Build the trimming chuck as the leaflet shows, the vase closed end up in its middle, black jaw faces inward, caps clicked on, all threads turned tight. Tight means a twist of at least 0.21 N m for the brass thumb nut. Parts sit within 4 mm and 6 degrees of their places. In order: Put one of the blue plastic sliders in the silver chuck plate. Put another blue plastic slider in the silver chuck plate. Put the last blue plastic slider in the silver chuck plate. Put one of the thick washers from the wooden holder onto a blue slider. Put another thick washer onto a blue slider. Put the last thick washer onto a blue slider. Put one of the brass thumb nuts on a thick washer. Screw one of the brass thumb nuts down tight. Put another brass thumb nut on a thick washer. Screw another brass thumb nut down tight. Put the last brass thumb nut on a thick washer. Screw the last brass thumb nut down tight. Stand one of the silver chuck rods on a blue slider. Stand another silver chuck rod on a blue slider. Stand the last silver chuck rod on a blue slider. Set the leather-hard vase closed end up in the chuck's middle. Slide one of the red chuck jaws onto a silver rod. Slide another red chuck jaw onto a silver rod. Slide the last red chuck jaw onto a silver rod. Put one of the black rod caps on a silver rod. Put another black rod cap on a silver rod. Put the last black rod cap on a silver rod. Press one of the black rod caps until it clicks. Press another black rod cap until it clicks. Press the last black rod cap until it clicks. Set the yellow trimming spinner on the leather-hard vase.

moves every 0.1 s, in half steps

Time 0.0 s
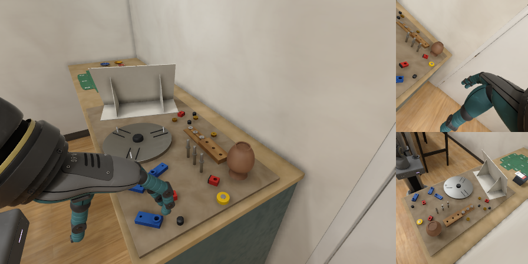C533 R479552293500600500591500542081t513490603i520589604m505590605e382521295

hold
hold
Ri501500500
Rm501500500
Ri502500500m502500500
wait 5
R500494500
R502482499e500482500
R502462499e500464500
R502446499e502448499
R500436500e503446500
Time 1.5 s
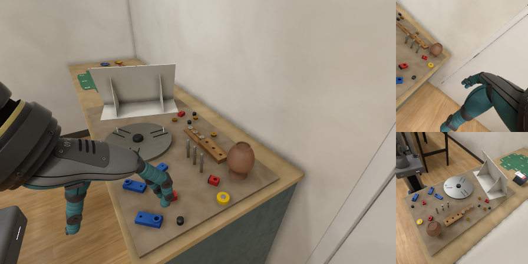C533 R479547293500600500591500542081t513490603i520589604m505590605e382517295

R501440502e503448500
R501444502e503448500
R502448499e500448500
R502454499e497446500
R502470499e497456500
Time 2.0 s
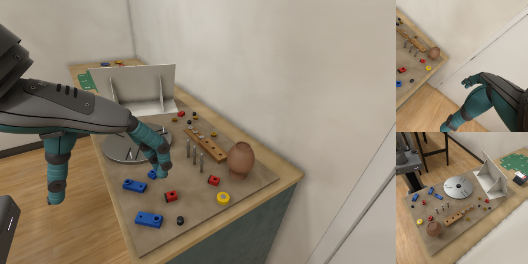C533 R479534293500600500591500542081t513490603i520589604m505590605e382506295

hold
hold
hold
hold
hold
R476500522500498500500t500501500i500497501m500499500
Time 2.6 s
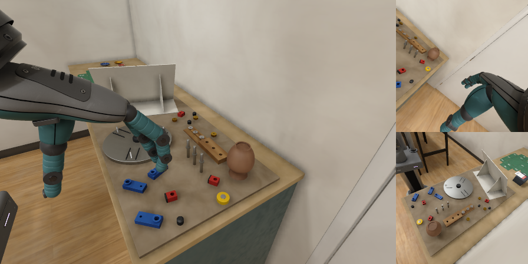C533 R479533293500600500591500542081t513490603i520589604m505590605e382503295

R448502547500494500500t500506501i500491501m500493500
R413504581500486500500t500511501i500486501m500488500
R395508607500478500500t500514501i500488500m500488500
R391518627500474500500t500503501i500501500m500499500
R398528636500470500500t500515500i500496500m500494500
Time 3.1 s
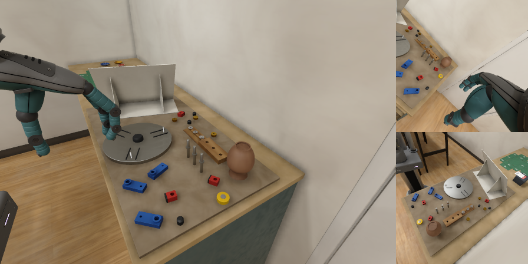C533 R460535312501600500585499553065t513501605i520578606m505579605e364501295

R414540645500468503500t500502500i500498500m500498500
R429552649500466503500t500501499i500497500m500495500
R449568652500468503500t500501500i500499500m500497500
R463582652501468502500t501520498i500491500m500489499
R477600644501468502500t500500499i500499500m500499500
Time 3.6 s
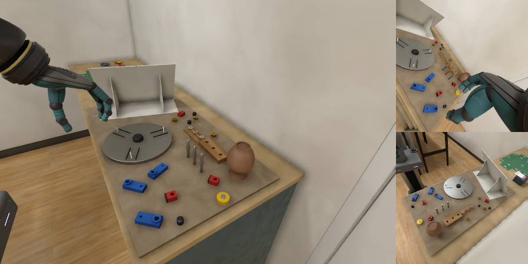C533 R447548344500600499570501571044t513514605i520570606m505570605e357502294

R490612635503468500500t500496500m500501500
R501626622503468500500
R509638609502468499500t500494500
R513650594500468500500
R515658580500468500500
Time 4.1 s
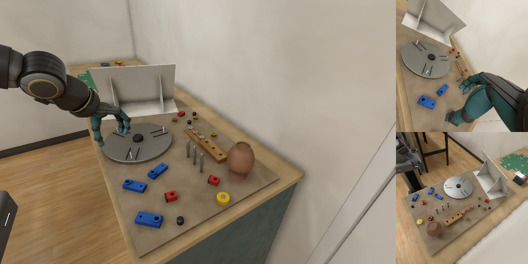C533 R447576368500600499552501586056t513505605i520573606m505574605e374501301

R515664563500468500500
R513670550502468499500
R513672535502470499500
R511670522502472499500
R508646511502480499500
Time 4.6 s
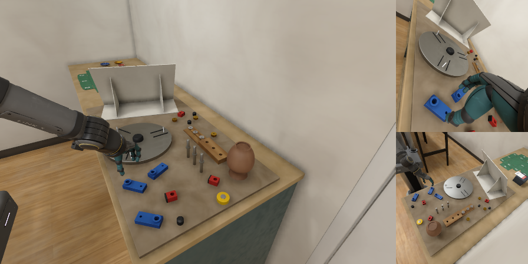C533 R448611378500600499531501595056t513505604i520573606m505574605e399511310

R506614505502486499500
R504568499
R503532498
hold
hold
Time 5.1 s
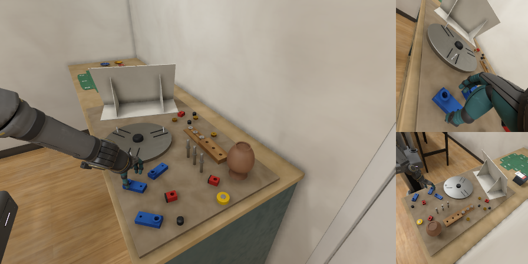C533 R449623378500600500527500596056t513505604i520573606m505574605e411520309

hold
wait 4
R503516498t500506500i500496500m500494500
R503534498501502502500t500512500i500490500m500489500
R502542496t500512500i500490500m500488500
R500534497t500511500i500489500m500488500
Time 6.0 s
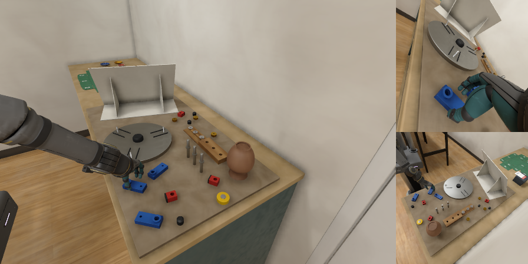C533 R449628378500600500528500596039t513513605i520566606m505565605e415523308

R500520497t500510500i500494500m500495500
Rt500503500i500494500m500495500
Ri500498499m500498499
Rt501508498i500494499m500494498
Rt501517496i499491498m500491497
Rt502520494i499491498m500491497
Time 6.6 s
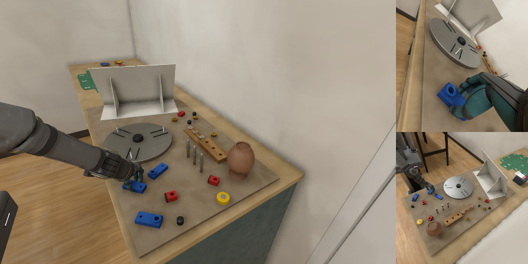C533 R449630377500600500528500596027t513518605i520558605m505558605e417525307

Rt501521494i499489497m500489497
hold
Rm499489497
Rt502521494
hold
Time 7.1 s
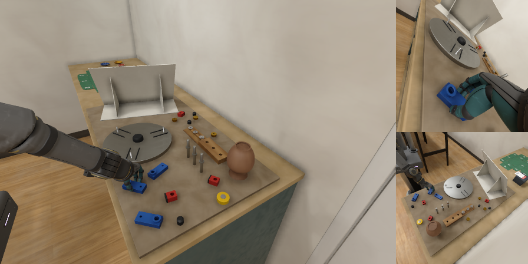C533 R449630377500600500528500596027t513519604i520558605m505558605e417525307

R502494499500498500500
R503468498500490500500
R509438491500478500500
R524414468500454500500
R544408437500434500500
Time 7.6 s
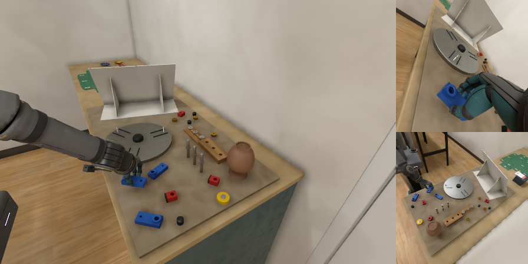C533 R451620375500600500512500599027t513519605i520558605m505558605e412520308

R565430405500420500500
R575456388500418500500
R571482393498428501500
R558494412498446501500
R536498447498468501500
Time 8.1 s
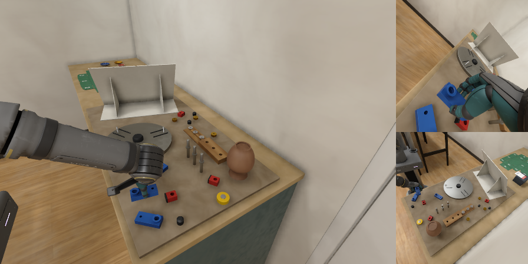C533 R465613355500600500462500592027t513519604i520558605m505558605e418525301

R517500473
hold
hold
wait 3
R500498503
hold
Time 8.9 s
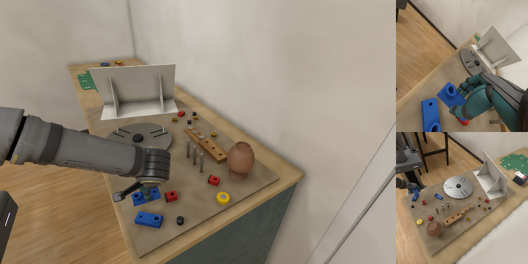C533 R466613353500600500459500591027t513519604i520558605m505558605e419527300

hold
hold
R500500500
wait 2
B501502500
B505508502
B510518504
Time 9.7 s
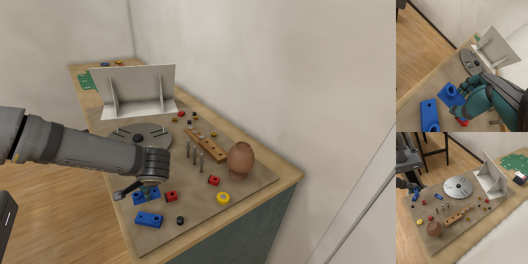C533 R466613354500600500458500591027t513519604i520558605m505558605e419527302

B515529506
B520538508
B524546510
B528552511
B531557512
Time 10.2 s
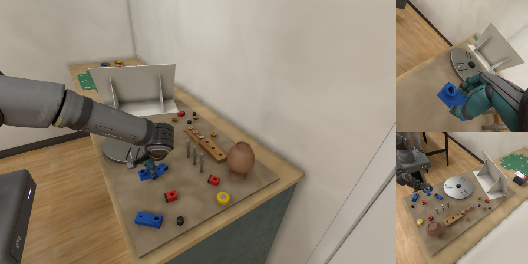C533 R465613380500600500456500590027t513519604i520558605m505558605e420527326

B533561513
B533564514
B533564514
B533563513
B532559513
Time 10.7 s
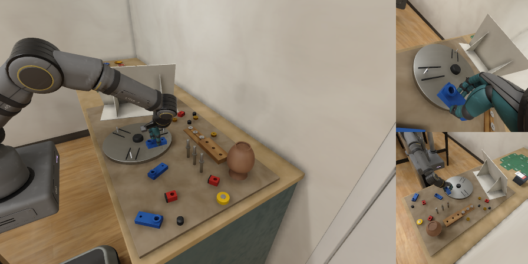C533 R462613422500600500452500587027t513519604i520558605m505558605e420527365

B529555512
B525548511
B522541509
B518533507
B513524505
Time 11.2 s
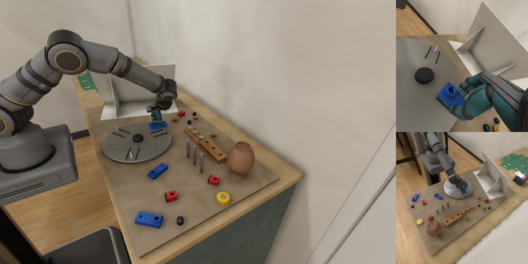C533 R459613453500600499448500586027t513519604i520558605m505558605e418527394

B507513503
R499496496502500499500
Rt503521494i498490498m500489496
hold
hold
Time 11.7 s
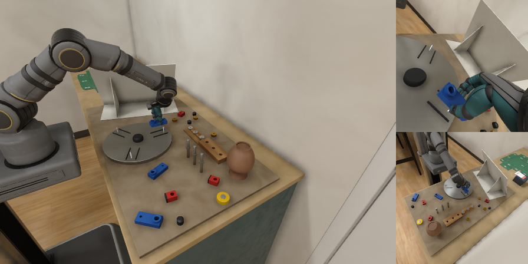C533 R458612456500600500448500585027t514519605i520558606m506558605e418527398

hold
hold
R497516502
R495530503
R493530505
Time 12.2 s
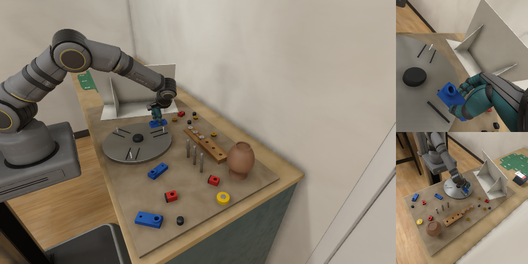C533 R458615457500600500448500585027t514519605i520558606m506558605e419528398

hold
hold
hold
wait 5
Rt500521494
hold
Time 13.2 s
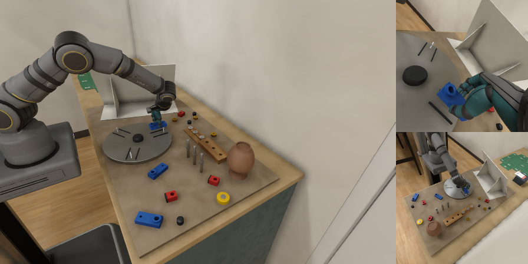C533 R457617457500600500448500585027t514519605i520558606m506558605e419528399

R502498499
hold
hold
R500500497
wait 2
R500500500501498502500
R500502500501496502500
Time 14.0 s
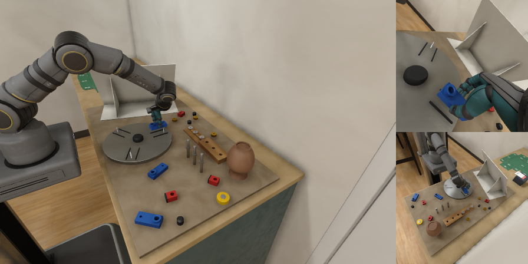C533 R458617457500600500448500585027t513519604i520558606m506558605e419529398

R502506499
R502508499
R502510499
R500512500
R500516500
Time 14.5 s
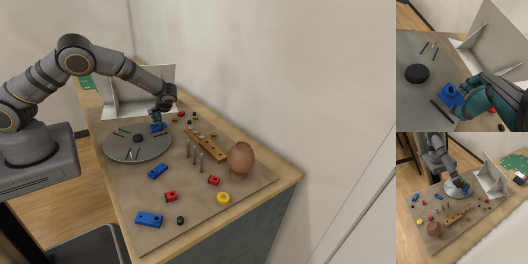C533 R458619457500600500446499584027t513519604i520558606m506558605e420530399

R500522500
R500526500
R500526500
R500520500
R502514499
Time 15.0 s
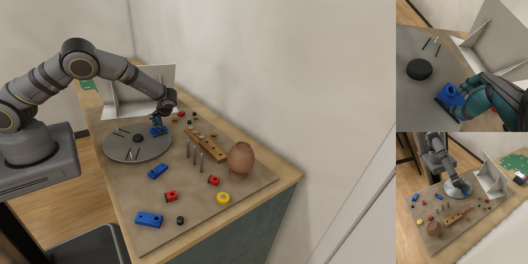C533 R458624457499600500446499584027t513519604i520558606m506558605e422533399

hold
hold
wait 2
R500500500
R500504500
R500508500
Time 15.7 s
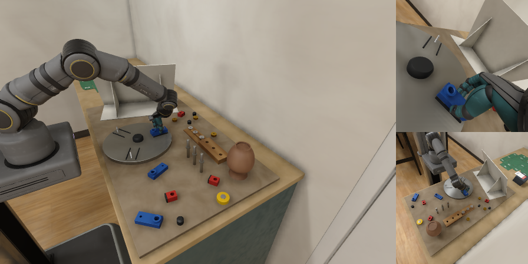C533 R458625457500600500446499584027t513519604i520558606m506558605e422533399

hold
hold
hold
R500500500
R500494500
hold
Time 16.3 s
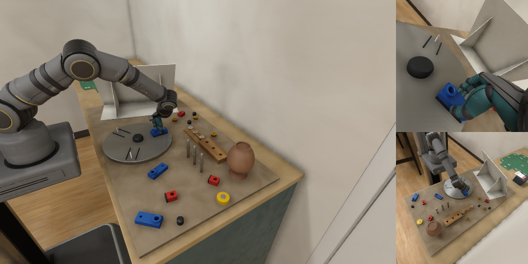C533 R458625457500600500447500584027t513519604i520558606m506558605e422534399

hold
hold
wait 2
R499500498501502502500
hold
R499504498
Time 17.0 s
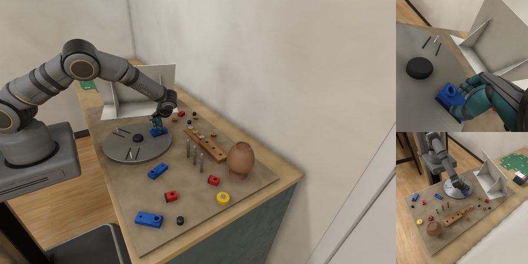C533 R458625457499600501447499585027t513519604i520558606m506558605e422533399

R500508500
hold
hold
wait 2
Rt501511498i500495499m499494498
Rt499500500i500499500m500499500
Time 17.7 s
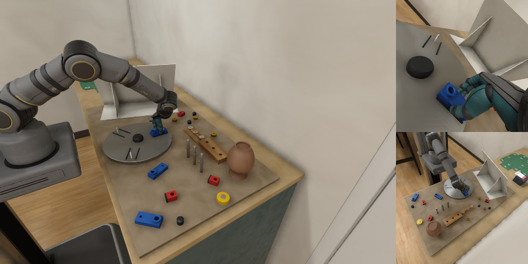C533 R458626457499600501447499585027t513519605i520558606m506558605e423534399

Rt500499500i500501500m500501500
Rt500499500i500502500m500502500
Rt500499500i500503500m500503500
Rt500498500i500503500m500503500
Rt500492500i500508500m500508500
Rt500488500i500513500m500513500
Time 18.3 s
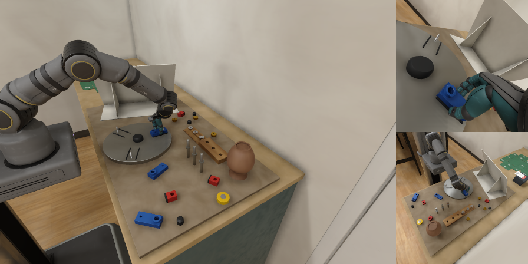C533 R458626457499600501447499585036t513514605i520563606m506563606e423534399

Rt500484500i500517500m500516500
Rt500483499i500518499m500518499
Rt500484498i500514499m500518499
Ri500510498
Ri500506499
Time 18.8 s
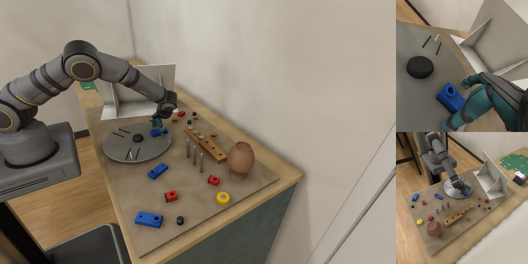C533 R458626457499600501447499585081t513492604i520586605m506588605e423534399

hold
hold
hold
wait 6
R501486494
R502462489500504500500
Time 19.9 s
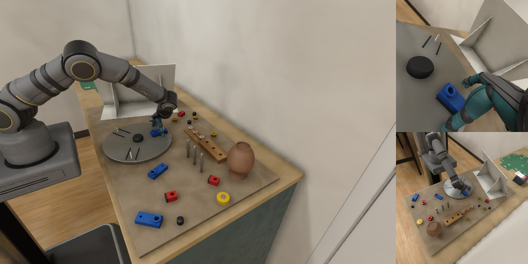C533 R458626457499600501447499585081t512490603i520589604m506590605e423534399

R504452460502518499500
R507464417504540499500
R509484378507562500500
R511496360508576501500
R510500358510584503500
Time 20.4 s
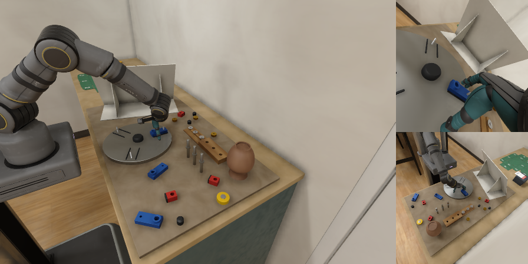C533 R459619440500600505475495597081t512490603i520589604m506590605e416523386

R510500358508586504500
R511500360508586504500
R509500361509586506500
R510500363510586507500e450476450
R509500361510586507500
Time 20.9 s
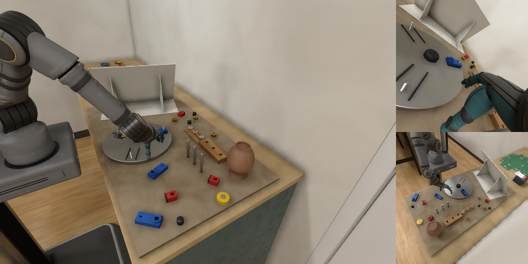C533 R461619411502599511537489592081t512490603i520589604m506590605e405516371

R512500361509586509500
R510500363510586510500
R510500363511586512500
R510502363512586514500
R511500364512584514500
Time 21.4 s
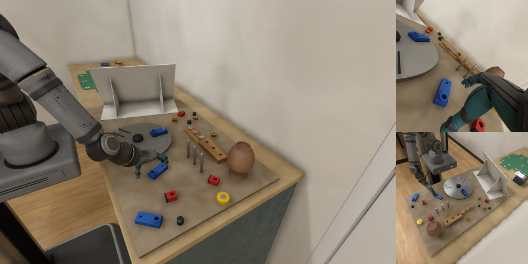C533 R464619382503598518585488551081t512490603i520589604m506590605e397513364

R512500361512584514500
R512500361510584515500
R512500361512584516500
R509510378510572515500
R509524405507552510500
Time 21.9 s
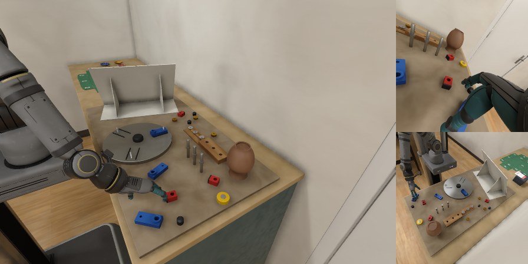C533 R466620353505597525600497492081t512490603i520589604m506590605e394514360

R504532440503530508500
hold
R500510490
hold
hold
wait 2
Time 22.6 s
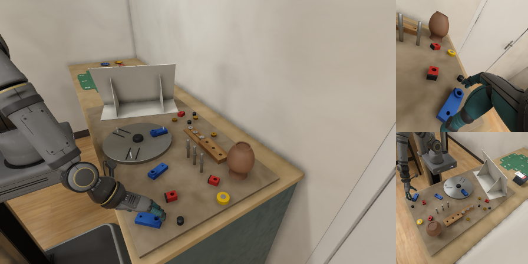C533 R467624345505597525598500479081t512490603i520589604m506590605e396516357

R502500503
hold
R504500502
hold
hold
R501498502
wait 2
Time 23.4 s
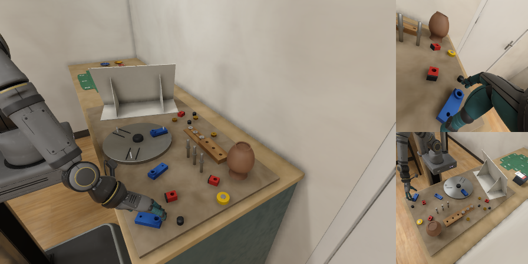C533 R467624346505597525598500479081t512490603i520589604m506590605e396516357

hold
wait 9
R501520502
R503534500
R503534500
hold
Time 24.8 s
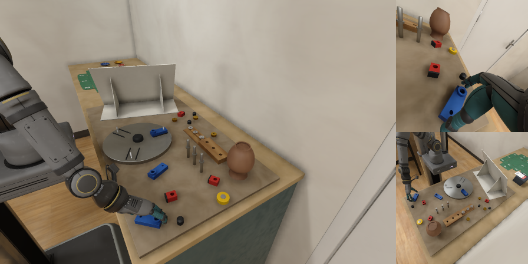C533 R467628346505597525598501479081t512490603i520589604m506590605e398519355

R500506500
hold
hold
Rt500501500m500499500
R503508500t500510501i500494501m500493500
R503516500i500489501m500487500
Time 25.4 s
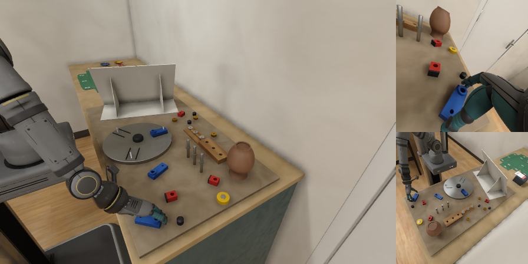C533 R467629346505597525598500479081t512492603i520588605m506588605e398520355

R503516500t500509501i500494500
R502510499t500503500i500499500m500499500
Rt500511501i500498501m499498501
Rt500519501i499493502m499494501
Rt500524500i499488502m499488500
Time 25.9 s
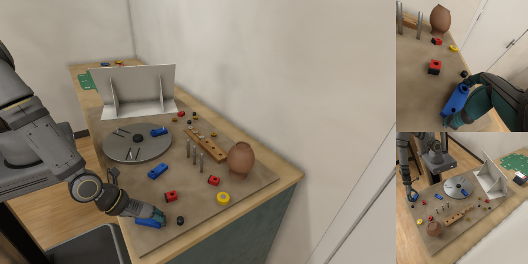C533 R467631345505597525598500479072t513499604i520584605m505583605e399521354

R501496502500498500500m500488500
R501472504499492498500t500523500i499487502m500487500
R498442511496484498500
R488422535493464497500
R476422563490442497500
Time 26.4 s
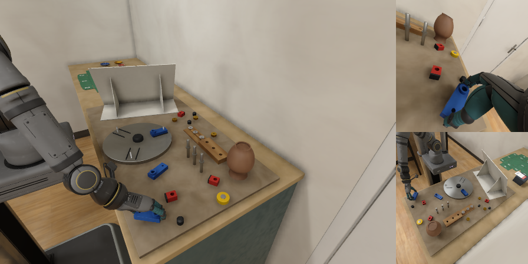C533 R467623347504597524599499488071t512499604i520582606m505582605e397516358

R466444593489426498500
R460466609489418498500
R455486620492416499500
R454496621494416502500
R453500624495416503500
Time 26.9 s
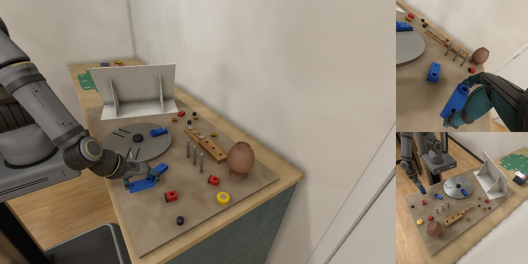C533 R458616368494599516590498543071t512499604i520582606m505582605e393510366

R455500623496416505500
R455500623499416506500
R454500621500416507500
R454500621503416508500
R455500620504418509500
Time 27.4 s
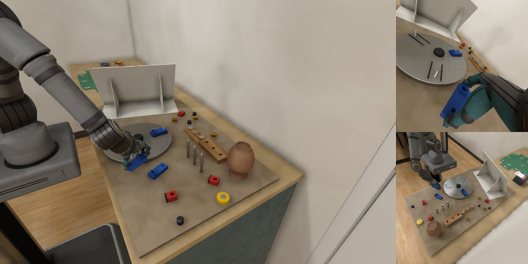C533 R448616394483598507549502587071t512499604i520582606m505582605e396510372

R455498620505418511500
R456500615505424511500
R463504600506440508500
R471510577505460507500
R484510546503480505500
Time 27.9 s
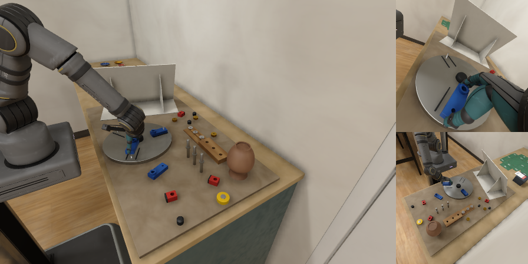C533 R439617416475597500501501600071t512499604i520582606m505582605e403513378

hold
R499502506
hold
hold
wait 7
R500500497
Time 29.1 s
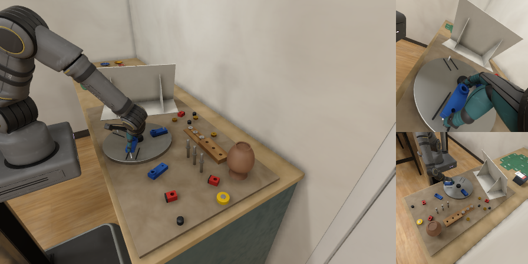C533 R438618419474597500497500600071t512499604i520582606m505582605e405514378

hold
hold
R500498500
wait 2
R500500500498500501500
R499502498
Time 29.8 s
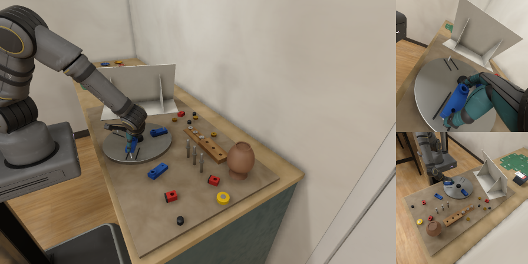C533 R438618418474596499497500600071t512499604i520582606m505582605e405514378

R499506498
R500508500
R500510500
R500512500
R500516500
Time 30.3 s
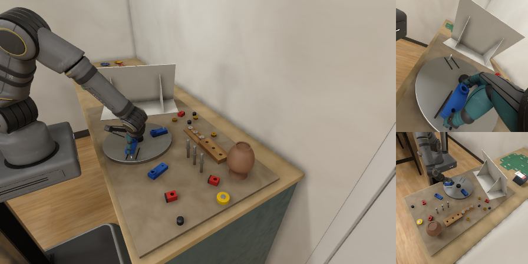C533 R437620418473596499498501600071t512499604i520582606m505582605e406515378

R500522500e515514490
R500526500e517516490
R500528500e517516490
R500520500e514512495
R503514500e509508496
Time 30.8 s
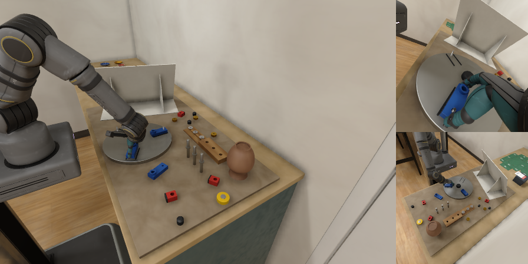C533 R437625418473596499497500600071t512499604i520582606m505582605e409518376

hold
hold
hold
R500500500498500501500
hold
R500504500
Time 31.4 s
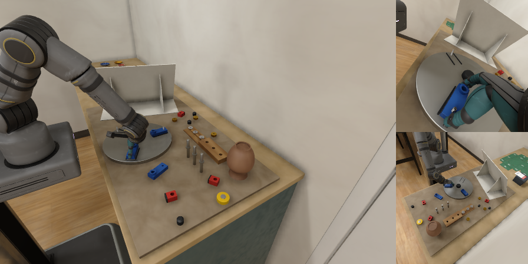C533 R437625418473596498498501600071t512499604i520582606m505582605e410518376

R500506500
R500508500500498500500
hold
R501504502
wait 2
Rt501518500i499492501m500491500
R500500500t500506500i500497500m500497500
Rt500499500i500501500m500501500
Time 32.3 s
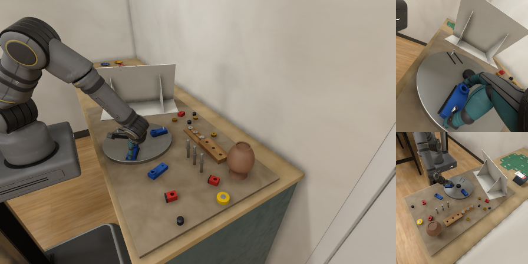C533 R437627418473596498497501600073t512498604i520583605m506583605e411519376

Rt500499500i500502500m500502500
Rt500498500i500502500m500502500
Rt500498500i500502500m500502500
Rt500494499i500503499m500505500
Rt500494499i500503499m500505500
Ri500502499
Ri500503499
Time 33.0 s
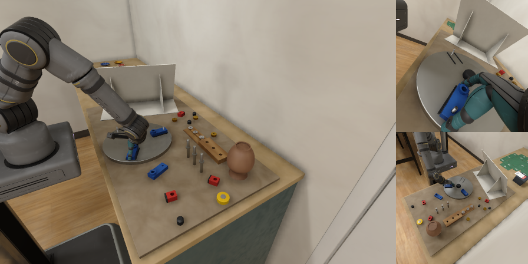C533 R437627419473596498497501600081t512490603i520587605m506589605e411519376

Rt501499500
Ri500504499
Ri500502499
hold
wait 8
R500494500
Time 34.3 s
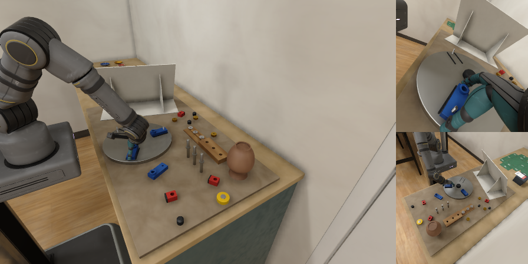C533 R437627418473596498497501600081t513489603i520590604m506589605e411519376

R502474499
R508456494499504498500
R536458472496522491500
R566474448492542481500
R588490427490560475500
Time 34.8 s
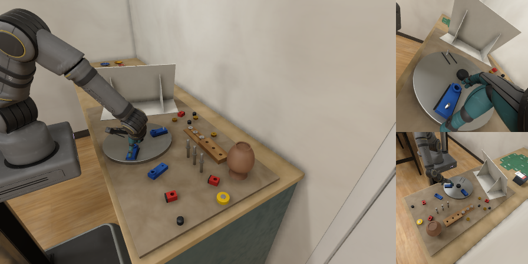C533 R442620415477597499507503600081t513489603i520590604m506589605e406515376

R596498422490566473500
R598500420492568471500
R591502425495566472500
R572512439497552478500
R549524458498536484500
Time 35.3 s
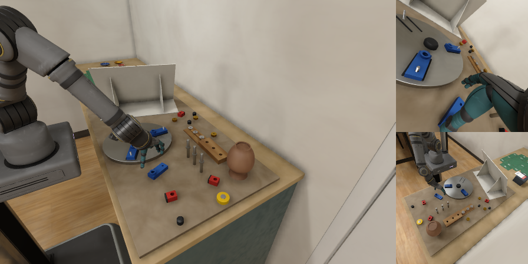C533 R462621399496600500552502585081t513489603i520590604m506589605e402514371

R527522479499518491500
R511514492
hold
hold
hold
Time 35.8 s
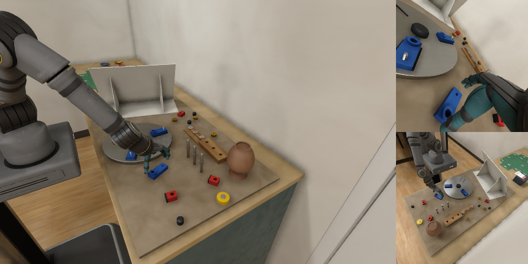C533 R465624396500600500559500581081t513489603i520590604m506589605e404516368

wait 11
R501502502500502500500
R503518500
R504532499
R504532499
hold
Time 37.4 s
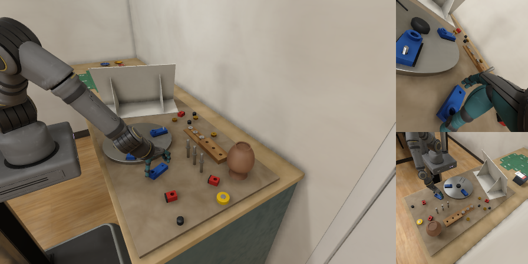C533 R466628396500600500559500581081t513489603i520590604m506589605e406519366

hold
hold
hold
R502508499t500509501i500491501m500496500
R502516499t500510501m500490500
R503516500i500491501m500488500
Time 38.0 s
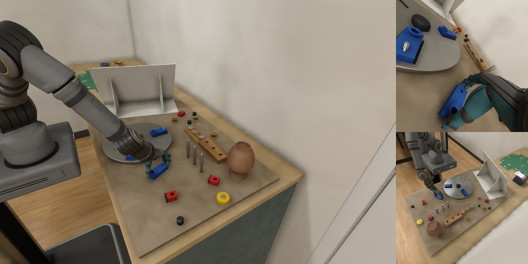C533 R466630396500600500559500581074t513496604i520582605m506584605e407520364

Rm500495500
Rt500506501i500496501m500499500
Rt500514501i499492501m500496500
Rt500522501i499489501m500491500
R498496501t500526500i499487501m500490500
R498470504500494500500t501526500m500490500
R491440511500482500500i499487501m499489500
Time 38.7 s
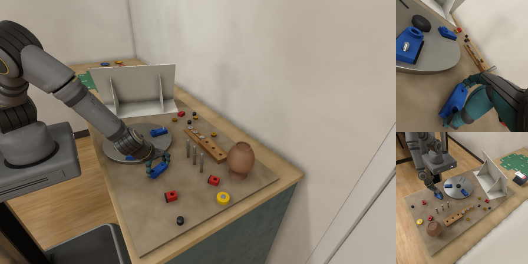C533 R466628397500600500558500581071t512498604i520581605m506582605e407520365

R471420535500458500500
R446422563501436502500
R423446589501418502500
R411472603501412502500
R406490609501410502500
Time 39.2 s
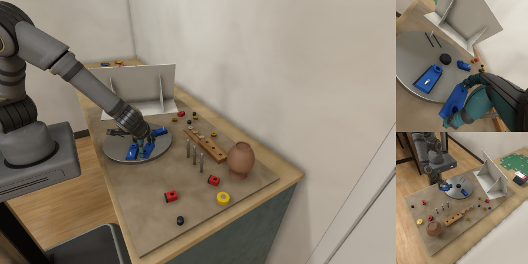C533 R453616412500600500512500599071t513498604i520581605m505581605e401512374

R405498612501410502500
R405500612500410500500
R404500610500410500500
R404500610500410500500
R404498610500410503500
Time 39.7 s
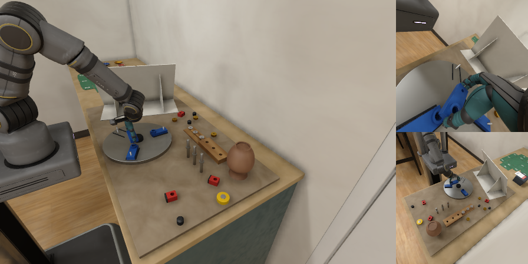C533 R432616435500600500449500586071t513498604i520581605m505581605e404512382

R407500611500412503500
R411500605501416502500
R423506592500434500500
R439508570500454500500
R463508541500476500500
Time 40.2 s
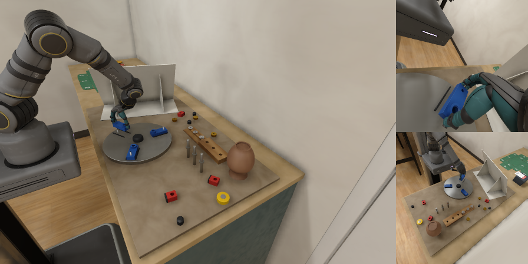C533 R416617455500600499413500550071t512498604i520581605m505581605e409517394

R484504519
hold
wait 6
R500500497
R499502496
R501504494
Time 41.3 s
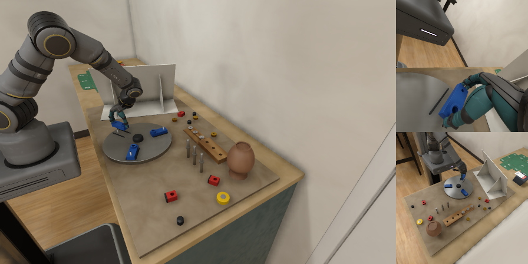C533 R414618456500600499412500548071t512498604i520581605m505581605e410518396

R500506497
R502508499
R500512500
R502516499
R502522499
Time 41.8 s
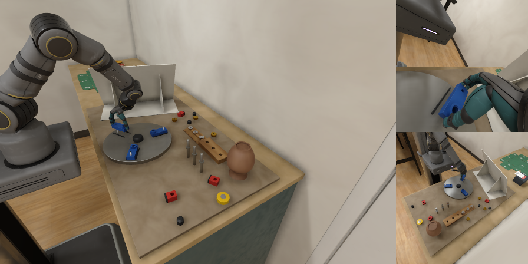C533 R414620455500600499412500548071t513498604i520581605m505581605e411519396

R502526499
R500526500
R500520500
R500512500
hold
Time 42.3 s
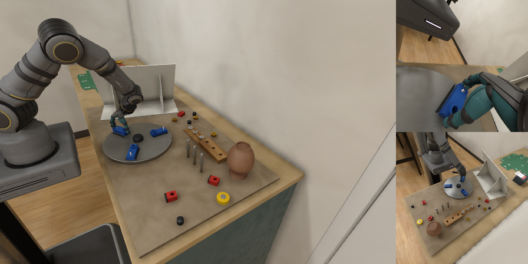C533 R414625455500600499412500548071t513498604i520581605m505581605e414522397

R502502499
hold
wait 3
R500502500
R500504500
R502508499
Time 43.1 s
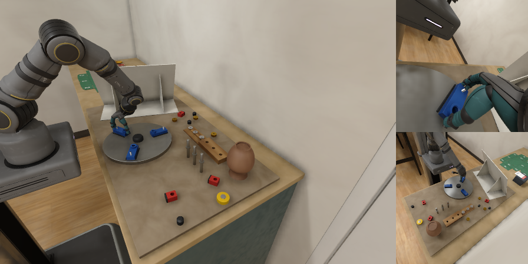C533 R414625455500600499412500548071t513498604i520581605m505581605e414522397

R502506499
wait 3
Rt501512501i500493501m500494500
Rt501500500i500500501m500499500
Rt500499500i500501500m500501500
Rt500499500i500502500m500502500
Rt500499500m500502500
Rt500498500i500503500m500503500
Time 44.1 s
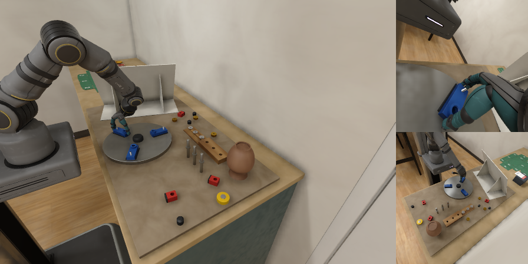C533 R414626455500600499412500548076t513495604i520584605m505584605e415523397

Rt500495500i500504500m500505500
Rt500496500m500503500
Rt500498500
hold
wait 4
R500486500
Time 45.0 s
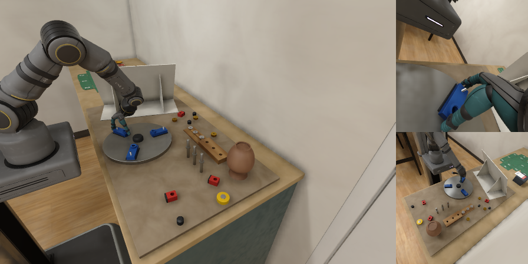C533 R414626455500600499412500548081t513491604i520588605m505587605e415523397

R500462500
R500452500
hold
R500484497
hold
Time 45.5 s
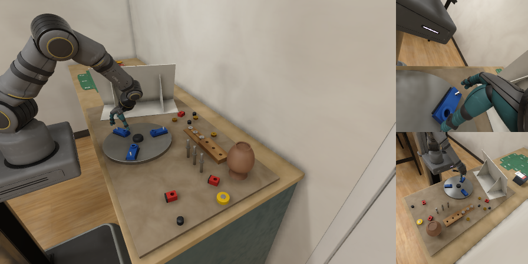C533 R414620455500600499412500548081t513491604i520588605m505587605e412519396

hold
hold
R520486515500512500500t500506500i500494500m500494500
R544472530500526500500t500511500i500489500m500489500
R578472550500550500500t500513500i500488500m500488500
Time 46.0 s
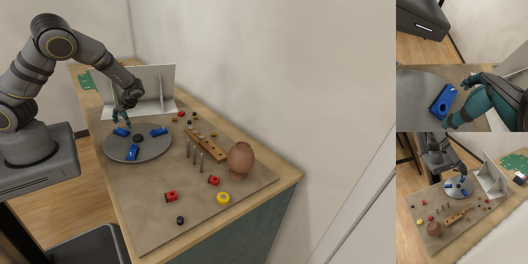C533 R418617458500600499417500555068t513499604i520579605m505580605e411519396

R606484562500570500500t500512500i500489500m500488500
R624496564502582499500t500506500i500498500m500497500
R631500559502588499500t500502500i500498500m500499500
R633498545502590499500t500502500i500499500m500499500
R633498535502590499500t500510500i500494500m500494500
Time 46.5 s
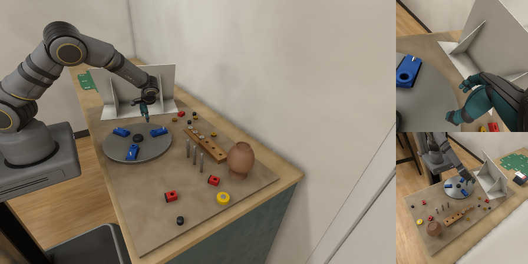C533 R444616470499600499462500593053t513507604i520573605m505573605e415523399

R636500521502590499500t500502500i500498500m500498500
R637500510502590499500t500504500i500498500m500498500
R637500496500590497500t500496500
R638498483500590497500t500497500
R637500471500590497500
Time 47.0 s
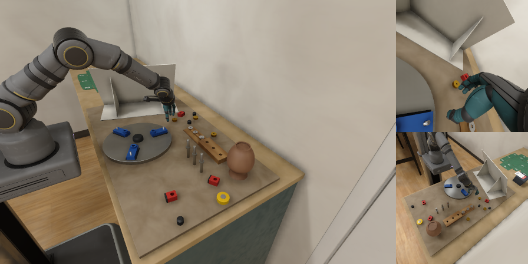C533 R472616471499600500526500597048t513509604i520570605m505570605e417527403

R636502460502590499500
R635508448500590497500
R629518443500586497500
R598538452500568497500
R563552468500544497500
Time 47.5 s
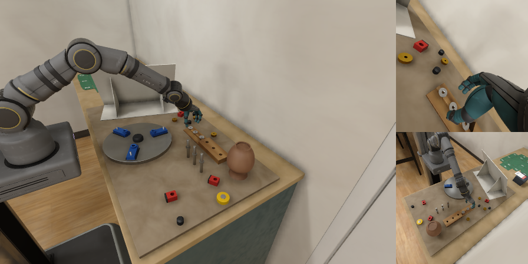C533 R498620462500600501575500566049t513509604i520570605m505570605e418534412

R529546482499522498500
hold
hold
hold
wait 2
R500514497t500503500i500497500m500497500
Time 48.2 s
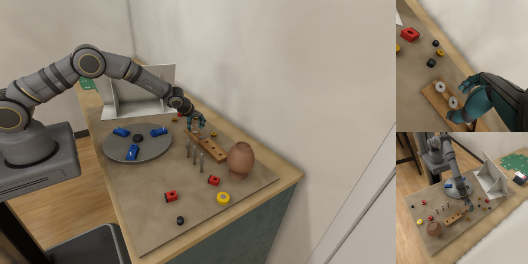C533 R500625460500600500579500561049t513509604i520570605m505570605e420538414

R500526497t500509500i500492500m500492500
R502532496t500512500i500488500m500488500
R502524499t500512500i500488500m500488500
R502514499t500511500i500488500m500488500
R500506500t500508500i500494500m500495500
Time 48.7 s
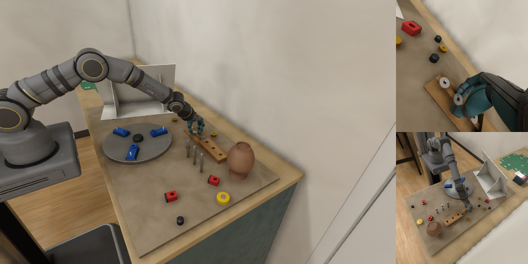C533 R500630460500600500579500561023t513521605i520556606m505557605e421541414

Rt500503500i500495500m500495500
Rt500502499i500498499m500499499
Rt501506498i499496499m500497499
Rt501511497i499495498m500496498
hold
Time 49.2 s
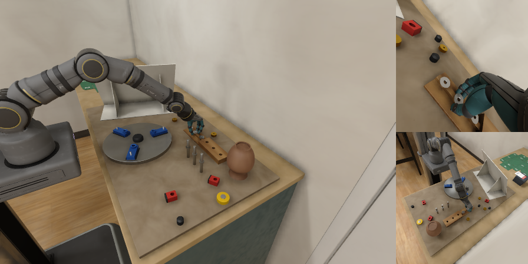C533 R500630460500600500579500561015t513525604i520553605m505553605e421541414

Rt500509497i500494498m500495498
hold
Rt500505499
hold
hold
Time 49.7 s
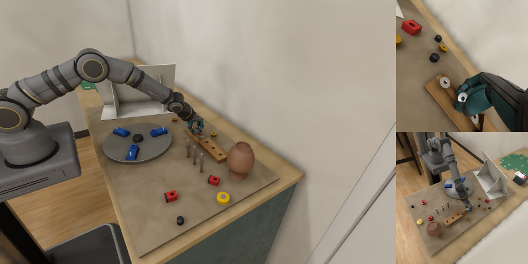C533 R500630460500600500579500561009t513529603i520551604m505550604e421541414

Rt500506498i499495499
Rm500497500
hold
hold
R492466499500502500500
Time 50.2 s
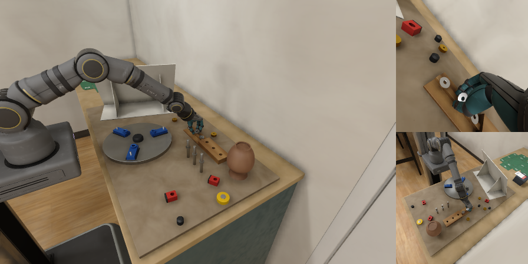C533 R500630460500600500579500561008t513529603i520550605m505549604e421541414

R477436499500504500500
R431422500500508500500t501506499i499495499m500497499
R382438500500510500500t500500501i500501501m500501500
R344464501501512502500t499493503i501506502m500505502
R332484499501512502500
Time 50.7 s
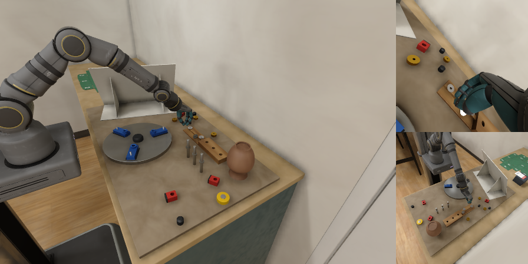C533 R484618460501600500582499557002t513533603i519548605m505548604e409524414

R356502497500510503500m500503501
R390510497498508501500
R437512498
R472506498t500499500
hold
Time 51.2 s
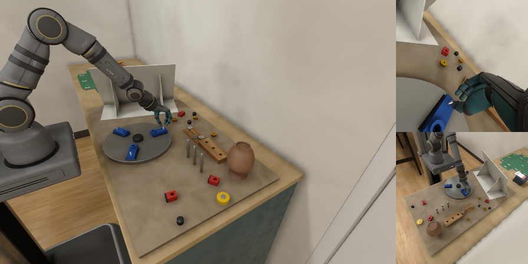C533 R463619460501600500585499552011t512528604i520552606m505551605e397515415

hold
hold
R527500493t500495500i500505500m500506500
R557500487t500489500i500511500m500511500
R596500476t500484500i500515500m500516500
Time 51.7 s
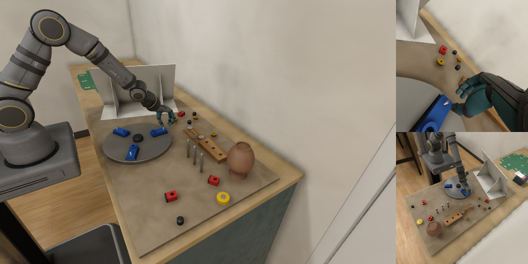C533 R468619459500600500585500552025t512521605i520558606m505558605e399516414

R621500470t500485500i500514500m500514500
R639500465
R647500464500498500500
R645502463m500502500
R635506465
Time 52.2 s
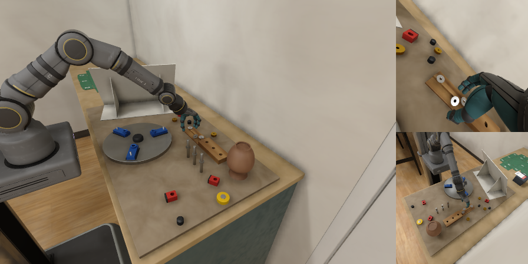C533 R497619452500600499585501553048t512509605i520569606m505570605e414528411

R601522472
R564538484502500499500
R529534492
R510520497
hold
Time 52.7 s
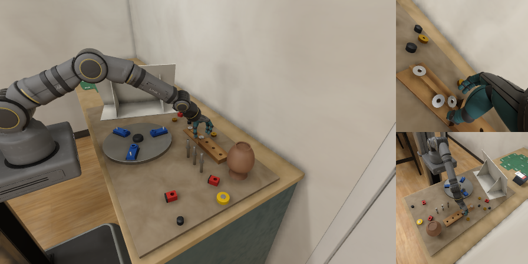C533 R508625449500600500585500553049t512508605i520570606m505570605e423540410

hold
hold
hold
R498512501t500506500i500495500m500494500
R498524501t500512500i500489500m500489500
R498530501t500512500i500488500m500488500
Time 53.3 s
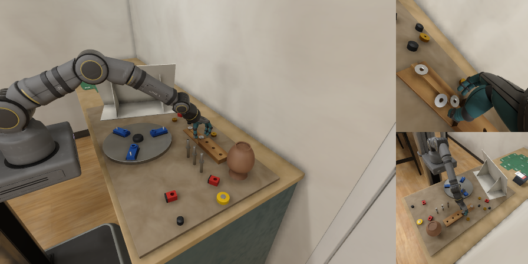C533 R508627450500600500585500553036t512515605i520563606m505563605e423541410

R498524501t500511500i500487500m500488500
R500514500t500510500i500493500m500495500
Rt500503500i500494500m500495500
Rt500499500m500499500
Rt501503499i499496499m500497499
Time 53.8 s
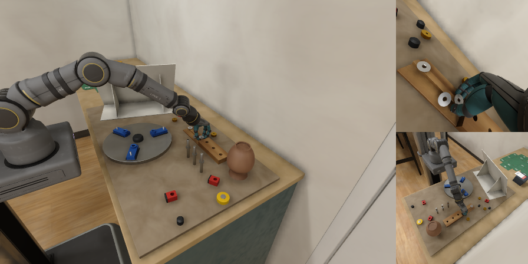C533 R508630450500600500585500553021t512521605i520553606m505555606e424543410

Rt501509497i499495498m500496498
Rt501512497i499495498m500495498
hold
Ri499496499m500496499
Rt500502500m500499500
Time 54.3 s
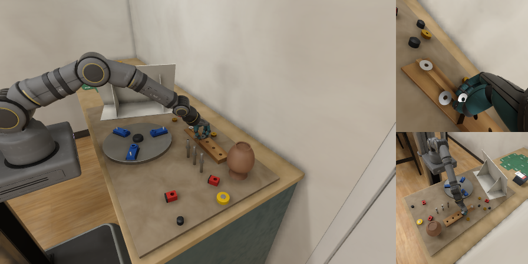C533 R508630450500600500585500553009t513529603i519550605m505550604e424543410

Rt500499501i500498500m500500501
Rt500501500i500498500
hold
R499502498t500501499i500499499m500500499
Rt500500499i500500499m500500499
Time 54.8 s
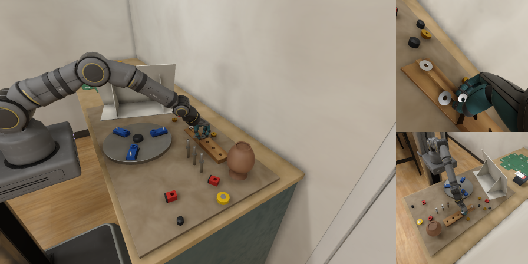C533 R508630450500600500585500553010t513528604i520550605m505551604e424543410

Rt500499500i500502500m500501500
Rt500498500i500502500m500502500
R500500500t500497500i499503500m500503500
Rm500503500
hold
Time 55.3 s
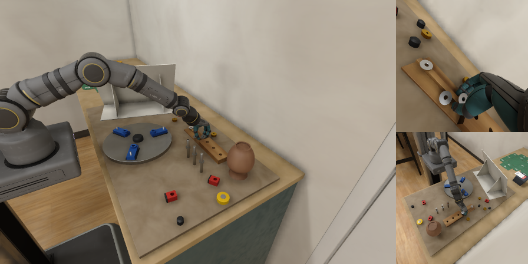C533 R507630450500600500585500553016t513525603i519553605m505554604e424543410

Ri500501500
hold
Rt500498500i500503500m500502500
Rt500494501i501507501m500506501
Rt500493501m500506501
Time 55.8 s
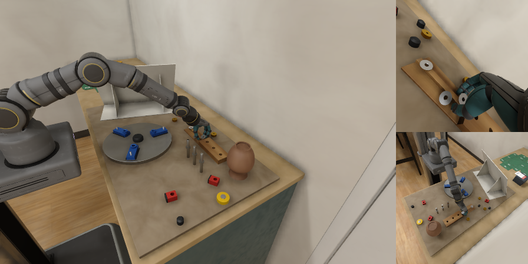C533 R507630450500600500585500553023t513522604i519558605m505558605e424543410

Rm500505501
Ri500502500
hold
Ri500501500m500501500
hold
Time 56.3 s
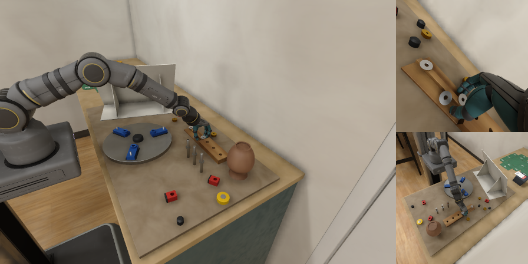C533 R507630450500600500585500553031t513518604i520561605m505561605e424543410

hold
hold
hold
hold
R498500497
R497500495
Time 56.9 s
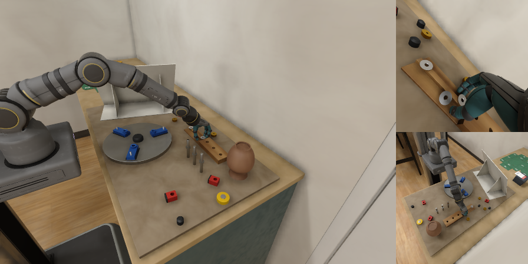C533 R507630450500600500585500553031t513518604i520561606m505562605e424543410

R495500493
R495498493
hold
R498498497
R502500499
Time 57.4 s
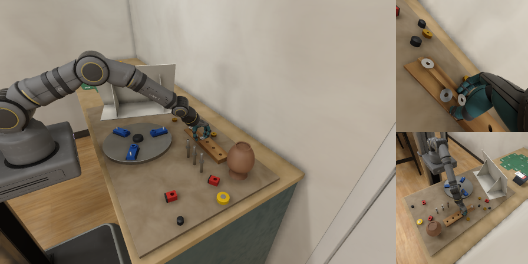C533 R507630449500600500585500553031t513518604i520561606m505562605e424541409

R506500501
R508498501
R508496501
R508496497
R507494495
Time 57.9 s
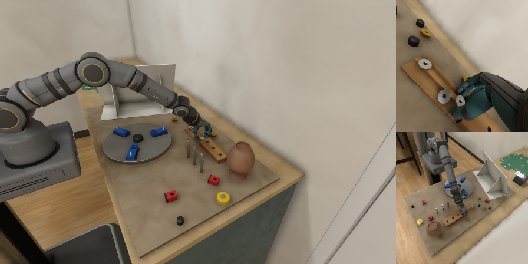C533 R508630449500600500585500553031t513518604i520561606m505562605e424543410

R505496494
hold
hold
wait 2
R499498498t500505500i500494500m500495500
R499498496t500509500
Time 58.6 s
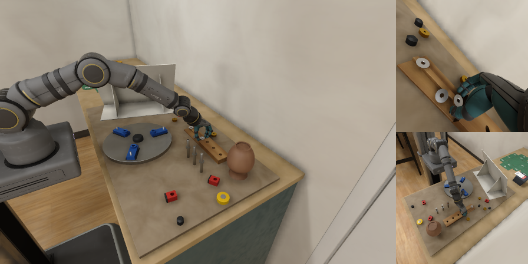C533 R509629448500600500585500553030t513518604i520561606m505561605e424543409

Rt500504500i500494500m500495500
Rt500503500i500494500m500495500
Rt500498500m500495500
Rt500501500i500499500m500499500
Rt501506499i500499499m500499499
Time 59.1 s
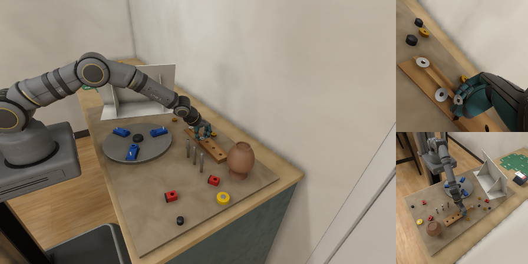C533 R508629448500600500585500553020t512521604i520553606m505554606e424542409

Rt501510498i500498499m500499499
hold
Ri499495499m500496499
hold
hold
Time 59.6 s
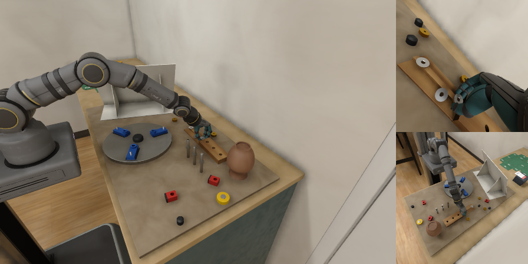C533 R508629448500600500585500553018t513524604i520554606m505555605e424542409

R495468496500494500500
R483440490500488500500
R444428469500470500500
R401440448500454503500
R365464431500440503500
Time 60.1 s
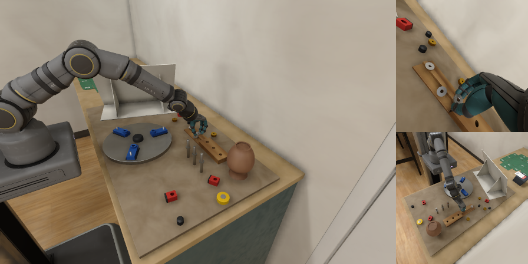C533 R501620444500600500577500564018t513524604i520554606m505555605e421531400

R347480427500434500500
R342494426500432500500e446442376
R341496424500432500500
R341498424500432503500
R341500424500432503500
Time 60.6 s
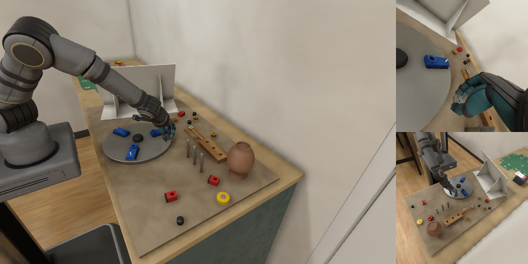C533 R469617428501600499539500592018t513524604i520554606m505555605e410518375

R342502423500434503500
R350502427501438502500
R374506440501452502500
R407510456500468503500
R445510475500482503500
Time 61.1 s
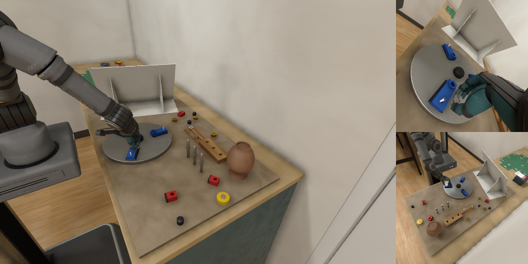C533 R440618414501600500501500600018t513524604i520554606m505555605e396512365

hold
hold
R500500500500500503500
hold
hold
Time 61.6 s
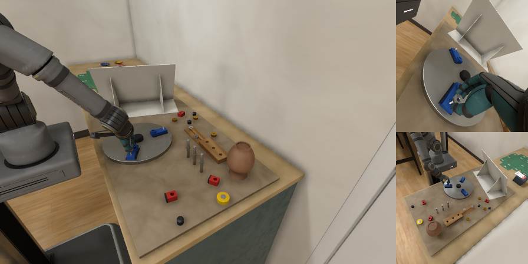C533 R437619412500600499497501600018t513524604i520554606m505555605e396512365

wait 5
R503502500
hold
hold
hold
R500504500502500499500
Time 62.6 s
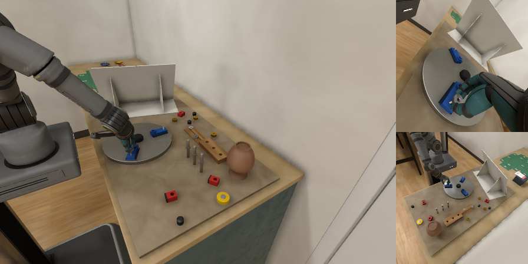C533 R437619412500600499497501600018t513524604i520554606m505555605e396512365

R500508500502500496500
R500512500
R500512500
R500512500
R500512500
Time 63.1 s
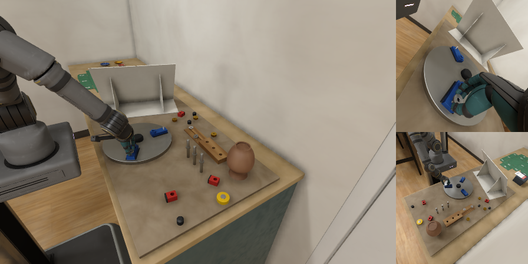C533 R437622412501600500497500600018t513524604i520554606m505555605e397514363

R500512500
R503512500
R503510500
R503508500
R500504500
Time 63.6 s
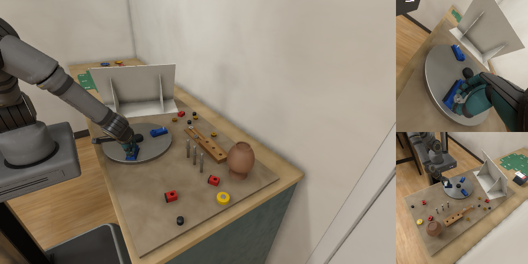C533 R437624412501600500497500600018t513524604i520554606m505555605e399515362

hold
hold
Rt500506499i500496499m500497499
Rt500502500i500499500m500499500
Rt500499500i500501500m500501500
Rt500499500i500502500m500502500
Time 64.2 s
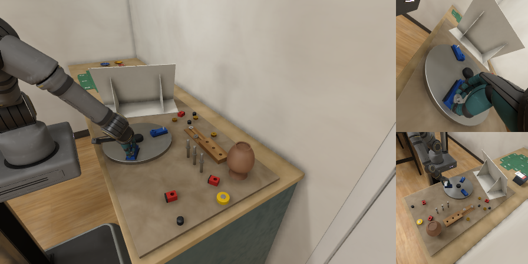C533 R437624412501600501497499600020t513522605i520554606m506556606e399515362

Rt500498500i500503500m500502500
Rt500498500i500504500m500503500
Rt500494500i500509500m500506500
Rt500489500i500516500m500513500
Rt500488500i499519499m500516499
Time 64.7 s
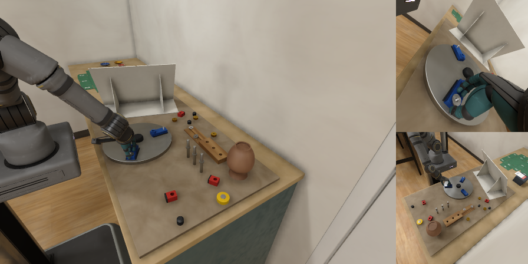C533 R437624412501600500497500600036t513515605i520564605m506564605e399515362

Ri499517499m500515499
Ri499512499m500511499
Ri500501500
hold
Ri501498501m500503501
Ri501496501m500502501
Rm500501501
R502498503i500496500m500500501
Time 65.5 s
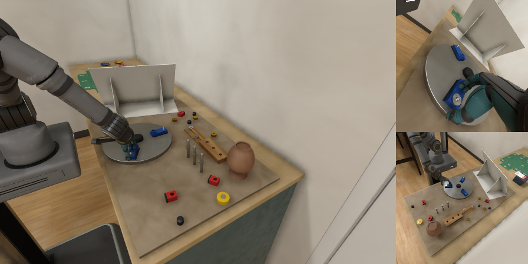C533 R437624412501600501497499600052t513508605i520572606m505573605e399515362

R515486504500502500500
R536476509500506500500m500500501
R577478519500518500500m500498500
R617488530500530500500m500497500
R640496545501542502500
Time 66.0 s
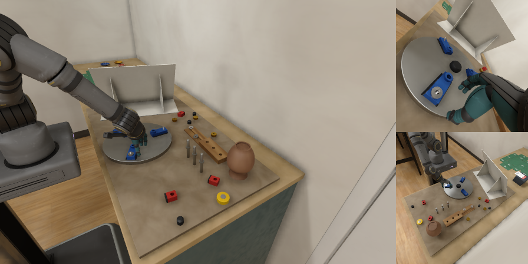C533 R451621416501600500508499600050t513508605i520570605m505572606e402516364

R648498559500550500500m500498500
R642500576500554500500
R635500590500558500500
R623500607500558500500
R610498620500558497500
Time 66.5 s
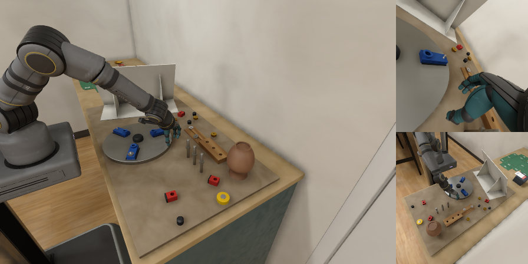C533 R479621433499600500546500589049t513508605i520570605m505570606e415523378

R595498634500558497500
R581498641500556497500
R564500646499552498500
R549500644499548498500
R532512617500536497500
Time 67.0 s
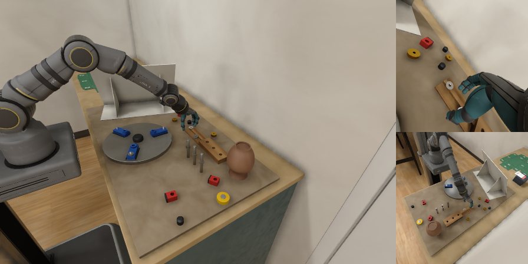C533 R494621462499600499576501565049t513508605i520570605m505570606e418531410

R518524583500522497500
R509524540500510497500
R504516517
hold
hold
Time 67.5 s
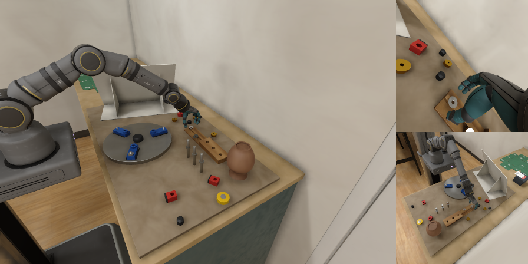C533 R495625470500600500580500560049t513508605i520570605m505570606e416538421

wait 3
R500498497
hold
hold
R499512498
R499524498
R499530498
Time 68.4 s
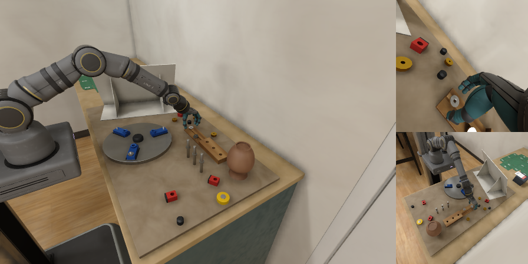C533 R495627470500600500580500560049t513508605i520570605m505570606e417539421

R500524497
hold
hold
hold
R500500500
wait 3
R500498500t500502500i500497500m500497500
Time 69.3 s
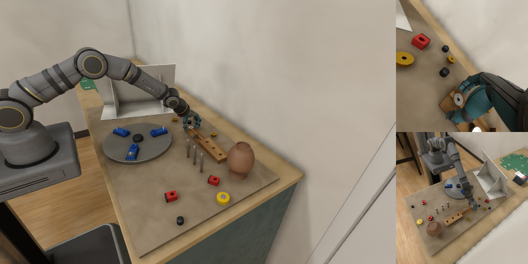C533 R495630470500600500580500560049t513508605i520570605m505570606e417541421

R500496500t500508500i500492500m500491500
Rt500512500i500488500m500487500
Rt500511500i500488500m500487500
Rt500511500i500488500m500489500
Rt500509500i500494500
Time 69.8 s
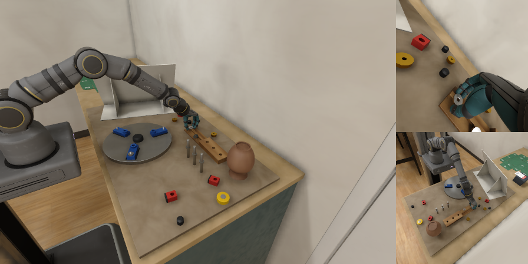C533 R495629470500600500580500560021t513521605i520555606m505555606e417541421

Rt500504500i500495500
Rt500501499i500498499m500498499
Rt500505498i499496499m500496498
Rt501508498m500495498
Ri499497499m500496498
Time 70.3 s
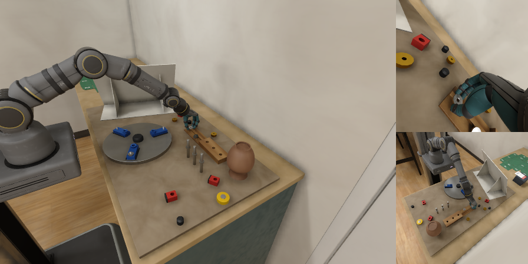C533 R495629470500600500580500560019t513522604i520553605m505553605e417541421

Rt501509498i499495499m500495499
hold
hold
hold
hold
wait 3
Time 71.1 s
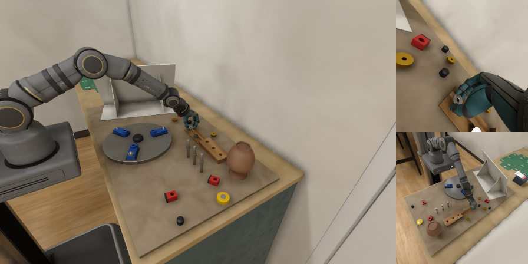C533 R495629470500600500580500560018t513522604i520553606m505552606e417541421

R494470502500496500500
R481440508500488500500
R444426525500468500500
R400436539500446500500
R362460547500430500500
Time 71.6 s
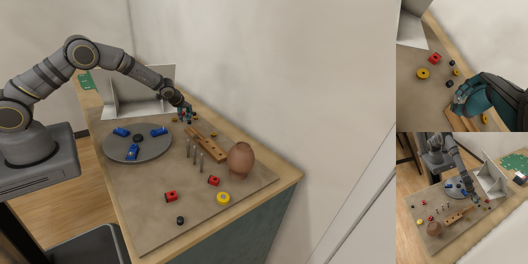C533 R485619474500600500566500575018t513522604i520553606m505552606e414532417

R340480545500422500500
R331492532501418502500e489456444
R327498515501416502500e494464443
R327498495500414503500e494468440
R327500478500414503500
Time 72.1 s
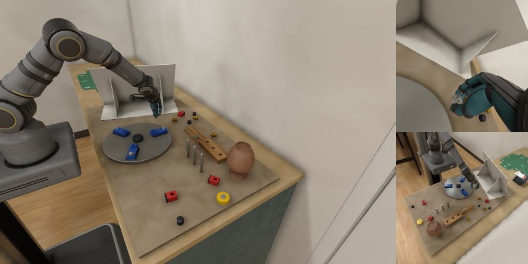C533 R449617479501600500513500599018t513522604i520553606m505552606e412522405

R332500457500414503500t499508498m500496498
R337500440501416502500
R347500423501420502500
R358500414500428503500
R387506424500446503500
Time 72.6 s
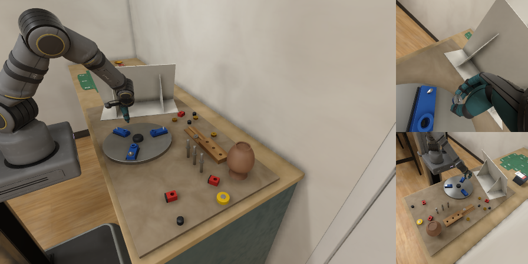C533 R417617465501600500457500590018t512522604i520553606m506553606e409516391

R419510438500466503500
R454510464500484503500
hold
hold
hold
hold
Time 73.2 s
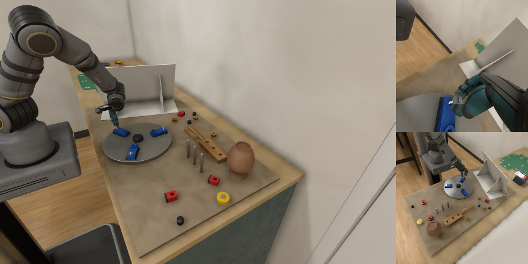C533 R409619459500600500448500585018t512522604i520553606m506553606e407515387

Rt501509498
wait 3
R502504499500500503500
R502510499500500507500
R502514499
R502514499
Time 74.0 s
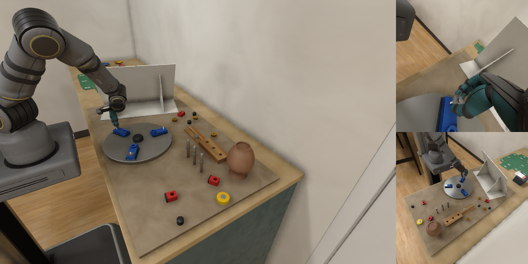C533 R409620459497600500448498586018t512522604i520553606m506553606e409516387

R500512500
R500512500
R500512500
R502512499t502508498
R502510499
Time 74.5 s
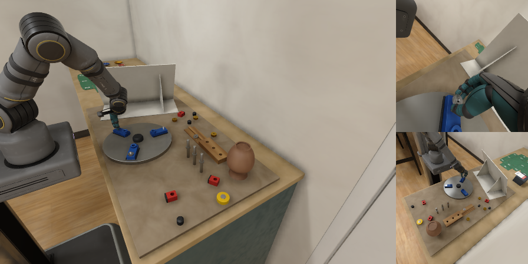C533 R409623459496600500448498585018t512522604i520553606m506553606e412518388

R502508499
hold
hold
hold
Rt500504499i500498499m500498499
Rt500500501i500499500m500499500
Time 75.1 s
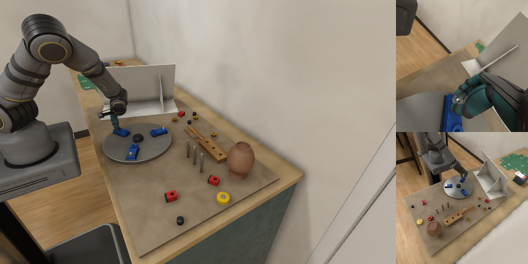C533 R409624459497600500448498585018t513522604i520553606m506553605e412519388

Rt500499500i500501500m500501500
Rt500498500i500502500m500502500
Rt500497500i500502500m500503500
Rt500496500i500503500m500503500
R500500500t500493500i500507500m500508500
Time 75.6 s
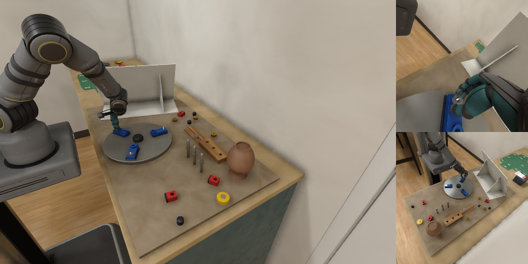C533 R409624459497600500448498585022t513521604i520556606m506555605e412519388

Rt499493500i500506500m500508500
Rt499493500i500504500m500507500
Rm500502500
Rm500499500
hold
hold
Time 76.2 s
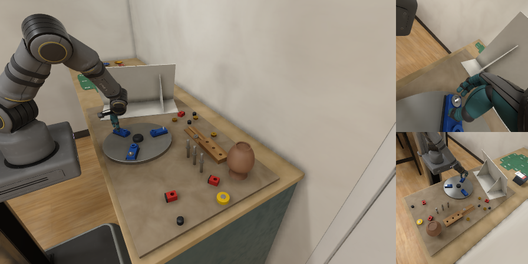C533 R409624459497600500448498585036t513513604i520561606m506561605e412519388

Rm500499500
R502492499t499500500
R502480499t500501500
R500476500t500502500
R500482500t500504500
Rt500504500
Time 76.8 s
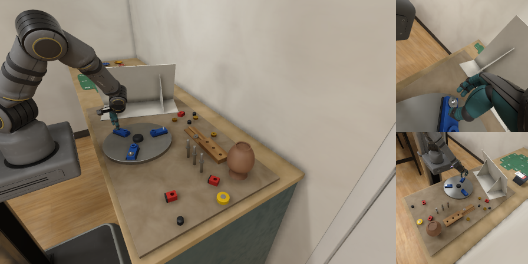C533 R409621459497600500448498586033t512515604i520561606m506561605e410517387

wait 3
Ri499501500
Rt500494501i498508501m499492495
Rt500484502i496518501m499479481
Rt500476500i496524499m499478468
Rt500477498i495520497m499484465
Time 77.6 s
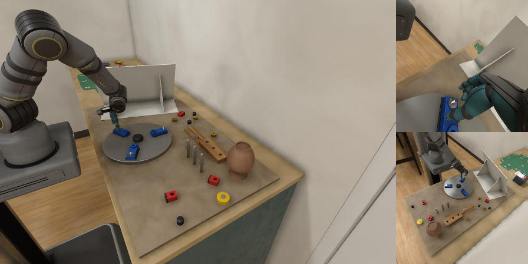C533 R409620459497600500448498585043t512504606i518577607m505543589e410517387

Rm500493477
Ri498505498m501498490
Ri498502499m501499495
Rm501501496
hold
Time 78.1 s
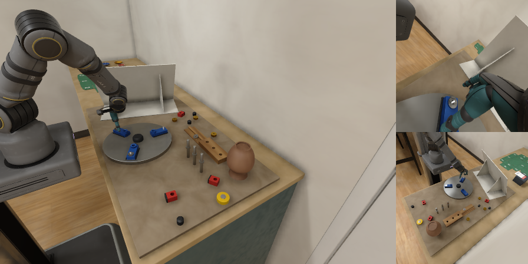C533 R409620459497600500448498585060t512490603i513587604m505536564e410517387

hold
R520490508500508500500t500507502i500498501
R541482520500520497500t500510499i500493500
R566482531501542494500t500514494i500488494
R580488536504562492500t500513489i500487490
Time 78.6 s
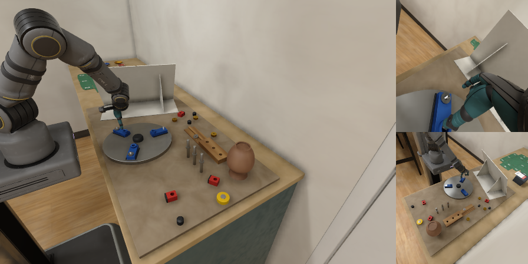C533 R414618461498600500457499590047t512499603i513580605m506537562e409516388

R586496535506578491500t500511488i500489487
R589498532509584491500t501511491i501491491
R590500527510586490500t501507497i500496498
R589500522511586492500t500501499i500500501m500500499
R588500516513586491500t500503499i500497499m500499500e530528486
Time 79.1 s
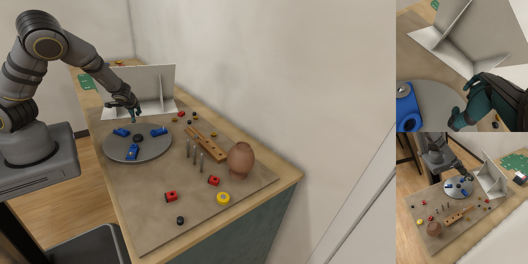C533 R433618468505600505514494599027t513513592i513568593m506537562e410517387

R586498515514586492500t500502498i500501499e537538486
R586498510515586494500t500505498i500499499m500500499e542544487
R585498506515584494500t501507498i501497498m500500497
R586500500518584494500
R586500497521584495500m500500497
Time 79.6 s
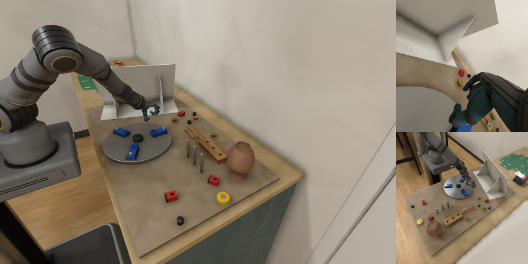C533 R451618471514599510568483571019t514519589i514564591m506537560e418525387

R586500493522586497500t500497501i500499501m500500503e532546521
R585500489523584498500i500499501m500500503e530546525
R584500484523584498500e527546527
R584500480526582499500e524544530
R583500475526582499500e521544527
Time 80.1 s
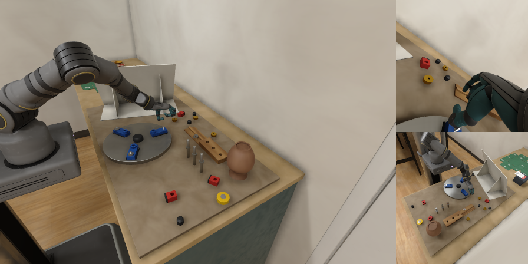C533 R469618469523596515596475516020t514517590i514563591m506536562e424534391

R582500471527582500500
R582500466528582502500
R582500464531582502500
R581500459532580504500
R581502455534578503500e516548518
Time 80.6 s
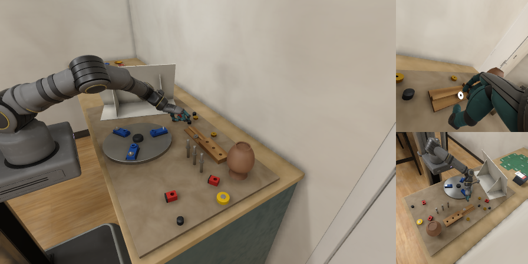C533 R487618462531593519587481454021t514516590i514562591m506537562e428543397

R578512452535576504500e516554516
R571524452535572504500e516560516
R554546462528558505500
R536558474520542503500
R517548486511524502500
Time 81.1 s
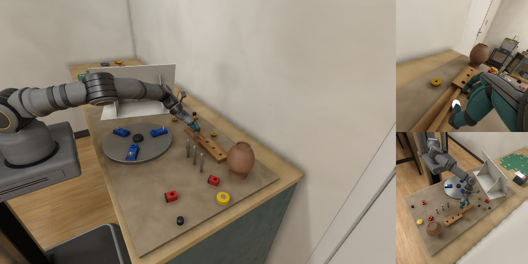C533 R501624454538590523555498417021t514516590i514562591m506537562e430555400

hold
R502506496
hold
hold
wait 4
R500514503
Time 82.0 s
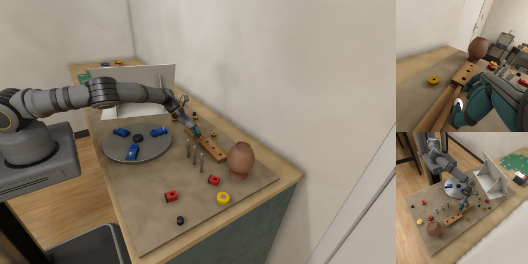C533 R502628453539589523551500414021t514516590i514562591m506537562e430558401

R500528503
R500534503
R500528503
R500516500
hold
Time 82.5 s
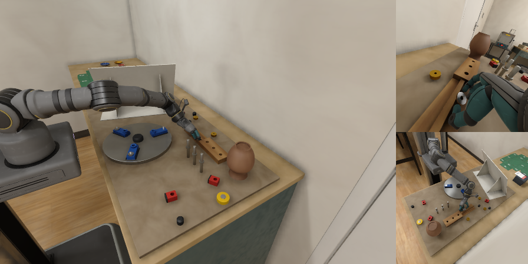C533 R502633454539589523551500414021t514516590i514562591m506537562e430561403

hold
hold
hold
R500500500t500505500i500495500
R499502498
Ri500495500
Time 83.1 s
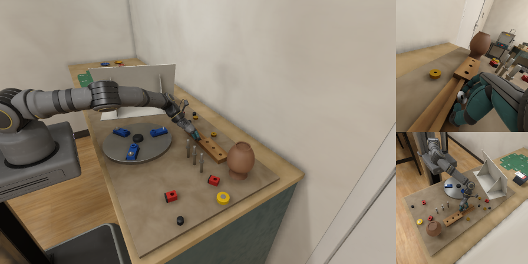C533 R502634453539589523551500414015t514520590i514558591m506537562e430561403

Ri501495500
Ri501495500
Rt501502500
Rt500499500i500499500
Rt500501499i500498499m500500498
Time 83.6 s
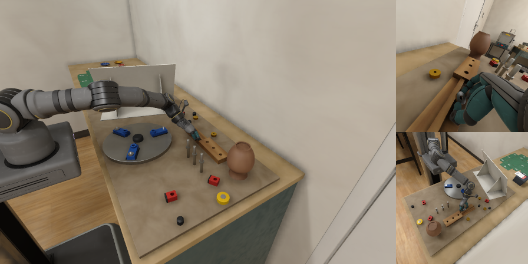C533 R502634453539589523551500414012t514521591i515555592m506537562e430561403

Rm500500497
Rt500504499i500497499
Rm500500497
Rm500500497
Ri501496499
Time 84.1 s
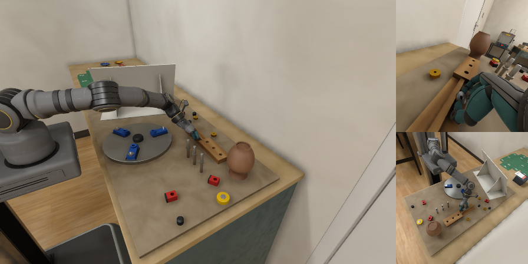C533 R502634453539589523551500414011t514522590i515555592m506537558e430561403

Rm500500498
hold
hold
R500474500498498501500
R491448501493496505500
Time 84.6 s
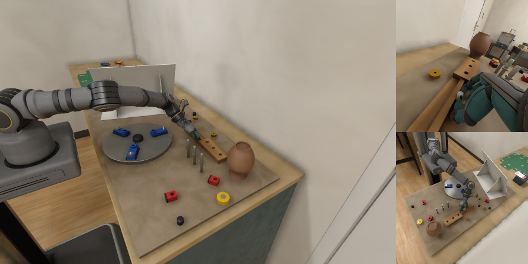C533 R502632453539589523551500414011t514523591i515555592m506537556e430561402

R463426507486490512500
R424426515479484522500
R390446522472478530500
R369470527470476534500e490462500
R362490527471474535500
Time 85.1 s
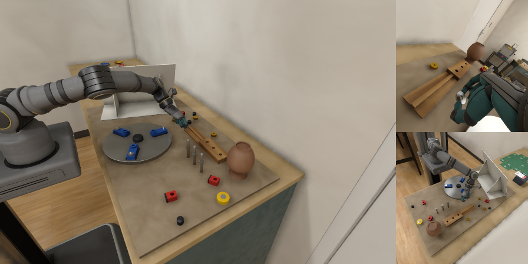C533 R482621457521597511563496422011t514523591i515555592m506537556e429549401

R367498526474476536500
R392506521481480528500
R422510514487488519500
R456510507493494510500
hold
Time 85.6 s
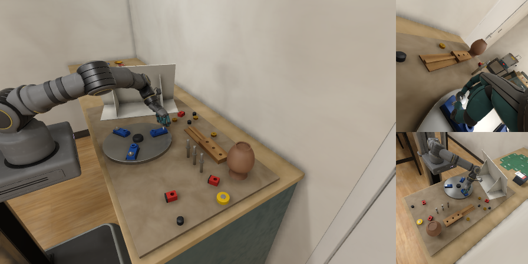C533 R463622460504600501571498430011t514523591i515555592m506537556e428547403

hold
R500500500
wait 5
R500504500
R498508501499500498500
R498512501
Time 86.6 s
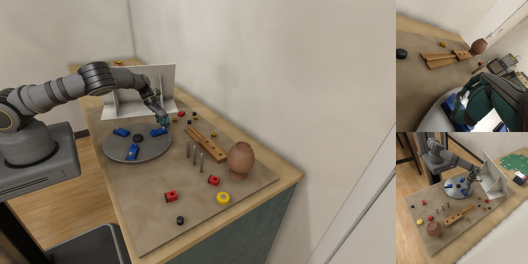C533 R463623460504600501571497430011t514523591i515555592m506537556e428548404

R498512501
R500512500
R502512499
R502512499
R500514497
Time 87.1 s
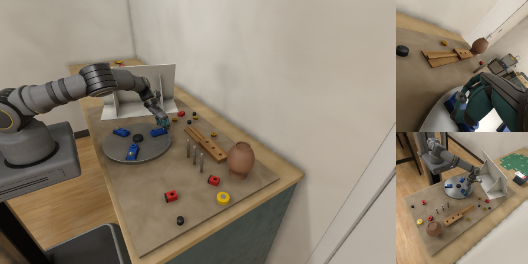C533 R463626460505600500571497430011t514523590i515555592m506537556e428549405

R499512498
R500508500
hold
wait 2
Rt500501500i500498499
Rt500499500i500499500
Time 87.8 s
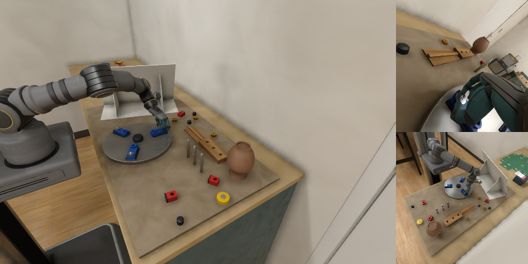C533 R463627460505600500571497430011t514523591i515555592m506537556e428550405

Ri500501500
Rt500498500i500502500
Rt500498500i500502500
Rt500497500i500503500
Rt499495500i499506500m500500502
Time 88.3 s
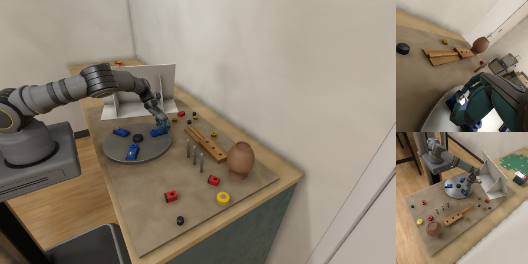C533 R463627460505600500571497430015t514520591i515557592m506537556e428550405

Rt500497500i499505499m500500504
Ri499503499m500500505
hold
Rm500500503
hold
hold
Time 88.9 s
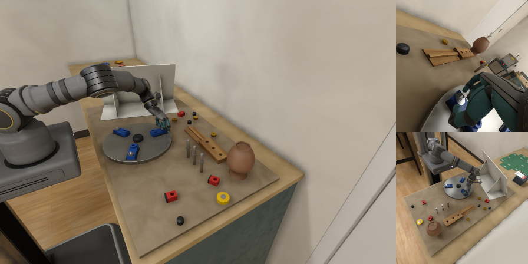C533 R463627460505600500571497430020t514517591i514562591m506536562e428550405

hold
R500492497
R500480497
R502474499
R500480500
hold
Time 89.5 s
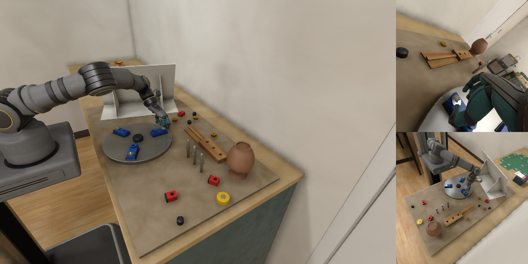C533 R463624460505600500571497430020t514517591i514562591m506536562e428548405

hold
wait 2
Rt500498503i500503505m499500504
Rt500492510i501512512m499504519
Rt500481513i503521513m498524537
Rt501476510i504522508m499544538
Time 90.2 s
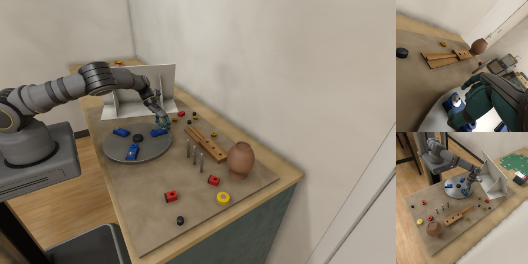C533 R463624460505600500571497430044t514505602i515578604m503545590e427548405

Rt500480504i505512503m500545525
Rt499489499i504507499m502533507
Rm502518500
hold
hold
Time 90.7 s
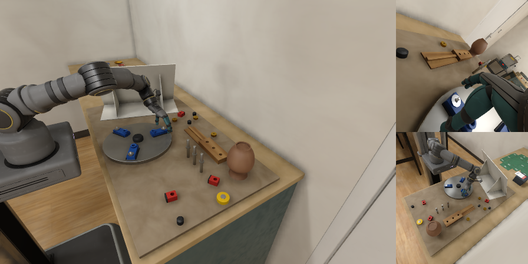C533 R463624460505600500571497430081t513490603i519589604m505589605e427548405

hold
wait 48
R521500519506492498500t500509502i500494501m500496500
R545500542512484496500t500515501i500488501m500491500
R575500571523470494500t500516501i501485501m500487500e503524510
R594500590533460491500t500507500i501488500m500487500e505532511
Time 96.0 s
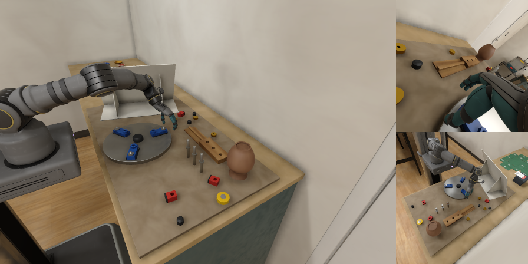C533 R471624468506599509578501438062t513504604i520576605m505580605e427550406

R609500604540452487500t500505500i500495500m500494500e505538511
R615500610542450483500i500497500m500495500e503546518
R616498611541450478500t500504500m500499500
R610500606538452478500t500506500i500497500m500497500
R591504587530462481500t500502500i500499500m500499500
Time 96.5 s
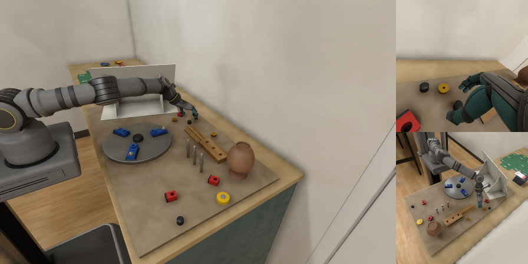C533 R494624492509592538595503469051t513509604i520571605m505573605e428560412

R567510563521474485500t500499500m500498500
R538510537513488491500
hold
hold
hold
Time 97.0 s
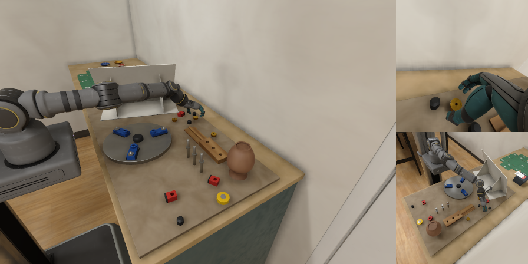C533 R501625498510588546597500477052t513508604i520571605m505572605e425568418

hold
R502514499t500503500i500497500m500497500
R503528498t500509500i500492500m500492500
R504536499t500513500i500488500m500488500
R502530499t500512500i500488500m500488500
R500518500t500510500i500488500m500488500
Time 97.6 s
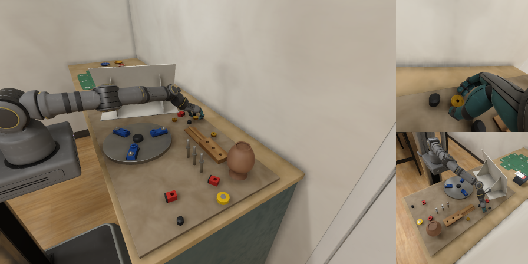C533 R501630498510588546597500477031t513518604i520561605m505561605e424571420

Rt500508500i500495500m500495500
Rt500497500i500496500m500495500
Rt500501499m500498499
Rt501508497i499494498m500495498
Rt501516496i499493498m499493498
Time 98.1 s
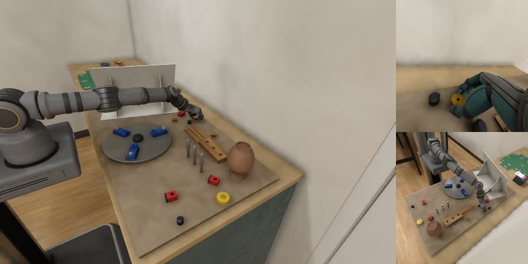C533 R501631498511588546597500477023t513520604i520555606m506557605e424571420

Rt501516496m499493498
Ri499492498
Ri499491497m500492497
R499502498500500500500
hold
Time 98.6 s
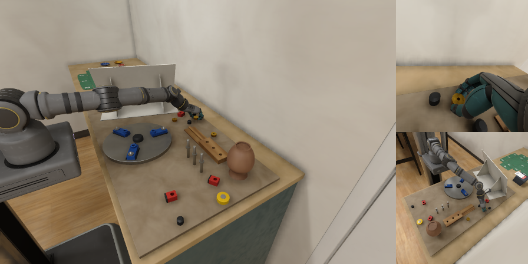C533 R501631498511588546597500477021t513522604i521555605m506556605e424571420

hold
R499474498500496500500
R493446493500492500500
R476420473500484500500t502513497i498493498m499494499
R453416448498474501500t502511498m499495499e541412385
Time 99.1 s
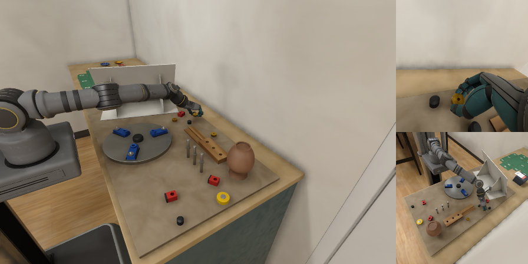C533 R500625498509588546598500481021t513522604i521554605m506556605e426566415

R428436419498466501500t502513496m499494498e534410351
R408462398498460501500t502515496i499492498e517418338
R396484388498458501500t502516496m500493498e500430341
R390496384498458501500e481440346
R390500387500458503500e468450356
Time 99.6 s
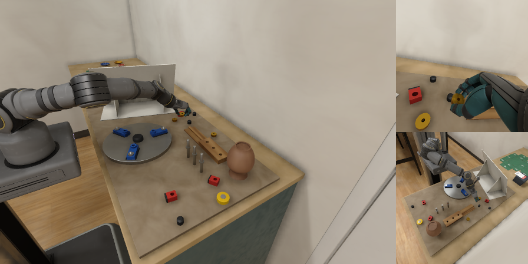C533 R482616478498589546600499507021t513522604i521555605m505556605e430549383

R392502390502460503500e458456368
R411506409502468503500e457468395
R432510433502478503500e467482426
R461510462501488502500e480494458
R482506481e490498480
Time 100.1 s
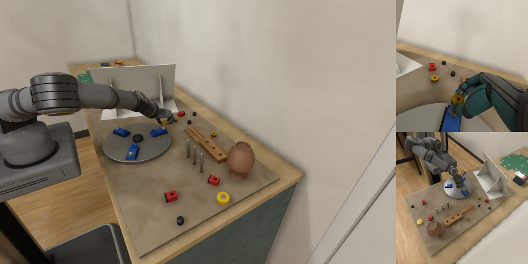C533 R464617460487588545596500528021t513522604i521555605m505556605e423543362

Rt501511497i498493498m500495498e497498495
Rt501510497
hold
Rm500496498
hold
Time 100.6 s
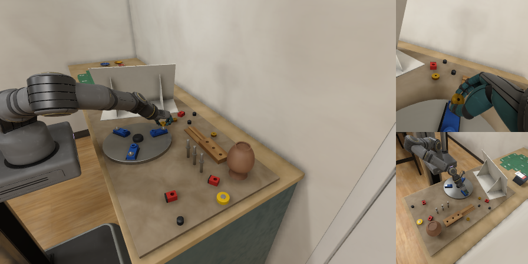C533 R463618459487588545596500528021t513521604i520555605m505556605e422543362

hold
hold
R501500502490500500500
R501502504483500497500
R499504506483500497500
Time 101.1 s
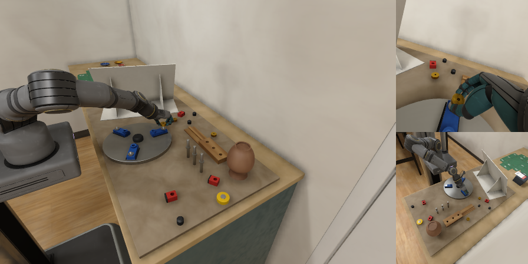C533 R463618459487590542596501528021t513521604i520555605m505556605e422541364

R499508506
R500510500
R502510499
R500512500
R500512500
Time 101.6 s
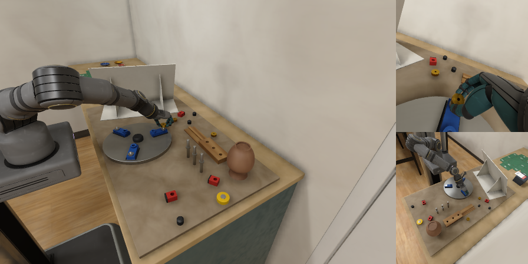C533 R463620460488592538596501528021t513521604i520555605m505556605e423541366

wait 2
Rt500512497
Rt500513497i499492498m500495499
Rt500515496
Rt500512497i499493498m500496499
Rt500504499i500498499m500499499e500506497
R500500500497500500500t500499500i500501500m500501500
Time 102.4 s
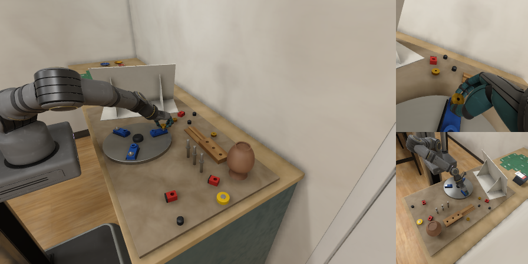C533 R463621460488592538596501528022t513521604i520555605m505556605e424542366

R500500500488500496500t500498500i500502500m500502500
R500500503475500493500t500498500m500502500
R499498506459500487500
R501496504450500484500e502464579
R510496486450498484500
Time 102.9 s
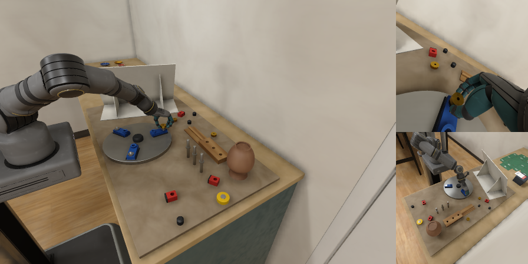C533 R463621460495599515596500528026t513519604i520557605m505558605e424537375

R519496474457498489500
R515498514473498493500i500502500
R500498569t500501500e515520570
R473500576496498498500m500501500
R456500539
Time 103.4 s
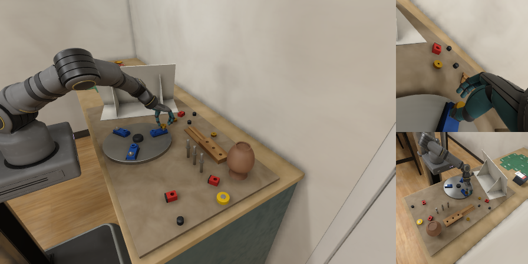C533 R463621466500600500596501530030t512516604i520559605m505558605e425536387

R467500457t504507500
R488498403500498500500t501502500e475466427
R522500413
R541502461
R532500541501498502500i498491499
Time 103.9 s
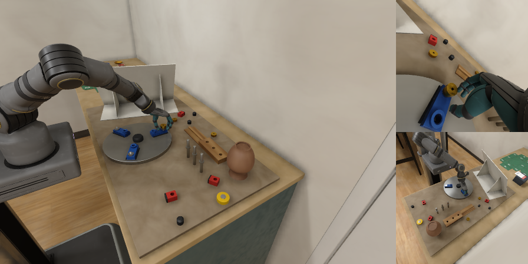C533 R464621455500600500595500531027t513520604i520560606m505559605e422533379

R511500595t499500500i499497499
R476500583500498500500e516520557
R457500536i500501500
R469500456500498500500t504506500
R492500403t501502500
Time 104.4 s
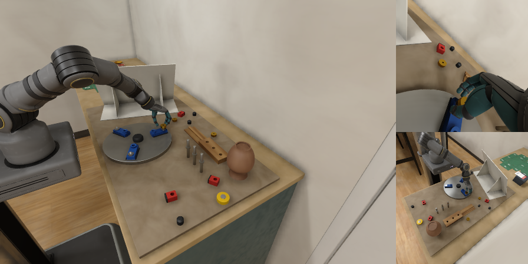C533 R460621462500600500595500532029t513519605i520559605m506563606e424535386

R525500414500498500500
R541502461e499504474
R530500542500498500500i498492499m500498500e518528529
R510500596e525536566
R474500585500498500500i500499500
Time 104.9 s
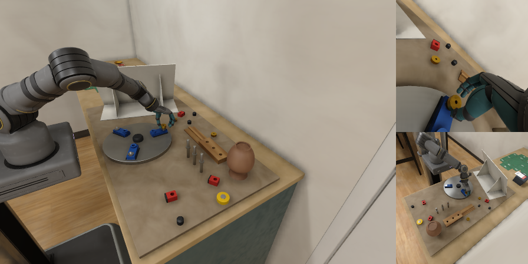C533 R465621463499600500594501533034t507512605i520558605m505559605e424535384

R457498536t505504500
R469500456500498500500t505507499
R492500403t502502500e475468427
R526500415t500501500
R541502461
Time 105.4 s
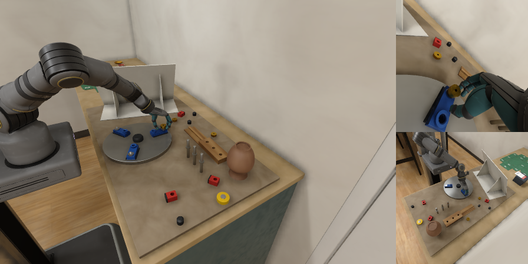C533 R463621455500600500594500535030t513520605i521564606m505560605e422532379

R530500542500498500500i498492499
R507500596
R473500583500498500500i500499500e516520557
R456498534t505504500
R470500455500498500500t505507499i500501500
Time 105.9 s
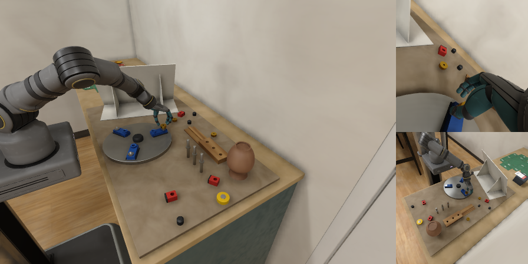C533 R461621466500600500593500536028t512518605i520559605m505559605e425535387

R496500402t502502500
R528500416500498500500t500501500
R542502463e500506476
R530500542500498500500i499492499e518526529
R504500595e526534565
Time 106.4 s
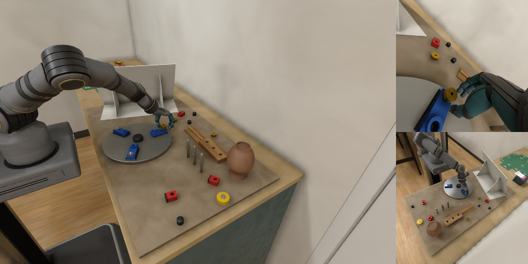C533 R466621458500600500593500537028t512519605i520559605m505559605e423533380

R472500581500498500500i500499500
R453498534t505504500
R470500455500498500500t505507499
R498498404t502502500e473470428
R531500416t500501500
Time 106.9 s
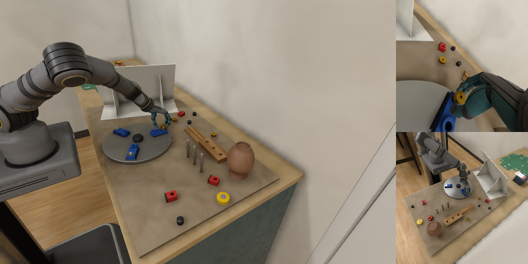C533 R461621458500600500592500539032t513520604i522566606m506564606e423532382

R545502463
R529500544500498500500i498492499
R501500595
R469500581500496500500i500499500
R454498532t505504500e500498517
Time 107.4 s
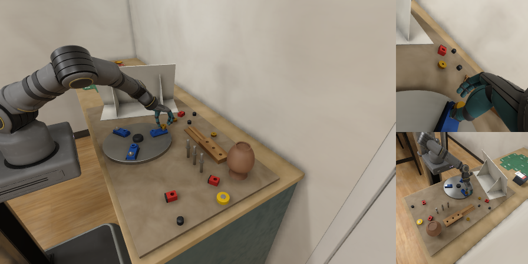C533 R463621466500600500592500540030t510516605i520558605m505559605e424535386

R472500454t505507499i500501500e487480460
R499498402t502502500e478474427
R531500416
R544502466498498501500
R527500545i499491499
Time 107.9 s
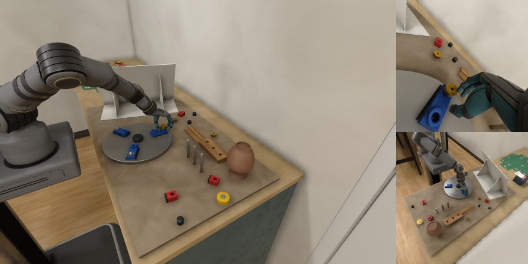C533 R465621455500600500591500541028t513520605i520561605m505559605e422532378

R500500596i500497500
R468500582500498500500i500499500e514518554
R453498531
R474500453t503506499
R502498403t501502499
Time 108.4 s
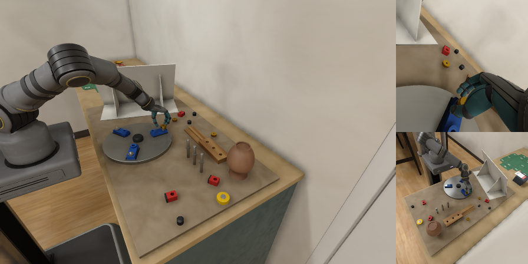C533 R460621462500600500591500542029t513520605i520559605m506563606e423533385

R532500418501498502500
R546502465t500499500e501506477
R529500544i498492499e521526529
R500500596500498500500i500497500e526532565
R466502580i500499500e515516556
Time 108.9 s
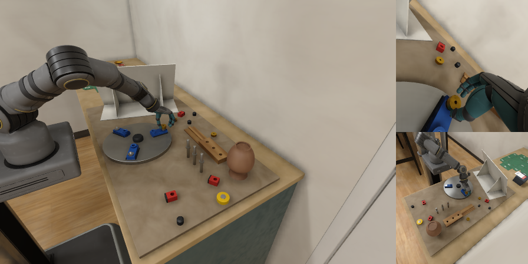C533 R465621463499600500590501543034t508512605i520559605m505559605e424534383

R452500536t504505500e501498522
R478500483500498500500t503507500
R510498456t501503500i500501500
R524498461500498500500t500501500
hold
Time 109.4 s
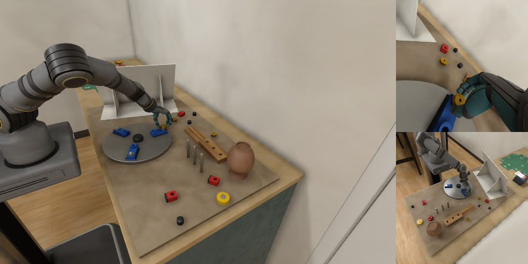C533 R463622461500600500590500544027t513520605i520559605m505559605e423533383

hold
R502500499
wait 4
R501500502
hold
hold
hold
R515500480
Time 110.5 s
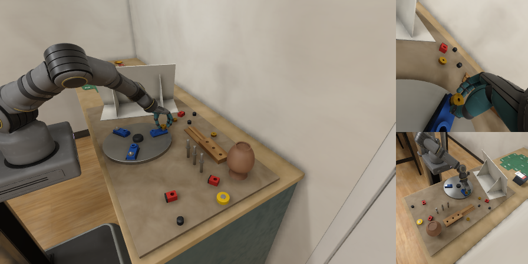C533 R463622460500600500590500544028t513519605i520559605m505559605e423533382

R526500471
R516500513e507512507
R492500567e515522546
R462500571e511514546
R450498530t506506500
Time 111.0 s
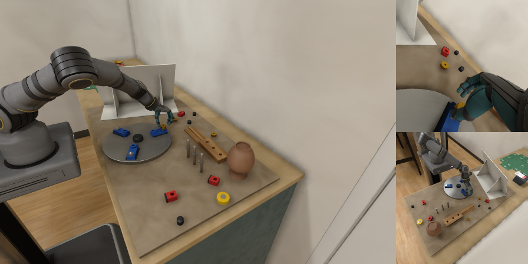C533 R462622466500600500590500545031t510516605i520559605m505559605e424535386

R474500453t505508499
R504498402t502502500
R535500418e485486444
R546502468t500499500e503508480
R525500546i498492499e520526532
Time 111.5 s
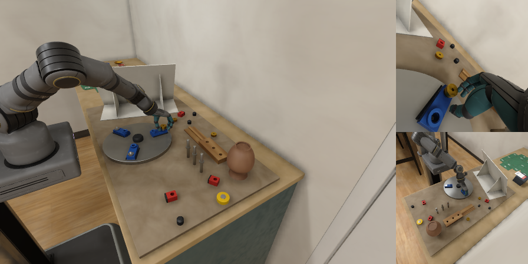C533 R465622455500600500590500545028t513520605i520561605m505559605e421531378

R497500596e524530569
R465500582i500499500
R453500531
R474500453t503506500
R504498402t501502500e476470431
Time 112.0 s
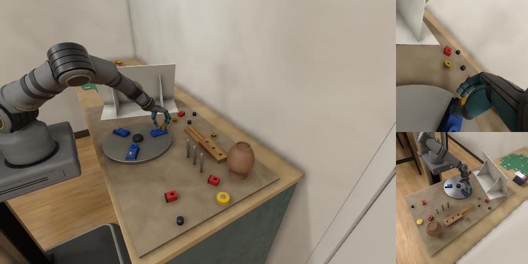C533 R460622462500600500589500545029t513519605i520559605m506562606e423533385

R535498418t500501500
R547502466
R527500545i498492499
R497500596
R465500582i500499500e514516554
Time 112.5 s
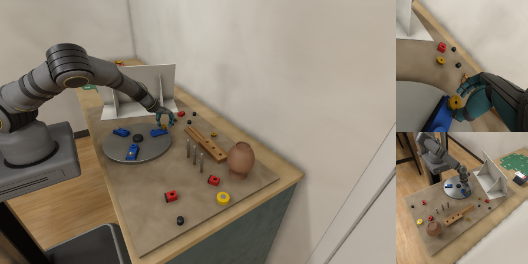C533 R464622463499600500590501545034t507512605i520559605m505559605e423533384

R452500532e499498516
R474500453t504507499e485480462
R504498402t501502500e474472433
R535498418
R546502468
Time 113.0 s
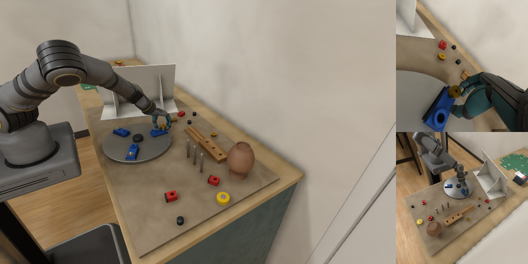C533 R463622455500600500590500545030t513520605i521564606m505560605e421531379

R527500545i498492499
R497500596
R466500580i500499500e514516554
R452500532e500498517
R474500453t504507499i500501500e485480462
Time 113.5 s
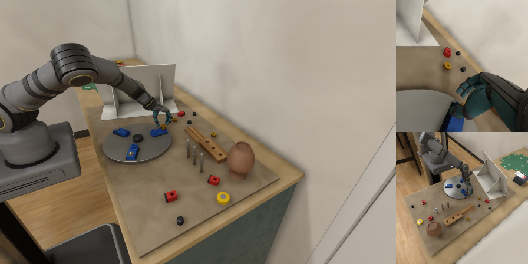C533 R460622466500600500590500544028t512518605i520559605m505559605e424534387

R504498402t501502500e476470431
R535498418
R547502466
R527500542i498491499
R497500596
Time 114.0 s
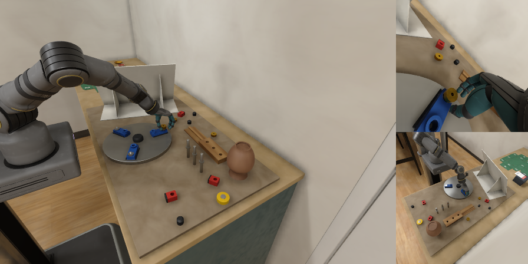C533 R466622459500600500590500545028t512519605i520559605m505559605e422532381

R465500582i500499500e514516554
R452500532e499498516
R474500453t506508499e485480462
R504498402t502503499e474470433
R535498418t501501500e483484446
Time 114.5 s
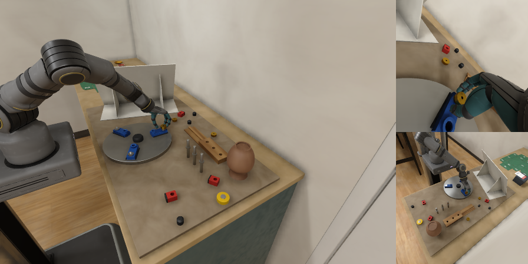C533 R461622458500600500589500545032t513521604i522563606m506566607e422531382

R549502465t500499500
R529500541i498494499m499494498
R497500593m500498500
R465500582i500499500m500499500
R453498541t508509500m500501500e502500523
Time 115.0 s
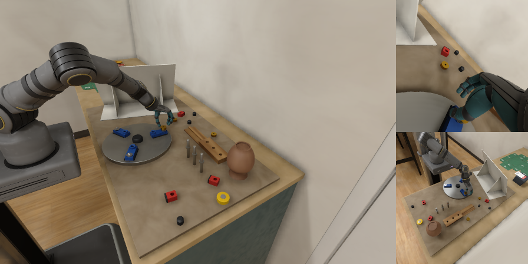C533 R462622466500600500590501545029t511517605i520559605m505558605e423533387

R480500482t503506500m500501500
R512498455t501502500
R525500463
R518500480
hold
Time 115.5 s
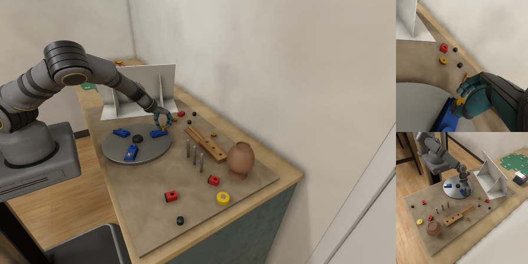C533 R463622461500600500590500544027t513520605i520559605m505559605e422532384

hold
Rt499500500
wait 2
R502500489i500495500m500495500
R503502480
R503502480i500494500
R502500489500502500500t500501500i500498500
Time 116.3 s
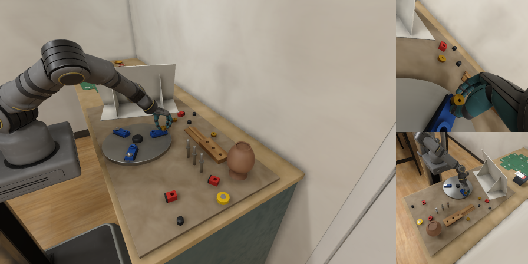C533 R463622458500600500590500545023t513519605i520554606m505555605e422531382

R501500494500512500500t501513497i499495498m500495498
R500500497500526500500t502526492i498489496m500490496
R500500497500540500500t503533486i497484494m499485493e506506523
R502498499500550500500
R502498499500550500500t503531486i497483493m499483492
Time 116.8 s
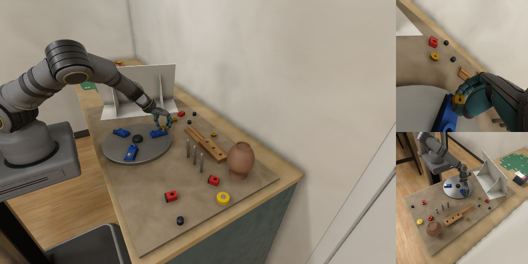C533 R463622459500600500597500523018t511523604i520553605m505555605e422531385

R503498498500542500500i497484494
R502498496500528500500t506531486
Rt508531486
hold
Rt510529488i498487495m498484493
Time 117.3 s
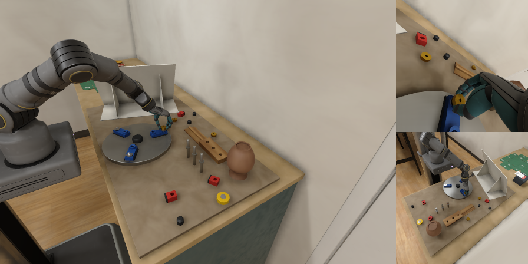C533 R463622459500600500600500508018t509523604i519552605m506555605e423532389

Rt510528488
Rt509527489i498488495
R501500494500512500500m500485493
R501500494500526500500
R501500494500542500500
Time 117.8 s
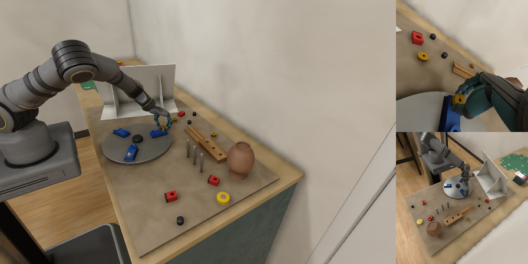C533 R463622459500600501600500500018t511523604i520552605m506555605e423532390

R501498494498552501500e507518534
R501498494498552501500
R499498496500544500500t508528489i498487495m498484493
R499498496500528500500
hold
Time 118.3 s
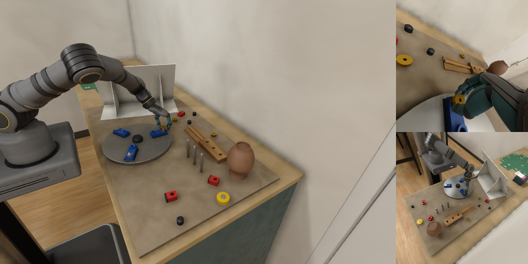C533 R464622459500600501596500471018t510523604i521551605m506556605e424535396

Rt510527489
hold
hold
R499498496500514500500
R499498496500526500500
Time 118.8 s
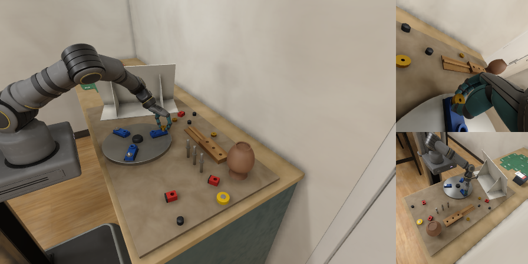C533 R464622459500600500595500468018t511523604i521551605m506556605e424536397

R499498496500542500500
R499498496500550500500
R498498494500548500500t510528489
R498498494500540500500
R498498494498526501500
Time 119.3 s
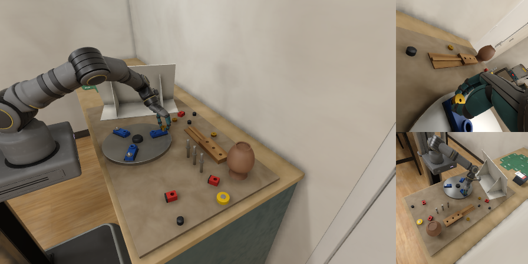C533 R464622459500600501581500441018t511523604i521551605m506556605e424539403

hold
Rt511527489i497489496
R497498495500504500500
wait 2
Rt509520493i498492497m499487495
Rt503507498i499497499m499495498
Rt500499500i500501500m500501500
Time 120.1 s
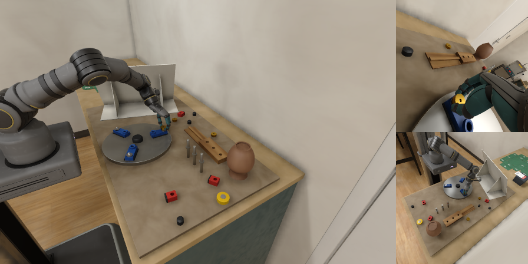C533 R464622459500600500579500439019t512523604i520551605m506556606e424540404

Rt500499500i500501500m500501500
Rt500498500i500502500m500501500
Rt500498500i500502500m500502500
Rt500495500i499506500m500505500
Rt501490500i500513500m500510499
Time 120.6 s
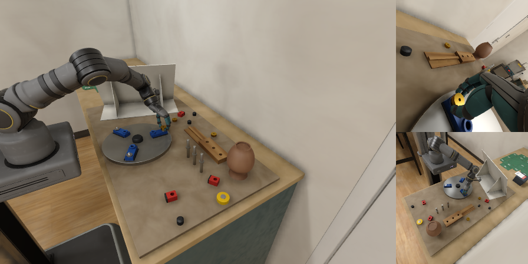C533 R463622458500600500578500438026t511519604i521556605m506560606e424540404

Rt501487500i500519499m500513499
Rt501490500i499514500m500509500
Ri499506500
hold
hold
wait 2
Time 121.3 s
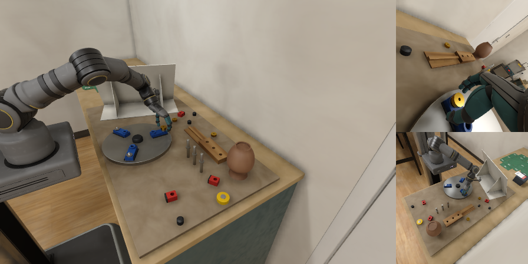C533 R463622458500600500578500438052t512507604i520572605m506572606e424540404

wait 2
R502498499
R501494502
R504476509500492500500
R509458526500480500500
R516460557500456500500e496496505
R524476589500434500500
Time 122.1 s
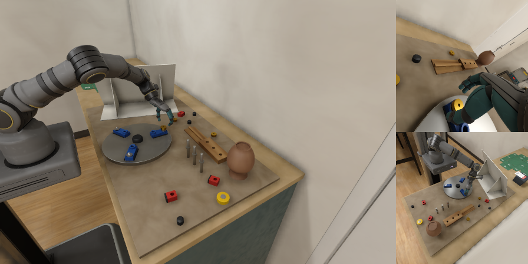C533 R465616464500600500587500450052t512507604i520572605m506572606e424538404

R530494611500416500500
R533500622500410500500
R533510619502408499500
R530522611502412499500
R524542581502428499500
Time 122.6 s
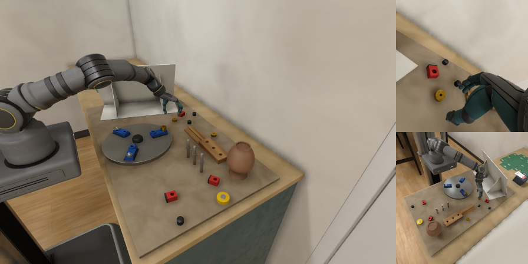C533 R471618488500600499599500511052t512507604i520572605m506572606e424545411

R516554550502448499500
R508546521503470500500
R502526506
hold
hold
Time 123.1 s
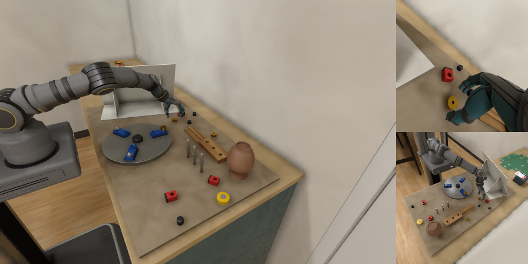C533 R473625492500600500596500529052t512507604i520572605m506572606e426551412

hold
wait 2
R502514499t500507500i500495500m499494500
R502528499t500512500i500489500m499488500
R502536499t500513500i500488500m500488499
R502530499t500511500i500488500m500487499
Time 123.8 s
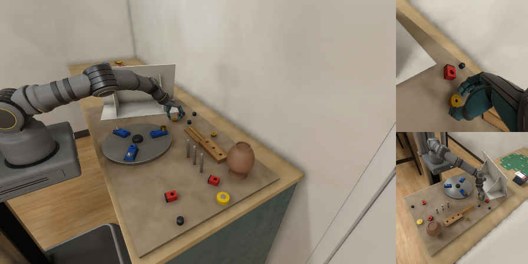C533 R473630492500600500596500529031t512518604i520562605m505561605e426552413

R499518498t500510500i500492500m500494500
Rt500503500i500495500m500495500
Rt500500499i500499500m500499500
Rt501504498i500497499m500497498
Rt501510497i499495498m500495498
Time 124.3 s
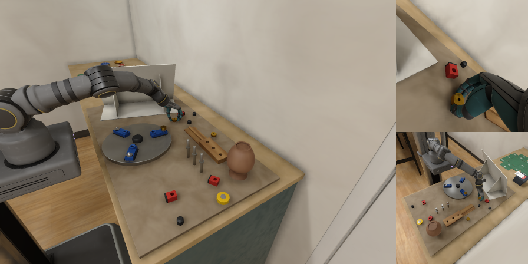C533 R473631492500600500596500529022t512521604i520556605m505556605e426553413

Rt502513497i499494498m500494498
Rt501513497i499494498m500494498
Rt501513497i499493499
Rm500494498
hold
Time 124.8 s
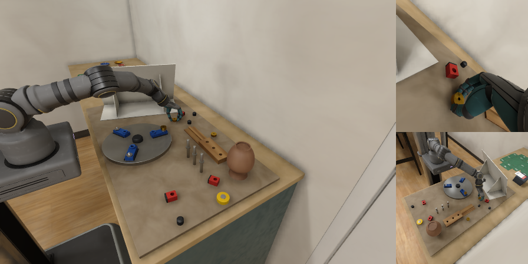C533 R473631492500600500596500529020t513522604i520555605m506555605e426553413

Ri499493498
R500494500
R500464500
R500428500e498468487
R502404499e496458481
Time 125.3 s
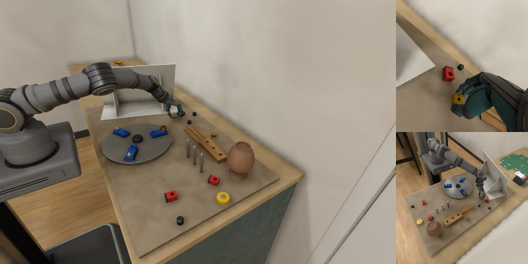C533 R473624493500600500596500529020t512522604i520555605m506555605e426551412

R500404497e496460483
R500432497t502515496i499493498m499493498
hold
R502488499
Ri499492498
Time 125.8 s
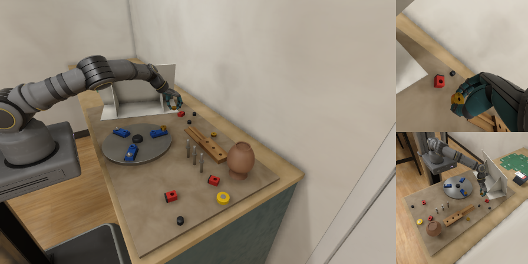C533 R473614492500600500596500529020t513523604i520555605m505555605e425545410

hold
B500499500
B500493500
B500481500
B500466500
B500453501
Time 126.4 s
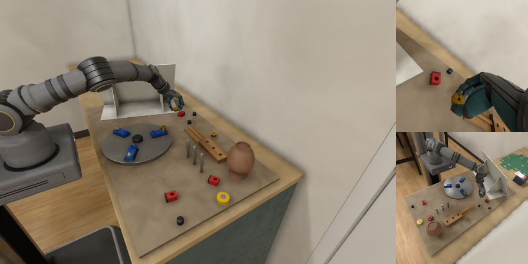C533 R476614487500600500596500529020t513523604i520555605m505555605e429546404

B500444501
B500438501
B500434500
Rt500514496 B500434501
B500438501
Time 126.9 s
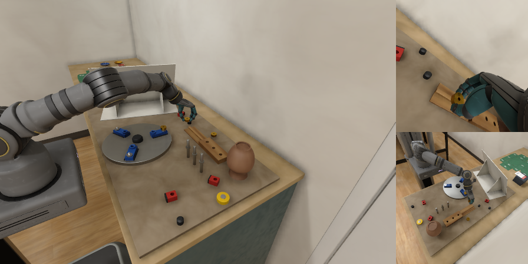C533 R493614460500600500596500529020t513523604i520555605m505555605e445546378

B500445501
B500455500
B500468500
B500482500
hold
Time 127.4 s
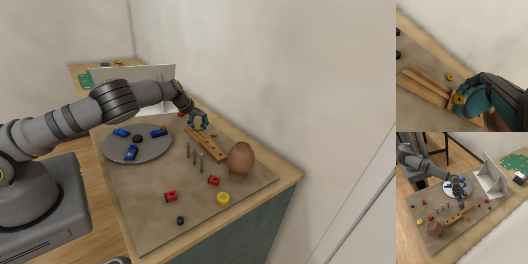C533 R503614442499600500596500529020t512523604i520555605m505555605e456546360

hold
hold
hold
hold
hold
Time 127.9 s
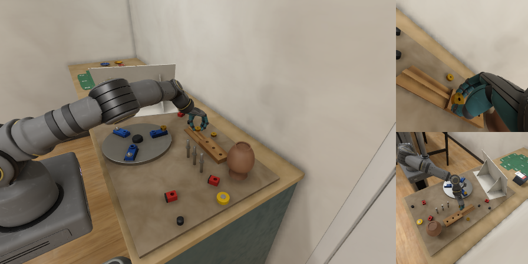C533 R503614443500600500596500529020t512523604i520555605m505555605e456546360

hold
R470498485
R435498468
R391498447
R364498433e481428445
R343500425t502514497m500493497e475428447
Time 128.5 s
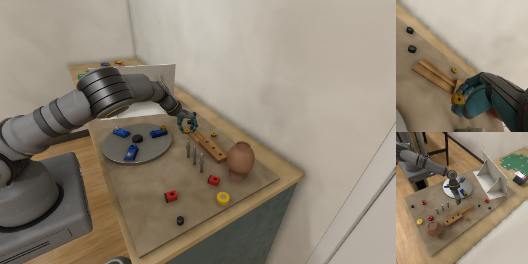C533 R489614436500600501596500529020t512523604i520555605m505555605e454537354

R337500422e468432454
R336500421498502501500e463436465
R336500421e461442476
R336498421e462450485
R343502425e465460496
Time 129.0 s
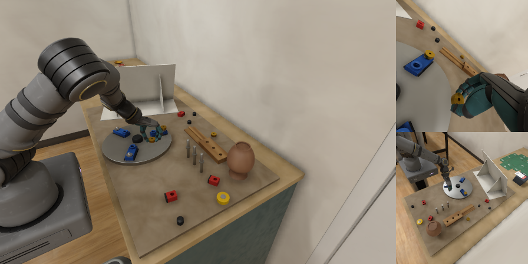C533 R454614420500600501596500529020t512522605i520555605m505555605e447523346

R375516439e478480511
R414530458
R455528478
hold
hold
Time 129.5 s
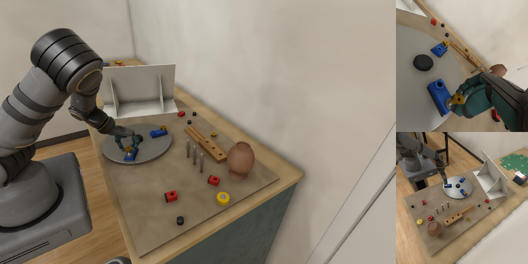C533 R436618411500600500596500529020t512522605i520555605m505555605e444521349

hold
hold
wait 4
R502500499498500504500
R502502499499500508500
R502504499499500508500
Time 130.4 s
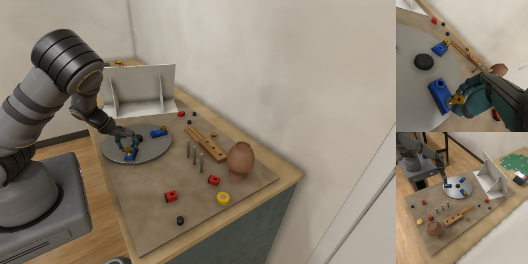C533 R436618411498600499596502528020t512522605i520555605m505555605e444522349

R502508499
R500510500
R500512500
R500512500
R502510499
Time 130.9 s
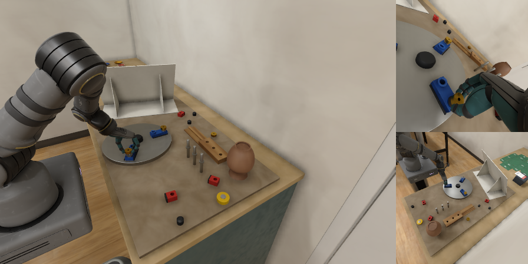C533 R436620411496600499596504529020t512522605i520555605m505555605e445523349

R502508499
hold
Rt503515496
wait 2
R500500500t501508498i499496499m500497499
R502498496t499500500i500499500m500499500
R513498476502500496500t500499500i500501500m500501500
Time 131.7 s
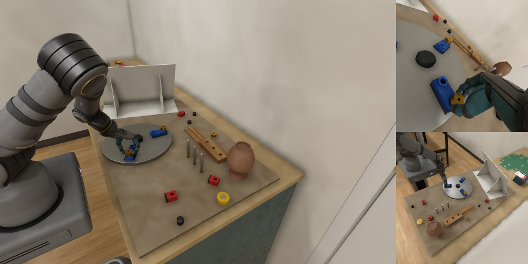C533 R436621411496600499596504529022t512521605i520556606m505555605e446523350

R520500466501502492500t500498500i500502500m500502500
R516500508501502492500t500498500i500502500m500503500
R503498566i500503500e508526556
R477500575m500502500e509530567
R459500536t505504500e501518546
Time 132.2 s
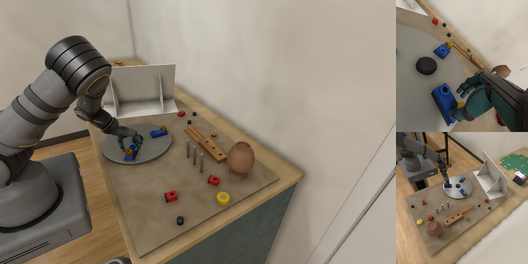C533 R436621417500600500596500528030t511516605i520559606m505558605e446525354

R466500456500502500500t504506499e494490492
R482498410e490472451
R498498418500502500500m500501500e492474447
R499502447m499493498
Ri498490499
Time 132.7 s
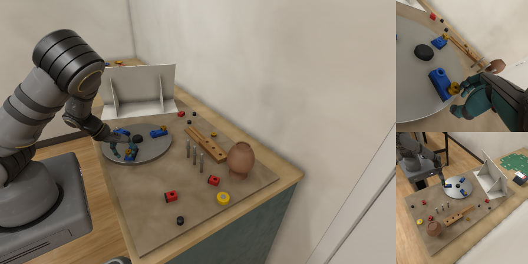C533 R434621405500600500596500527031t513520604i520567606m505559605e444522349

Rt500499500i499489498m500499500
Ri499489498
Ri499489498
hold
Ri500492498
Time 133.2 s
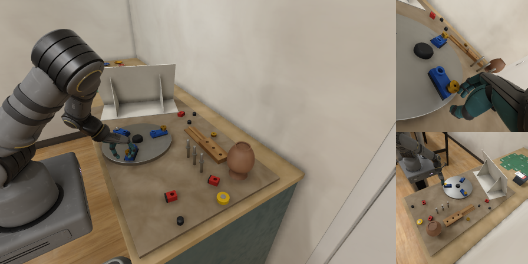C533 R434621404500600500596500526027t513519604i519558605m505559605e444522349

hold
Ri501495499
hold
Ri501497500
R499490506t500496500i501502500m500505500
R500472507i501504500
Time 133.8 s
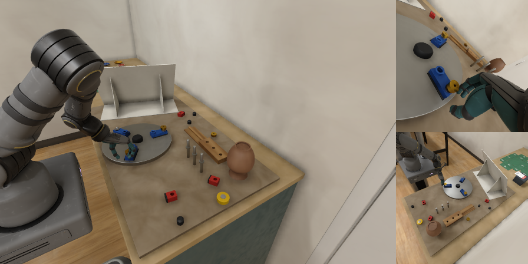C533 R434621404500600500596500526027t513519604i520557605m505559605e444521349

R506464518i501505500
R514470537i501505500
R518492546
R516522536
R508532519
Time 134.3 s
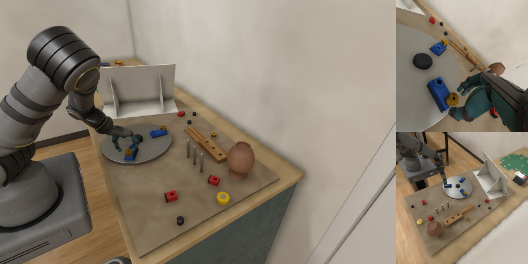C533 R436618411500600500596500527036t513515604i520563605m505564605e444521350

R503526505
hold
R502504499
hold
hold
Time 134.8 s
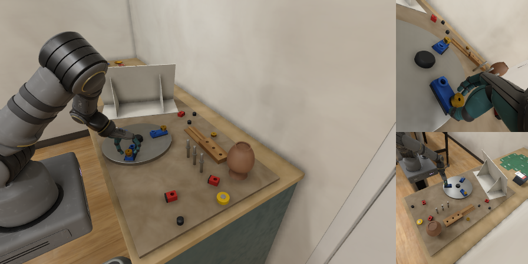C533 R436621411500600500596500527036t513515604i521563605m505564605e445523352

hold
R513498476t500502500i499499500m500498500
R522498465501502502500i499500500m500499500e499490461
R522498507t500505500i499498500m500498500e507506493
R506498564t500503500i500496500m500497500e511528543
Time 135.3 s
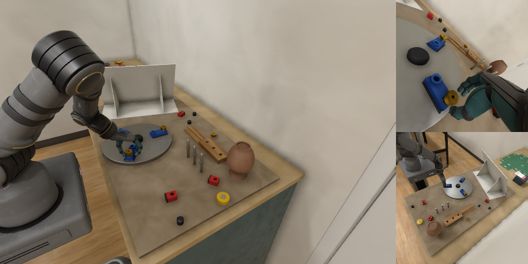C533 R439621410499600500597501526033t511517604i520562605m505562605e445522348

R480498576500502500500i500499500m500499500
R461498538t504508499i500499500m500498499
R465500458t503508499m500499500
R484500406500502500500i500499500m500498500e490470448
R519500413t500499501m500499501e494474433
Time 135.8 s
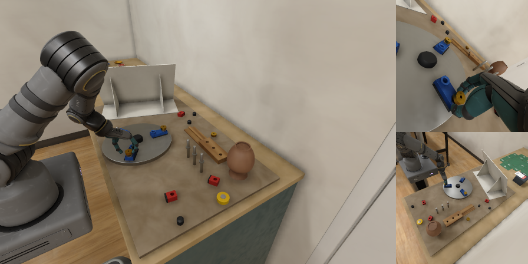C533 R434621409500600500597500525031t513521603i521566606m505563606e444523353

R539502458t500499501i500499500m500495499e502490454
R534500537500502500500t500502500i499493499m500498499e510514510
R517500593t501504499i500496499m500498499e513534560
R484500585500502500500i500497500
R463498541t506503501i500500501m500500501
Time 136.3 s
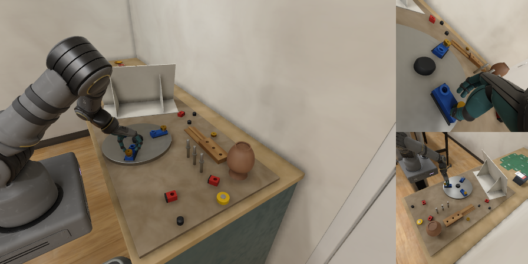C533 R437621417499600500597501524027t511519604i520558605m505558604e446525355

R467500460500502500500t505505500
R483498407500502500500t501499501e490470448
R518500411t500499500
R537502456m499493498
R536500536500502500500i499493499
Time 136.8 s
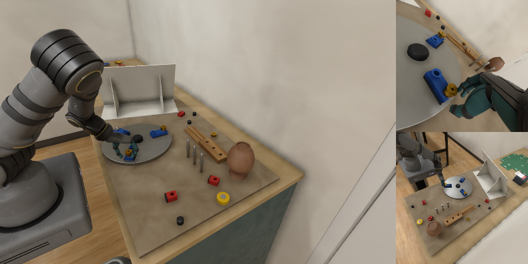C533 R437621405499600500597500523028t513520605i520561606m505559605e444522349

R520500594m500499500e512534558
R485500586500502500500e508534570
R463498541
R464500459500502500500t503506500
R482498405t501502500
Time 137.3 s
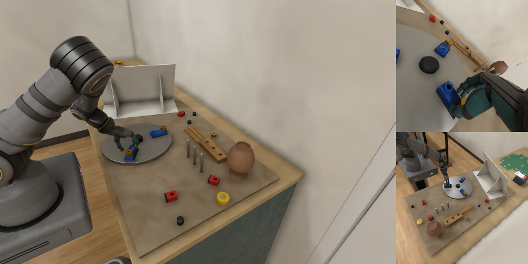C533 R433621414500600500598500522029t513519605i520559605m506562606e445525357

R515500411500502500500e494472433
R537502456e502490452
R537500535e513518508
R522500593500502500500i499497500e512534555
R487500585
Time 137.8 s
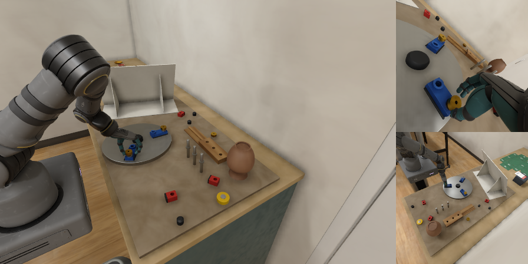C533 R438621414499600500598501521034t508513605i520559605m505559606e446524352

R463500541
R462500461500502500500t503506500
R479498405t501502500e491470450
R515498411500504500500i500501500
R536500454
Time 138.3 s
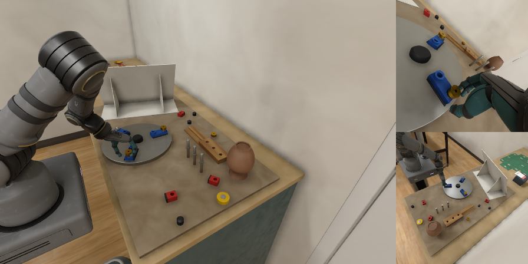C533 R435621406500600500598500519030t513520605i521564606m506560606e445523352

R537500535
R523500591i500497499
R490500586500502500500e508534566
R466500542
R462500461t503506499
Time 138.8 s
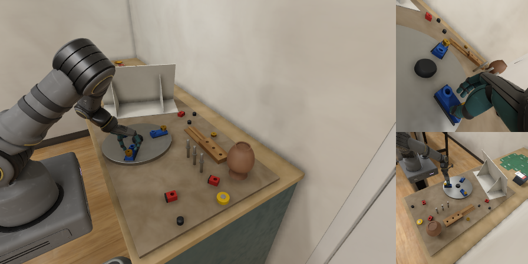C533 R435621417500600500598500518028t512519605i520558605m505559606e446526358

R477500406500502500500t501502499i500501500
R513498412
R536502454e504488453
R539500534t500499500e513516505
R525500590500502500500i499497500e514536551
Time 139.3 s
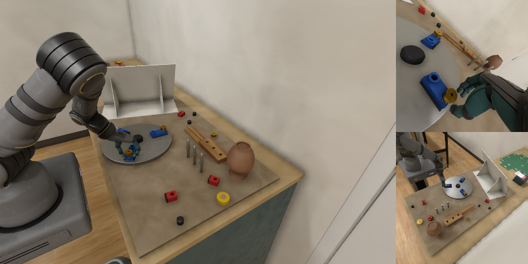C533 R438621409500600500599500517028t512519604i520560605m505559606e445523350

R490500586
R464500543t505505500
R461500462500502500500
R475498407
R511498411e498472435
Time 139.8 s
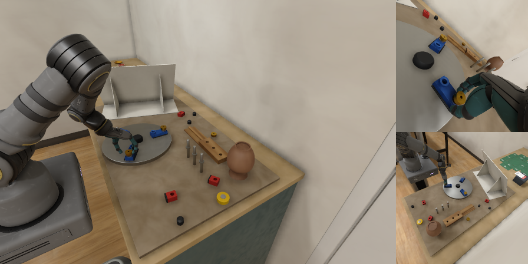C533 R434621409500600500599500516033t513519604i521566606m506564607e445524356

R535502453500502503500
R539500534
R528500591500504500500
R493500586
R466500542e498520548
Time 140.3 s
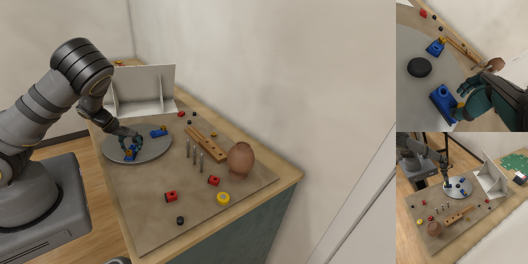C533 R437621417500600500599501514030t511517605i520559605m505559606e446526357

R461500462t503506500e496494498
R473498406500502500500t501502500e496474453
R509498413
R535502453i500498500
R540500533500502500500t500499500
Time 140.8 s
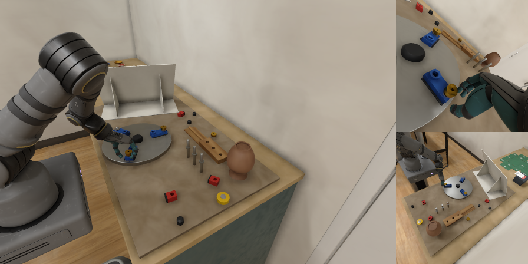C533 R436621406500600500599500513027t513520604i520560606m506559606e445523352

R529500590
R494500588500502500500
R467500543t505505500e498520546
R459500463500502500500t503506500e498494497
R472498405t501502500e496474453
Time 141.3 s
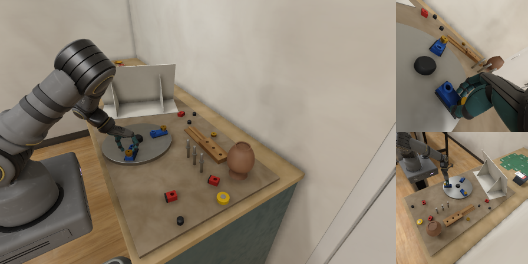C533 R434621414500600500599500512029t513519605i520559606m506563606e445527359

R508498411500502500500
R534502451
R540500533
R531500591500502500500i499497499
R495500587
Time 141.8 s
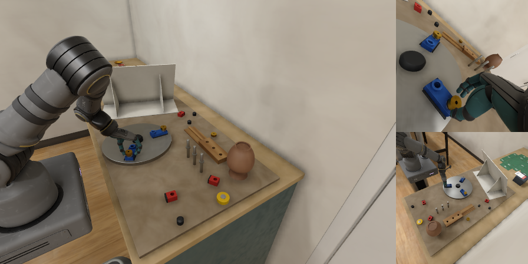C533 R438622414499600500599501511034t509513605i520559605m505559606e446525355

R470500548502504499500e499522547
R476500490t503506499i500501500
R496498456t501502500
R510498456
hold
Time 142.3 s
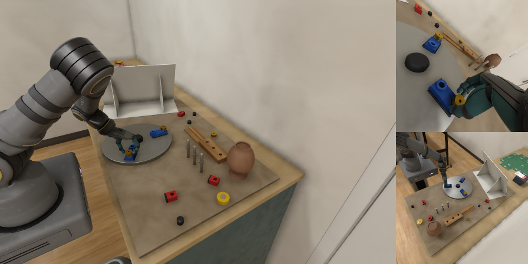C533 R436622412500600500600500509027t513520605i520559605m505559606e445526357

R503500490
hold
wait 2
R502500499t500504500i500498501m500496500
R502502499t499506500i500496501m500494500
Rt499503500i500495500
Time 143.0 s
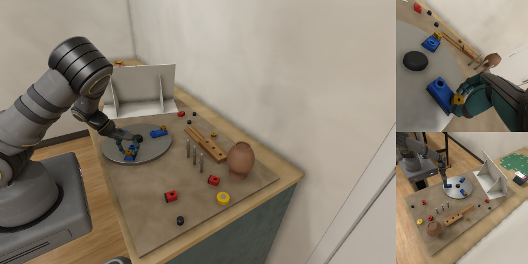C533 R436622411500600500600500509024t513521605i520558606m505556606e445525356

R502502499500502500500i500495499m500499499
R502502499500512500500t501514496i499494498m500494497
R502502499500526500500t502526490i499489496m499488494
R502500499501540502500t504535484i498485494m499484492
R502500499500550500500t504533485m499484493
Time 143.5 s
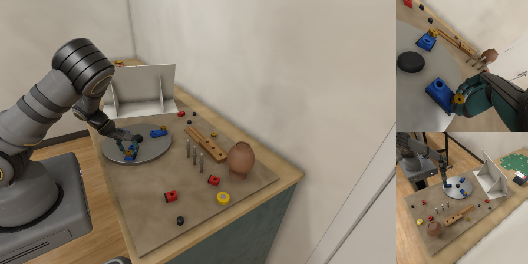C533 R436622411500600500600500498019t513523604i520554605m505555605e445527359

R502498499500550500500m499483493e505522528
R502498499500542500500
R502498499500526500500t503532485
hold
R502500499
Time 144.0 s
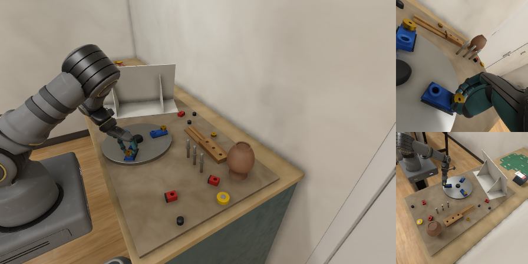C533 R436622411500600500596500471018t513524604i520554605m504555605e446530363

hold
Rt503530486i498487495m500484492
R502498499501502502500
R502498499501512502500
R502498499500524500500
R502500499500540500500
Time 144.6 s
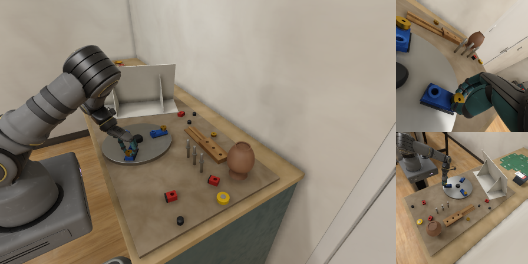C533 R436622411500600500593501464018t514524604i521553605m505555605e446530364

R502498499500550500500
R502498499500550500500t503531486m499484493
R502498499500540500500
R502498499500526500500
hold
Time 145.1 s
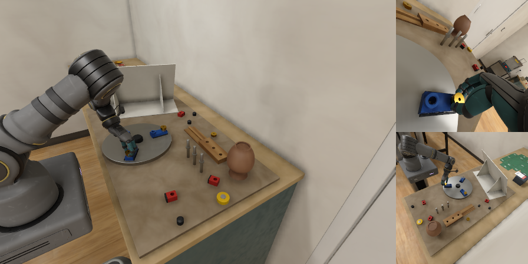C533 R436622411500600500579500438018t513524604i521553605m505555605e446533367

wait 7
R502496499t501517495i498493498m500491497
R501496494t500501500i500499500m500499500
R490496475500498500500t500499500i500501500m500501500
R488496462500494500500t500499500i500502500m500502500e504488478
R519498492500492500500t499500500i500502500m500503500e508498484
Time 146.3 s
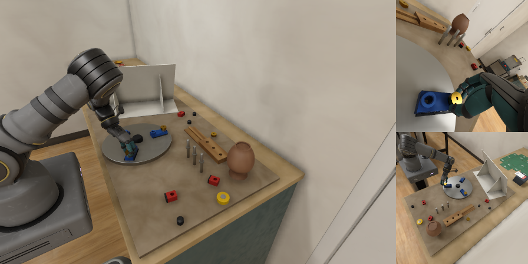C533 R435622409500600500579500438024t514520605i521556605m505556605e446532366

R556498537500492500500t499500499i500502500m500504500e510514500
R545500564500492500500t500499499i500501500m500502500
R504500554500492500500t506504499
R446500499500492500500t504504499
R420498449500492500500t501501500i500501500
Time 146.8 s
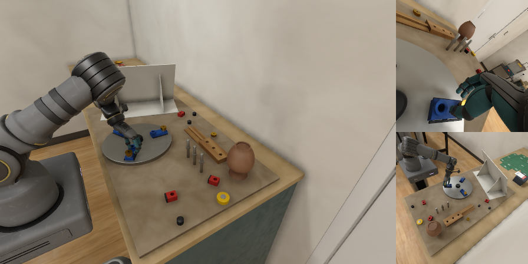C533 R438622416499600500582501443027t513519604i521557605m505559605e446534369

R452498429500492500500
R497500441501492502500i499500500m499492498e508482460
R552500497501492502500e515500472
R579500552500492500500e513518498
R551500572500492500500t501502500
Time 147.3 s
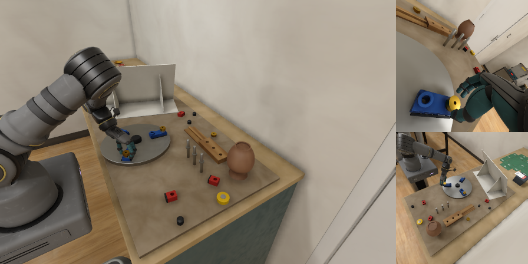C533 R437622409499600500586501449036t503511604i520558605m505559605e447532364

R506500557500494500500t511510501
R449500497500492500500t507509500
R424498441500492500500t502503500i500501500
R455498424502492499500t500501500
R508500443500492500500t499499500m500498500e510480459
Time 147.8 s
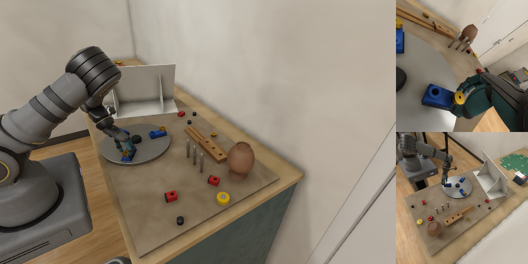C533 R432622409500600501589500454029t514520605i521562606m505561605e445531366

R555500505500492500500i499496500e514502475
R575500560498492501500e512520504
R545500576500492500500i500499500e501524529
R501498556500494500500t508511500e493516535
R449500490500492500500t504509500e490496514
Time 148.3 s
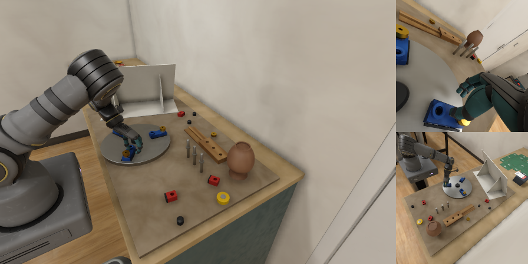C533 R439622416499600500591501459029t512517605i520559605m506559606e446533366

R429498435502492499500t501503500e492480489
R465498420502492499500
R515498445500492500500t500499500
R554500511498492501500
R568500567498492501500
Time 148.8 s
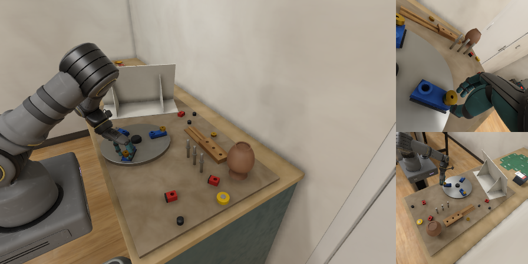C533 R435622407500600500594501465029t511518605i520559605m506559606e446529361

R535500580500492500500
R499498564502494499500t514508501
R479500508500494500500t514512500e498504511
R479498463500494500500t504504500e502490482
R492498454t500501500e506488471
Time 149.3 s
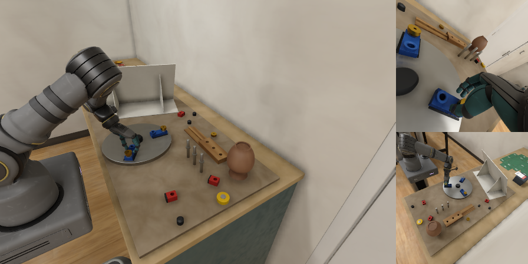C533 R436622415499600500595500470026t515521605i520559605m506559606e446531365

Rt498499500
Rt498499500
R500500497500500500500
Rt497500500
hold
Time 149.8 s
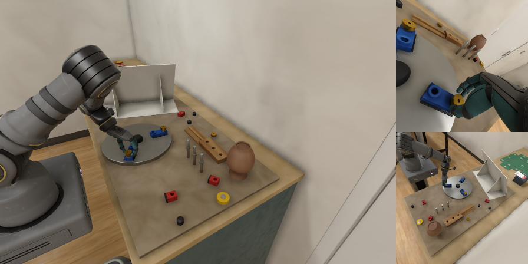C533 R436622411499600500596501471028t513519605i520559605m506559606e446530363

Rt498501499
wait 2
R500502497t501501500i500495500m500494500
Rt501500500
R500502497i500494500m500494499
Rt501506499i499498499
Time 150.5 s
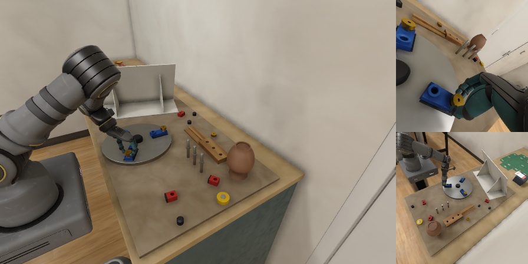C533 R436622411500600500596500471024t512518604i521554606m506555606e446530363

R499500498500512500500t502517496i499494498m499493497
R499500498500524500500t502525492i498491496m499490495
R500500500500542500500i498490496
R502500499500550500500t503524492i498488496m500488495
R502498499500550500500t505526491i498487496m499487495
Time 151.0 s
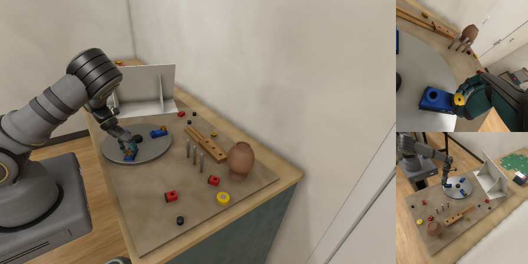C533 R436622411500600500586500450019t509522604i520553604m506554605e446532365

R500498497500540500500t507529488i498486495m499485493
R500498497500526500500t509531487i497485495m499484492
Rt511531487i497486495
hold
Rt513531487
hold
R500498497500502500500t513529488i498487495m497485493
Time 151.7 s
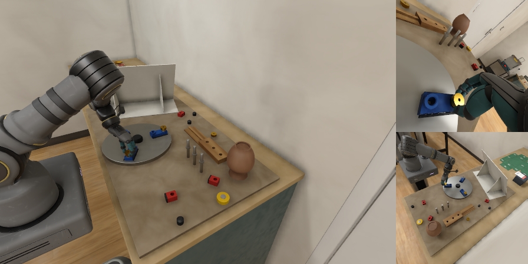C533 R436622411500600500578500438018t506523603i520552605m507554605e446533367

R500498497500512500500t514528489i498488495
R500498497500526500500t514527489
R502500499500542500500m499486493
R502500499500550500500m500486494e509520509
R502498499500548500500t513529488i496487495
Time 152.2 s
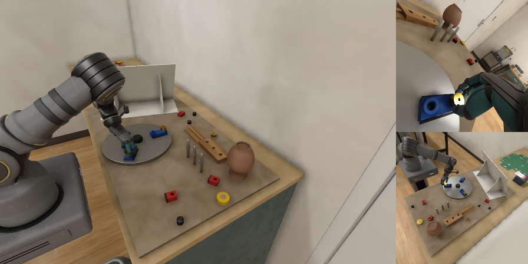C533 R436622411500600500565500424018t508523604i521552605m504554605e446535369

R502498499500540500500t514530487i496486494m500485493
R502498499500526500500
hold
hold
hold
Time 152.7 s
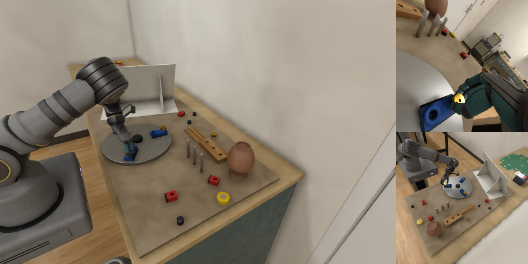C533 R436622411500600500550500414017t516523604i520552604m503554605e447537369

Rt505530487i498486495
R498498497500504500500
R498498497500514500500t504530487
R498498497500526500500t503529487
R498498497501540502500
R498498497501548502500
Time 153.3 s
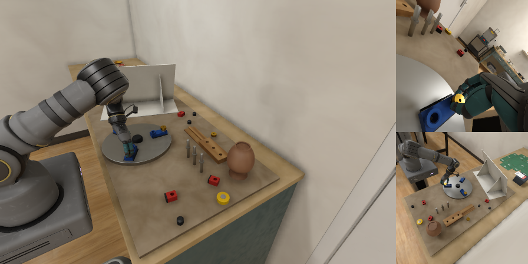C533 R436622411500600500540500408017t514523604i520551605m503555605e447538370

R498498497501548502500t504528488i497488495m501483492
R497498495500540500500
R495498496500526500500
hold
Rt510530487
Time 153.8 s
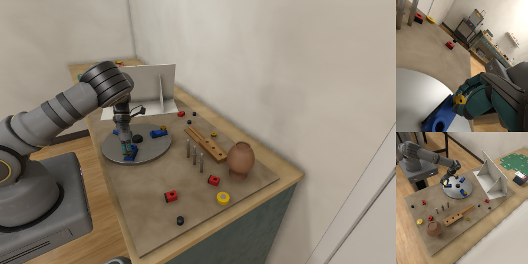C533 R437622411501600500517500401018t509523604i519550604m504556605e448539370

hold
hold
Rt505516495i499495498m500490496
Rt499500500i500499500m500499500
Rt500499500i500501500m500501500
Rt500499500i500502500m500501500
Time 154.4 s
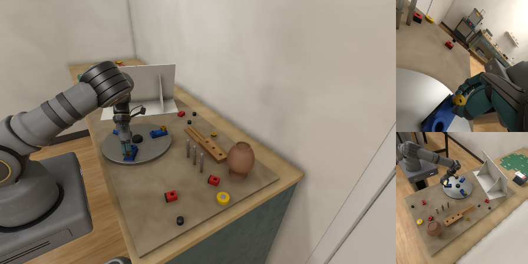C533 R437622411500600500516500401021t509521604i520551605m504557606e448539370

Rt501499500i499502500m500502500
Rt500498500i499502500m500503500
Rt502492500i500509500m500508500
Rt502487500i500517500m500512500
Rt503488500i500520499m501511499
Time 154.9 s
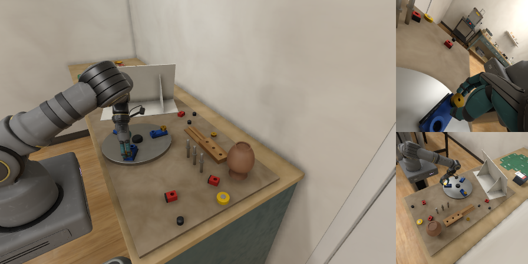C533 R436622411500600500516500401036t511514604i520561605m504565606e448539370

Ri500511500
Rt501497500
Ri500499501
hold
hold
Ri500499500
R502498499
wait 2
R506486501
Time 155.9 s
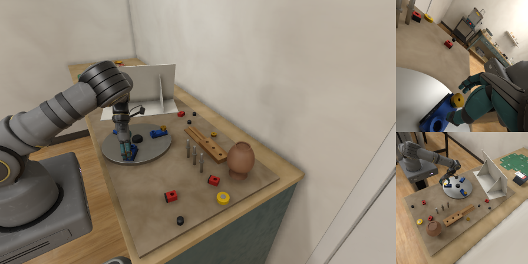C533 R436622411500600500516500401052t512507604i520571605m505572605e448539370

R513466505503496500500
R541458520506484501500
R582468540512466499500e505494487
R618486559518448497500
R638496569521438495500
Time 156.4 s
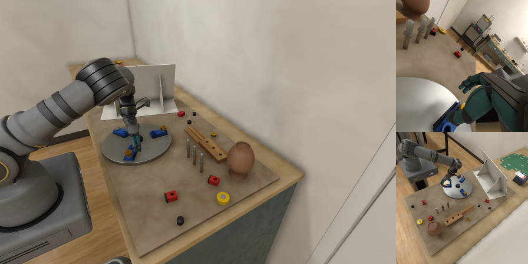C533 R447616417500600506531506405052t512507604i520571605m505572605e449537367

R644498572523432494500
R645498573525430490500
R647500572525430487500
R647500572526430484500
R647500572524432483500
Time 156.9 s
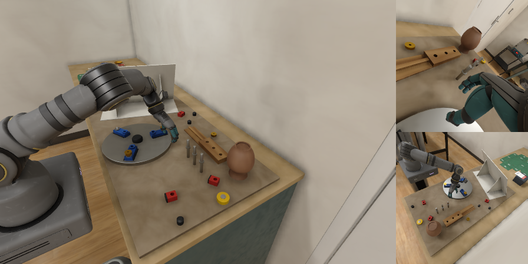C533 R477616433499598522572516433052t512507604i520571605m505572605e451540365

R647500575525432480500e522538487
R647500575525432477500
R647500575527432476500
R644506572526436474500
R639516571525438473500
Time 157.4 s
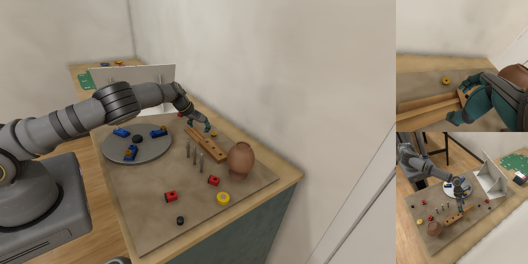C533 R507616450498592538597512478052t512507604i520571605m505572605e455550364

R614534556521448475500
R576552537516464481500
R539552517511482487500
R515536507505492494500
hold
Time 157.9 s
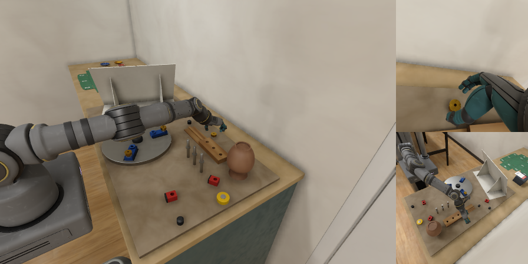C533 R523625458498589546600501503052t512507604i520571605m505572605e455565369

hold
hold
hold
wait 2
R497500500
hold
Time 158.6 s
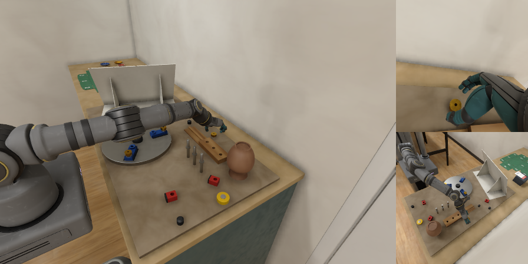C533 R523625458498588547600500503052t512507604i520571605m505572605e455565369

hold
hold
R502514499t500504500i500497500m500497500
R500528500t500509500i500492500m500492500
R500536500t500513500i500488500m500488500
R499530498t500512500i500488500m500488500
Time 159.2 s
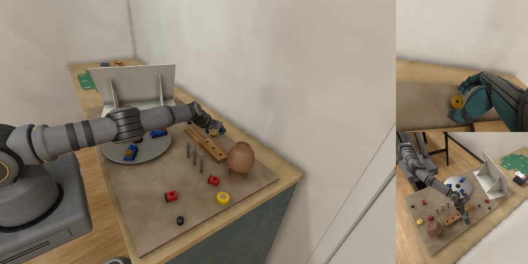C533 R523629458498588547600500503039t512513604i520565605m505565605e455567370

Rt500510500i500488500m500488500
R500508497t500508500i500495500m500496500
Rt500502500i500495500m500495500
Ri500497499m500499499
Rt501507498i499494498m499496499
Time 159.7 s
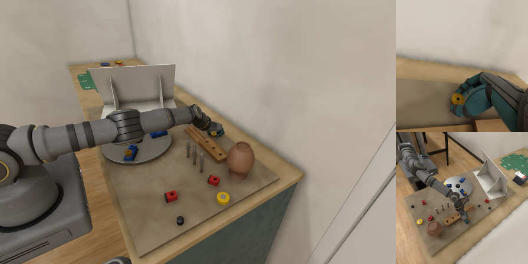C533 R523631458498588547600500503023t512521605i520556606m506557605e455568370

Rt502514496i499492497m499493497
Rt502515496
Rt502515496i499491498m500492498
Rt501514496
hold
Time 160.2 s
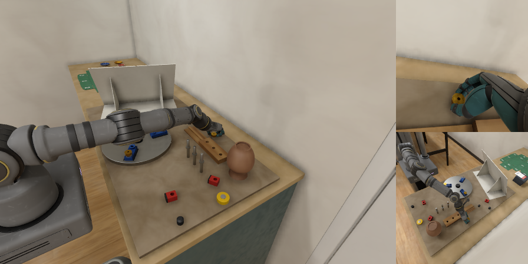C533 R523631458498588547600500503020t513523604i520555605m506556604e454568370

hold
R496470501500498500500
R488438501497492500500
R462402502496480498500t501512497i499493498m499494498
R427390501493464497500t501510497i499494498m499495498
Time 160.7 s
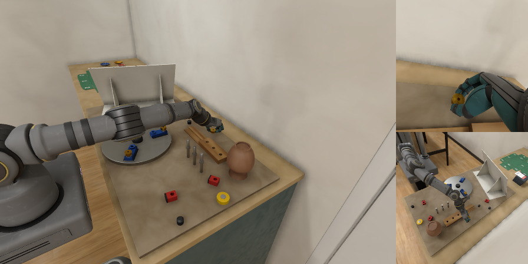C533 R521623458497589546600500507020t513522604i520554605m506556605e456563368

R385410501490454497500e515410428
R355438500489448495500t501512497i499493498m500494498
R336470501489446498500t501514496m500493498
R332488502492444499500t501515496i498493498
R329496501494444502500
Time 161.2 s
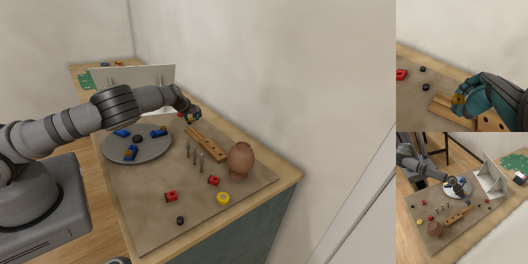C533 R492611458485592536591498542020t513522604i521554605m505555605e457546355

R329500501494444502500e497474475
R327500503495442503500e499484481
R330500503498442504500e499492488
R330500503500442507500e499496496
R330498503501444509500e499500506
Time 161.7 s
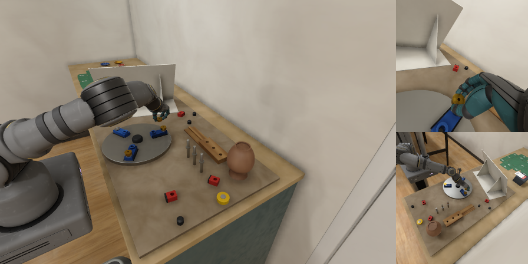C533 R456611458471592525567501574020t513522604i520554605m505555605e457542352

R327498503503444508500e501508512
R329498504504446509500
R332504502505446511500
R344510501506452513500
R382530500506464508500
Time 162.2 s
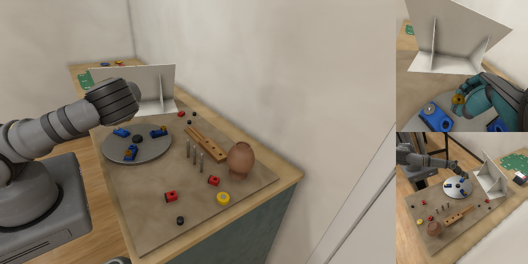C533 R420612459458590513533502594020t513522604i520554605m505555605e456544356

R427544501505478507500
R466540500502488503500t501513497i500494499m500494498
Rt500510498i500495499m500496499
hold
R502500499m500495498
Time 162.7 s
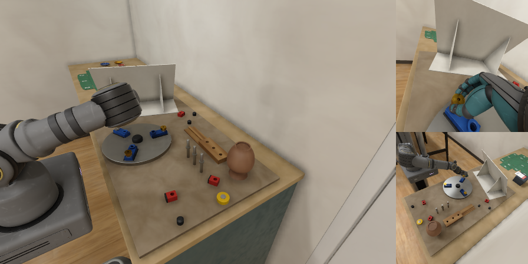C533 R410618459454588510523501597021t512522604i520554606m505556605e456548361

hold
hold
hold
hold
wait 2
R498500497500500497500
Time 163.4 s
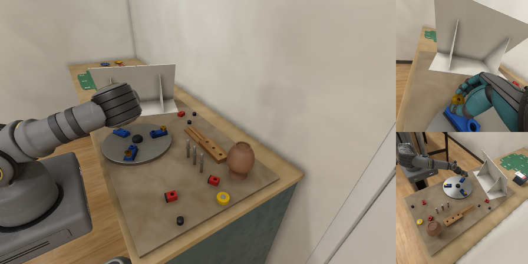C533 R410618459454588510523501597021t512522604i520554606m506556605e456548361

R497500495499500496500
R497502495499500496500
R498506497
R500508500
R500510500
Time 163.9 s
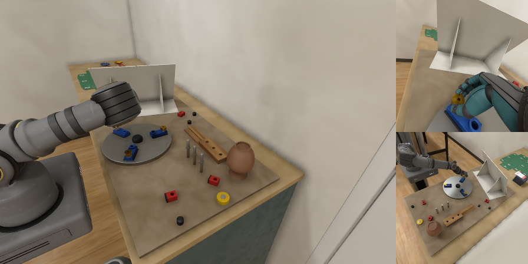C533 R409619458456589510523500597021t512522604i520554606m506556605e456547361

R502510499
R500510497
R502508499t502511497
Re503510500
hold
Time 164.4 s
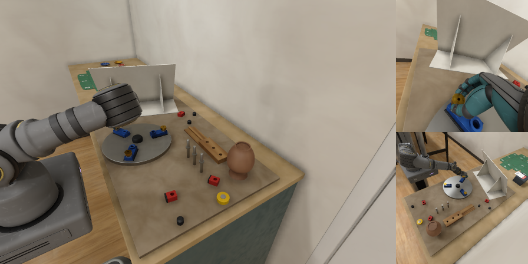C533 R409621458456589510523500597020t513522604i521554606m506556605e456549362

Rt501512497i498494498
Rt501510497i499495498
Rt501508498i499496499m500496499
Rt500503500i500499500m500499500
R500498497499500496500t500499500i500501500m500501500
R499498498497500485500t500499500i500501500m500501500
R497498500494500470500t500498500i500502500m500502500
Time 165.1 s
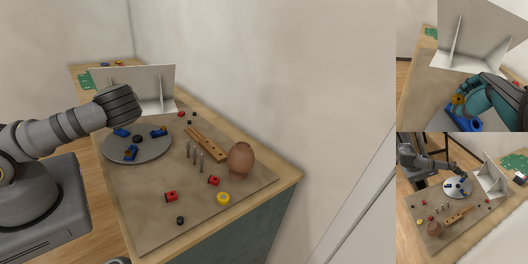C533 R409621458458590510523500597023t513521604i521556606m506557605e456549362

R494498502488500452500t500498500i500502500m500502500
R498496501485500442500
R518496502487500443500t501500500
R534496503491500453500t500501500i500502500e468470530
R495496521494500470500e467492543
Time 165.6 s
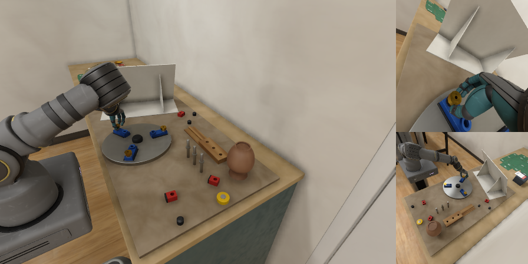C533 R412621458493600502523500597027t513519604i521558606m506559605e448540371

R440498533497498485500e460510561
R422498514
R446498479t506505500
R520500449500498500500t506508500
R578498440t502502500e538478429
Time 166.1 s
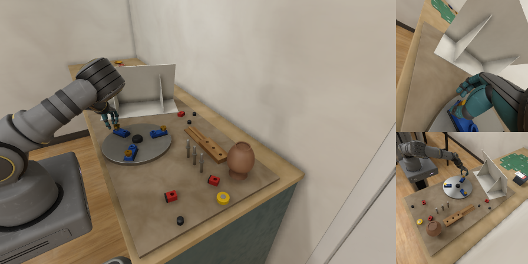C533 R404621458500600500522500598027t512519604i521559606m506559605e444539376

R585500474e532492448
R555502515m498493499e512508489
R482500547500498500500i497491499m499497499e483520542
R425500556i499497499
R416500520500498500500
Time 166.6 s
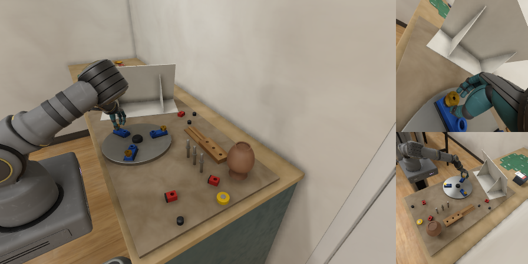C533 R410621460500600500521500598031t508515605i520559605m505559605e445540374

R446498479501498502500
R523498449t504507499
R579498442500498500500t501502500e538478429
R587498477500498500500e532494448
R555502515
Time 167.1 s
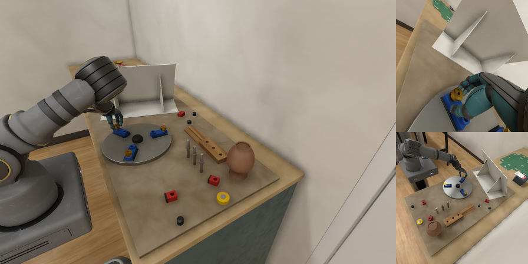C533 R412621455500600500519500598031t513520604i522566606m505561605e447537369

R482500547i498491499
R421500554500498500500i499497500
R415498519
R447498477i500501500e493496507
R524500448500498500500t504506499e524484458
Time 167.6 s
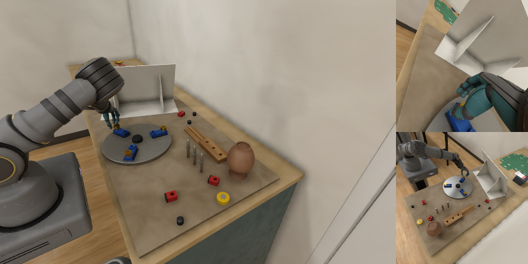C533 R403621460500600500518500598028t512518605i520558605m505559605e443539377

R581498445t501502499e541482429
R587498480
R556502517t499500500
R481500546500498500500i498491500
R422500553i500497500
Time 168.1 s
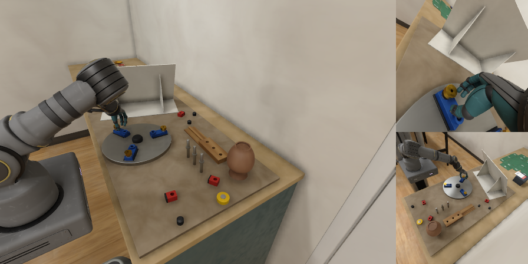C533 R414621458500600500517500599027t513520604i520560605m505559605e447538371

R414500517i500499500e471510545
R447498477501498502500t505504500
R526500450t505507500
R584498445500498500500t502502500
R588498482500498500500
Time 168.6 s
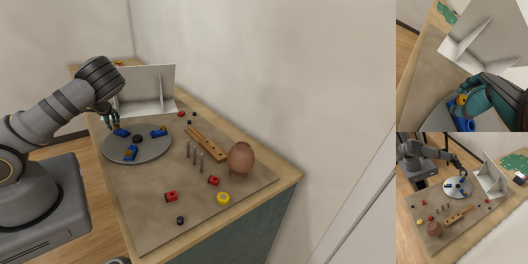C533 R408621456500600501515499599031t513520605i521561606m506565606e446537371

R554502518e510508493
R478500545500498500500i498491499e486522542
R420500550i499497500e468524565
R414500514500498500500
R448498476i500501500
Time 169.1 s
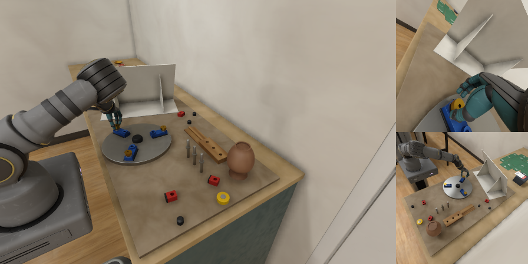C533 R405621461500600500514500599032t510514605i520558605m505559605e443539376

R527498451500498500500t503506500
R585498447t501502500e536480433
R589498483e528494453
R553502519
R476500546500498500500i499491499
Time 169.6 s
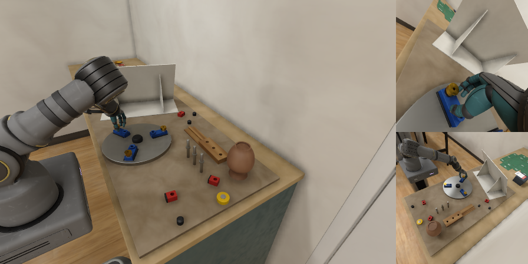C533 R415621456500600500513500599028t513520605i520561605m505559605e447537369

R417500549i500497500
R416500513i500499500
R450498474501498502500e495494503
R528498450500498500500t503506499e523484457
R584498450e538484433
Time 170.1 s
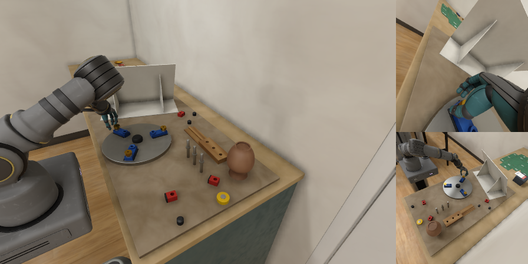C533 R404622458500600500511500599027t513519605i520559605m505559605e444537374

R587498485500498500500t500501500
R554502521
R477500543500498500500t500499500i498491499
R418500546i499497499
R412498511500498500500
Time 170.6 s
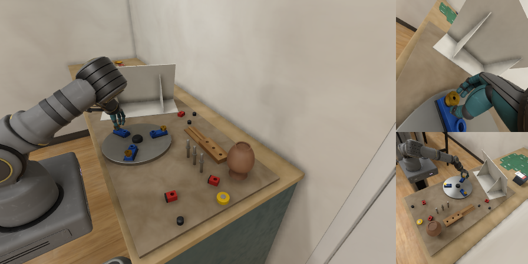C533 R410622460500600500510500600031t509515604i520558605m505559605e445538374

R450496474501498502500t504504500i500501500e494494502
R530498452t503506500e523484457
R586498451t501502500e537484434
R588500486500498500500e526494457
R552502522
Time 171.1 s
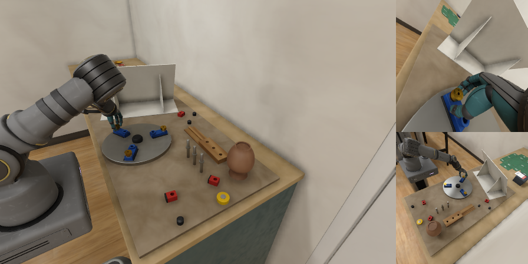C533 R413621455500600500508500600032t513520604i521566606m505561605e447536369

R477500543500498500500i499491499
R416498545500498500500i500497500
R414500510500498500500
R447498477e492494506
R505500472500498500500t503506500e510492480
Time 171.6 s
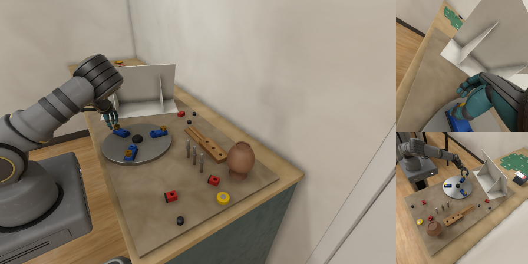C533 R403622460500600500507500600029t512518605i520559605m505559605e443537376

R544498486t501502500e519498474
R544498500
hold
R510500500
hold
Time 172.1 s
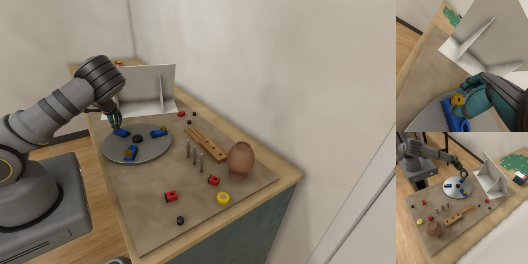C533 R409622458500600500506500600027t513520605i520559605m505559605e445537372

hold
R502498499
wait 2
Rt499500500
R504498499
R526498501
R539498507500502500500
R497498520
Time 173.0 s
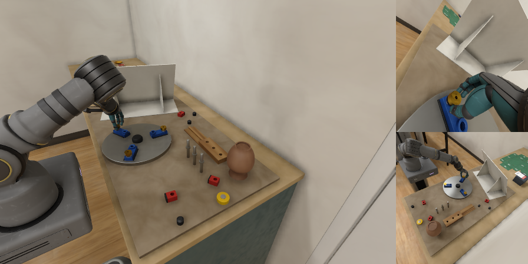C533 R412622459500600500506500600027t512519605i520559605m505559605e446537371

R440500526500504500500
R421500502e477504533
R450498472t506505500e494494502
R527500451502504499500t506508499e521484458
R584498450t502503500e534480437
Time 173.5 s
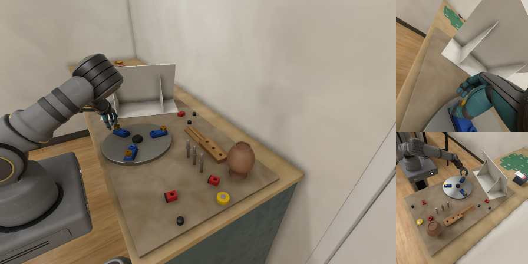C533 R404622457500600500508500600027t512519605i520559605m505559605e444537374

R587500485500504500500t500501500
R554502521498504501500
R478500545i498491499
R417500549500502500500i499497499
R413498513500504500500
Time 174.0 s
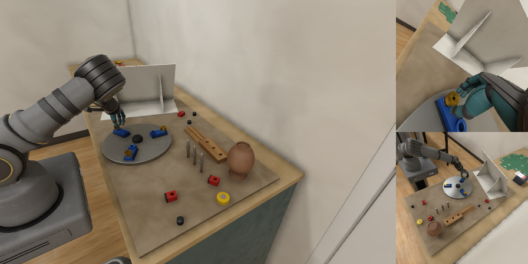C533 R410622460500600499511501599031t508516605i520558605m505559605e444537374

R448498476t505504500i500501500e490494507
R526498450502504499500t505507499e520484459
R585498447t502502499e535482436
R588498482500504500500t500501500e526492457
R554502518
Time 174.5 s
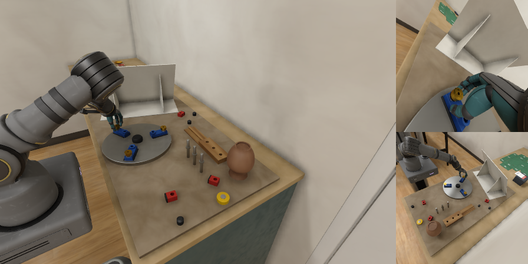C533 R412621455500600500513500599032t513520604i521567606m505561605e446535369

R478500545i498491499
R419500552500502500500
R414498517i500499500
R448498478503504500500e490496507
R526498450t505507499e519486462
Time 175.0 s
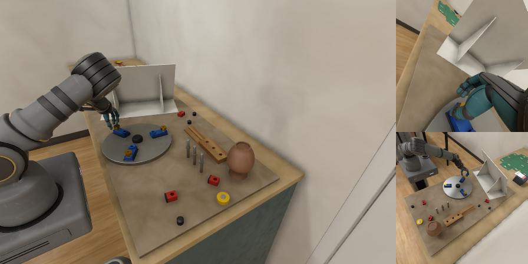C533 R403622460500600500515500599028t511518605i520559605m505559605e441536377

R583498444500504500500t502502499
R588498479t501500500
R553502516498504501500
R479500547i498491499
R421500554500504500500e464524567
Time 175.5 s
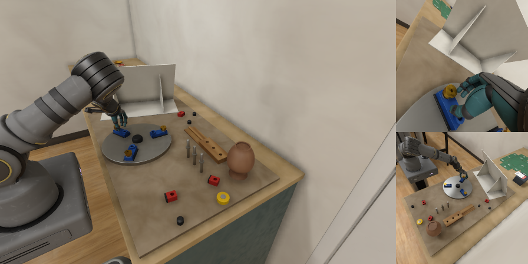C533 R414622458500600500517500599027t513519605i520559605m505559605e444535372

R415498519i500499500e469512546
R448498478500504500500t504505500i500501500e490496510
R524498448t503506499e517480461
R581498442500504500500t501502500e534474434
R587498477
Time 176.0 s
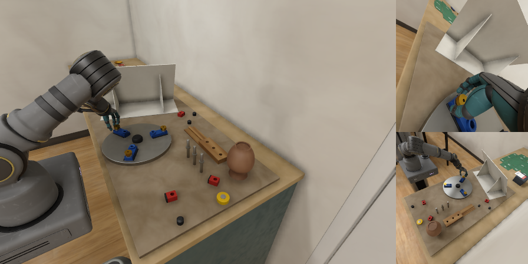C533 R408621456500600500519500598031t513520604i520561606m506566606e443535373

R558502515500504500500
R484500546500504500500i498491499
R423500557
R415498521500504500500i500499500e468512548
R442498485
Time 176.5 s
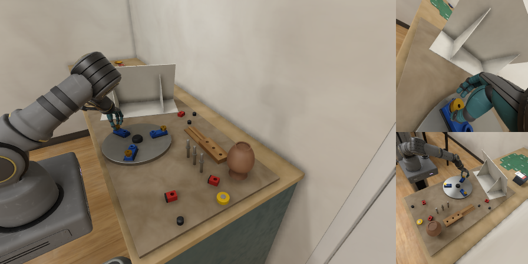C533 R406622462500600500521500598033t509513605i520559605m505559605e440536378

R500498473t505508499
R542498480500502500500t501503499
R546498492500502500500t500501500
hold
hold
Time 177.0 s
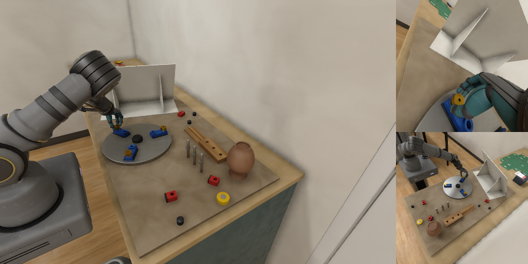C533 R409622458500600500523500597027t513520605i520559605m505559605e442535375

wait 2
R502500499t500506500i500495500m500496501
hold
Rt500501500i500495500m500496500
R503500500500502500500t500503499i500499500m500499499
R503500500500512500500t501515495i499494498m500494497
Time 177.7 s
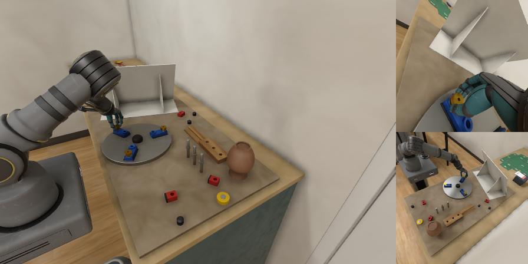C533 R409622458500600500523500597023t513521605i520555606m505556606e442535375

R502500499500526500500t502528490i498488496m500489495
R502500499500542500500t504535484i498484494m499485493
R503500500502550499500t504533485e483508527
R503498500502550499500m499484493
R504498499500542500500
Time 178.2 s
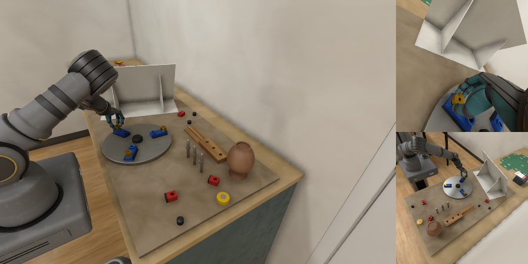C533 R409622458500600500548500588018t510524604i521553605m505556605e439536379

R504498499500526500500t507532485
Ri497487495
hold
R506498498500502500500t509531487i497488496m499484493
Rt510530487
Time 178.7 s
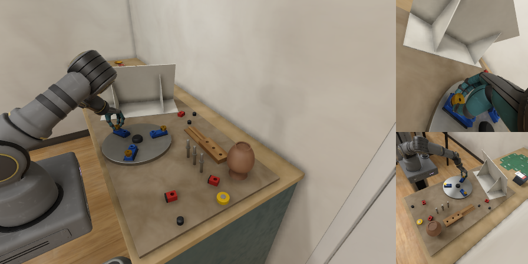C533 R409622458500600500557500582018t509524604i521552605m506556605e437536381

R506498498500504500500t510529488i497489496m499485494
R504500499500514500500t509528489
R504500499500526500500t509527489i497489496m499486494
R504500499500542500500t509526489i497490496
R503498498500552500500t509526490m499487495
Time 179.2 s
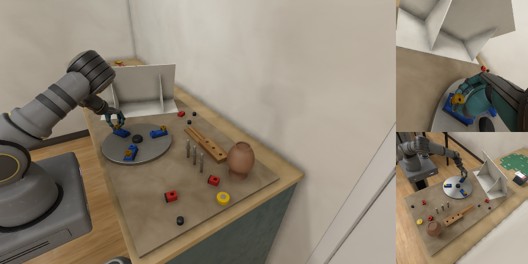C533 R409622458500600500567500574018t511524604i521553605m506556605e436537383

R503498498500550500500
R503498498500542500500t508529487i497488495m499485493
R505500497500526500500t509531486i497487495m499484493
hold
Rt509532485i498486495m498483492
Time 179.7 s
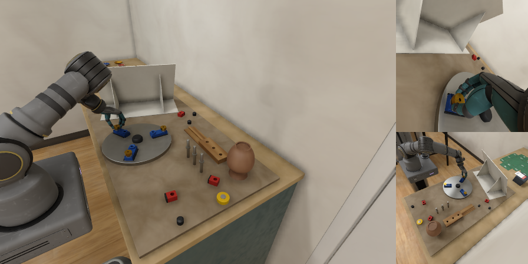C533 R409622459500600500584500555018t512524604i520553605m506556605e432538387

hold
hold
R505498497t505517495i498493498m500491497
R508496494t500499500i499500500m501500500
R522496479500494500500i499501500m501501500e520494481
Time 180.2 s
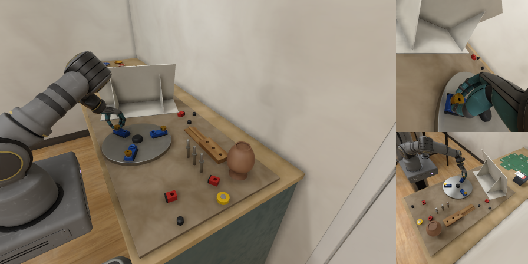C533 R409622458500600500584500554021t512522605i520554605m506557605e432538387

R535498473500484500500t500499500i500502500m500502500
R514498512500478500500t500500499i499501500m500502500
R477500561500474500500t499499500i500502500m500503500
R446500558500474500500t500497500m500501500
R444500515501472502500t507501500i500502500
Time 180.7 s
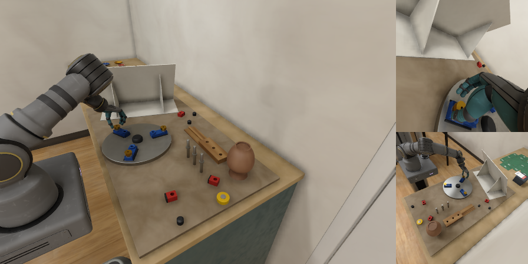C533 R407622463500600500574500567030t508515605i520557605m506559605e432540387

R490500448500474500500t509506500e526474464
R538498409500474500500t503503500i500501500e553456426
R565496436500474500500i500501500
R557502487498474501500m498493498
R503500549498474501500t499500500i498492499m499497499
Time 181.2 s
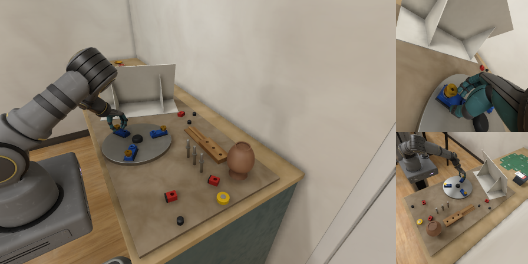C533 R413622454500600500560500580028t513519605i520560605m506559605e439534377

R452500581498474501500
R430500550500474500500i500499500
R446498497503474500500t504505500i500501500e496500505
R509498444502476499500e531478454
R564498425500474500500e552468418
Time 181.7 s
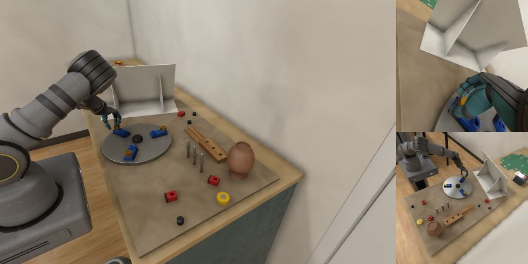C533 R406622458500600501543499590029t513519605i520559605m506562606e437536380

R579498459500474500500t500501500
R557502504498476501500
R491500546498476501500i497491500
R431500562500474500500i499497500
R418500526500474500500i500499500e479514537
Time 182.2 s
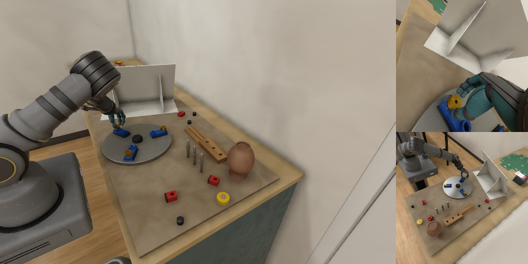C533 R409622461501600500526500597033t503513604i520559606m505559605e441536376

R446498479501474502500e500496497
R521498451500476500500t509508500e530482452
R582498446500474500500t503502500e543478425
R587498485500474500500t501501500
R555500522500476500500t499500500
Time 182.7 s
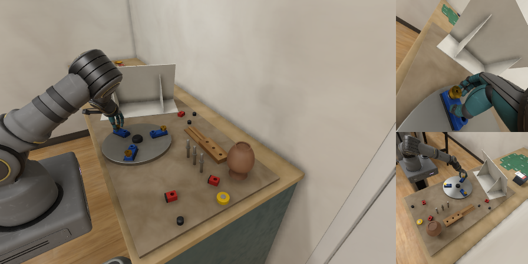C533 R414622456500600500506500600030t513520605i521565606m506560605e445534370

R480500541500476500500i497491499
R416500538500474500500
R414500500500474500500i500499500
R451496469501474502500
R507498473501476502500t506507499e517496473
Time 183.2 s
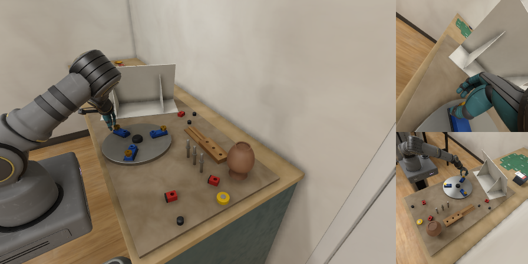C533 R403622458500600500488500599028t512518605i520559605m505559605e442535374

R544498493501476502500t502502499i500501500e526510474
R543500509e520516486
R526498509500490500500e511510495
Re503504498
R504498499t499500500
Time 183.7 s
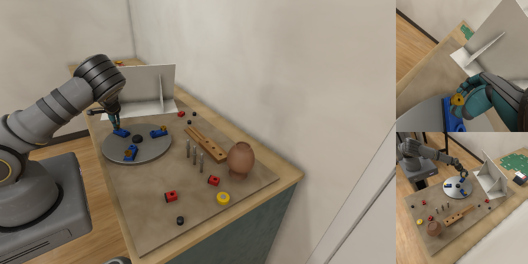C533 R409622458500600500478500598027t513519604i520559605m505559605e446536371

hold
Rt499500501
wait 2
Rt500501500
Rt500505499i500497500m500498500
Rt500507499i500495500m500496500
Rt500502500i500495500
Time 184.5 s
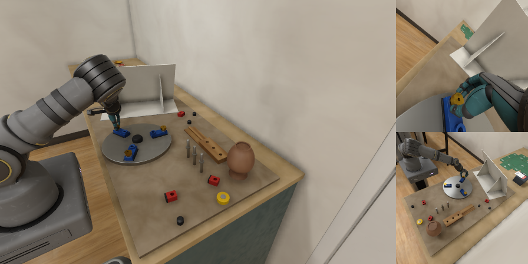C533 R409622458500600500478500598024t512520605i520557605m505557605e446536371

Ri500495500m500496500
R500498500498502501500t501506498i500497499m500498499
R500498500498512501500t502520494i499492497m500493497
R500498497500526500500t504531488i498486495m499488495
R500498497500540500500t504534485i498484494m499486494
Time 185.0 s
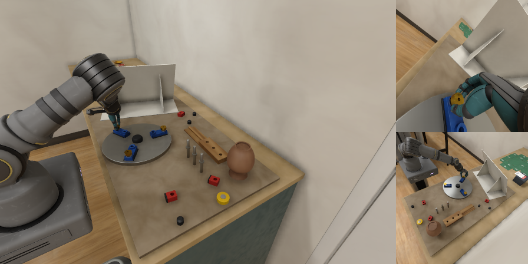C533 R409622458500600500484500599020t511522604i520554605m505555605e445535371

R500498500500550500500m499486494
R500498500500550500500t507532486i497484494m499485493
R501496502502542499500t510531486
R503496500502526499500t512532486
hold
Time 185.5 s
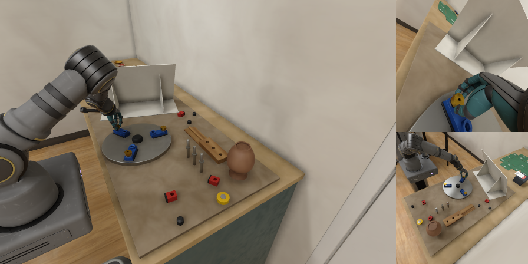C533 R409622458500600500514500599017t505524604i521552605m504555605e440532374

R504496499500506500500t514531486i496487495
Rt515530487m501486494
Ri497487495
Rt515528488i497487495m501487494
R502498499500512500500t516528488e501506504
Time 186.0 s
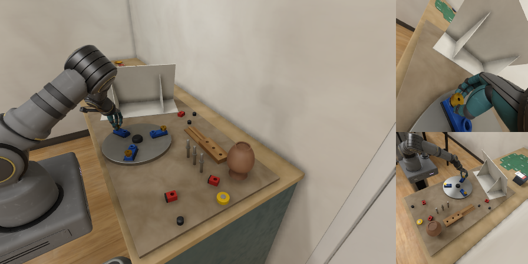C533 R409622458500600500516500599018t507523604i521553605m505555605e440532374

R500498500500526500500t515528489
R500498500500544500500t515528489m499488495
R504498499500552500500m499486494
R506498498500552500500t509530486m499485493
R505498497500542500500t509531486i497487495m500484493
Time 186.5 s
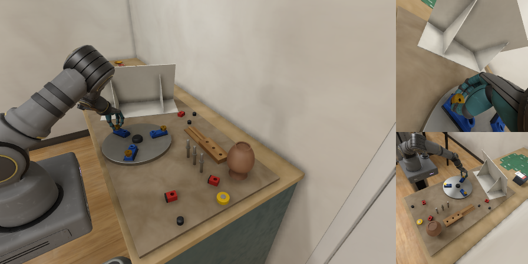C533 R409622458500600500544500590018t512523604i521552605m504556605e438533378

R503498498500528500500t509532486
Rt510532485i497486495
Rm499483492
R506498498
hold
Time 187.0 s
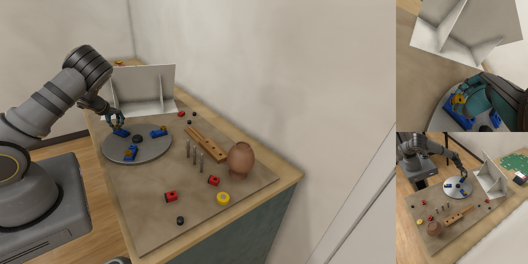C533 R408622458500600500551500586018t511524604i521552605m503555605e436533380

R506498498500504500500t511531486
R506498498500516500500
R506498498500526500500m502485493
R506498498500534500500e488510518
R506498498500534500500
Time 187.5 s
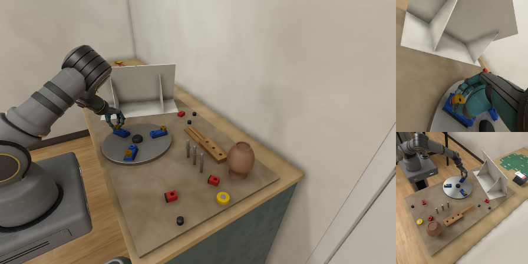C533 R409622458500600500562500579018t511524604i521552605m505556605e435534381

R506498498500526500500t511530487
hold
Rt513529487i496487495
hold
Rt514529488
Rt511522492i497490496m499488495
R506496498t504508499i499497499m500496499
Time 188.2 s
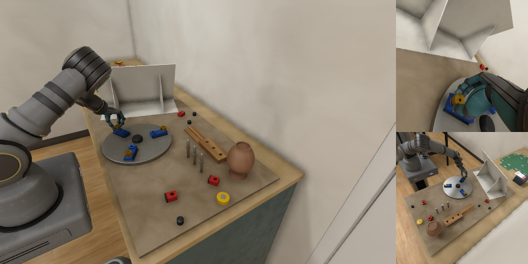C533 R408622459500600500568500574018t510523604i522552605m505556605e434535383

Rt500499500i500501500m500501500
Rt500499500i500502500
Rt501499500i499502500m500502500
Rt501499500i499502500m500503500
Rt501495499i499506500m500506500
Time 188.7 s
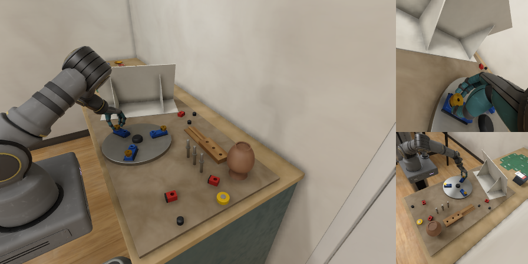C533 R409622458500600500569500573025t509520604i522555605m506559605e434535383

Rt502489499i500513500m500511500
Rt503484500i499517500m500515500
Rt502489500i499513500m500511500
Rm500505500
Rt501499500
hold
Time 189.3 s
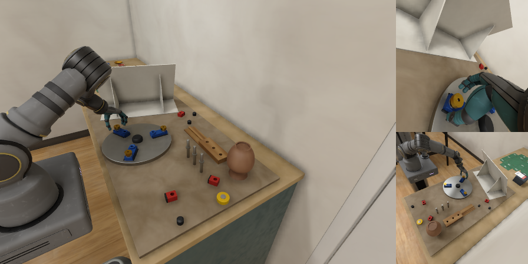C533 R409622458500600500569500573054t513506604i520573605m506573605e434535383

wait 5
R502492499
R505466497500502500500
R514436492500504500500
R549418475500512500500
R587416457500520500500e524446424
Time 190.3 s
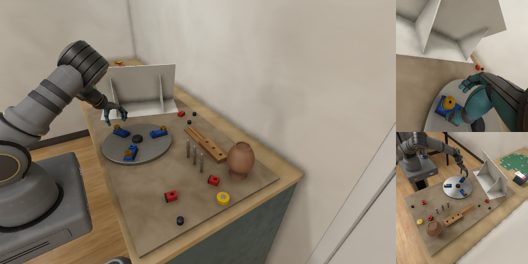C533 R411614457500600500570500571054t513506604i520573605m506573605e434530379

R626440440500526500500e535454411
R647468430500528500500
R658490425500528500500
R661498422498528501500
R661500422498528501500
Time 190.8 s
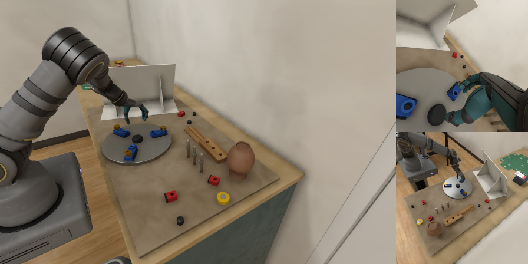C533 R441606444499600501583500556054t513506604i520573605m506573605e441522360

R661500422499528498500e521494429
R661500422499530498500e521500436
R659498424499530498500e520506442
R658498425500528500500e520510449
R651500427500526500500e521516458
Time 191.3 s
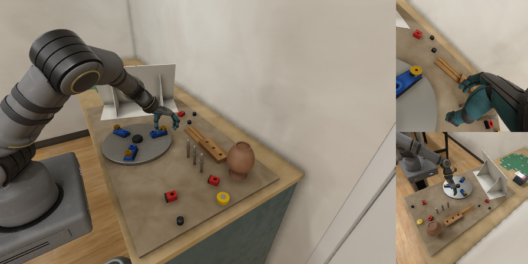C533 R474606428500600500593500538054t513506604i520573605m506573605e445522346

R625506438500520500500e521518468
R592510454499514498500
R553510475
hold
R506500498502500499500
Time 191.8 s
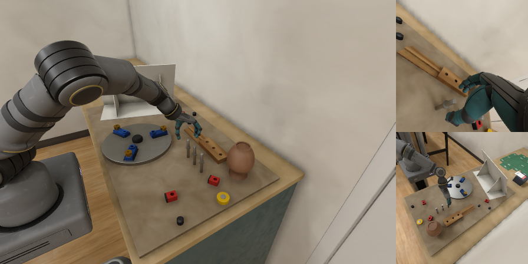C533 R493608419500600500596500528054t513506604i520573605m506573605e448525342

R500498500
hold
hold
R500520500t500504500i500497500m500497500
R503540500t500509500i500491500m500492500
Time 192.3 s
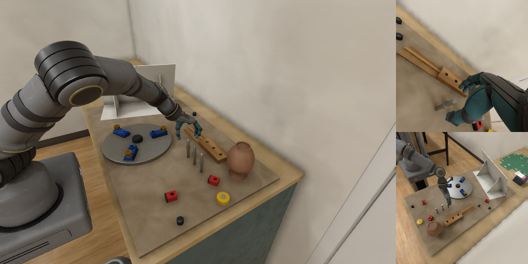C533 R493609419500600500596500528052t513507604i520571605m506572605e448525342

R503558500t500513500i500488500m500488500
R503560500t500512500i500488500m500488500
R500550500t500510500i500488500m500488500
R500536500t500509500i500488500m500488500
R500520500t500509500i500489500m500489500
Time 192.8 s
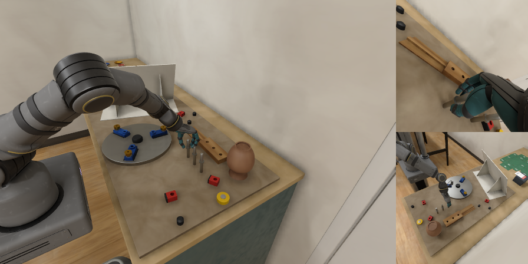C533 R493620419500600500596500529018t513523604i521553606m506554606e452530345

Rt500509500i499494500m500494500
Rt500498500m500499500
Rt500502499i499499499m499498498
Rt500506497i499496498m499495497
Ri500498499m500496498
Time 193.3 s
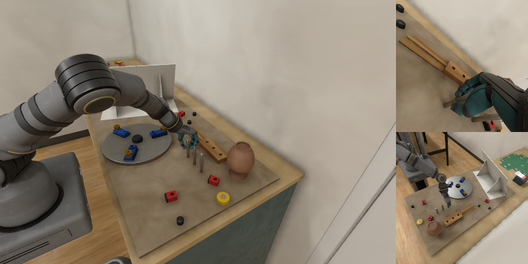C533 R493620419500600500596500528013t513524604i520549605m505551605e452530345

Rt500508498i500497499m500496499
hold
hold
R495466503500498500500
R484436512500494500500e481472487
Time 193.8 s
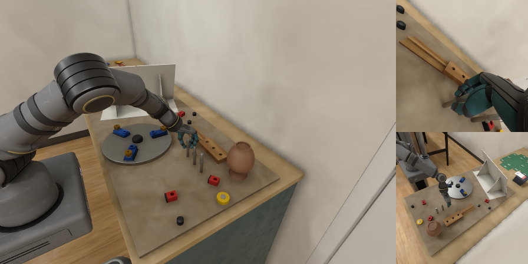C533 R493618420500600500596500529013t513525604i520549605m505551605e452530345

R450420540500488500500
R412432570500482500500
R379456596500476500500
R363478607500474500500
R360492610500474500500e488512577
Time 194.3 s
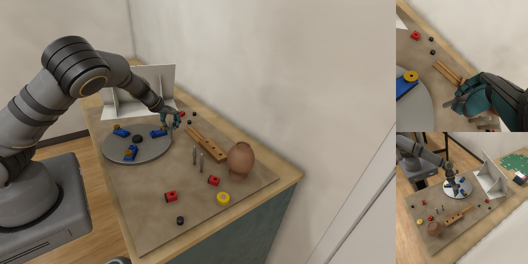C533 R472607436500600500591499543013t513525604i520549605m505551605e446524350

R365500606498476501500t500508498i499496499m500495498
R387506590500482503500t500509498m500494498
R417510566501488502500t501510498
R452510536i499496499
Rt501510497
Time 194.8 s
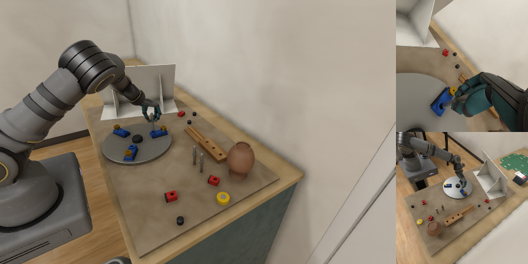C533 R453609451500600500586500552012t513525604i520549605m506551606e444528364

R495500503500498500500t500506498i499497499m500495498
hold
hold
Rt500507498i500498499
R500500497
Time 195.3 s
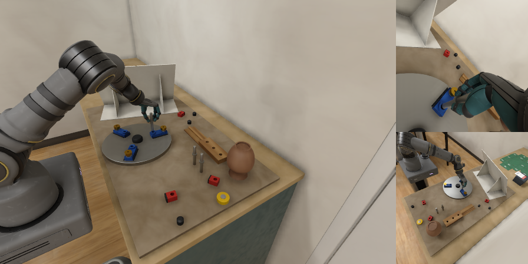C533 R452609452500600500585500552013t513524604i520549605m506551606e444528365

hold
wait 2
R500500500498500497500
R501502502496500491500
R500506503
R500510500
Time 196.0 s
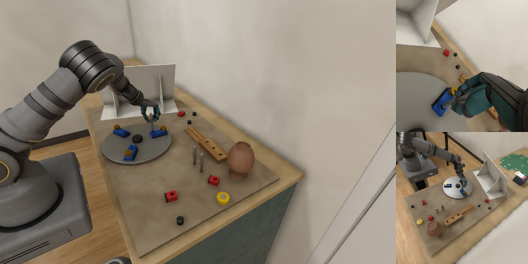C533 R452609452504600498585498552013t513525604i520549605m506551606e443529367

R500510500499500498500
R502512499
R502516499
R502520499
R502526499
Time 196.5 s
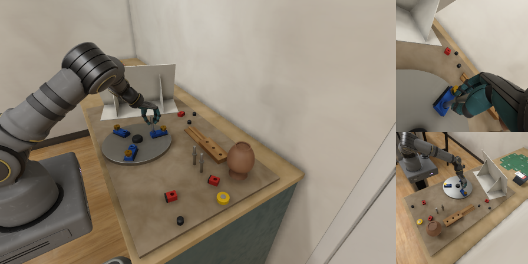C533 R452612452504600497585498552013t513525604i520549605m506551606e443530368

R502526499
R500522497
R500514497
hold
hold
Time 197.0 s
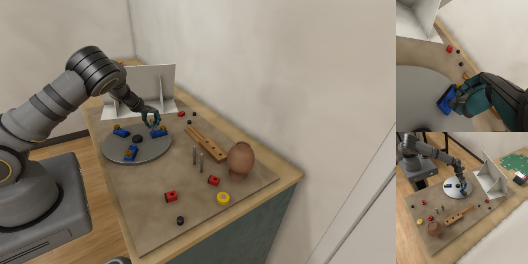C533 R452616452504600498585497553013t513525604i520549605m506551605e444532369

Rt500508498
Rt500509497m499494497
Rt501510497i499497499
Rt500508498m499495498
R502500499t500502500i500499500m500498500
Rt500499500i500501500m501501500
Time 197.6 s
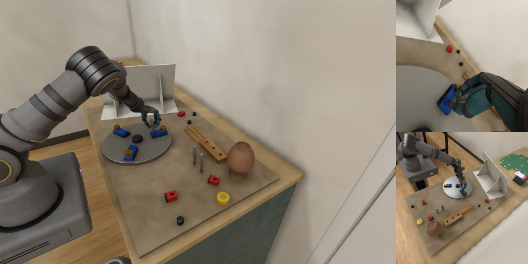C533 R452617452504600498585498553013t513525604i520549605m505551605e444532369

Rt500498500i500502500m501502500
R502500499t500498500i500502500m501502500
Rt500498500i500503500m500503500
Rt500495500i500507500m500507500
Rt500489500i500513500m500512500
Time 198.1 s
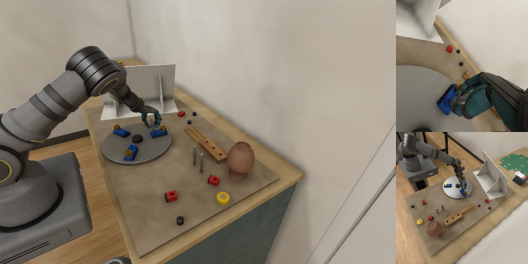C533 R452617452504600498585498553020t513521604i520553605m506555605e444532369

Rt500484500i500518500m500516499
Rt500486500i500516500m499514499
Rt500492500m499509500
hold
hold
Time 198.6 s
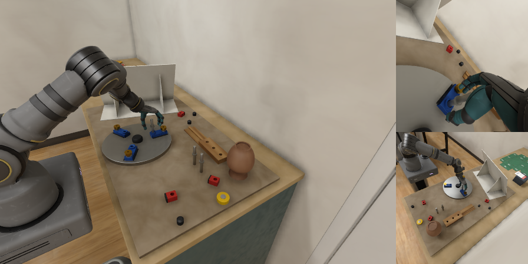C533 R452617452504600498585498552054t512506604i520572605m505572605e444532369

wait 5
R502492499
R502464499
R507436493500502500500e497474475
R536434464501510502500
R573450431501522502500
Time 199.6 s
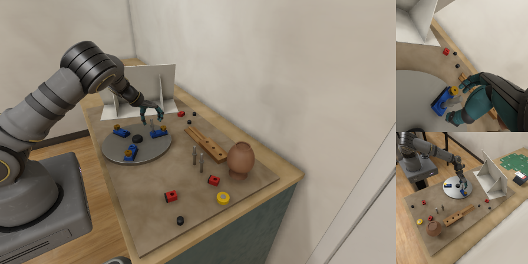C533 R454609451504600498586498551054t512506604i520572605m505572605e443528366

R608474401502532503500
R626488383504540502500
R633496376502544503500e510482421
R634500375502546503500
R633500376502546503500
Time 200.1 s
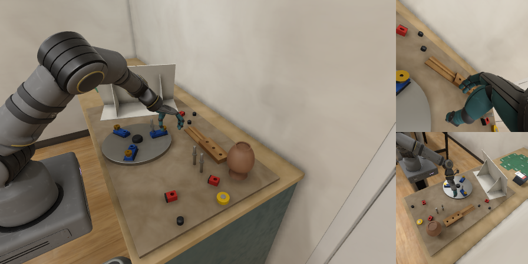C533 R479606428501600499597499526054t512506604i520572605m505572605e445523349

R627500382502542503500
R605506403501534502500
R577512428501522502500
R543514460500512500500
hold
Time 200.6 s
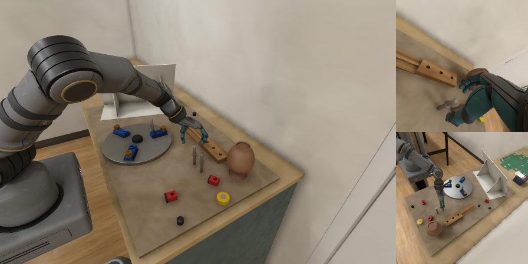C533 R499607409499600500600501503054t512506604i520572605m505572605e447523341

R507502495
hold
hold
R503518498t500507500i500494500m500494500
R505538497t500513500i500488500m500489500e518522502
R507558495t500513500i500487500m500488500
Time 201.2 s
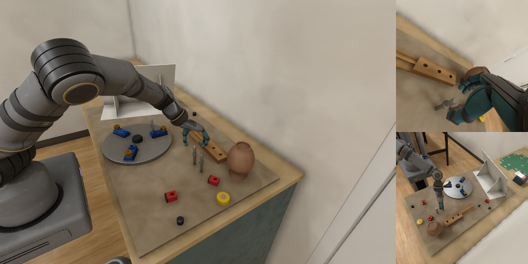C533 R500610408500600500600500503045t512511604i520568605m505568606e448524341

R505562497t500511500i500488500m500488500
R503552498t500510500i500488500m500487500
R502538499t500509500i500489500m500488500
R500520500t500510500i500495500m500494500
Rt500503500i500495500m500496499
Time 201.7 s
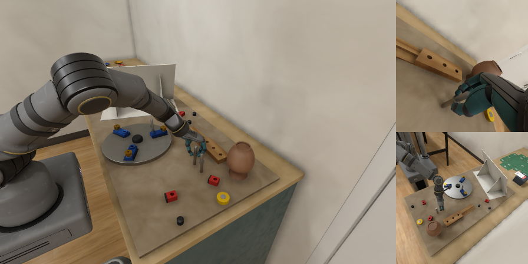C533 R501620408500600500600500503014t512525605i521552606m505551606e452530343

Rt501501499i499498499m500499499
Rt501504498i499496498m500496498
Rt502509497i498495498m500496498
hold
Rt501510497i499495499m500496499
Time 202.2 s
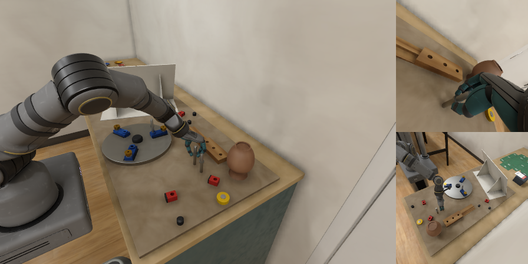C533 R501620408500600500600500503013t513525604i520551605m505549605e452530343

hold
Ri499494498
hold
hold
R497470502500498500500
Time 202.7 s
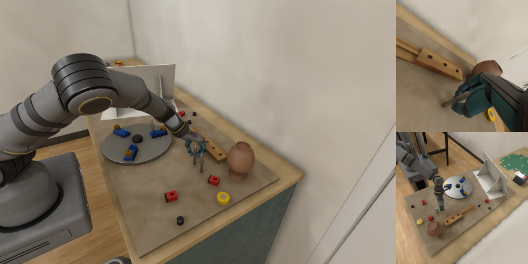C533 R501620408500600500600500503012t513525604i520551605m505549605e452530343

R486440508500492500500
R451422528500482500500
R412428548500470500500e458452493
R377452568500462500500e463460507
R358476577500458500500e471472518
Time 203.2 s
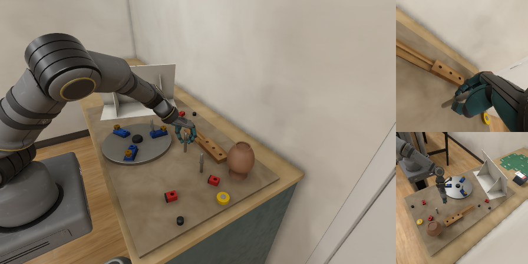C533 R489608414500600500599500517012t513525604i520551605m505549605e445521342

R352492581498458501500
R350498582500458503500
R350500582500458503500
R350500582501458502500
R350500582500458500500e493510559
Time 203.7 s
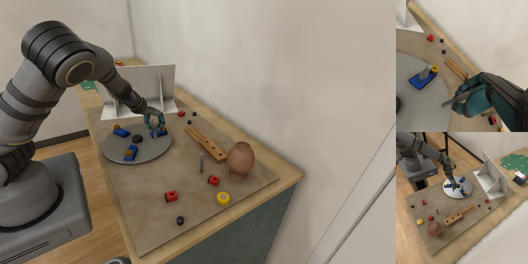C533 R457607432500600500589500546012t513525604i520551605m505549605e441519351

R350500582500458500500
R352500581501458502500
R358500577501460502500
R383504564501470502500
R415508546500480500500
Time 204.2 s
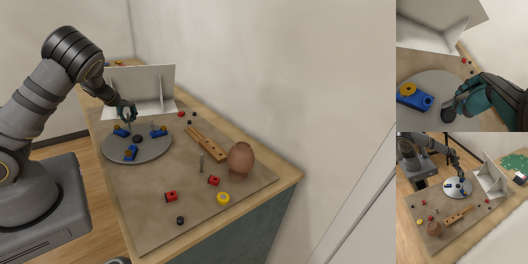C533 R426607448500600500572500570012t513525604i520551605m505549605e438522365

R454508525
R480504510
hold
R502498499501500502500
R502500499
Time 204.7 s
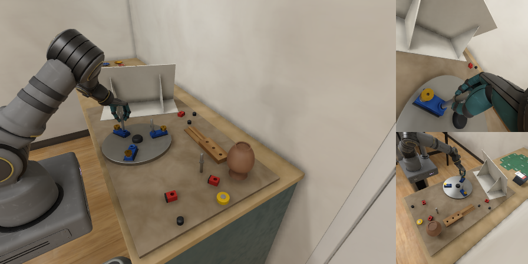C533 R420608452500600500569500573012t513525604i520551605m505549605e436524370

hold
hold
R502498499
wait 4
R503498498
hold
hold
hold
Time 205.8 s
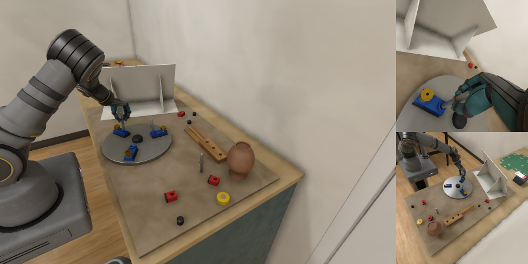C533 R420608452500600500569500573012t513525604i520551605m505549605e437524369

R503500498504500495500
R504502495507500490500
R502506496e500502503
R502508496t500509497
R502510499
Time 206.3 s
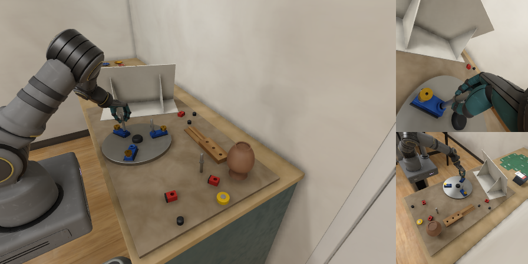C533 R421610451504600503569495572012t512525604i520551605m505549605e436524370

R502512499
R502516499
R502520499
R502526499
R502528499
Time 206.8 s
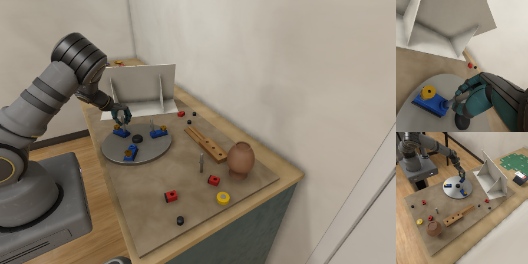C533 R421614451504600503569495572012t512525604i520551605m505549605e437526371

R502522499
R502512499
hold
hold
hold
Rt501507499i500496499m500497499
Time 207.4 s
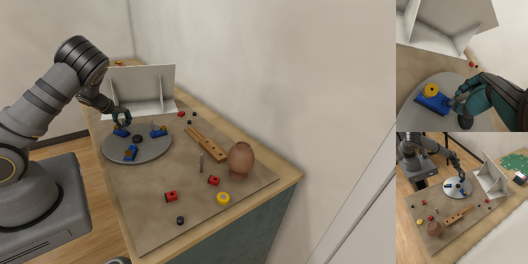C533 R421616451504600503569495572012t512525604i520551605m505549605e437527373

Rt500502500i500499500m500499500
Rt500499500i500501500m500501500
Rt500499500i499501500m500501500
Rt500498500i500502500m500502500
Rt500498500i500503500m500503500
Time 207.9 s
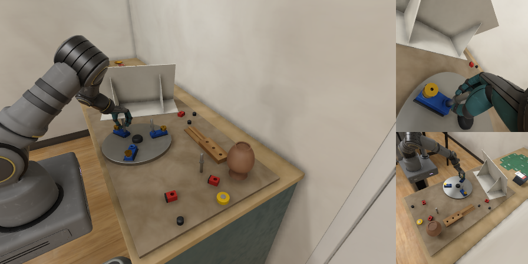C533 R421616451504600503569495572016t512523604i520553605m506551606e437527373

Rt500494500i500507500m500508500
Rt501489500i500512500m500514500
Rt501484500i500516500m500518500
Rt501486500i500514500m500515500
Rt501492500
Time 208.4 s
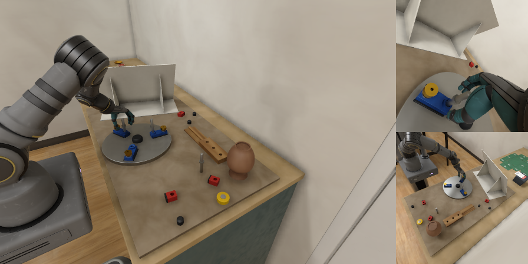C533 R421616451504600503569495572050t512507604i520570605m506570606e437527373

hold
hold
Ri500501500
hold
hold
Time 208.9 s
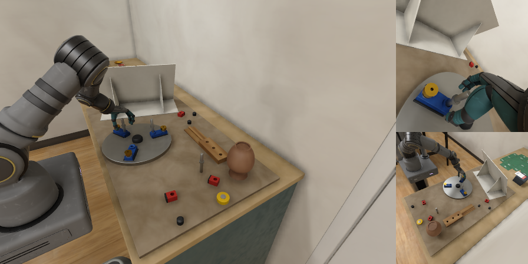C533 R421616451504600503569495572054t513506604i520572605m506572606e437527373

hold
hold
R502492499
R502468499
R507442495
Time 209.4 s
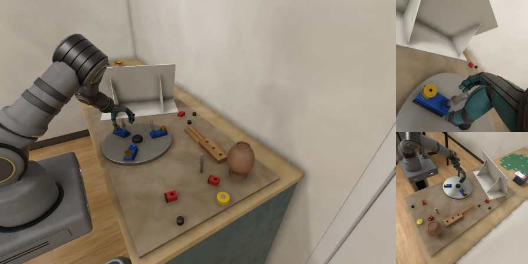C533 R421614451504600503569495572054t513506604i520572605m506572606e437527372

R537436476501508502500
R574448452501514502500e508460428
R611470428500526503500e514466416
R632486416500532503500e514472416
R640494410500538503500e509476420
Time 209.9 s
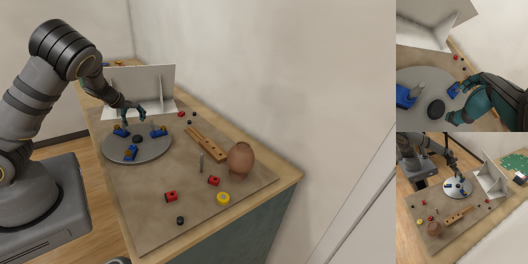C533 R439605440503600503579496562054t513506604i520573605m506572606e438519358

R643498408500540503500e507482427
R643500408500542503500e504488433
R644500410498542504500e504494440
R644500410498540501500e506498447
R644498410498540501500e510504451
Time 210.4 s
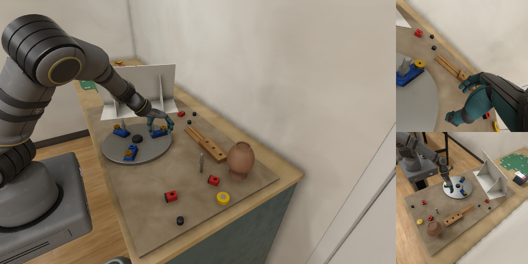C533 R469605421501600502593498536054t513506604i520573605m506572606e439516344

R643500408498540501500
R644500410500540503500
R643500411497538502500
R635500414498536501500
R609508429498528501500
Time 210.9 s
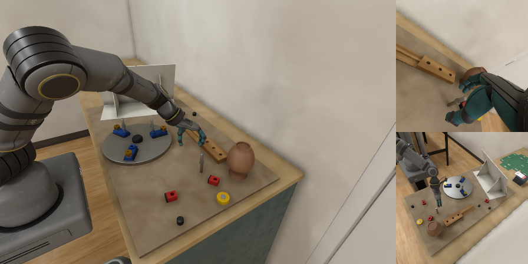C533 R499605403500600501600500509054t513506604i520573605m506572606e443519336

R577514450500518500500
R542514473
hold
R505502497
hold
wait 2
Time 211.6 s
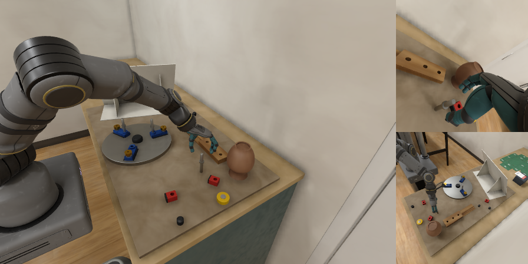C533 R507608398500600500600500503054t513506604i520573605m506572606e446522335

hold
R500500500
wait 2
R500520500t500507500i500495500m500494500e513514501
R501540502t500512500i500489500m500489500
R501558502t500513500i500488500m500488500
R501560502t500511500i500488500m500487499
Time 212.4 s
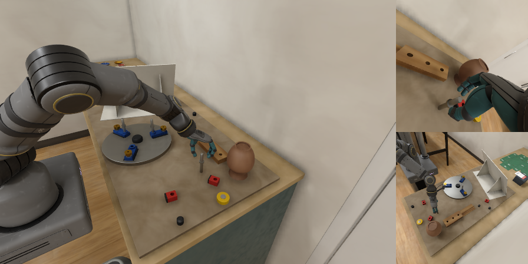C533 R507614398500600500600500503033t513516604i520562605m506562606e449525335

R500550500t500510500i500487500m500487500
R500536500t500509500i500487500m500488500
R502520499t500509500i500494500m500495500
Rt500502500
Rt500502499i499499499m500498499
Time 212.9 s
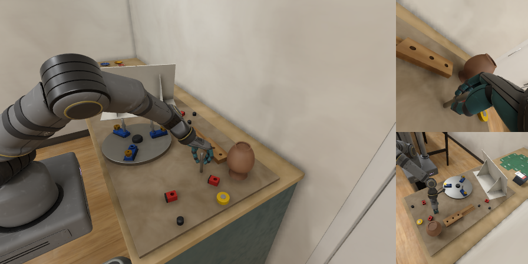C533 R507620398500600500600500503015t513525605i520552606m506552606e451529337

Rt500506498i499496498m499495498
Rt501508497i499495498
Rt501510497i499494498m499494498
R500500500t501510497
hold
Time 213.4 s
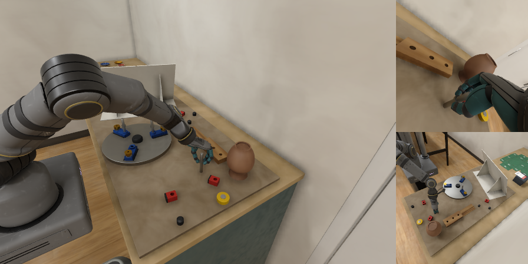C533 R507620398500600500600500503012t513525604i520550605m505550605e451529337

hold
R496470501
R486440505
R450422519
R407428534e452446505
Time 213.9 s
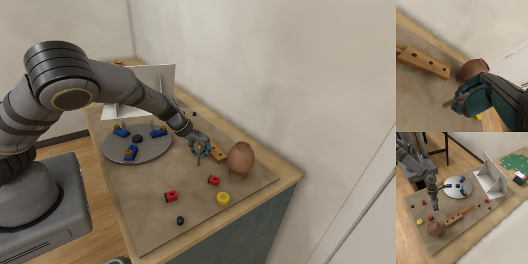C533 R502611400500600501600500503012t513525604i520550605m505550605e448524336

R370454548
R352476554498502501500
R345494559
R342498561
R341500559t499509498e479490554
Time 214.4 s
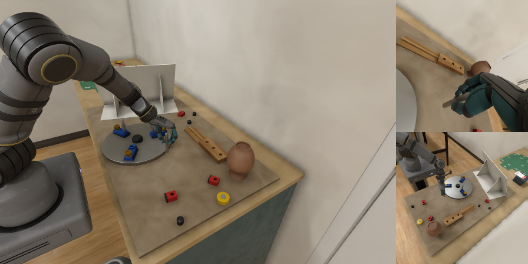C533 R471607411500600500600500502012t513525604i520550605m505550605e439515343

R343500558
R344500557
R351500557
R378504545
R411510534
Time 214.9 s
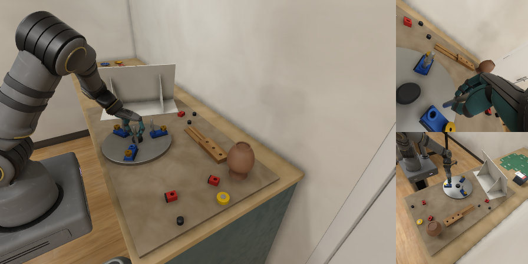C533 R440608423500600500600500502012t512525604i520550605m505550605e435516357

R451510518
hold
Rt501510497i500496499
hold
hold
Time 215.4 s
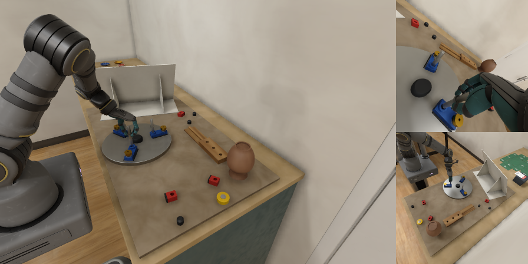C533 R436609424500600500600500502012t512525604i520550605m505550605e435517361

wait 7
R503500498
hold
hold
R502498499
hold
hold
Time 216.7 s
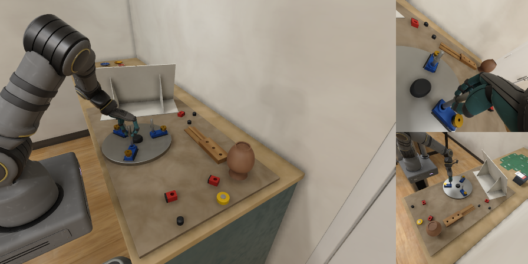C533 R436609424499600500600501502012t513525604i521550605m505550605e435517361

R499500498499500496500
R499502498500500493500
R499506498
R500508497i498495498
R500510497
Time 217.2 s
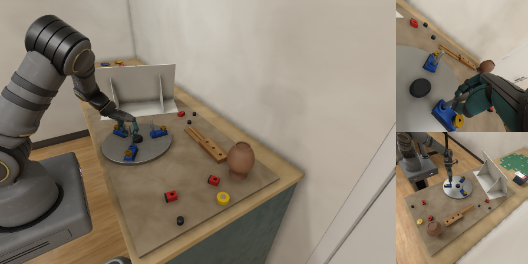C533 R436610424503600500600497502012t512525604i520550605m505550605e434517362

R500512497
R502516499
R502520499
R502526499
R502528499
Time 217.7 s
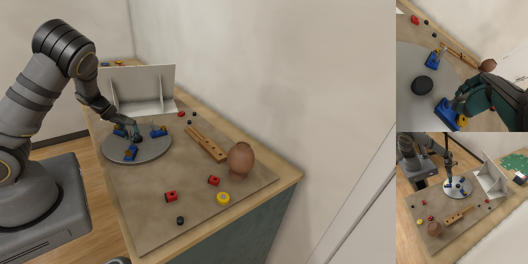C533 R436614424503600500600497502012t512525604i519550605m505550605e435519364

R500522500
R502514499
hold
hold
R502500499
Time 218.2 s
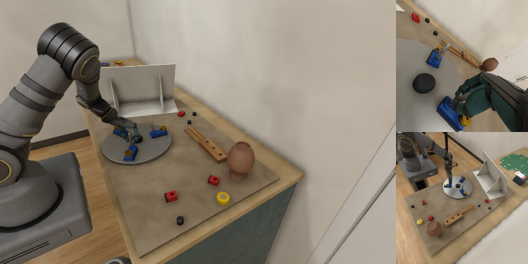C533 R436616424503600500600497502012t512525604i519550605m505550605e436521366

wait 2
Rt500505499i500498500m500497499
Rt500501500i500499500m500499500
Rt500499500i500501500m500501500
Rt500498500i500502500m500502500
Rt500498500i500503500m500503500
Rt500497500i500503500m500503500
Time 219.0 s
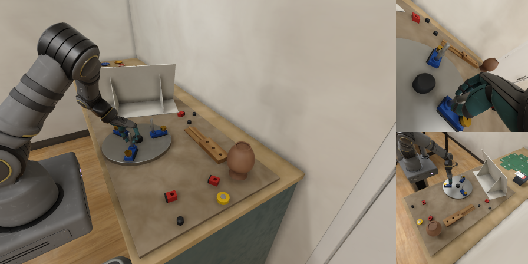C533 R436617424503600500600497502017t512523604i520552605m505552606e436521366

R502498499t500492500i500509500m500511500
Rt500487500i500514500m500515500
Rt500483500i500518500m500519499
Rt500481500i500519500m501519499
Rt500481500i500519500m501519500
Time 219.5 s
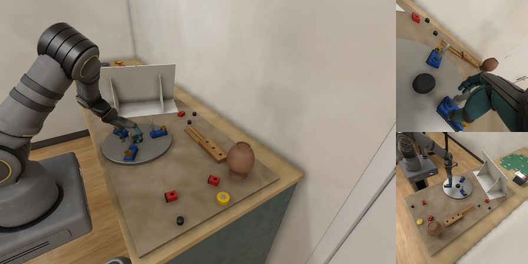C533 R436616424503600500600497502053t512506605i520571605m505572605e436521366

Rt501483499i500516500m501518500
Rm500512500
Ri500506499
Ri500503499
Rt500499500
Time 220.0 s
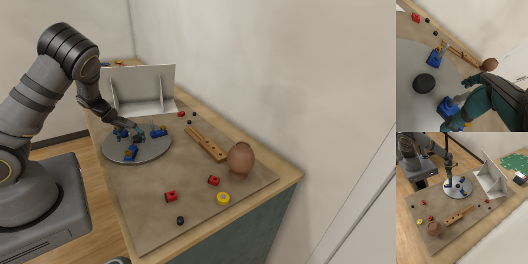C533 R436616424503600500600497502081t513490603i520588605m505589605e436521366

hold
hold
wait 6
R502482499e501496492
R502452499
R510412497
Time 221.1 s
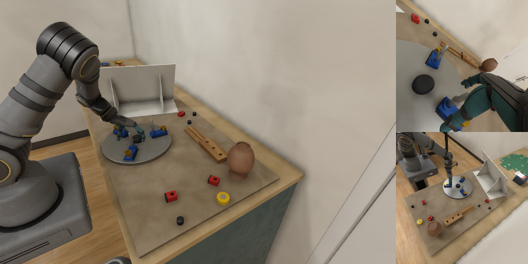C533 R436614424503600500600497502081t513489603i520587605m505589605e436520364

R526378491
R559378483e466446411
R602404471
R640442462498500501500
R661472457
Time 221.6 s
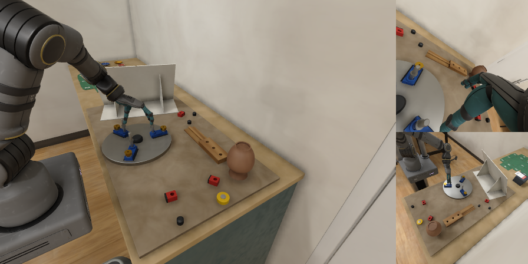C533 R450593420502600500600498502081t513489603i520587605m505589605e431510347

R668490454
R671498454501500502500
R671500454
R671500454
R670500453500500500500
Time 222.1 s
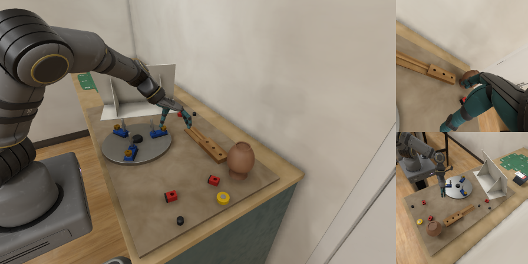C533 R486591411501600500600499502081t513489603i520587605m505589605e438515338

R670500453e558554478
R670500455
R670502455500500500500
R668504457
R666506458
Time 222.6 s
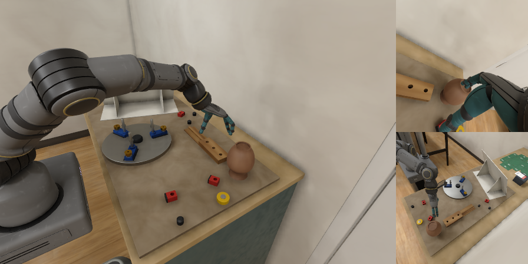C533 R522591402500600500600500503081t513489603i520587605m505589605e451528336

R641520463
R597542475502500499500
R552548487
R520534498
hold
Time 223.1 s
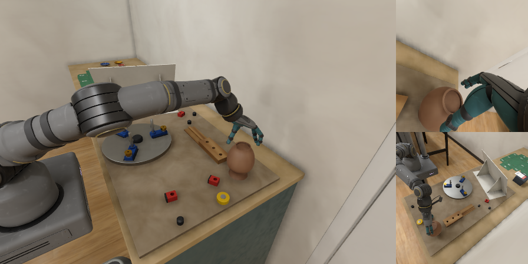C533 R542598396500600500600500502081t513489603i520587605m505589605e458541340

hold
hold
R498500501
hold
R500500500t500499500i500504499m500501500
Rt500494498i500509496m500504498
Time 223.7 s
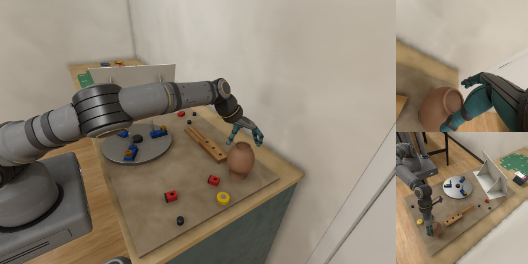C533 R542598396500600500600500502081t513489603i520589604m505590605e458541340

Rt500487493i499516491m499511494
Rt498483489i498519487m499517489
Rt499484488i498516488m498517488
Rm499512490
hold
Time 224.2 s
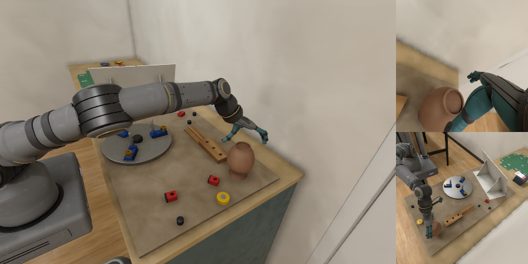C533 R542598396500600500600500502081t512470591i518610590m504609592e458541340

hold
hold
R500522500t501505504i500493506m500495505
R500544500t501510508i500487510m500489509
R502564499t501511508i500486510m500489509
R502568499t500509506i500485509m500488508
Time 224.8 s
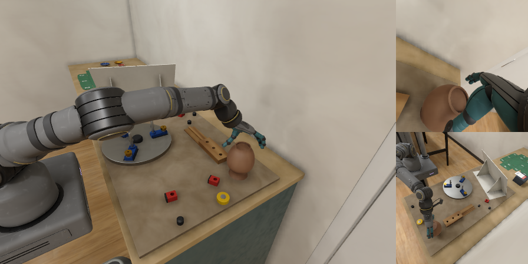C533 R542604396500600500600500502081t513476596i518600598m504602598e459543340

R502558499i500485507m500488507
R500544500t500504502i500486505m500488505
R500524500t500504502i500488502m500488503
Rt500504502i500503499m500489501
R500508500500500503500t500495497m500493501
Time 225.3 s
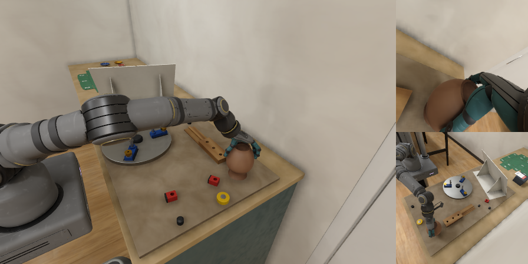C533 R542612396501600500600499503081t512483600i518587604m504586605e460546341

Rt501501500i500491502m500498501
Rt501511503i500481503m500494501
Rt500525507i500476503m500490501
Rt500527507i499477502m500488501
R499504498i499477502m500488501
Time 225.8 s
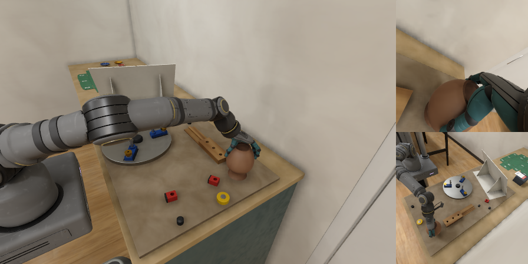C533 R542612397500600500600500503081t512486601i518585604m504586605e460546341

Rm500488501
Ri499477502
hold
hold
Rt498520503m500487500
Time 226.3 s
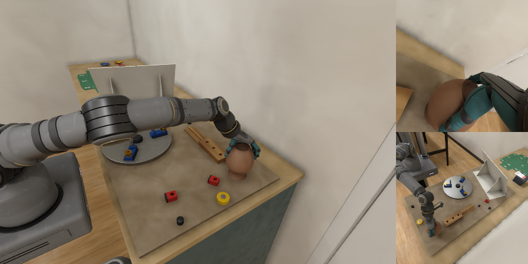C533 R542612396500600500600500503081t514487602i518586604m503586605e460546341

hold
hold
R500480500500498500500t496519503i500475502
R498454501500496500500
R495426503500490500500
R483408507500486500500
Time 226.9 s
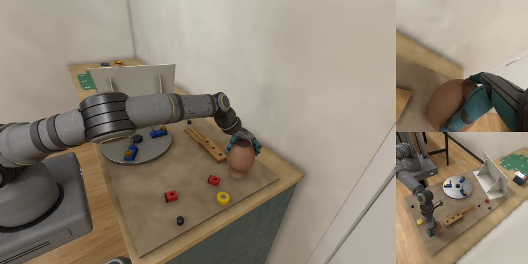C533 R542607397500600500600500505081t513488602i518587604m503587605e459544340

R458392517500476500500
R429384528500468500500
R395392545500462500500e460430457
R369416557498458501500t497518503m501486501
R352446564498458501500
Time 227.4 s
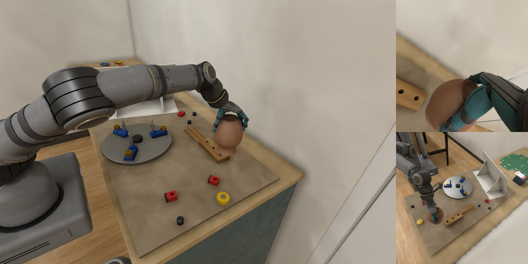C533 R526586403500600500596500527081t513488602i518587604m504587605e452531333

R342468568498456501500
R339484568500456500500
R338494569501456502500
R338498569501458502500
R339500570500458503500
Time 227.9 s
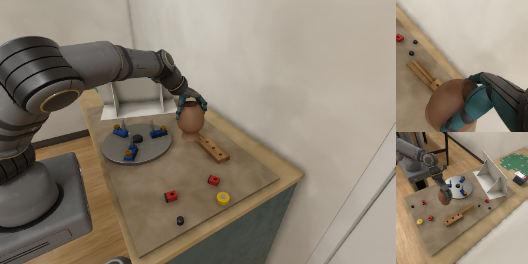C533 R493582418500600500583500555081t512488602i519586604m504587605e444521329

R337498572498456501500t497517503i499474502
R337498572498456501500
R336498570501456502500
R341498569501458502500
R352498564501462502500
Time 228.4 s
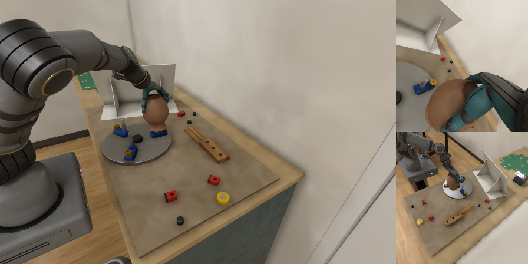C533 R459582432501600499562500578081t512487602i519586604m505587605e440517334

R367500558501466502500t499517503i498475502
R392508545501476502500
R420522532501484502500
R454548518
R481572508
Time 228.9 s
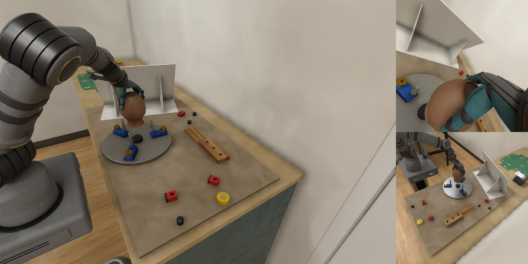C533 R437586442500600500548500588081t512487602i518586604m504587605e439516343

R497582502
R502578499
R500552497t499516503i499474502m500485501
hold
hold
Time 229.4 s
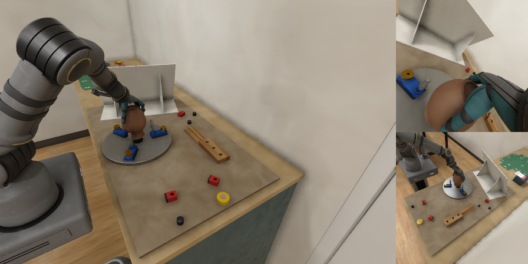C533 R436600442500600500548500588081t513487602i518586604m504586606e440518349

R502498499
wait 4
Rt498515502
hold
hold
R501504502
R502512503503500500500
R502514503
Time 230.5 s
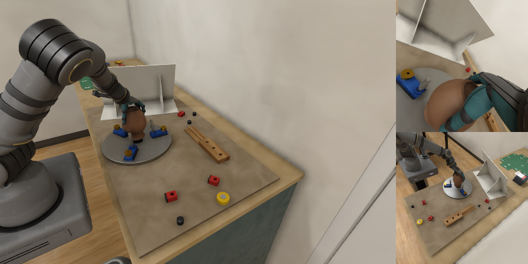C533 R436602443500600501548500588081t513488602i518586604m504586606e440518350

R501512502
R500510500
R500510500t496514502
R500514500
R502518499
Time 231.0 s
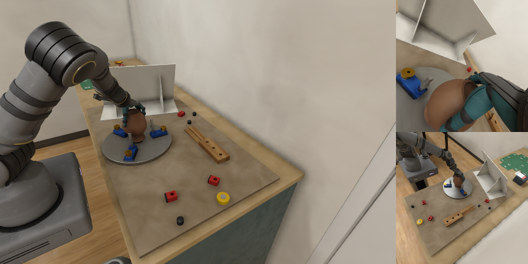C533 R436605443500600501548499588081t513487602i518586604m504586606e441519351

R500518497
R500514497
R500510497e510510503
R502506499
hold
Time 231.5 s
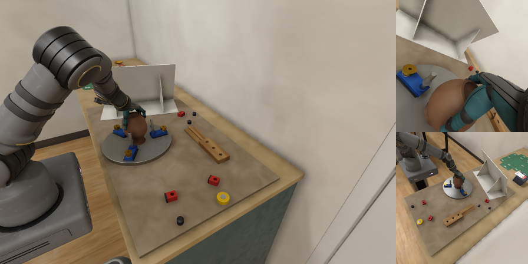C533 R436608443500600501548499588081t512487602i518586604m504586606e443521352

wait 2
R502500499t498507501i499487502m500492500
Rt501500500i500499500m500499500
Rt500499500i500501500m500501500
Rt500499499i500501500m500502500
Rt499499500i500502500m500502500
Rt500499500i500502500m500503499
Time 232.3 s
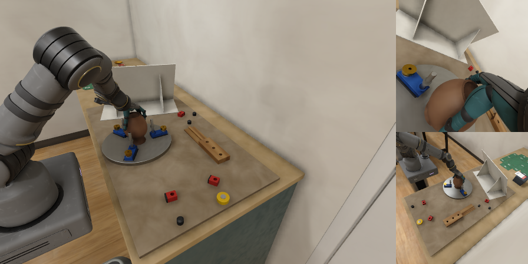C533 R436608443500600501548499588081t513482600i518590604m504589605e443521352

Rt500497498i500507496m500509495
Rt499493495i499510493m500512492
Rt500496496i499509493m499509495
Rt500499499i499505496m499503499
Rt501502501i500501499
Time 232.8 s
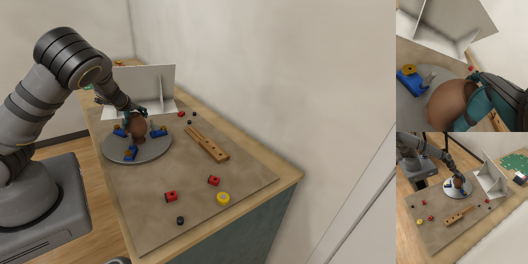C533 R436608443500600501548499588081t512478597i518600597m504600599e443521352

Rt501502501i500498502m500498501
hold
Rt500501500
Rt501501500
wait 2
Rt499500500
R500496500
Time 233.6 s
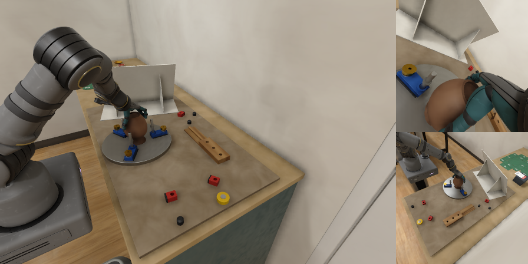C533 R436608443500600501548499588081t514481598i518598599m503598600e443521352

hold
R500480500
R502454499
R502430499
R502422499
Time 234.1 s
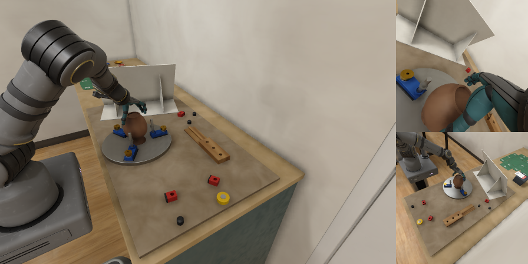C533 R436600443500600501548499588081t513481598i518598599m503598600e441518350

R502436499
R500460497
hold
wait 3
Ri500499500
Rt500501502i501497502m500499501
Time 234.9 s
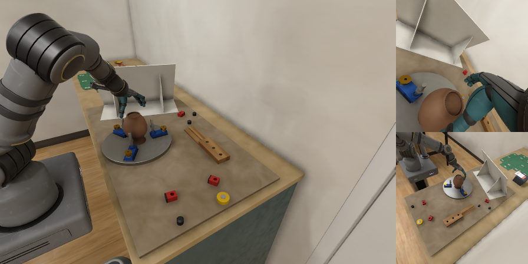C533 R436594443500600501548499588081t513481598i518598599m503598600e439516347

Rt501504504i502494504m501496503
Rt500507504i502492504m502493504
Rt500508504i502493504m502492504
hold
hold
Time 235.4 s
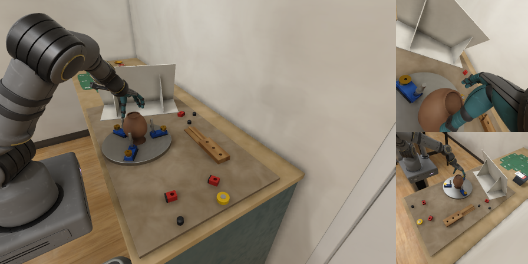C533 R436594443500600501548499588081t513489603i520590604m505590605e439516347

hold
hold
R528500487501508502500t500507501i500494501m500497500
R556500472500518503500t500513501i500489501m500491500
R588500452498540504500t500516501i500486501m500488500
R602498437495560506500t500512500i500488500m500487500
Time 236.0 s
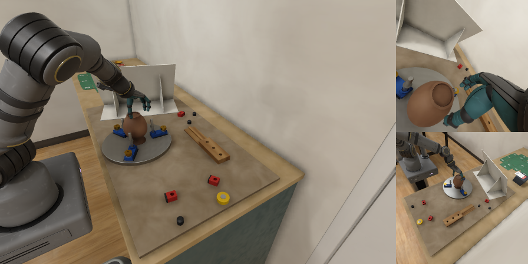C533 R445594438498600501559501581064t513503605i520577605m505580605e439516344

R609498425493574507500t500505500i500495500m500489500
R607498419493580507500t500503500i500496500m500495500
R599500412491582509500t500503500i500499500m500499500
R590500409490582507500t500508500i500496500m500499500e489492488
R581500403487582506500t500501500i500499500m500498500
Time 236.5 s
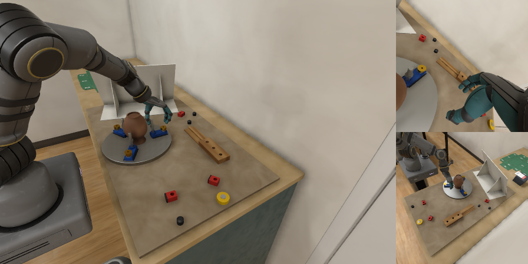C533 R466594420491600498593509534050t513510605i520571605m505573605e435513339

R573498399487582506500
R564500393486580505500
R556502389486580505500
R547510383483580504500
R537518380483582504500
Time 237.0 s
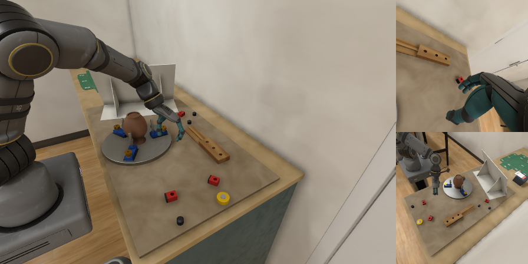C533 R479595397485599495596513475051t513508604i520571605m505571605e433511337

R529530379482582503500
R520544380481580504500
R513562387480578502500
R507578399480578502500
R505594420480578502500
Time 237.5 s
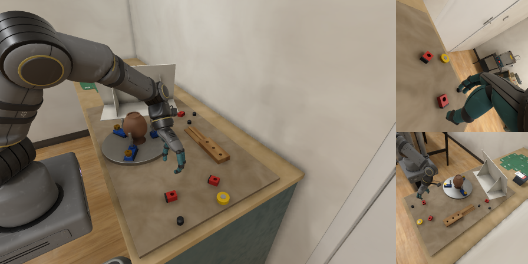C533 R482606374479598493565508425051t513508604i520571605m505571605e438515337

R503604442480572502500
R502600464482556503500
R500586480487536499500
R500556493494518499500
hold
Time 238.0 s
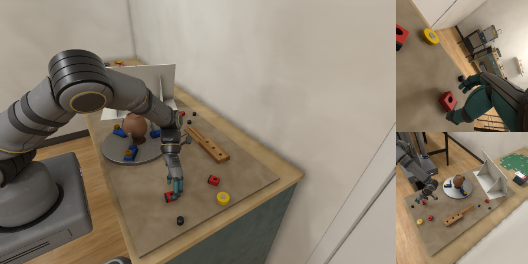C533 R482624367476597491537500407051t513508604i520571605m505571605e451528342

R500508500
R500500500500500500500
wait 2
R502516499t500503500i500497500m500497500e509514496
R503532498t500508500i500492500m500492500
R503538498t500512500i500488500m500488500
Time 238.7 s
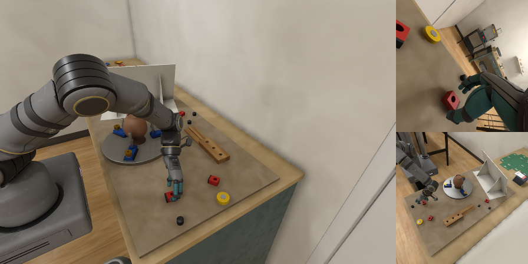C533 R482627367476597491537500407046t513510605i520569605m505569605e452531342

R502532499t500511500i500488500m500488500
R500518500t500510500i500488500m500488500
Rt500508500i500494500m500495500
R502502499t499500500i500495500m500495500
Rt500505499i499497499m500498499
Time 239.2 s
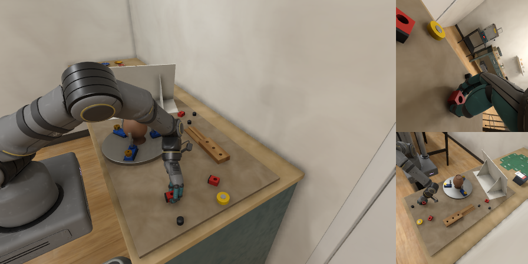C533 R483631367476597491537500407023t513521605i520556606m505556606e454533343

Rt501511497i499494498m500495498
Rt502519494i499493497m500493497
hold
R500500500t502519495i499491498m499491497
Rt502517495i498490498
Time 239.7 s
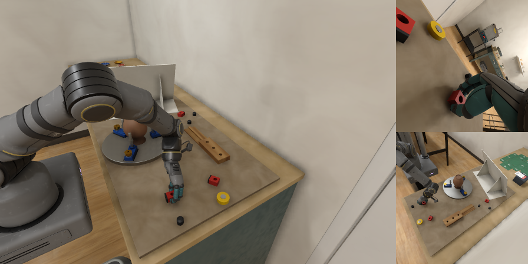C533 R483631367476597491537500407021t513522604i520555605m505555605e454533343

hold
hold
hold
hold
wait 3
R498470501502494499500
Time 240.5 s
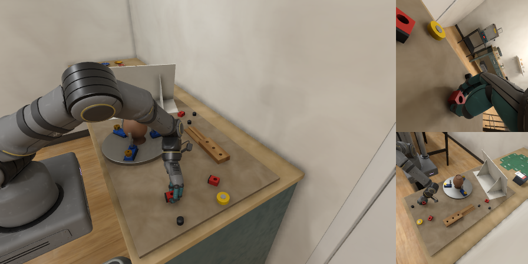C533 R483631367476597491537500407021t513522604i520555606m505555605e454533343

R497436502503486498500
R489394513508466497500
R480368524511448495500
R464360546513432494500
R449366566511424492500e376400485
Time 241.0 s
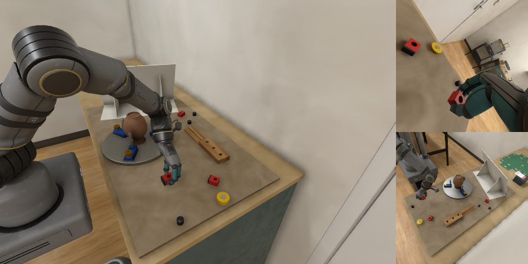C533 R480611371481598491560504420021t513522604i520555606m505555605e441517339

R434386586509418491500e378420498
R423408602507418493500
R415432615504416492500
R408452622504416492500
R405470629503416493500
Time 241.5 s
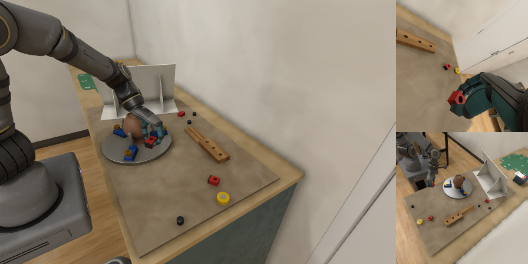C533 R464591392495599488595502468021t513522604i520555606m505555605e417504340

R404482630501418494500t500518495
R403492633499418496500
R404496634498416494500
R403500633497416495500
R403500633494416495500
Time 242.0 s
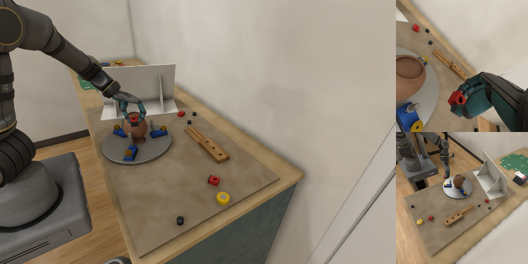C533 R443589419507599487596497529021t512522604i519555606m505555605e418504347

R403502633491418494500
R405508632488418494500
R410530625487422495500
R421554610488428496500
R446574575490446497500
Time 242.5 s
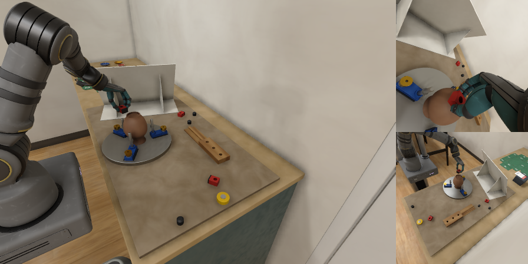C533 R424592446519597486564499577021t512522604i519555606m505555605e427514364

R471578543494466499500
R490556514497484500500
R500530503
R502510499
hold
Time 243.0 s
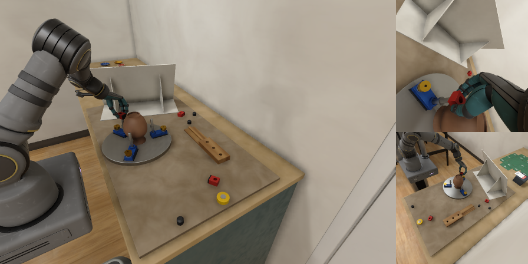C533 R420603452522597486551501586021t512522604i519555606m505555605e429520372

hold
hold
hold
Rt503518495
hold
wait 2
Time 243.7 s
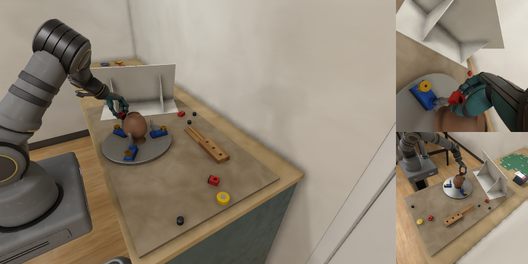C533 R420603452522597486551500586021t513521605i519555606m505555605e429520372

hold
R503496498
hold
hold
hold
R504500499502498499500
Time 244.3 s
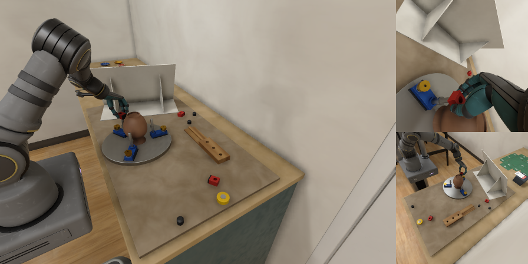C533 R420603451522597486551500586021t513521605i519555606m505555605e429520371

R506500501502496499500
R506504501
R503506500502498499500
R502510499t501518495
R502510499
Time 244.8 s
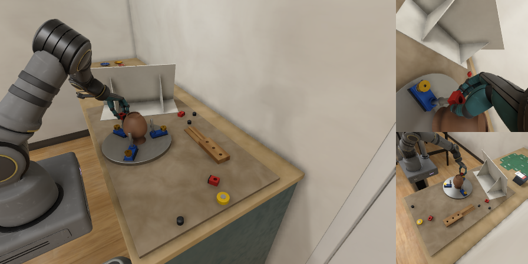C533 R420604452523596488550499587021t513521605i519555606m505555605e430520372

R502516499
R502520499
R500526497e510516510
R500528497
R502530496
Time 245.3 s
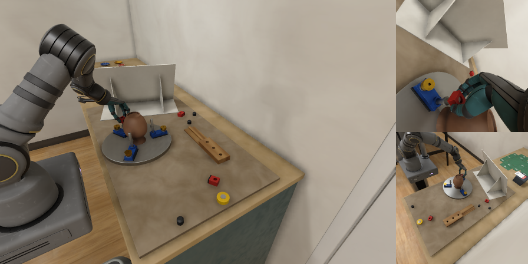C533 R420609452523596488550499587021t513521605i519555606m505555605e431522374

R502528499
R502520499
R502512499
hold
hold
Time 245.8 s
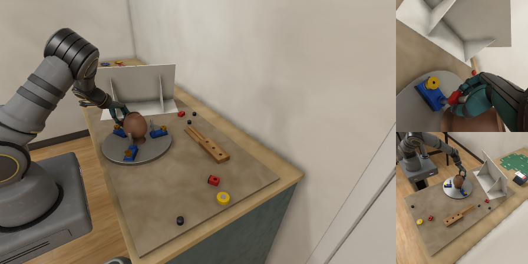C533 R420613452523596488549499587021t513521605i519555606m505555605e431524375

hold
Rt500514497i500493498m500494498
R502498499t500505499i500498499m500498499
Rt500499500i500501500m500501500
Ri499502500m500501500
Rt500498500i499502500m500502500
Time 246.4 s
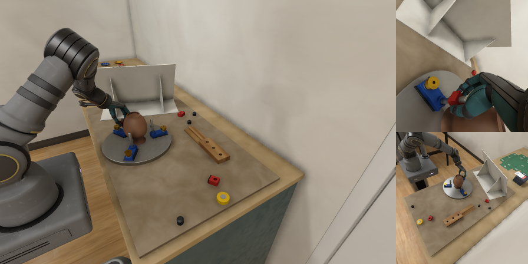C533 R420613452523596488549499587024t512520605i520556606m505556606e431524375

Rt500498500i500502500m500502500
Rt500495500i500506500m500506500
Rt500490500i500511500m500511500
Rt500489500i500513500m500513500
Rt500492500
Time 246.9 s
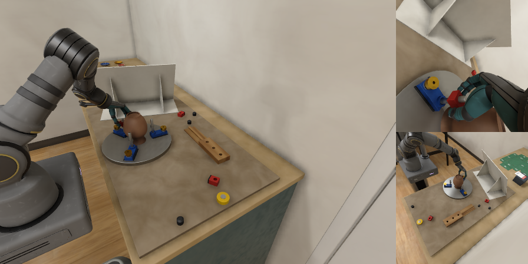C533 R420613452523596488550499587043t512511605i519566606m505566606e431524375

hold
hold
hold
R502498499
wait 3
R502496499i501500500
R502490499
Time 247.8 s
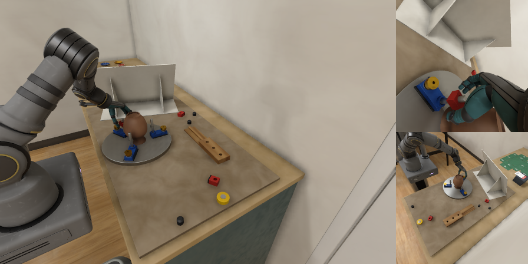C533 R420612452523596488549499587052t512507605i520571606m505571606e431524375

R502468499
R503440498503502500500
R517400493510512497500
R536376484519526496500
R574378472530540494500e472436419
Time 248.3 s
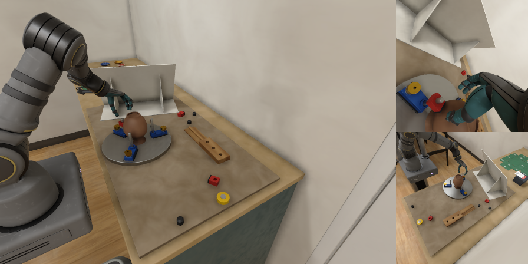C533 R424596451524597492557492582052t512507605i520571606m505571606e428517368

R607400461537550493500e472444416
R636436450541554495500e478458425
R651464447542556497500
R659484444542556500500
R660494442543556501500
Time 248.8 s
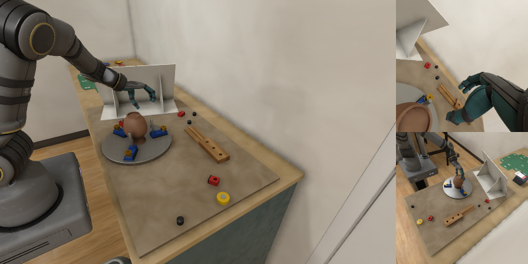C533 R453584441526596512583471548052t512507605i520571606m505571606e424508353

R660498442544554503500
R660500442545554505500
R660500442545554508500e543518477
R660502442544552510500e551526476
R660502442546552514500e557532474
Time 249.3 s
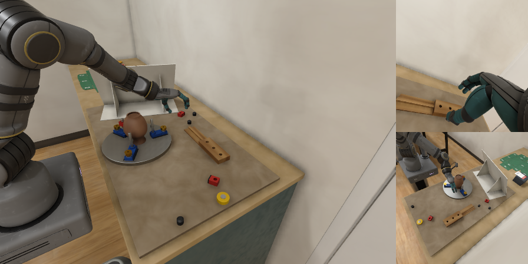C533 R487584430529590531595469503052t512507605i520571606m505571606e430510348

R660502442545550515500
R661500444546550516500
R660500445546548519500
R657502445547546521500
R651502447542542521500
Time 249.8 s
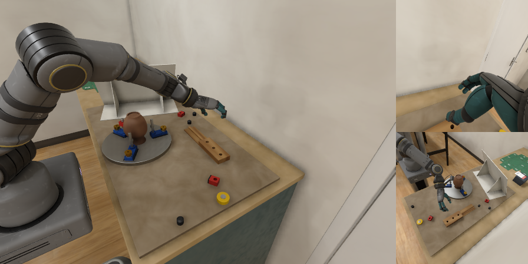C533 R520584420531581549591489461052t512507605i520571606m505571606e442519343

R628502453533532516500
R600500465523522511500
R559500480
hold
hold
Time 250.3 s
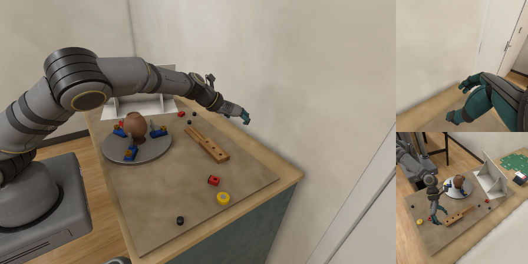C533 R537585414533577555586500449052t512507605i520571606m505571606e450527342

R500498500
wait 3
R498498501
hold
hold
B500502500
R500500500 B500509500
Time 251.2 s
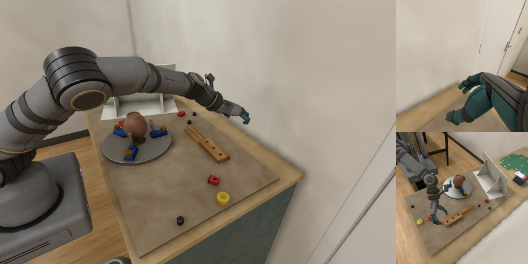C533 R537584414533577555586500449052t512507605i520571606m505571606e450527342

B500518500
B500528500
B500538500
B500546500
B500554499
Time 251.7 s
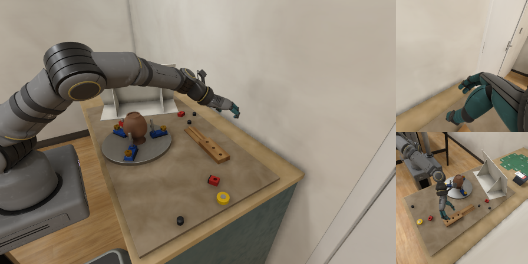C533 R529584427533577555586500449052t512507605i520571606m505571606e442527355

B500560499
B500566500
B500570500
B500573500
B500574499
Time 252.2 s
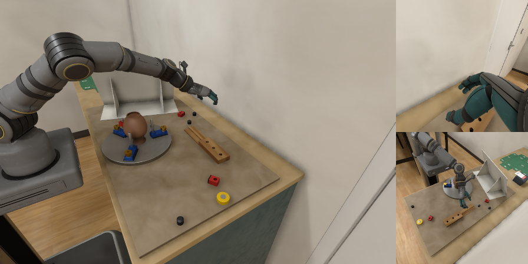C533 R511584456533577555586500449052t512507605i520571606m505571606e424527384

B500574500
B500572499
B500569500
B500565500
B500560500
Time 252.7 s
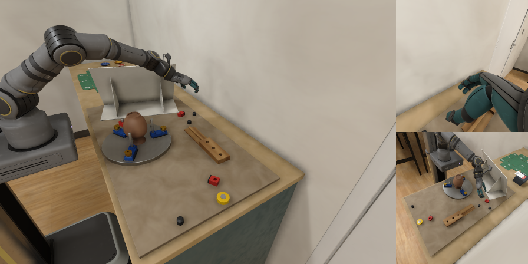C533 R492584486533577555586500449052t512507605i520571606m505571606e405527414

B500554499
B500546499
B500537500
B500528500
B500518500
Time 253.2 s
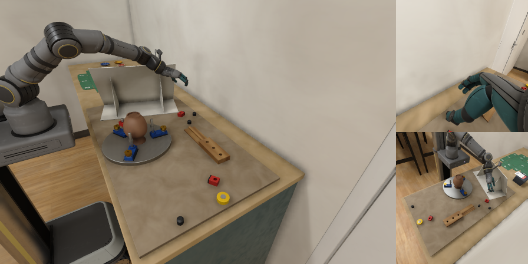C533 R481584505533577555586500449052t512507605i520571606m505571606e394527433

B500508500
hold
hold
hold
hold
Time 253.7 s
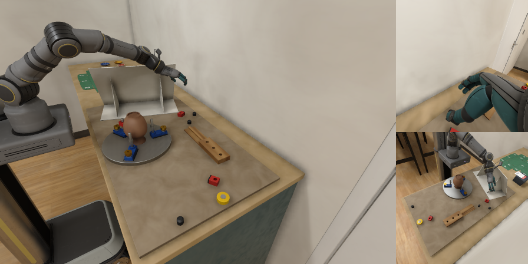C533 R480584506533577555586500449052t512507605i520571606m505571606e393527435

hold
hold
R500528500
R500560503
R500604503
R501632502
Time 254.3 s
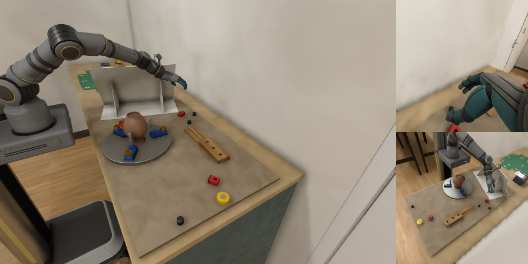C533 R480593507533577555586500448052t512507605i520571606m505571606e395530436

R500648500
R500648500e537578518
R499628498
R499598498
R499558498
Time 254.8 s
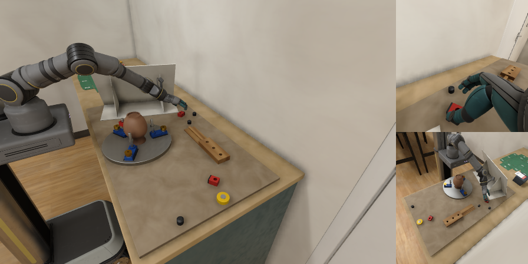C533 R480621507533577555586500449052t512507605i520571606m505571606e401544440

hold
hold
R500500500
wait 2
R502514499t500505500i500496500m500494500
R502530499t500510500i500490500m500489500
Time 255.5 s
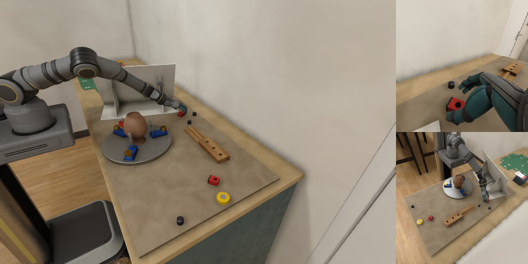C533 R480625507533577555586500449051t512508605i520571606m505571606e402547441

R502538499t500511500i500489500m500488500
R500532500t500511500i500488500m500487500
R500518500t500511500i500493500m500494500
Rt500506500i500493500m500494500
Rt500500499i499498499m500498499
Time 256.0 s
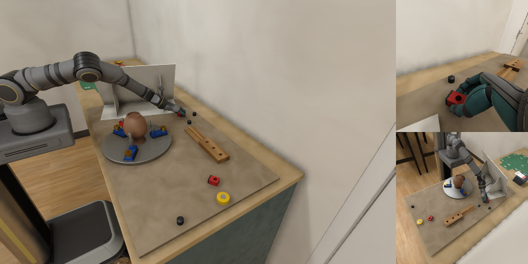C533 R480631507533577555586500449024t513521605i521557606m505557606e403551442

Rt501506498i499495498m500495498
Rt501514496i499493498m500493497
Rt502519495i499491498m500491497
Rt501512497i499494499m500494498
hold
hold
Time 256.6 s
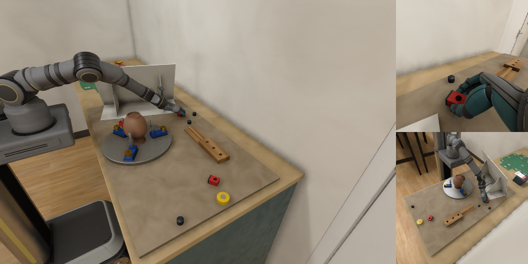C533 R480631507533577555586500449022t513521604i520556605m506555605e403551442

R500468497
R501432494500496500500
R504386478498490501500e478422462
R503362459498484501500e466404446
R502356427497482502500t501512497e453394428
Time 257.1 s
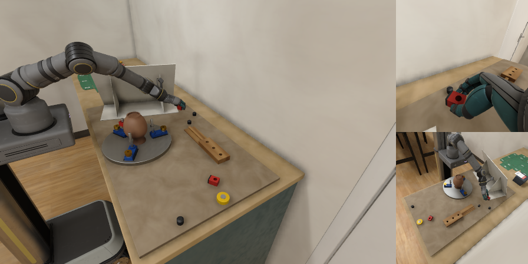C533 R480616504530577556588500452022t513521604i520556605m506555605e400540437

R500364400498480501500t501514496i499493498m499493498
R493388373498478501500t501516495m499492497
R487410357498478501500t501517495i499492497
R476436353498478501500e421430434
R468458358500480503500e429452425
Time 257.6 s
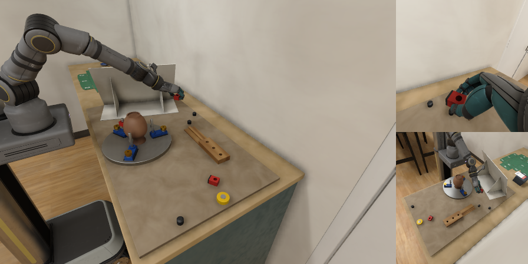C533 R478593479521578559594500466021t513522604i520556605m505555605e386520421

R456476362500480503500e436486386
R442488360501480502500e435524340
R427494356501478502500
R411492357503478500500
R398490364503476498500
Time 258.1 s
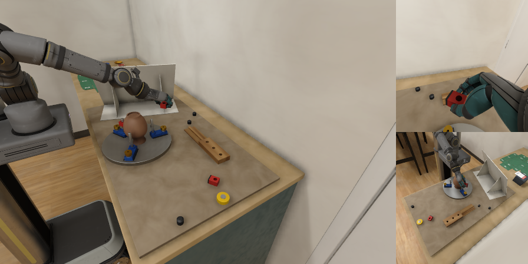C533 R465590450511579561598501480021t513522604i520555605m505555605e370524390

R382492373503476498500
R376506384503476498500
R375530400504478499500e352626426
R395556425504482499500
R430574454503486500500
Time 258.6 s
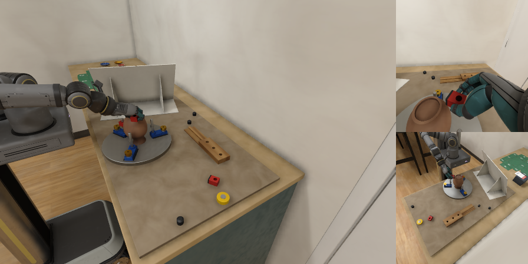C533 R440593426504577564600500495021t513522604i520555605m505555605e340549367

R463570479
R488546494
Rt500514496i500493498m500493497
Rt500511497i500495499m500494498
hold
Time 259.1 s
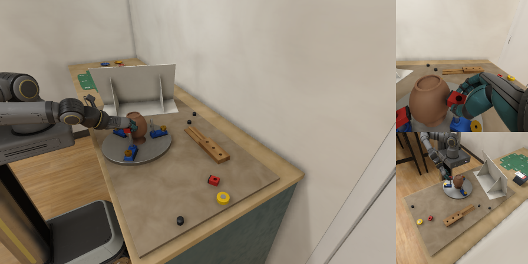C533 R436602423501577564600500498021t512521604i520555605m505555605e336556366

R501500502
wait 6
R503500500
hold
hold
hold
R504502502497498500500
R507504503496498501500
R507506503496498501500
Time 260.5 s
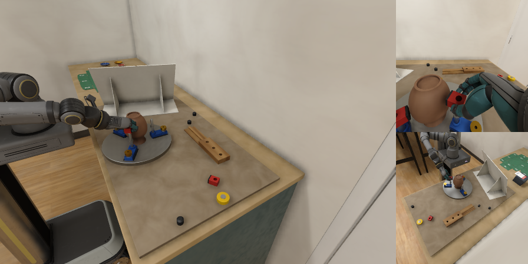C533 R436603423500577563600500499022t512521604i521556605m505555605e337556366

R504508502
R501510502
R501512502
R501518502
R501522502
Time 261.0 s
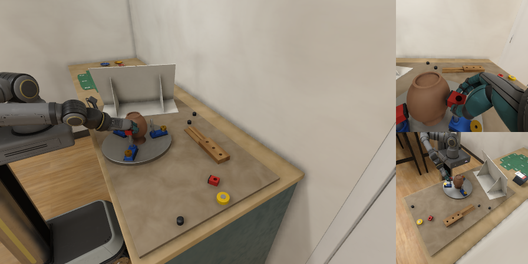C533 R436605423500578562600500499022t512521604i521556605m505555605e338556366

R501526502
R501530502
R501530502
R503528500t502511497
R503522500
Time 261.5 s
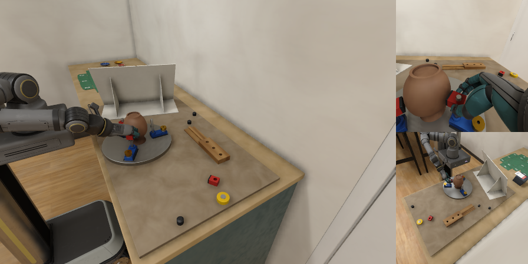C533 R436611423500578563600500499022t512521604i521556605m505555605e339559365

hold
R501506502
hold
hold
Rt500506499i500497500m500497499
Rt499500500i500499500m500499500
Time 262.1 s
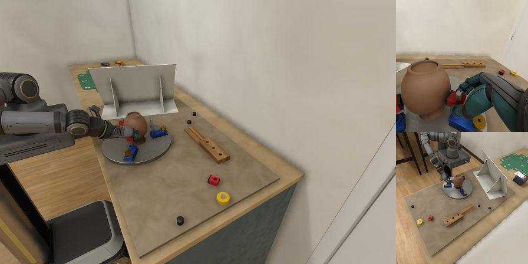C533 R437613423500578562600500499022t513521604i521556605m505555605e339559365

Rt500499500i500501500m500501500
Rt500498500i500502500m500502500
Rt500498500i500503500m500503500
Rt500498500i500503500m500503500
Rt500492500i500509500m500510500
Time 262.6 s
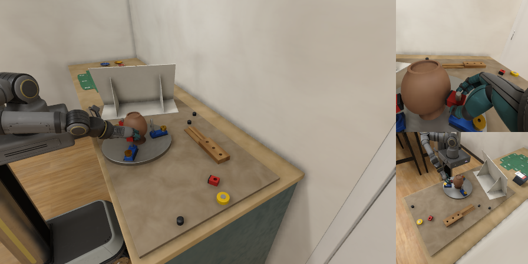C533 R437613423500578562600500499029t513518604i521559605m506559605e339559365

Rt500489500i499512500m500513500
hold
hold
hold
Ri500501500
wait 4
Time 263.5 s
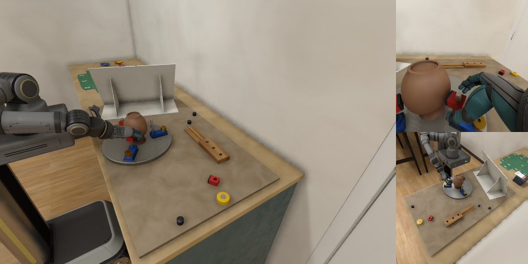C533 R437613423500578562600500499051t513507604i520571605m506571605e339559365

R501498502
hold
hold
R501496502
R501482502
R501458502
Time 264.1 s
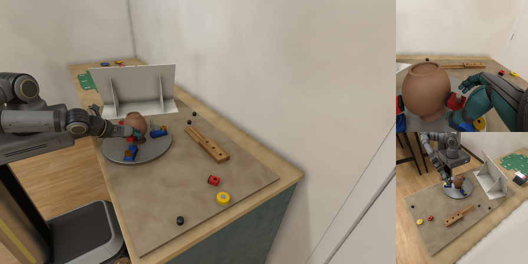C533 R437611423500578562600500499051t513507604i520571605m506571605e339559365

R500436500
R500424500e489472505
R500436500e491476504
R501460502e498484504
hold
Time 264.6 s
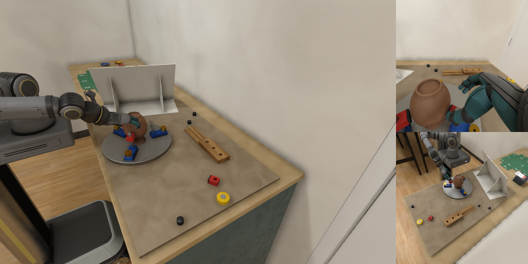C533 R436599423500578562600500499051t513507604i520571605m506571605e337554366

hold
hold
hold
B500497500
B501488500
B503474500
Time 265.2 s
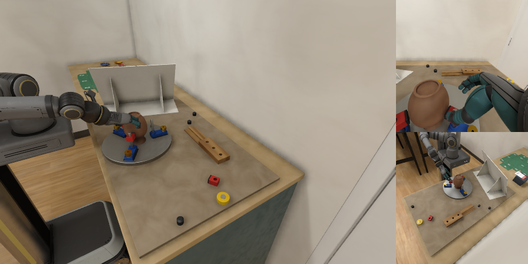C533 R438598421500578562600500499051t513507604i520571605m506571605e338554365

R505502497 B505460500
B506449500
B507441500
B507436501
B508434501
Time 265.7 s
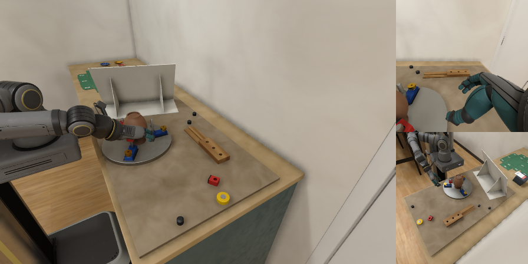C533 R456599399500578562600500500051t513507604i520571605m506571605e354554345

B507435500
B507440500
B506448500
B505458501
B503471500
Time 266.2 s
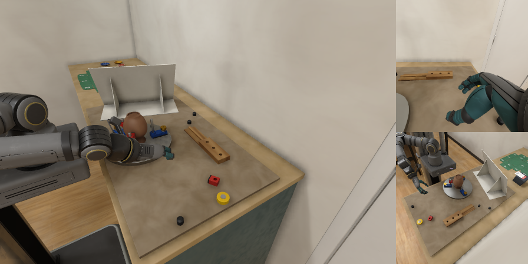C533 R473599377500578563600500500051t513507604i520571605m506571605e372554322

B502485500
hold
hold
hold
hold
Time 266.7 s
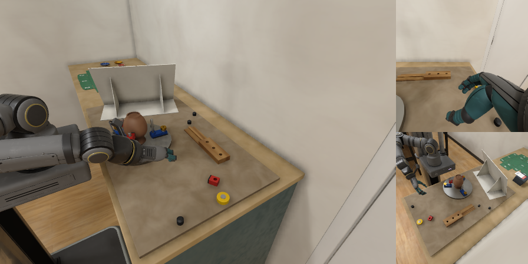C533 R474599376500578562600500500051t513507604i520571605m506571605e374554319

R511482502496512508500
R523466505490524514500
R544464510485542523500
R562476515481556528500
R574490518479566529500
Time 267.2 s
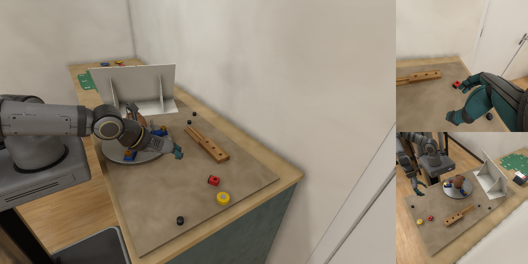C533 R481594377503583555596513475051t513507604i520571605m506571605e382535326

R580498519478570528500
R580502519479572525500
R580504516482574523500
R579508515482576520500
R578516516483578517500
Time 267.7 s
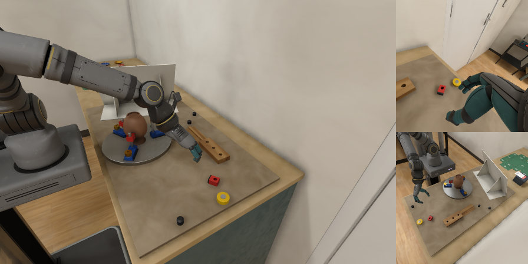C533 R498595380512591539567522429051t513507604i520571605m506571605e404516351

R573526517484578516500
R570538516485580513500
R564548514486580512500
R558558513487580509500
R548566512489580505500
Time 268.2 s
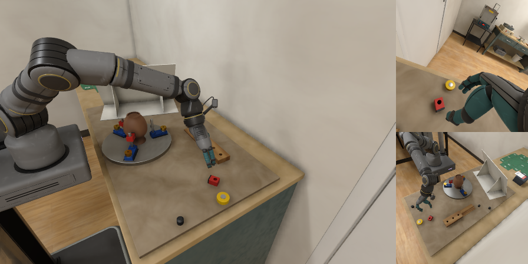C533 R513604383521596521515518403051t513507604i520571605m506571605e427527365

R538572512491580501500
R527576510493578500500
R519578509493574497500
R511576505495560496500
R507570503497544495500
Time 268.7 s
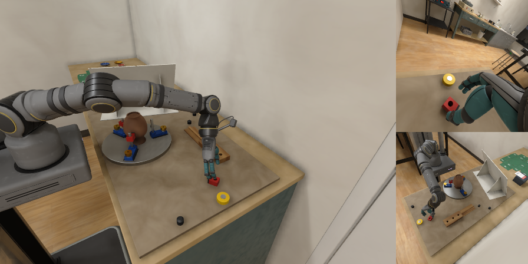C533 R518620384528596503463514408051t513507604i520571605m506571605e441549380

R502548499
R500526500499510498500
hold
R500500500
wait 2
R502516499502500499500t500507500i500495500m500494500
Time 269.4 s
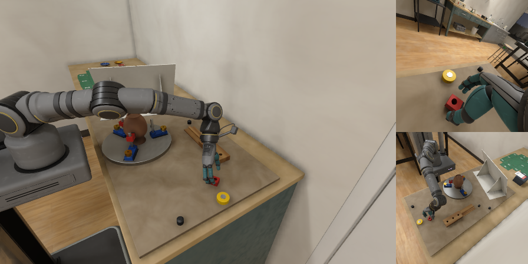C533 R518624384529596501457514411051t513507604i520571605m506571605e442555383

R502530499502502499500t500512500i500489500m500489500
R502538499t500513500i500488500m500488500
R502530499t500511500i500488500m500487500
R500518500t500510500i500494500m500494500
Rt500502500i500494500m500494500
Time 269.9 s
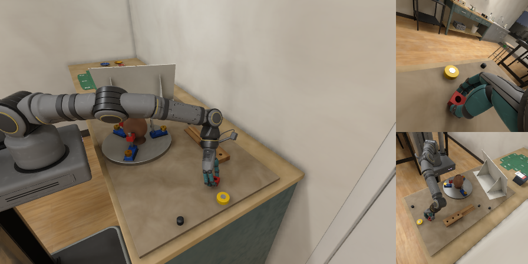C533 R518630384530596501456514411024t513520605i520557606m506557606e443559384

Rt500501499i500498499m500498499
Rt501508497i499495498m499495497
Rt501516495i499493497m499493496
Rt501517495i499493498
Rt501517496m500493498
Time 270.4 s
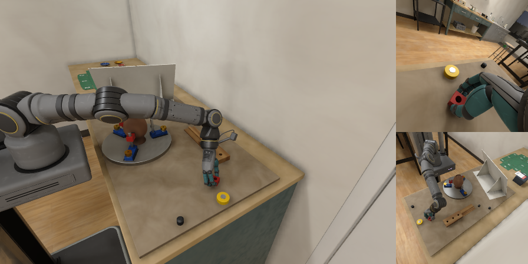C533 R518630384530596501456515411022t513521604i520555605m505555604e443559384

Rt501516496i499493498
hold
Ri499492498
hold
R500496500
R500470500501498502500
R497438502501492502500
R484396516500482503500
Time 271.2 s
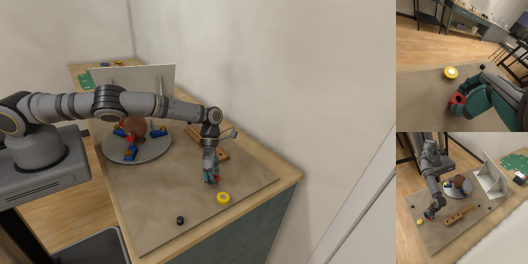C533 R518627384529596502457515411022t513522604i520555605m506556605e442557383

R466374534498470504500
R440376560498460504500
R418396581498456504500
R399428599498454504500
R390454610500454503500
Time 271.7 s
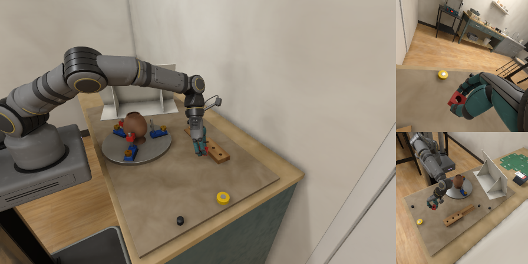C533 R506604397526596508483513402022t513522604i520555605m506556605e433532379

R384476617501454504500
R381490619502454503500e456446514
R381498619502454503500e462458519
R381500619501454502500e467466523
R382500621503454500500e470472531
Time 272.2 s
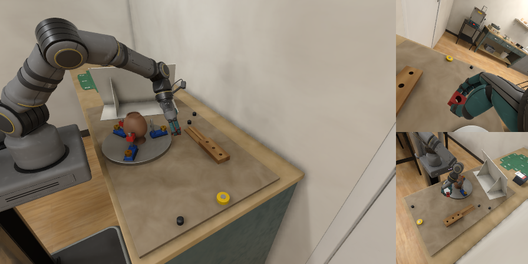C533 R481601422521596516516513402022t513522604i520555605m506556605e423520382

R382500621502454499500e476478535
R383500618503456498500
R390500610503460498500
R410506591503470500500
R434510566503480500500
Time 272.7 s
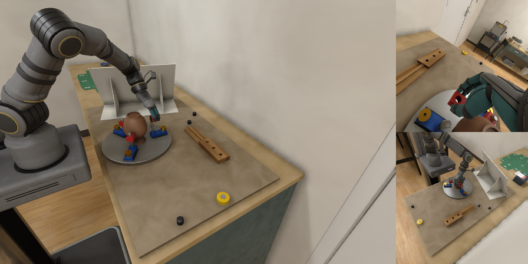C533 R456601446517596523545513412022t513522604i520555605m506556605e419516390

R465510537
R484506516
hold
hold
hold
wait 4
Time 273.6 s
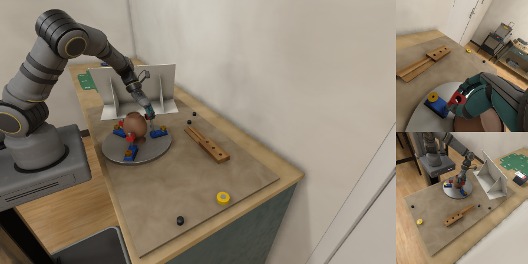C533 R452602451515596525548514414022t513522604i520555605m506556605e419517393

R503500500496500498500
R504500499492500496500
R503504500492500496500
R502508499
R502510499
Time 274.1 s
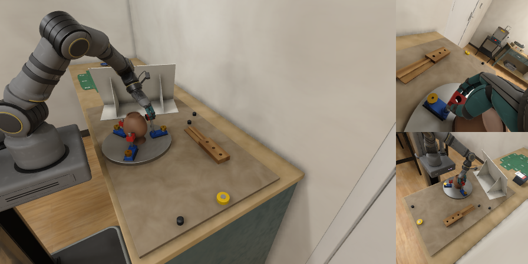C533 R452603451517596521548510413022t513522604i520555605m506556605e420518395

R502512499
R502516499
R500522500
R500526500
R500530500
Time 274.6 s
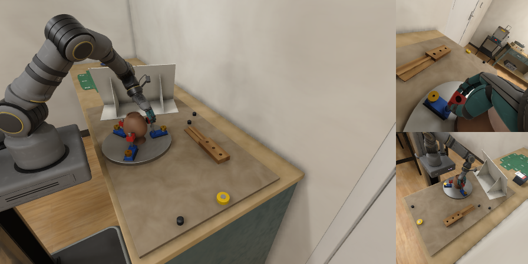C533 R452607451517596521548510413022t513522604i520555605m506556605e421519396

R502530499
R502528499
R502520499
R500512500
hold
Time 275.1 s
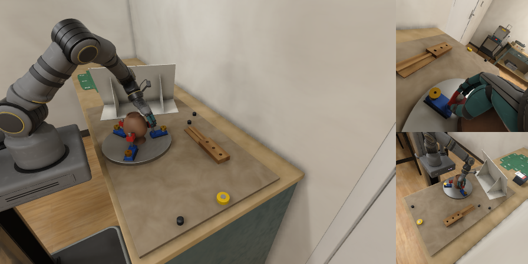C533 R452612451517596521548510413021t513522604i520555605m506556605e423522398

hold
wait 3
R500500497
hold
hold
hold
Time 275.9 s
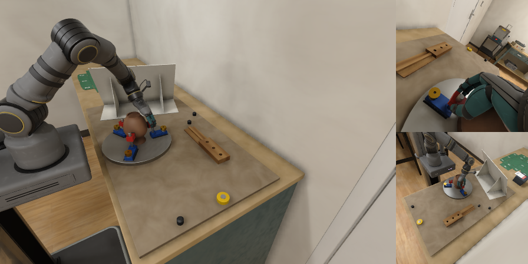C533 R452612451517596521548510413021t513522604i520555605m506556605e423522398

Rt501512497i499494499m500494498
Rt500504499i500498499m500498499
Rt500499500i500501500m500501500
Rt500499500i500501500m500501500
Rt500498500i500502500m500502500
Rt500498500i500503500m500503500
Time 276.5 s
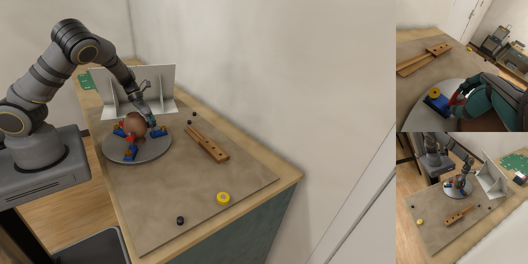C533 R452612451517596521548510413026t513519604i520557605m506558605e423522398

R502498499t500494500i500507500m500507500
Rt500493500i500508500m500508500
Ri500507500
hold
hold
hold
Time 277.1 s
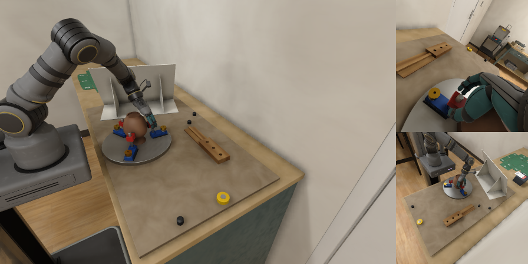C533 R452612451517596521548510413042t513512604i520566605m506566605e423522397

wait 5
R500498500
R500490500
R502464499
R505440489498498501500
R518432450497496502500e465456447
R535442401493494505500e452448422
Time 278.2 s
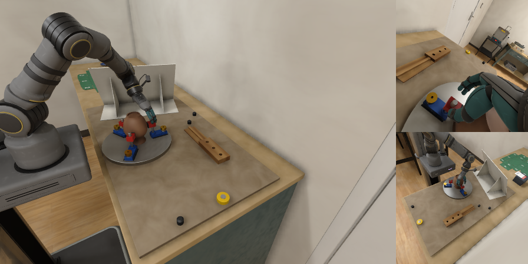C533 R453604449517596520549510414042t513512604i520566605m506566605e420517394

R551464361491490504500e441448410
R557484339489488505500
R560496332489486505500
R560500329489488505500
R560500329489488505500
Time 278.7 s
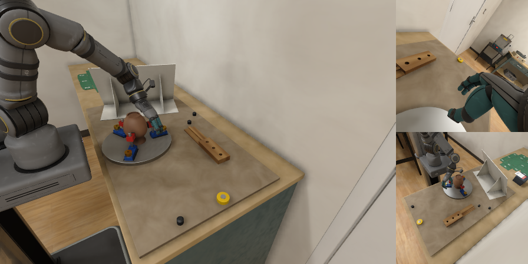C533 R464600417512598515556506418042t513512604i520566605m506566605e406508377

R560500329489488505500e452486460
R561498331487486506500e468494459
R561498331489486505500e482502454
R561500331489486505500e495510447
R561506331489488505500e505520438
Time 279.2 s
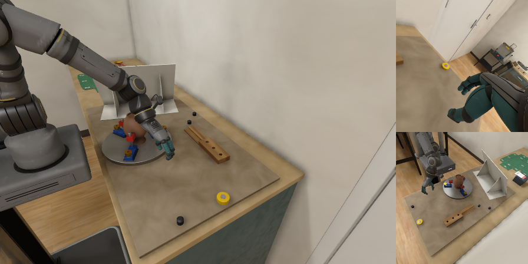C533 R477600381506599509564503423042t513512604i520566605m506566605e399506368

R561520334489488505500e519534427
R557542342490488507500
R549578362490486507500
R539608393490488507500
R527618434492490503500
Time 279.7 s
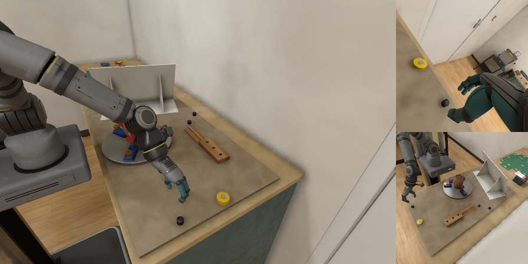C533 R488611349501600502571501429042t513512604i520566605m506566605e406517352

R514604468494494502500e551564461
R506568491
hold
hold
hold
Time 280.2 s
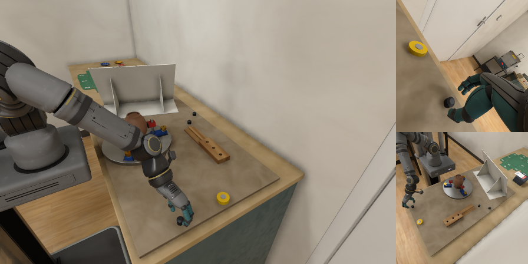C533 R490625345500600500573500431042t513512604i520566605m506566605e413525347

R500500503
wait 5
R501500502
hold
hold
R502516503t500506500i500494500m500494500
R504530502t500512500i500489500m500489500
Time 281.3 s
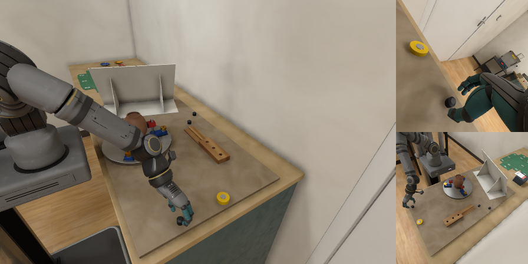C533 R490626345500600500573500431037t513514604i520564605m506564605e413525347

R504536502501500502500t500512500i500488500m500488500
R504530502t500511500i500488500m500488500
R501518502t500509500i500494500m499495500
Rt500505501i500495500m499497500
Rt500500499i499499499
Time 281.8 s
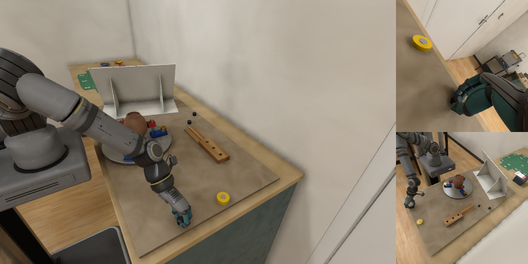C533 R491630345499600500573500431016t513524605i521552606m505553606e416529346

Rt501504498i499497499m500496498
Rt501508496i499495498m500494497
Rt501510497m500495498
Ri499495499
Rm500495499
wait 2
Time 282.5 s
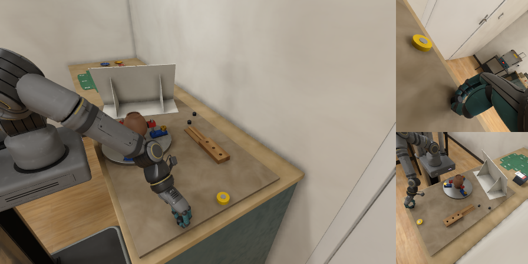C533 R491631345499600500573501431015t513524604i520552605m505551605e416529346

R502468503
R501430509500498500500e472460515
R506388533500496500500e456438531
R507370561500492500500e453432544
R509378602500490500500e465440554
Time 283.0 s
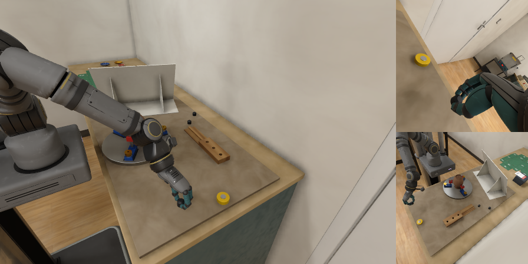C533 R491613351500600500574500433015t513524604i520552605m505551606e410520350

R507400635500490500500e482454557
R502432658500490500500e502470555
R494458671500488500500
R483478676500488500500
R473490676500488500500
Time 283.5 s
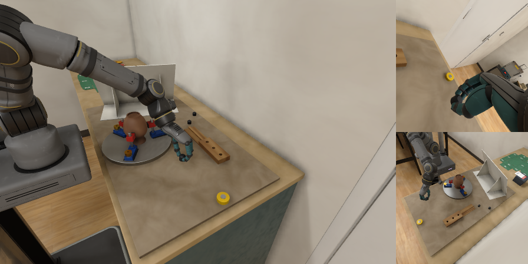C533 R490601385500600500580500439015t513524604i520552605m505551606e410514362

R459498674501488502500
R449500669501490502500e533508553
R436500666501490502500e531508554
R426500661500488500500e529510558
R414500655500488500500e525508563
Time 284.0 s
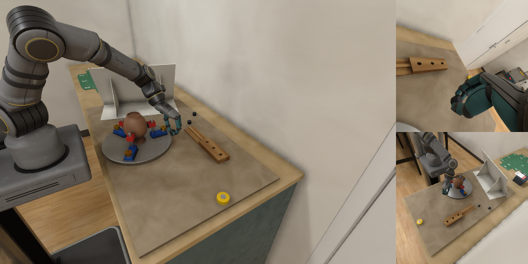C533 R477601421500600500584500446015t513524604i520552605m505551606e416515374

R403500650500488500500e522510568
R394500641500490500500e517510572
R392500631500490500500e515512573
R407506603
R429510573501496502500t499509498
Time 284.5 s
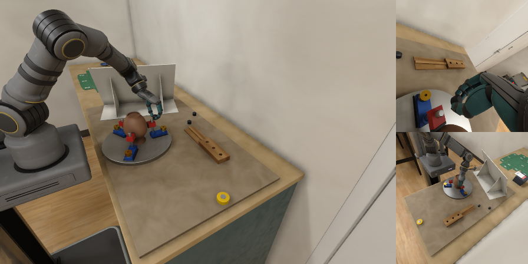C533 R456601448500600500588500452015t513524604i520552605m505551606e420517389

R459510539
hold
hold
R500500500
hold
hold
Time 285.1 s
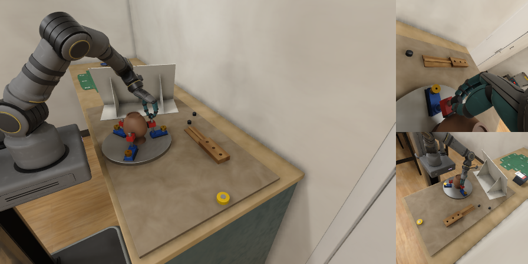C533 R452602451500600500588500452015t511524604i520551605m505551606e421518393

hold
Rt502510498m500495498
hold
hold
hold
R502502499507500495500
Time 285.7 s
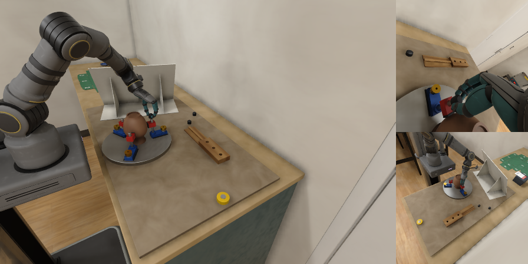C533 R452602451500600500588500452015t512524604i520551605m506551606e421518393

R502504499511500492500
R502506499
R502508499
R502510499502500499500
R500512500
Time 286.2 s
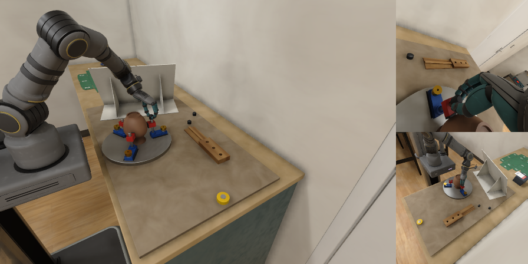C533 R452604452503600505588500452015t512524604i520551605m506551606e420517392

R500514500
R500514500
R502512499
R502508499
R502504499
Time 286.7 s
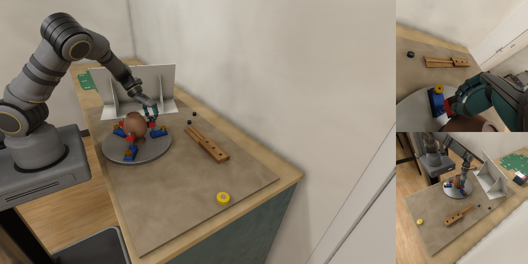C533 R452607452503600505588500452015t512524604i520551605m506551606e421518393

hold
hold
Rt501507498i500496499m500496498
Rt500503500i500499500m500499500
Rt500499500i500501500m500501500
Rt500499500i499502500m500502500
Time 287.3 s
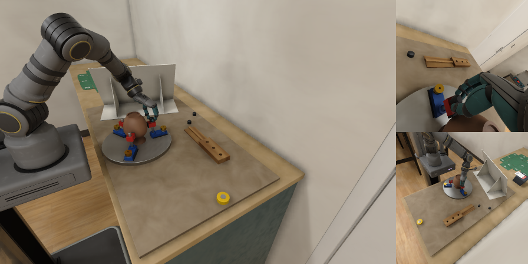C533 R452607452503600505588500452017t512523605i520552606m506552606e421519393

Rt500498500i500502500m500502500
Rt500498500i500503500m500503500
Rt500495500i500506500m500507500
Rt500490500i500511500m500512500
Ri500511500m500511500
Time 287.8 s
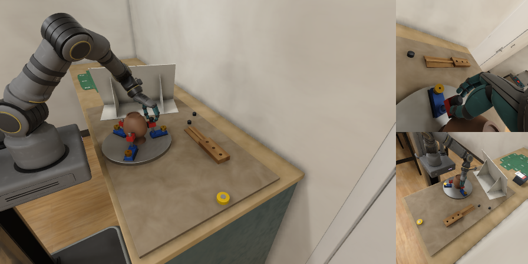C533 R452607452503600505588500452032t512516605i520561606m506562606e421519393

hold
Rt501497500
hold
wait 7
R500496500
R503492500
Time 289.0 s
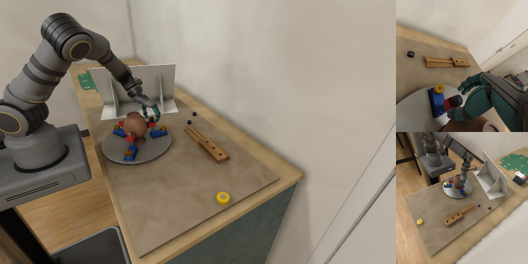C533 R452607452503600505588500452042t513512605i520566606m506566606e421519393

R507480507
R518472519503498500500
R543474550510490500500
R568486582517482500500
R590496605524474500500
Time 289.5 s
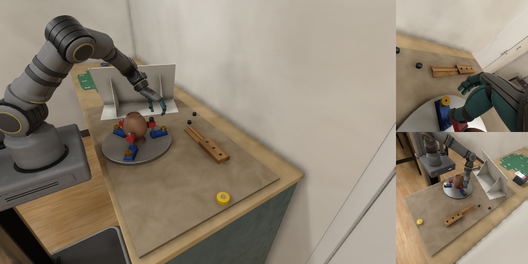C533 R460602461502599511591502458042t513512605i520566606m506566606e423520394

R600500616528472497500e547562528
R602500619531470495500
R602500619533470494500
R602504619533470494500
R602508619533470491500
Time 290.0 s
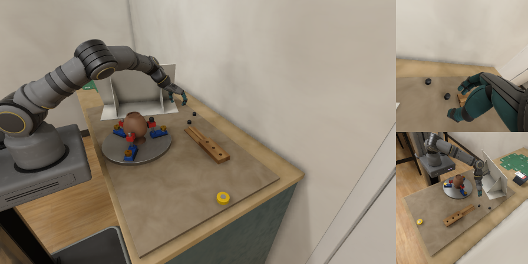C533 R481603487500595532598507479042t513512605i520566606m506566606e431534402

R601524617533472491500
R594544612533472488500
R579578591531474488500
R562600569530476486500
R537604542524482488500
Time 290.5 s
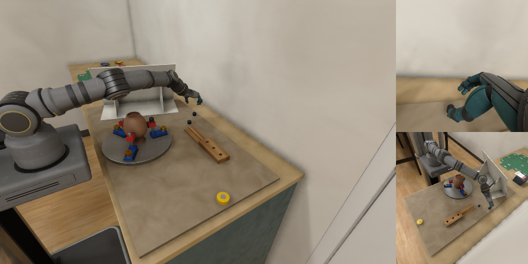C533 R498615508498586551600503499042t513512605i520566606m506567606e434556414

R519588520517488493500
R507556507
R503528500
hold
hold
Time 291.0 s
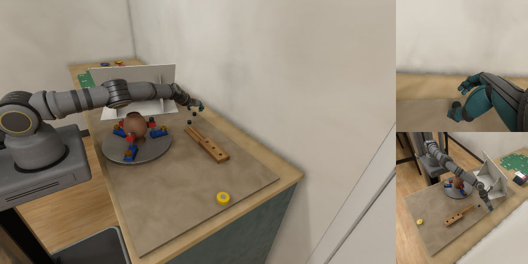C533 R499625510498583556600500503042t513512605i520566606m506567606e434565417

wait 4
R500498497
hold
hold
R499498498
hold
hold
R500514497t500507500i500494500m500493500
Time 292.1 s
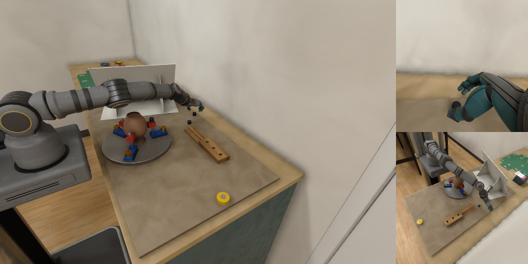C533 R499625510498583556600500503042t513512605i520566606m506567606e434564416

R500530497t500513500i500488500m500488500
R500538497t500513500i500487500m500487500
R502530499t500512499i500486499m500487499
R502518499t500502499i500497499m500498499
Rt500505498i499497499m499497498
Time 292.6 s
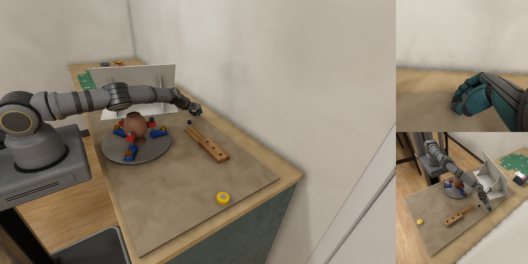C533 R499630509498583556600500503016t513524605i520552606m506553606e434568418

Rt500510497i499497499m499497498
Rt500511497i499496499
Ri499495499
Ri499494498m500496499
hold
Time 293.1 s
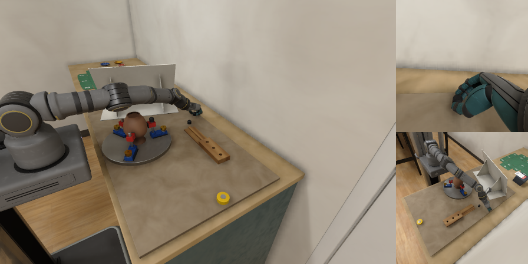C533 R499631509498583556600500503015t513525604i520553605m505552605e433568418

hold
R499470498499498498500
R495434493497492500500
R481390484494480499500
R461368466492468499500
R430372447490458497500e524394389
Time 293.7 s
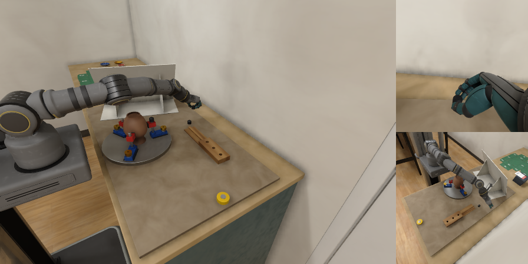C533 R496617507494584553599500512014t513526604i520552605m505553605e436557411

R403392426490452497500e513396370
R380426411492450499500
R369454402494448499500
R363478397497448502500
R360492396498448504500
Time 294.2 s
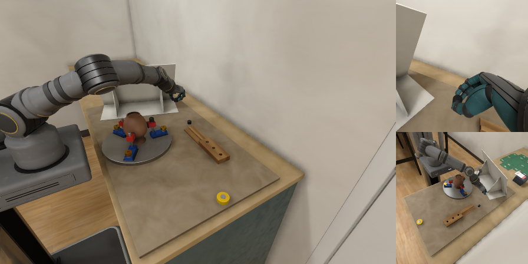C533 R473601490479587544589499545014t513526604i520552605m505553605e436538384

R360498396499448506500
R359500399499448506500
R361500398502448506500
R361498398505448507500
R362498399507450510500
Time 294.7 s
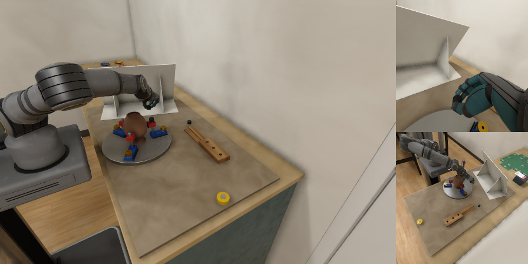C533 R443601467462586534567501574014t513526604i520552605m505553605e431539357

R368498405507454510500
R391504423506464508500
R419508442503476505500
R454508466502488503500
hold
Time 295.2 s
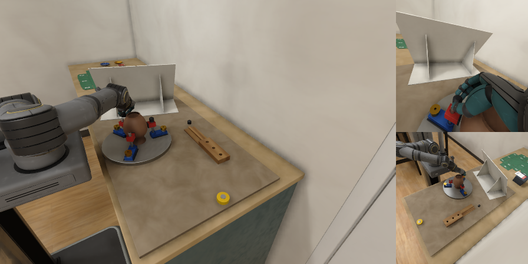C533 R422602452452583527548500587014t513526604i520552605m505553605e423551338

hold
hold
hold
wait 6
R501502502
hold
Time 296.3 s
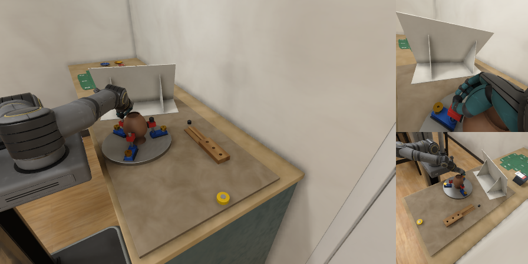C533 R421602451451583526548500588014t513526604i520552605m505553605e423552338

hold
hold
R502500499508500501500
R502502499514500502500
R502506499514500502500
R502510499
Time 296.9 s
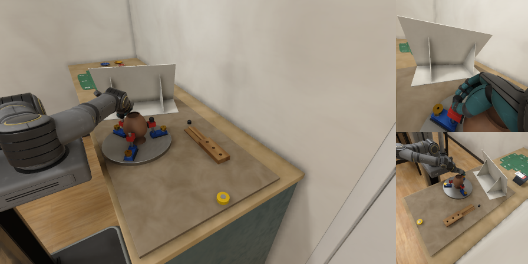C533 R421603451450581531548496588014t513526604i520552605m505553605e422556336

R502512499
R502512499
R500514500
R500514500
R500512500
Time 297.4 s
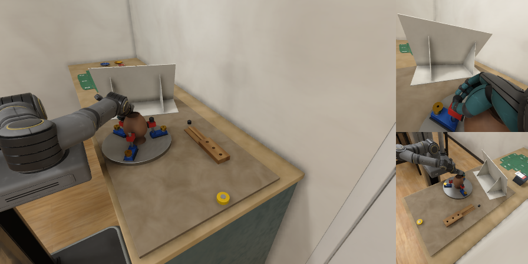C533 R421606451450580532548495588014t513526604i520552605m505553605e422557336

R501508502
hold
hold
R502502499
hold
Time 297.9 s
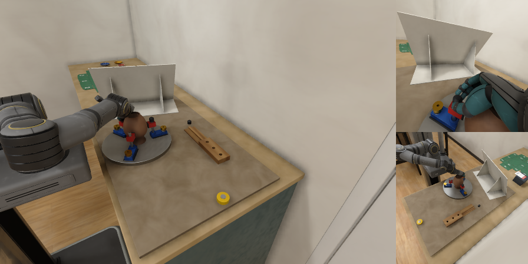C533 R421607451450580532548495588014t513526604i520552605m505553605e422558336

hold
Rt500507499m500497499
R501500502t500503499i500498499m500499499
Rt500499500i500501500m500501500
hold
Rt500498500i500502500m500502500
Rt500498500i500503500m500503500
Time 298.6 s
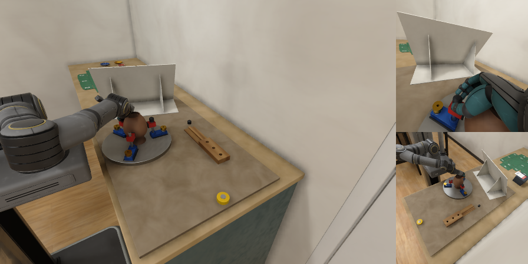C533 R421607451450580532548495588018t513524604i520554605m505554605e422558336

Rt500495500i500506500m500506500
Rt500490500i500511500m500511500
Rt500490500i500510500m500510500
hold
hold
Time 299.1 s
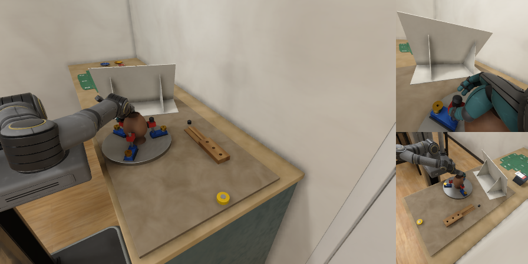C533 R421607451450580532548495588039t513514604i520565605m505565605e422558336

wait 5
R500498500
hold
R500494500
R506478508
R513460522498500497500
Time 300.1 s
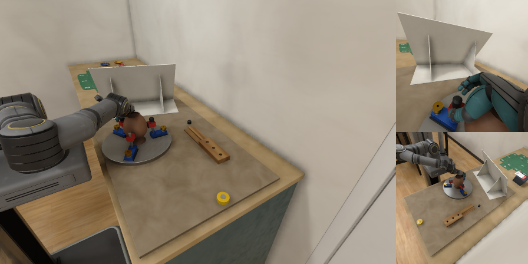C533 R421606451450580532548495588041t513512604i520566605m505566605e422557336

R537460559490500485500
R562474601483500473500
R588488631475500459500e572396667
R606494638472502451500e554406680
R622492627471502445500e533428673
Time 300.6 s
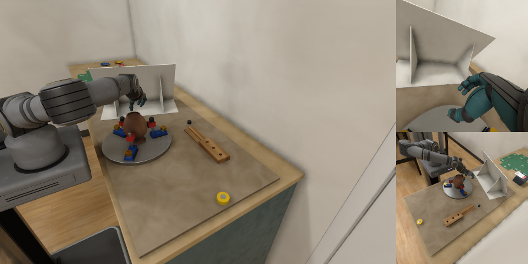C533 R435601470467592520547497588041t513512604i520566605m505566605e434542360

R638492611469502443500
R651496589468502442500
R661502567467502443500
R665518542467502443500
R666538522468502444500
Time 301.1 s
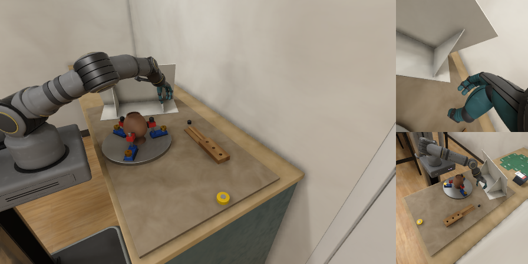C533 R466601488506600498547499588041t513512604i520566605m505566605e437539390

R648572505468502444500
R624604495469502446500
R586616493476500456500
R549608492484500470500e504556544
R521576495493500483500
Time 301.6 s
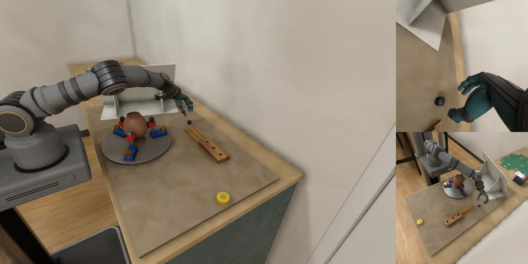C533 R491620489538590479547500588041t513512604i520566605m505566605e437548405

R507542495496500491500
hold
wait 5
R500498497
hold
hold
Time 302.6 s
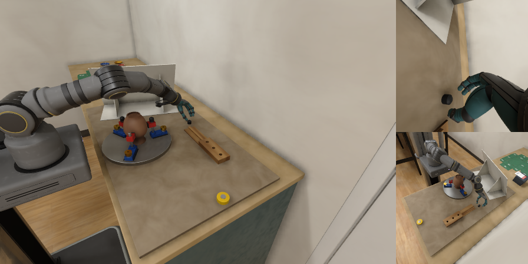C533 R492625488542588478547500588041t513512604i520566605m505566605e437551406

hold
R500516497t500505500i500496500m500496500
R500530497t500510500i500490500m500490500
R500536497t500512500i500488500m500488500
R500530497t500511500i500489500m500488500
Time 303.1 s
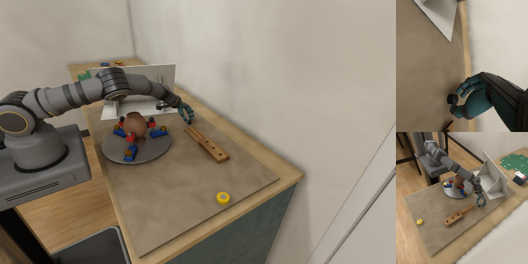C533 R492629488542588477547500588023t513522604i520557605m505557605e437553407

R500518497t500510500i499490500m500490500
Rt500507500i500495500m500495500
Rt501499500i499500500m500499500
Rt502504498i499499499m500498498
Rt502508497i499497499m500496498
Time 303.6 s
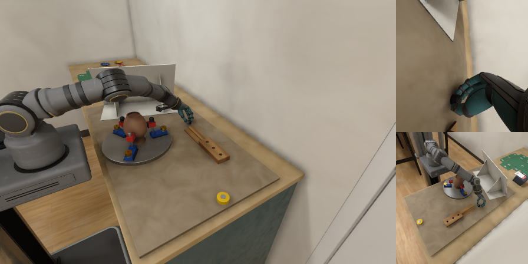C533 R492631488542588478547500588016t513524604i520552605m505552605e437554407

Rt501510497i499496499m500496498
Rt501511497i500495499m500495498
hold
hold
R500472497501504502500
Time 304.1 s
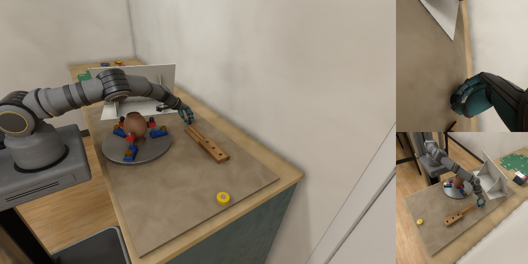C533 R492631487542588478547500588015t513525604i520552605m505552605e437554407

R500440493502510503500
R499398474506526505500t501508498
R492376451507542507500t500506499i499497499m500496499e488424459
R485378417509554509500
R476396390509558509500t501508498i499496499
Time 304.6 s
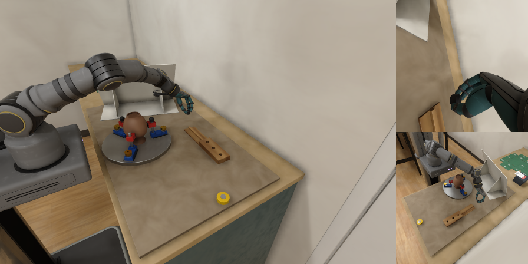C533 R490610478532591473567498574015t513524604i520552605m505552605e436542401

R463422369506562508500t501509497m500495498
R450446357505564507500t501511497
R432468357501566504500t501510497i499495498
R420484360498566504500e452432446
R403494370495566503500
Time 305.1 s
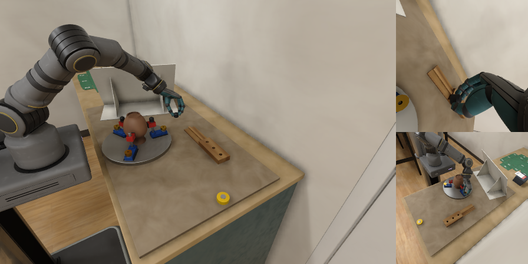C533 R477601449514593465593500537014t513525604i520552605m506552605e427524387

R391498381492568503500
R377500396490566503500
R367500410488566501500e452460502
R361500425488560501500e460468509
R362502437487554499500e466476514
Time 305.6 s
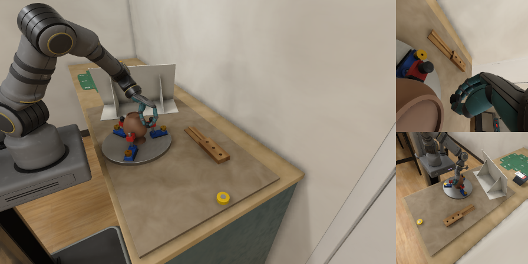C533 R450601429496591458600501492014t513525604i520552605m506552605e416514384

R384506455488540501500
R415510470491526501500
R452508485
hold
R494502499t500506498i499497499m499496498
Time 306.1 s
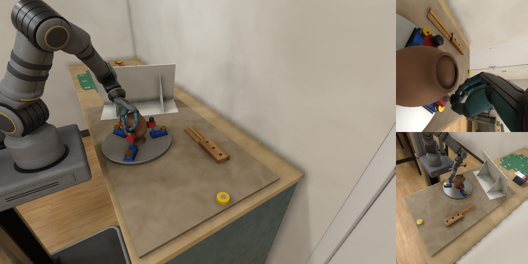C533 R436602424489588455597500477014t513525604i520552605m506552605e413511386

hold
R500500500
Rm500497499
hold
hold
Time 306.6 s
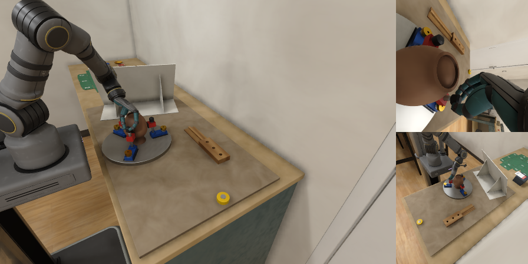C533 R436602424489588455597501477015t513524604i520552605m505552605e413511387

hold
hold
hold
R501500502
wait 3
R502504499504500495500
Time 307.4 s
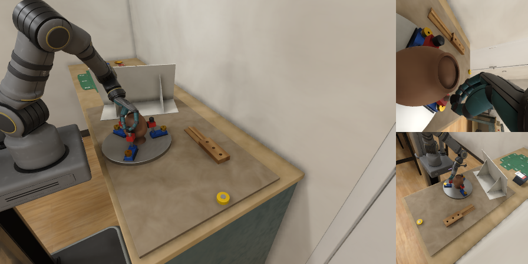C533 R436602424489588455597501477015t513524604i520552605m505552605e413512387

R502506499507500493500
R502510499
R503510500
R503510500
R501512502
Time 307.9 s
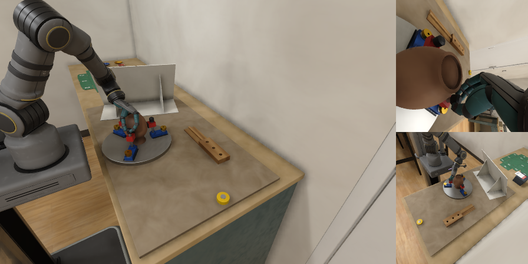C533 R436605424492590457597498477015t513524604i520552605m505552605e413512387

R500512500
R500514500
R502512499
R502510499
hold
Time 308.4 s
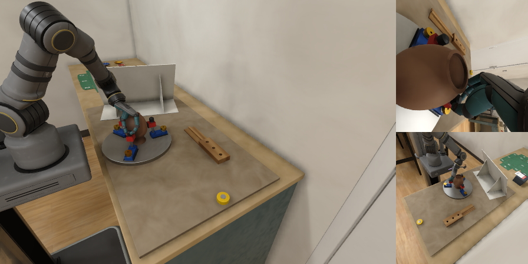C533 R436607424492590457597498477015t513524604i520552605m505552605e415513388

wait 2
Rt500503500i500499500m500498500
Rt501500500i500500501m500499500
Rt500499500i500501500m500501500
Rt500499500i500502500m500502500
Rt500498500i500503500m500503500
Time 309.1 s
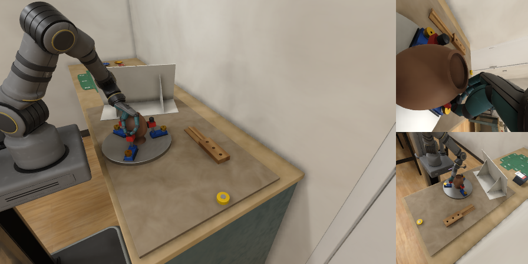C533 R436607424492590457597498477018t512523604i520553605m505553605e415513388

Rt500497500i500504500m500503500
Rt500494500i500506500m500507500
Rt500496500i500506500
hold
hold
hold
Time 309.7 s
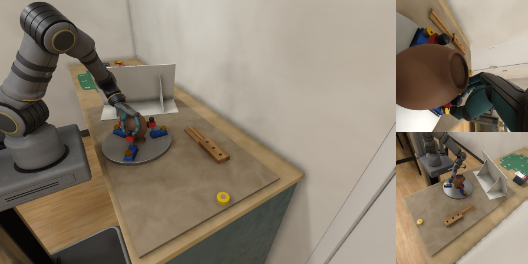C533 R436607424492590457597498477031t512518604i520561606m505561606e415513388

R502498499
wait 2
R500498500
R500496500
R500486500500502497500
R502472499503508493500
R500466497508520484500
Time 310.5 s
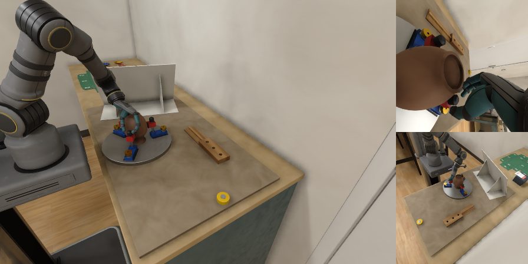C533 R436604424493591458597496474031t512518604i520561606m505561606e414512388

R500470497515538470500
R498480497523554459500
R498486497526564454500
R498488497530568456500e496498515
R497488495531568458500e494498509
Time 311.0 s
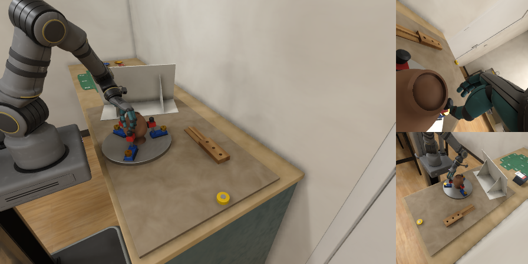C533 R436601424506597476574479436031t512518604i520561606m505561606e409510390

R497492495529560465500e496498505
R497500495523546474500
R498504497516530484500
hold
hold
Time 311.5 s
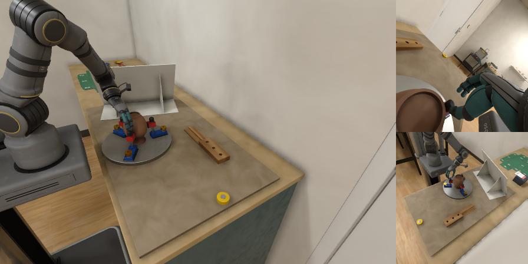C533 R435601424516598486551480416031t512518604i520561606m505561606e409510392

hold
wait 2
Rt504502501i500504500m500501500
Rt524512499i501519499m501510502
R502500499t541530489i502538492m500535501
Rt542546474i502547484m499553492
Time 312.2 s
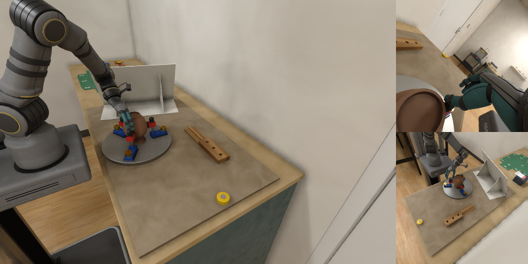C533 R435601424516598486551480416038t542533602i521586603m506580609e409510392

Rt521554463i501538481m498551484
Rt498546466i500521486m498537479
Rt489529478i500510491
Rt491512491i499501499m500507493
Rt496496504i495485512m499484510
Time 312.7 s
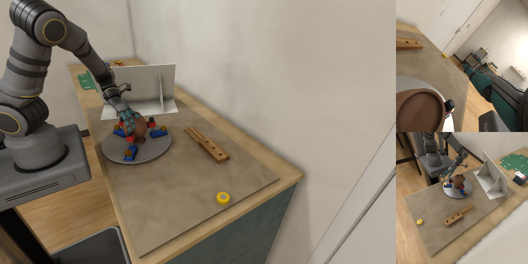C533 R435601424516598486551480416023t550585563i522616586m504626588e409510392

Rt493482511i492457522m499443516
Rt485470511i493433518m501417491
Rt474462502i497442508m502429467
Rt476469495i500464500m503461459
Rt482478494i500486498m502489475
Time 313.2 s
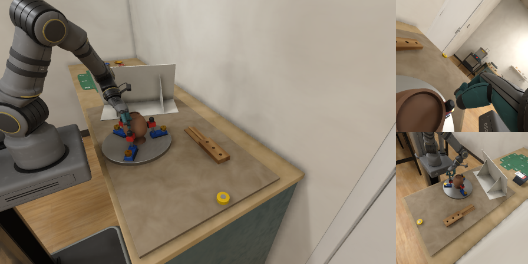C533 R435601424516598486551480416000t525546572i514545606m505538568e409510392

Rt491490497i500494498
Rt496496497i500497499m500499497
R500504500t498498498i501496499
R500512500t498498498i500498499m500500499
R500520500
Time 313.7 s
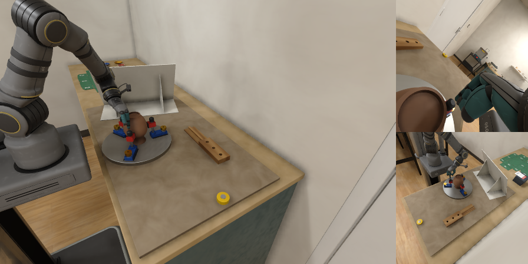C533 R435602424516598486551480416000t518538568i514540605m505536563e410510392

R502522499i500499500
R502522499
R502520499
R502522499i500499500
R502526499
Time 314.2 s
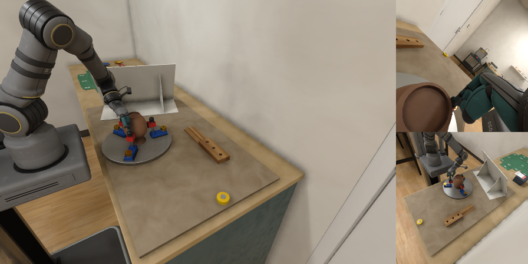C533 R435604424517598486551479416000t517537567i514540605m505536562e412512393

R500528500
Ri500501500
Ri500499500
R506500501500500500500i500499500
hold
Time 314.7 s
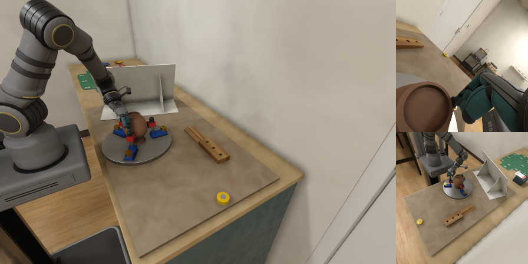C533 R435604424518597485550478416000t517537567i515540604m505536562e412512394

Ri500501500
Ri500501500
hold
R499508498500500503500
R498526497502500506500
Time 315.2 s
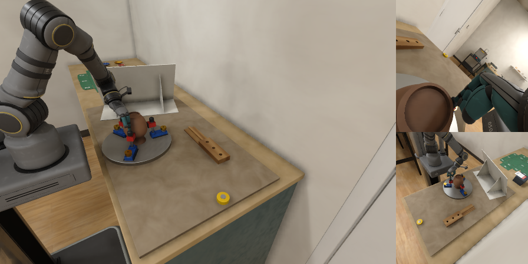C533 R435604424518597485550478416000t517537567i515538604m505536562e412512394

R498538497
R499538496503500508500
R504500502500500500500
hold
R504502502i499504501
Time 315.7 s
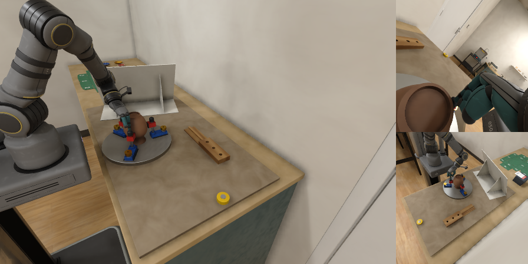C533 R436604424518597486550478416000t517537567i515538604m505536562e412512394

hold
Ri499504501
Ri499504501
R502498499i499504501
R502480499i499504501
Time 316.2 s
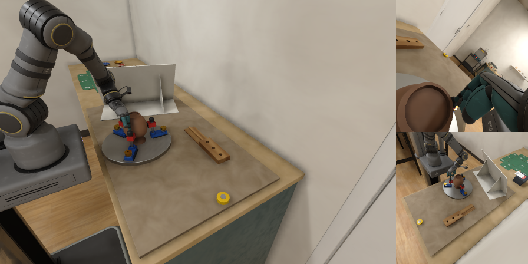C533 R435604424517597485550479416000t517537567i515539604m505536562e412512394

R501460502500498500500i499505501
R497438510500492500500i499503501
R486432525500482503500i500502501e442468485
R462446564501464504500i500499500e464482501
R441470601501448504500i500499500
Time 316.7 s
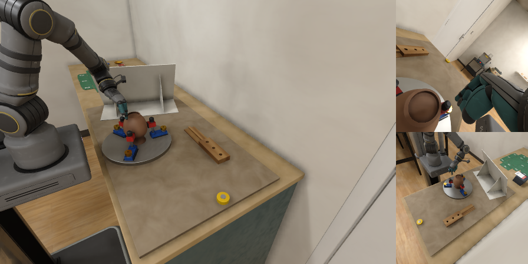C533 R432593431518598488561479424000t517537567i514541605m505536562e402506391

R427498625501436504500
R429520624500436503500
R447544592501450502500
R469558554500466500500
R490546520501482502500
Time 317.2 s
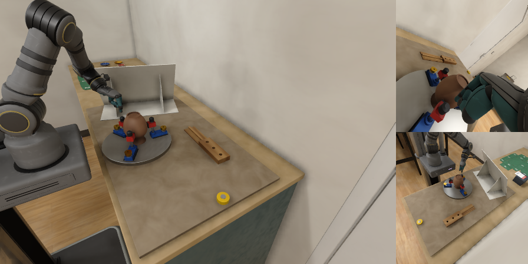C533 R420599451520598494585480451000t517537567i515540604m505536562e408512403

R498526504
hold
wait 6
R503498498
hold
hold
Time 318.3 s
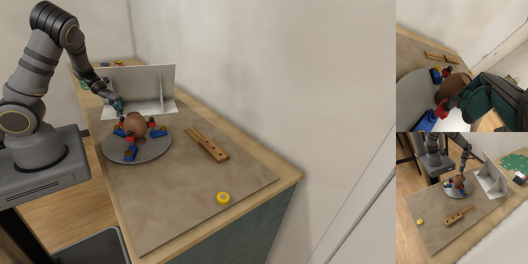C533 R420601451519598495586481453000t517537567i515540604m505536562e409513404

hold
R500508500500500497500
R500514500
R500520500
R503520500
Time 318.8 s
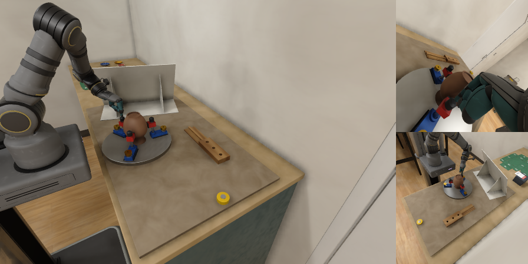C533 R420603451521598496586480453000t517537567i515540604m505536562e410514406

R502520499
R502520499
R502524499
R502528499
Ri500501500
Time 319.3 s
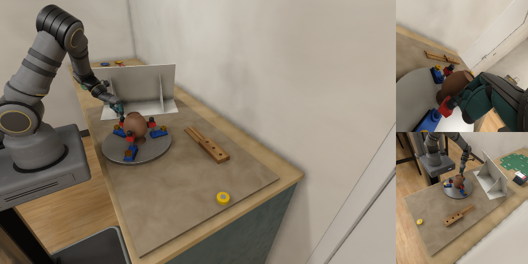C533 R420604451522597496586479453000t517537567i514541605m505536562e411515408

hold
hold
Ri500502501
R501518502
R501502502
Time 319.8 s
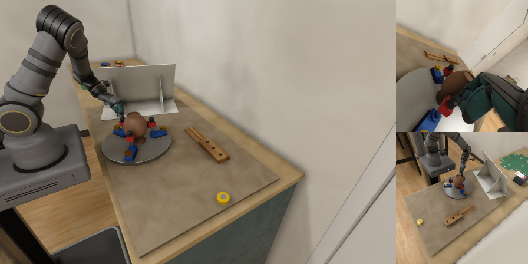C533 R420604451522597496585479453000t517537567i514543605m505536562e411515408

R506478501501498504500i500499500e494486477
R513446498501494504500i500497499e478468455
R544422496501486502500e466456431
R590422495500478500500
R635450497500472500500
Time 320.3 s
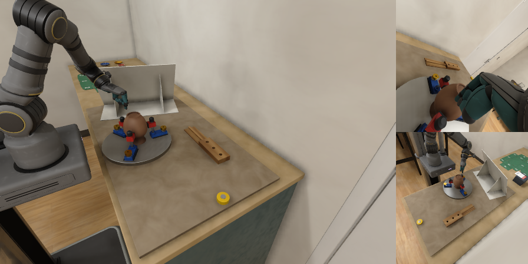C533 R429593451521598498590480460000t517537567i514540605m505536562e406509398

R661486496500468500500
R644524496500470500500
R601554497499478498500
R552560497499486498500
R520544500
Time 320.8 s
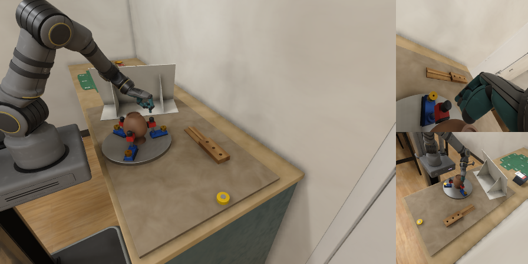C533 R452599451521598500595480476000t517537567i514540605m505536562e412511392

hold
hold
hold
hold
R500508497501500502500
R499518498
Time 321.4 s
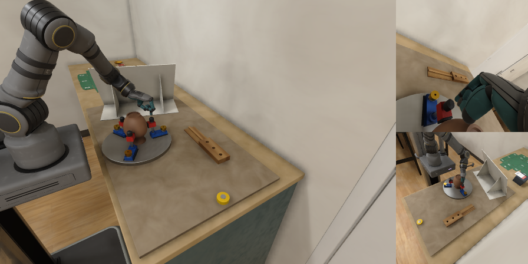C533 R452601451521598501595480477000t517537567i514540605m505536562e413512392

R499522498
R500522500
R500520500
R502520499i500499500
R502526499
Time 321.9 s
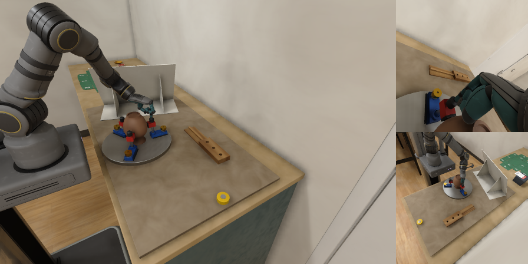C533 R452604451521598501595480476000t517537567i514540605m505536562e415514394

R502528499
R502530499
R502528499500500503500i500501500
hold
hold
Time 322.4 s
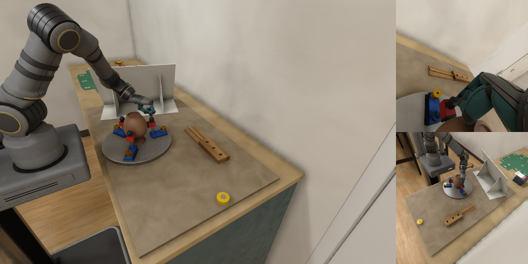C533 R452604451523597502595478476000t517537567i515538604m505536562e416514394

Ri500501500
Ri500502501
Ri499503501
R499526498
R499512498e509506496
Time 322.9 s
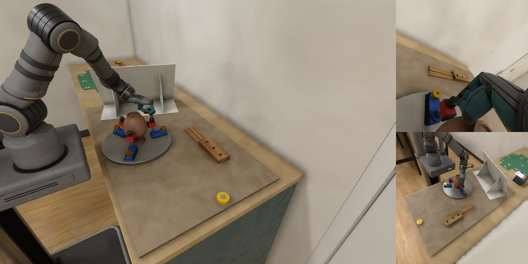C533 R452604451523597502595479476000t517537567i514540604m505536562e416514394

R502498496
R516490481
R534484461498500504500i499503501
R562482429495500506500
R586488400491500509500i500501500
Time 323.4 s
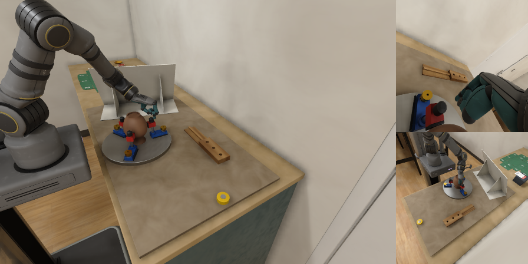C533 R458602444519598500595481477000t517537567i514542605m505536562e413511389

R603496380490502510500e479484439
R609500373491502511500e489494439
R610500372491502511500i500499500e499502444
R610500372488500511500i500498500e507508448
R609500371488500511500e514516451
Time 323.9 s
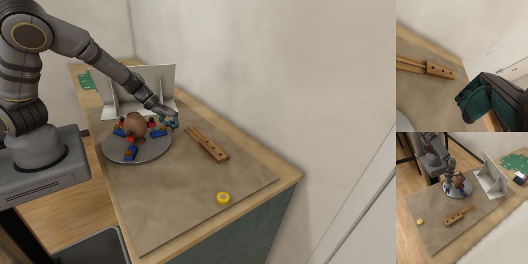C533 R481602417511599492597488477000t517537567i515540604m505536562e411510377

R609500371488500511500i500499500e523524449
R610500372490502510500i500501500e528532450
R610500372488502511500e537538452
R609502373488502511500e541546454
R609506373488500511500e547556456
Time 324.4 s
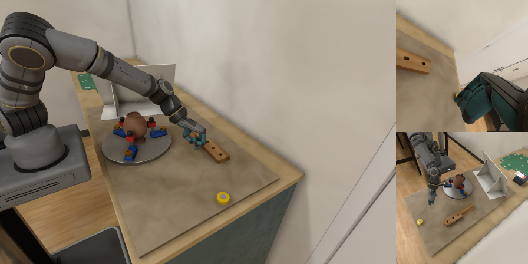C533 R504602390502599484597494477000t517537567i515538604m505536562e417517366

R606522376490500510500i500501500e553568460
R602542381489500508500e560582467
R587576401489500508500i500501500
R569604424489500508500i499502501
R544610454492500506500
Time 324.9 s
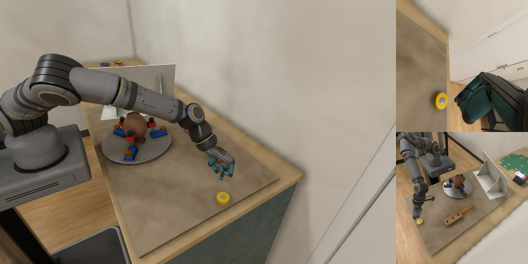C533 R522615368495597477597500477000t517537567i515538604m505536562e430534360

R521596478493500505500i499503501
R508560494i500501500
R501530502i500501500
hold
hold
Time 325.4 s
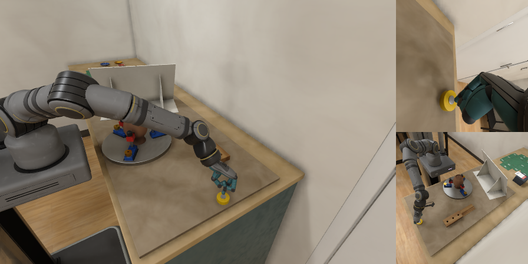C533 R524625366493597475597501477000t517537567i515538604m505536562e434543361

Ri500501501
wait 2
Ri499502501
hold
R498498501i500501500
hold
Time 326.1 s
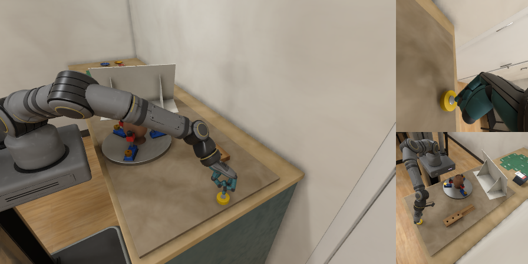C533 R524625366494597475597500477000t517537567i515539604m505536562e434542361

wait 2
Ri500501500
Rt500500506i499508502m500500503
Rt499494524i499524505m499504519
Rt497474536i502541503m499524537
Rt496455530i504543499m500544538
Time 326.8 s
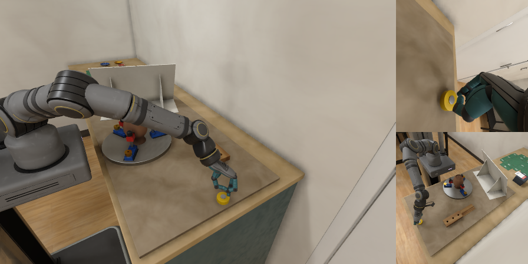C533 R524625366494597475597500477016t516527595i515564609m504545589e434542361

Rt497457516i505531497m501546525
Rt498473503i504518496m501535509
Rt499488498m501518501
hold
hold
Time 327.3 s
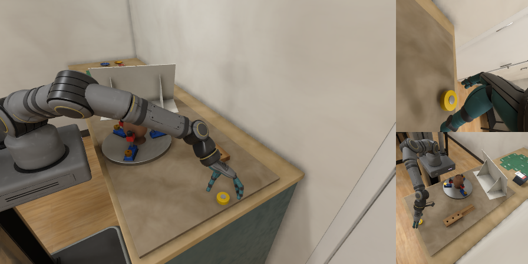C533 R524625366494597475597500477081t513490603i520588605m505589606e434542361

R501514502t500508501i500494501m500495500
R504526502t500514502i500489501m500489500
R504532502t500516501i500488500m500489500
R503526500t500513500m500489500
R500516500t500510500i501493499m500489500
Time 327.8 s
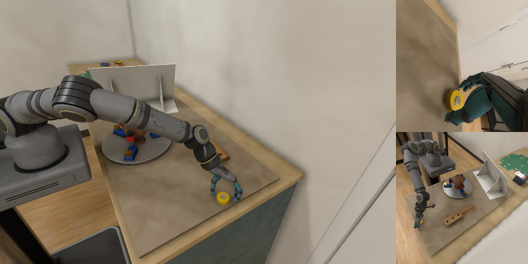C533 R524630366494597475597500477057t513507605i520575605m505576606e436545362

Rt500511500i500490500m500488500
Rt500508500i500487500m500488500
Ri500488500m500488500
R500500500t500503500i500495500m500494500
Rt500500499i500500499m500499500
Rt500506499i500499500m500499499
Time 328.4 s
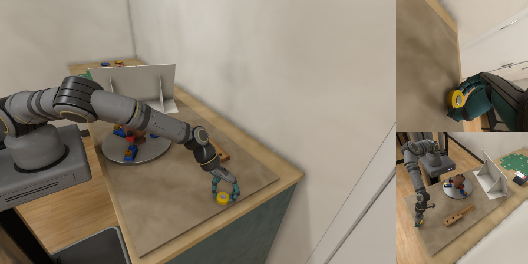C533 R524631366494597475597500477038t513513605i520564605m505563606e436545362

Rt500510498i500497499m500497498
R500500500t501512498i499495499m500496498
Ri499495499
Ri499494500m500494499
hold
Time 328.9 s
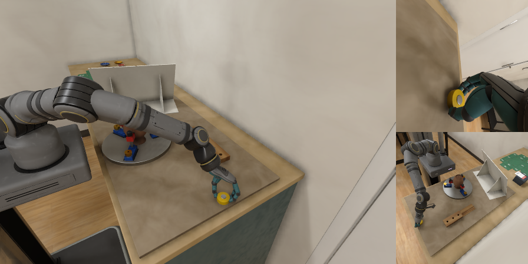C533 R524631366494597475597500477036t513515604i520563605m505563605e436546362

hold
R498470501
R497436502
R488392511
R475366523
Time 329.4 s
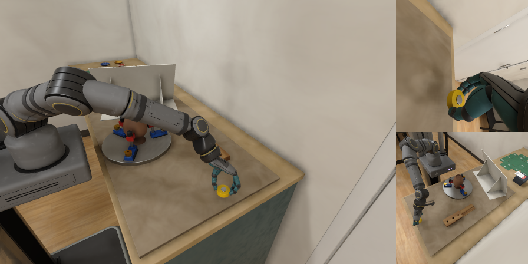C533 R523619367494597475597500477036t513515604i520563606m505563605e434540361

R453358544
R432366560e434404508
R409390579e428406517
R394414593e425412526
R384440602e426420538
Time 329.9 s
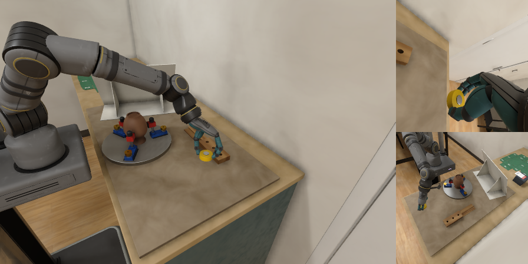C533 R507595381494597475597500477036t513515604i520563606m505563605e420520364

R378458609e429430545
R375476611e433440550
R374488612e437450552
R372496610e442460553
R374500612
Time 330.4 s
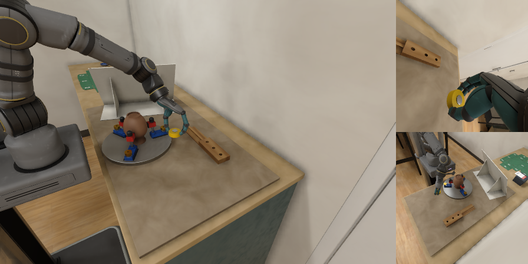C533 R481591404494597475597500477036t513515604i520563606m505563605e406508374

R374500612
R374500612t499511499i500494499
R374500612
R374500612
R375500611
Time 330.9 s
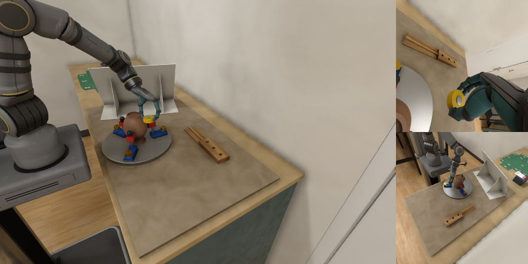C533 R454591427494597475597500477036t512515605i521563606m506563605e397504384

R380502607
R402506587
R428510564t502511498i499495499
R461510535
R482506516
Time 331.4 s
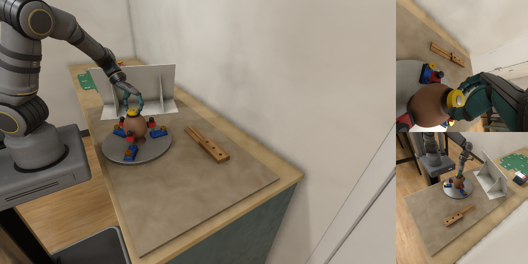C533 R436592442494597475597500477036t513515605i520563606m506563605e403506391

hold
hold
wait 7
R504498499
hold
hold
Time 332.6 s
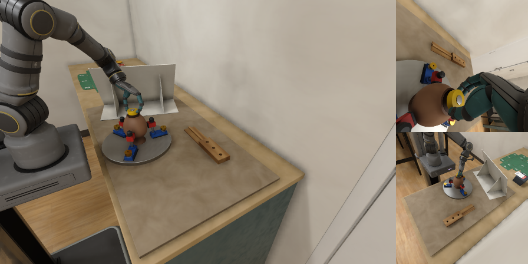C533 R437592443493597475597501477036t513515604i520563606m506563605e403506391

R502500499
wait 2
R502502499504500499500
R499502498509500499500
R500506497
R500508497
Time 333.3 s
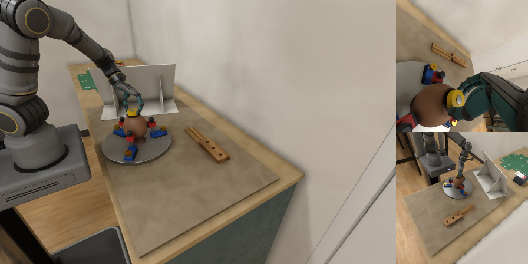C533 R436593443494597478597501477036t513515604i520563606m506563605e401505390

R502510499
R501510502
R500508500
R502506499
R502504499
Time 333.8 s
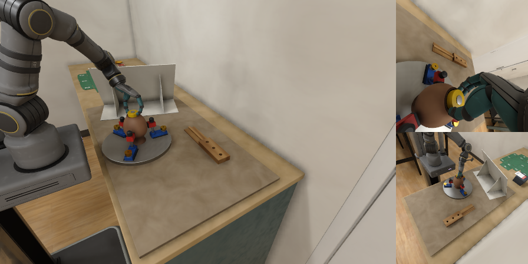C533 R436595443494598479597501477036t513515604i520563605m506563605e403506391

hold
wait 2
Rt500506499i500497499m500497499
Rt500501500i501500500m500500501
R502502499t500499500i500501500m500501500
R502502499501500502500t500499500i500502500m500502500
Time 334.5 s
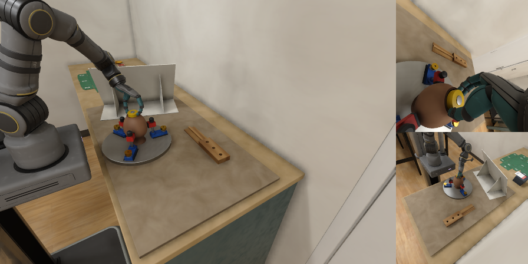C533 R436595443495598479597500477038t513513605i520563605m506564606e403506391

Rt500498500i500503500m500503499
Rt500498500i500504501m500503500
Rt500495500i500508501m500505500
Rt500496500i500509501
Rt500498500i500509500
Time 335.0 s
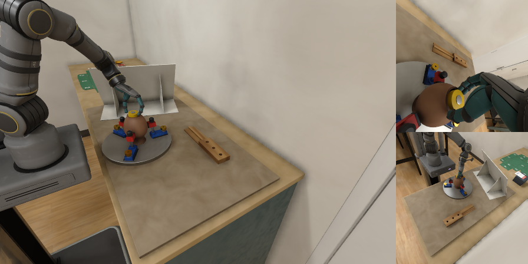C533 R436595443495598479597501477046t513509605i520567606m506569606e402506391

Ri501508500
hold
Ri500499500
R502498499i500496500
hold
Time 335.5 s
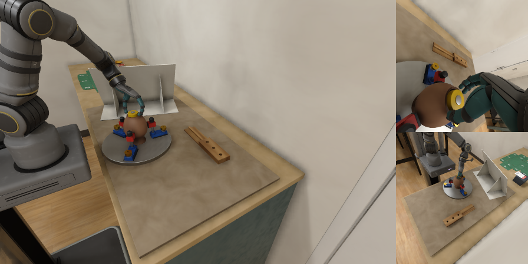C533 R436595443494598479597501477050t513509605i520572606m506570605e403506391

R502484499
R502458499e474488487
R502436499
R502424499
R500438500
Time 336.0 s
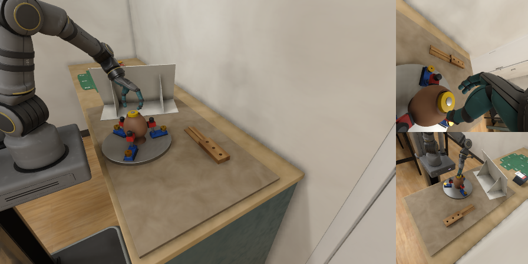C533 R437586443494598479597501477049t513509605i520570606m506570605e396503388

R500462500
hold
hold
hold
hold
R500500497
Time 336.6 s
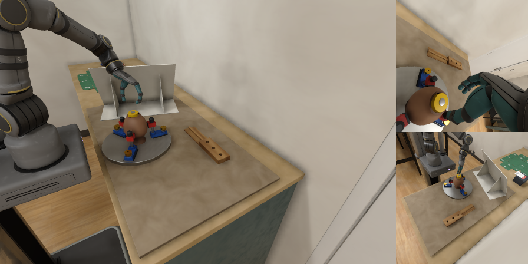C533 R436582443494598479597501477049t513509605i520570606m506570605e392502388

R499500496497500500500e493500505
R498500494493500497500e487498509
R497498492489500495500e480498514
R496492488487500492500e470496516
R495486486487500489500e460496516
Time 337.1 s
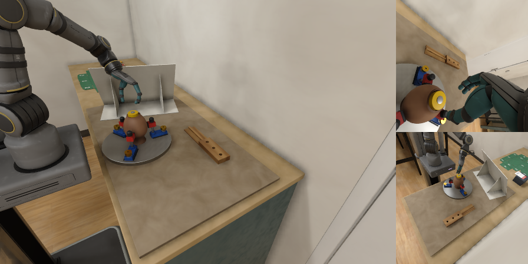C533 R436581441497596473597497477049t513509605i520570606m506570605e389502390

R493478483488500486500e450494513
R490468483490500485500e443496506
R490454483493502483500e438496495
R487444482497502482500e437498484
R484436482503502483500e438500468
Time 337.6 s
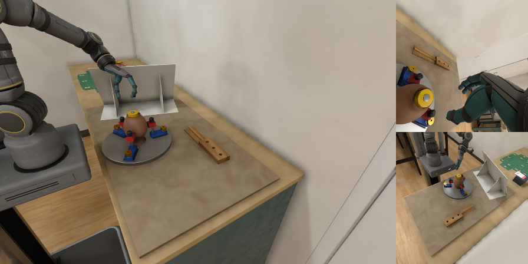C533 R434573437508594468596484477049t513509605i520570606m506570605e376501390

R480432482510502486500e443502455
R476430480516500491500e450504440
R475432479521500495500e462506429
R477438477523498501500e475508424
R478448479525498507500e489510422
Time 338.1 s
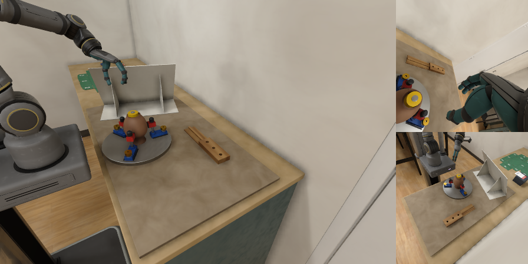C533 R428559434513597481595482475049t513509605i520570606m506570605e366502378

R481458480525496511500e503512424
R482470481524496513500e511512429
R486478483520496515500e516512437
R488486486518496514500e520512449
R491492491515496514500e518510460
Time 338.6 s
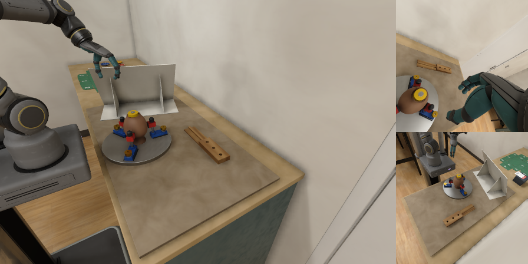C533 R424553431504600497597496476049t513509605i520570606m506570605e368504363

R495496493510496510500e515508472
Re510504486
hold
hold
hold
R503522500
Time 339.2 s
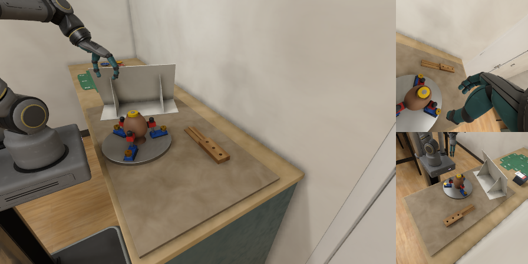C533 R423553430500600500597500477049t513509605i520570606m506570605e370505360

R503542500
R503556500
R503554500
R502538499501500502500
hold
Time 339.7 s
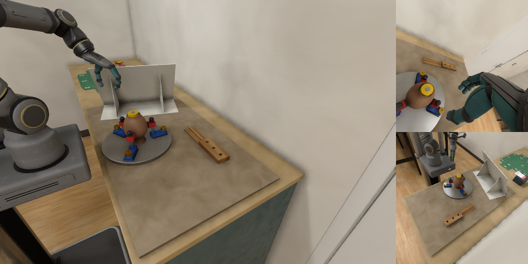C533 R424563430500600500597500477049t513509605i520570606m506570605e370505361

hold
hold
R501500502
hold
hold
hold
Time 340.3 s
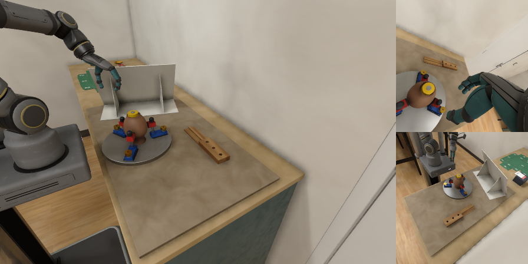C533 R423563430500600500597500477049t513509605i520570606m506570605e370505361

hold
hold
hold
hold
hold
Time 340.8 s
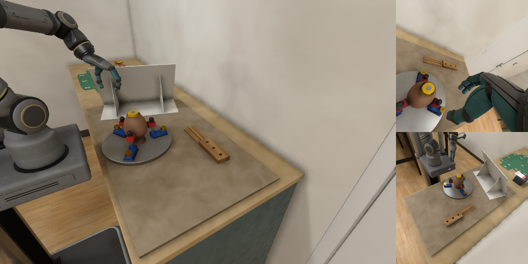C533 R423563430500600500597500477049t513509605i520570606m506570605e370505361

done
